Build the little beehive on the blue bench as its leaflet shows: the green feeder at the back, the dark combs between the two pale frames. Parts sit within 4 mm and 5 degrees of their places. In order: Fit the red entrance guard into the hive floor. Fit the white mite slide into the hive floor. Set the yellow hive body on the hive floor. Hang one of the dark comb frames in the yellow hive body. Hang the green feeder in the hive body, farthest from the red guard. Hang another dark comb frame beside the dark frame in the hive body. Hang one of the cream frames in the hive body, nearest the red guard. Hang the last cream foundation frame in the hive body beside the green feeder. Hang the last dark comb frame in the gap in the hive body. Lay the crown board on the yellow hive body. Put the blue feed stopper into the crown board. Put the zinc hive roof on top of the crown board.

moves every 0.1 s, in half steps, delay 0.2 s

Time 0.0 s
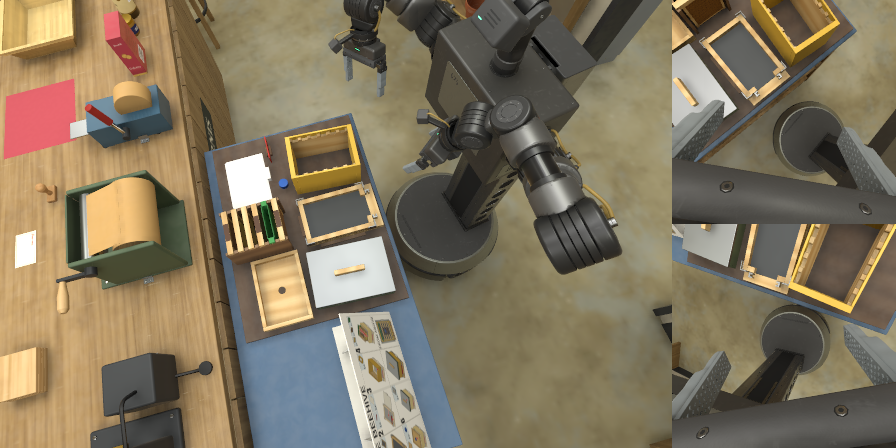C569 R504729438499594467430523568110e481676518 L537722381461588526559502581110e585656303

hold
B505500502
B518500506
B531500511
B536500513
B530500511
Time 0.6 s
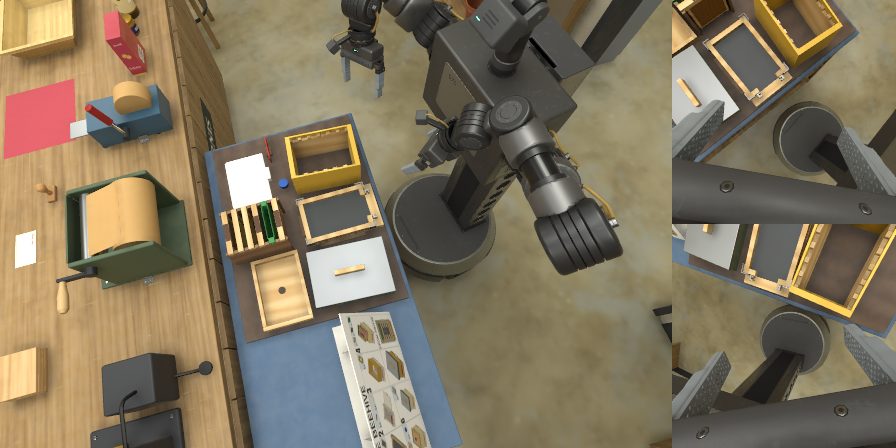C569 R501728436499594467429523567110e478676516 L534721379460588525558503581110e583656302

B517500507
hold
hold
hold
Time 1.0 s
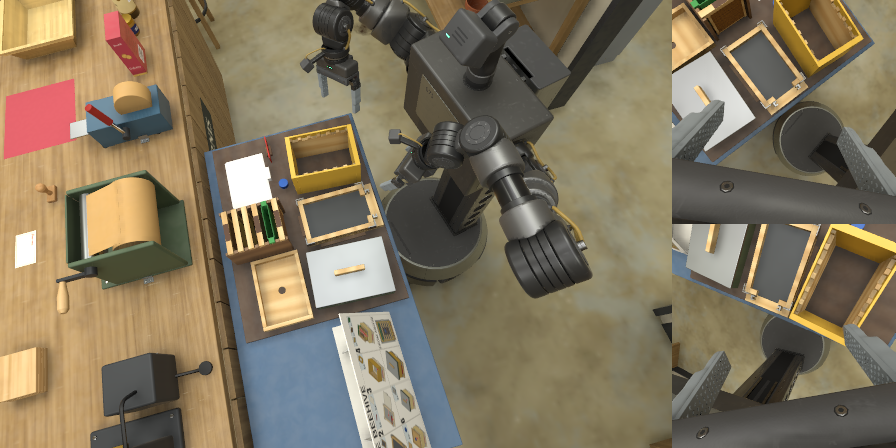C569 R487729426501595468427523565110e464676506 L522722371461589525556501583110e576657296

hold
hold
hold
hold
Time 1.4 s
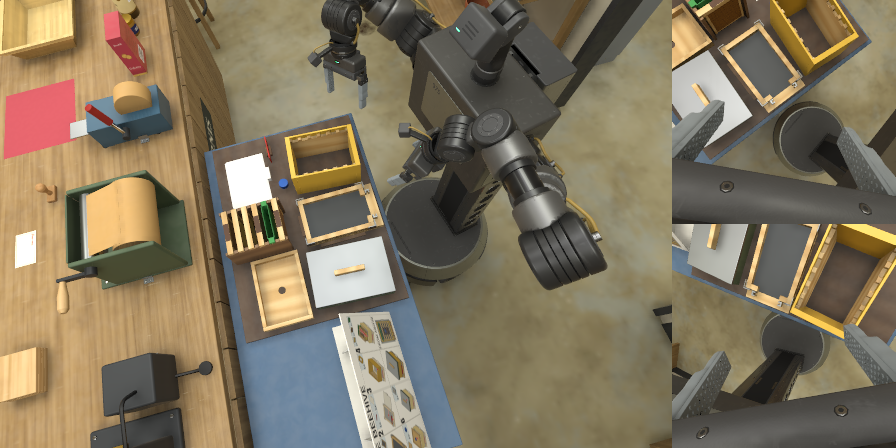C569 R489729428500594467427523565110e464676507 L525722372460588525556502583110e576656296

hold
hold
hold
B500500497
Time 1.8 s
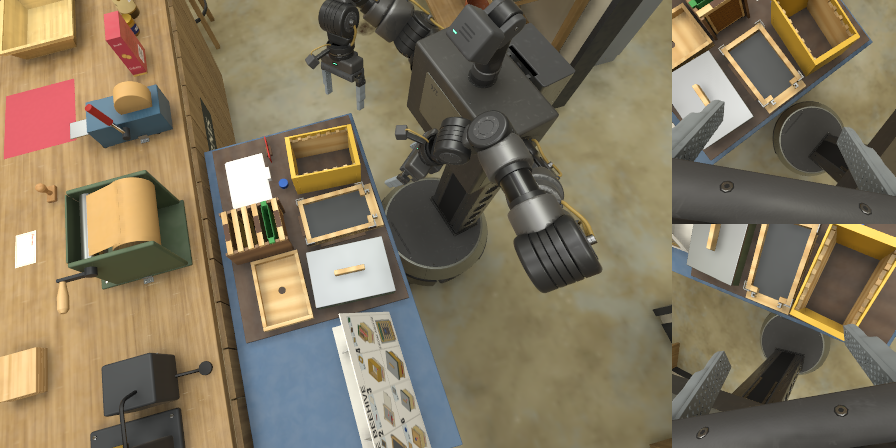C569 R490728428500594467427523565110e464676507 L525721372460588525556502583110e576657296

B500500486
B500500468
R503498505 B500500452
L499498507 B500500442
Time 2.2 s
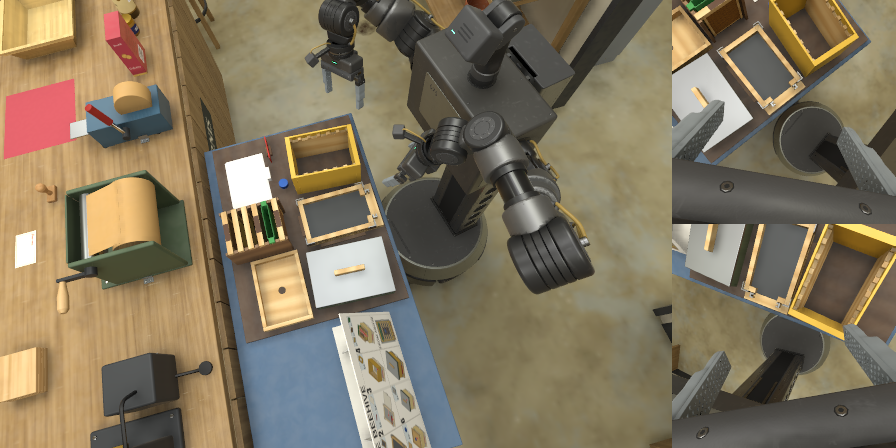C569 R489729430500595468429523567110e466676509 L523722373461588526558502581110e574656296

R498500505 B500500440
B500500444
B500500454
R503500496 B500500471
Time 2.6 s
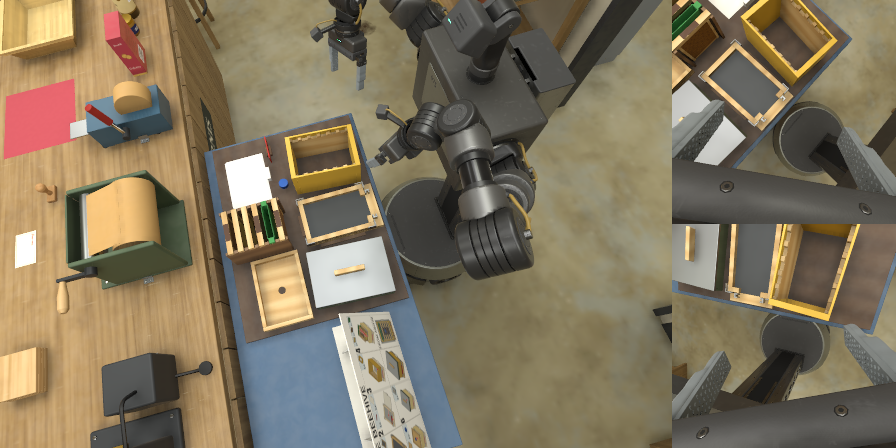C569 R492729449493594468444523579110e485676532 L514722388467588533573502568110e547656301

L503500496 B500500489
R500500496
hold
hold
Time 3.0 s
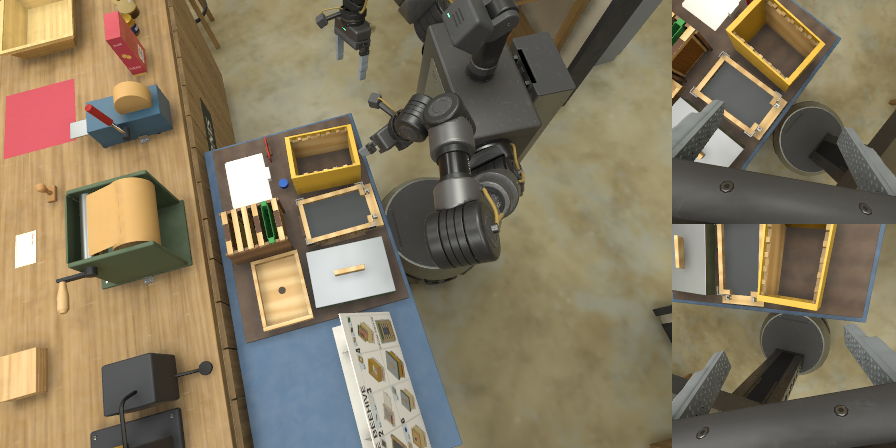C569 R494729454491594468448523582110e491676537 L512722391468588535576502564110e541656304

hold
hold
hold
hold
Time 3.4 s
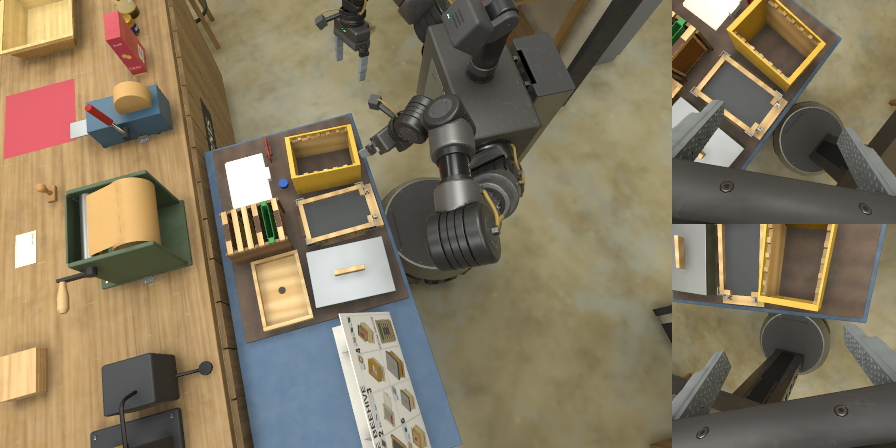C569 R494729454492594468448523582110e491676537 L512722391468588535576502565110e541656304

R496502497500498500460 L496504500500500500460
R477520499497490504460e502512512 L479520511503504501460
R453540498493482508460e503522523 L458538523505508502460
R431556498490474510460e495542530 L438554533505512502460
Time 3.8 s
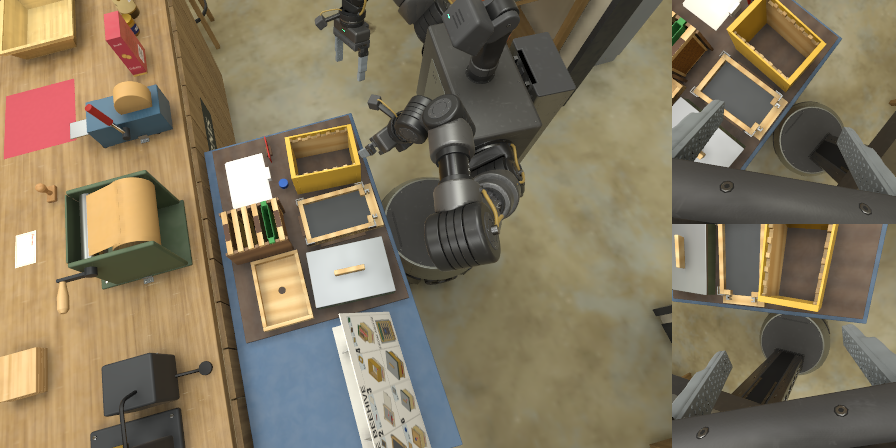C569 R493729453492594468446523581100e491676537 L512722391468588535577502564109e541657304

R417566497488468511460e483562527 L428564539506514503460
R412572497486466512462e478576523 L421568540509516504464
R415572493487466514500 L423568539509516504500
R418570494487466514500 L425568538509514504500
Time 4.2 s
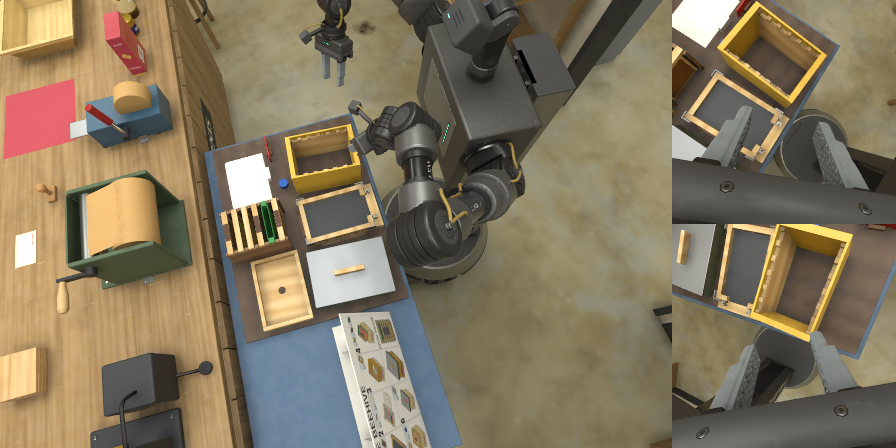C569 R476743452493591458427524564035e488689542 L496736399471586543583500556045e522668308

R418572494487466514500 L426570540509514504500
R417572497485466515500 L426568540509514504500
R417574497486466516500 L424568540509516504500
R417574497488466516500 L423570539509514504500e457576521
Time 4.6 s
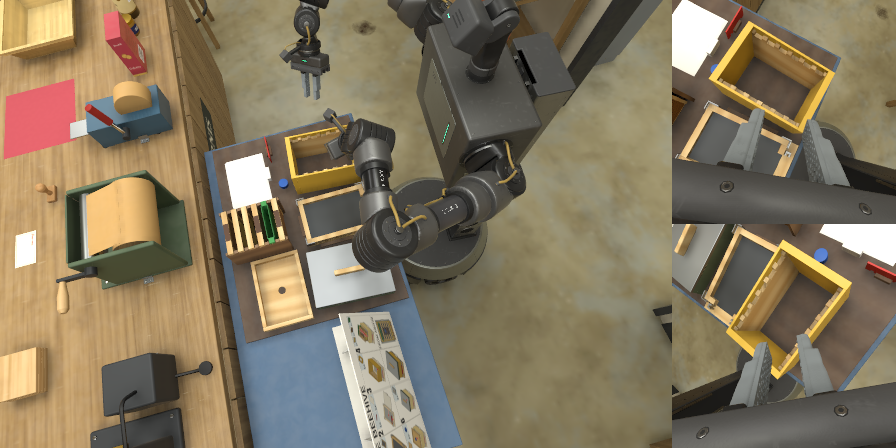C569 R461756451497586450414523545026e484700544 L483749406474583550588499548038e511681310

R418574496487466514500e478542480 L425568538509514504500
R418576496487466514500 L425568538509514504500
R420576495487466514500 L425568538509516504500
R423578496487468514500 L423568539509516504500
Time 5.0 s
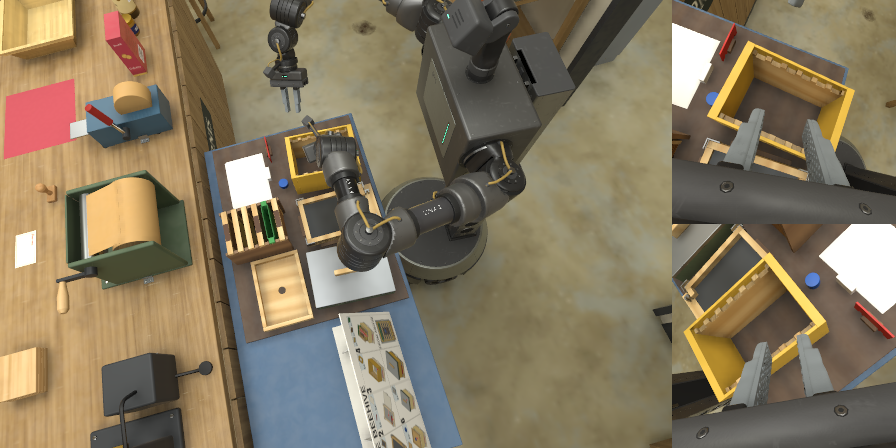C569 R444771450503581441403517520026e480711542 L467763414478579557593499538038e501697315

R423580496489470513500 L423566539509514504500
R427582496489470513500 L426566540509514504500
R430584496489470513500 L429566538507514505500
R437590497490472512500 L439554530507512505500
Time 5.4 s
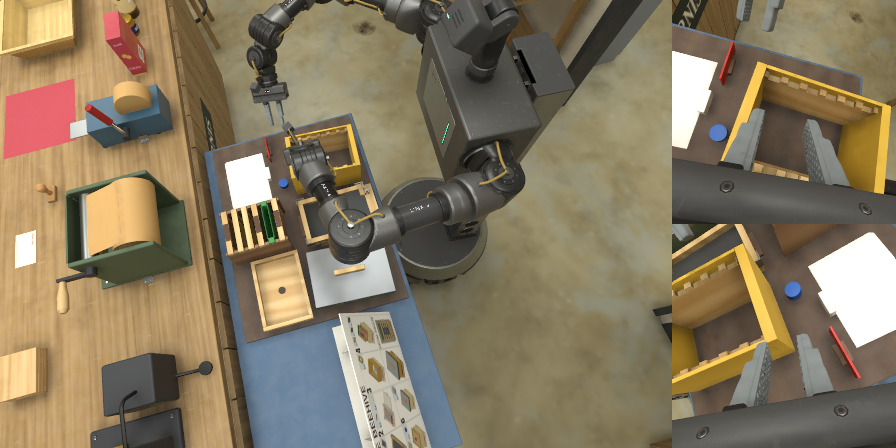C569 R428788449511576436401510495026e473719532 L451778422483575564596498527038e494712323

R444592496491476509500 L453540523506508503500
R462580497495484507500 L474518511504504503500
R480562497497492506500 L493506504
R493534499
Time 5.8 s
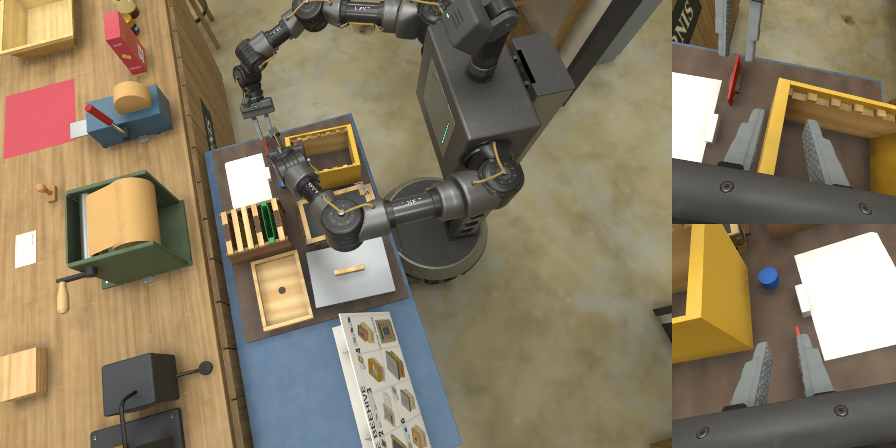C569 R415806448518572433403502476026e465729512 L439789428487572568598499519038e489722333

hold
R500500500500500500500
hold
hold
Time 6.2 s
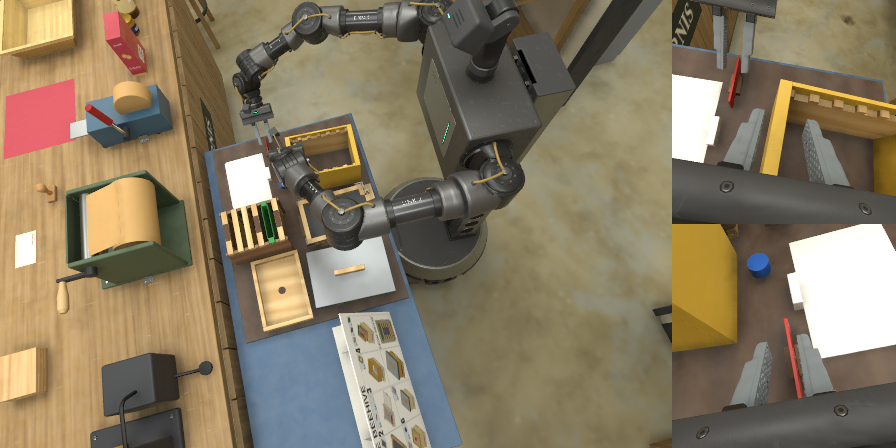C569 R414812448518572433404500474026e464735505 L439789428487572568598500519038e489723334

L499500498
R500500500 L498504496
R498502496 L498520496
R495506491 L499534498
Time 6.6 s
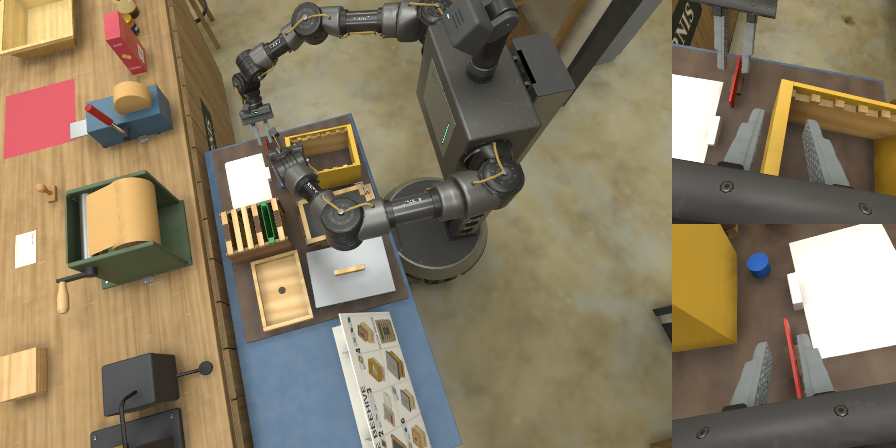C569 R413813448518572433404500474026e464735505 L439789428487572568598500519038e489723334

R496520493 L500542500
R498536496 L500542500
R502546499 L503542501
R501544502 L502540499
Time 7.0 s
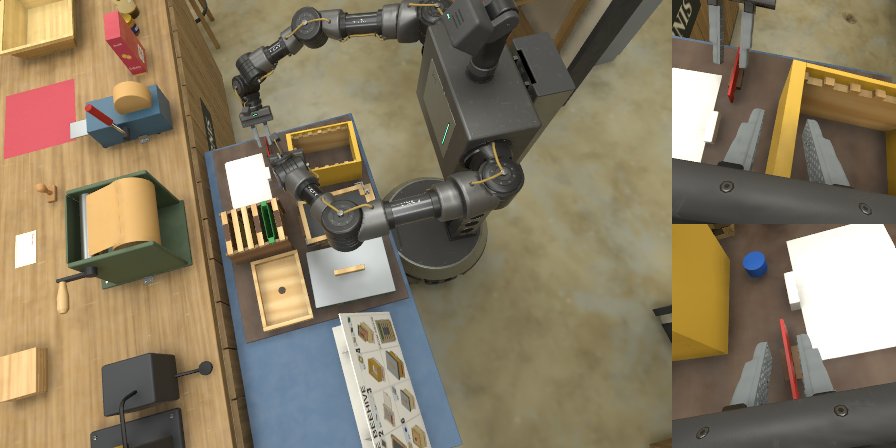C569 R413817447519572433404500474026e464738501 L439797428487572568598500519038e489728335

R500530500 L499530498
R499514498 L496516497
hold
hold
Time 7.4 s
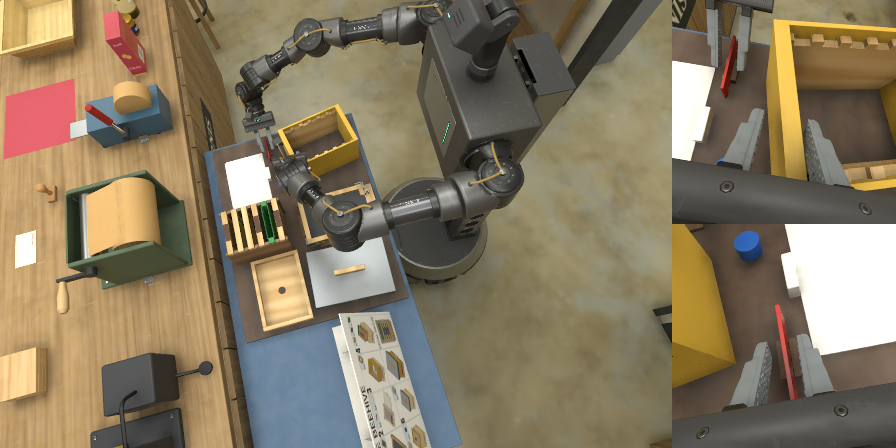C569 R413823447518572433404500474026e464743498 L439803428487572568598500519039e489732336

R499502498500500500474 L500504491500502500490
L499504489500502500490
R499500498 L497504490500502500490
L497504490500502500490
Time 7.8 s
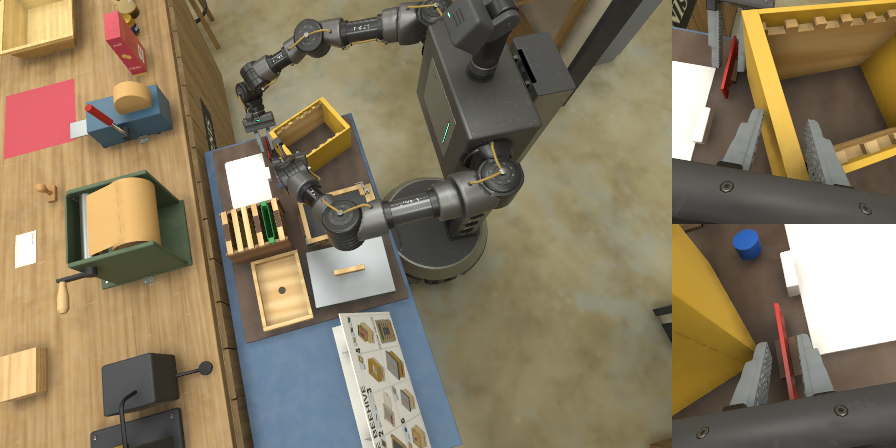C569 R413823447518572433404500474012e464743498 L439802429487572569598500519037e489732337

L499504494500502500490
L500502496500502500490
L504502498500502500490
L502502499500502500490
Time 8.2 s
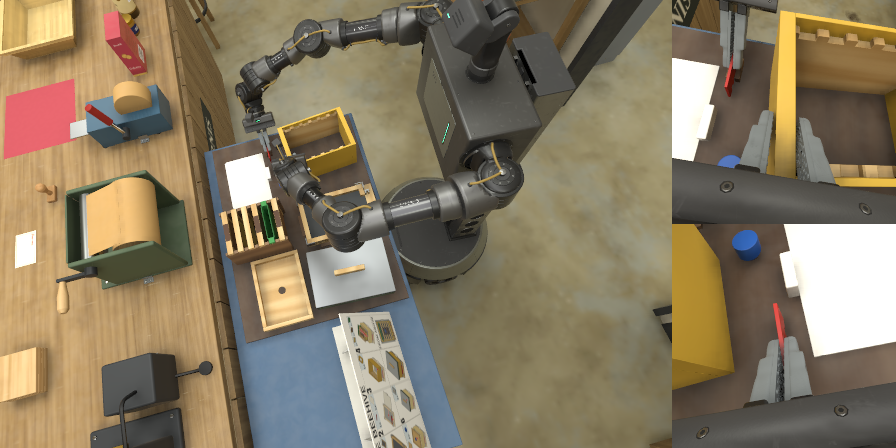C569 R413823447518572433404500474004e464743498 L438803428486572568598500520020e489732336

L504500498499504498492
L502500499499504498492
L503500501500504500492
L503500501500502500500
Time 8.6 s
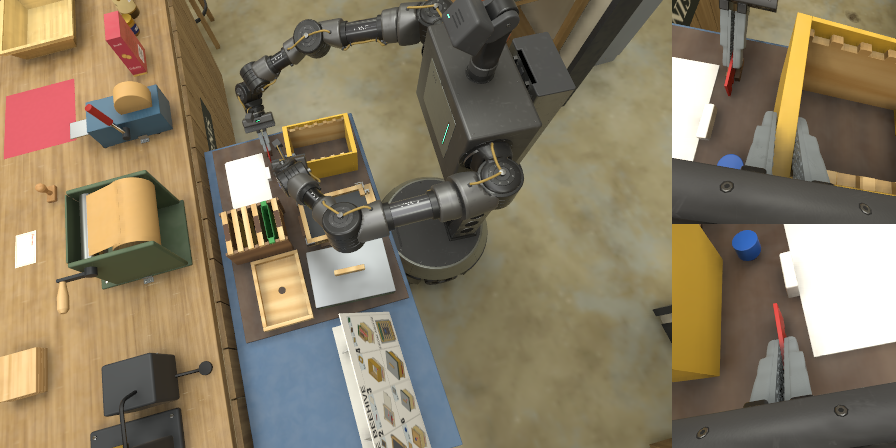C569 R413823447518572433404500474003e464743498 L438803427486572568598500520016e489732336

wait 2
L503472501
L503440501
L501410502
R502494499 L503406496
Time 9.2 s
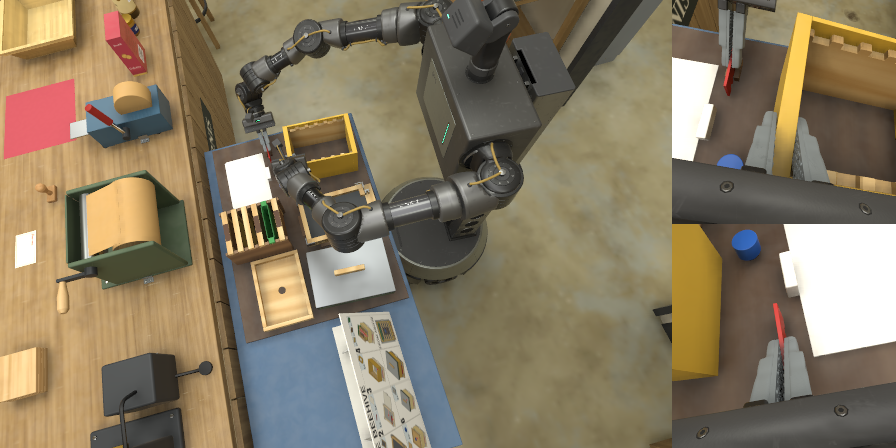C569 R413823447519572433404500474003e464743498 L439800427485572567598502519016e489729335

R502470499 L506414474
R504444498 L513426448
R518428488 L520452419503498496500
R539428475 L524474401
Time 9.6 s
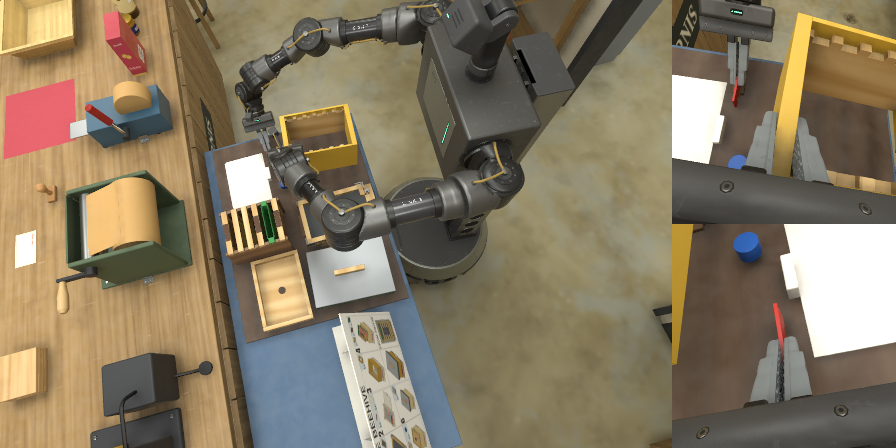C569 R413821447519572433404500474003e464741499 L439784426486573567598502519016e490720332

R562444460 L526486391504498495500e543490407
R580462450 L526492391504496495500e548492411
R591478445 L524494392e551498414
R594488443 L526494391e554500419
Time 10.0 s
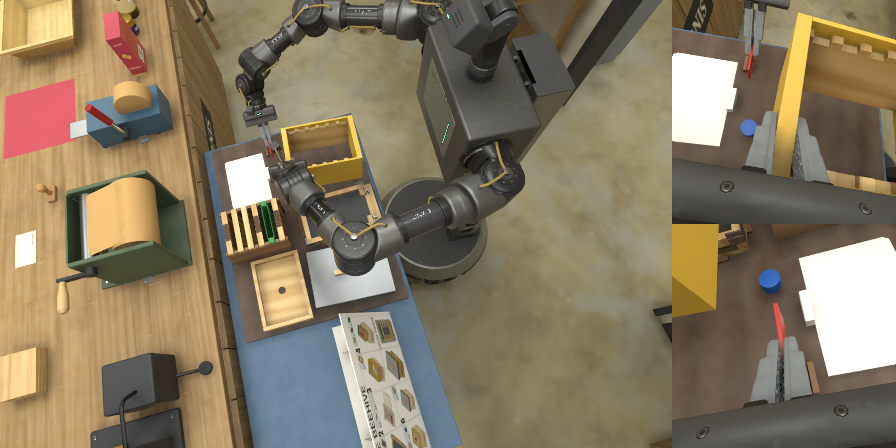C569 R420808442518572433403500474003e465731512 L443778406485573567598502520016e497715315

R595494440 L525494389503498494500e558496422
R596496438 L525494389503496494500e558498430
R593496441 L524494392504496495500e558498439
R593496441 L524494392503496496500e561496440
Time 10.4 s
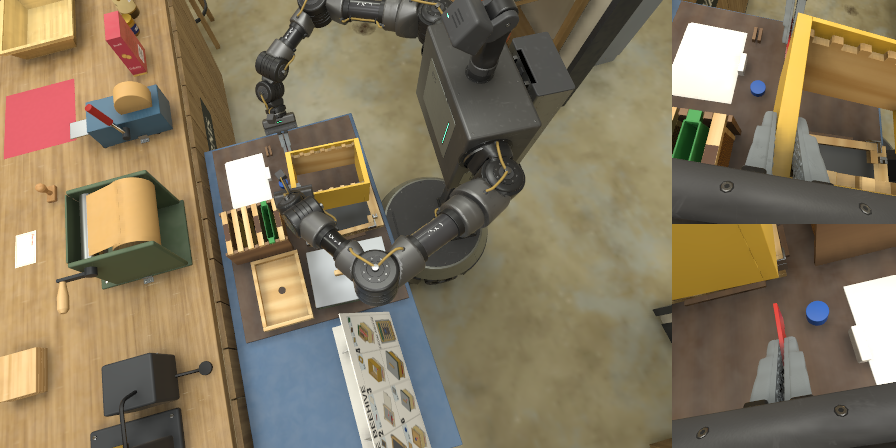C569 R439805430518572433404500474003e468733521 L449777383485573567598502521016e509713298

R594498443 L527496393503496496500e563496444
R595496440500500500500 L526494391504496495500e560496452
R595496440 L526494391504496495500e559496457
R595496440 L524496392
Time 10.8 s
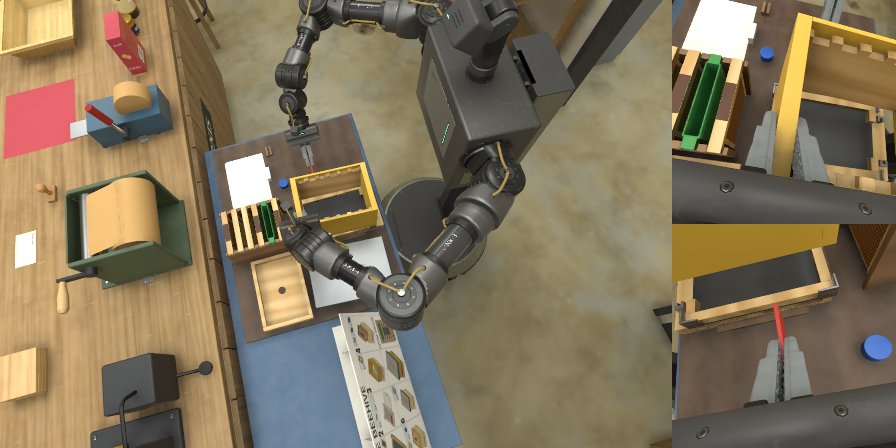C569 R459804418518572433404500474003e469736521 L454777361484573567597501523016e522712285

R594496443 L523504395503494496500
R594496443 L522512402
R594498443 L517524425
R592498442 L511530453
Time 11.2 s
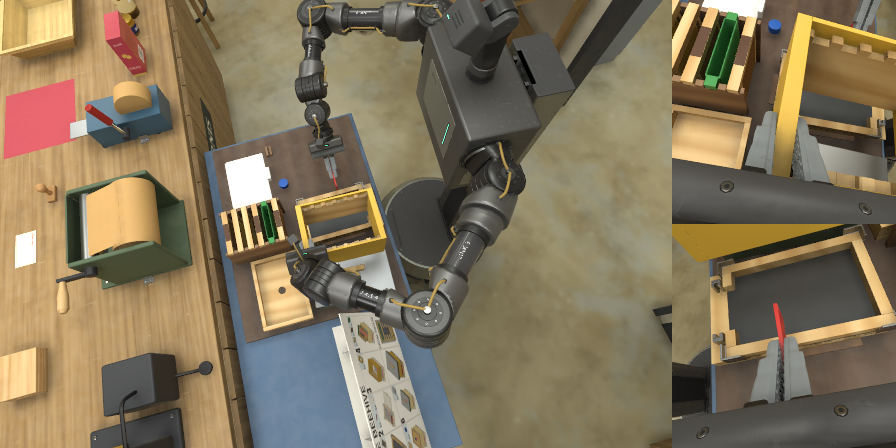C569 R479803405518572433403500474003e467740513 L459777338483572567597501524016e534711277

R588506444 L506522477
R582516450 L503508494503498494500
R559530466
R536538483
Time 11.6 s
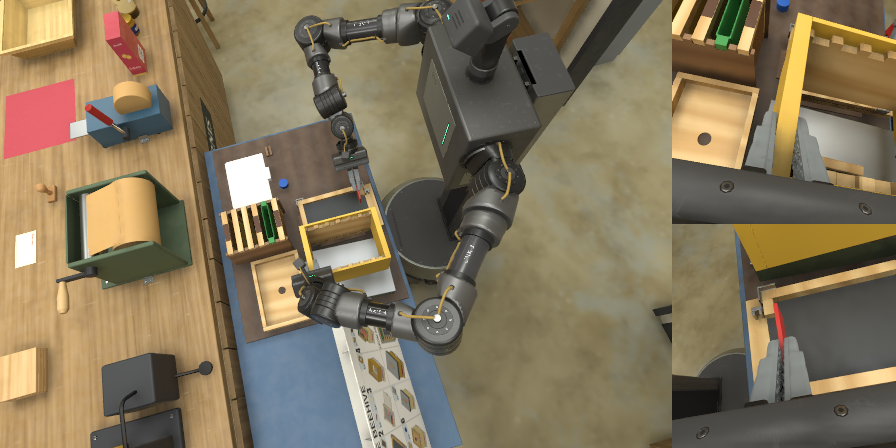C569 R500804392518572433404500474003e465747494 L462782326482572566597501526016e538714274

R515526494 L503494501503500494500
L501494502505500493500
L501496502
hold
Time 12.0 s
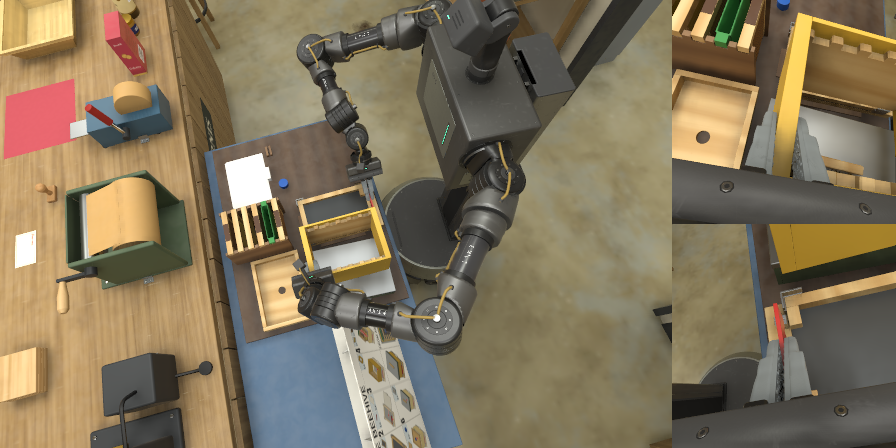C569 R507810388518572433403500474003e466753490 L462782326482573567597500526016e538714274

R501500502
R501500502500502500500
L503494501504500495500
L504494503
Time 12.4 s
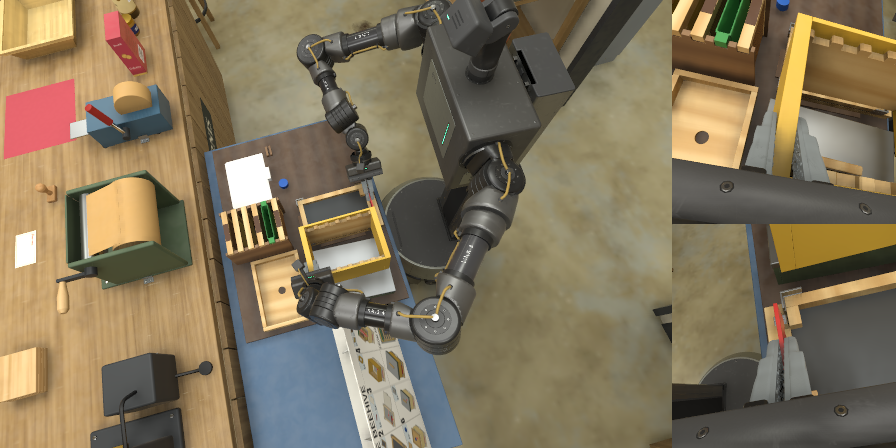C569 R507810388518572433404500474003e466753490 L462783326483572567597499526016e537714275

hold
hold
L504494503
hold
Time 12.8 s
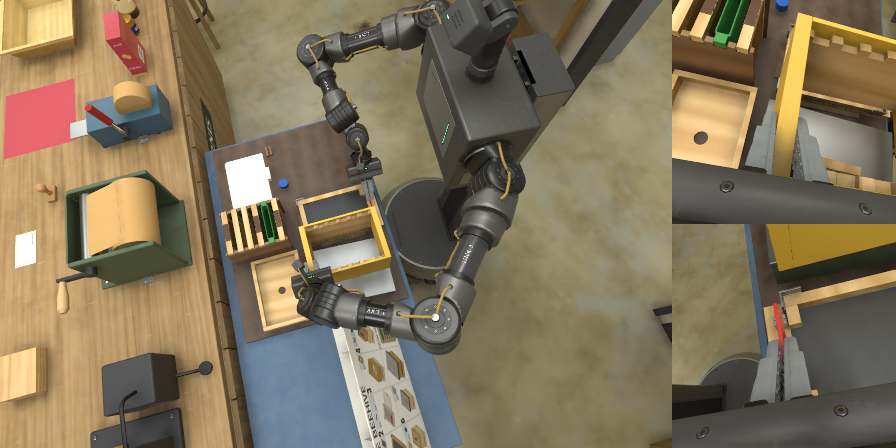C569 R507810388518572433403500475003e466753490 L462782326483572567597499526016e537714275

hold
R502500499495498498500 L503496501
R504504495489498497500
R507506496484498495500
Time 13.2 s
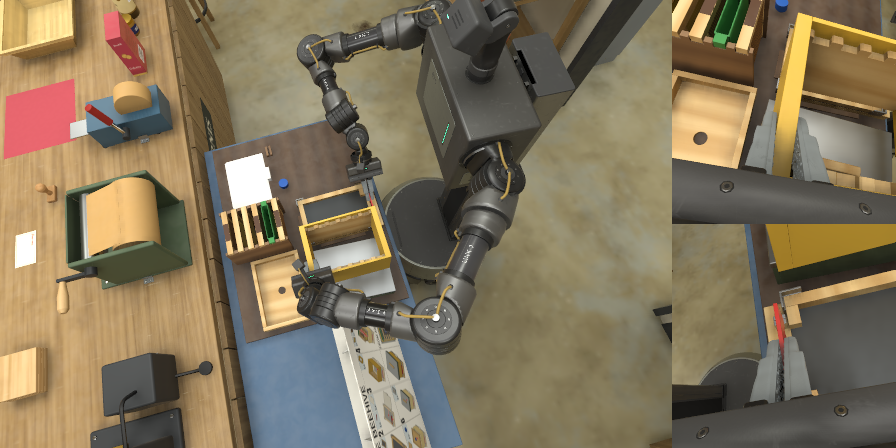C569 R507810388518572433403500474003e466753490 L462782326483572567597499526016e537714274

R504508498486500496500
R501508502492500498500
R501510502496500500500
R500508504
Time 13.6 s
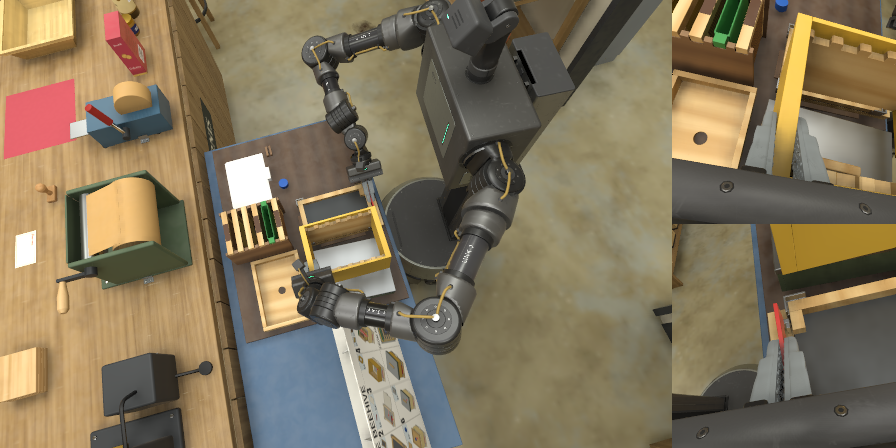C569 R508812387521565427404501473003e469759496 L462782327483572567597499526016e537714274

R498506505
R500506504508500502500
R502510499515500503500
R503510496515500503500
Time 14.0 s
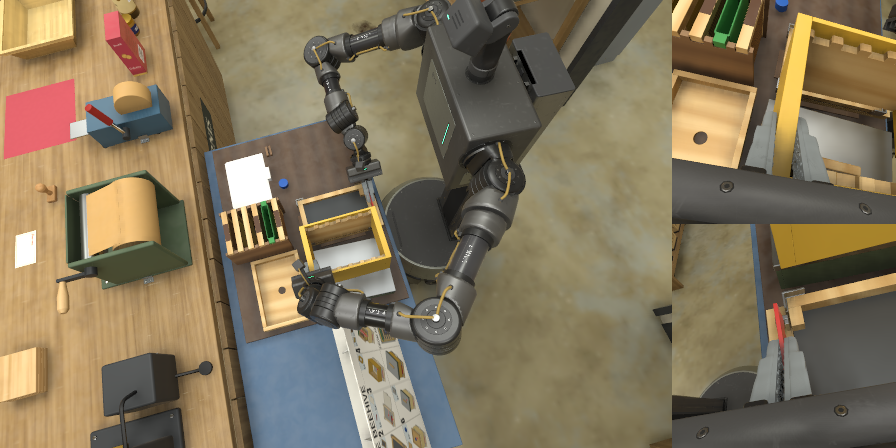C569 R508813388521564426404500473003e470762498 L462782326483572567597499526016e537714274

R502506499508500502500
hold
hold
R501498502
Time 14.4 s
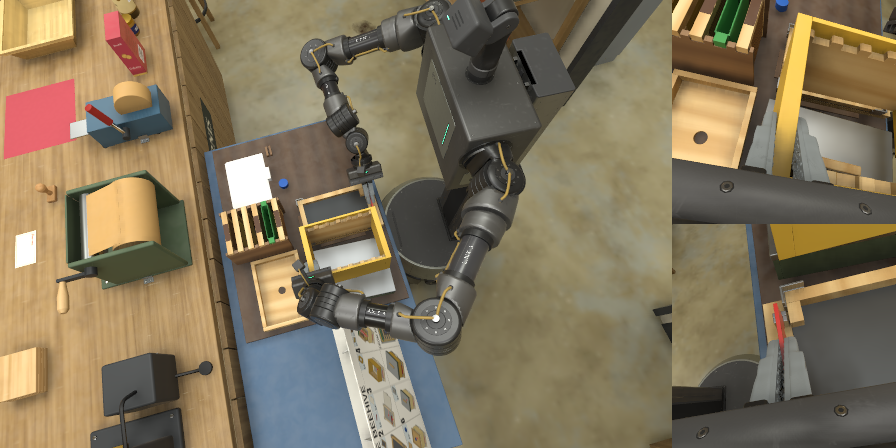C569 R508815388519571432404500473003e468758492 L462782326483572567597499526016e538714274

hold
hold
hold
hold
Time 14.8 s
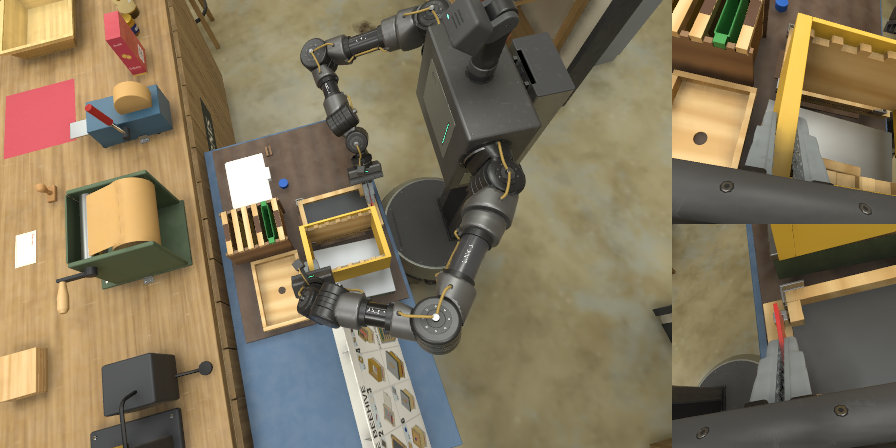C569 R508815388519571432404500473003e468758492 L462782326483572567597499526016e537714274

hold
R502508499503500501500e497496495
R502518499e502500490
R502516499
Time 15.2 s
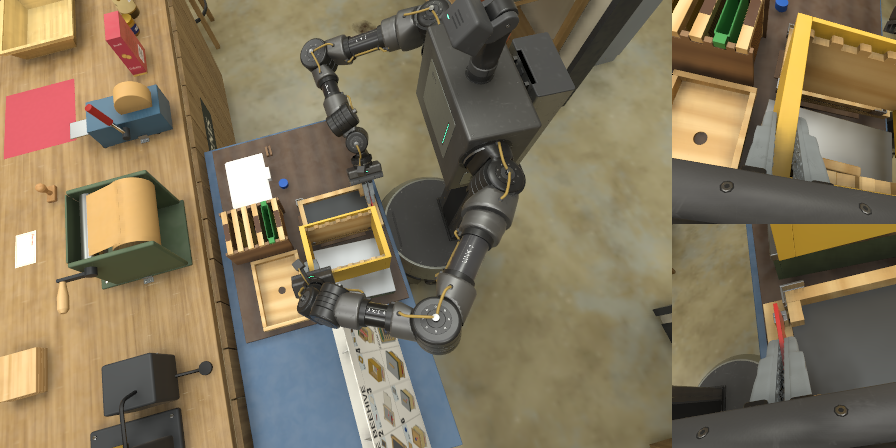C569 R508815388519571432404500473003e468758492 L462782327483572567597499526016e537714274

R503510501
hold
hold
hold
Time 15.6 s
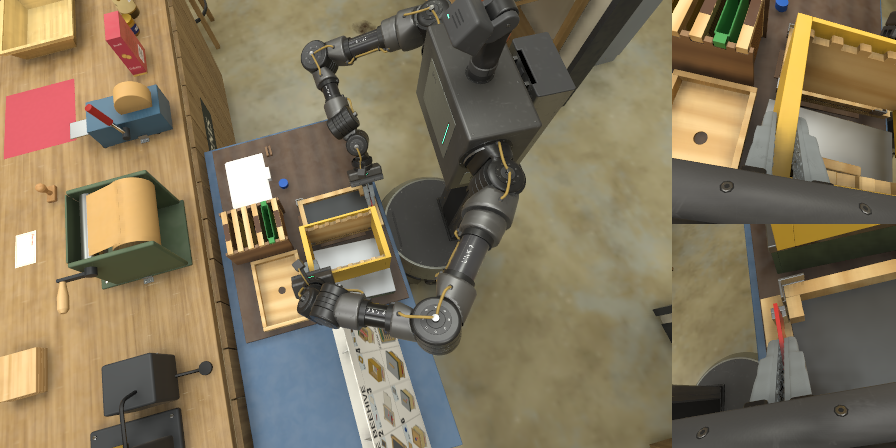C569 R508818387519572433404500473003e469759491 L462782326483572567597499526016e537714275

R500500500500500500512
hold
hold
hold
hold
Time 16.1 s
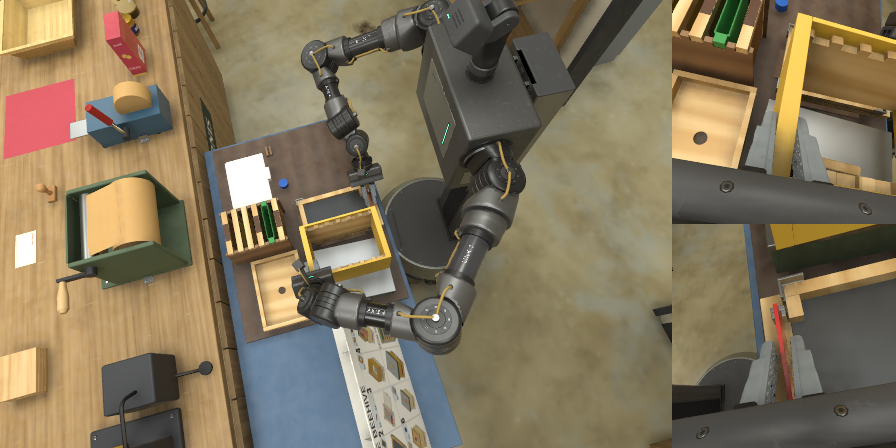C569 R508818387519572433404501473015e469759491 L462782326483572567597499526016e537714275

hold
R496470502500502500500
R489442506500506500540
R464436513502516499540
R441450520504528498540
R426470528505536497532
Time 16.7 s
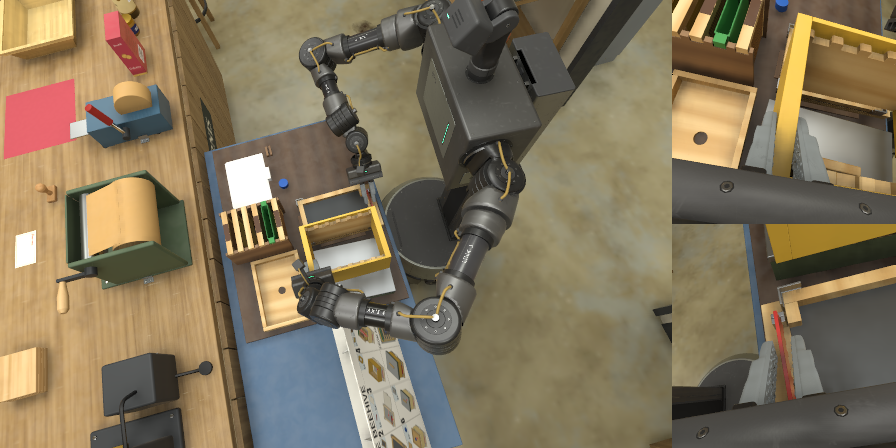C569 R506811388517572432403501477027e466752492 L462782326483572567597499526016e537714275

R425488529505536497500
R423502530506536499500
R422508528504538500500
R425510529504538498500e501488522
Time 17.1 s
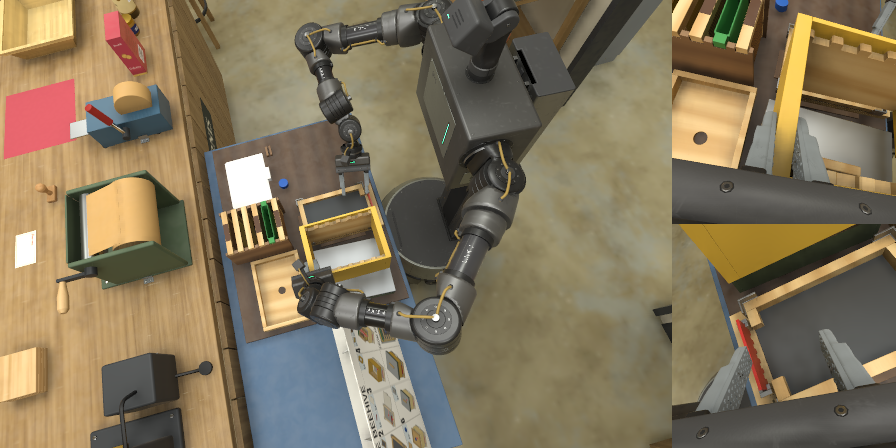C569 R491805393501574433400503501066e465746498 L462782327483572567597499526016e537714275

R424510532504536498500
R424508532504536498500
R423508530505536497500
R424510532505538497500
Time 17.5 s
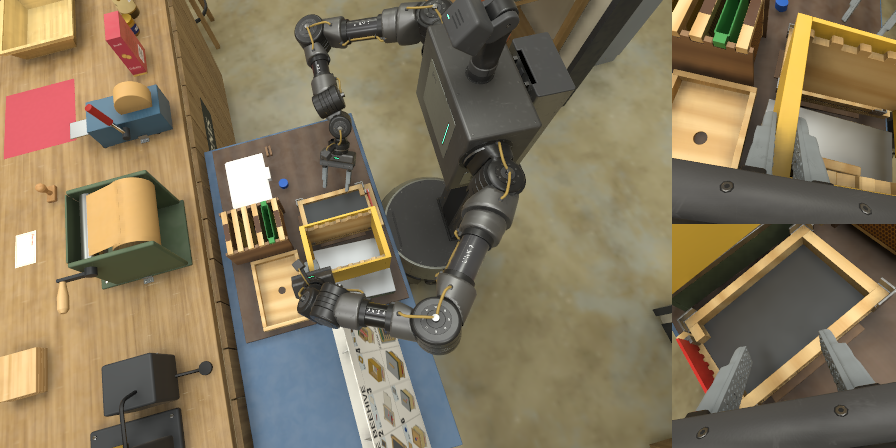C569 R476807399486576436403504525066e465744502 L462782326483572567597499526016e537714275

R426510531504538500500
R427510532504538500500
R424508532505536497500
R425508533505536497500
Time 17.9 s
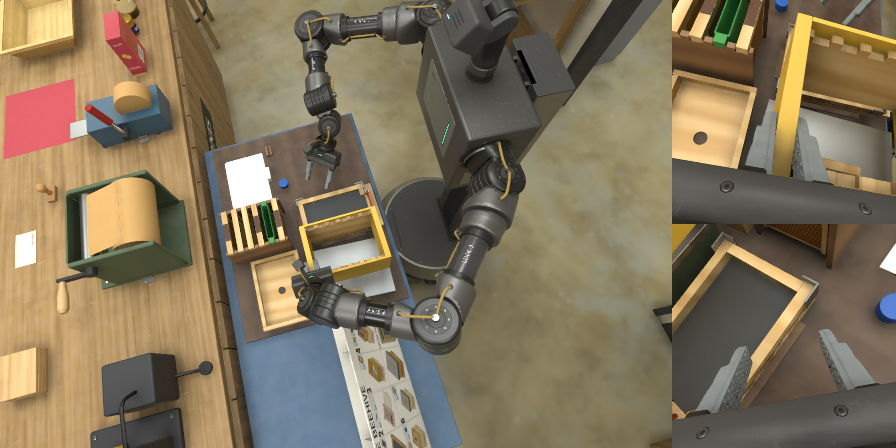C569 R460809405472578444414504550066e465743504 L462782326483572567597499526016e537714274

R427508532505536497500
R427508532504538500500
R427508532504538500500
R427510532505538497500e493488474
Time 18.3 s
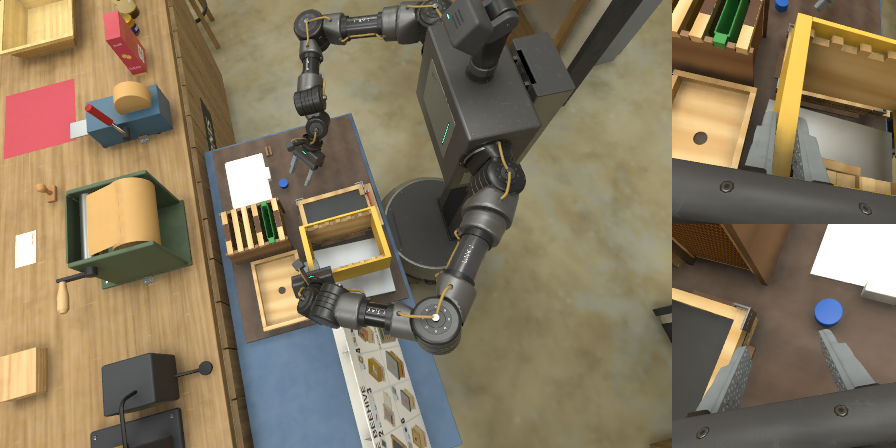C569 R444811411460581456430504571066e465741503 L462782326483572567597499526016e537714274

R428508534505536497500
R428508534504536500500
R431508532504536500500
R443506528504530498500
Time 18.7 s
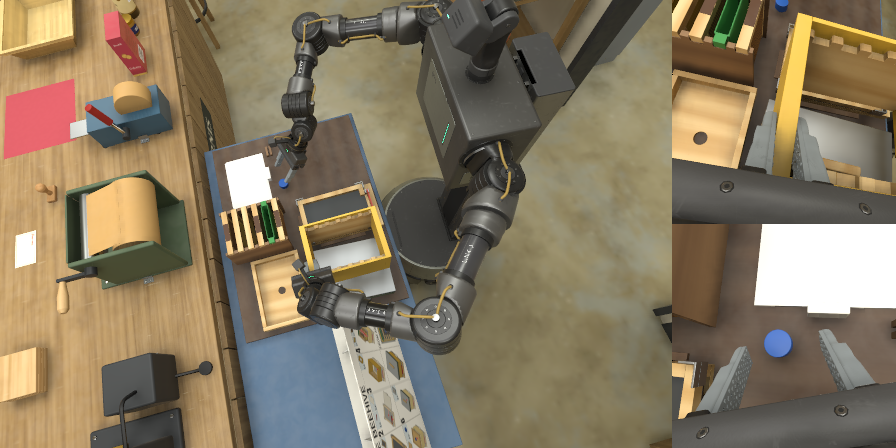C569 R426814419451583473455502589066e463740497 L462782326483572567597499526016e537714274

R460504519504522498500
R480502513
R495500503501504502500
R501498502
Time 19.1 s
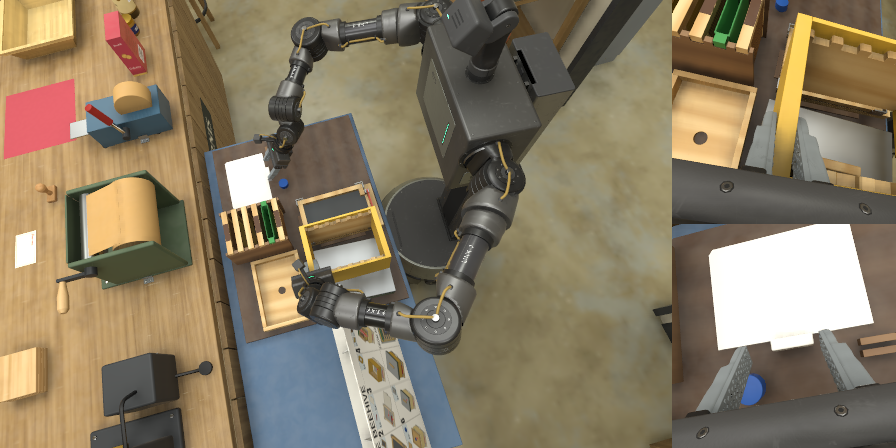C569 R415815423448584485472500596066e463740493 L462782326483572567597499526016e537714274

R503498501500500500500
hold
hold
hold
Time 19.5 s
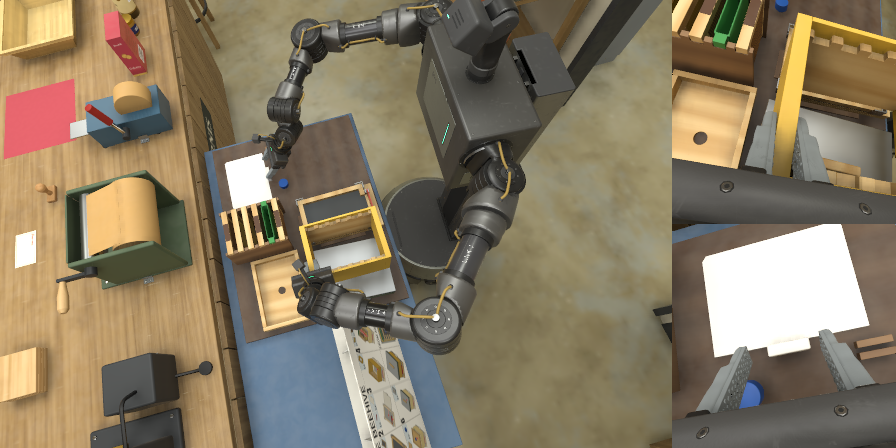C569 R415815424447584486474500597066e463740492 L462782326483572567597499526016e537714275

R501500502
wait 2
R501508502
R501518502
R501530502
R501538502
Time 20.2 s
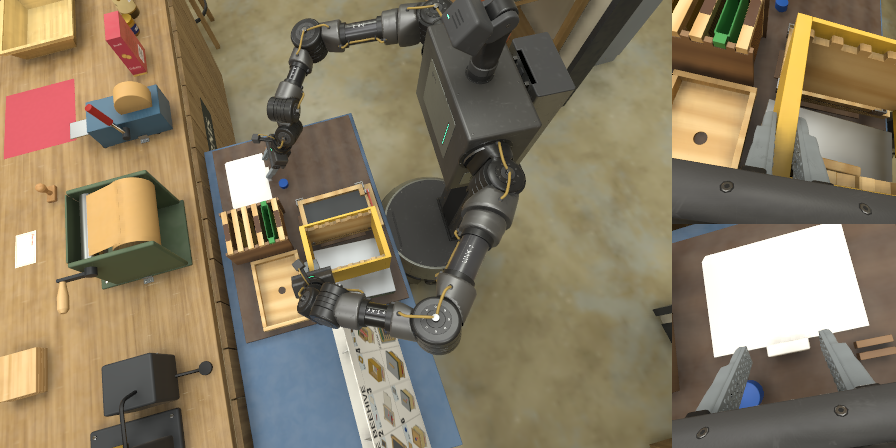C569 R415816424447584486474500597066e463740492 L462782326483572567597499526016e537714275

R501540502
R501538502
R501526502
R500510500
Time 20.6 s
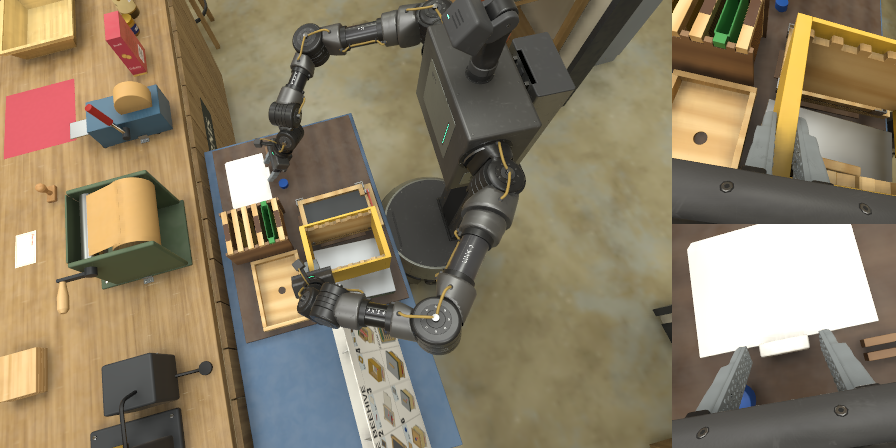C569 R414823424448584486474500597066e464744492 L462782326483572567597499526016e537714274

hold
R503500501
R501500502500500500460
R501500502500500500460
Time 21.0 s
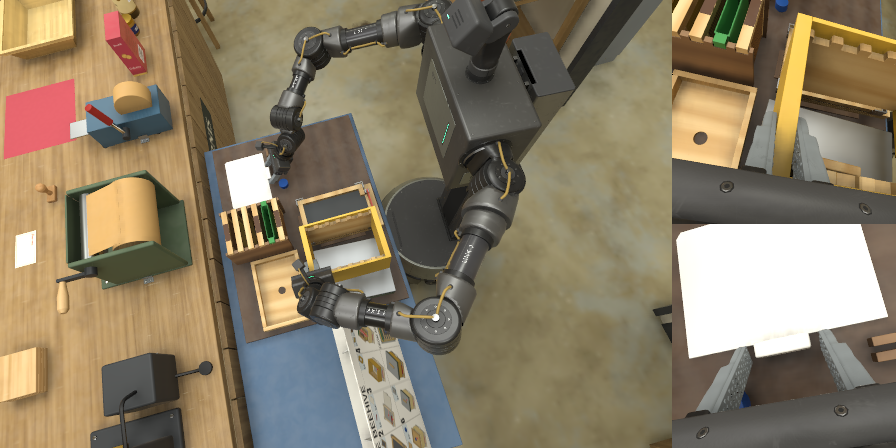C569 R414827424447584486474500597066e464747492 L462782326483572567597499526016e537714274

R500498500500500500460
R501498502500500500460
R501498502500500500490
R501498502500500500490
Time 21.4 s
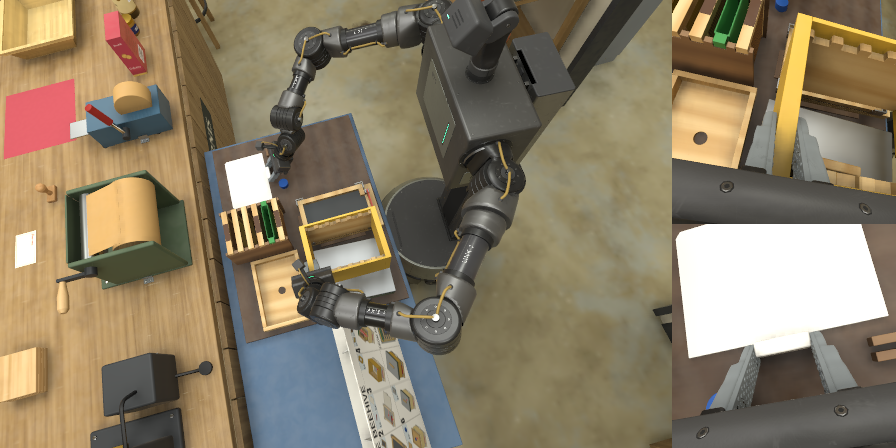C569 R414827424448584486474500597049e464747492 L462782326483572567597499526016e537714274

R502498499500500500490
hold
hold
hold
hold
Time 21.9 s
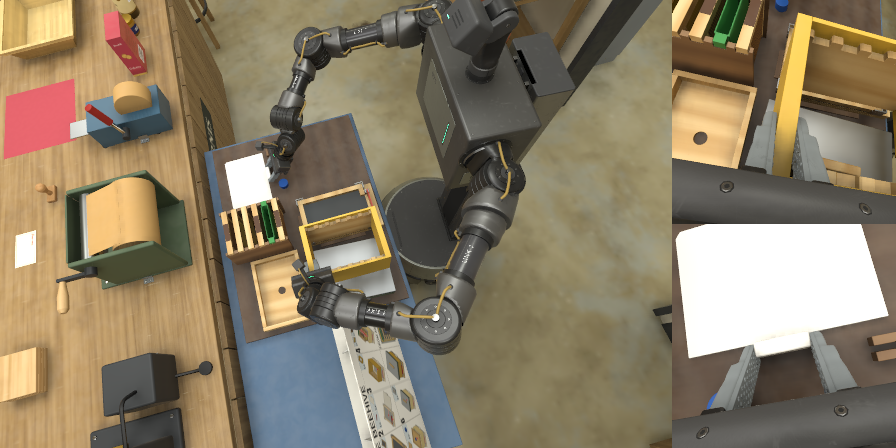C569 R414827424448584486474500597049e464747491 L462782326483572567597499526016e537714274

hold
R501470502
R501440502
R501416502498498501500
R505410502498494501500
R512408505500488500500
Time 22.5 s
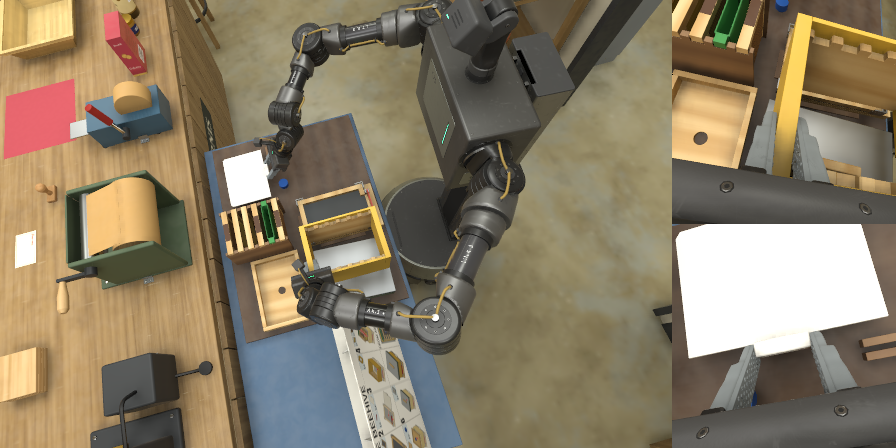C569 R415819424448584486474500596049e464743492 L462782326483572567597499526016e537714274

R517410507501482502500e496442531
R525422509501474502500e501446540
R531434511500470500500
R534448513500466500500
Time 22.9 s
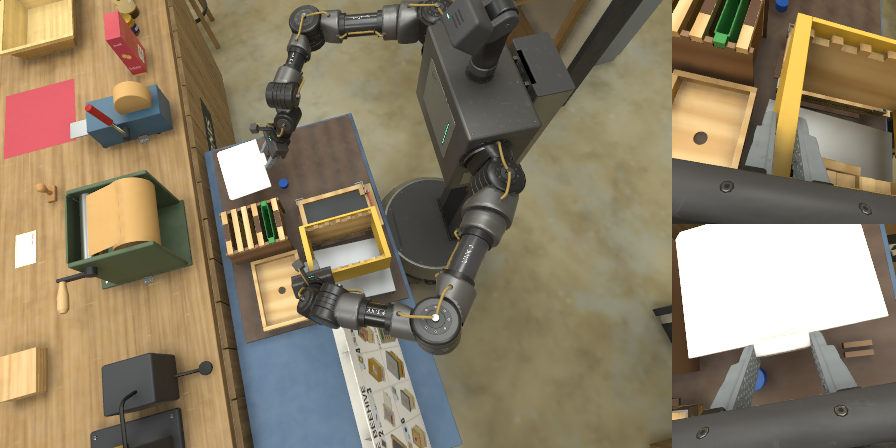C569 R417801425449584480464500593049e462732497 L462782326483572567597499526016e537714274

R537460514498462501500
R537472514498460501500
R537480514500462500500
R539486513500462500500
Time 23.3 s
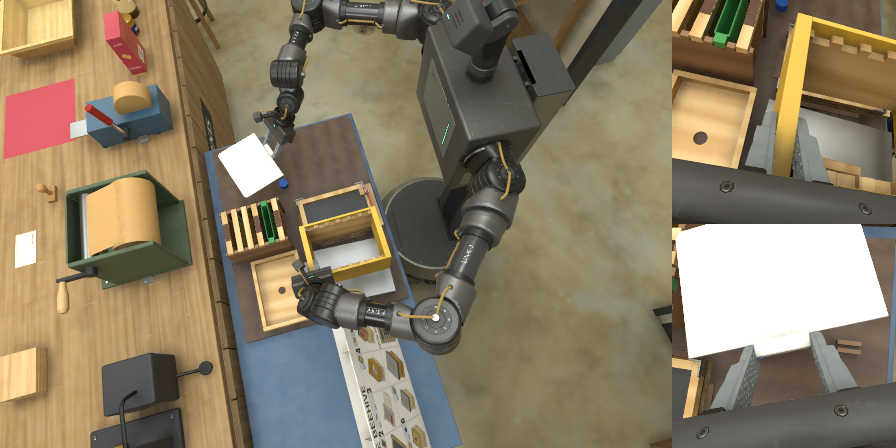C569 R424791428456584468441500581049e464725508 L462782326483572567597499526016e537714275

R540492515500462500500
R540498515498462501500
R540500515497462499500
R541502517499462498500
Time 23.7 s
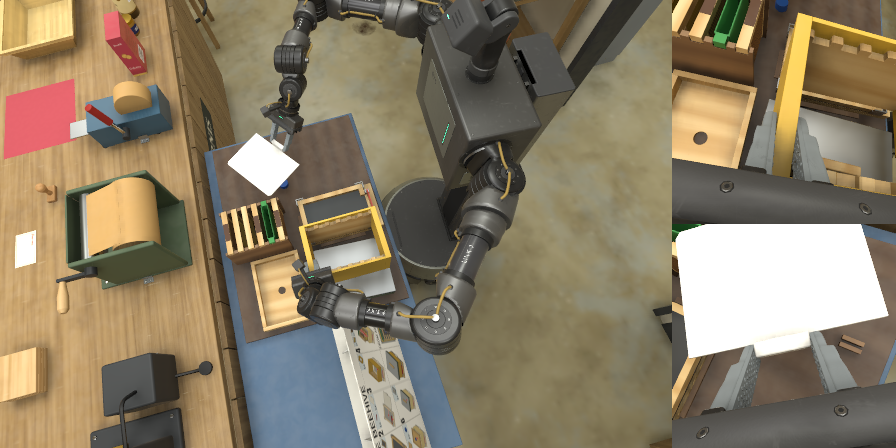C569 R432789431466584458421499561049e467725519 L462782326483572567597499526016e537714275

R539504518500462500500
R539508518498462501500
R541512517498462501500
R541516517500462500500
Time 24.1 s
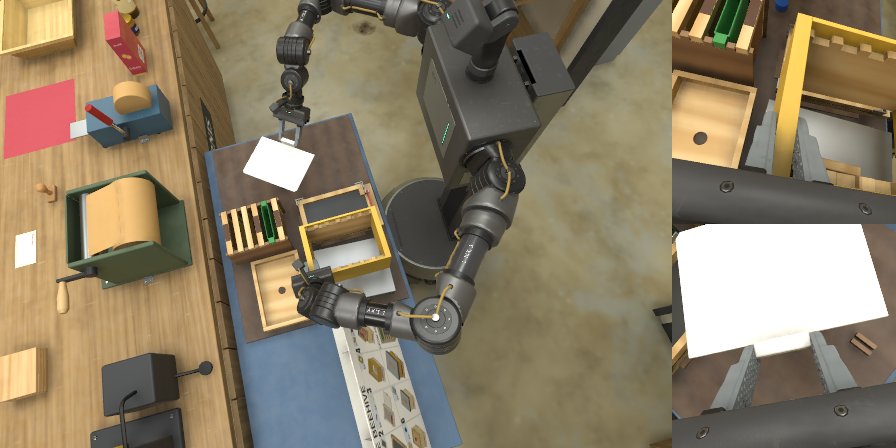C569 R442790435482584449406500533049e472727529 L462782326483572567597499526016e537714275

R541522517500462500500
R539528518498464501500e508508516
R539534518498464501500
R536540517500468500500
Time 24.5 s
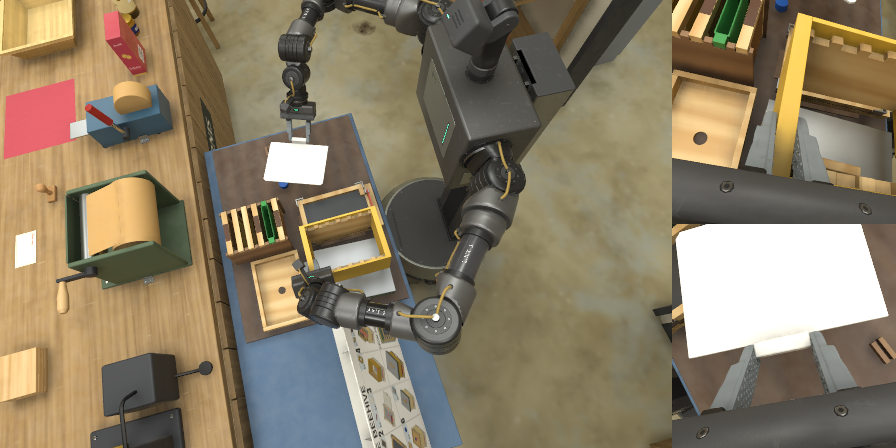C569 R449794438495584446400500509049e474728532 L462782326483572567597499526016e537714274

R531544515499472498500
R528556514499476498500
R525566514500478500500
R519572510500482500500
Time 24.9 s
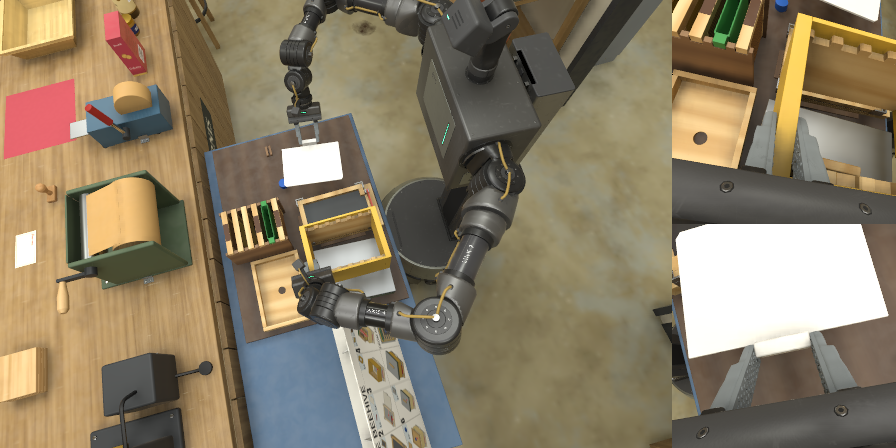C569 R456803441508584446401500486049e475732534 L462782326483572567597499526016e538714274

R513570507498488501500
R509566504498494501500
R505554502500498500500
R504532503500498500500
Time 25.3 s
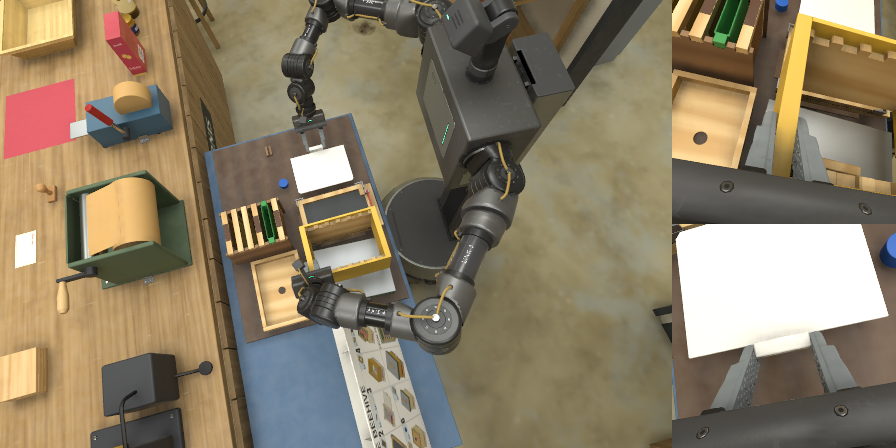C569 R459818443514584447403500475049e475739533 L462782326483572567597498526016e538714274

hold
hold
hold
R501498497
R502500495500502500500
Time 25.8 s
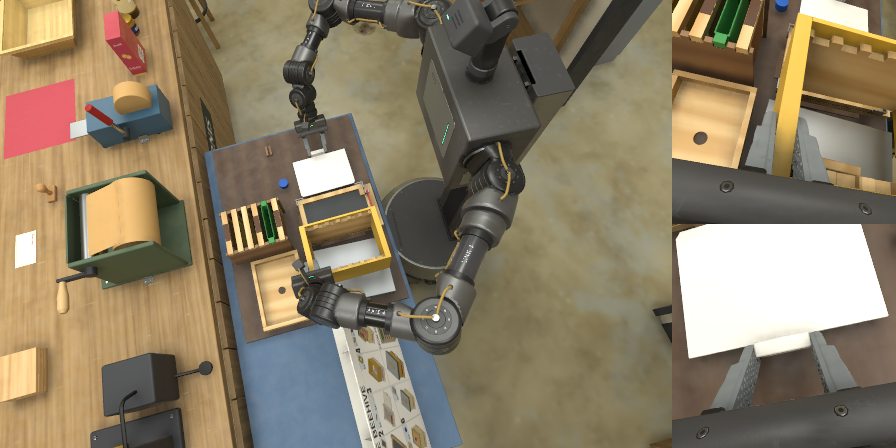C569 R460824443514584447404500473049e476744532 L462782326483572567597499526016e538714274

R504500486
R507500478
R509498470
R510498468
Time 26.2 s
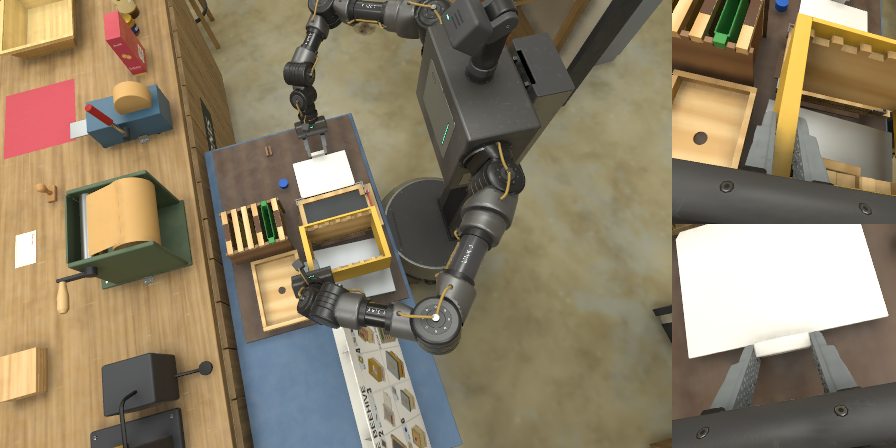C569 R460824441514584448403500474049e475744531 L462782327483572567597499526016e538714274

R511500458
R516500446
R518498436e480504450
R520498431
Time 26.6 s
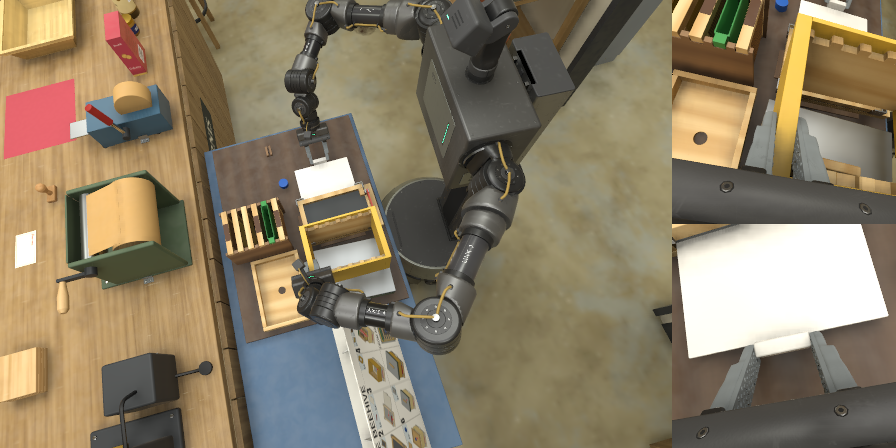C569 R463825431514584448403500474049e472746524 L462782327483572567597499526016e538714274

R520498431
R521500430
R520498431
R518498436
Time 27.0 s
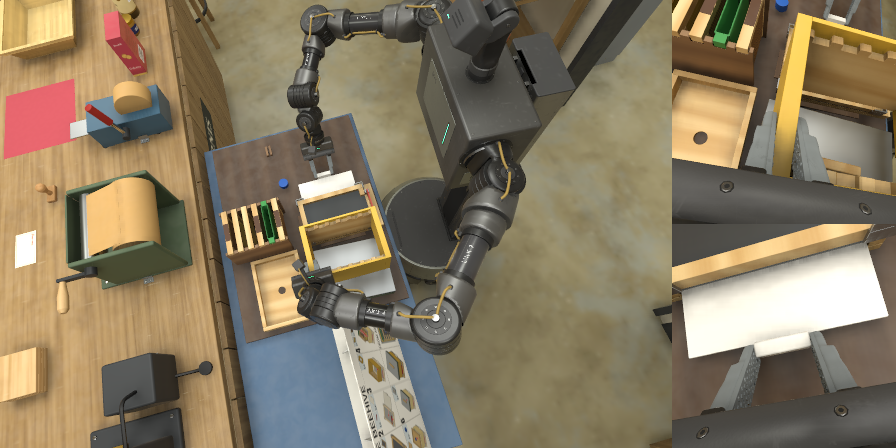C569 R467825416514584448403500474049e468748511 L462782326483572567597499526016e537714275

R515498447
R512498462
R506500477498500501500
R504500486
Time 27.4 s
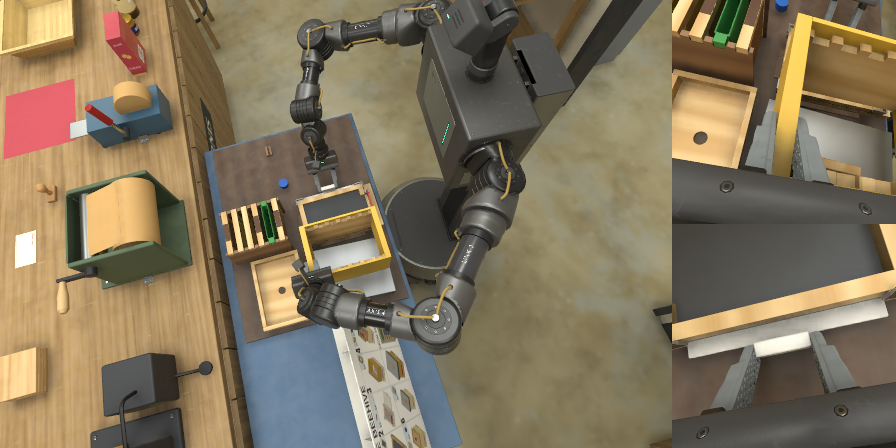C569 R470825406514584448403500474049e467749502 L462782326483572567597499526016e537714275

R503498494
hold
hold
hold
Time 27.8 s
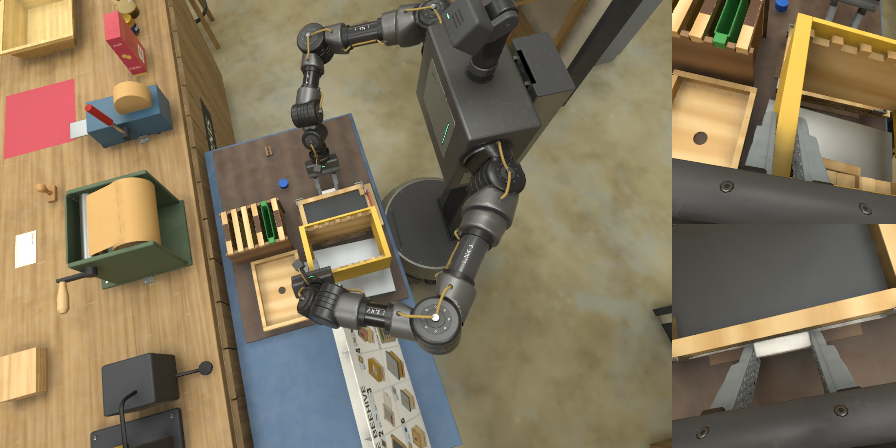C569 R471825403514584447403500474049e466750499 L462782326483572567597499526016e537714275

R503500501500500500511
hold
hold
hold
R500498500
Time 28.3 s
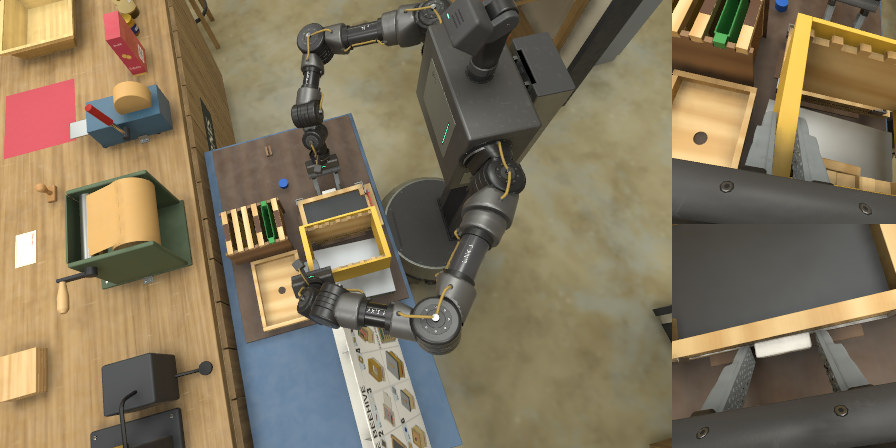C569 R471825403514584448403500474060e466750499 L462782326483572567597499526016e537714275

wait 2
R501500502
hold
R501496502 L502492504
R496472502 L499476519
R486446503 L492462540
R466428504497500499500 L486470571
R448424509495500498500 L482490594
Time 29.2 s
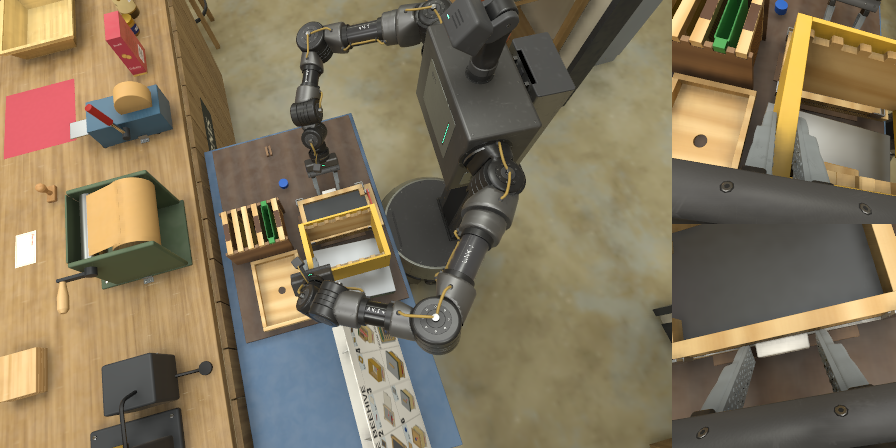C569 R470821403514584447403500474060e466749499 L461780329483572567596498526016e537713275

R431426512493500499500 L480506606
R422434512492500498462 L478514607
R417442510492500498500e497476504 L481522601e444512539
R413448510492500498500e491460491 L483528591
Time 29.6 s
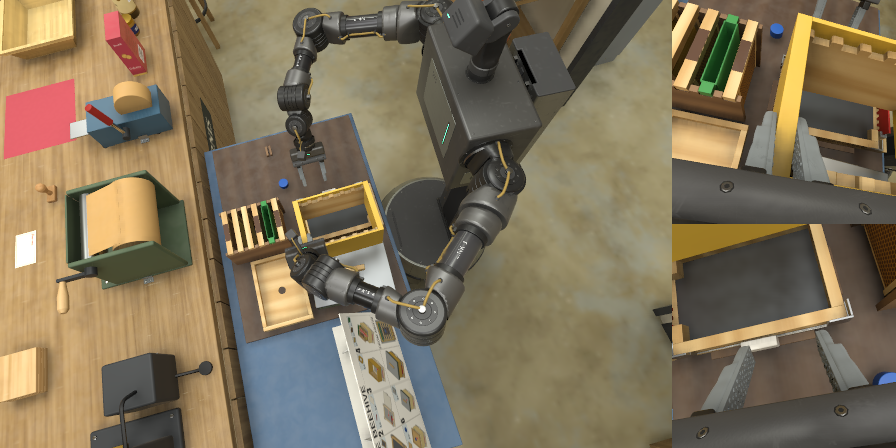C569 R458806405514582444403499474060e464739502 L456779348482572567596499527016e530714279

R412454513492498498500 L489534565503500496500
R406452511493500499500 L493534542
R409460512493500499500 L499522519
R408462510493500499500 L500504504504502495500
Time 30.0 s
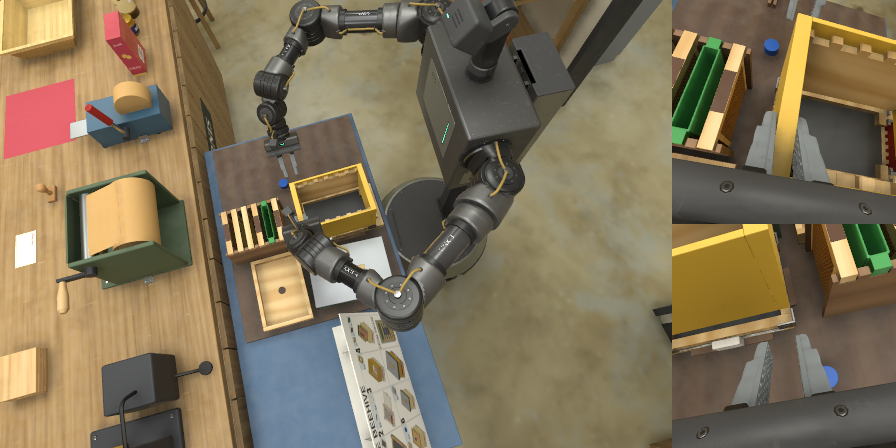C569 R437794407517577439403500474022e462729500 L452787365481572567596499528016e518719287

R407466513492500498500 L503496501
R411470511492500498500
R426476510493500499500
R445482507
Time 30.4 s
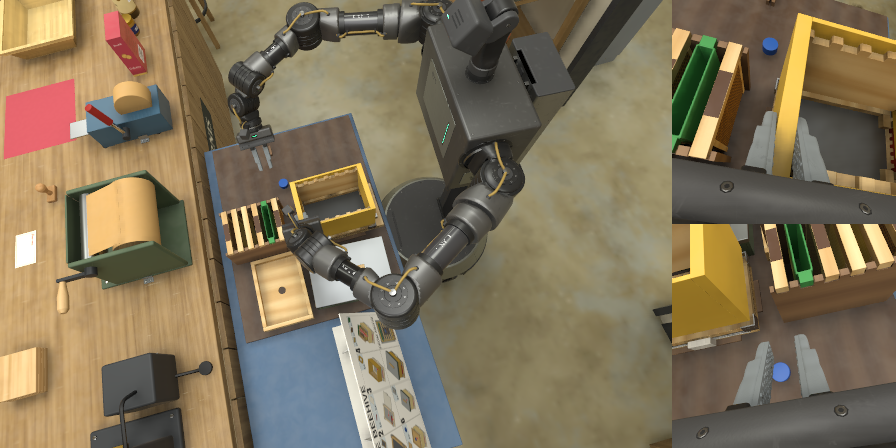C569 R417787409519573435404501473022e461723486 L452788366482572567596499527016e518719288

R469488505498502501500
hold
R499500503
hold
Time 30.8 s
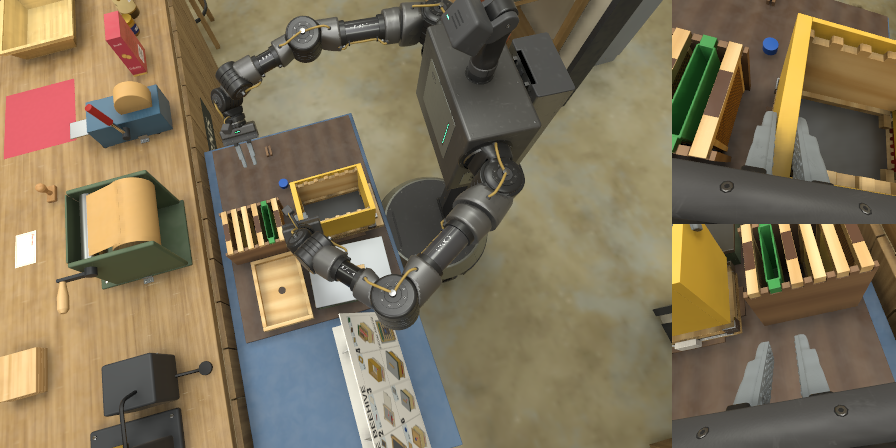C569 R410784410519572433404500474022e462721476 L452788366482572567596499527016e518719288

hold
L502504495511500494500
L500512491520500494500
L500514491517500493500
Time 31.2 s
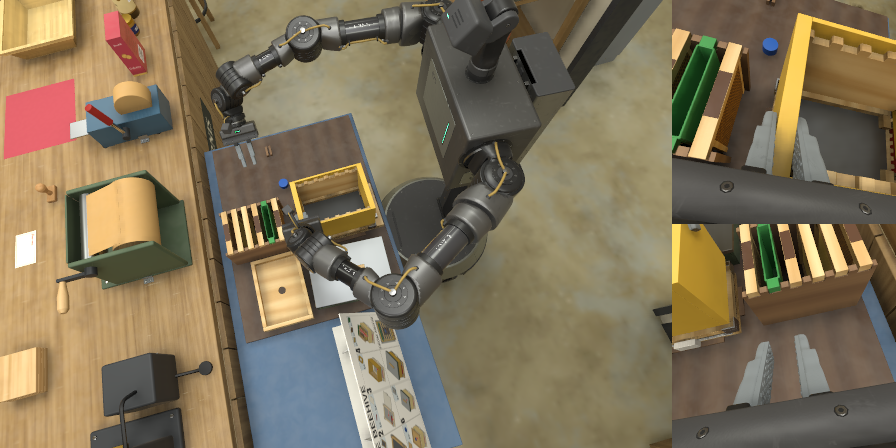C569 R410784410518572433403500474022e462721476 L452788366482572567596499527016e518719288

L499510494
L499504498505500497500
L498500501
L503498501504500498500
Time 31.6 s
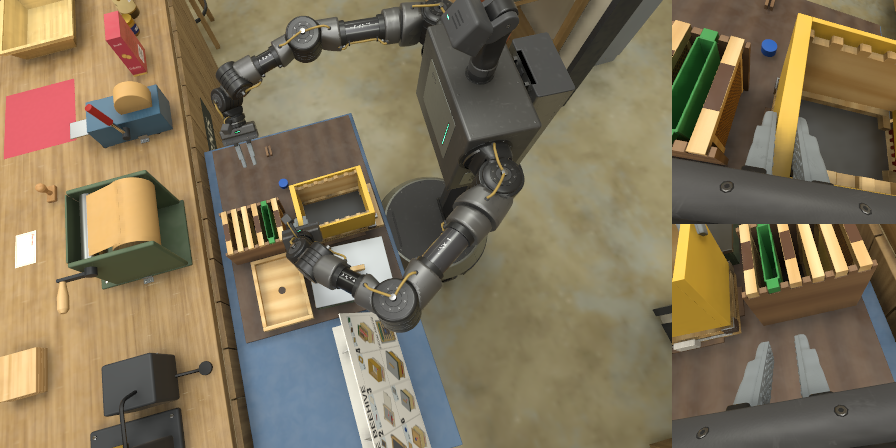C569 R410784410518572433403500474022e462722476 L451792364483566573596496526016e519724287

L507498501501500502500
L508498498
L504498495502500499500
L502502504497500495500
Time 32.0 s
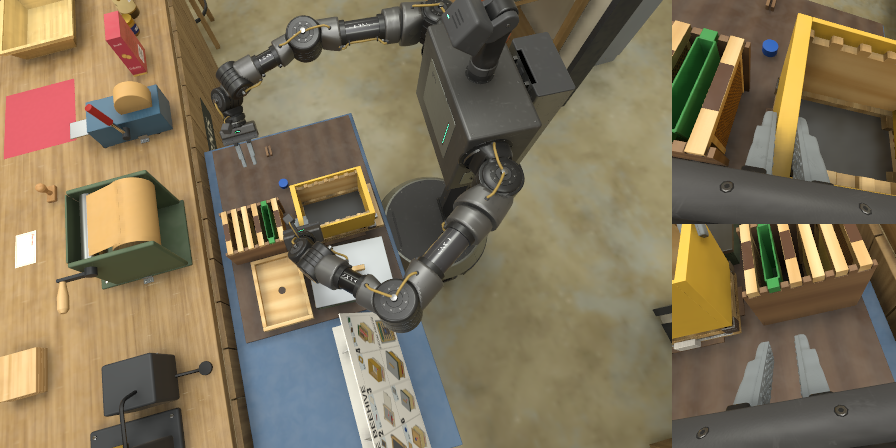C569 R410784410518572433403500474022e462722476 L452792364481567572596498527016e519725286

L499504512492500493500
L499504512492500493500
L502500508
hold
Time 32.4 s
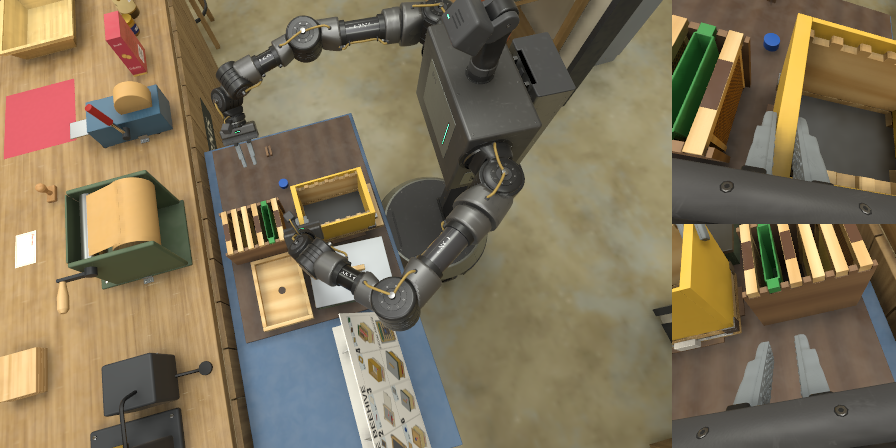C569 R410784410518572433403500474022e462722476 L452794365482571568596499527016e518724287

hold
hold
hold
L503502501500500500514
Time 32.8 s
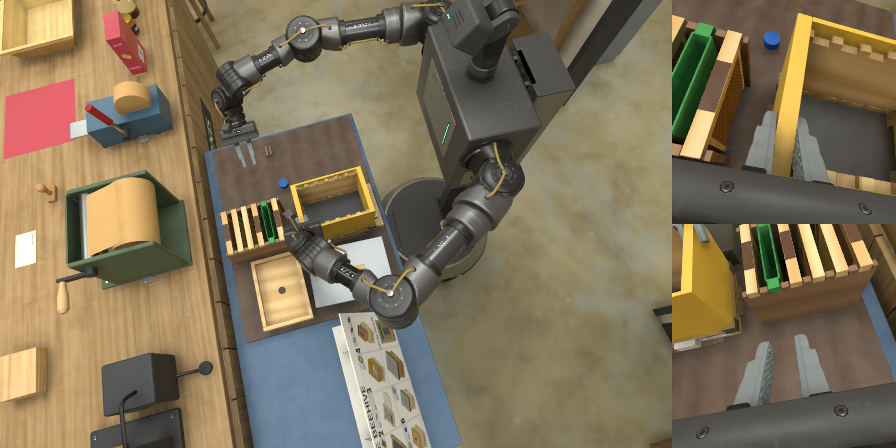C569 R410784410518572433403500474022e462722476 L452794366482571568596499527016e517723288

hold
hold
hold
L500500500499500498500
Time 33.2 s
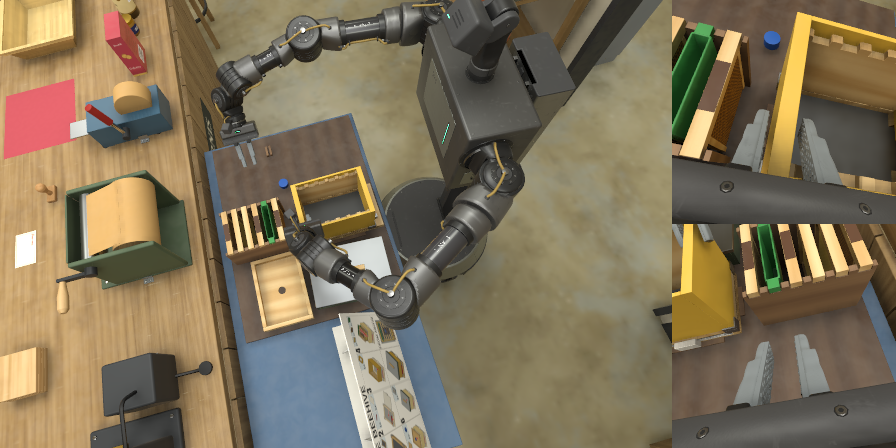C569 R410784410518572433403500474022e462722476 L452794366481571568596500527030e517723288

hold
hold
hold
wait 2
L497500499
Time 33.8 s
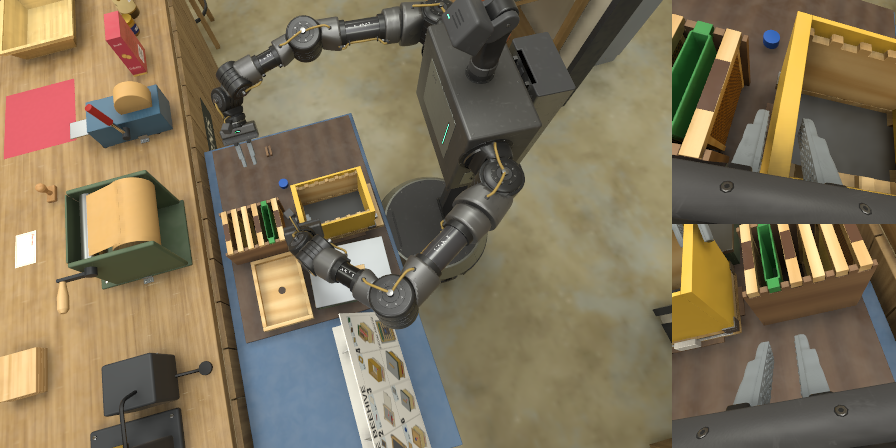C569 R410784410518572433403500474022e462722476 L452794366482572567596499527030e517723288

hold
hold
hold
R514502472 L504470498
R529508444 L505440493
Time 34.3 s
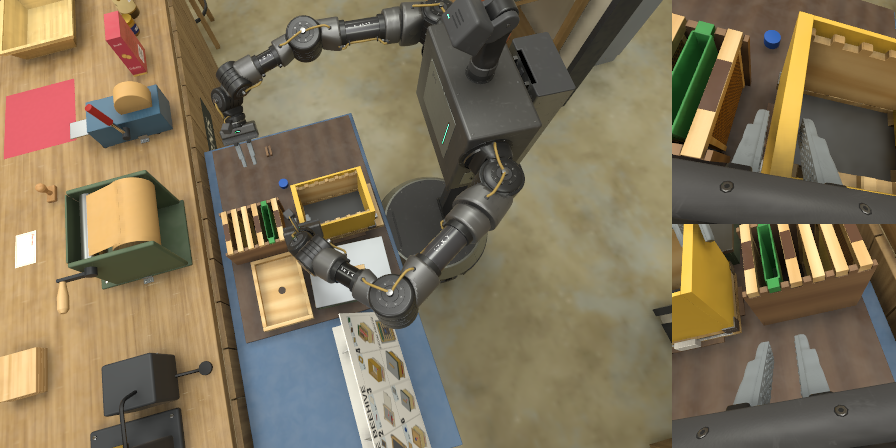C569 R410784410518572433403500474022e462722476 L452794366482572567596499527030e517723289

R541510419 L516418478500496500500
R546512408 L527414461500494500500
R549512401 L540422443500492500500
R551512400 L548436429500490500500
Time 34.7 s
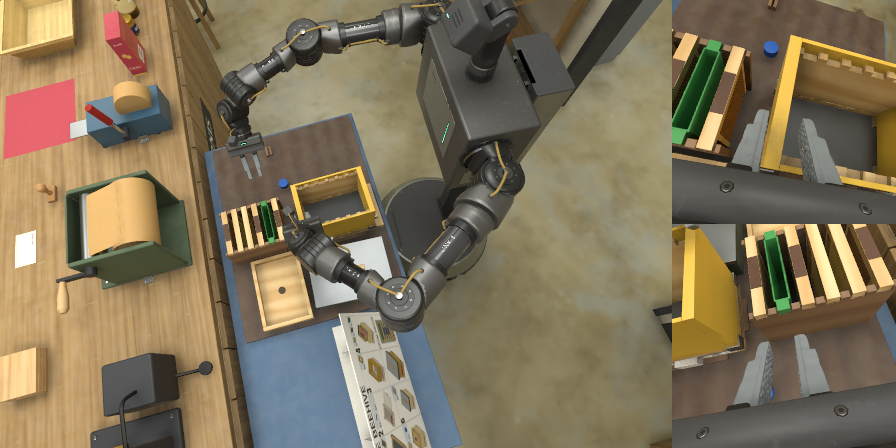C569 R416786398518572433403500474022e462723474 L454781363481572567596499529030e520717286

R550512403 L553454422502488499500
R546512408 L556466418502488499500e594486450
R538512423 L559476414500488500500
R528508442 L559482412500488500500
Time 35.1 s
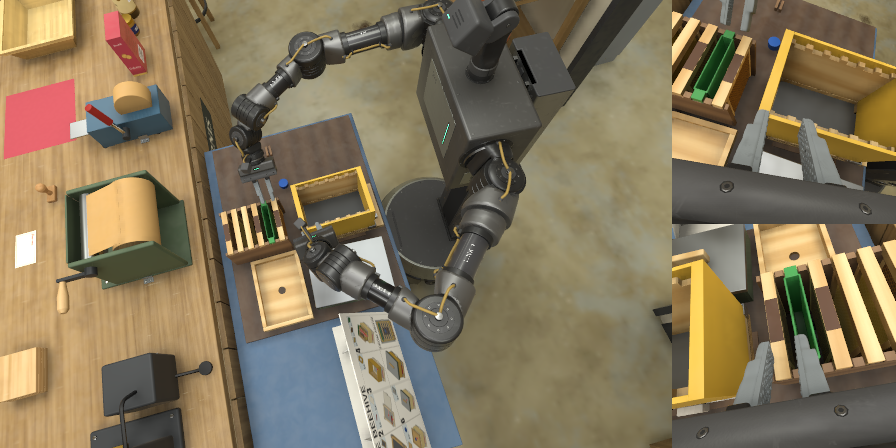C569 R427789377518572433403500474022e463726466 L464769348475571566593499537030e536712275

R515504469 L559486412500488500500
L560488413500488500500
L560488413500486500500
L559490412500486500500
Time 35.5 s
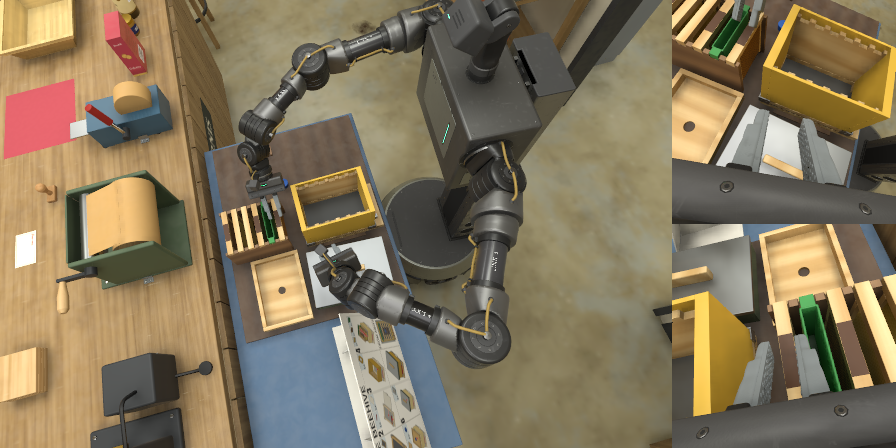C569 R432790367518572433403500474022e466728457 L477765329469571563589500545030e557712267

L559490412500488500500
L559490412500488500500
L558488410500486500500
L558490410499486498500
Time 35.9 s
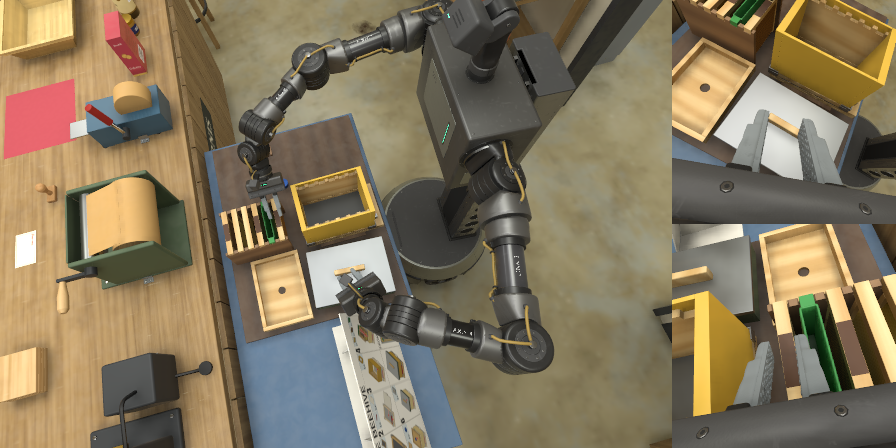C569 R432790367518572433403500474022e466728457 L490763311462571560584500554030e578716264

L559490412499488498500
L557490415499488498500
L546490430500490500500
L534492448500492500500
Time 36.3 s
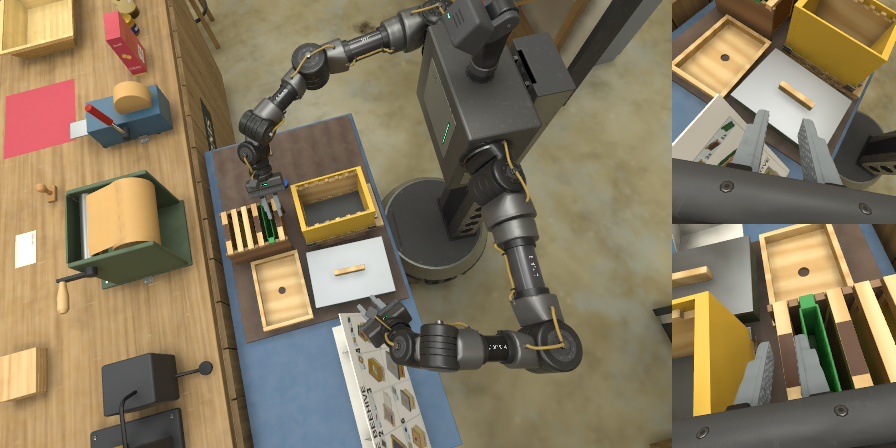C569 R432790367518572433403500474022e466728457 L503761292456570556579500562030e593721264

R500500500 L519496472
hold
hold
hold
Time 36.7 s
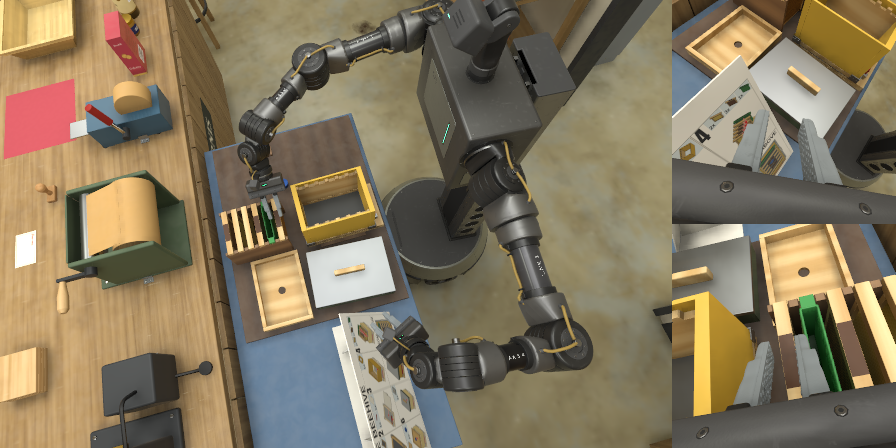C569 R432790367518572433403500474022e466728457 L509759283453570554575500566030e599724265

hold
R502506499
R504514498
R502522499 L500500500
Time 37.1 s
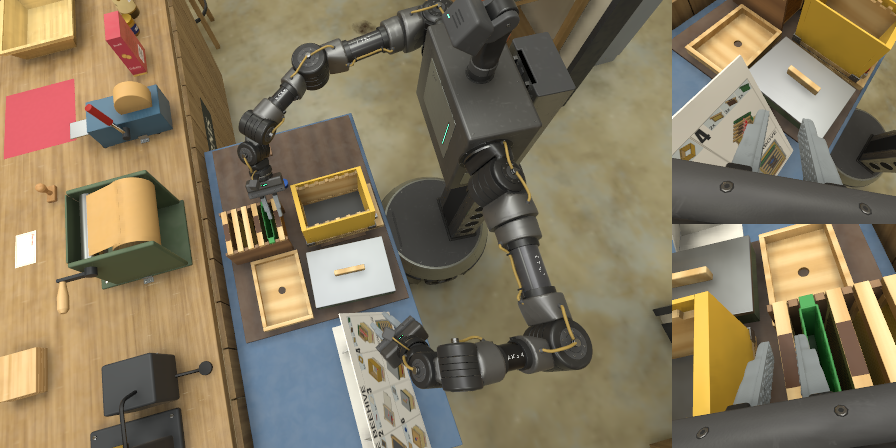C569 R432790367518572433403500474022e466728457 L509760283454570554576500565030e599724265

R501528502
R501532502
R500530500
R500520500
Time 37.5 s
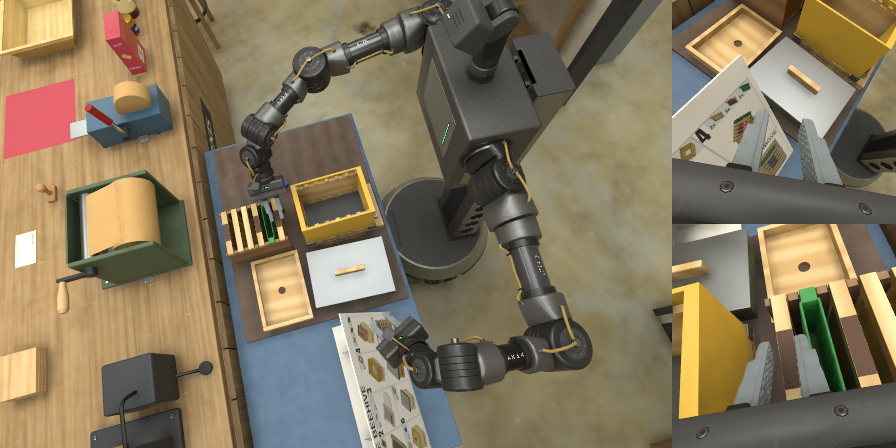C569 R432796367518572433403500474022e466731457 L509760283454570554576500565030e599724265

hold
R499502503
R499500503500500500478
hold
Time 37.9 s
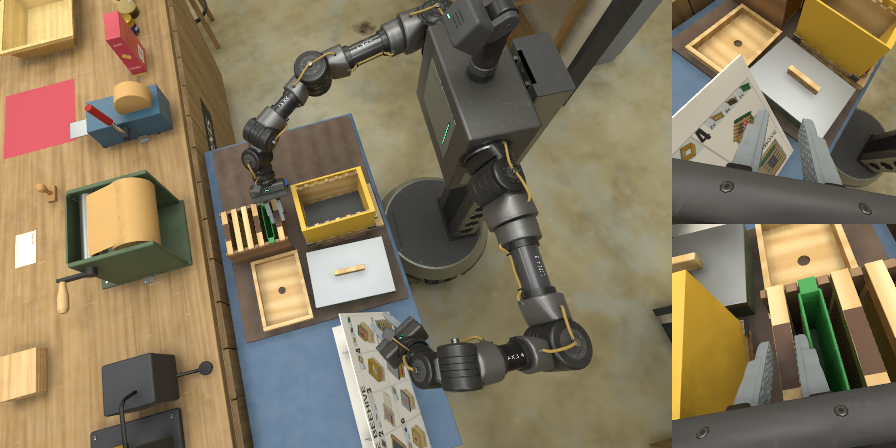C569 R432799367518572433403500474022e467734456 L509760283454570554576500565030e599724265

R500500500
hold
hold
hold
R502472499
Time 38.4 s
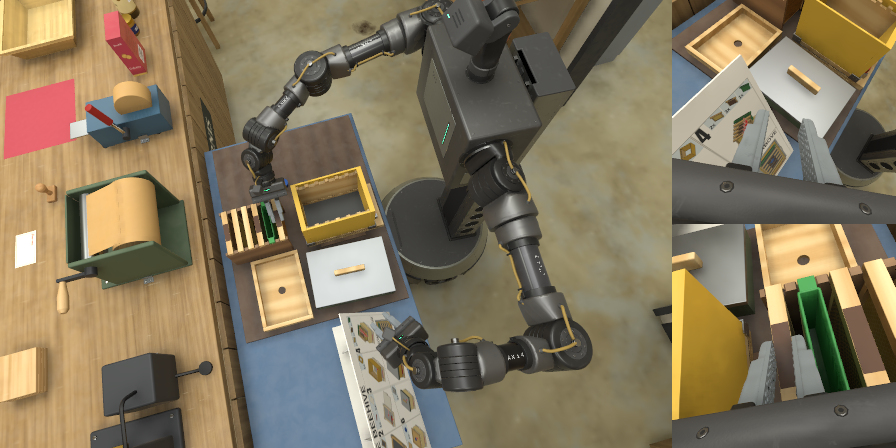C569 R432799367518572433403500474017e467734456 L509760283454570554576500565030e599724265

R502440499e494470510
R500418500
R501410502
R501408502
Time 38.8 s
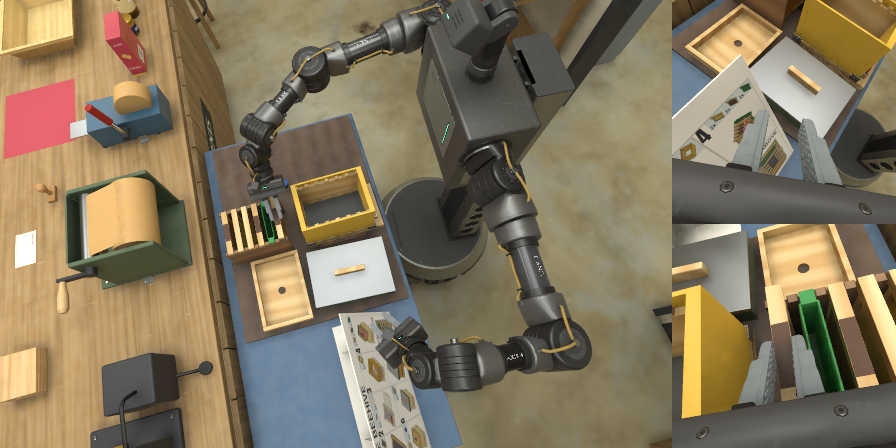C569 R432789367518572433403500474017e466728457 L509760283454570554576500565030e599724265

R503410501
R508410502
R518412504
R535420511
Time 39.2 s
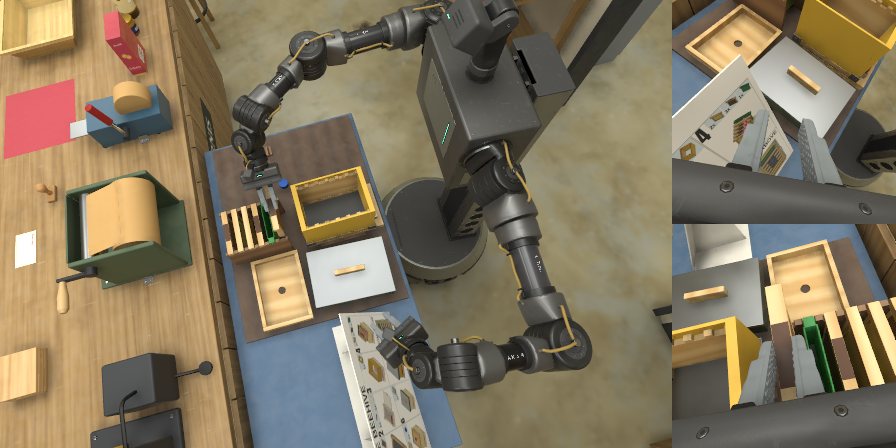C569 R433772367518572433403500474017e465719459 L509760283454570554576500565030e599724265

R553432515
R572448520
R586464525
R596482528
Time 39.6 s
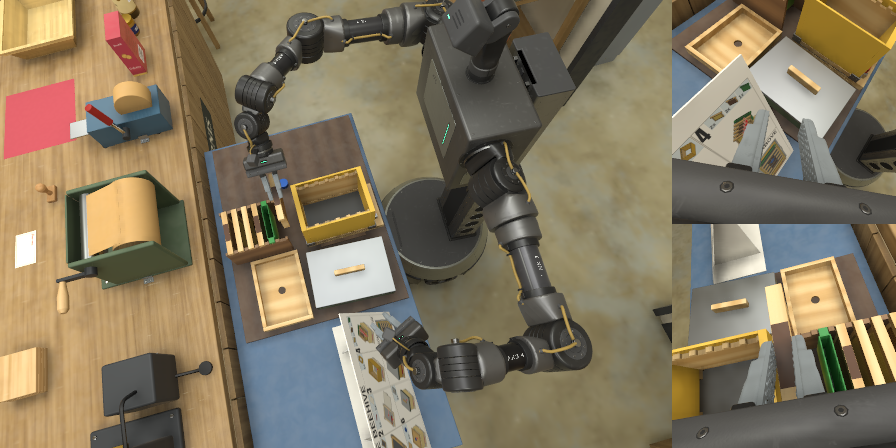C569 R441757369518572433403500474017e464711467 L509760283454570554576500565030e599724265

R604494529
R608506528e493538547
R606514529499496498500e496536536 Le497504499
R606520529
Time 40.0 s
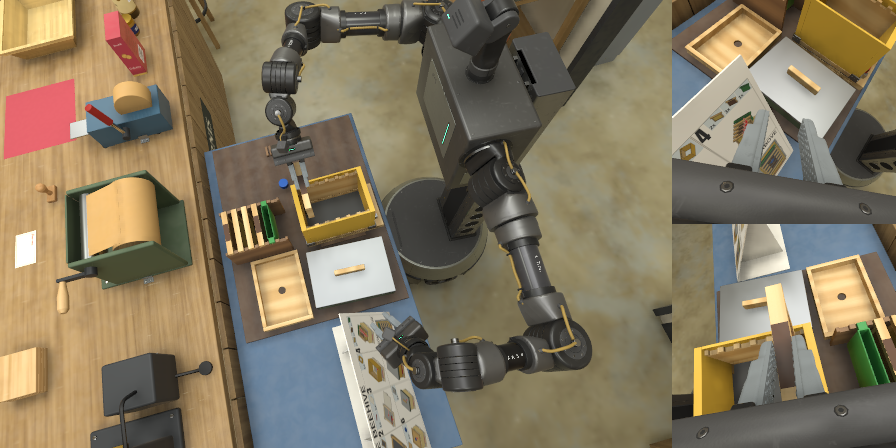C569 R462753375517572433403499475017e462713480 L509760283454570554576500565030e599724265

R603524527
R586520522
R563514516
R534508509
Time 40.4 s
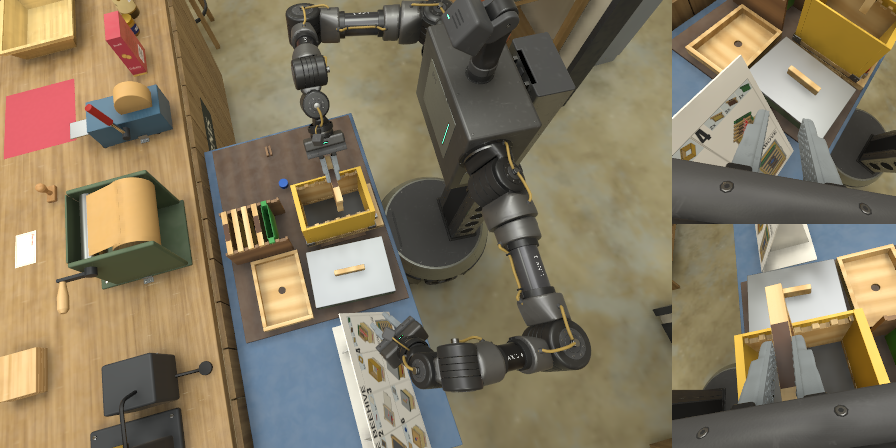C569 R483758381518572433404499473017e461720487 L509760283454570554576500565030e599724265

hold
hold
hold
hold
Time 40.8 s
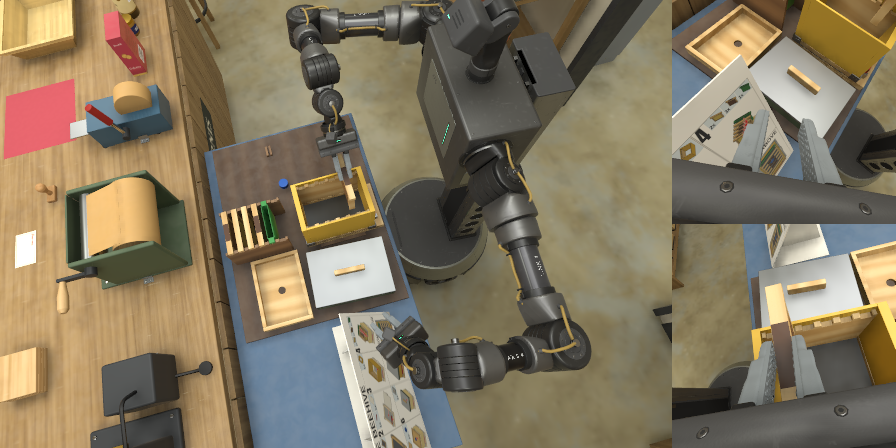C569 R489759383519572433404500473017e461722488 L509760283454570554576500565030e599724265

R503516501
R502538499
R500562500
R498578501
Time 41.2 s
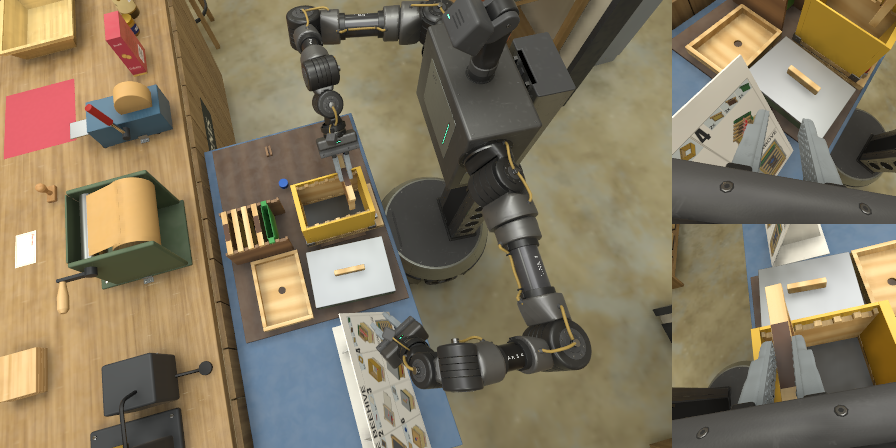C569 R489761383519572433404500473017e461723488 L509760283454570554576500565030e599724265

R499584503
R501582502500502500500
R501570502
R501562502
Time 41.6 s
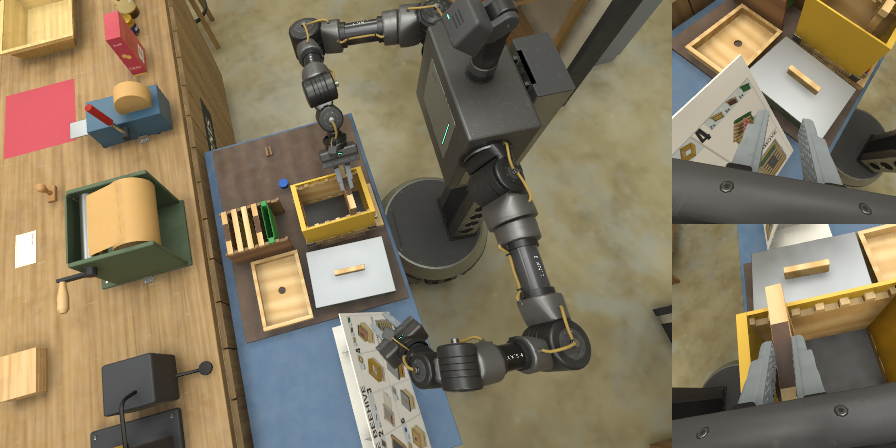C569 R489779383519572433404500473017e462738489 L509760283454570554576500565030e599724265

R498544501
R498530501
R500514500
R501506502
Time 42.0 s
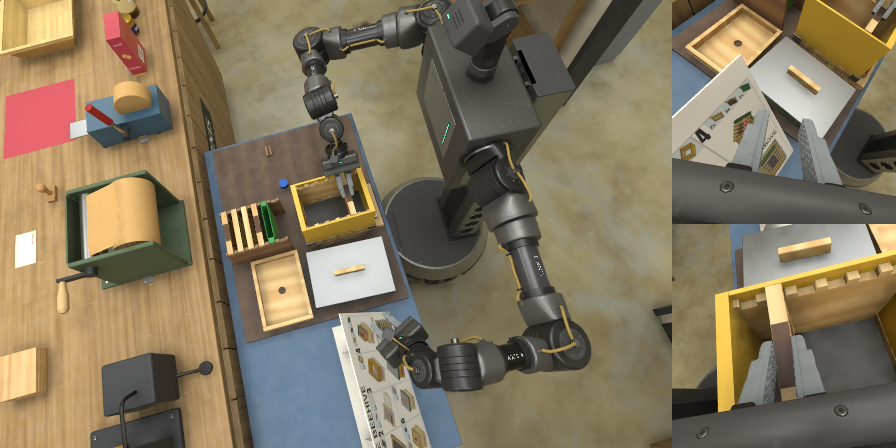C569 R489790383519572433404500473017e464746489 L509760283454570554576500565030e599724265

hold
hold
R500502500500500500510
R500502500500500500505
hold
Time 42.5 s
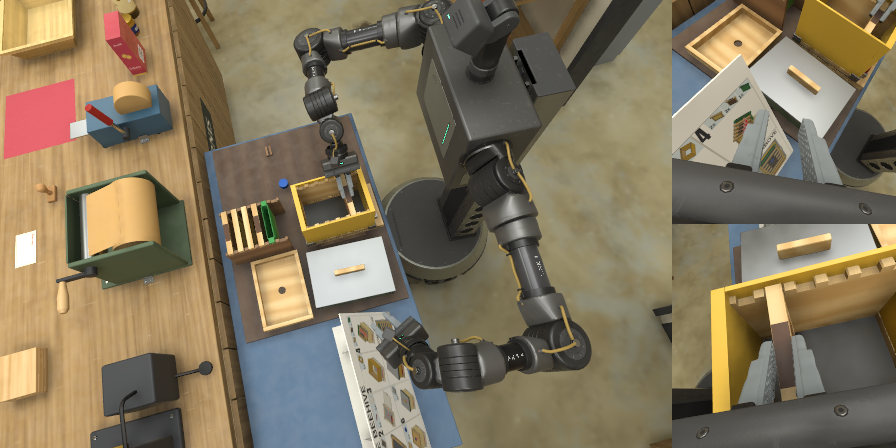C569 R489790383518572433404500473017e464746490 L509760283454570554576500565030e599724265

hold
hold
hold
R498470501
R489442497
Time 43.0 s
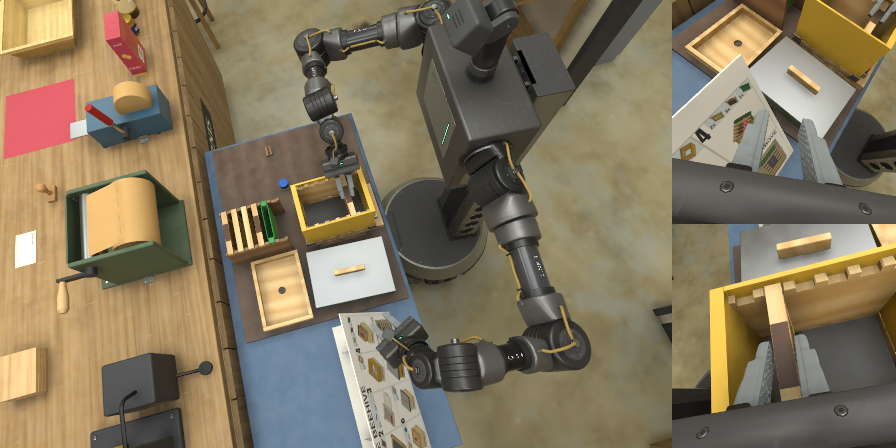C569 R489791383518572433404500473022e464746489 L509760283454570554576500565030e599724265

R462430488
R433440481
R410458476497500499500
R400480474497500499491
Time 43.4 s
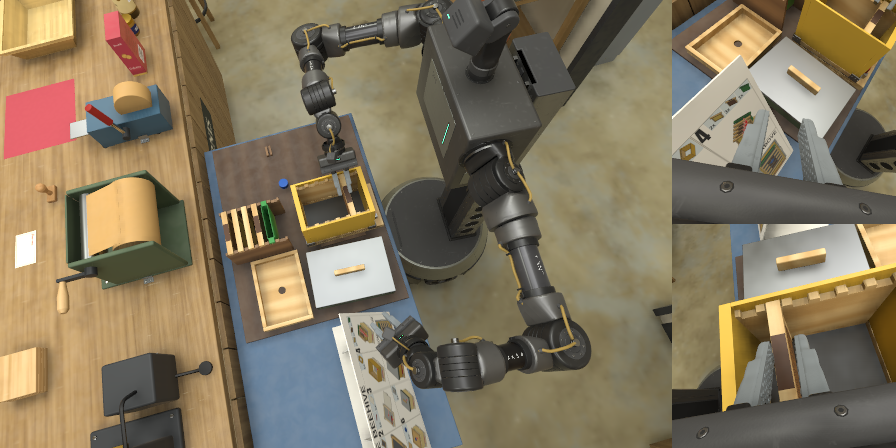C569 R486781382518572433404500474022e463739488 L509760283454570554576500565030e599724265

R398494475
R395496472
R396500471
R396504471
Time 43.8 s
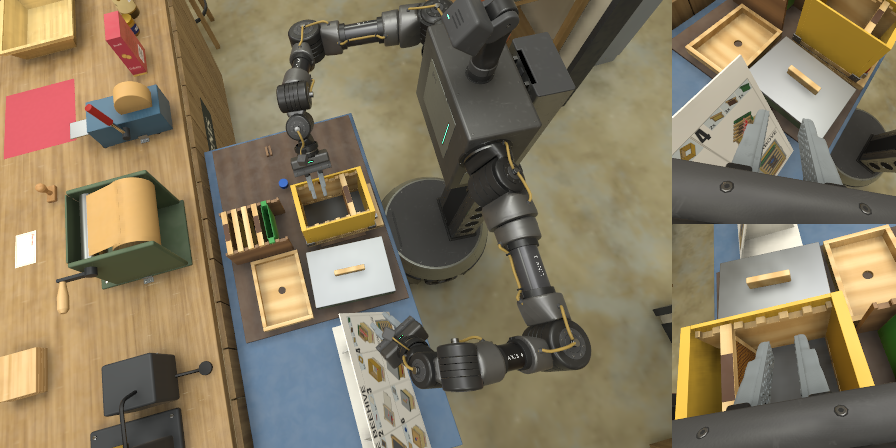C569 R466776376519571432404500473022e462733484 L509760283454571554576500566030e599724265

R397512473
R399522472
R409540474
R420556477e531496388
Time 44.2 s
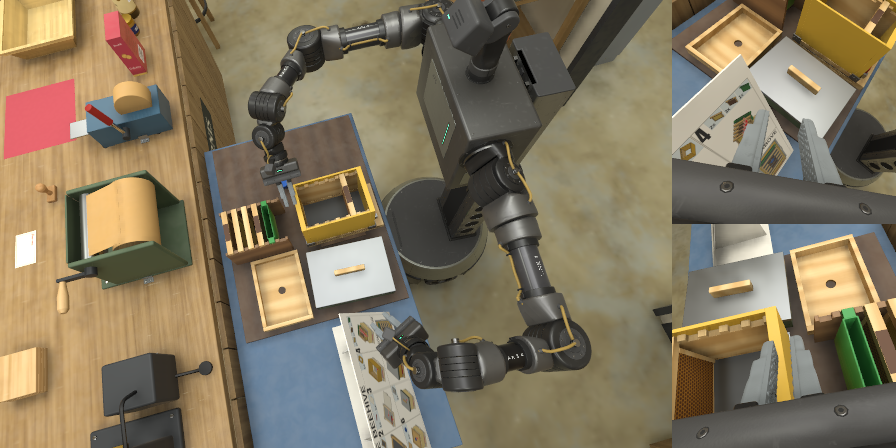C569 R444776370520571432404501473013e462727471 L509760283454571554576500566030e599724265

R447560485
R472552494
R488534499
R496514502
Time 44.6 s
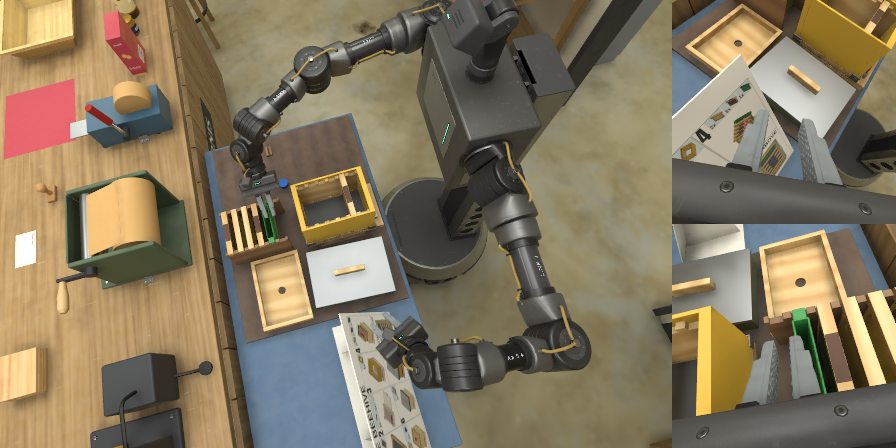C569 R428786365520571432404501473013e468726450 L509760282454570554576500566030e599724265

hold
hold
hold
hold
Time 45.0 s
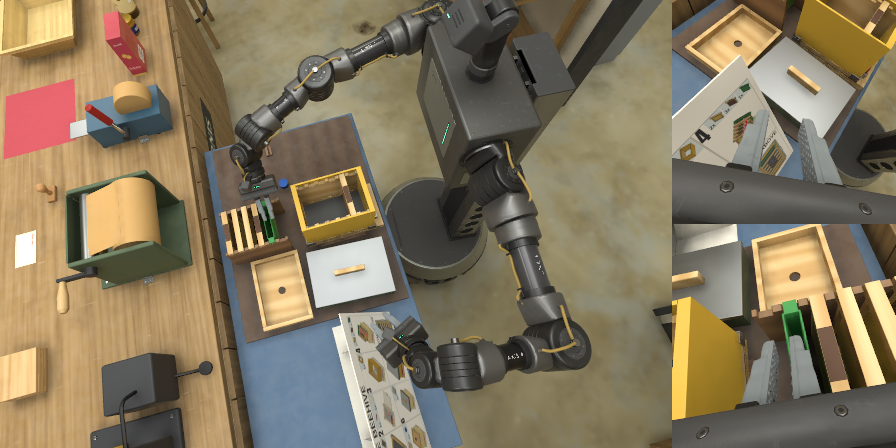C569 R427790365519571432404500473013e470729447 L509760283454570554576500565030e599724265

R500508500
R500516500
R500524500
R500530500
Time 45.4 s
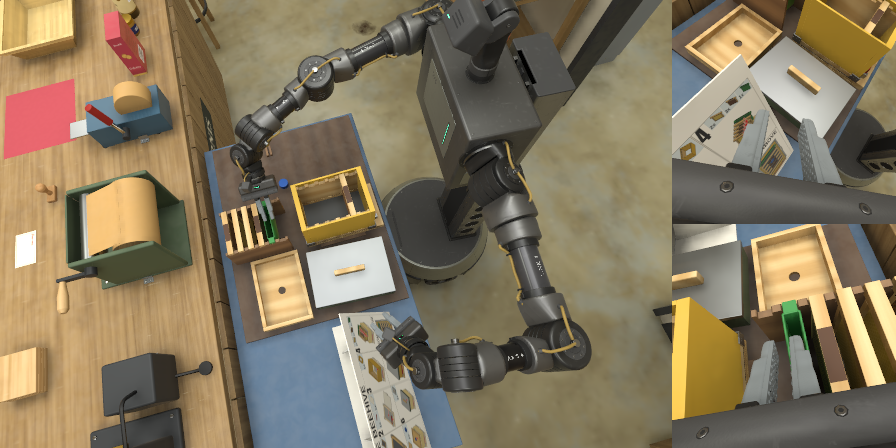C569 R427791365519571432404500474013e470729447 L509760283454570554576500565030e599724265

R500534500
R499532503
R500522500
hold
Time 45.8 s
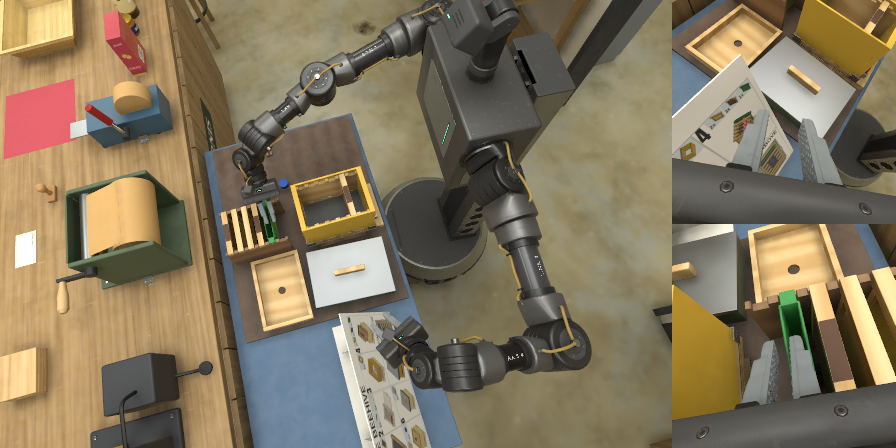C569 R427797365519571432404500473013e471733445 L509760283454570554576500565030e599724265

R500502500
hold
R500500500498500501487
hold
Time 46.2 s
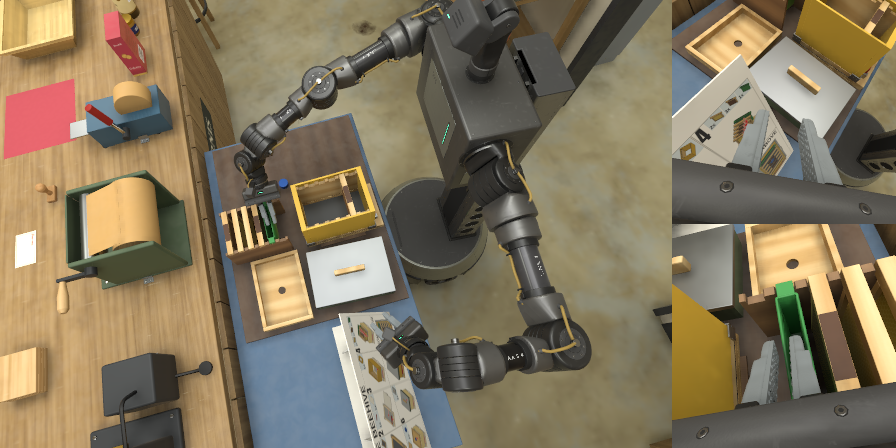C569 R427800365519571432404500474013e472735444 L509760283454570554576500565030e599724265

R501500502500500500500
hold
hold
hold
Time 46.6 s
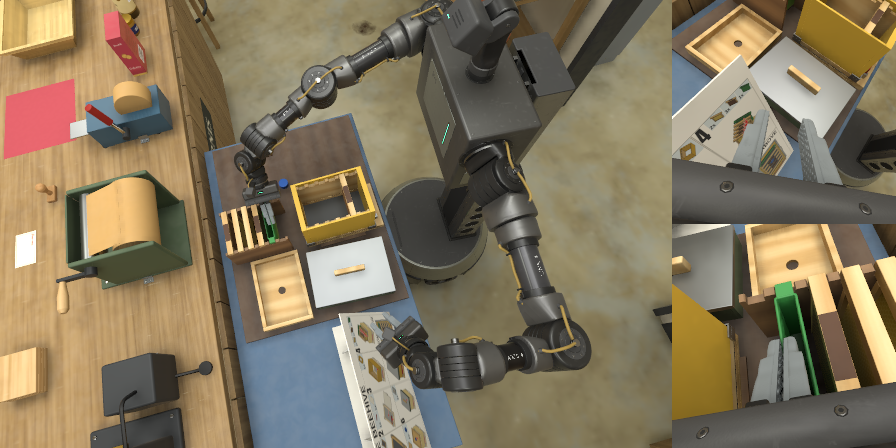C569 R427800365519571432404500474002e472735444 L509760283454570554576500565030e599724265

R501472502
R500442500
R501420502
R503414501e490448512
R504410503
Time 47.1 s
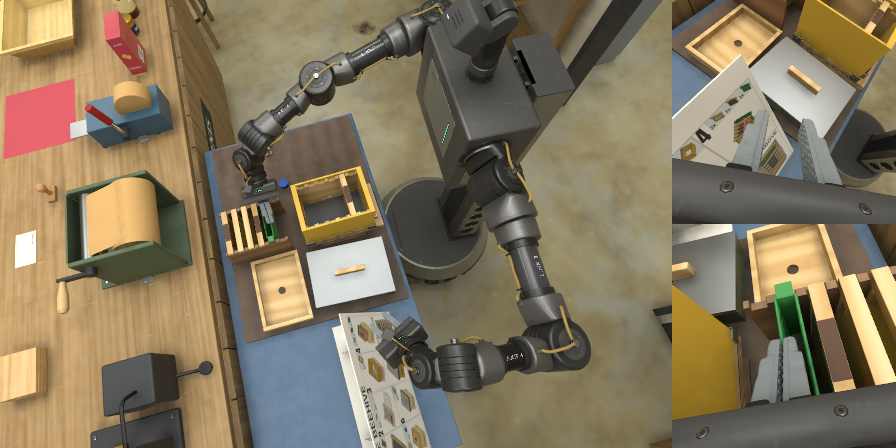C569 R426793365518571432404500474002e469728448 L509760283454570554576500565030e599724265

R508412502
R516418505
R530422509
R546426514
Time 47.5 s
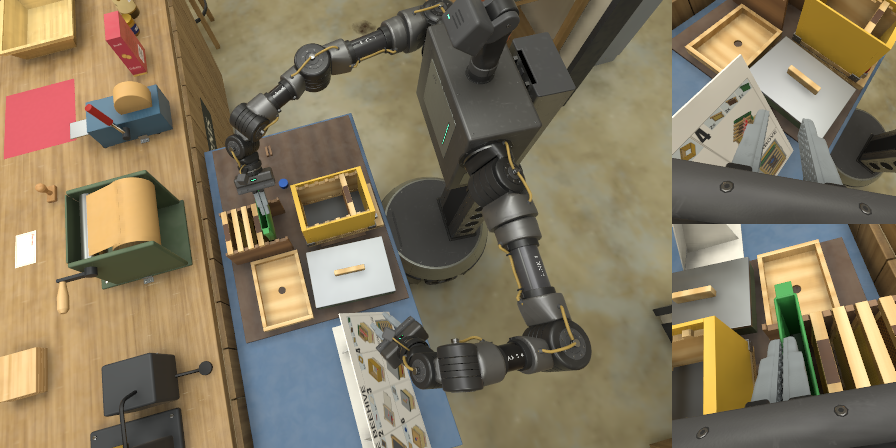C569 R427776365518571432404500474002e468720451 L509760283454570554576500565030e599724265

R562430519
R579440521
R589454523499498498500
R593474525
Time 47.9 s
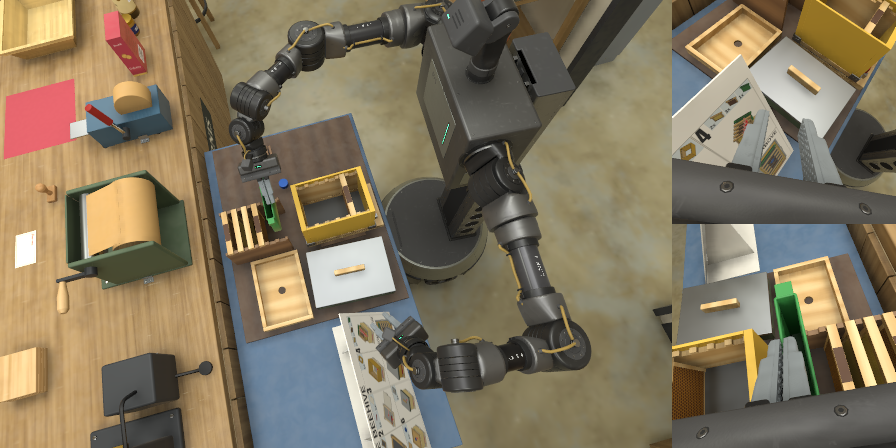C569 R436761368518571432403499474002e464713464 L509760283454570554576500565030e599724265

R590494524
R566520517
R537536510
R513528502
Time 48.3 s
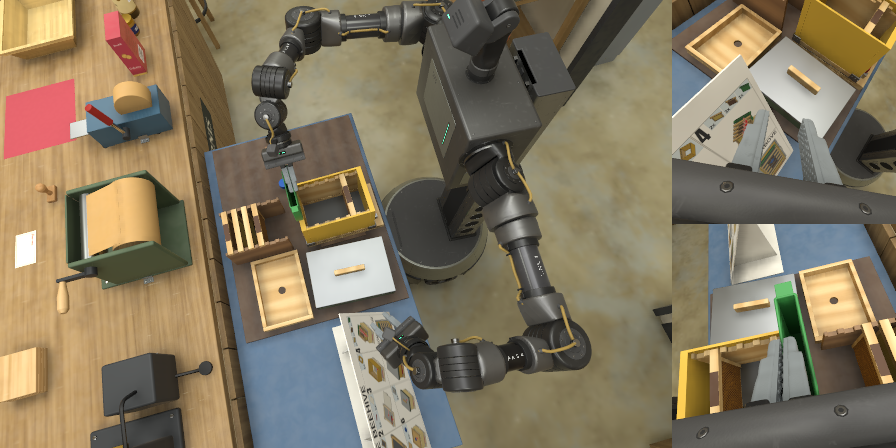C569 R457755374518571432404499474002e462717480 L509760283454570554576500565030e599724265

hold
hold
R503500501
hold
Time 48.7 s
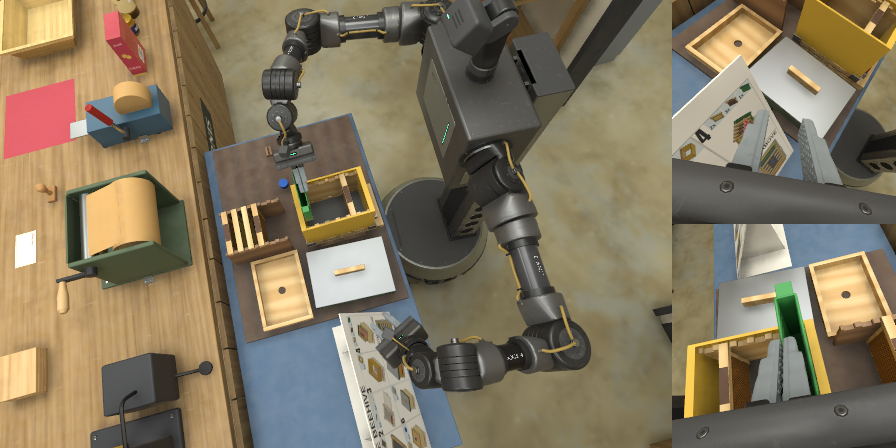C569 R459760374519571432404500473002e461720481 L509760283454570554576500565030e599724265

R500510500
R497526499
R497548499
R498570501
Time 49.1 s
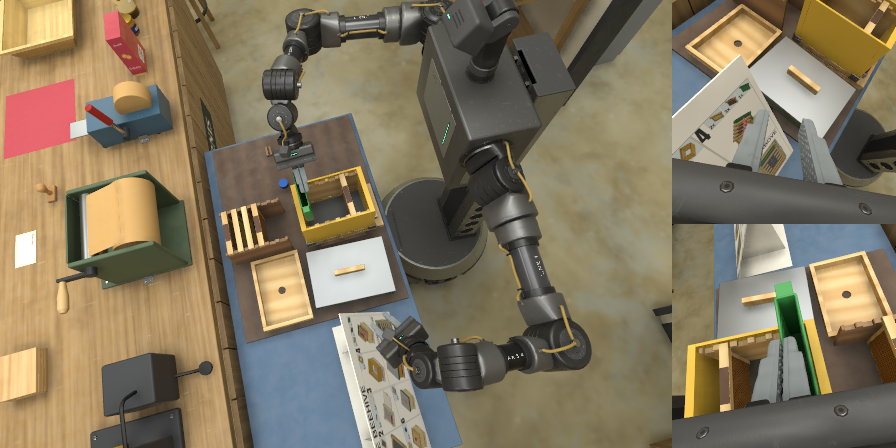C569 R459761374519571432404500473002e461721481 L509760283454570554576500565030e599724265

R498582501
R501584502
R501578502
R501566502
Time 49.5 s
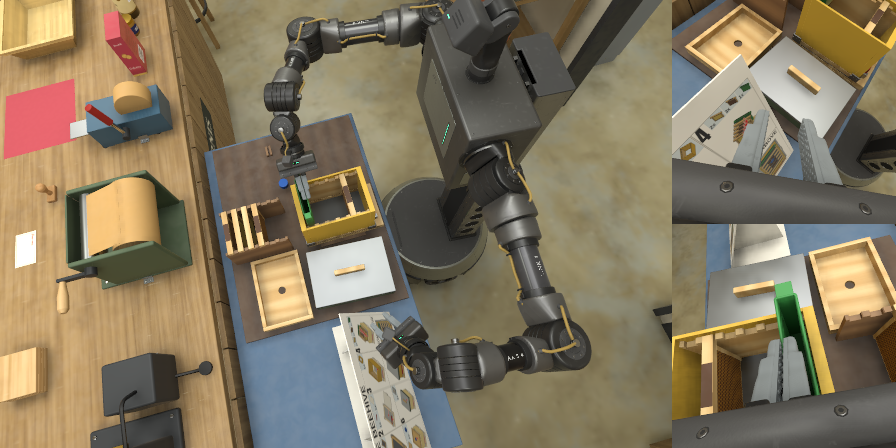C569 R459776374519571432404500473002e462732481 L509760283454570554576500565030e599724265

R500550500
R500536500
R501522502
R501510502498500501500
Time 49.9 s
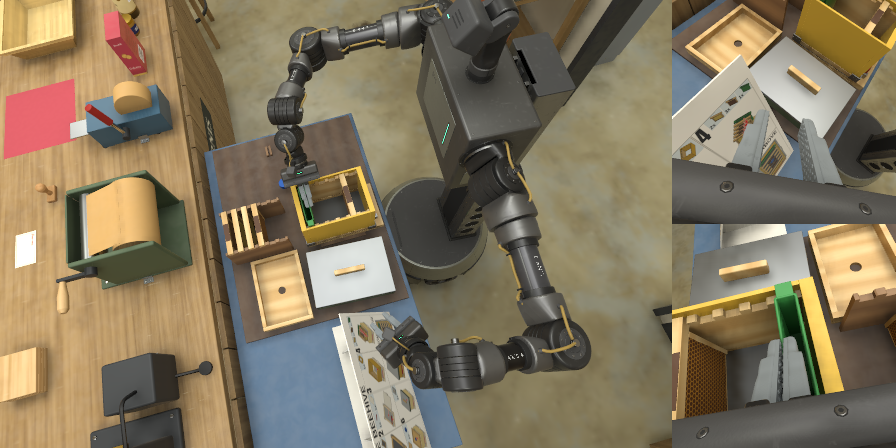C569 R459788374519571432404500473002e462738481 L509760283454570554576500565030e599724265

hold
R500500500
hold
hold
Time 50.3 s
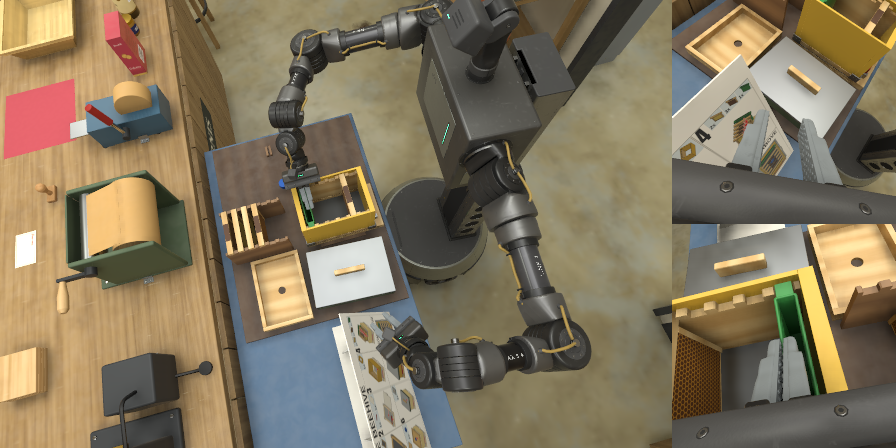C569 R459791374519570431404499473002e463740482 L509760283454570554576500565030e599724265

R500500500499500498511
hold
hold
hold
hold
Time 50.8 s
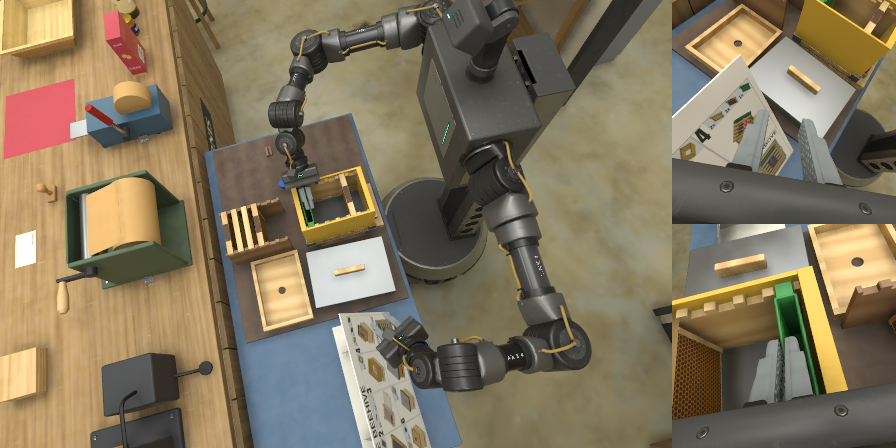C569 R459791374519570431404500473012e463740481 L509760283454570554576500565030e599724265

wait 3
R501474502
R497446504
R480426513501504502500
R461426525500506500500
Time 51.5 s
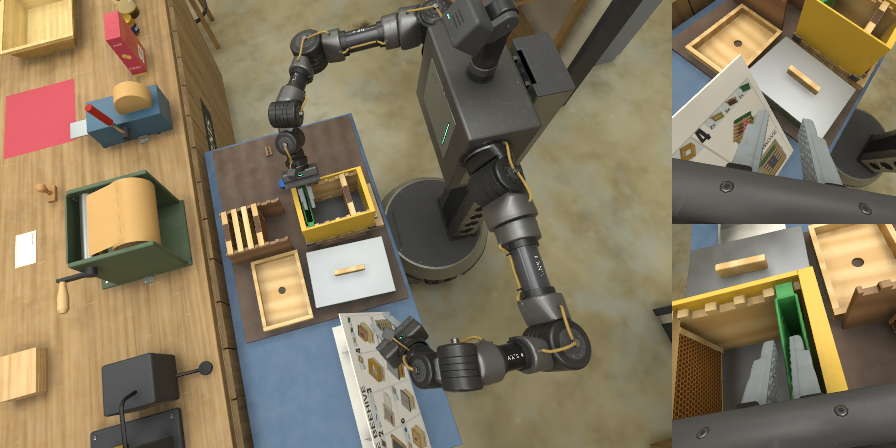C569 R459789374519570431404500473013e463739482 L509760283454570554576500565030e599724265

R438448540500508500500
R423480550500510500512
R414506555500512500500
R413520553500512500500
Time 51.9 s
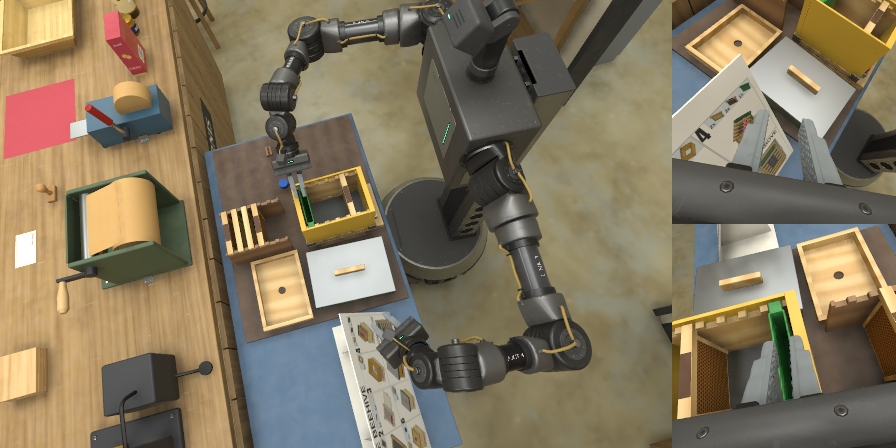C569 R449775380516570431402500478013e461729487 L509760283454570554576500565030e599724265

R415530552500512500500
R417534553498512501500
R419534552498512501500
R417534553500512500500
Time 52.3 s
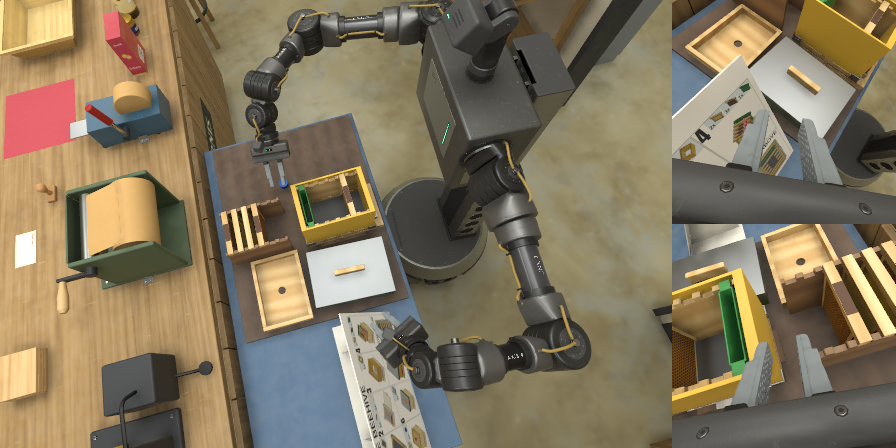C569 R431780391510570429401500486025e462730491 L509760283454570554576500565030e599724265

R419534552500512500500
R424534549500512500500
R438528540500510500500
R451518531501506502500
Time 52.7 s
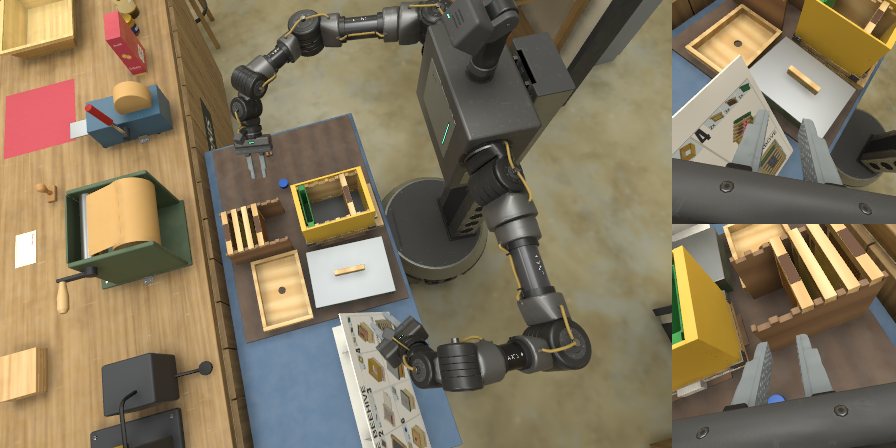C569 R416786401505569428400500494025e462730490 L509760283454571554576500566030e599724265

R473508517501504502500
hold
hold
hold
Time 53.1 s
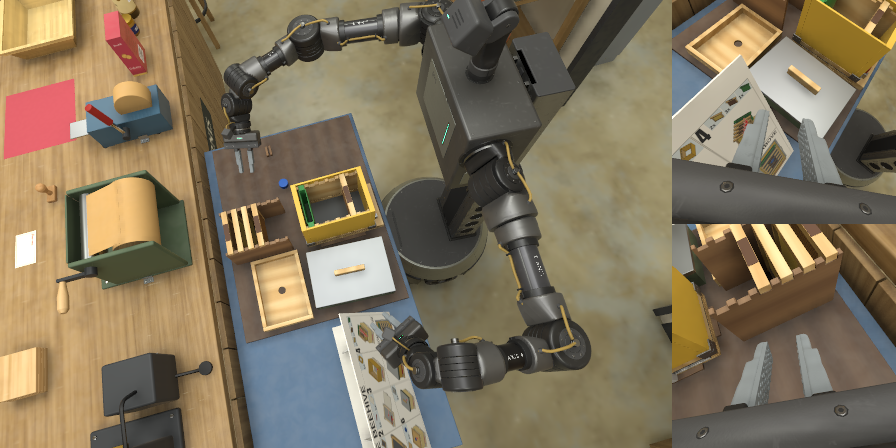C569 R405790407501569428400500499025e462731486 L509760283454570554576500566030e599724265

B500500505
B500500518
R501500497 L502500499 B500500536
L504500495 B500500552
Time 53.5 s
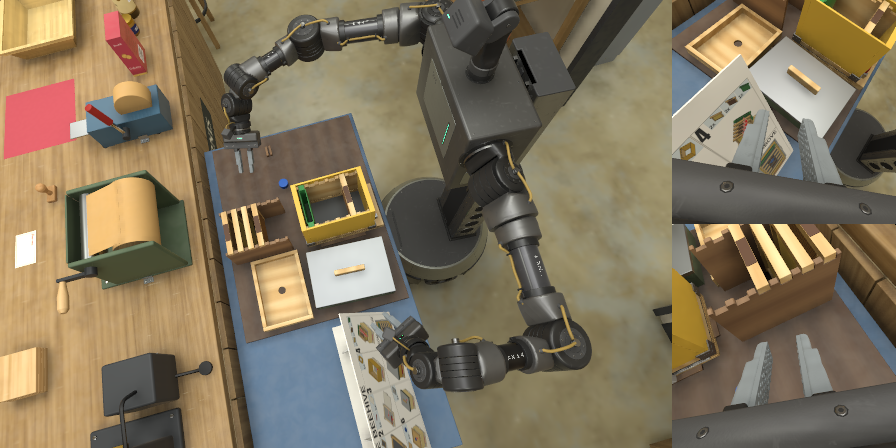C569 R405790407501570428400500499025e461731486 L510760283454571554575500566030e600724265

R505498493 L506500494 B500500559
B500500558
B500500551
B500500536
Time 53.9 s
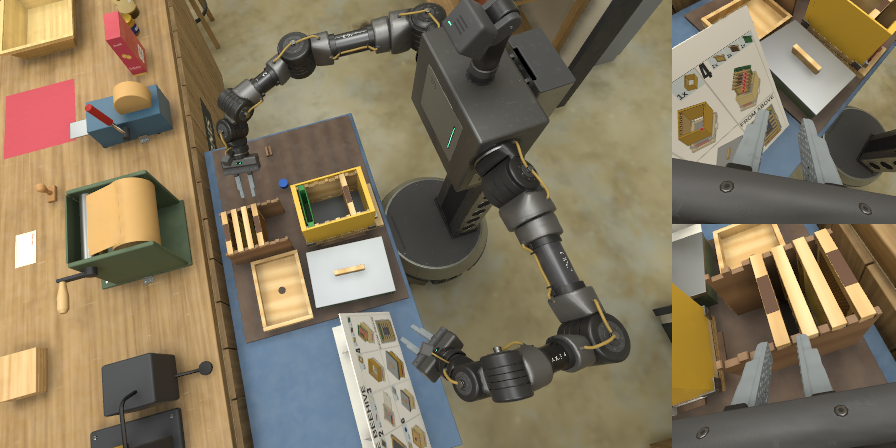C569 R410790381511570429401500485025e454731467 L531760273447570547565500576030e622724269

R496500505 B500500516
R495502507 L493500504
hold
hold
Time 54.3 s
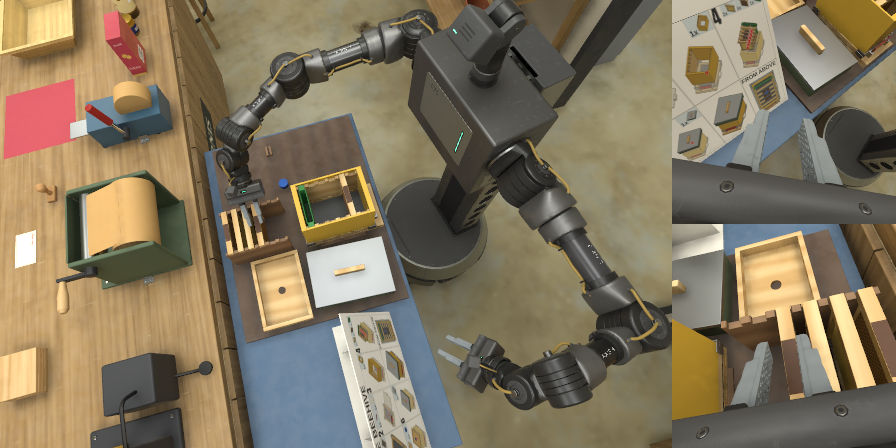C569 R416790361519570431404500473025e450731452 L549760268441570540556500583030e640724274

R502498499
hold
hold
hold
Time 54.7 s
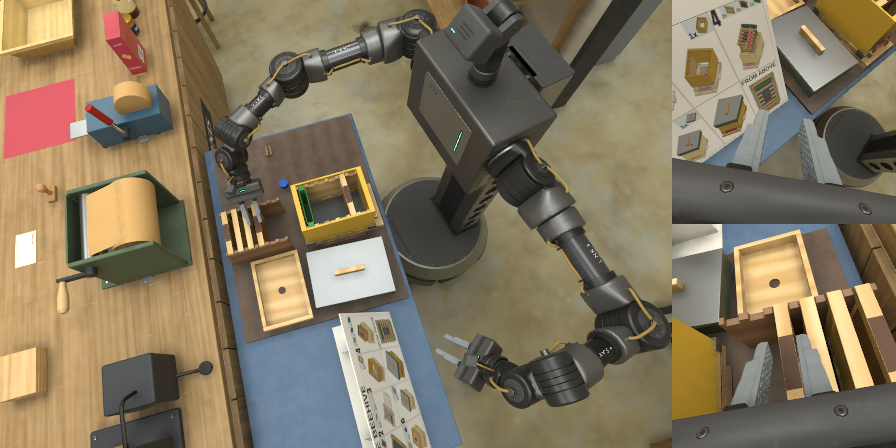C569 R416790362519570431404500474025e450731453 L548760268442571540557500582030e639724274

R499508503
R499514503
R499522503
R500528500
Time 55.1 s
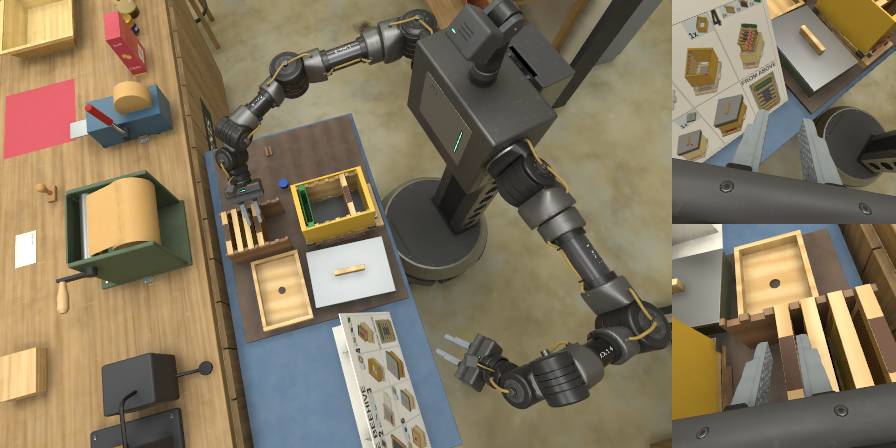C569 R416791362519570431404500474025e450731453 L548760268442570540557500582030e639724274

R500532500
R500528500
R501520502
R501510502
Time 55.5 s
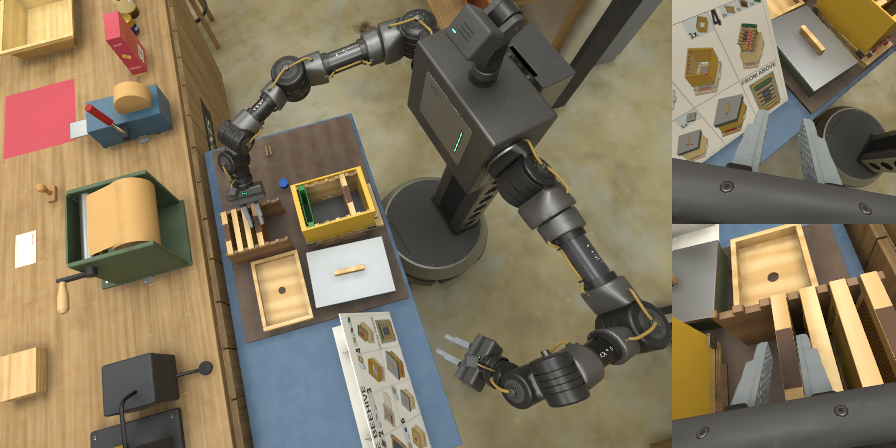C569 R416797362519570431404500474025e451735451 L548760268442570540557500582030e639724274

hold
hold
R500500500500502500475
hold
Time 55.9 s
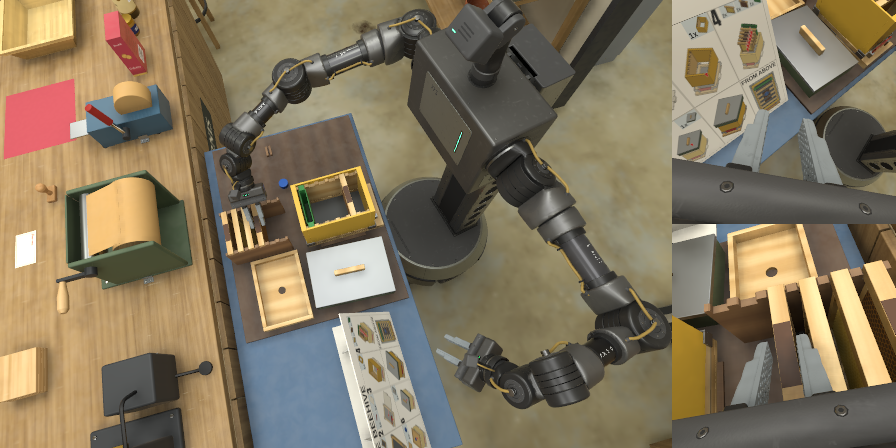C569 R416799363519570431404500474025e451736451 L548760268442570540557500582030e639724274

R500500500500500500500
hold
hold
hold
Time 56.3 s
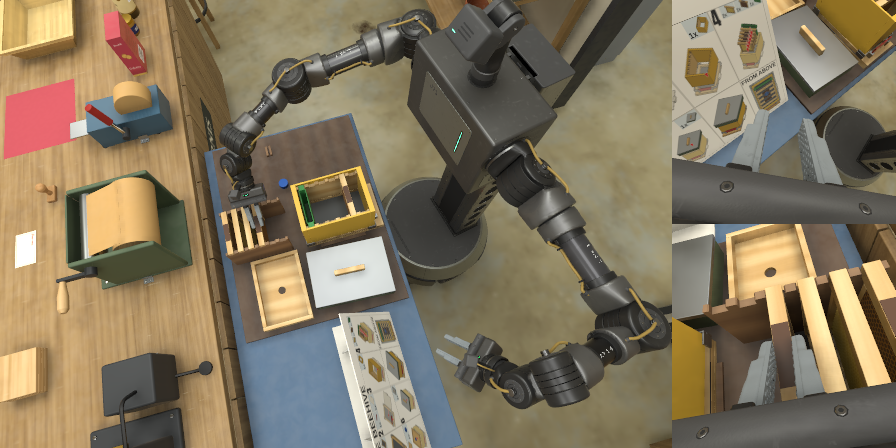C569 R416799362518570431403500474017e451736452 L548760268442570540557500582030e639724274

R500472500
R500442500
R501420502
R504416503
R501412502
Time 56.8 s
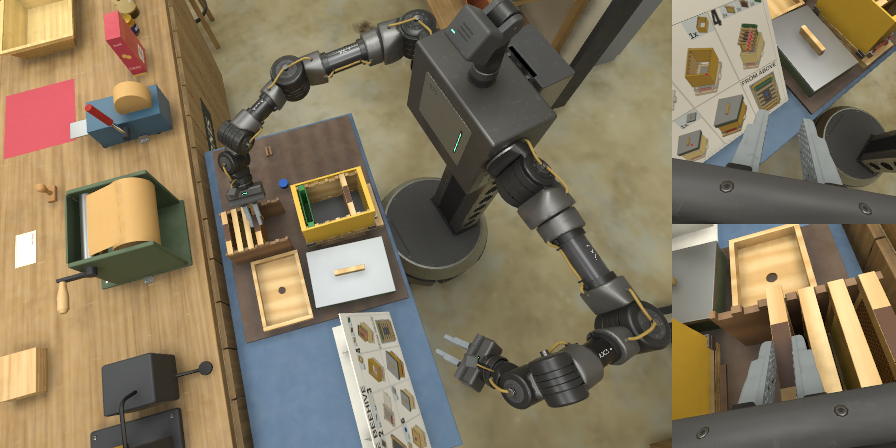C569 R415794362518570431403500474017e450732453 L547760268442571540557500582030e639724274

R503414501
R511416503
R523418506
R540426511
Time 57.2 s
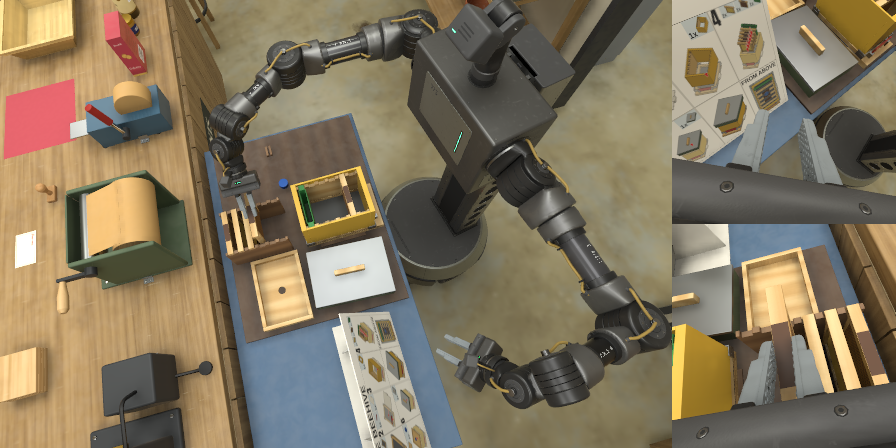C569 R416776363518570431403500474017e449722456 L548760268442570540557500582030e639724274

R554438516
R572450520
R585460523499498498500
R596472526
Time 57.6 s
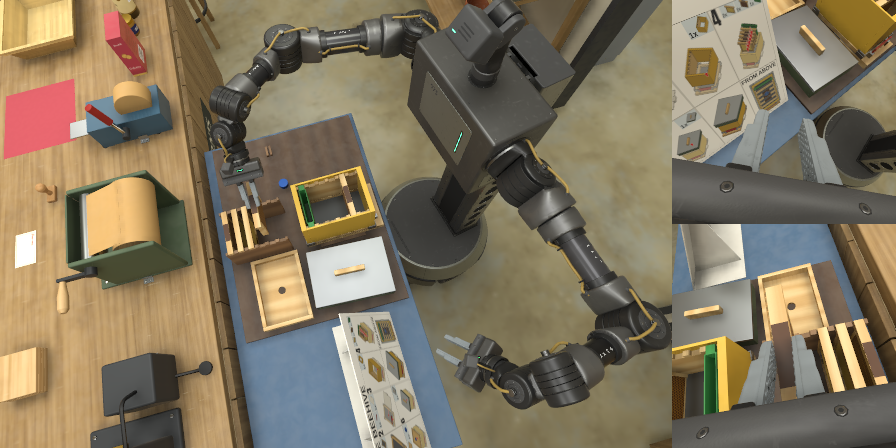C569 R425759365518570431403499475017e448715468 L548760268442570540557500582030e639724274

R603482527
R605492528
R603498527
R603504527
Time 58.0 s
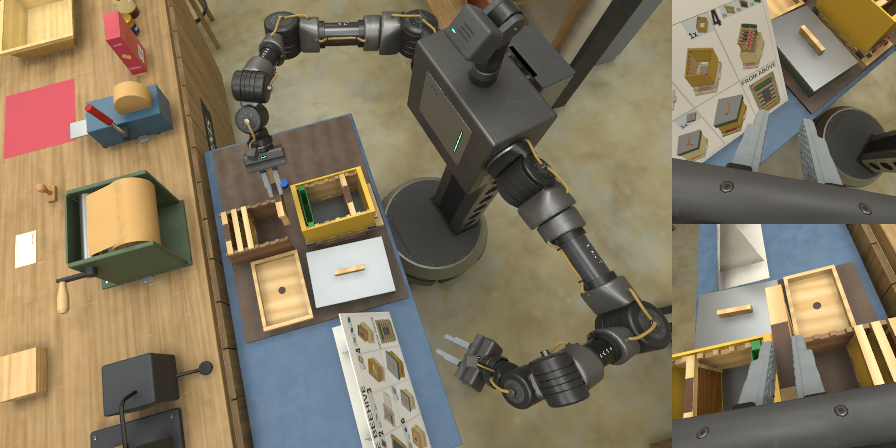C569 R446754371518570431403499474017e447718480 L548760268442570540557500582030e639724274

R603506527
R600508526
R595512524
R574520520
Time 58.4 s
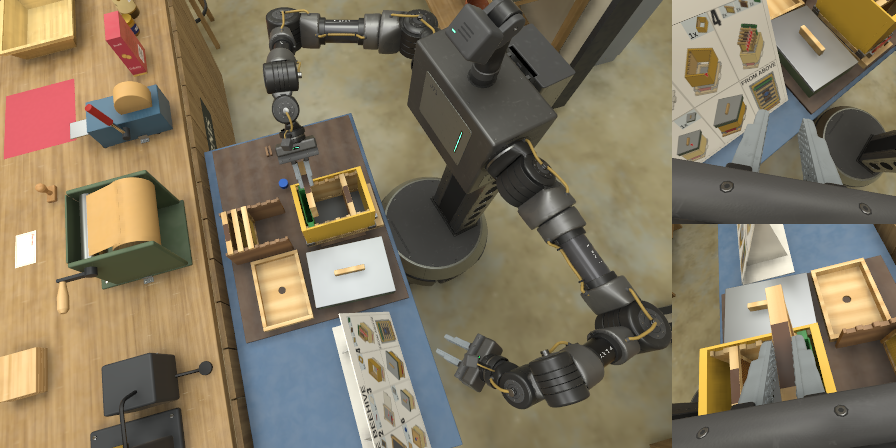C569 R467754377518569430403499474017e447720485 L548760268442570540557500582030e639724274

R550524514500496500500
R524516507
R508506502
hold
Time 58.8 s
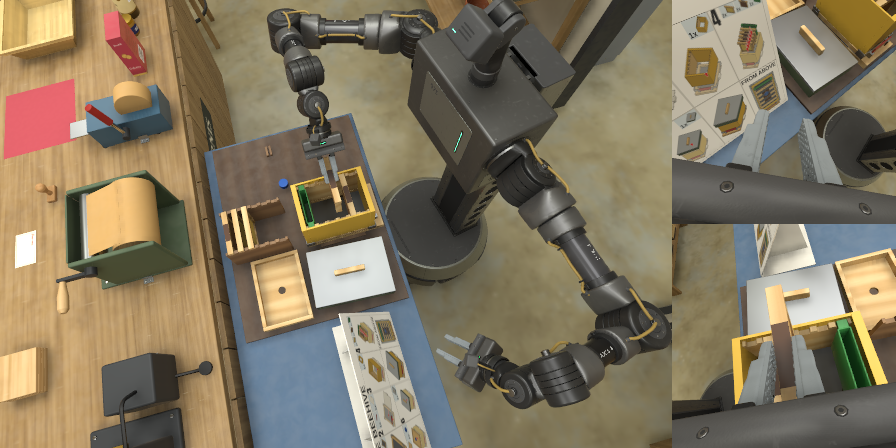C569 R481758381519570431404499473017e447723485 L548760268442570540557500582030e639724274

hold
hold
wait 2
R497500499
hold
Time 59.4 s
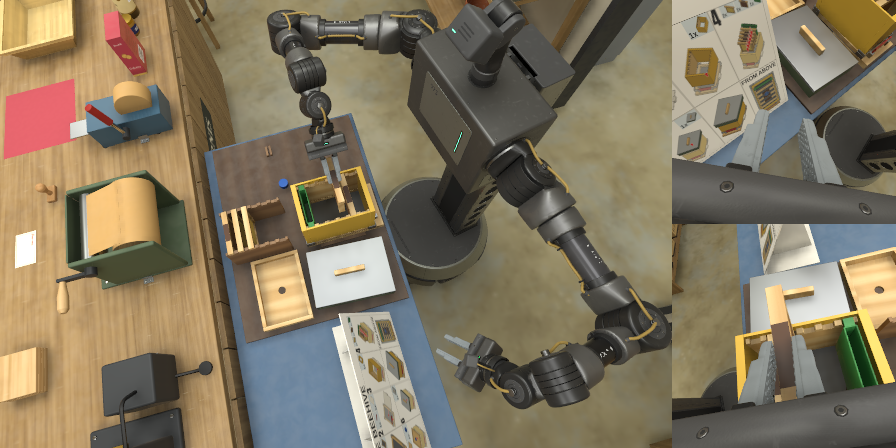C569 R481759381519570431404500473017e447723485 L548760268442570540557500582030e639724274

hold
hold
R500518500499502498500
R500538500
R500560500
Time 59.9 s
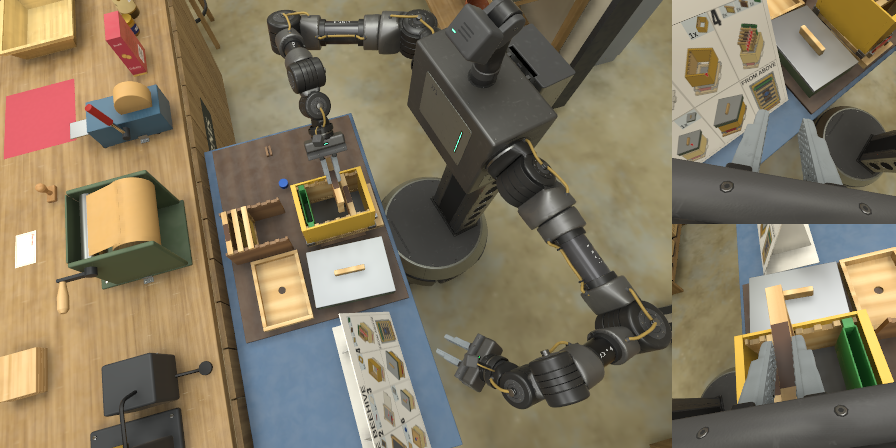C569 R481759381519570431404500473017e447723485 L548760268442570540557500582030e639724274

R500578500
R501586502
R499582503
R499574503
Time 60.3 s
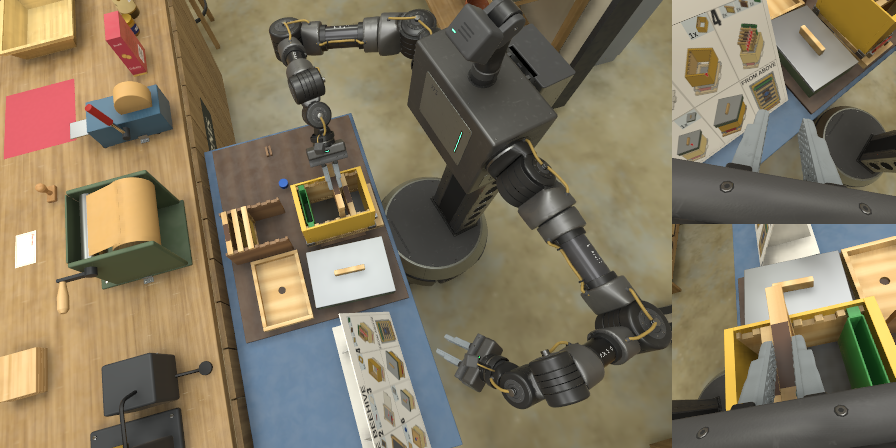C569 R481771380519569430404500473017e448733486 L548760268442570540557500582030e639724274

R500560500
R500544500
R501530502
R501516502
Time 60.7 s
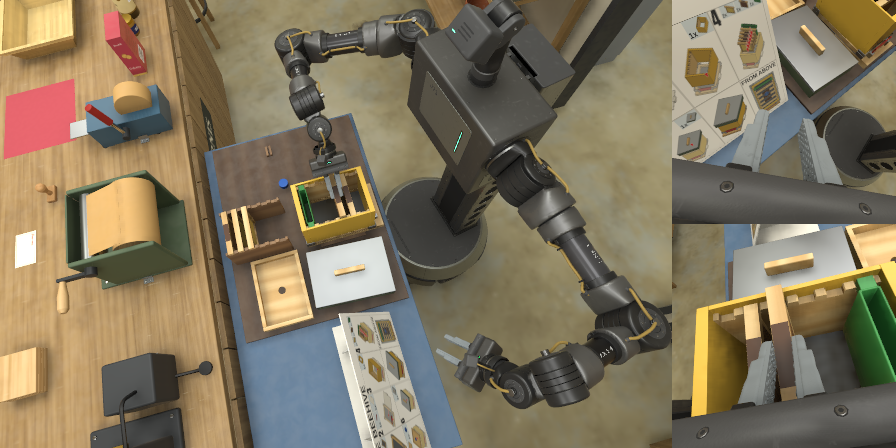C569 R481786380519569430404500473017e450745488 L548760268442570540557500582030e639724274

hold
R500502500
hold
hold
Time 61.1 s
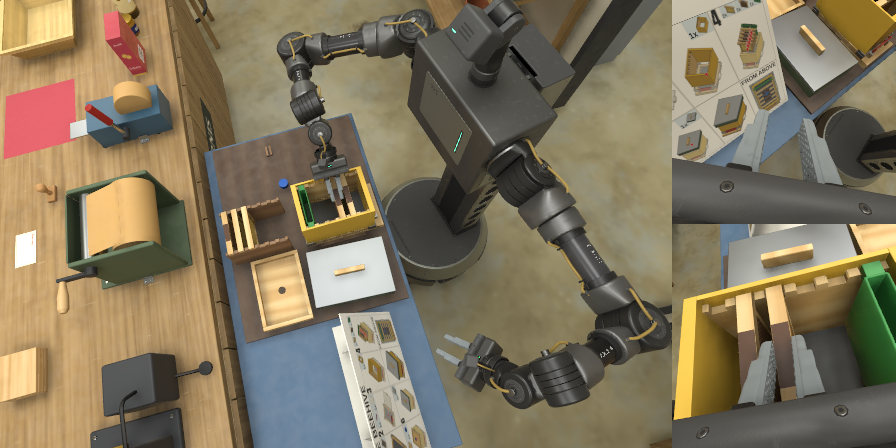C569 R481790381519569430404500473017e451747488 L548760268442570540557500582030e639724274

R500500500
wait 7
R500500500500500500510
R500500500500500500505
hold
hold
hold
hold
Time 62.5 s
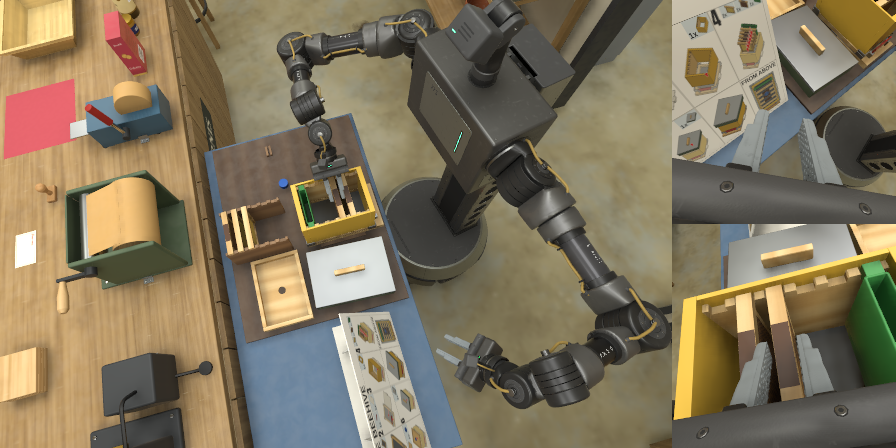C569 R481790381519569430404500473027e451748488 L548760268442570540557500582030e639724274

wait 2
R498472501
R492446498
R466438491503500501500
R438446481
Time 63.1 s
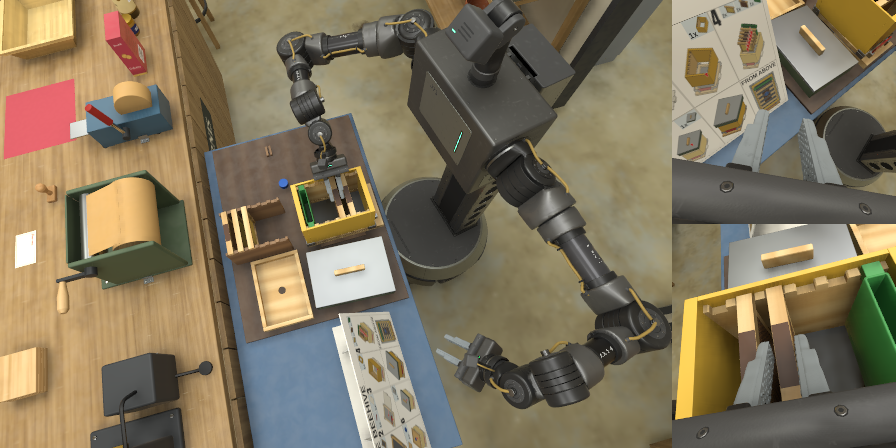C569 R481788381519569430404500473022e450746488 L548760268442570540557500582030e639724274

R414464475505500502500
R402484473508500502503
R400496474508500502500
R400500474505500502500
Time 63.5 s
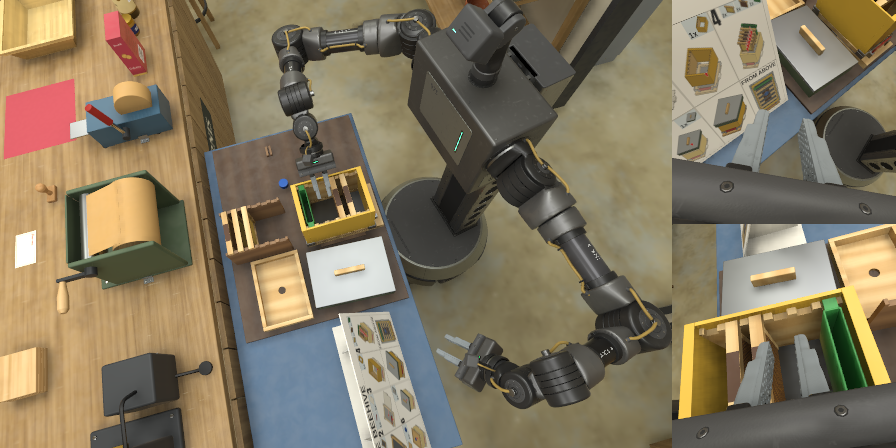C569 R469777377519571432404500473022e448737485 L548760268442570540557500582030e639724274

R398500475505500502500
R400502474506502503500
R399506472506502503500
R399510472506502503500
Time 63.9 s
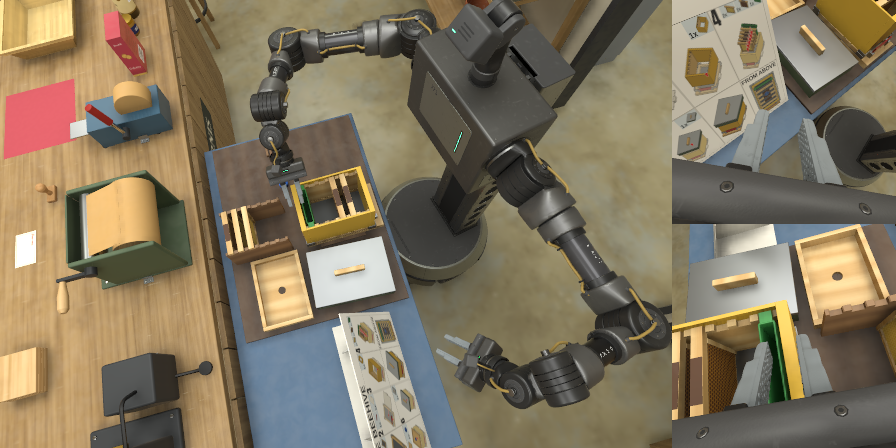C569 R448777371519574436404501473025e447731476 L548760268442571540557500582030e639724274

R400514474506500503500
R404520474508500502500e519456390
R417526476506502503500e529466389
R425530479505502504500e540486384
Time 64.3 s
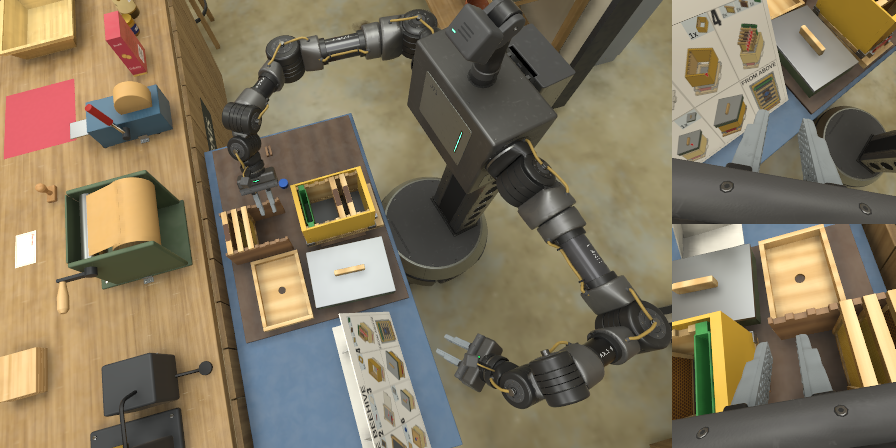C569 R424779364518578439404501473025e450722454 L548760268442571540557500583030e639724274

R437534484504502503500e542512392
R453538489e535534420
R472536494502500504500e524538456
hold
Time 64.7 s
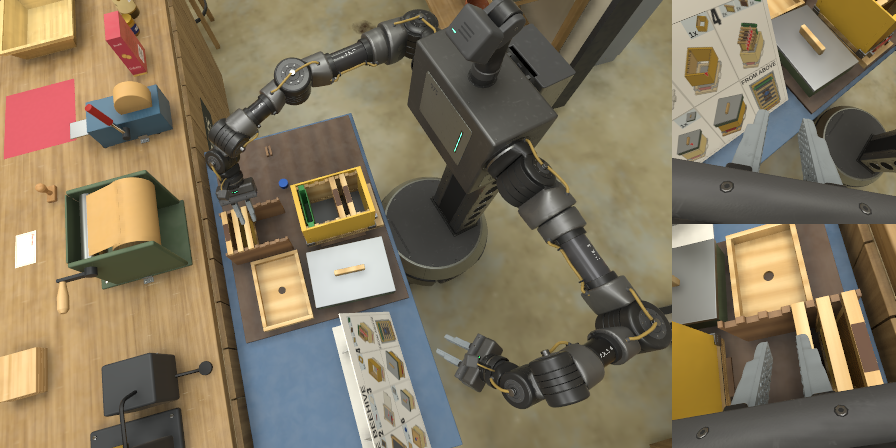C569 R410785360517580442404501474025e458723432 L548760268442570540556500583030e639724274

R497510499
hold
hold
hold
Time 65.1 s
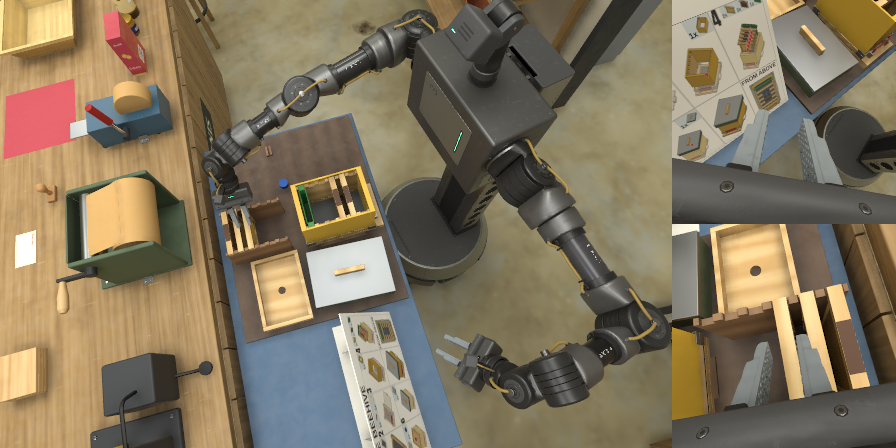C569 R407789360516580442404500474025e459726430 L547760268442571540557500582030e639724274

hold
R499506503
R499514503
R498522501
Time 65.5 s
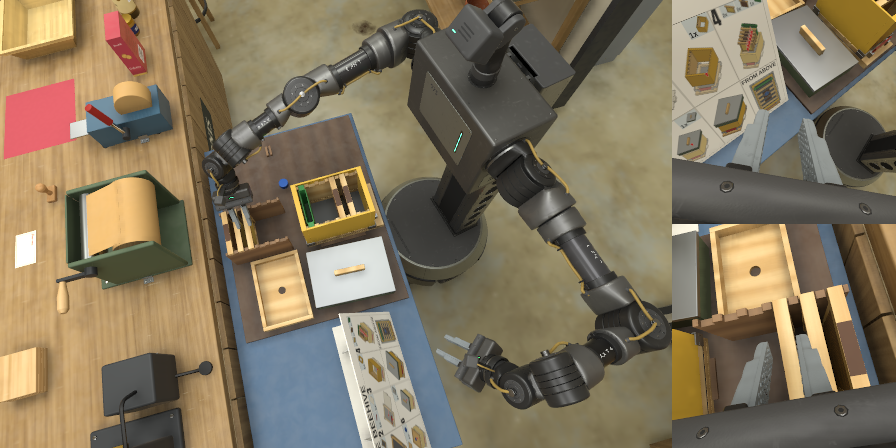C569 R408790359516580442403500474025e459726430 L548760268442570540557500582030e639724274

R500528500
R500532500
R500530500
R500520500
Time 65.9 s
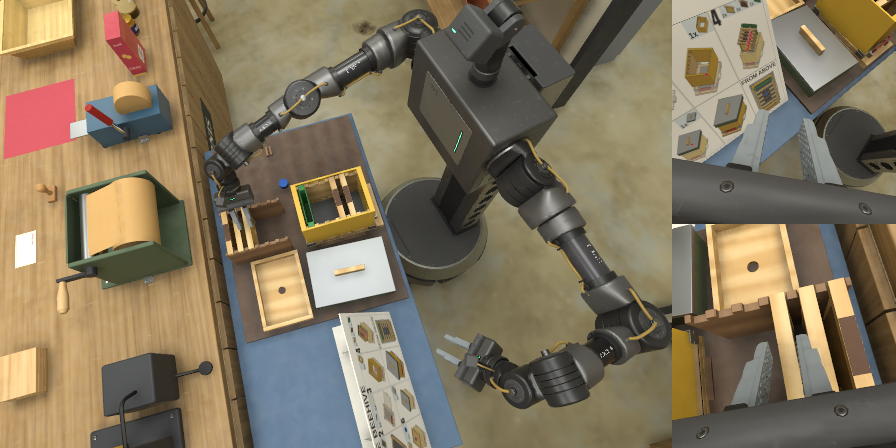C569 R407794360516580442404500474025e460729429 L548760268442570540557500582030e639724274

R498508501
hold
R501502502
hold
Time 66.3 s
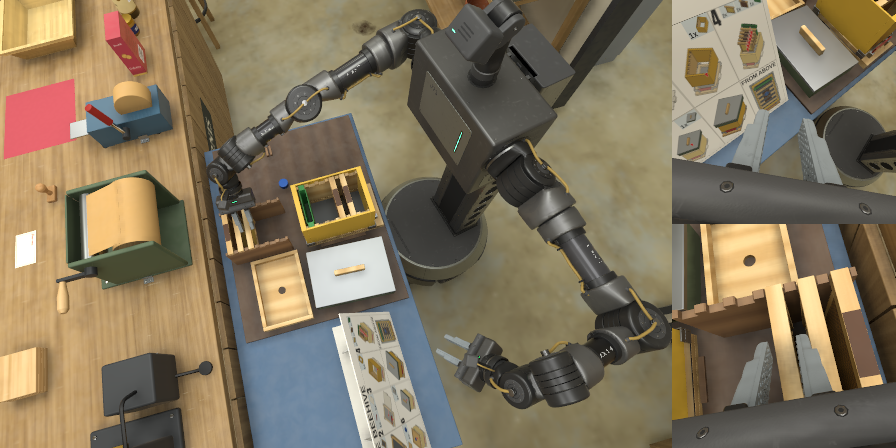C569 R407798360516580442404500474025e460733429 L548760268442570540557500582030e639724274

R500500500500500500475
R500498500
hold
hold
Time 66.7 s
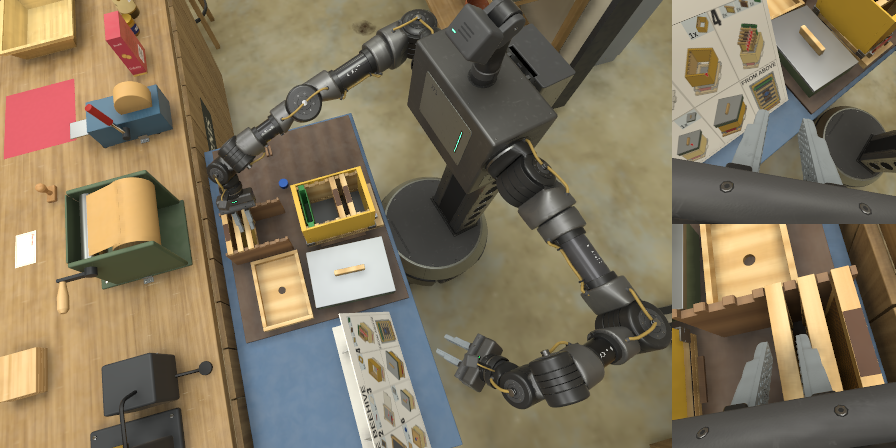C569 R407798360516580442404500474018e460733429 L548760268442570540557500582030e639724274

hold
hold
R500468500
R500436500e492454502
R501412502e495440503
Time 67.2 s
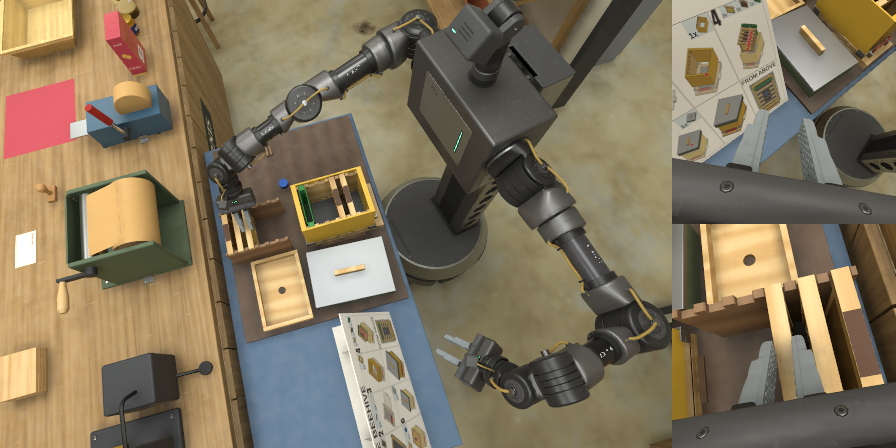C569 R408798360516580442403500474017e460733429 L548760268442570540557500582030e639724274

R504410503
R503404501
R505408502
R521412505
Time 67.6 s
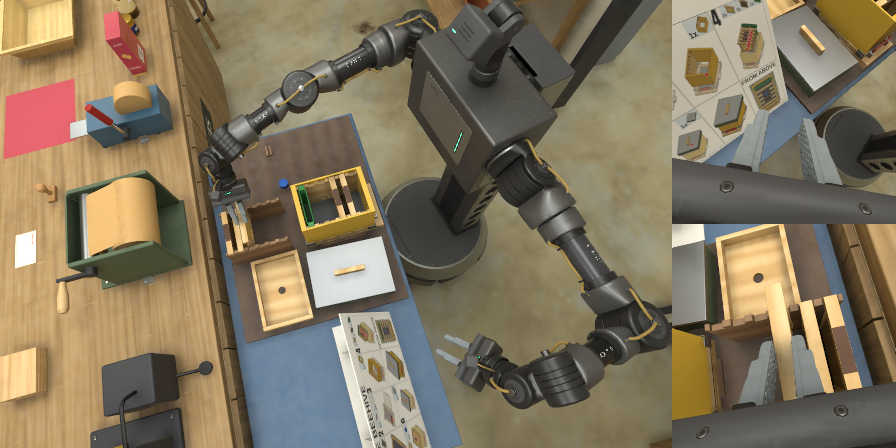C569 R408780360515580442403500474017e459721430 L548760268442570540557500582030e639724274

R538418512
R560432518
R578442522
R591456526
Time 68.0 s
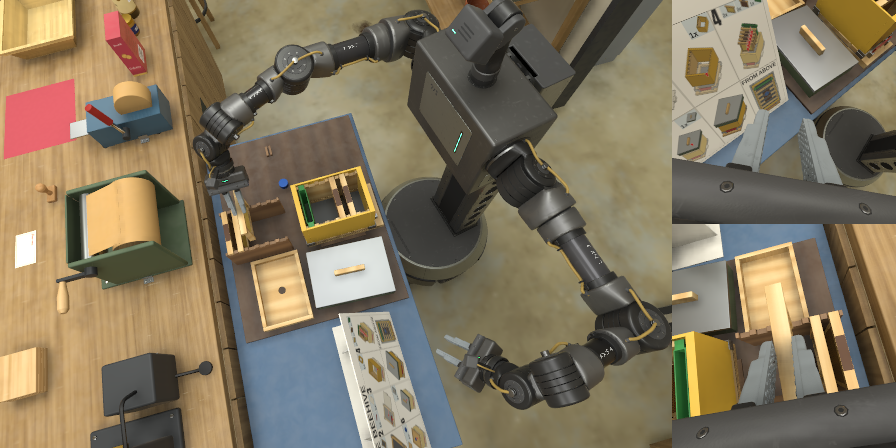C569 R413763361515580442403500474017e457707437 L548760268442570540557500582030e639724274

R599470529
R608484528
R614496527
R615504529501498497500
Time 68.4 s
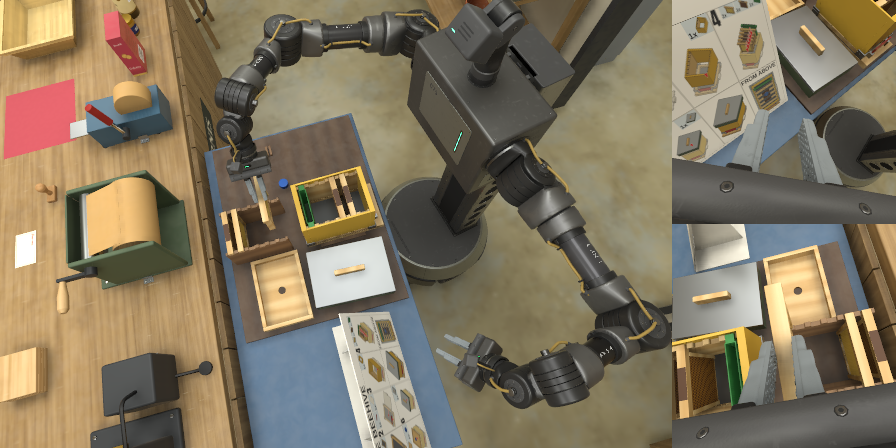C569 R432754367514580442403499474017e450705460 L548760268442570540557500582030e639724274

R614510530
R614512530
R614512527
R617512528
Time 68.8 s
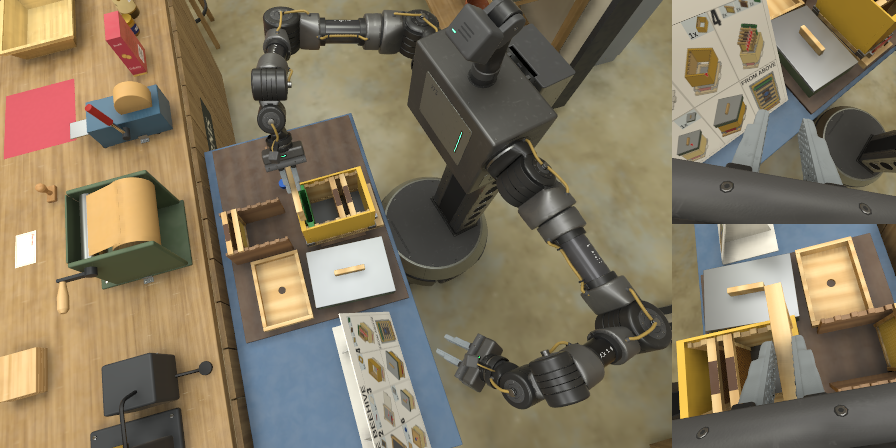C569 R455755373514581443404499474017e448710472 L548760268442570540557500582030e639724274

R615510529
R615510529
R611510529
R596510523
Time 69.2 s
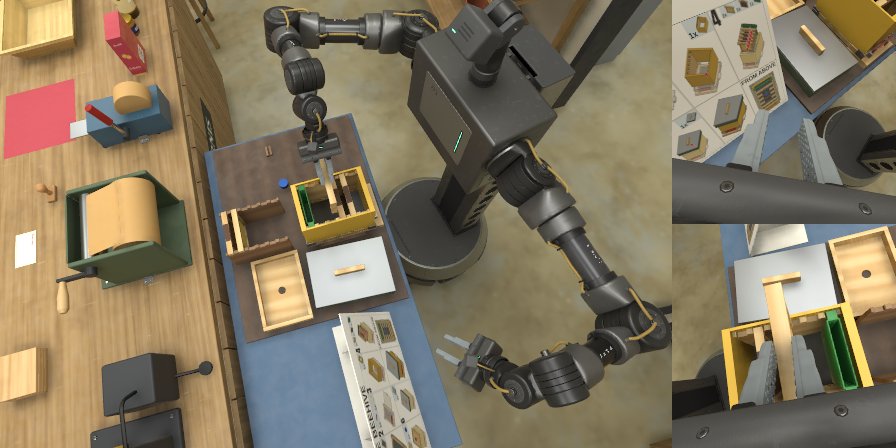C569 R479756380514580442404499474017e448712476 L548760268442570540557500582030e639724274

R576508519
R544504510
hold
hold
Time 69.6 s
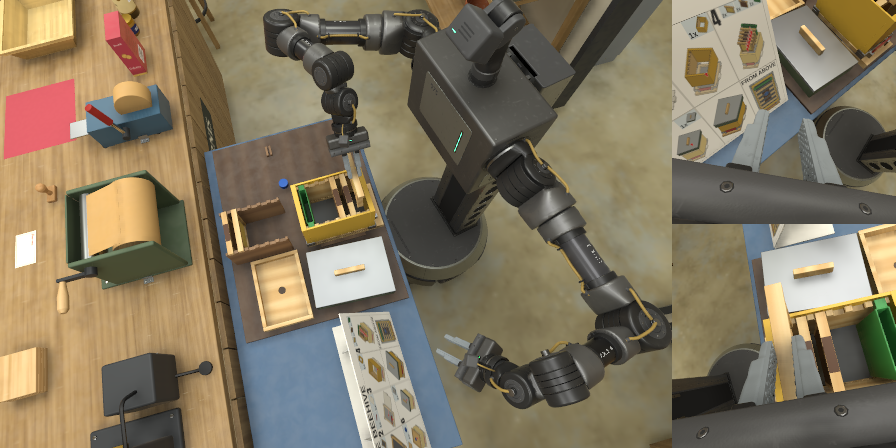C569 R497758384515580443404499474017e448710471 L548760268442570540557500582030e639724274

hold
R498516501
R500534500
R500556500
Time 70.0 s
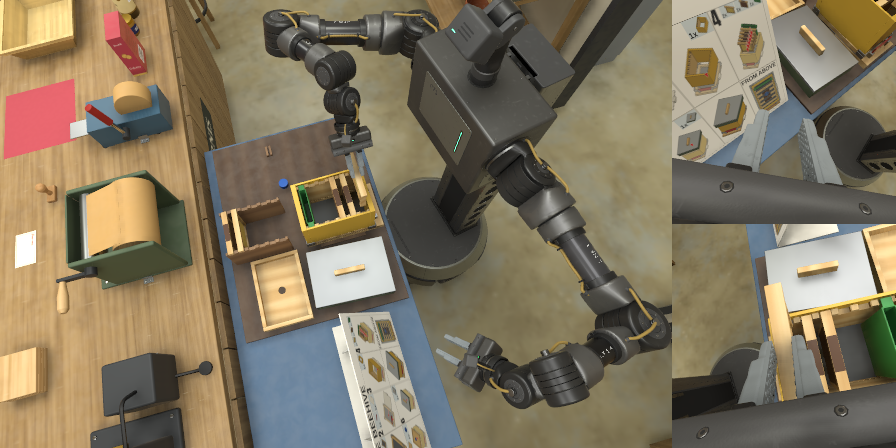C569 R497759385516581443404500473017e448710470 L548760268442570540557500582030e639724274

R498570501
R498576501e496562502
R499574503
R501564502
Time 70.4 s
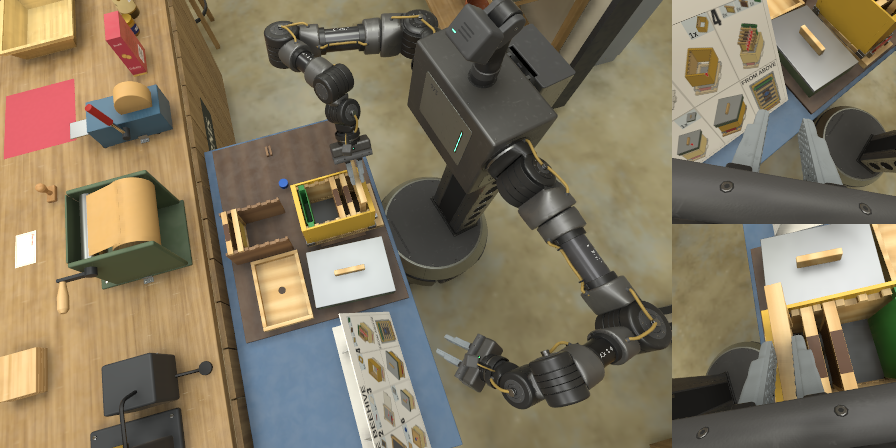C569 R497771384516580443404500473017e447719470 L548760268442570540557500582030e639724274

R501552502
R501538502
R501526502
R500514500
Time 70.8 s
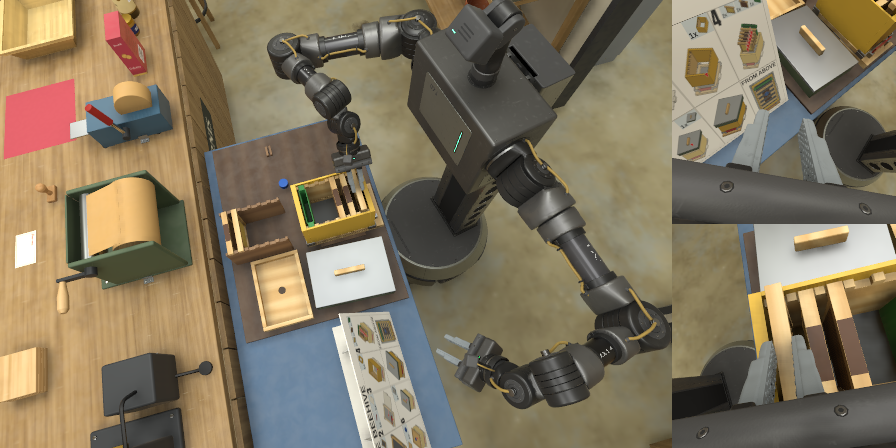C569 R497784385516580443404500473017e448733471 L548760268442570540557500582030e639724274

R500506500
R500502500
hold
hold
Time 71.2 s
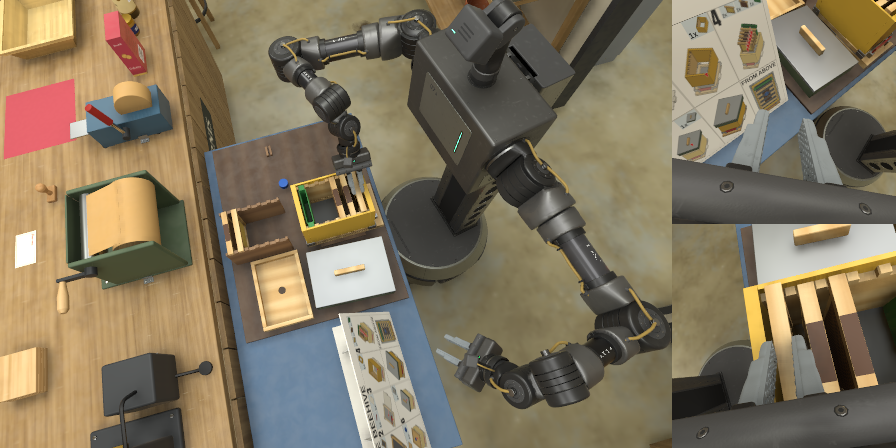C569 R497786385516580443404500473017e448735471 L548760268442570540557500582030e639724274

hold
R500498500500498500510
R500498500500498500505
R500500500500500500500
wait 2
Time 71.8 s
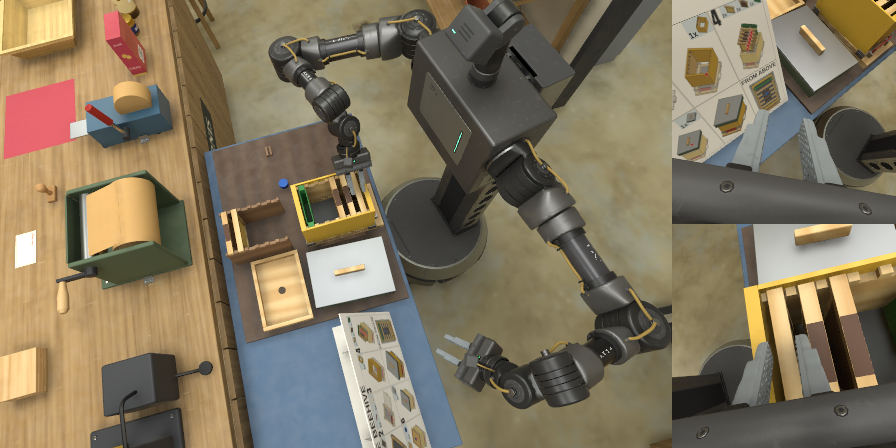C569 R497786384516580443404500472021e448735471 L548760268442570540557500582030e639724274

hold
R480478506500502500500
R456458512497504499500
R428456518496506500500
R408468522495506498500
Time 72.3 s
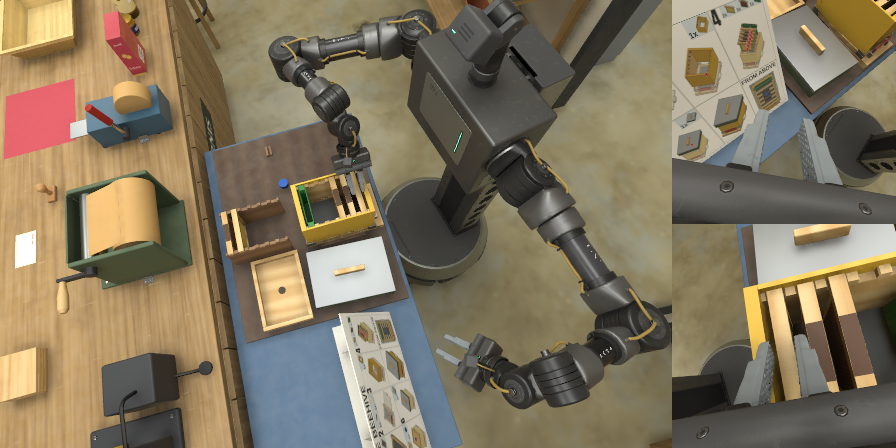C569 R496785385516581443404500473022e448733472 L548760268442570540557500582030e639724274

R395476524495506498500
R391484524496508500503
R391490524496508500500
R392494523495508498500e511496555
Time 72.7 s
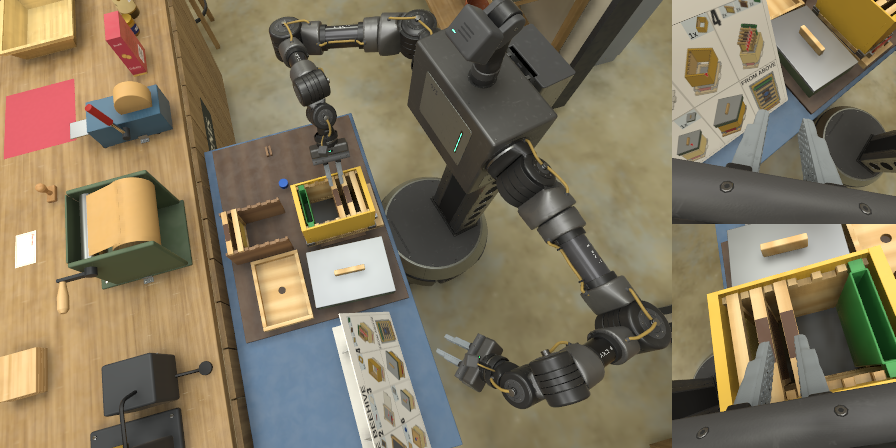C569 R478777389514578440403500477022e448730488 L548760268442570540557500582030e639724274

R392496526493508499500
R390496527494508501500
R390500527496508500500
R391500524496508500500
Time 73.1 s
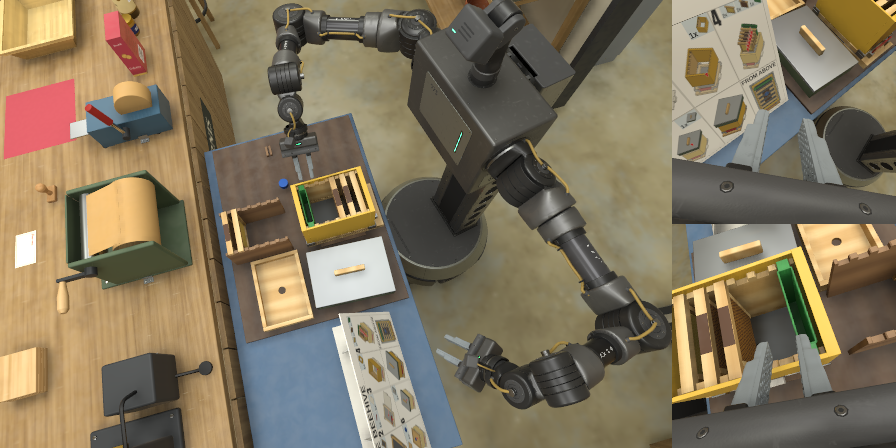C569 R455776394511576436401500483025e450730499 L548760268442570540557500582030e639724274

R391502524496510500500
R393504525494510501500
R392508526494508501500
R393512525496508500500
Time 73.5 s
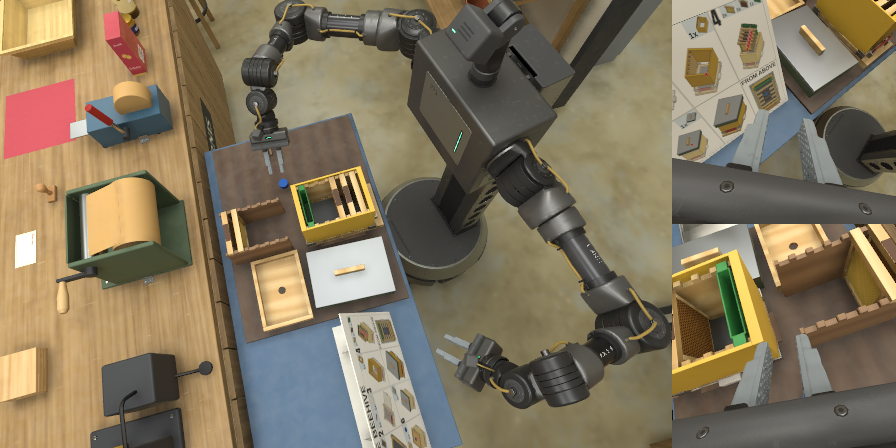C569 R429776399507573432401500489025e451730502 L548760268442570540557500582030e639724274

R391516524496508500500
R392522523496508500500
R399532522496508500500
R408544519496508500500
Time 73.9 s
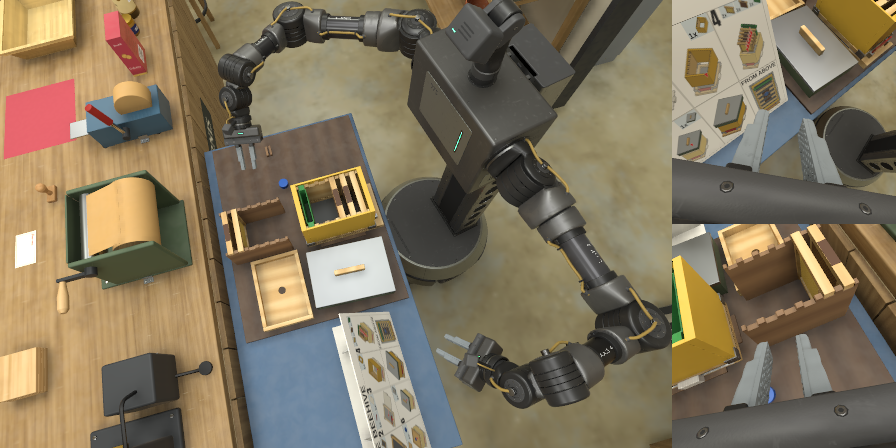C569 R406779405504570429400500494025e449729495 L548760268442571540557500582030e639724274

R437552513498506501500
R464550508
R486532503
R497512499500502500500
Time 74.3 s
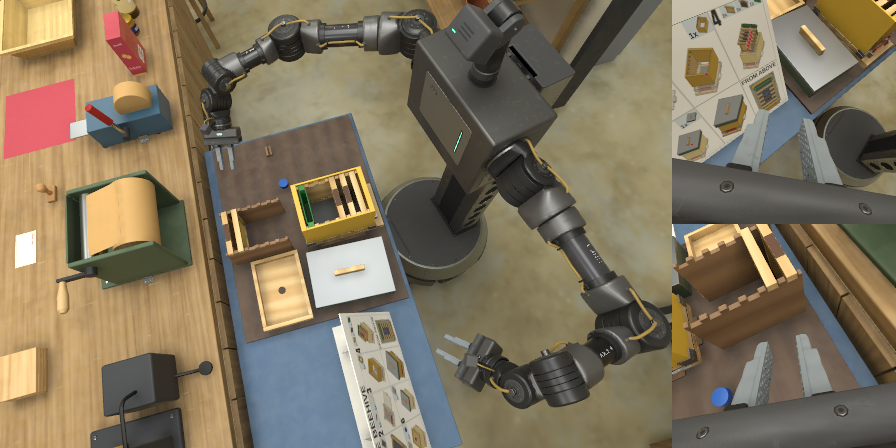C569 R389788408501568427400500499025e447730482 L547760268442571540557500582030e639724274

hold
hold
hold
B500500505
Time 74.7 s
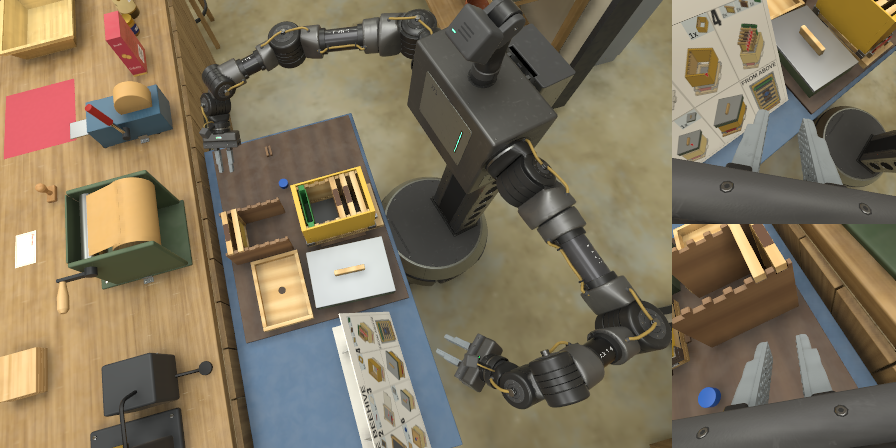C569 R388791408501568427400500499025e447731481 L548760268442570540557500582030e639724274

B500500518
B500500536
R502498495 L505500497 B500500550
L507502496 B500500559
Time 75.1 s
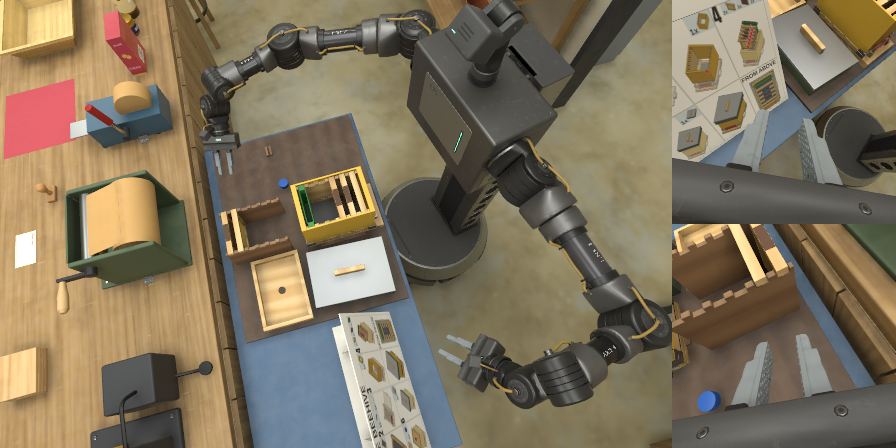C569 R389791401503568427400500496025e445731474 L553759267440571538554500584030e647724277

R502498495 B500500559
B500500551
R499500503 B500500537
R498500505 B500500520
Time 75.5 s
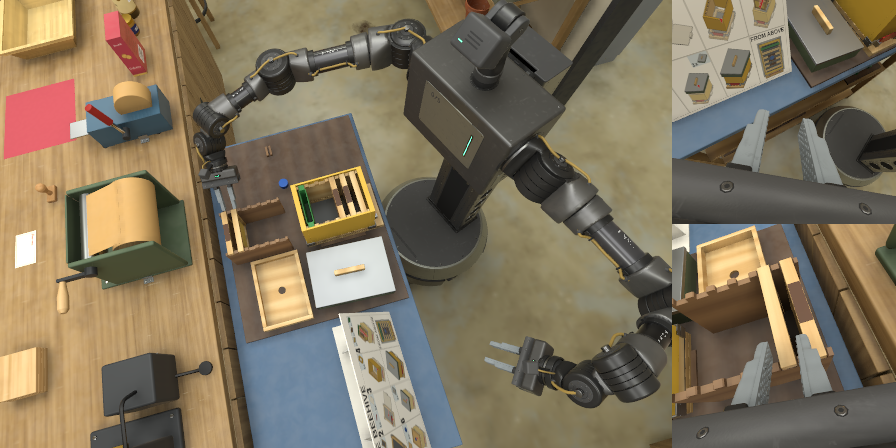C569 R395790370514568428402500481025e439731454 L579760263435570529540500592030e667724287

R497500506 L495498503
R497502506 L494498501
hold
L500500500
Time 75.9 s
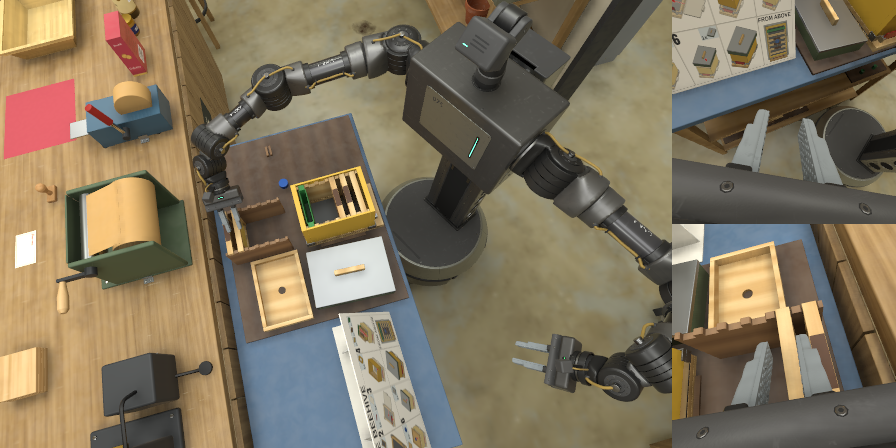C569 R400790357519568430404500473025e438731443 L590760264433570524533500594030e677724293

hold
hold
hold
hold
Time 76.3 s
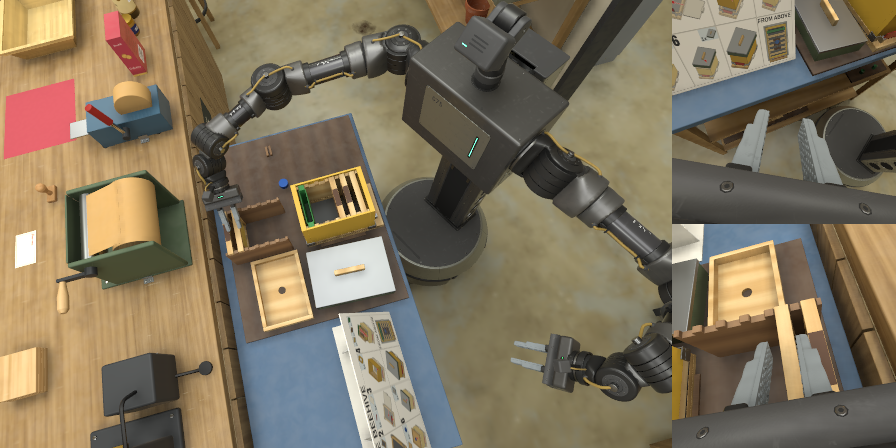C569 R399790357519568430404500474025e438731444 L590760263433570524533500594030e677724293

R499506503
R499514503
R499522503
R500528500
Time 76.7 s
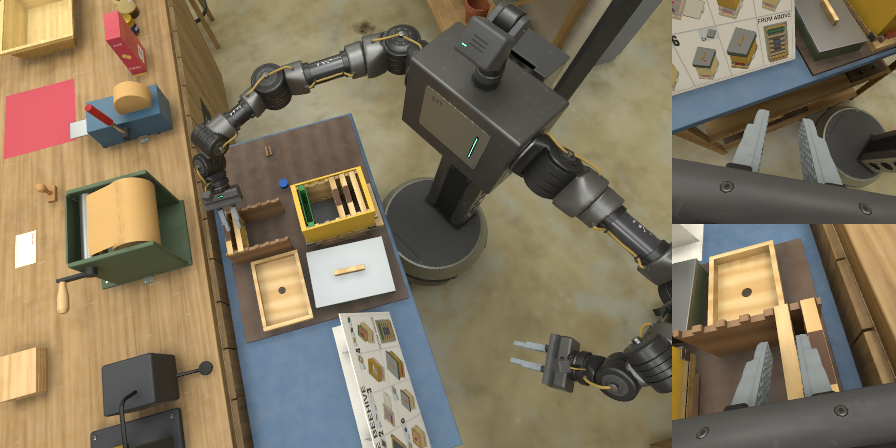C569 R399791358519568430404500474025e438731444 L590760264433570524533500594030e677724293

R501532502
R501530502
R500518500
R500508500
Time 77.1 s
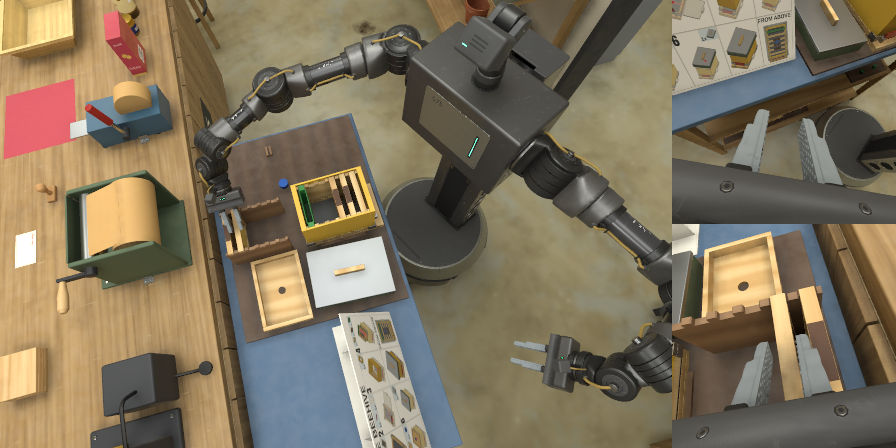C569 R399797358520568430404500474025e438734443 L590760264433570524533500594030e677724293

R500504500
hold
hold
R500500500500500500475
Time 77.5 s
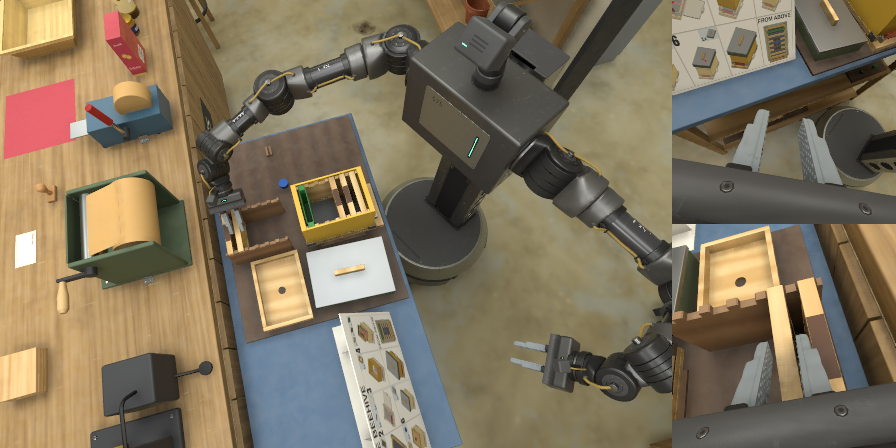C569 R399799358519568430404500474025e438736442 L590760264433570524533500594030e677724293

hold
hold
hold
hold
hold
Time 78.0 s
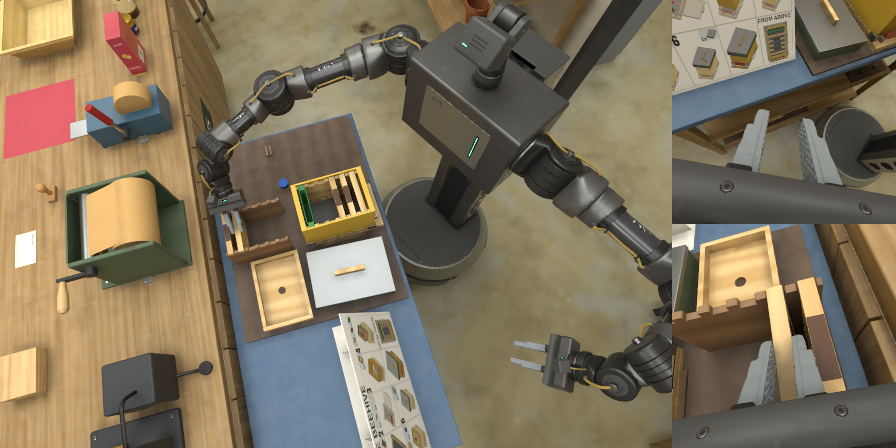C569 R399799358519568430404500474017e439736442 L590760264433570524533500594030e677724293

R501472502
R501442502
R500422500
R500416500
R502412499
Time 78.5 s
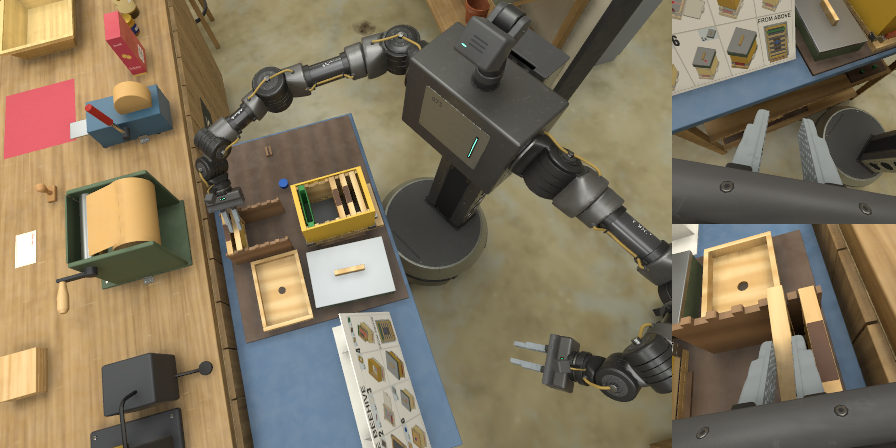C569 R399794358519568430404500474017e438733444 L590760263433571524533500594030e677724293

R503412501
R511416503
R523420506
R540428511
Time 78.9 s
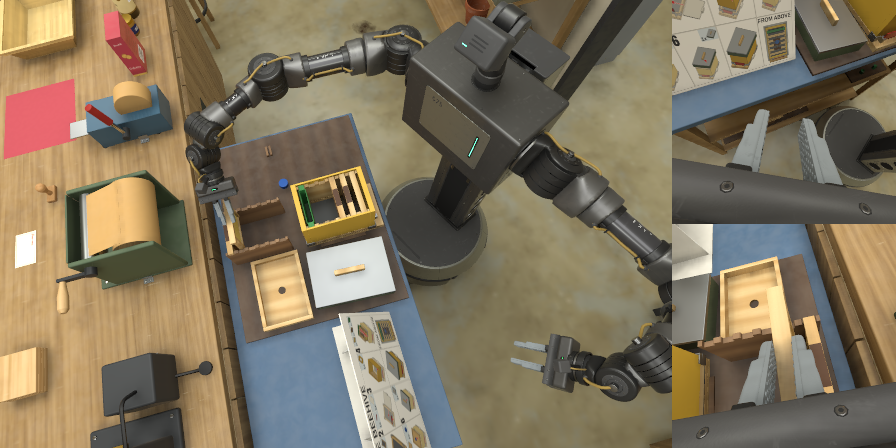C569 R399776358519568430404500474017e437723447 L590760263433570524533500594030e677724293

R554438516
R572448520
R587458524
R596472526
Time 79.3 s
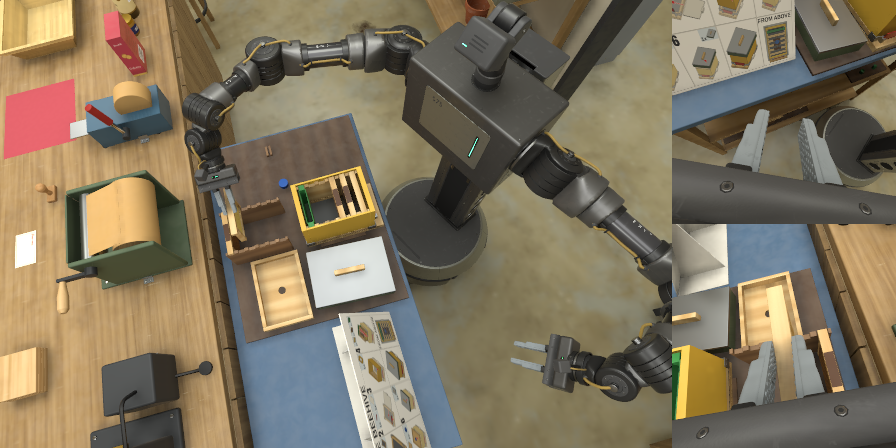C569 R407761360519569430403500474017e436717456 L590760263433570524533500594030e677724293

R600482526
R602492525
R602498525
R604504526
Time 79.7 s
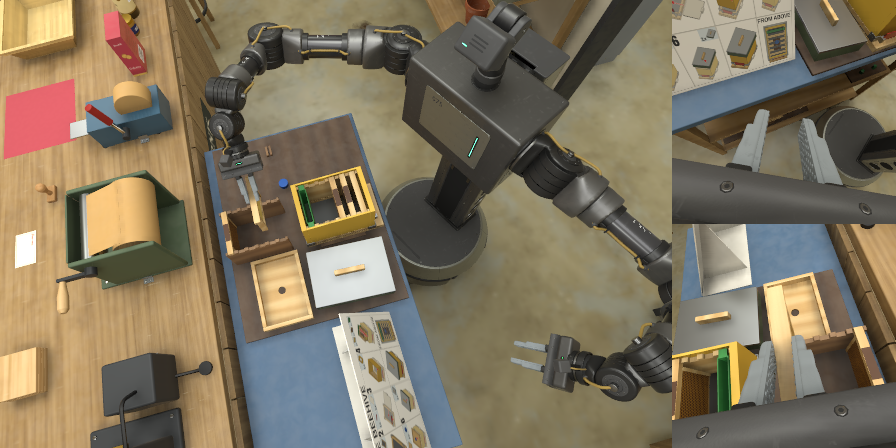C569 R426754366518569430403499474017e436720471 L590760264433570524533500594030e676724293

R604506526
R603508527
R595512524
R576520519
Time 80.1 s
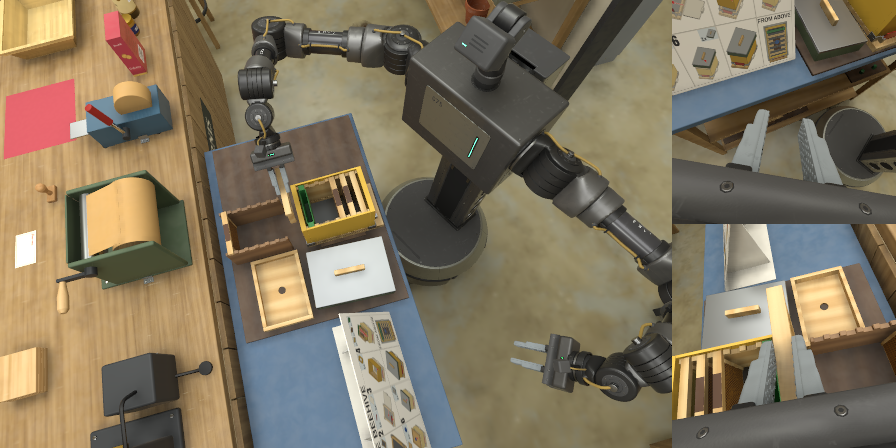C569 R448754371518568429403499474017e437722480 L590760264433570524533500594030e676724293

R550524512
R523518506
R508506502499498498500
hold
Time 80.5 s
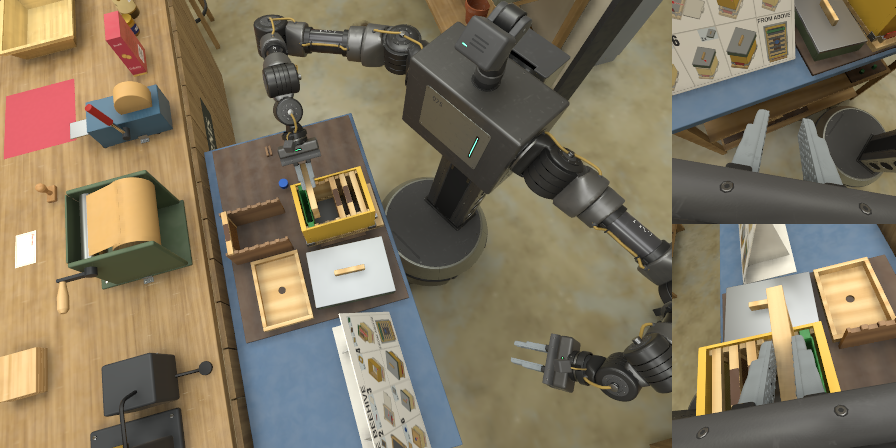C569 R464758376519568430403500474017e437725483 L590760264433570524533500594030e677724293

R500500500
hold
R500510500
R500526500
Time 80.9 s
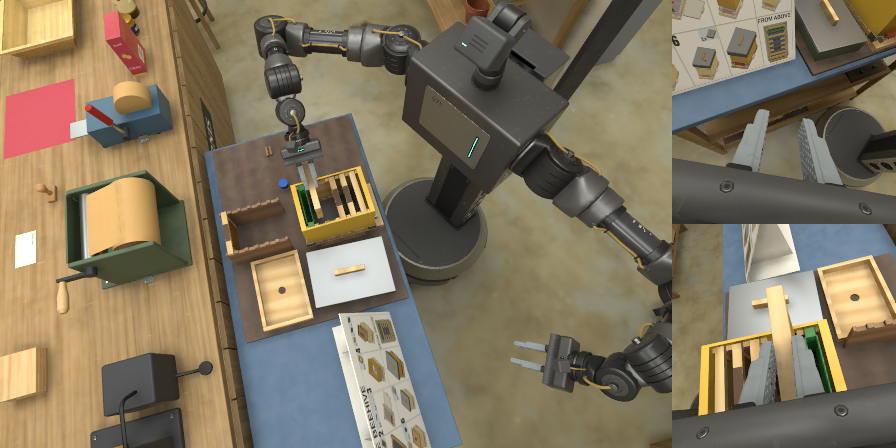C569 R465759376520568429404500473017e437725483 L590760264433570524533500594030e677724293

R498550501
R498570501
R500582500
R500586500
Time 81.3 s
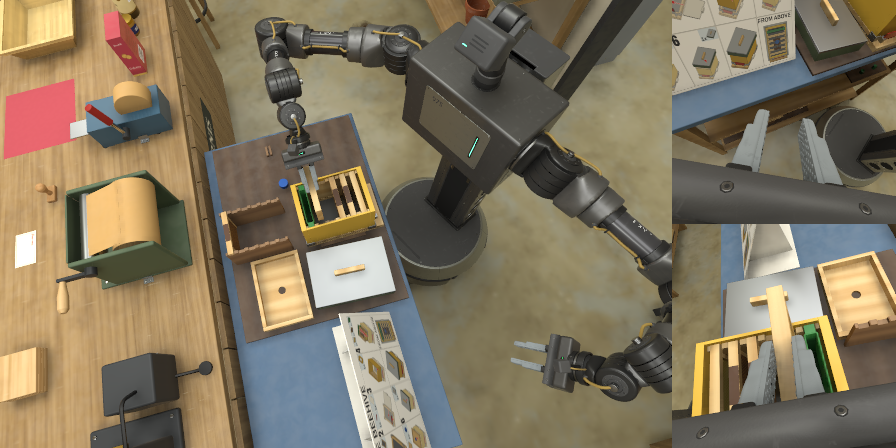C569 R465764376520568430404500473017e438729484 L590760263433570524533500594030e677724293

R500578500
R501568502
R501554502
R501538502
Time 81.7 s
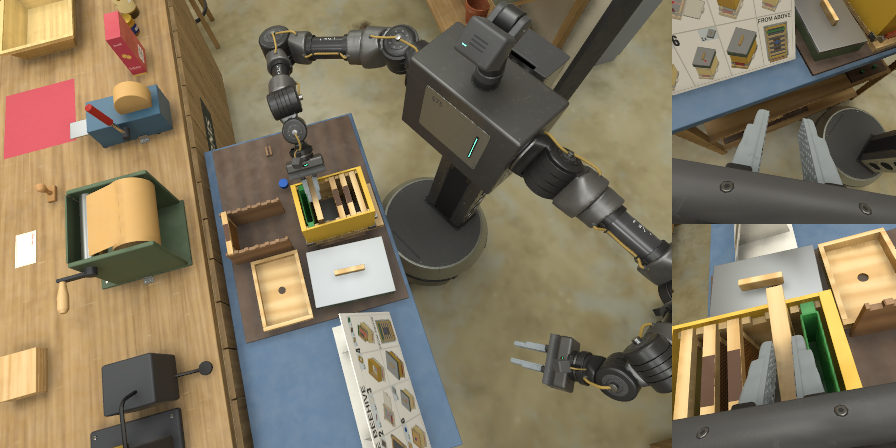C569 R465781376520568429404500473017e439739485 L590760264433570524533500594030e677724293

R500522500
R500510500
hold
hold
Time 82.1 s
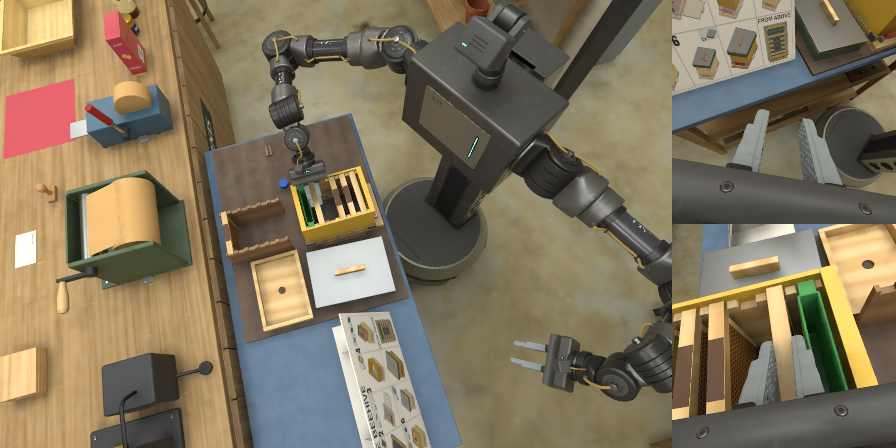C569 R465790376520568429404500473017e440744486 L590760264433570524533500594030e677724293

R500502500500500500510
R500502500500500500505
hold
hold
hold
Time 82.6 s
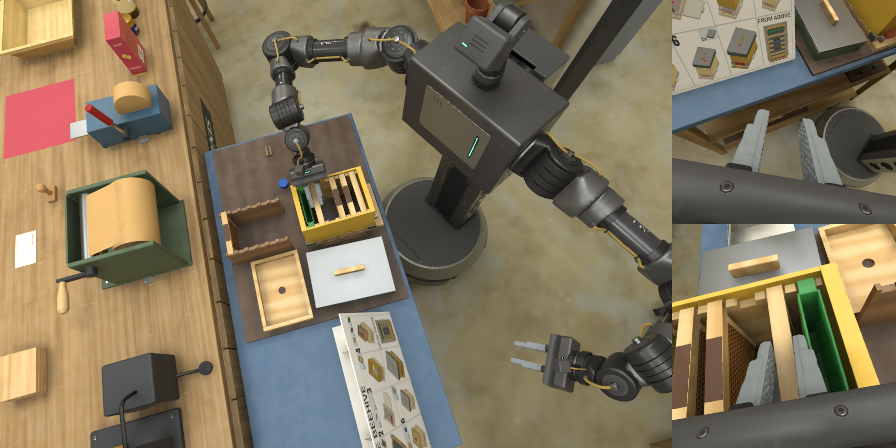C569 R465791376520568430404500473026e440744486 L590760264433570524533500594030e677724293

hold
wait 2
R498466501
R493436499
R463434490
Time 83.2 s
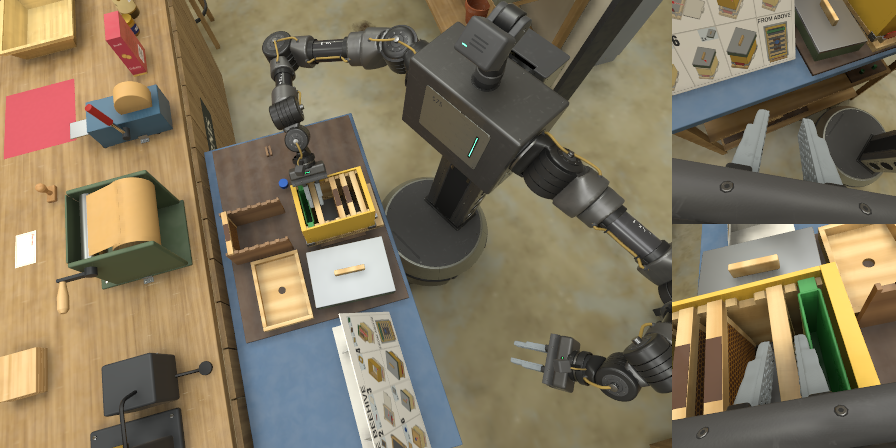C569 R465791376520568430404500473022e440744486 L590760264433570524533500594030e677724293

R429454481
R403482475e492480481
R392506472500500500503e493490474
R389520471
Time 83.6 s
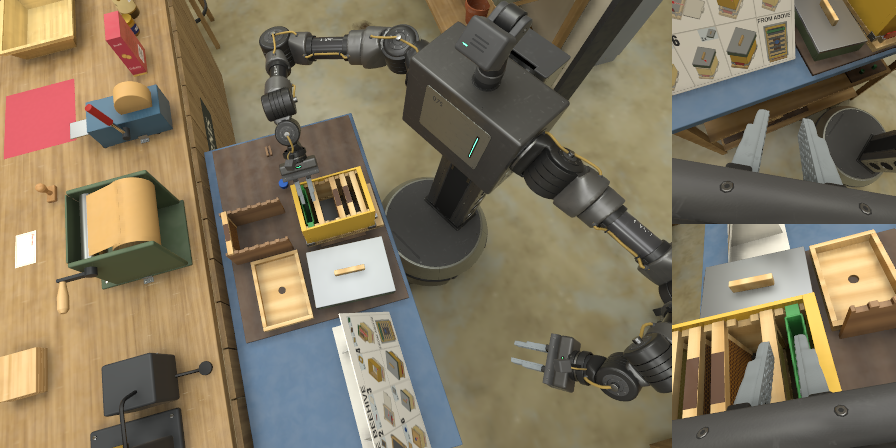C569 R457779374520568430404500473022e439738484 L590760264433570524533500594030e677724293

R392522472498502501500
R390522472
R390524472
R390524472
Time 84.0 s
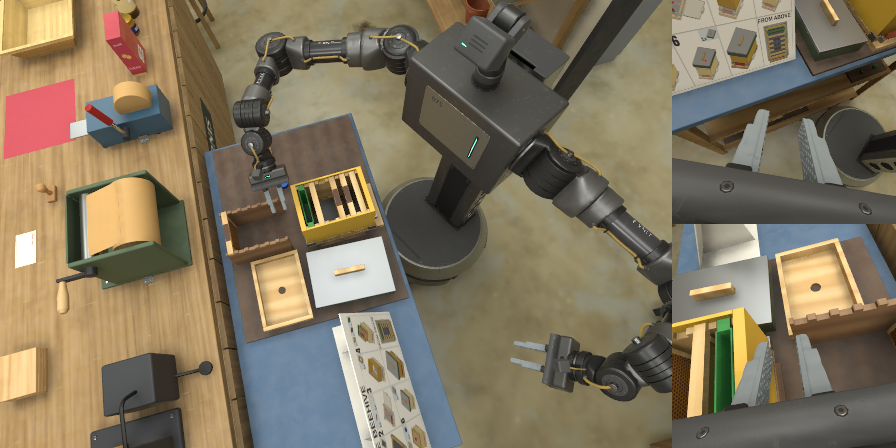C569 R434781367520568429404501473025e437736476 L590760264433571524533500594030e677724293

R390524472
R399524472
R407524475500502500500e507468385
R417520476e516468378
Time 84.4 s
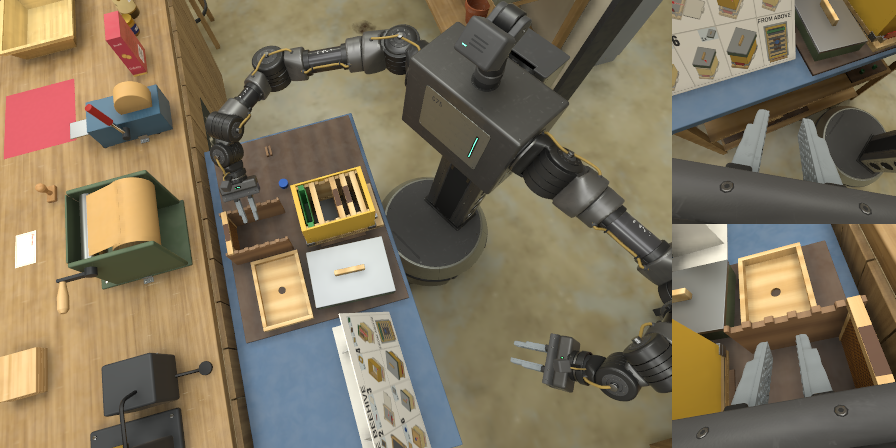C569 R409787361520567429404501473025e436733455 L590760264433571524533500594030e677724293

R427514482e528488374
R450506488e530508400
R478502493500500504500e517510450
R495502498e505504488
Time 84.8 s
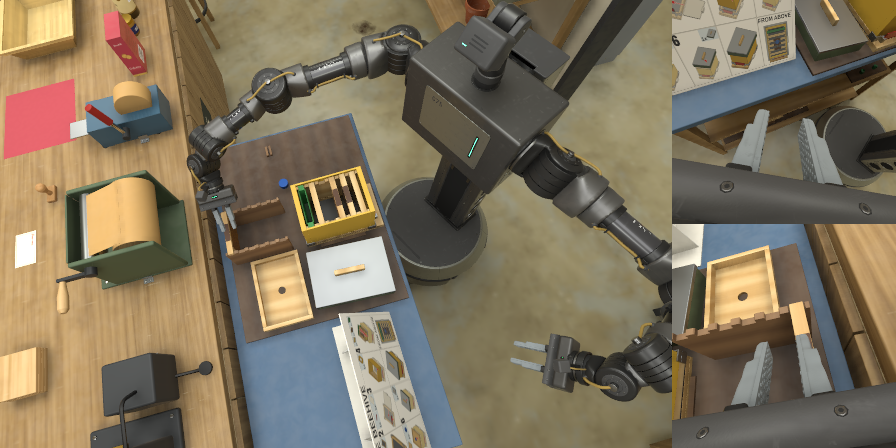C569 R394790357521567428404501474025e440729435 L590760263433571524533500594030e677724293

hold
hold
hold
hold
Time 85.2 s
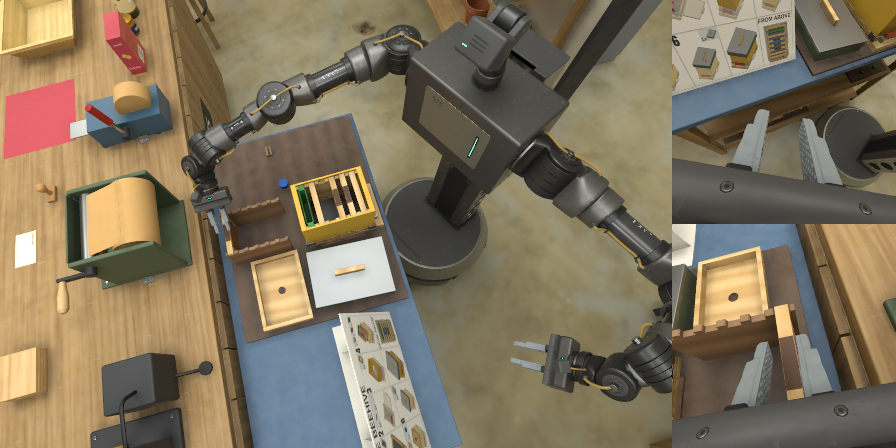C569 R391790356519567428404500474025e442731429 L590759264433570524533500594030e677724293

R501500497
hold
hold
hold
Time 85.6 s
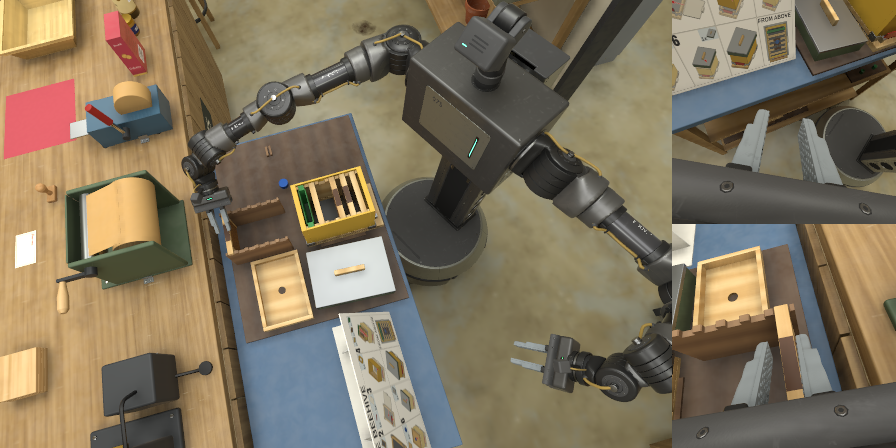C569 R391790356519567428404500474025e442731429 L590760263433570524533500594030e677724293

R500502500
R500508500
R501514502
R501522502
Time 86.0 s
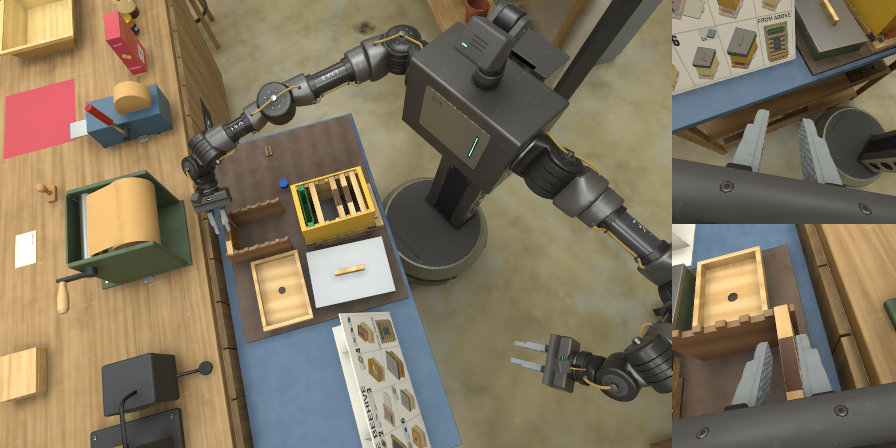C569 R391791355519567428404500474025e442731429 L590760263433570524533500594030e677724293

R500528500
R500530500
R500530500
R500520500
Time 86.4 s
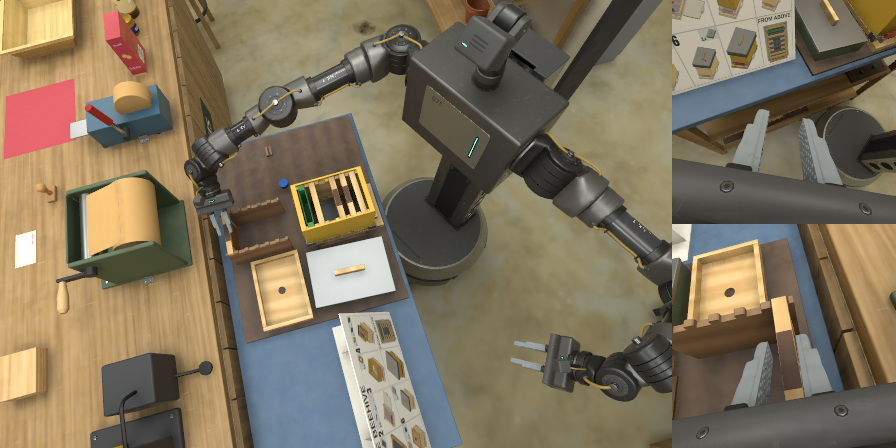C569 R391796356519567429404500473025e443735428 L590760264433570524533500594030e677724293

R500510500
hold
hold
R500498500499500498475
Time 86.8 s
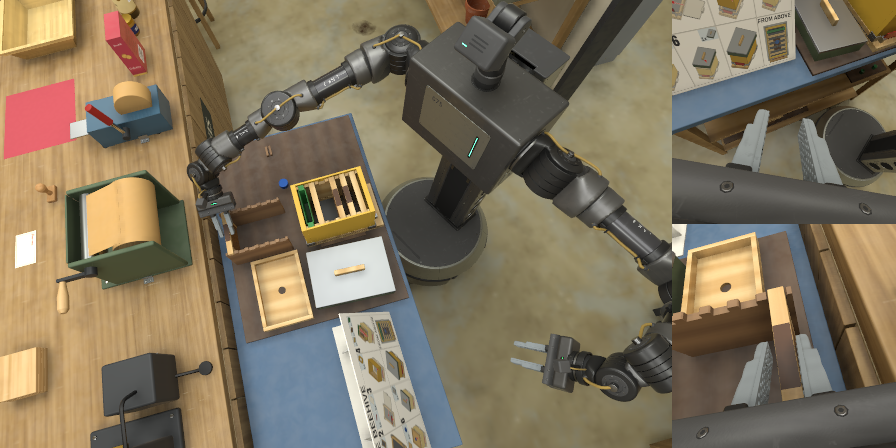C569 R391799356519567428404500474025e444737427 L590760264433570524533500594030e677724293

hold
hold
hold
hold
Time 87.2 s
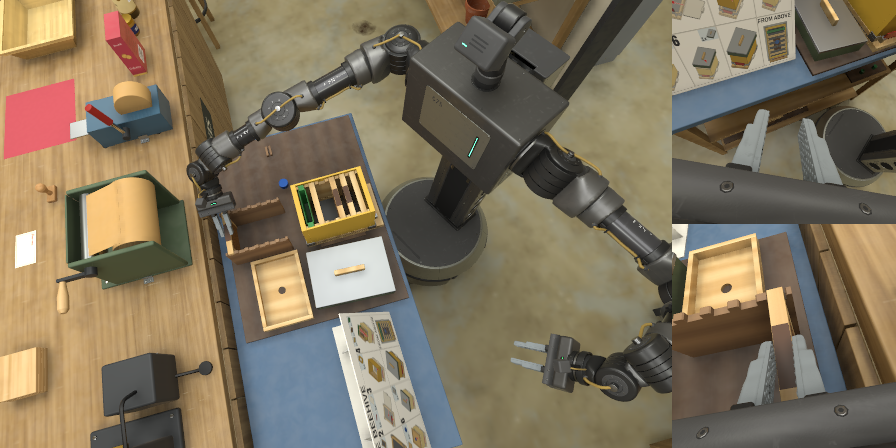C569 R391799355520567428404500474017e444738427 L590760263433570524533500594030e677724293

hold
hold
hold
R499500503
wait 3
R500470500
R500438500
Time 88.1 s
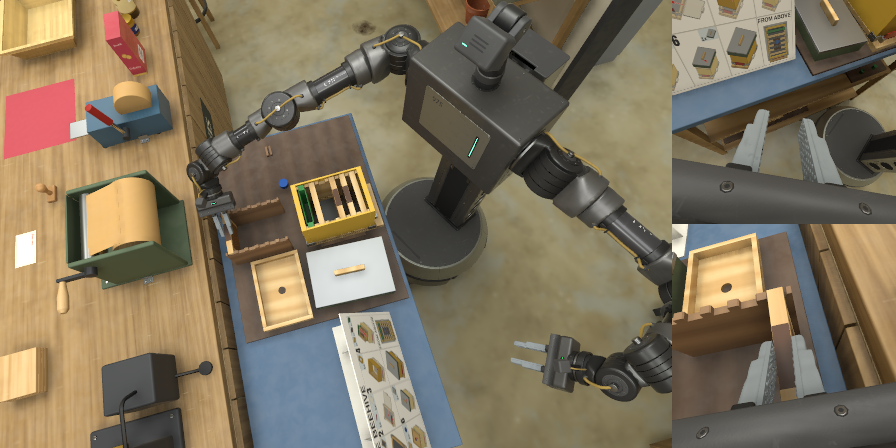C569 R391799356520567428404500474017e444738427 L590760264433570524533500594030e677724293

R501414502e484438520
R504410503e490440515
R503406501e493438517
R507408501500500500500e494440519
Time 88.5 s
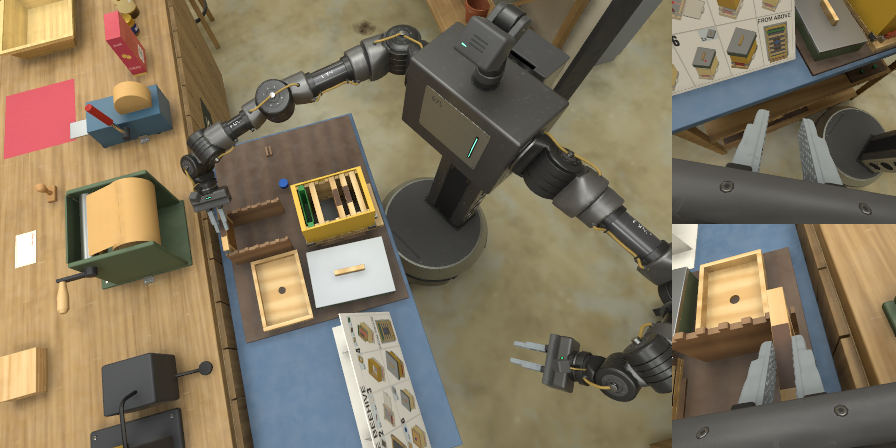C569 R391786356519567428403500474017e441730430 L590760264433570524533500594030e676724293

R518412504e493444538
R532418508
R550424514
R568436521
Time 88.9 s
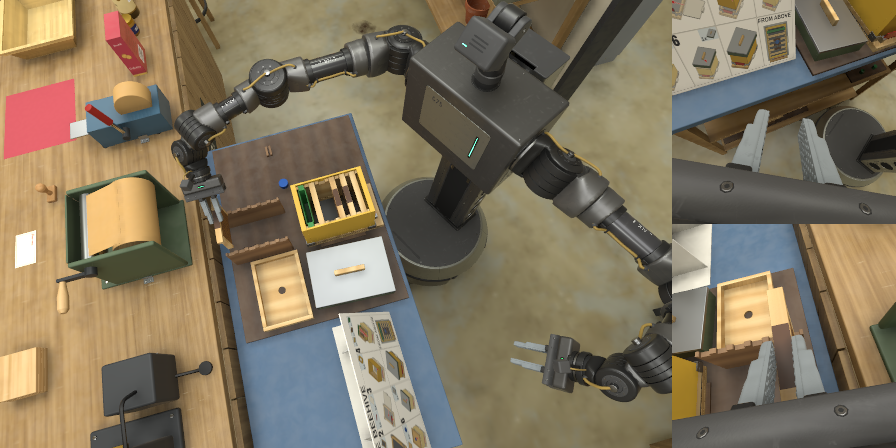C569 R394766356519567428403500474017e439715439 L590760263433570524533499594030e677724293

R583450524
R598460527
R605474528
R610482528
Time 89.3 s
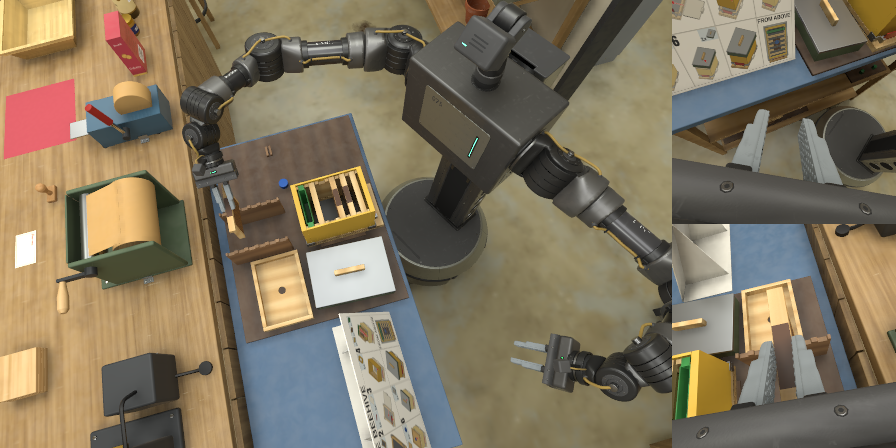C569 R408755360518567428403499474017e436715456 L590760264433570524533500594030e677724293

R612492527
R612498527
R613502528
R613502528501498497500
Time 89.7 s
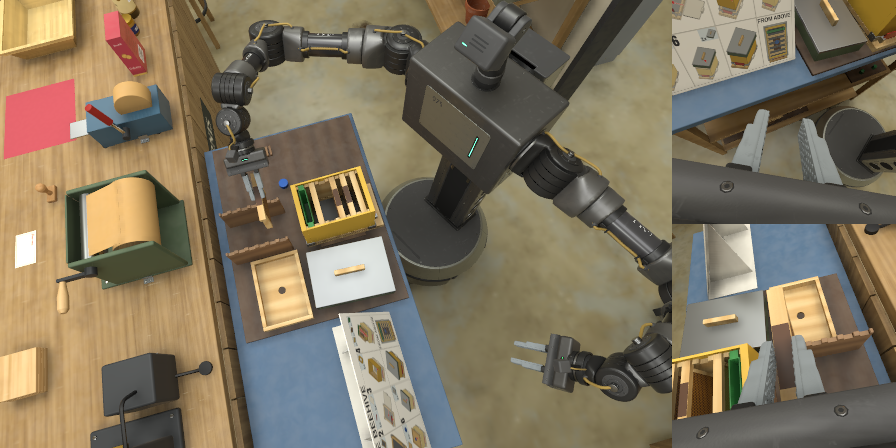C569 R431752367518567428403499474017e436720473 L590760264433570524533500594030e677724293

R612502527e504500532
R612506527
R607512527
R596520523
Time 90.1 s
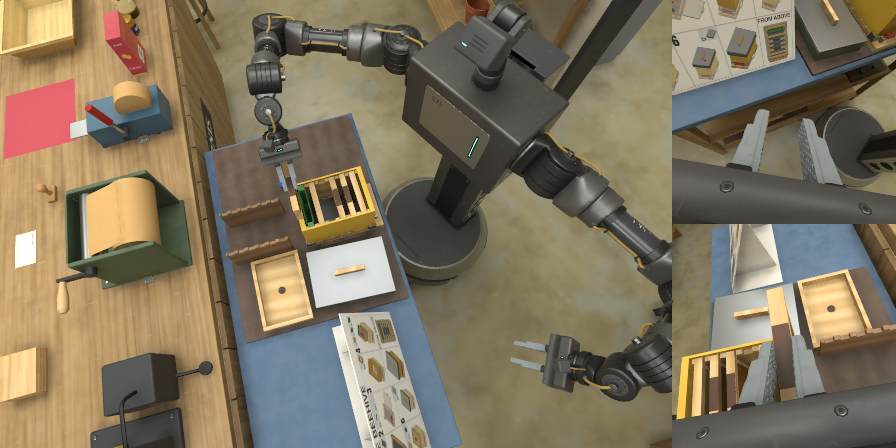C569 R457752374518567428403499474017e437721483 L590760264433570524533500594030e676724293

R570530517
R547536511
R523524506501498497500
hold
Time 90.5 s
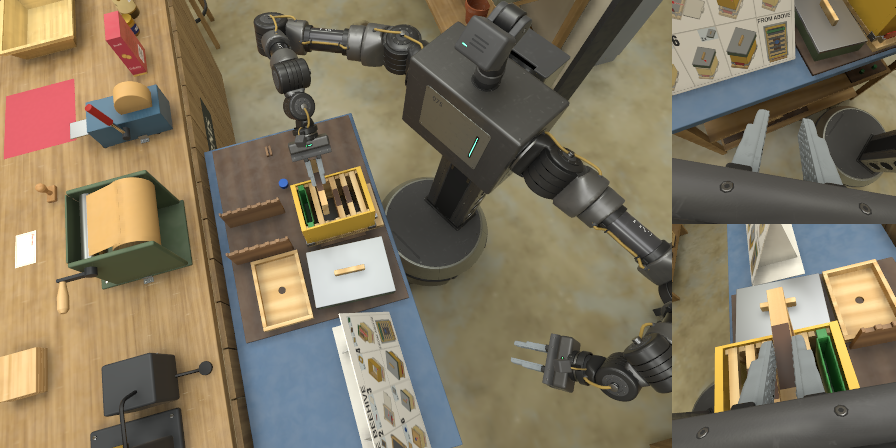C569 R472757378519567428403499474017e437724484 L590760264433570524533500594030e677724293

hold
hold
R500518500
R499538498497500499500
R497562499
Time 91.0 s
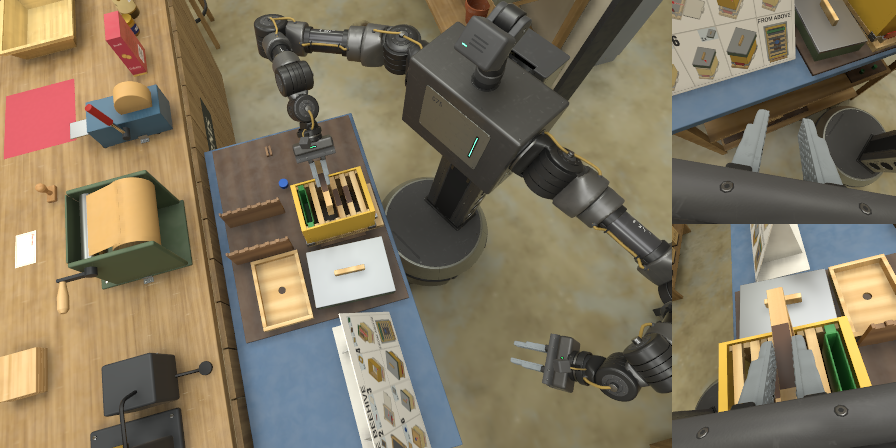C569 R473759378520567429404500473017e437725484 L590760264433570524533500594030e677724293

R498578501
R499586503
R501582502e509546513
R501572502e509536509
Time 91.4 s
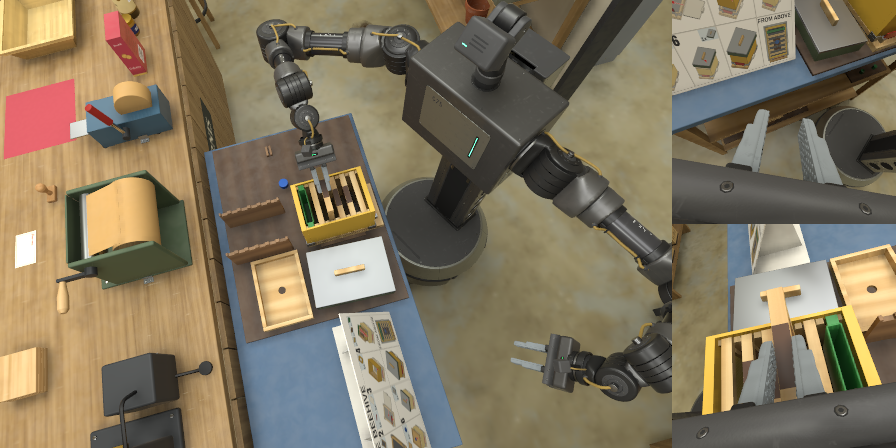C569 R473771378520566428404500473017e438733485 L590760264433570524533500594030e677724293

R501560502
R499544503
R499530503
R500516500
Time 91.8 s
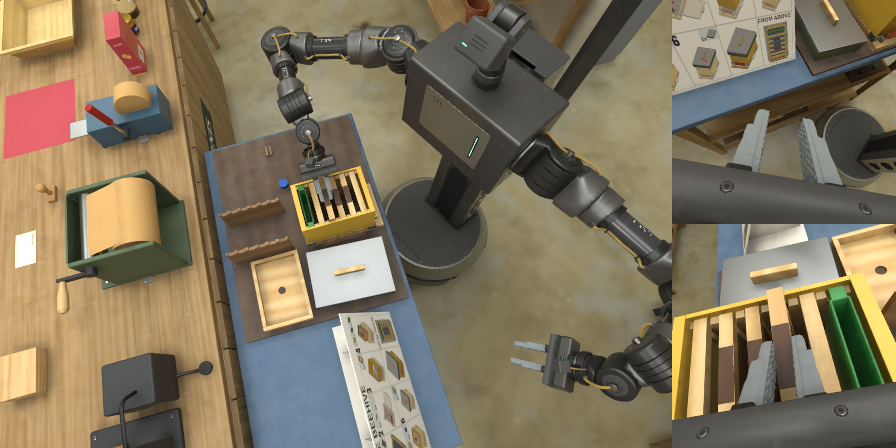C569 R473788378520566428404500473017e440743487 L590760264433570524533500594030e677724293

hold
R502502499
hold
hold
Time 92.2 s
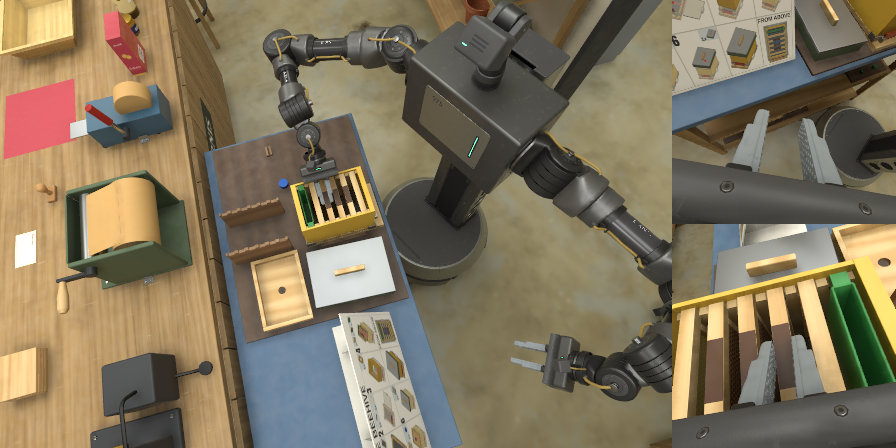C569 R473790378520566428404500473017e441744487 L590760264433570524533500594030e677724293

R500500500
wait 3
R500500500500500500510
R500500500500500500505
hold
hold
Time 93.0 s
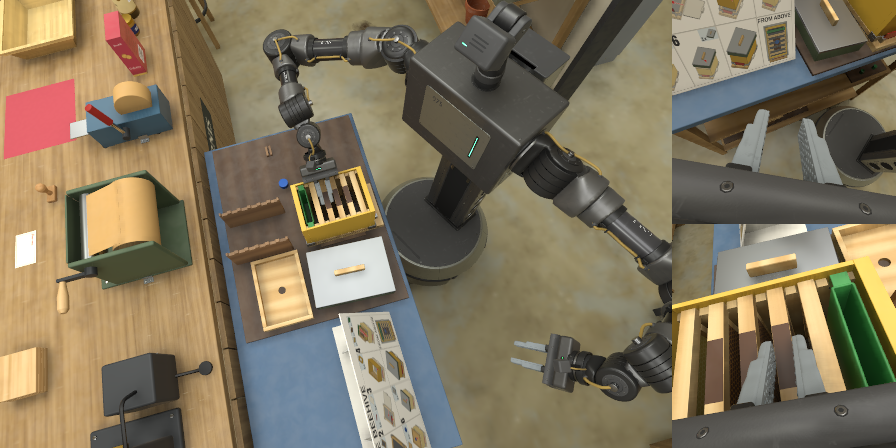C569 R473790378520566428404500473027e441744487 L590760264433570524533500594030e677724293

hold
hold
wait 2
R500470500
R493442499
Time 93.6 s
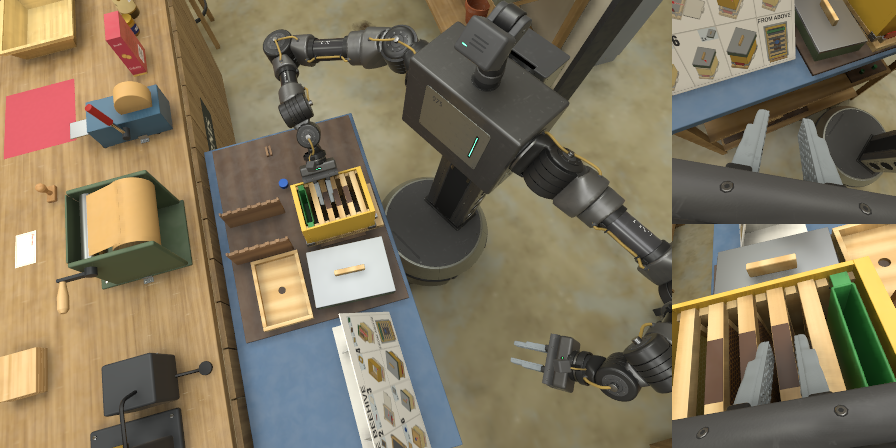C569 R473790378520566428404500473022e441744487 L590760264433570524533500594030e677724293

R460438494503504501500
R426452489505508502500
R401478485507510501500
R391500483507510501510
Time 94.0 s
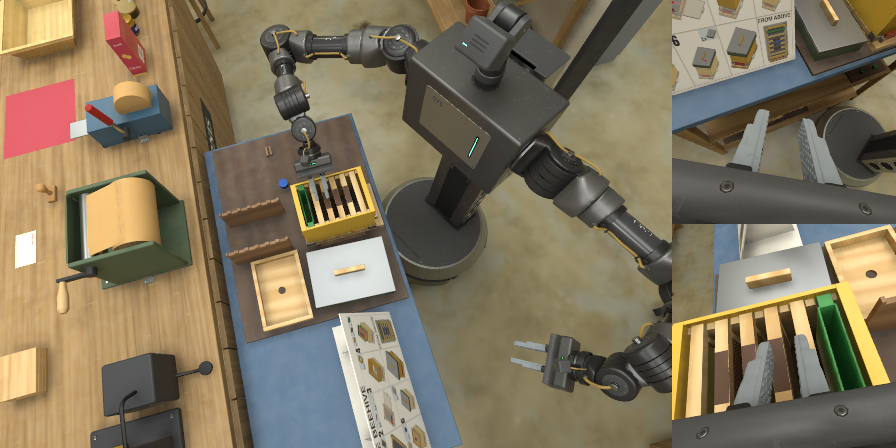C569 R468780377518567428403500475022e439739487 L590760264433570524533500594030e677724293

R389514482509512500500
R390516484508512502500
R391516483508512502500
R391516483508512502500e491484462
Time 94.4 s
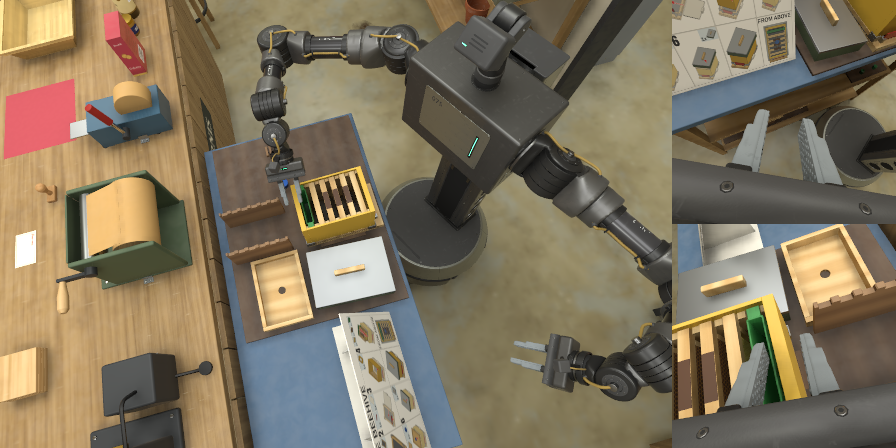C569 R445780373513571431402501483032e438735483 L590760264433571524533500594030e677724293

R390516484508512502500e490486451
R390516484508512502500e491488446
R390516484508512502500
R387516483508512502500
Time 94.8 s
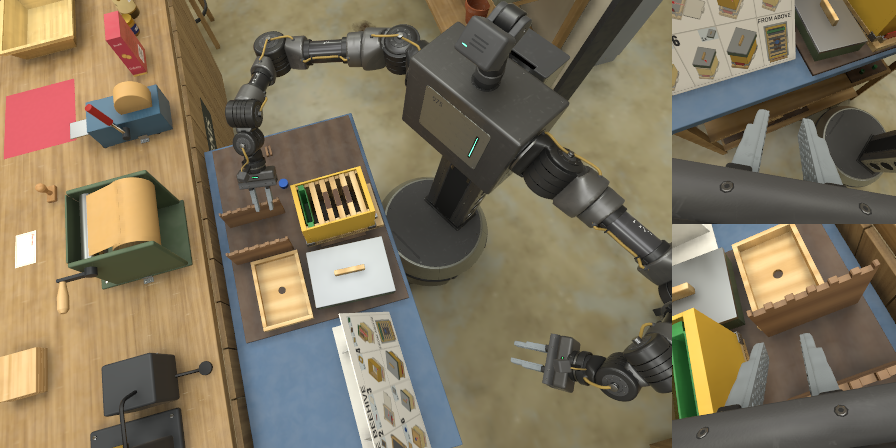C569 R422783370507575435400501491032e436733475 L590760264433570524533500594030e677724293

R389516482508512502500
R394518484508512502500
R411514486508510502500
R434510490506508503500
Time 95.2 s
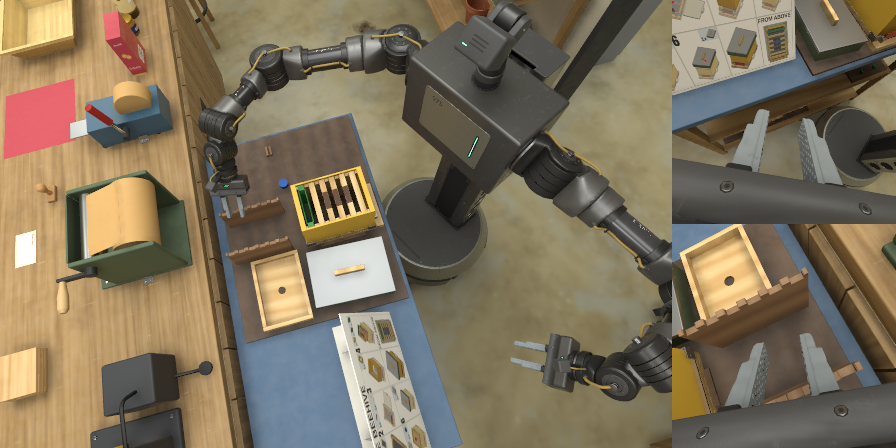C569 R396787366501579439400501500032e436729455 L590760264433571524533500594030e677724293

R463504495
R486502499
hold
hold
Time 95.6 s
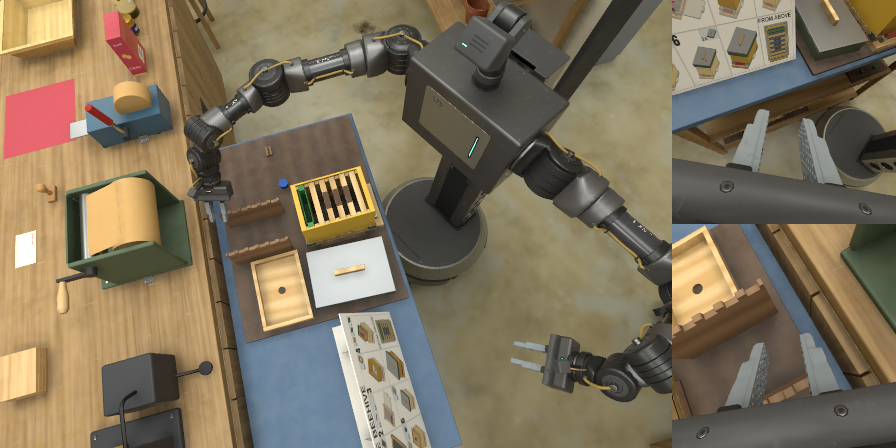C569 R387788364499581441400500503032e437726443 L590760263433570524533500594030e677724293

hold
B500500504
B500500517
R502500499 L503500501 B500500536
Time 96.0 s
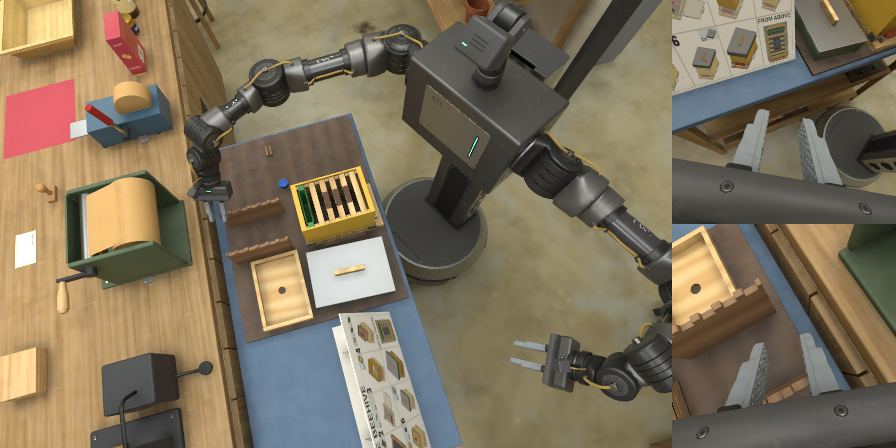C569 R387788364498581441400500503032e437726443 L590760264433570524533500594030e677724293

R504498495 B500500551
L508502498 B500500560
R504498495 B500500563
B500500558
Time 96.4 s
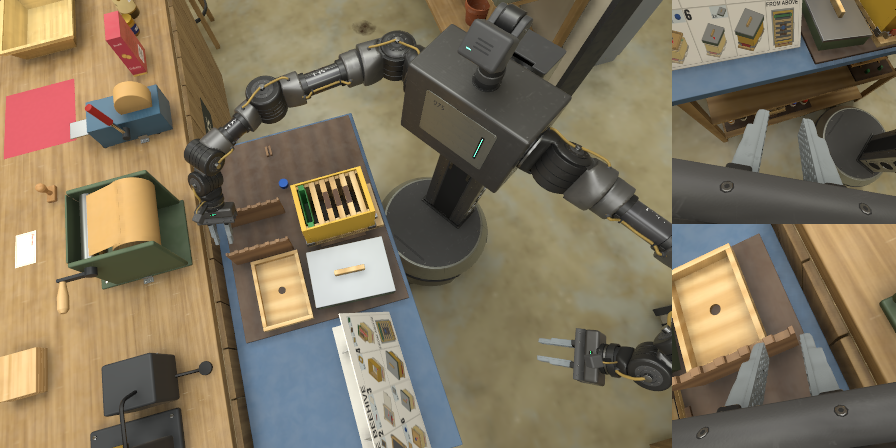C569 R395789341505581441400500491032e436726429 L609760265431571516522500598030e689724302

B500500548
R496500505 B500500534
L496498500 B500500517
R496500505 L495498498
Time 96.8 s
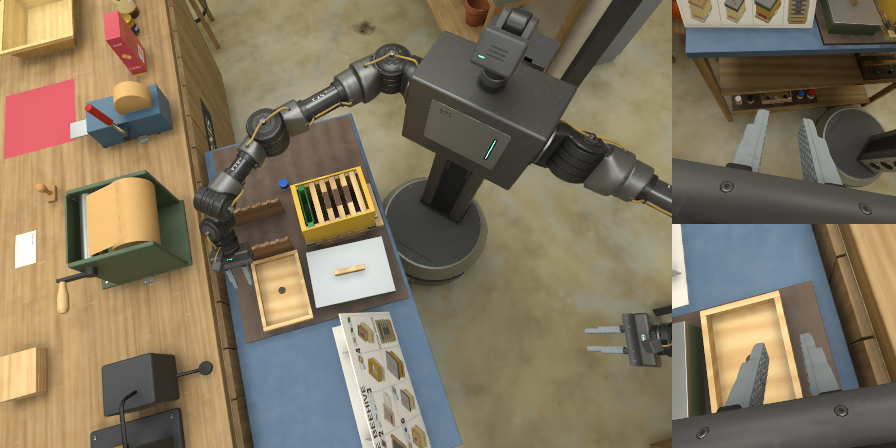C569 R413788310514581443403500475032e438726402 L636760271429570504505500600030e709724322

hold
hold
hold
hold
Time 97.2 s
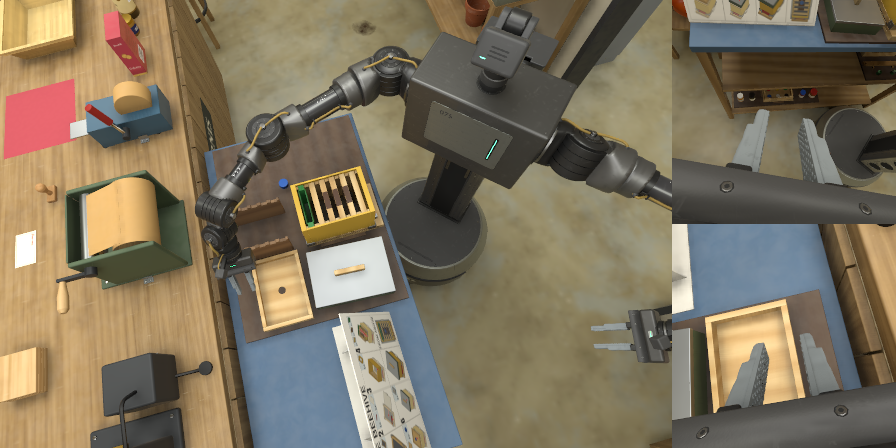C569 R414789308515581443404500474032e439726398 L637760272429570503504500600030e712724325

hold
hold
hold
R500532500
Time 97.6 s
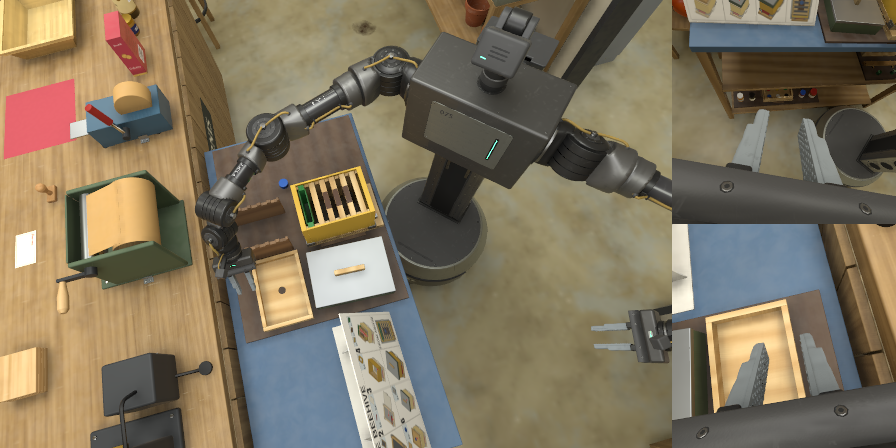C569 R414788308515581443404500474032e439726398 L638760272429570503504500600030e712724325

R502564499
R501594497
R501600497
R500590500
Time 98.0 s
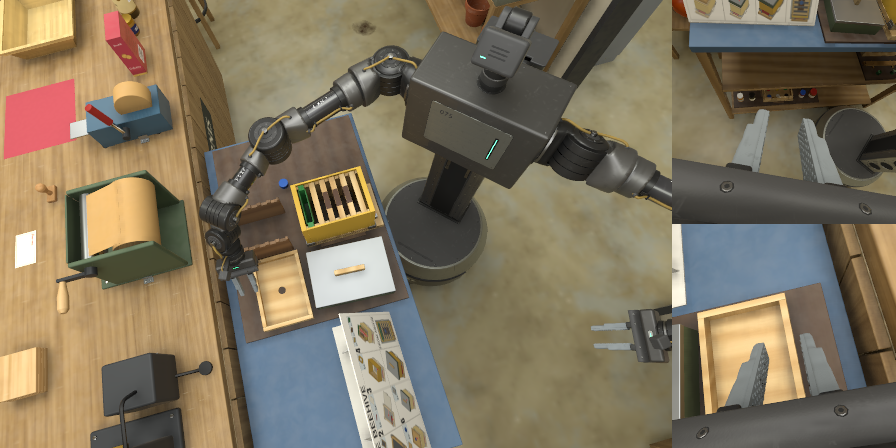C569 R414800308516581443404500474032e440732397 L638760272429570503504500600030e712724325

R499566498
R500534500
R502512499
hold
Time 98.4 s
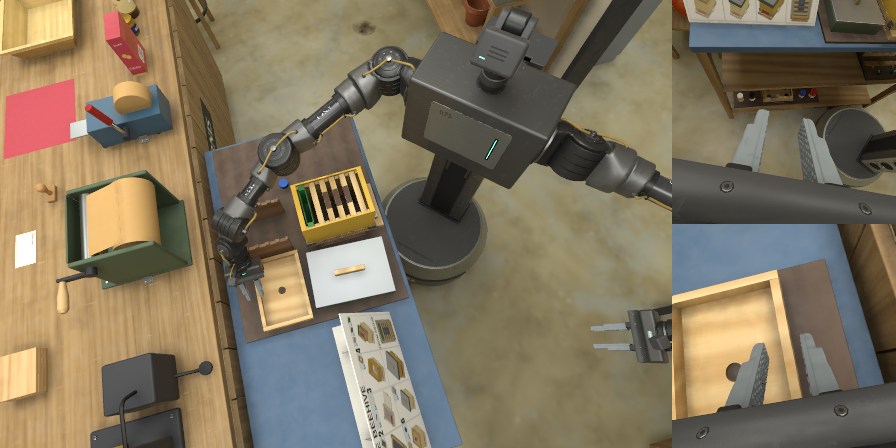C569 R414814308516581443404500473032e444740393 L637760272429571503504500600030e712724325

hold
hold
R500508500
R500516500
R500528500
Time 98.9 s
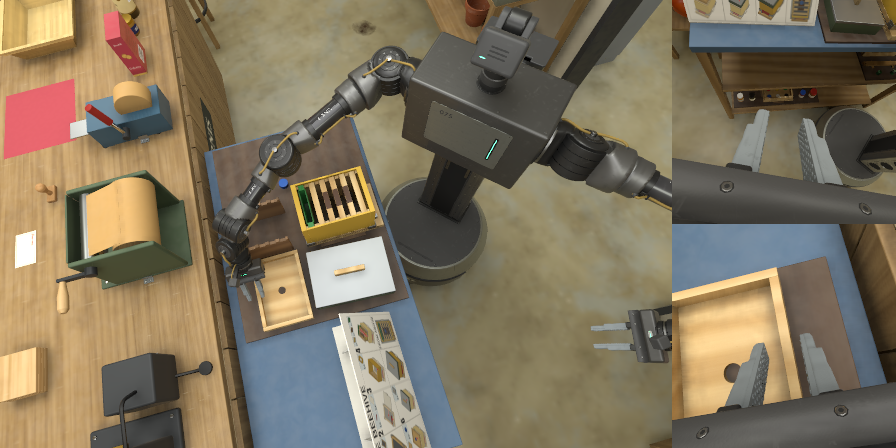C569 R414815307515581443404500474032e445741393 L637760272429570503504500600030e712724325

R500536500
R500538500
R500536500
R500524500
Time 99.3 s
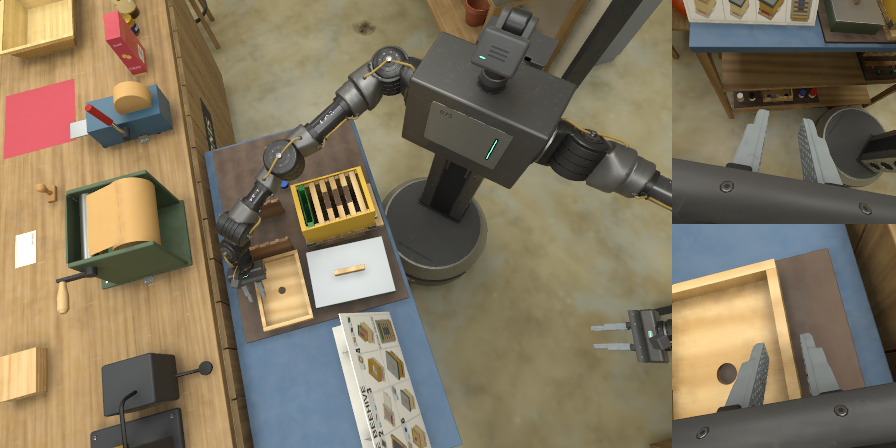C569 R414820307516581443404500474032e447744390 L638760272429570503504500600030e712724325

R500512500
hold
hold
hold
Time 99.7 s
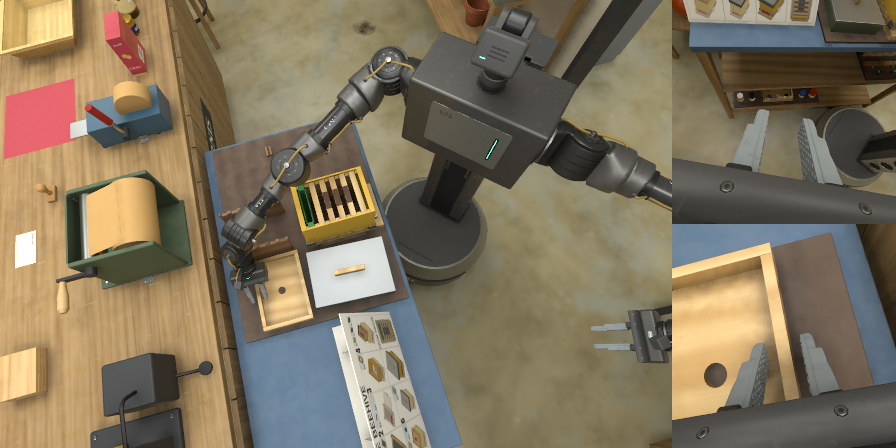C569 R414825307516581443404500474032e451747387 L637760272429570503504500600030e712724325

R500500500500498500468
hold
R500498500500500500500
hold
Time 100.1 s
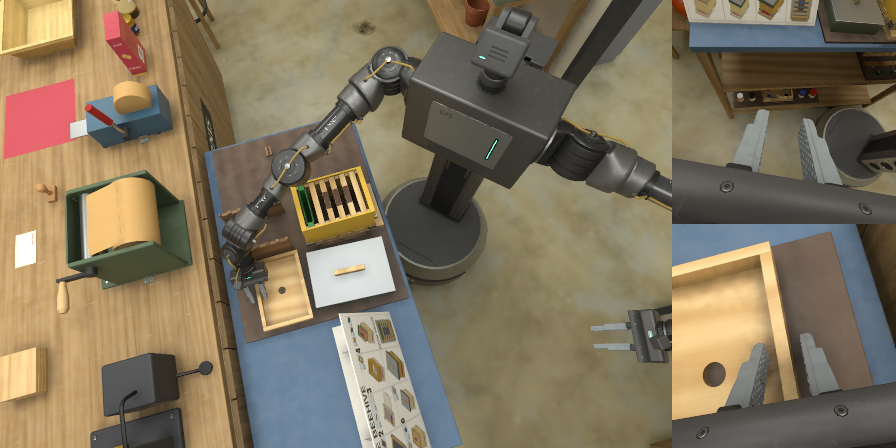C569 R414825307516581443404500473029e452748386 L637760272429570503504500600030e712724325

R500500500
hold
hold
hold
R500472500
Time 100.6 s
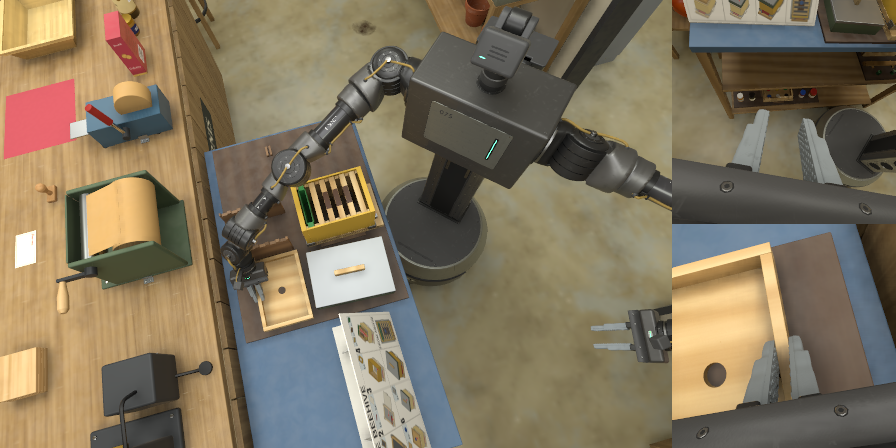C569 R414825307516581443404500473011e451747386 L637760272429570503504500600030e712724325

R500442500e468464526
R499418503
R502410504
R501406502
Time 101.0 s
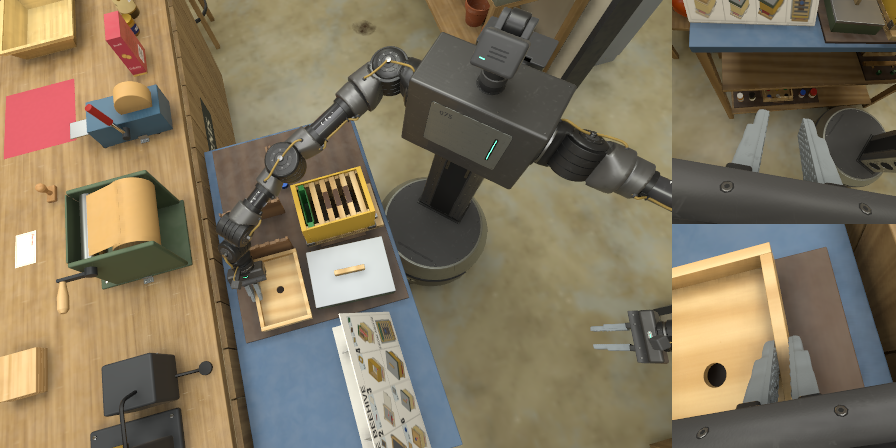C569 R414818307515581443404499473011e448744389 L637760272429570503504500600030e712724325

R503408501
R503410501
R503410501
R506410506499502498500
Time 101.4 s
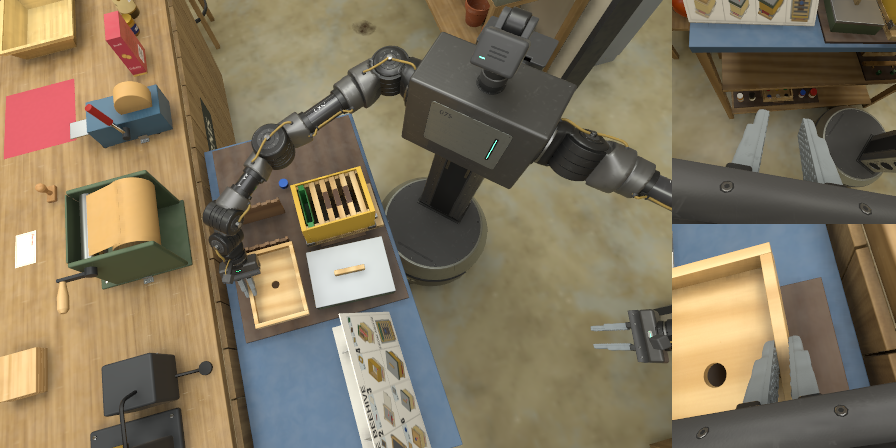C569 R414797307515581443404499473011e440731397 L637760272429570503504500600030e712724325

R516412512499504498500
R530422527501510497500
R544432540501516497500
R559452555499520498500
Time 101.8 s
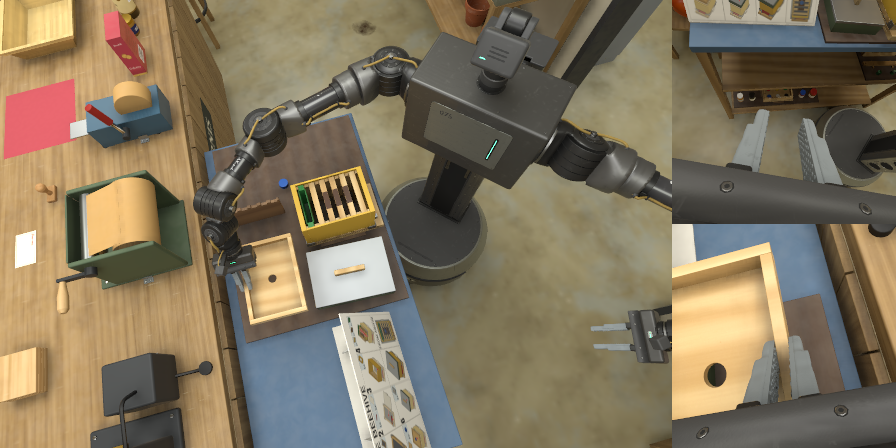C569 R416781309514581443403499476011e437724402 L637760272429570503504500600030e712724325

R571470564499522498500
R580484569501526497500
R585492566501528497500
R591498560501528497500
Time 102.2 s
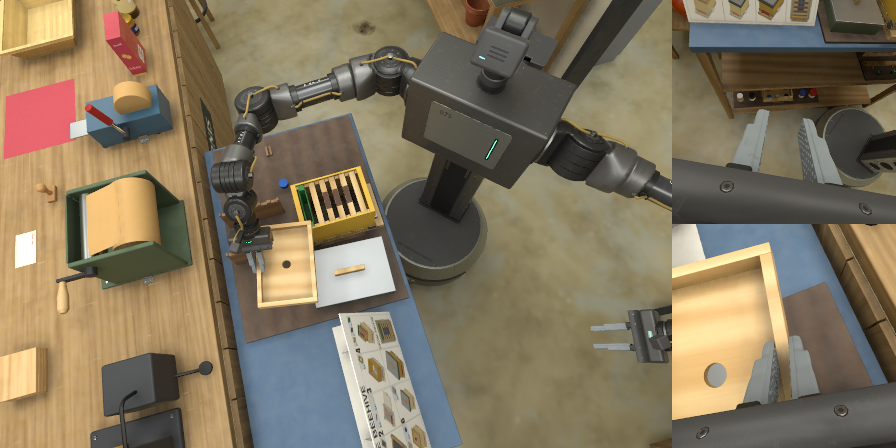C569 R429771321504580441400499492011e430725420 L637760272429570503504500600030e712724325

R594498552501528497500e498480513
R596498544501528497500e501450486
R601498537503528496500e510430459
R605500528503528496500e524414426
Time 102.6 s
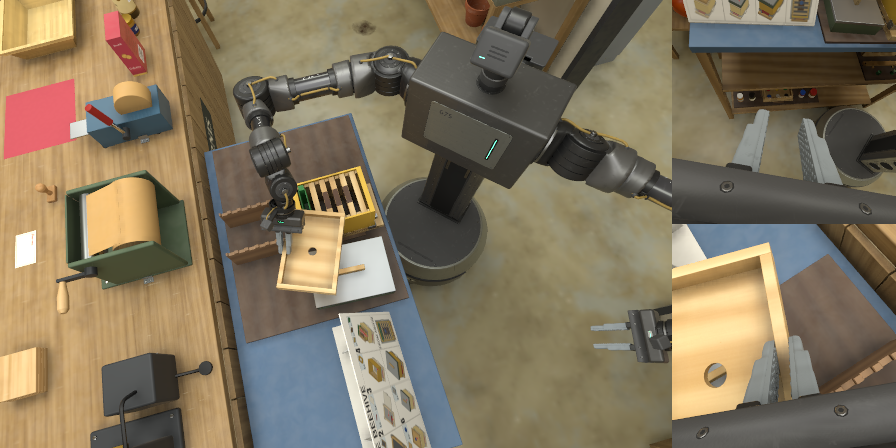C569 R447770333491580441401499514011e428725428 L637759272429570503504500600030e712724325

R608498520503530496500e541394399
R608498511502530499500e571380369
R607496504502528499500e606372355
R606496500502528499500e637368357
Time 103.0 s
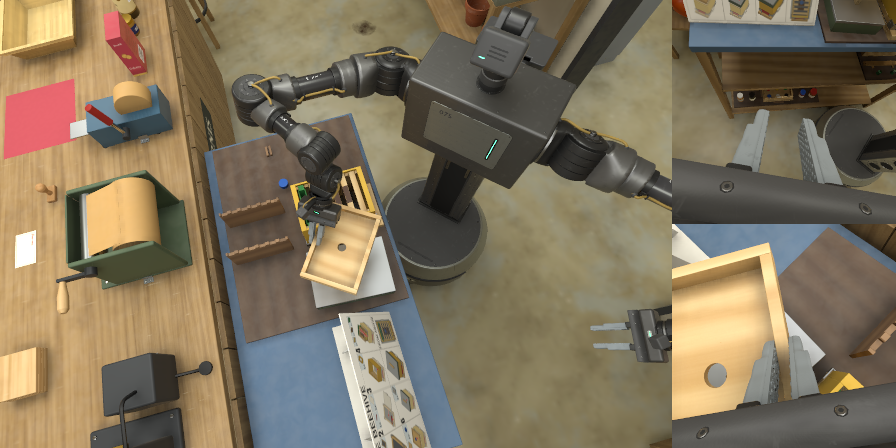C569 R469770339479580444406501535011e433708414 L637760272429571503504500600030e712724325

R604496495502528499500e667376370
R604504490502528499500e686396389
R597514491501526497500e684424415
R571526494501520497500e638468440
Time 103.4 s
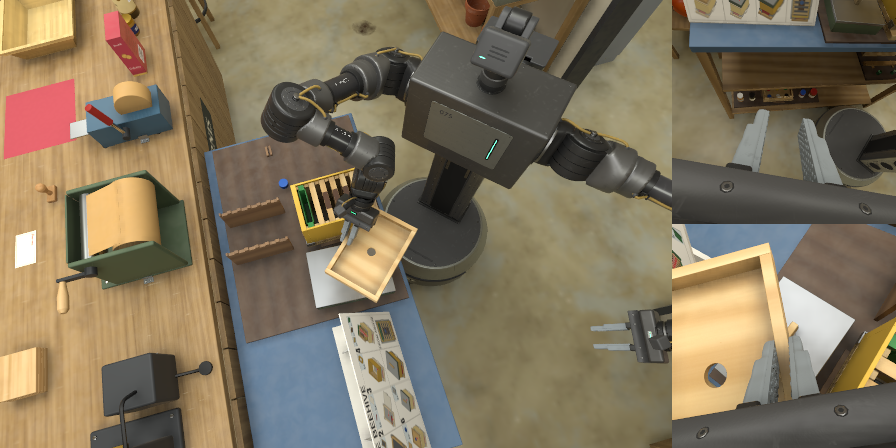C569 R493770338466580451417500556011e472676379 L637760272429571503504500600030e712724325

R544532497501512497500e587498458
R516524500e539508479
hold
R499500503499500498500
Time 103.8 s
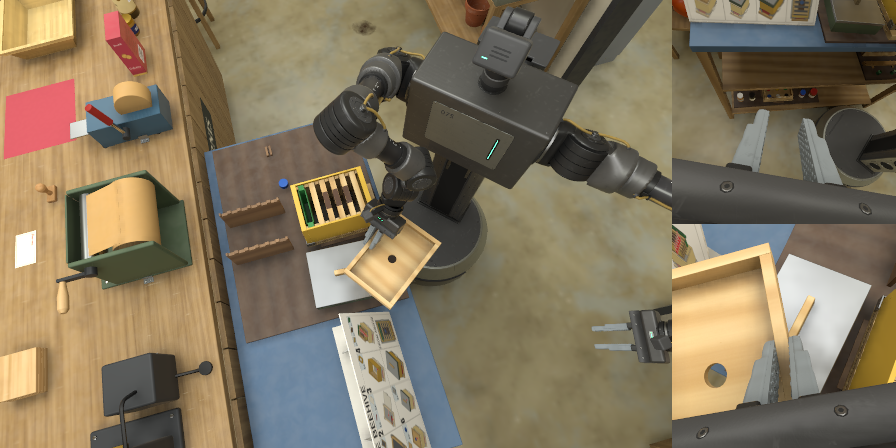C569 R504776337462581455423499564011e493672370 L638760272429570503504500600030e712724325

R503498501
hold
B500500497
B500500488
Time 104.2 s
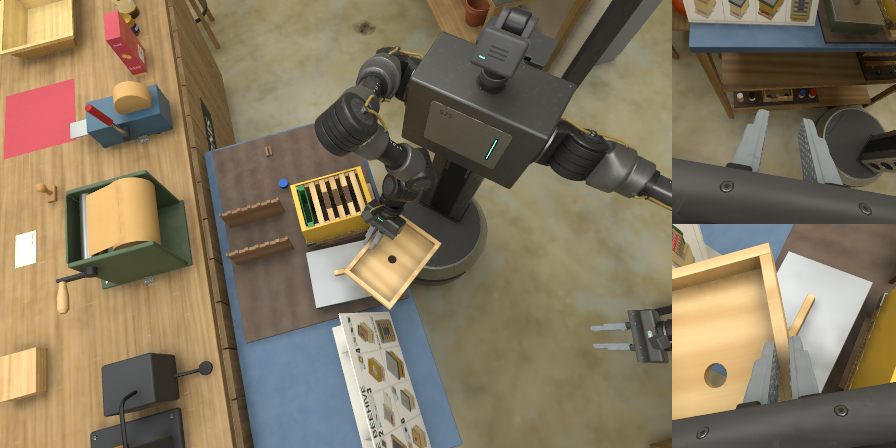C569 R504776337462581455423500564011e493672370 L637760272429570503504500600030e712724325

B500500474
R495500503 L496498500 B500500460
L494498501 B500500448
L494500501 B500500439
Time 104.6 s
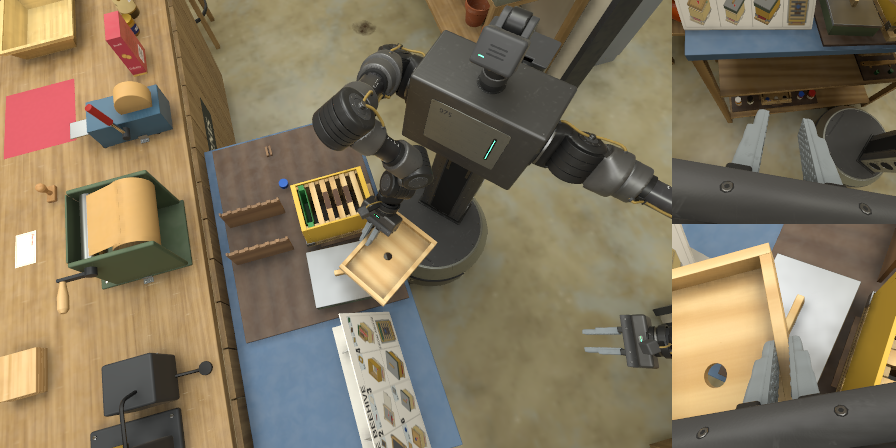C569 R500776342460581457427500568011e491672373 L630760269429570507509500600030e708724321

R499498503497500499500 B500500432
B500500429
B500500426
B500500428
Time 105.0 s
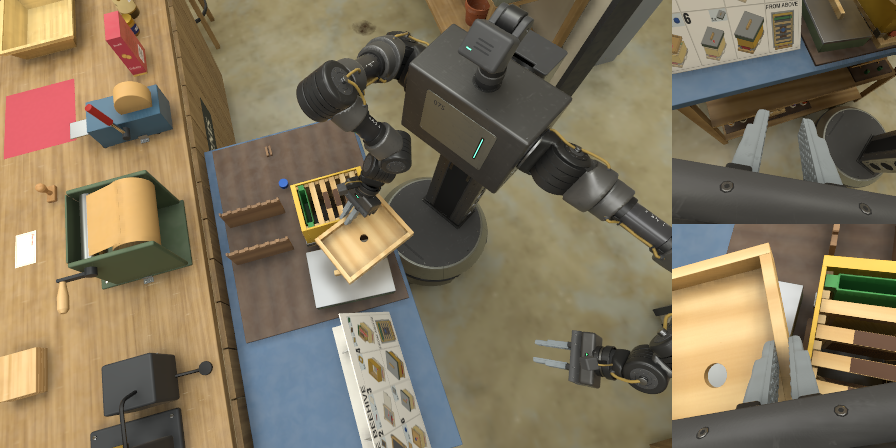C569 R485776360452581465441500581011e483672391 L598760264432570520528500596030e687723300

B500500431
B500500437
B500500447
B500500457
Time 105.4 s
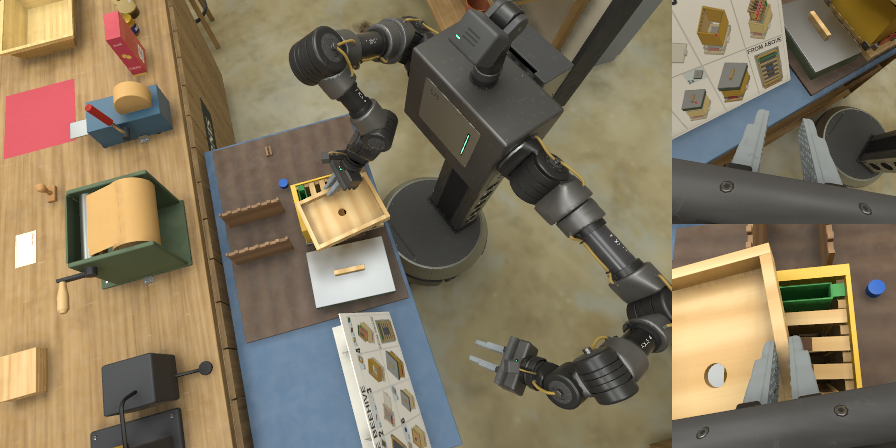C569 R473776383446581476460500592011e478672414 L563760265438571535548500588030e657723281

B500500470
R503498496 L504498498 B500500483
L506498499
hold
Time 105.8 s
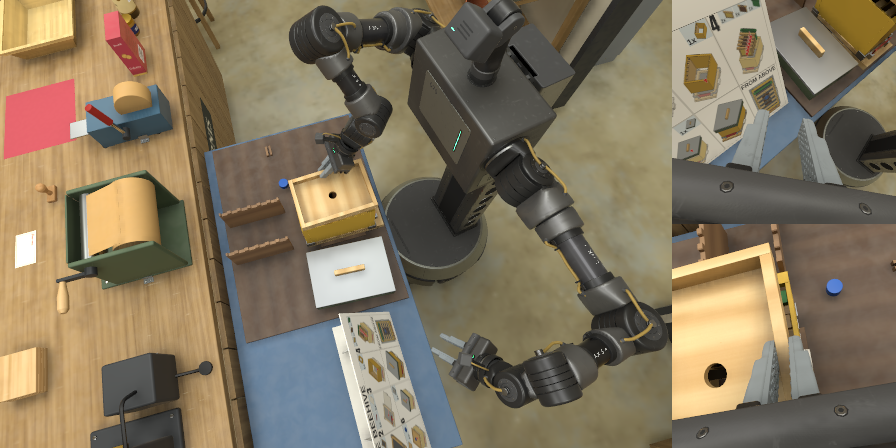C569 R469776397443581483471500596011e478672429 L544760269443571541558500581030e637723273

hold
L500500500
hold
hold
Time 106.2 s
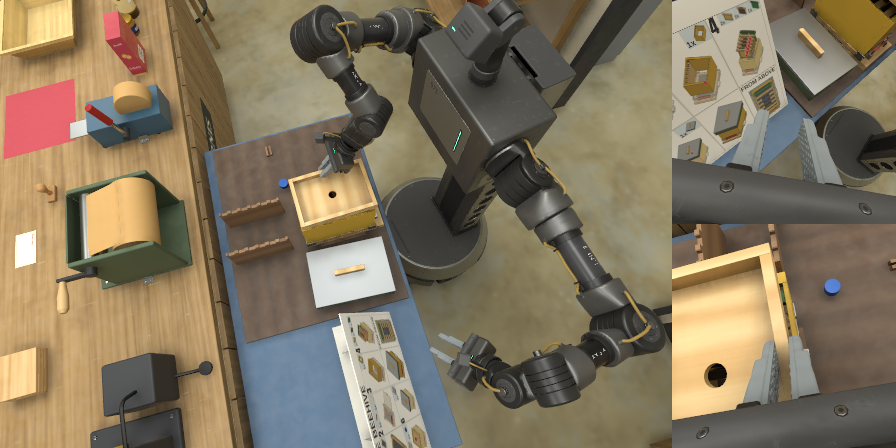C569 R469776397443581483472500596011e478672430 L544760269443570542558500581030e636724272

hold
hold
R499498507499502498500
R497500511499504498500
hold
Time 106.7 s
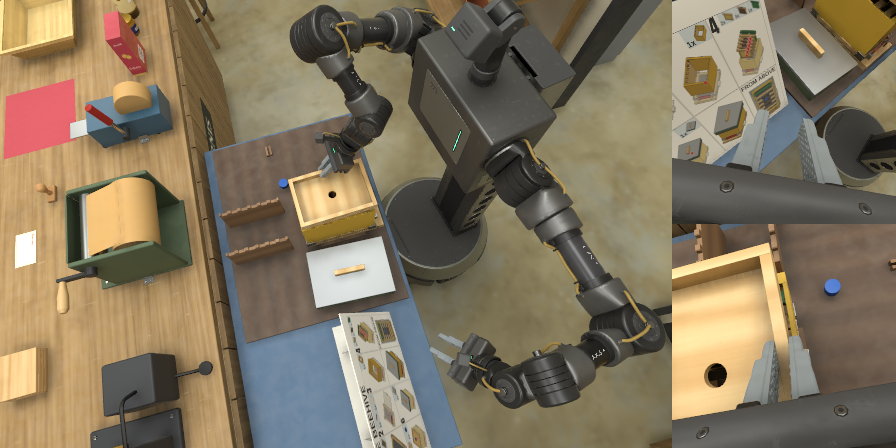C569 R469776397443581483472500596011e478672430 L544760269443570542558500581030e636724272

R500502504
R501510502
R502518499
R502522499
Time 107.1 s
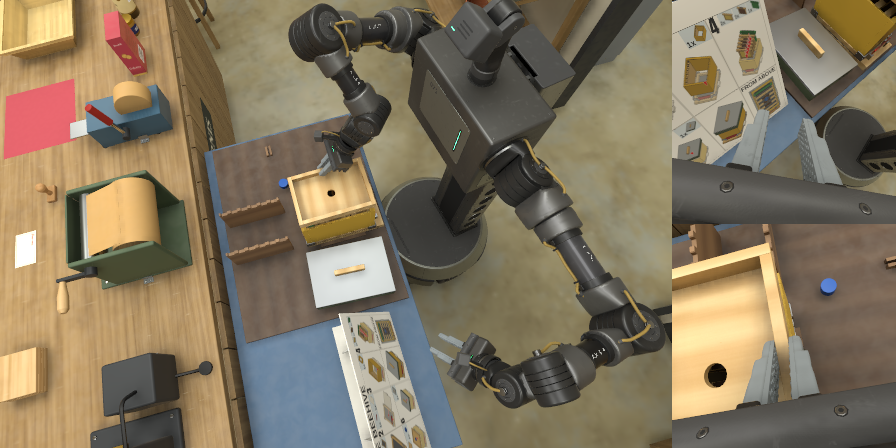C569 R468777399444581484473500596011e477673430 L544760269443570542558500581030e636724272

R500522500
R499522503
R500520500
R500514500
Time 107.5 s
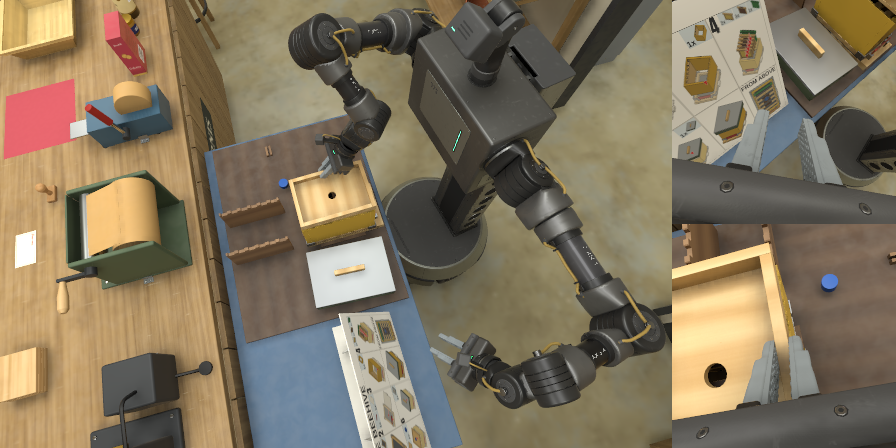C569 R469781398444581484473500596011e476677428 L544760269443570542558500581030e636724272

hold
hold
R501502502
hold
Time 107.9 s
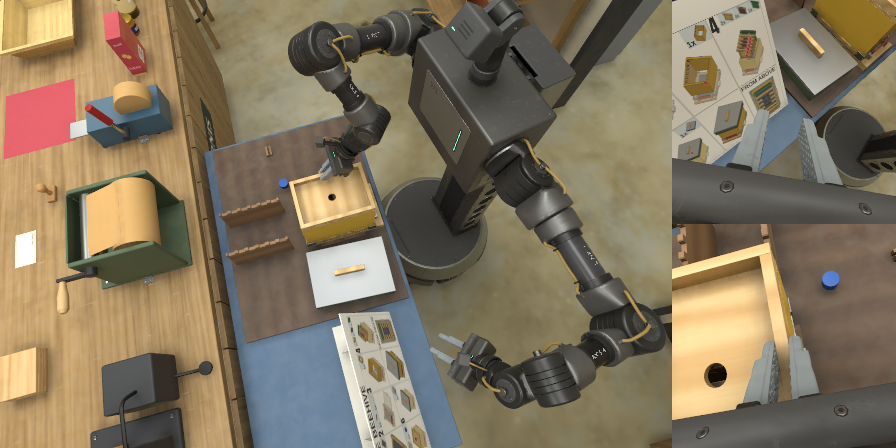C569 R468784398443581484473500596011e476680426 L544760269443570542558500581030e636724272

hold
R500498500
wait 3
R500500500500500500513
hold
hold
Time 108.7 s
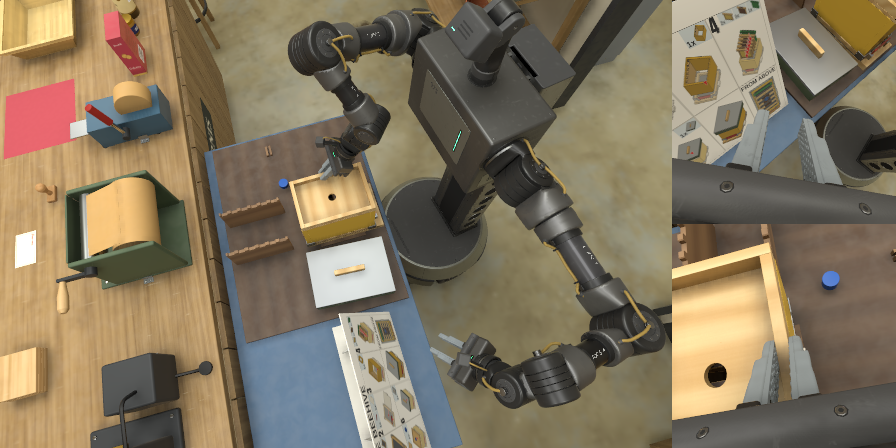C569 R468784398443581484473500596011e475679426 L544760269443570542558500581030e636724272

hold
hold
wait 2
R493474504498496501500
R483450507498492501500
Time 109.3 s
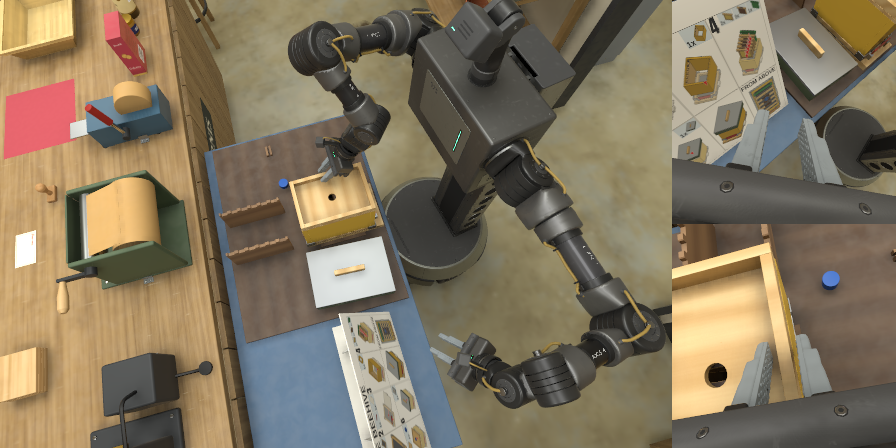C569 R468784398443581484473500596024e476680426 L544760269443570542558500581030e636724272

R462446514497480504500
R444458518496470505500
R433476522496464505500
R431494523497464506528
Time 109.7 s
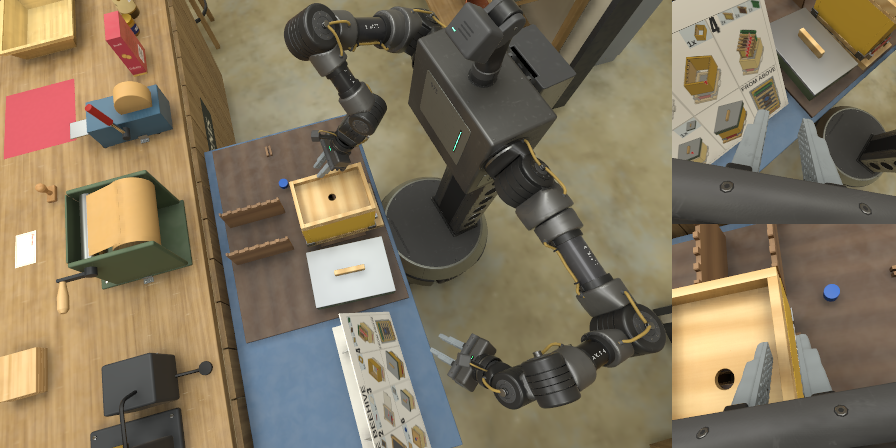C569 R465776399444580479466501594024e472674437 L544760269442570542558500581030e636724272

R433506522495464507500
R433512520495464507500
R434522521495462507500e467594667
R435532523495462507500
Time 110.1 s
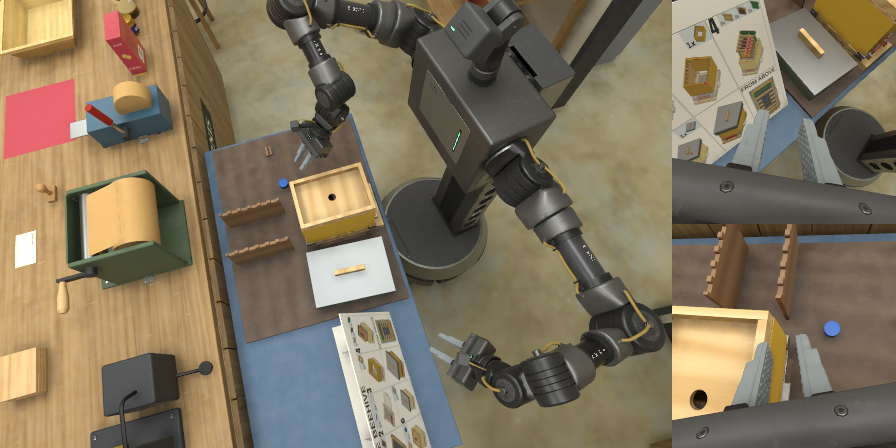C569 R450774403448577463443502582027e458682468 L544760269443570542558500581030e636724272

R435550523494464506500
R441568520494466506500
R450586517495472507500
R463594511496478505500e505584538
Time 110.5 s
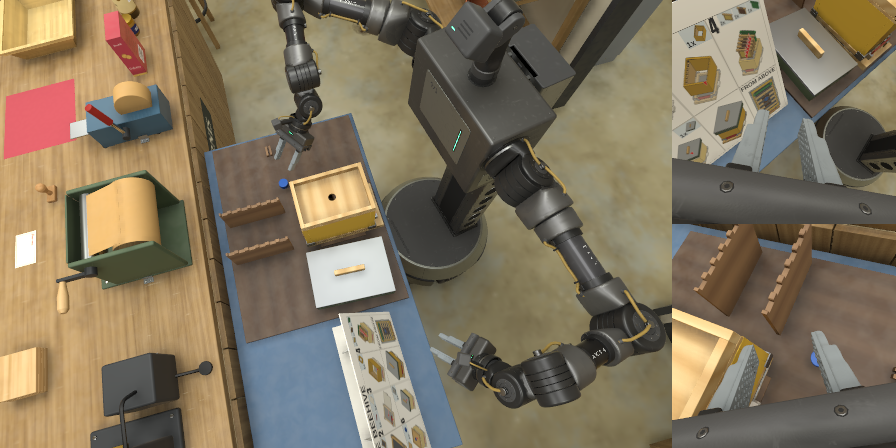C569 R437780408457574448424501565052e453702500 L544759269443570542558500581030e636724272

R478602505496486502500e499574512
R488602504498492501500
R498586501498496501500
R502564499
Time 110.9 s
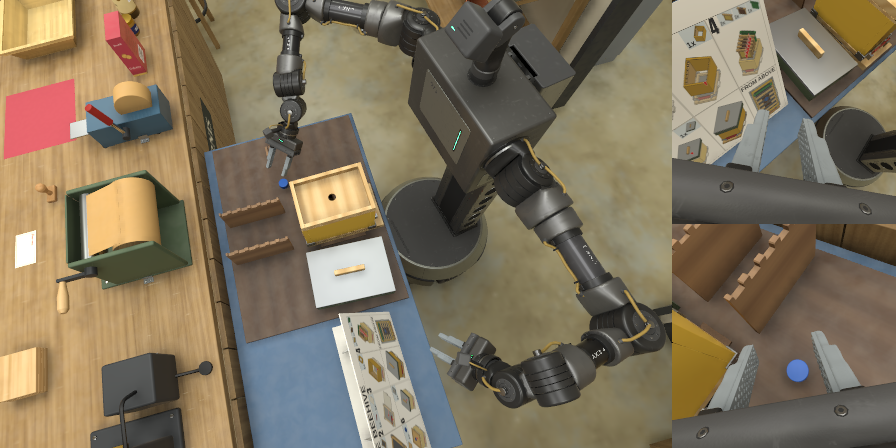C569 R428802411464571440414500551052e453724509 L544759269443570542558500581030e636723273

R504536498
hold
hold
R501500497
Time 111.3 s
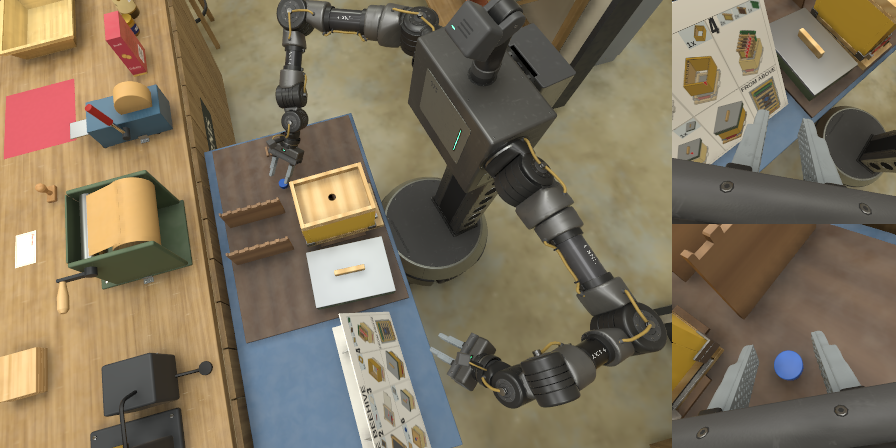C569 R427814411464571439414500550052e454731508 L544760269443570542558500581030e636723273

hold
R502504499
R502512499500498500500
R504524498
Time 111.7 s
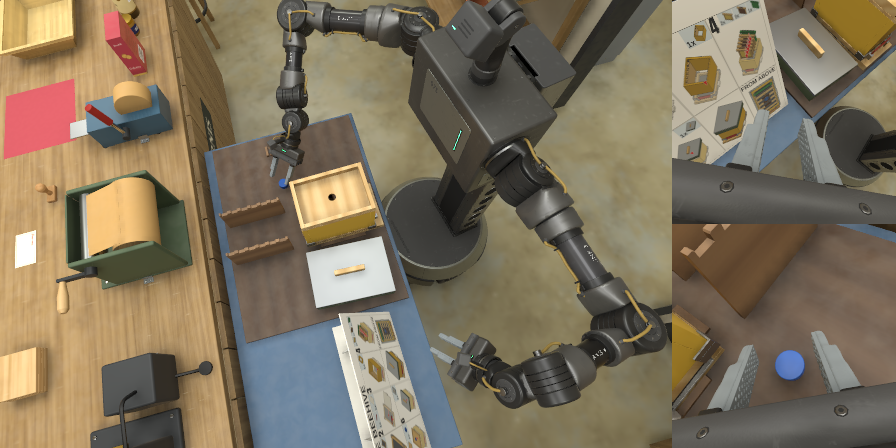C569 R427814411464570439414500550052e453731508 L544760269443570542558500581030e636723273

R502534499
R500540500
R498540501
R500532500
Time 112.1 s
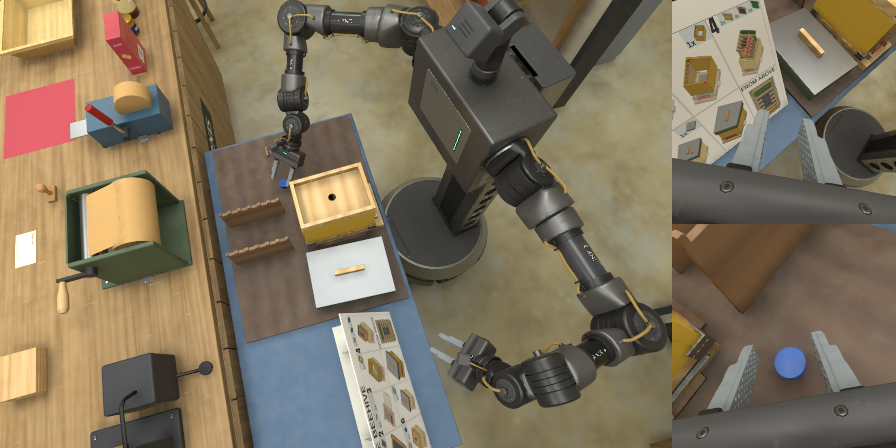C569 R428819410465571438413500550052e454735506 L544760269443570542558500581030e636723273

R501520502
hold
hold
hold
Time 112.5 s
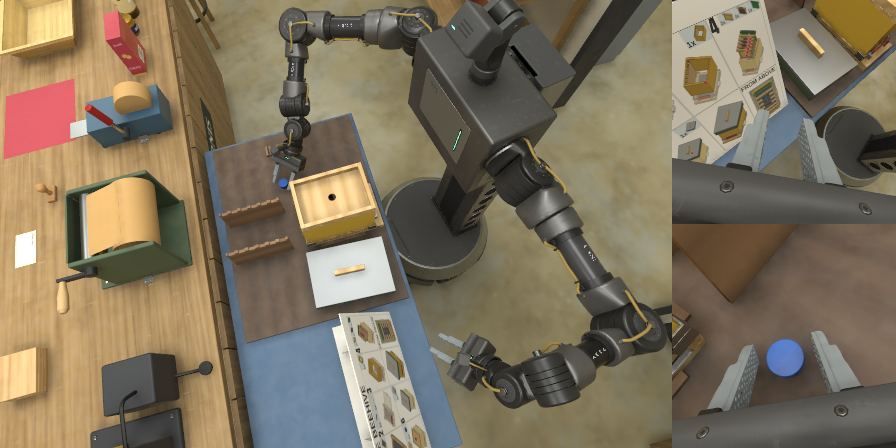C569 R428825411465570438413500550052e454739505 L544760269443570542558500581030e636723273

R500500500500500500460
R500500500500500500460
R502500499500500500460
hold
R500500500500500500463
hold
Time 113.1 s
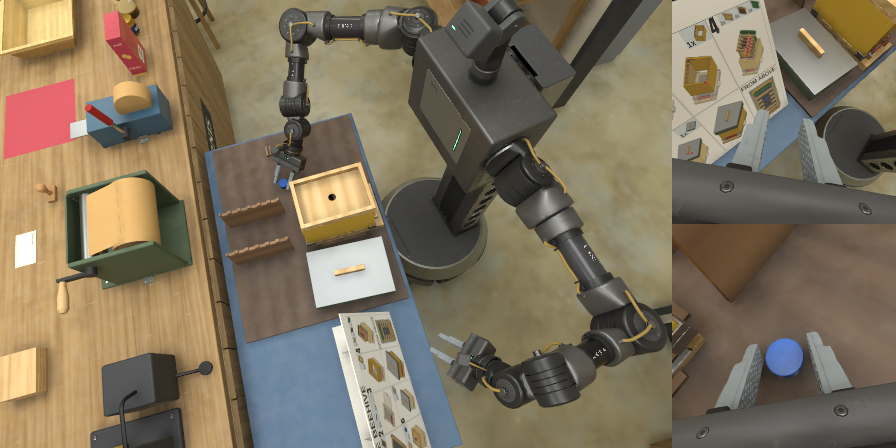C569 R428825411465570438413500550037e454739505 L544760269443570542558500581030e636723273

hold
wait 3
R500470500e496472505
R500440500
R500418500
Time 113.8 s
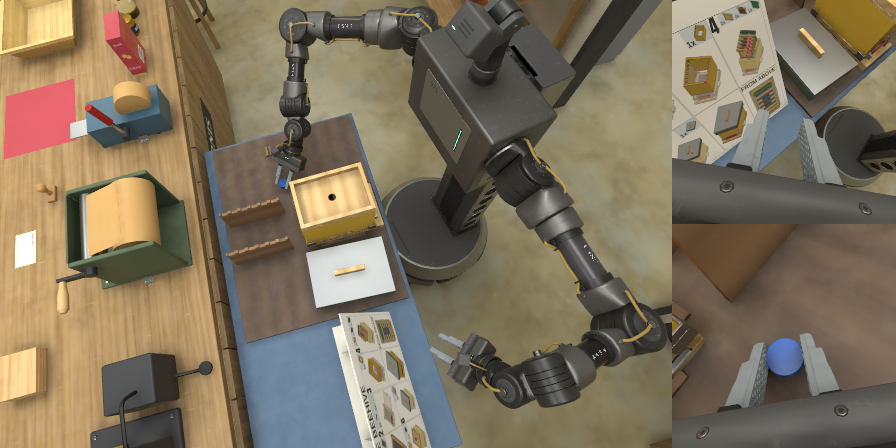C569 R428825411465570438413500550032e454739505 L544760269443570542558500581030e636723273

R502412499
R502408499
R502410499e503436510
R504410495500498500500e505434509
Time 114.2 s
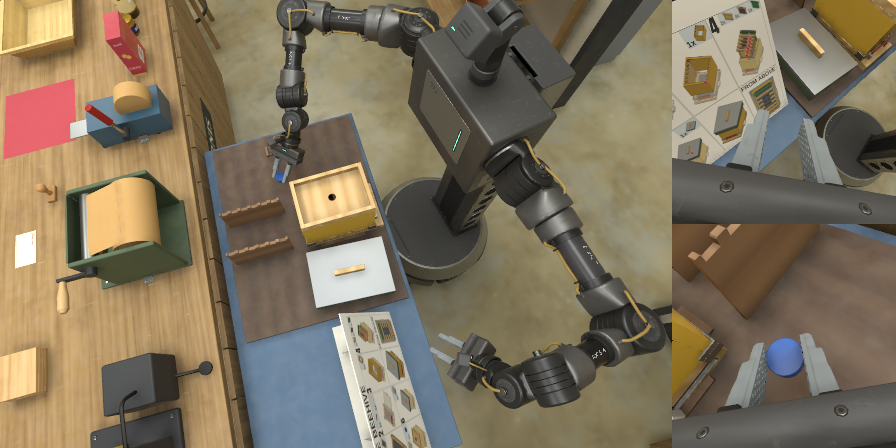C569 R428810410464570438413500550032e453728508 L544760269443570542558500581030e636723272

R512412489502494499500
R524414481502488499500
R534418475500484500500
R548430467500478500500
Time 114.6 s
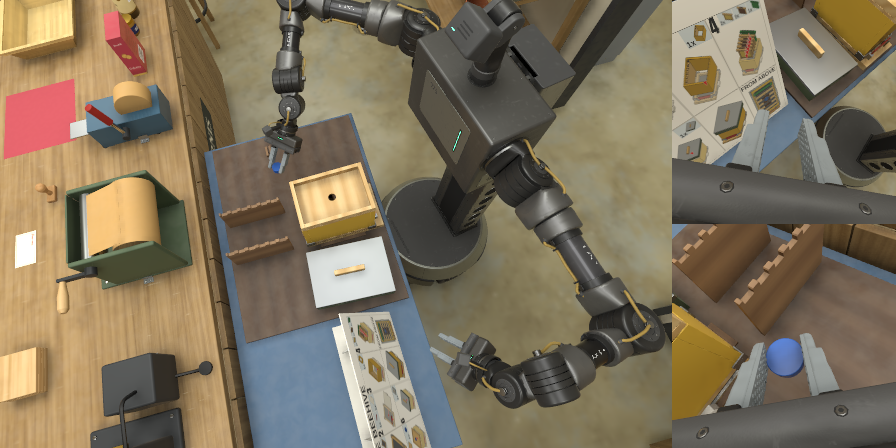C569 R429791410466570438412500548032e454715510 L544760269443570542558500581030e636724272

R562440458500472500500
R573452450500466500500e497464472
R577466445500462500500e494468463
R581478443500462500500
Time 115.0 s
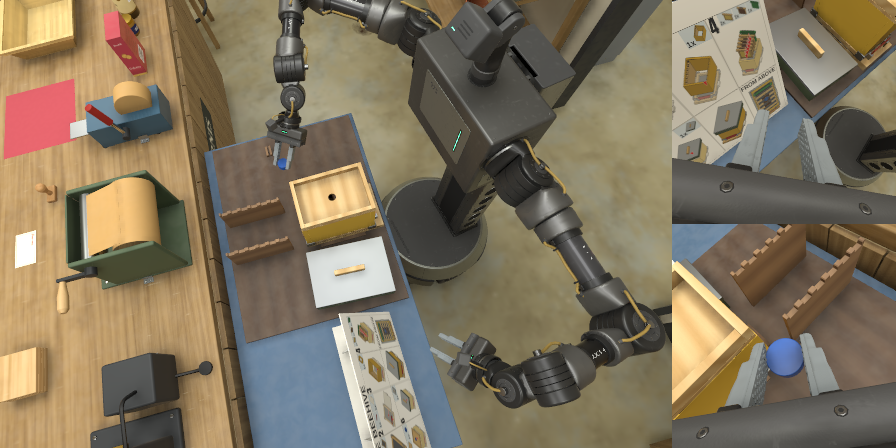C569 R441774402477570433405499531032e455704507 L544760269443570542558500581030e636724272

R584488444499462498500
R585496443499462498500
R584504446500460500500
R581516448500462500500
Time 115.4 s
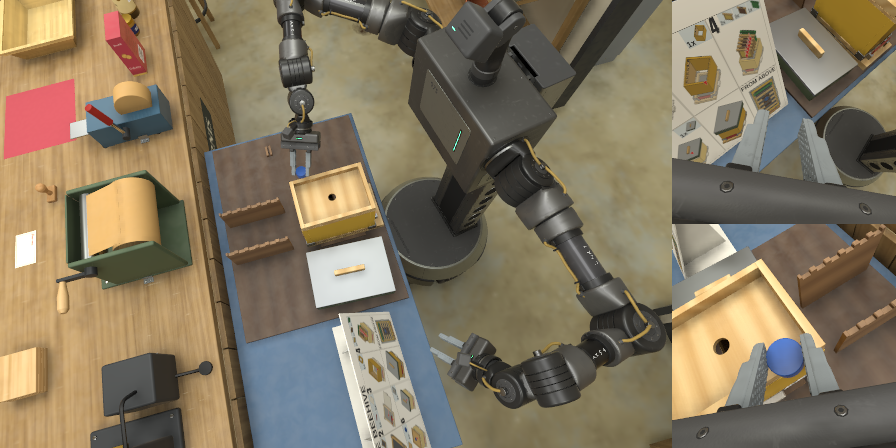C569 R456770392494571429400499507032e453701500 L544760269443570542558500581030e636723272

R574526452500466500500e488514436
R553540467499476498500e491524448
R529544482500486500500
R512530493
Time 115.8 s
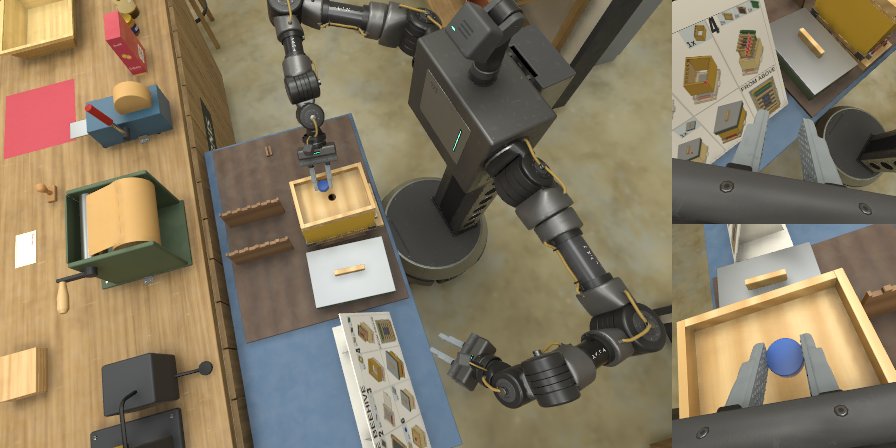C569 R475774380515571431402499478032e450704484 L544760269443571542558500581030e636724272

R503510501500498500500
hold
hold
hold
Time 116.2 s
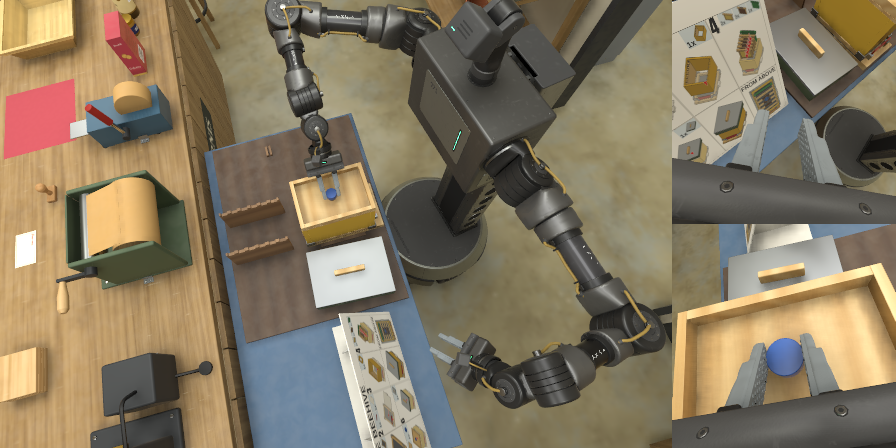C569 R477780378518571432404500474032e449707482 L544760269443571542558500581030e636723272

R500504500
R500508500499500498500
R501512502
R501514502
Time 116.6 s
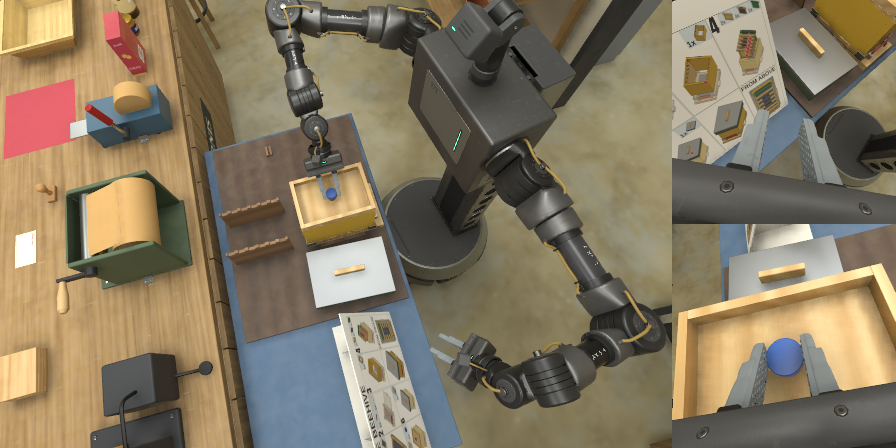C569 R477780378518571432404500474032e449707482 L544760269443570542558500581030e636723272

R500514500
R500514500
R500510500
R498506501
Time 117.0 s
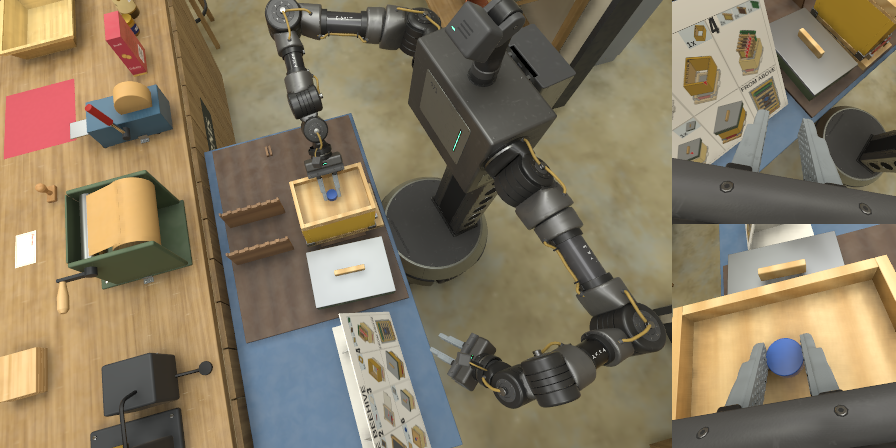C569 R478783378519571432404500474032e449710482 L544760269443570542558500581030e636723272

hold
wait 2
R500502500500500500512
hold
hold
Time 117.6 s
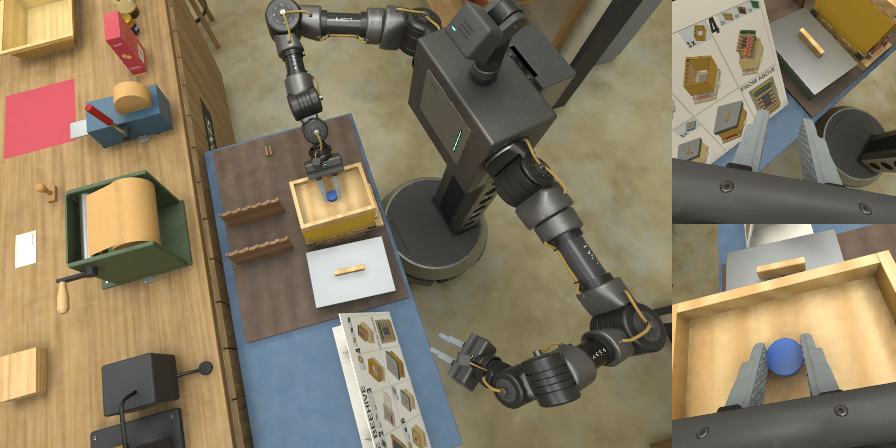C569 R477784378519570431404500474032e449711482 L544760269443570542558500581030e636723272

hold
hold
hold
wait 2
R498470505500502500500 L481514519499492498510
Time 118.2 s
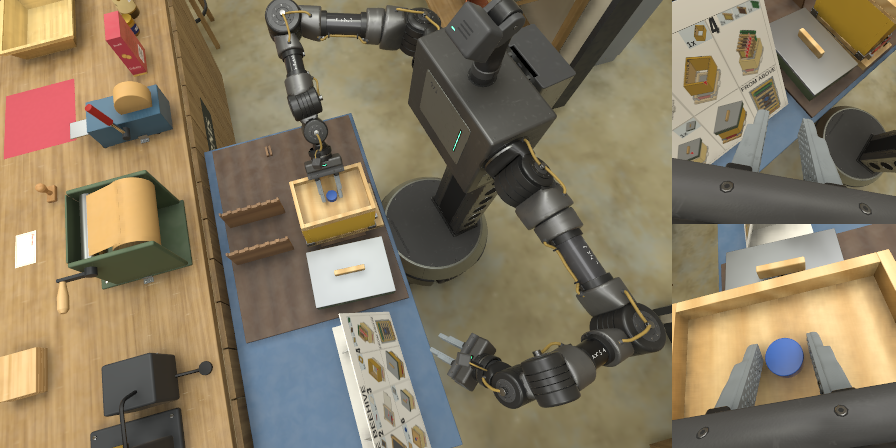C569 R477784378519570432404500474044e449711482 L544760269443570542558500581030e636723272

R491444514 L460528540498484496500
R472440540500508500500 L445540559499478494500
R452458567500514500500e517470579 L438544567499474494500
R438480583500516500500e520486598 L432548572499472494500
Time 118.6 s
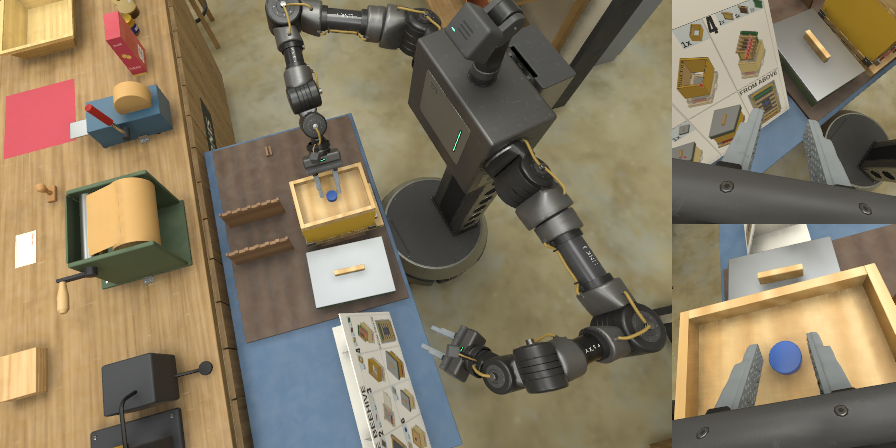C569 R475776382517571431403500476044e450705488 L537765275441572536550499586040e636724273

R434498589500516500500e524504600 L430548573498472496500
R433508590500518500500e529512600 L429548572498472496500
R433508590500518500500e533516596 L431550571499472494500
R433506590500518500500e537514591 L432550572499472494500
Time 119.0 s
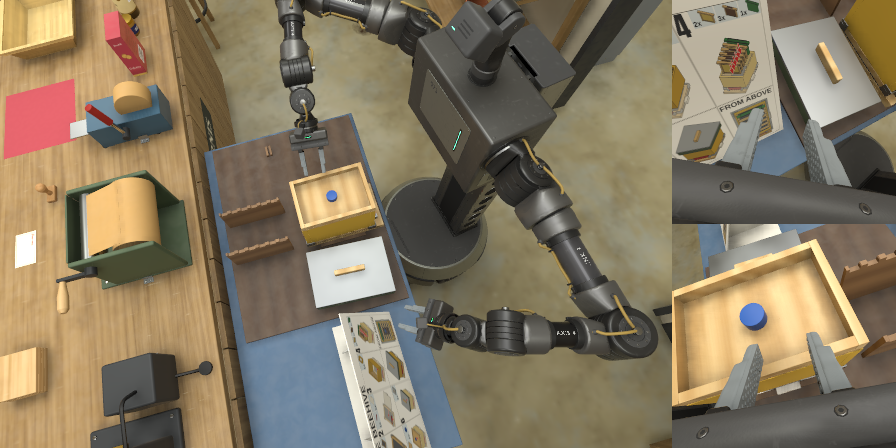C569 R461774400508570429401500489044e455705509 L522775290438575523532498595040e627721269

R433508590502518499500e538512580 L434550572499472494500
R434508589502518499500e540514574 L434550572497472495500
R437506586500516500500e539514565 L433550570497472495500
R446506572501514502500 L434550572499472494500
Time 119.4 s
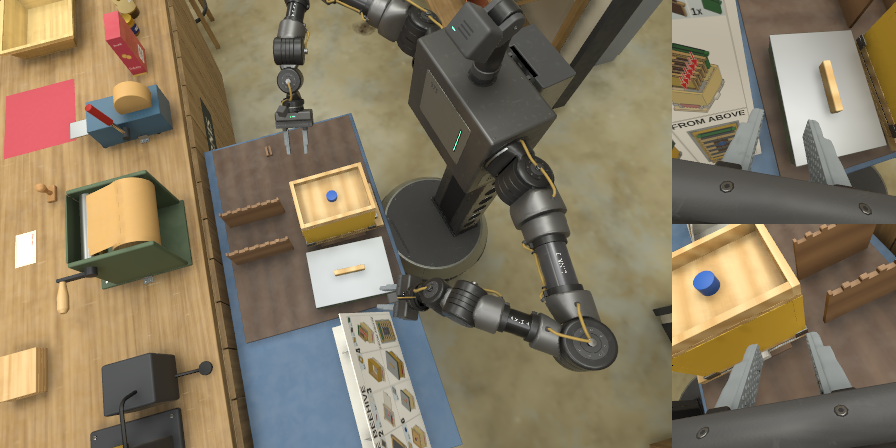C569 R449775416500570429400500500044e461707523 L510784303439578511515497599040e609718265

R461504555501512502500 L434550572499472494500e311484537
R479504529 L435548569497474495500
L437546565497474495500
L449538557499478494500
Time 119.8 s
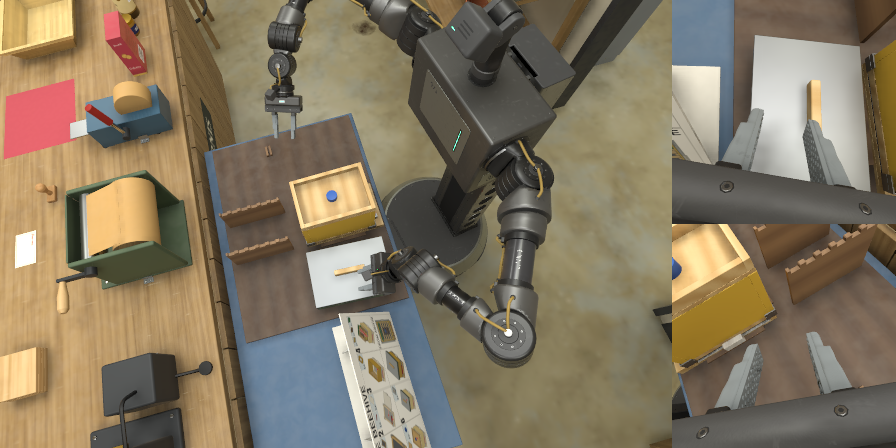C569 R439776430493570429400500510044e468710534 L496795317442581498494498600040e572715268

L462530543500482496500
R502498499 L480514522
hold
L502500499
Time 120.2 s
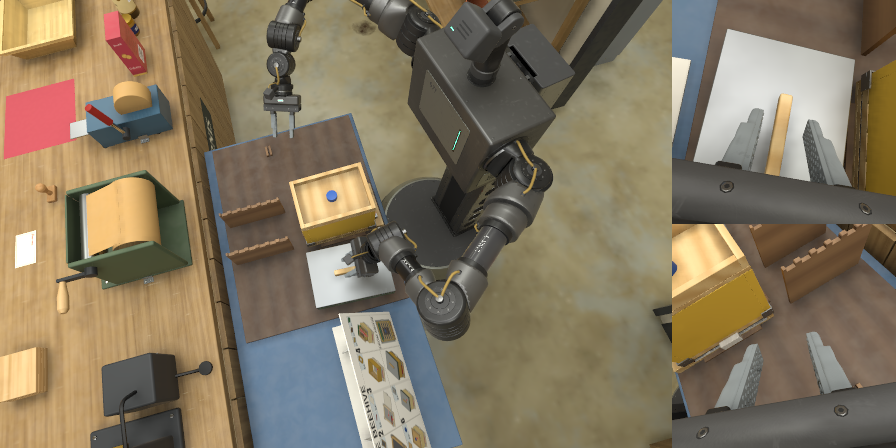C569 R438776431493571430400500510044e468710535 L485803328445583490480499598040e542714282

L502500499
hold
hold
hold
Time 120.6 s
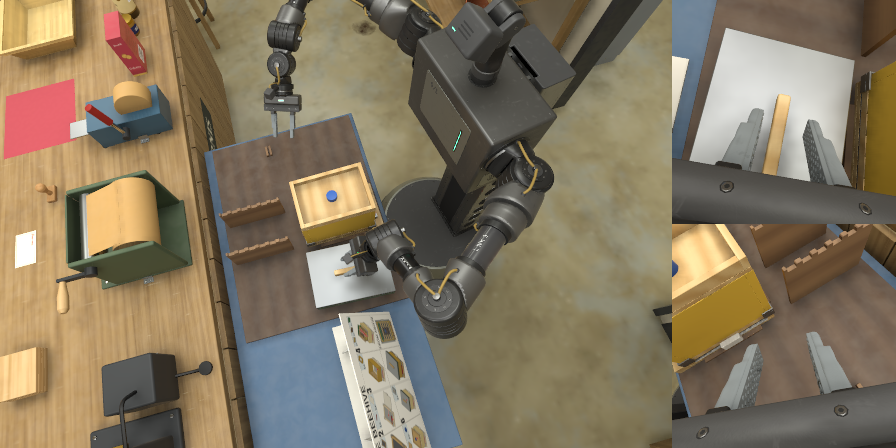C569 R438776430493571430400499510044e468710535 L485803328445583489480499598040e540714283

R501500502
hold
R498500501
hold
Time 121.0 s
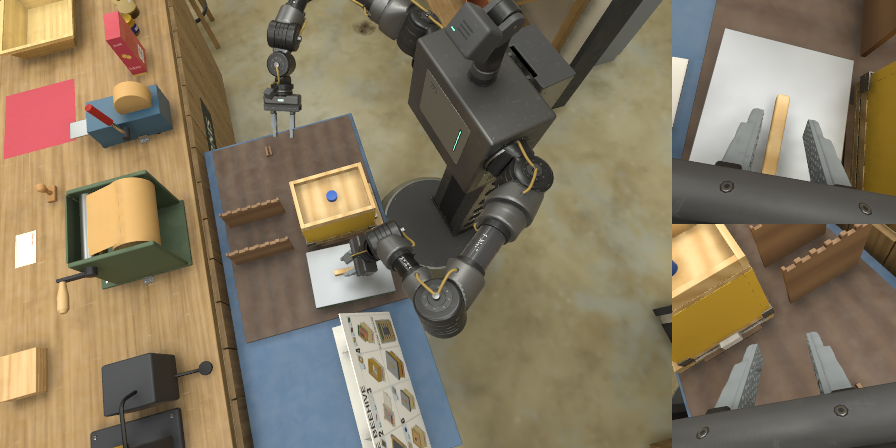C569 R438776431493571430400499510044e468710535 L485803328445583489480499598040e540714283

R500500500
hold
L502504499
L502514499
L501526497
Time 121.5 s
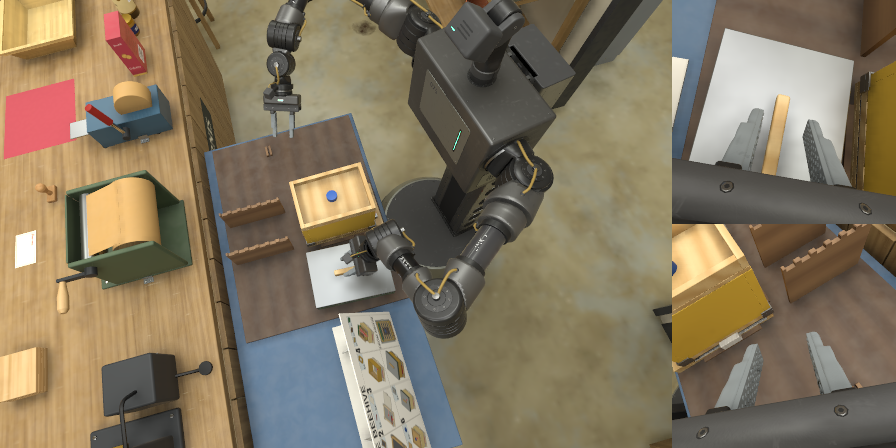C569 R438776431493571430400500510044e468710535 L485803328445583489480499598040e540714283

L499534498
L500538500e496528500
L502542499498500501500e496530502
L500532500e500528500
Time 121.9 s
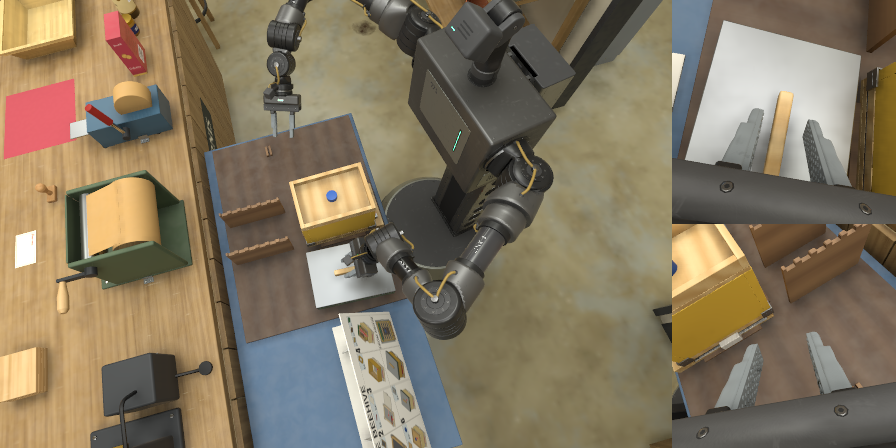C569 R438776431493571430400500510044e468710535 L485807328445583489480499598040e540719283

L500516500
L503508501
L500502500
hold
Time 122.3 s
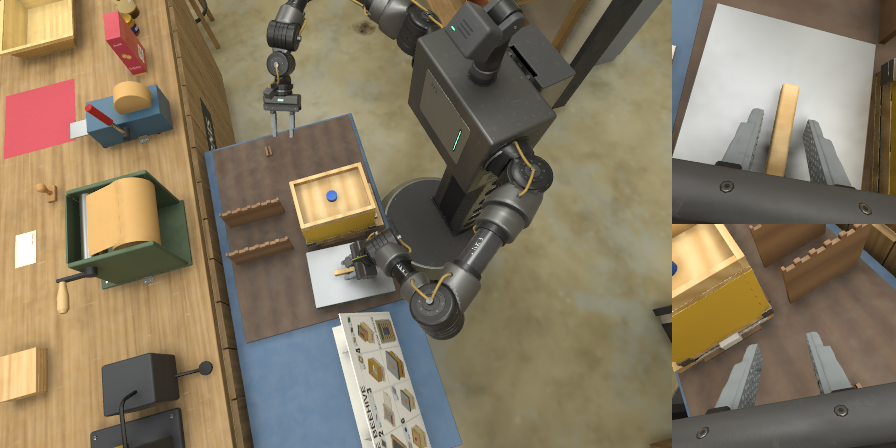C569 R438776431493571430400500510044e468710535 L485814328445583489480500598040e540724283

hold
L500500500500500500460
hold
hold
hold
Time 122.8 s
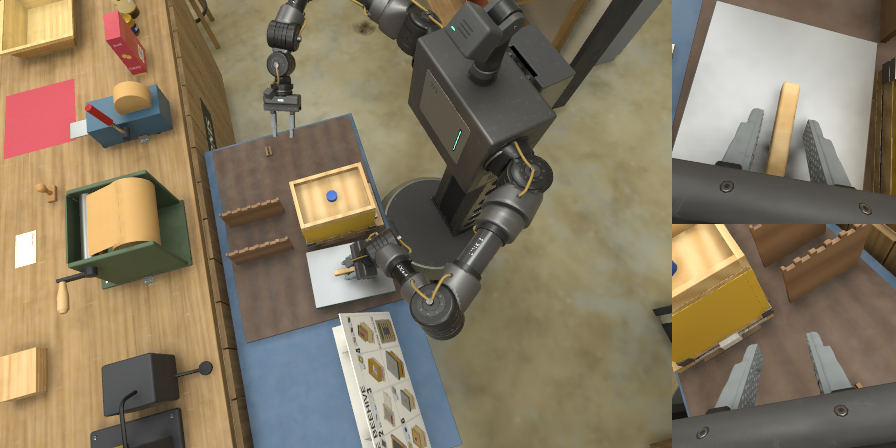C569 R438776431493571430400500510044e468710535 L485815328445583489480500598031e540724283

hold
hold
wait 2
L501468502
L501436502
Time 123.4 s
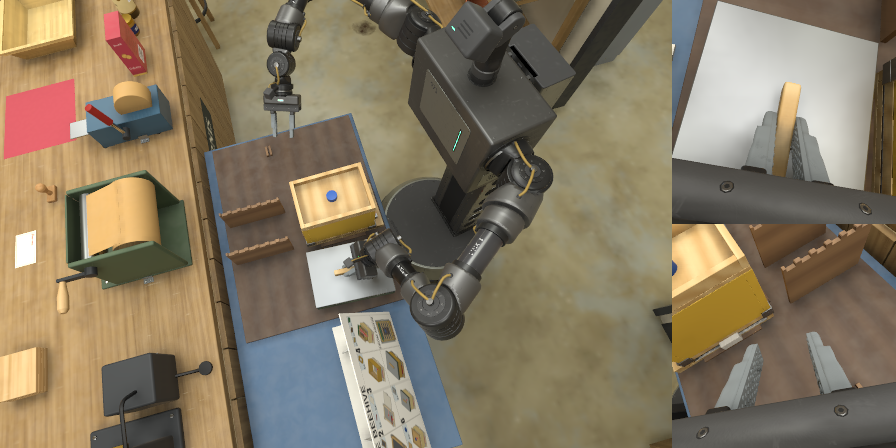C569 R438776431493571430400499510044e468710535 L485815328445583488480500598016e540724283

L498410501
L500400500e504412507
L500398500e509410509
L500400500e515416508
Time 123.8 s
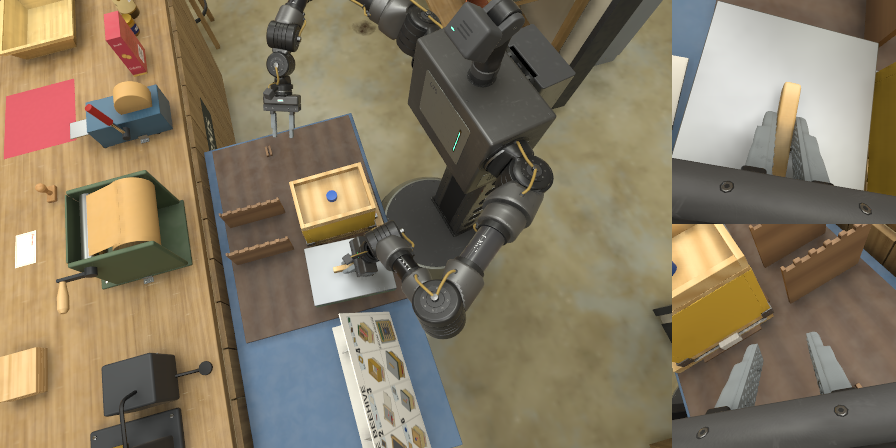C569 R438776431493571430400500510044e468710535 L485802328445583489480500598016e540715283

L500400500e521416509
L500400500e527418508
L499402503e530424509
L499402507e528426514
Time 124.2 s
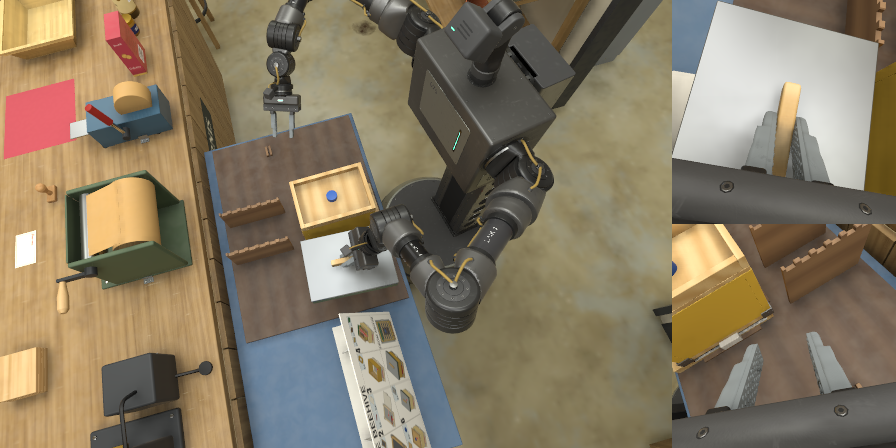C569 R438776430493571430400500510044e468710535 L485781328446583489480500598016e543697285

L496408522e515428528
L490414541500498500500e498428544
L484430568e472434567
L479448588499496503500e453440586
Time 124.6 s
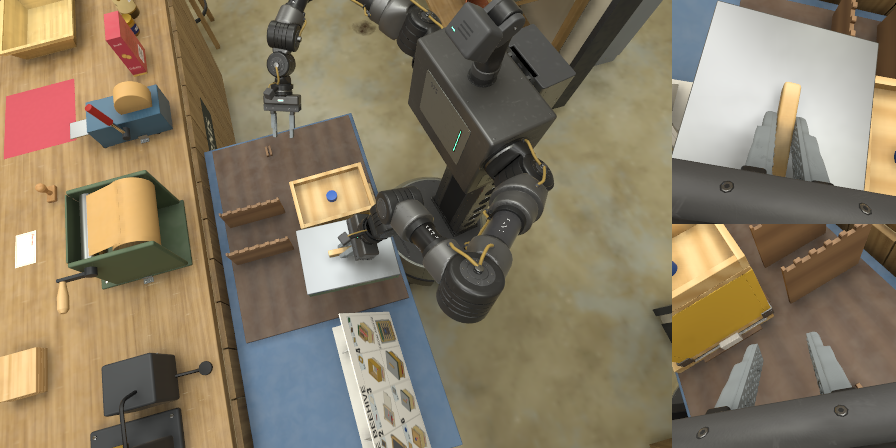C569 R438776430493571430400499510044e468710535 L485763331446583489480500598016e548682288

L476470604499496503500e439452603
L477484610500498500500e436466609
L478496612500498500500e436478614
L477506610500498500500e440488616
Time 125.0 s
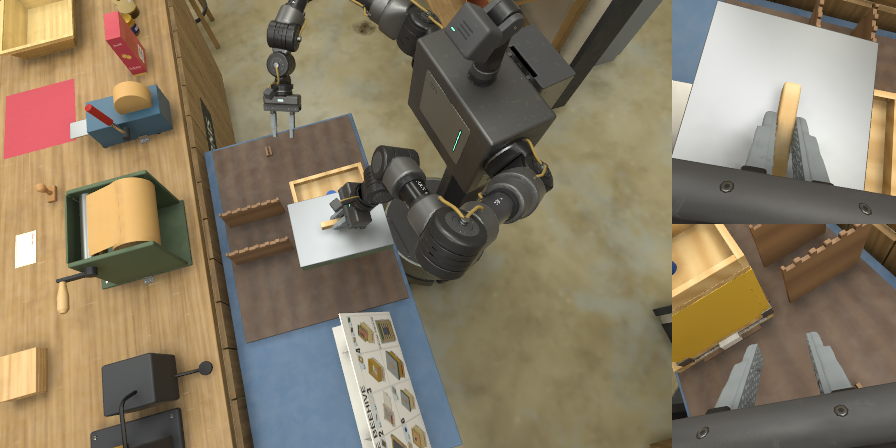C569 R438776431493571430400500510044e468710535 L480754350446583487476500597016e539670305

L480518606500498500500e446498615
L483526595501498502500e463494613
L488538567501498502500e472502588
L495540537e475516552
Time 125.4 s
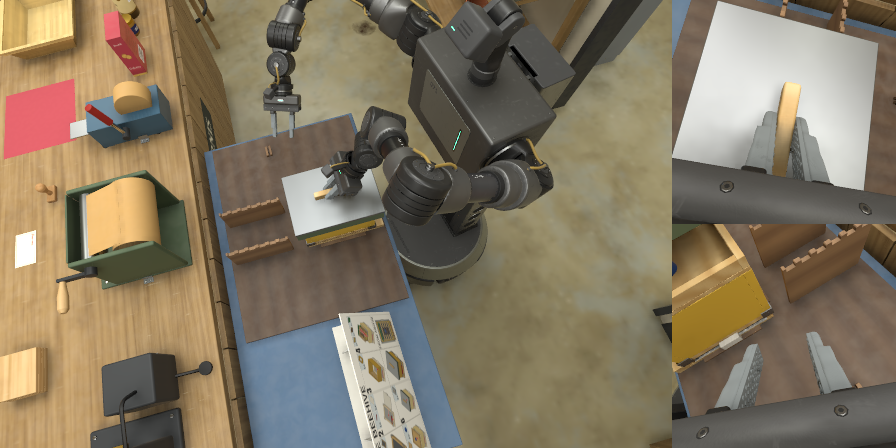C569 R438776431493571430400500510044e468710535 L475757372446583485474500597016e525667330

L500526513e484516520
Le496506505
hold
L502496499
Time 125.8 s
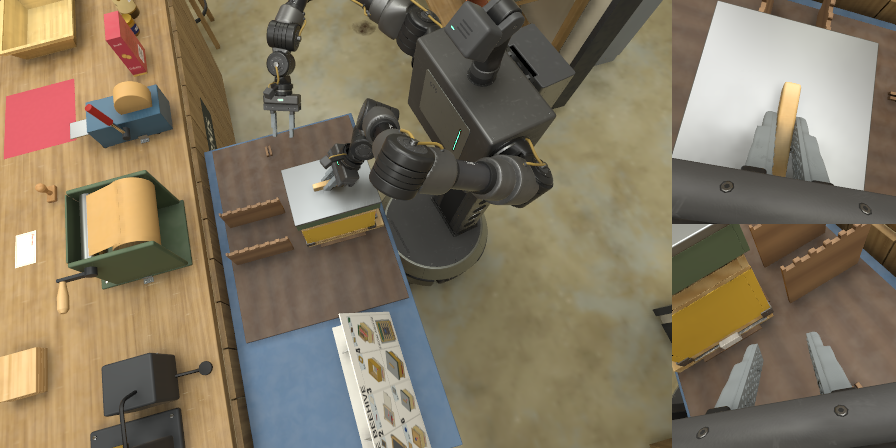C569 R438776431493571430400500510044e468710535 L473764380446583485473500596016e520669343

hold
L500502500
L502512499
L502524499
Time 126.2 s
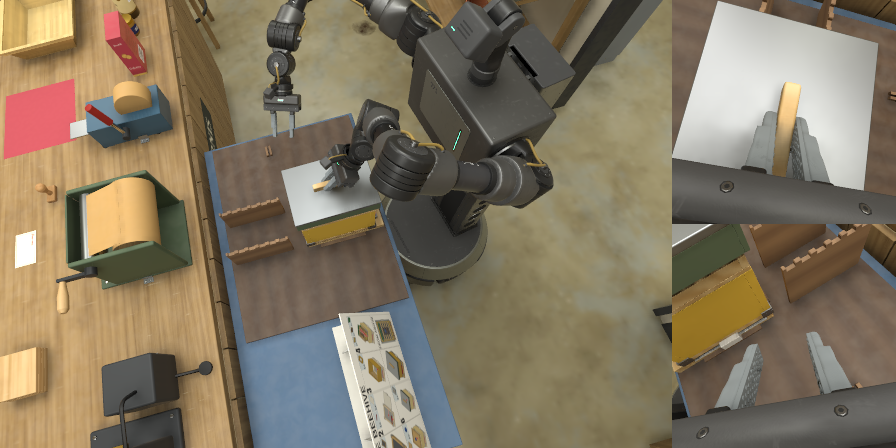C569 R438776431493571430400500510044e468710535 L473764380446583485474500596016e520670343

L502534499
L503542501
L503544501
L503536501
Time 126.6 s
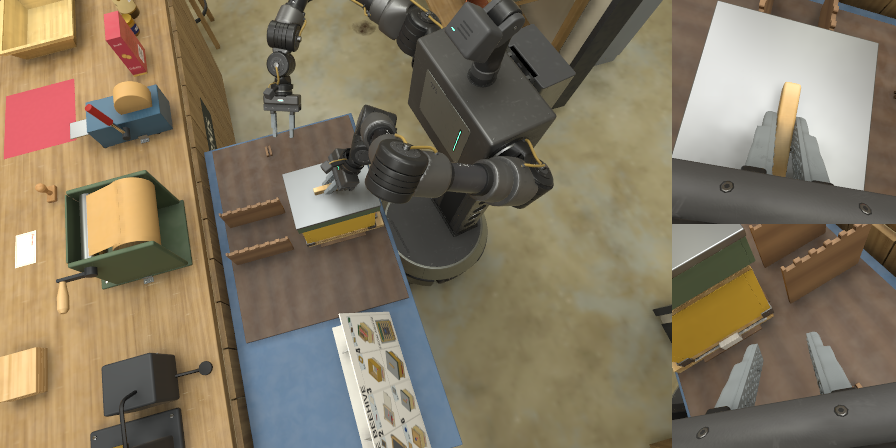C569 R438776431493571430400500510044e468710535 L473770380446583485473500596016e517673343

L502516499
hold
L502498499
hold
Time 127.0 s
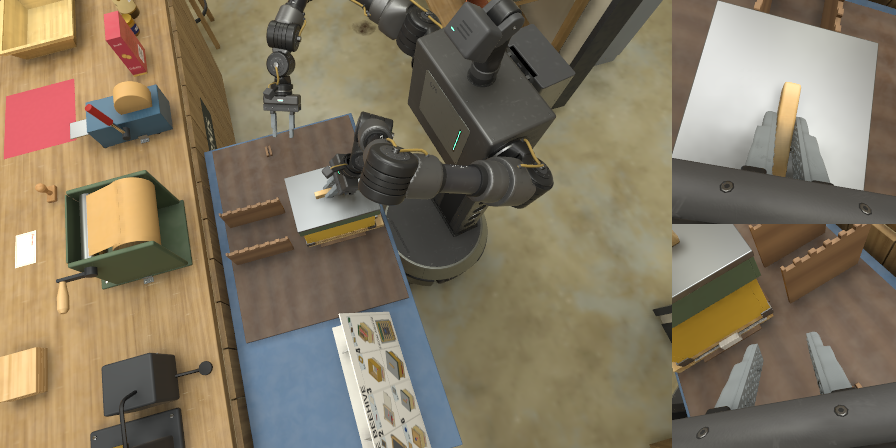C569 R438776431493571430400500510044e468710535 L473776380446583485474500596016e514679345

hold
L500500500502500499514
hold
hold
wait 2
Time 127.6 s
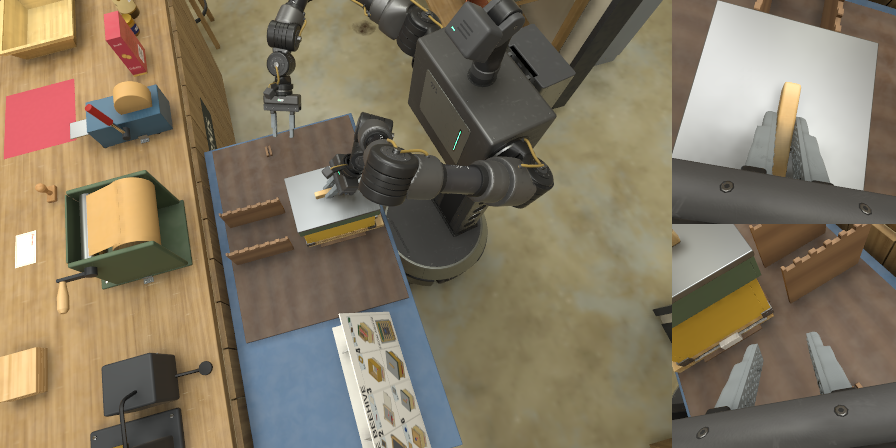C569 R438776431493571430400499510044e468710535 L473776380446583485473500596021e514679344

hold
L511490503
L528470506e517464516
L544450510e529444521
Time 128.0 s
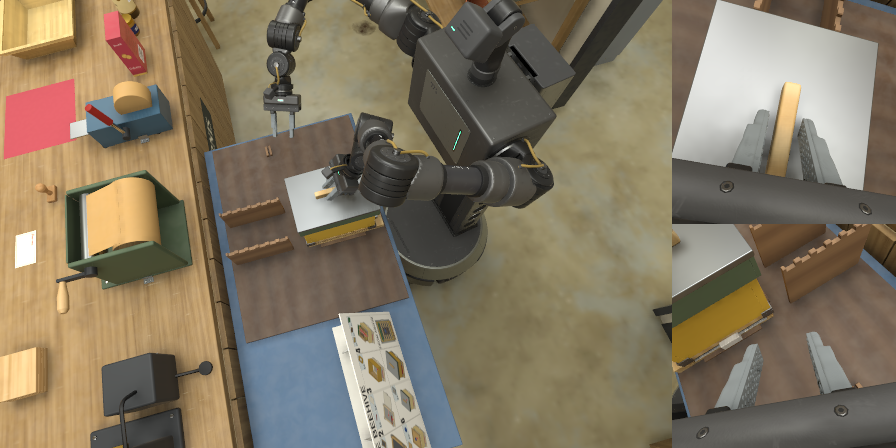C569 R438776431493571430400500510044e468710535 L474776380446583486473499596030e514678344

L559434516e540434520
L566426517
L566426517
L558434515499500498540
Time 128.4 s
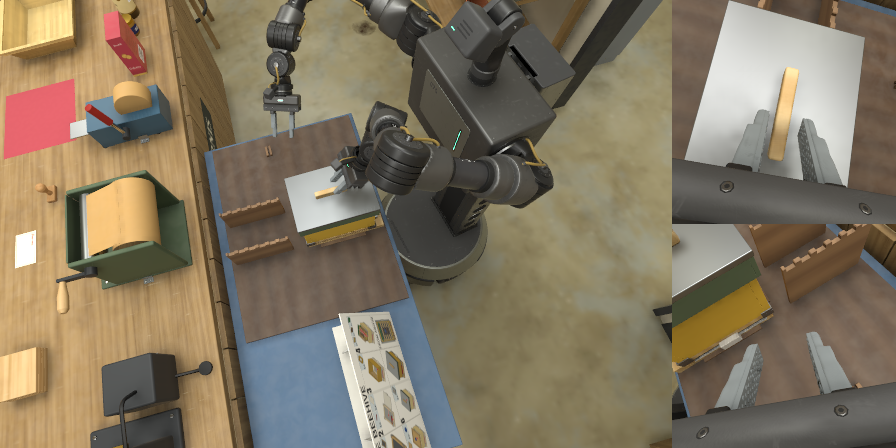C569 R438776431493571430400500510044e468710535 L483765383446583486474499596030e522665348

L544448510499500498540
L529468507499498498540
L513486502499498498540
L503498501500500500533
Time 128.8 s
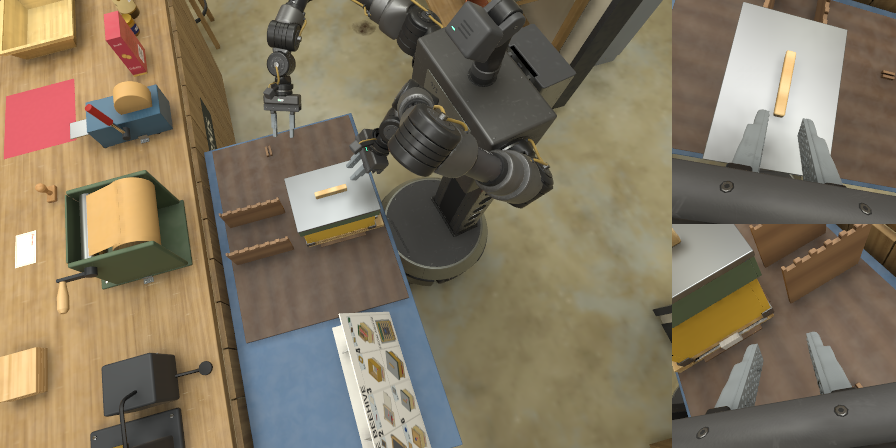C569 R438776431493571430400499510044e468710535 L494752385446583486474499596039e531655350

L500500500
hold
hold
hold
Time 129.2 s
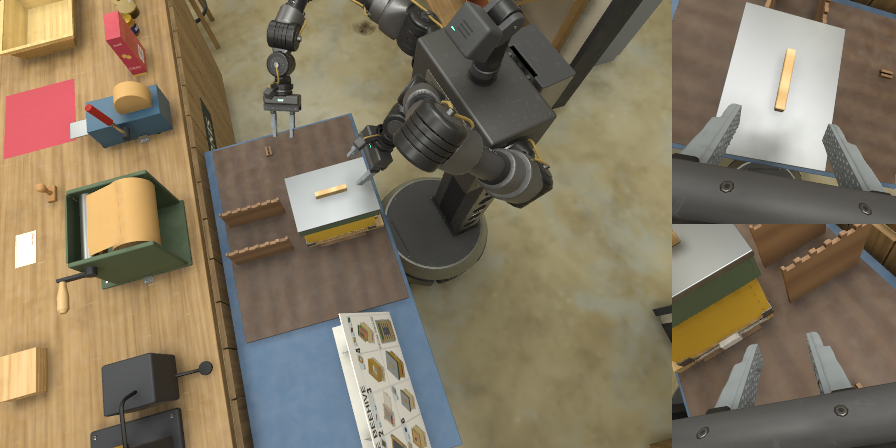C569 R438776431493571430400500510044e468710535 L495752386446583485473500596080e531654350

hold
hold
hold
hold
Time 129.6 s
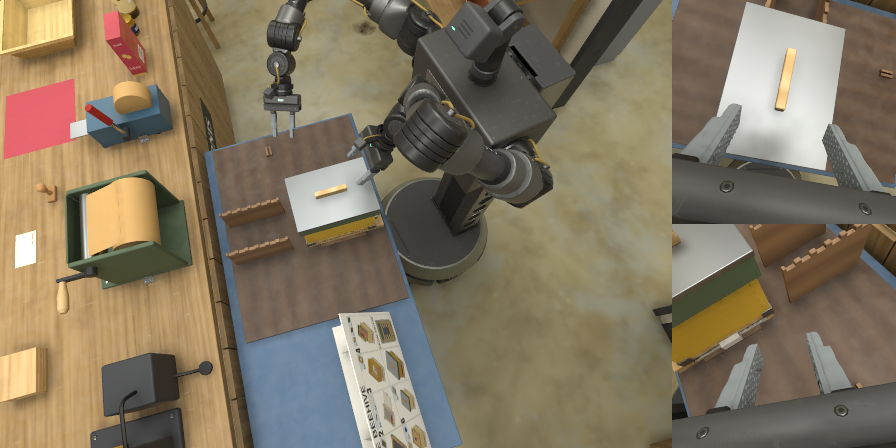C569 R438776431493571430400499510044e468710535 L495751386446583485473499596080e531654350

hold
hold
hold
hold
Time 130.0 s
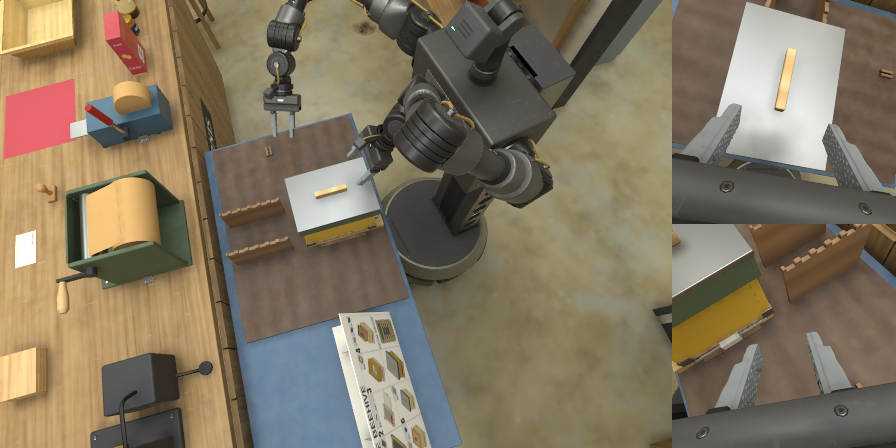C569 R438776431493571430400499510044e468710535 L495751386446583485473499596080e531654350

hold
hold
hold
hold
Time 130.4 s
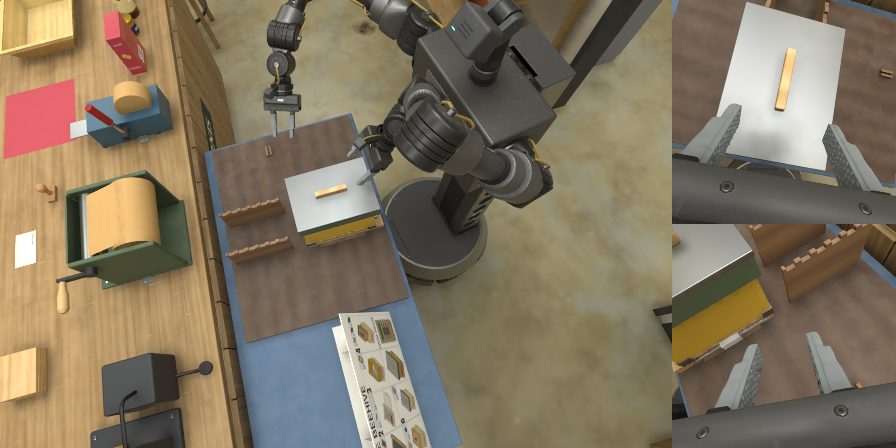C569 R438776431493571430400499510044e468710535 L495751386446583485473499596080e531654350

done
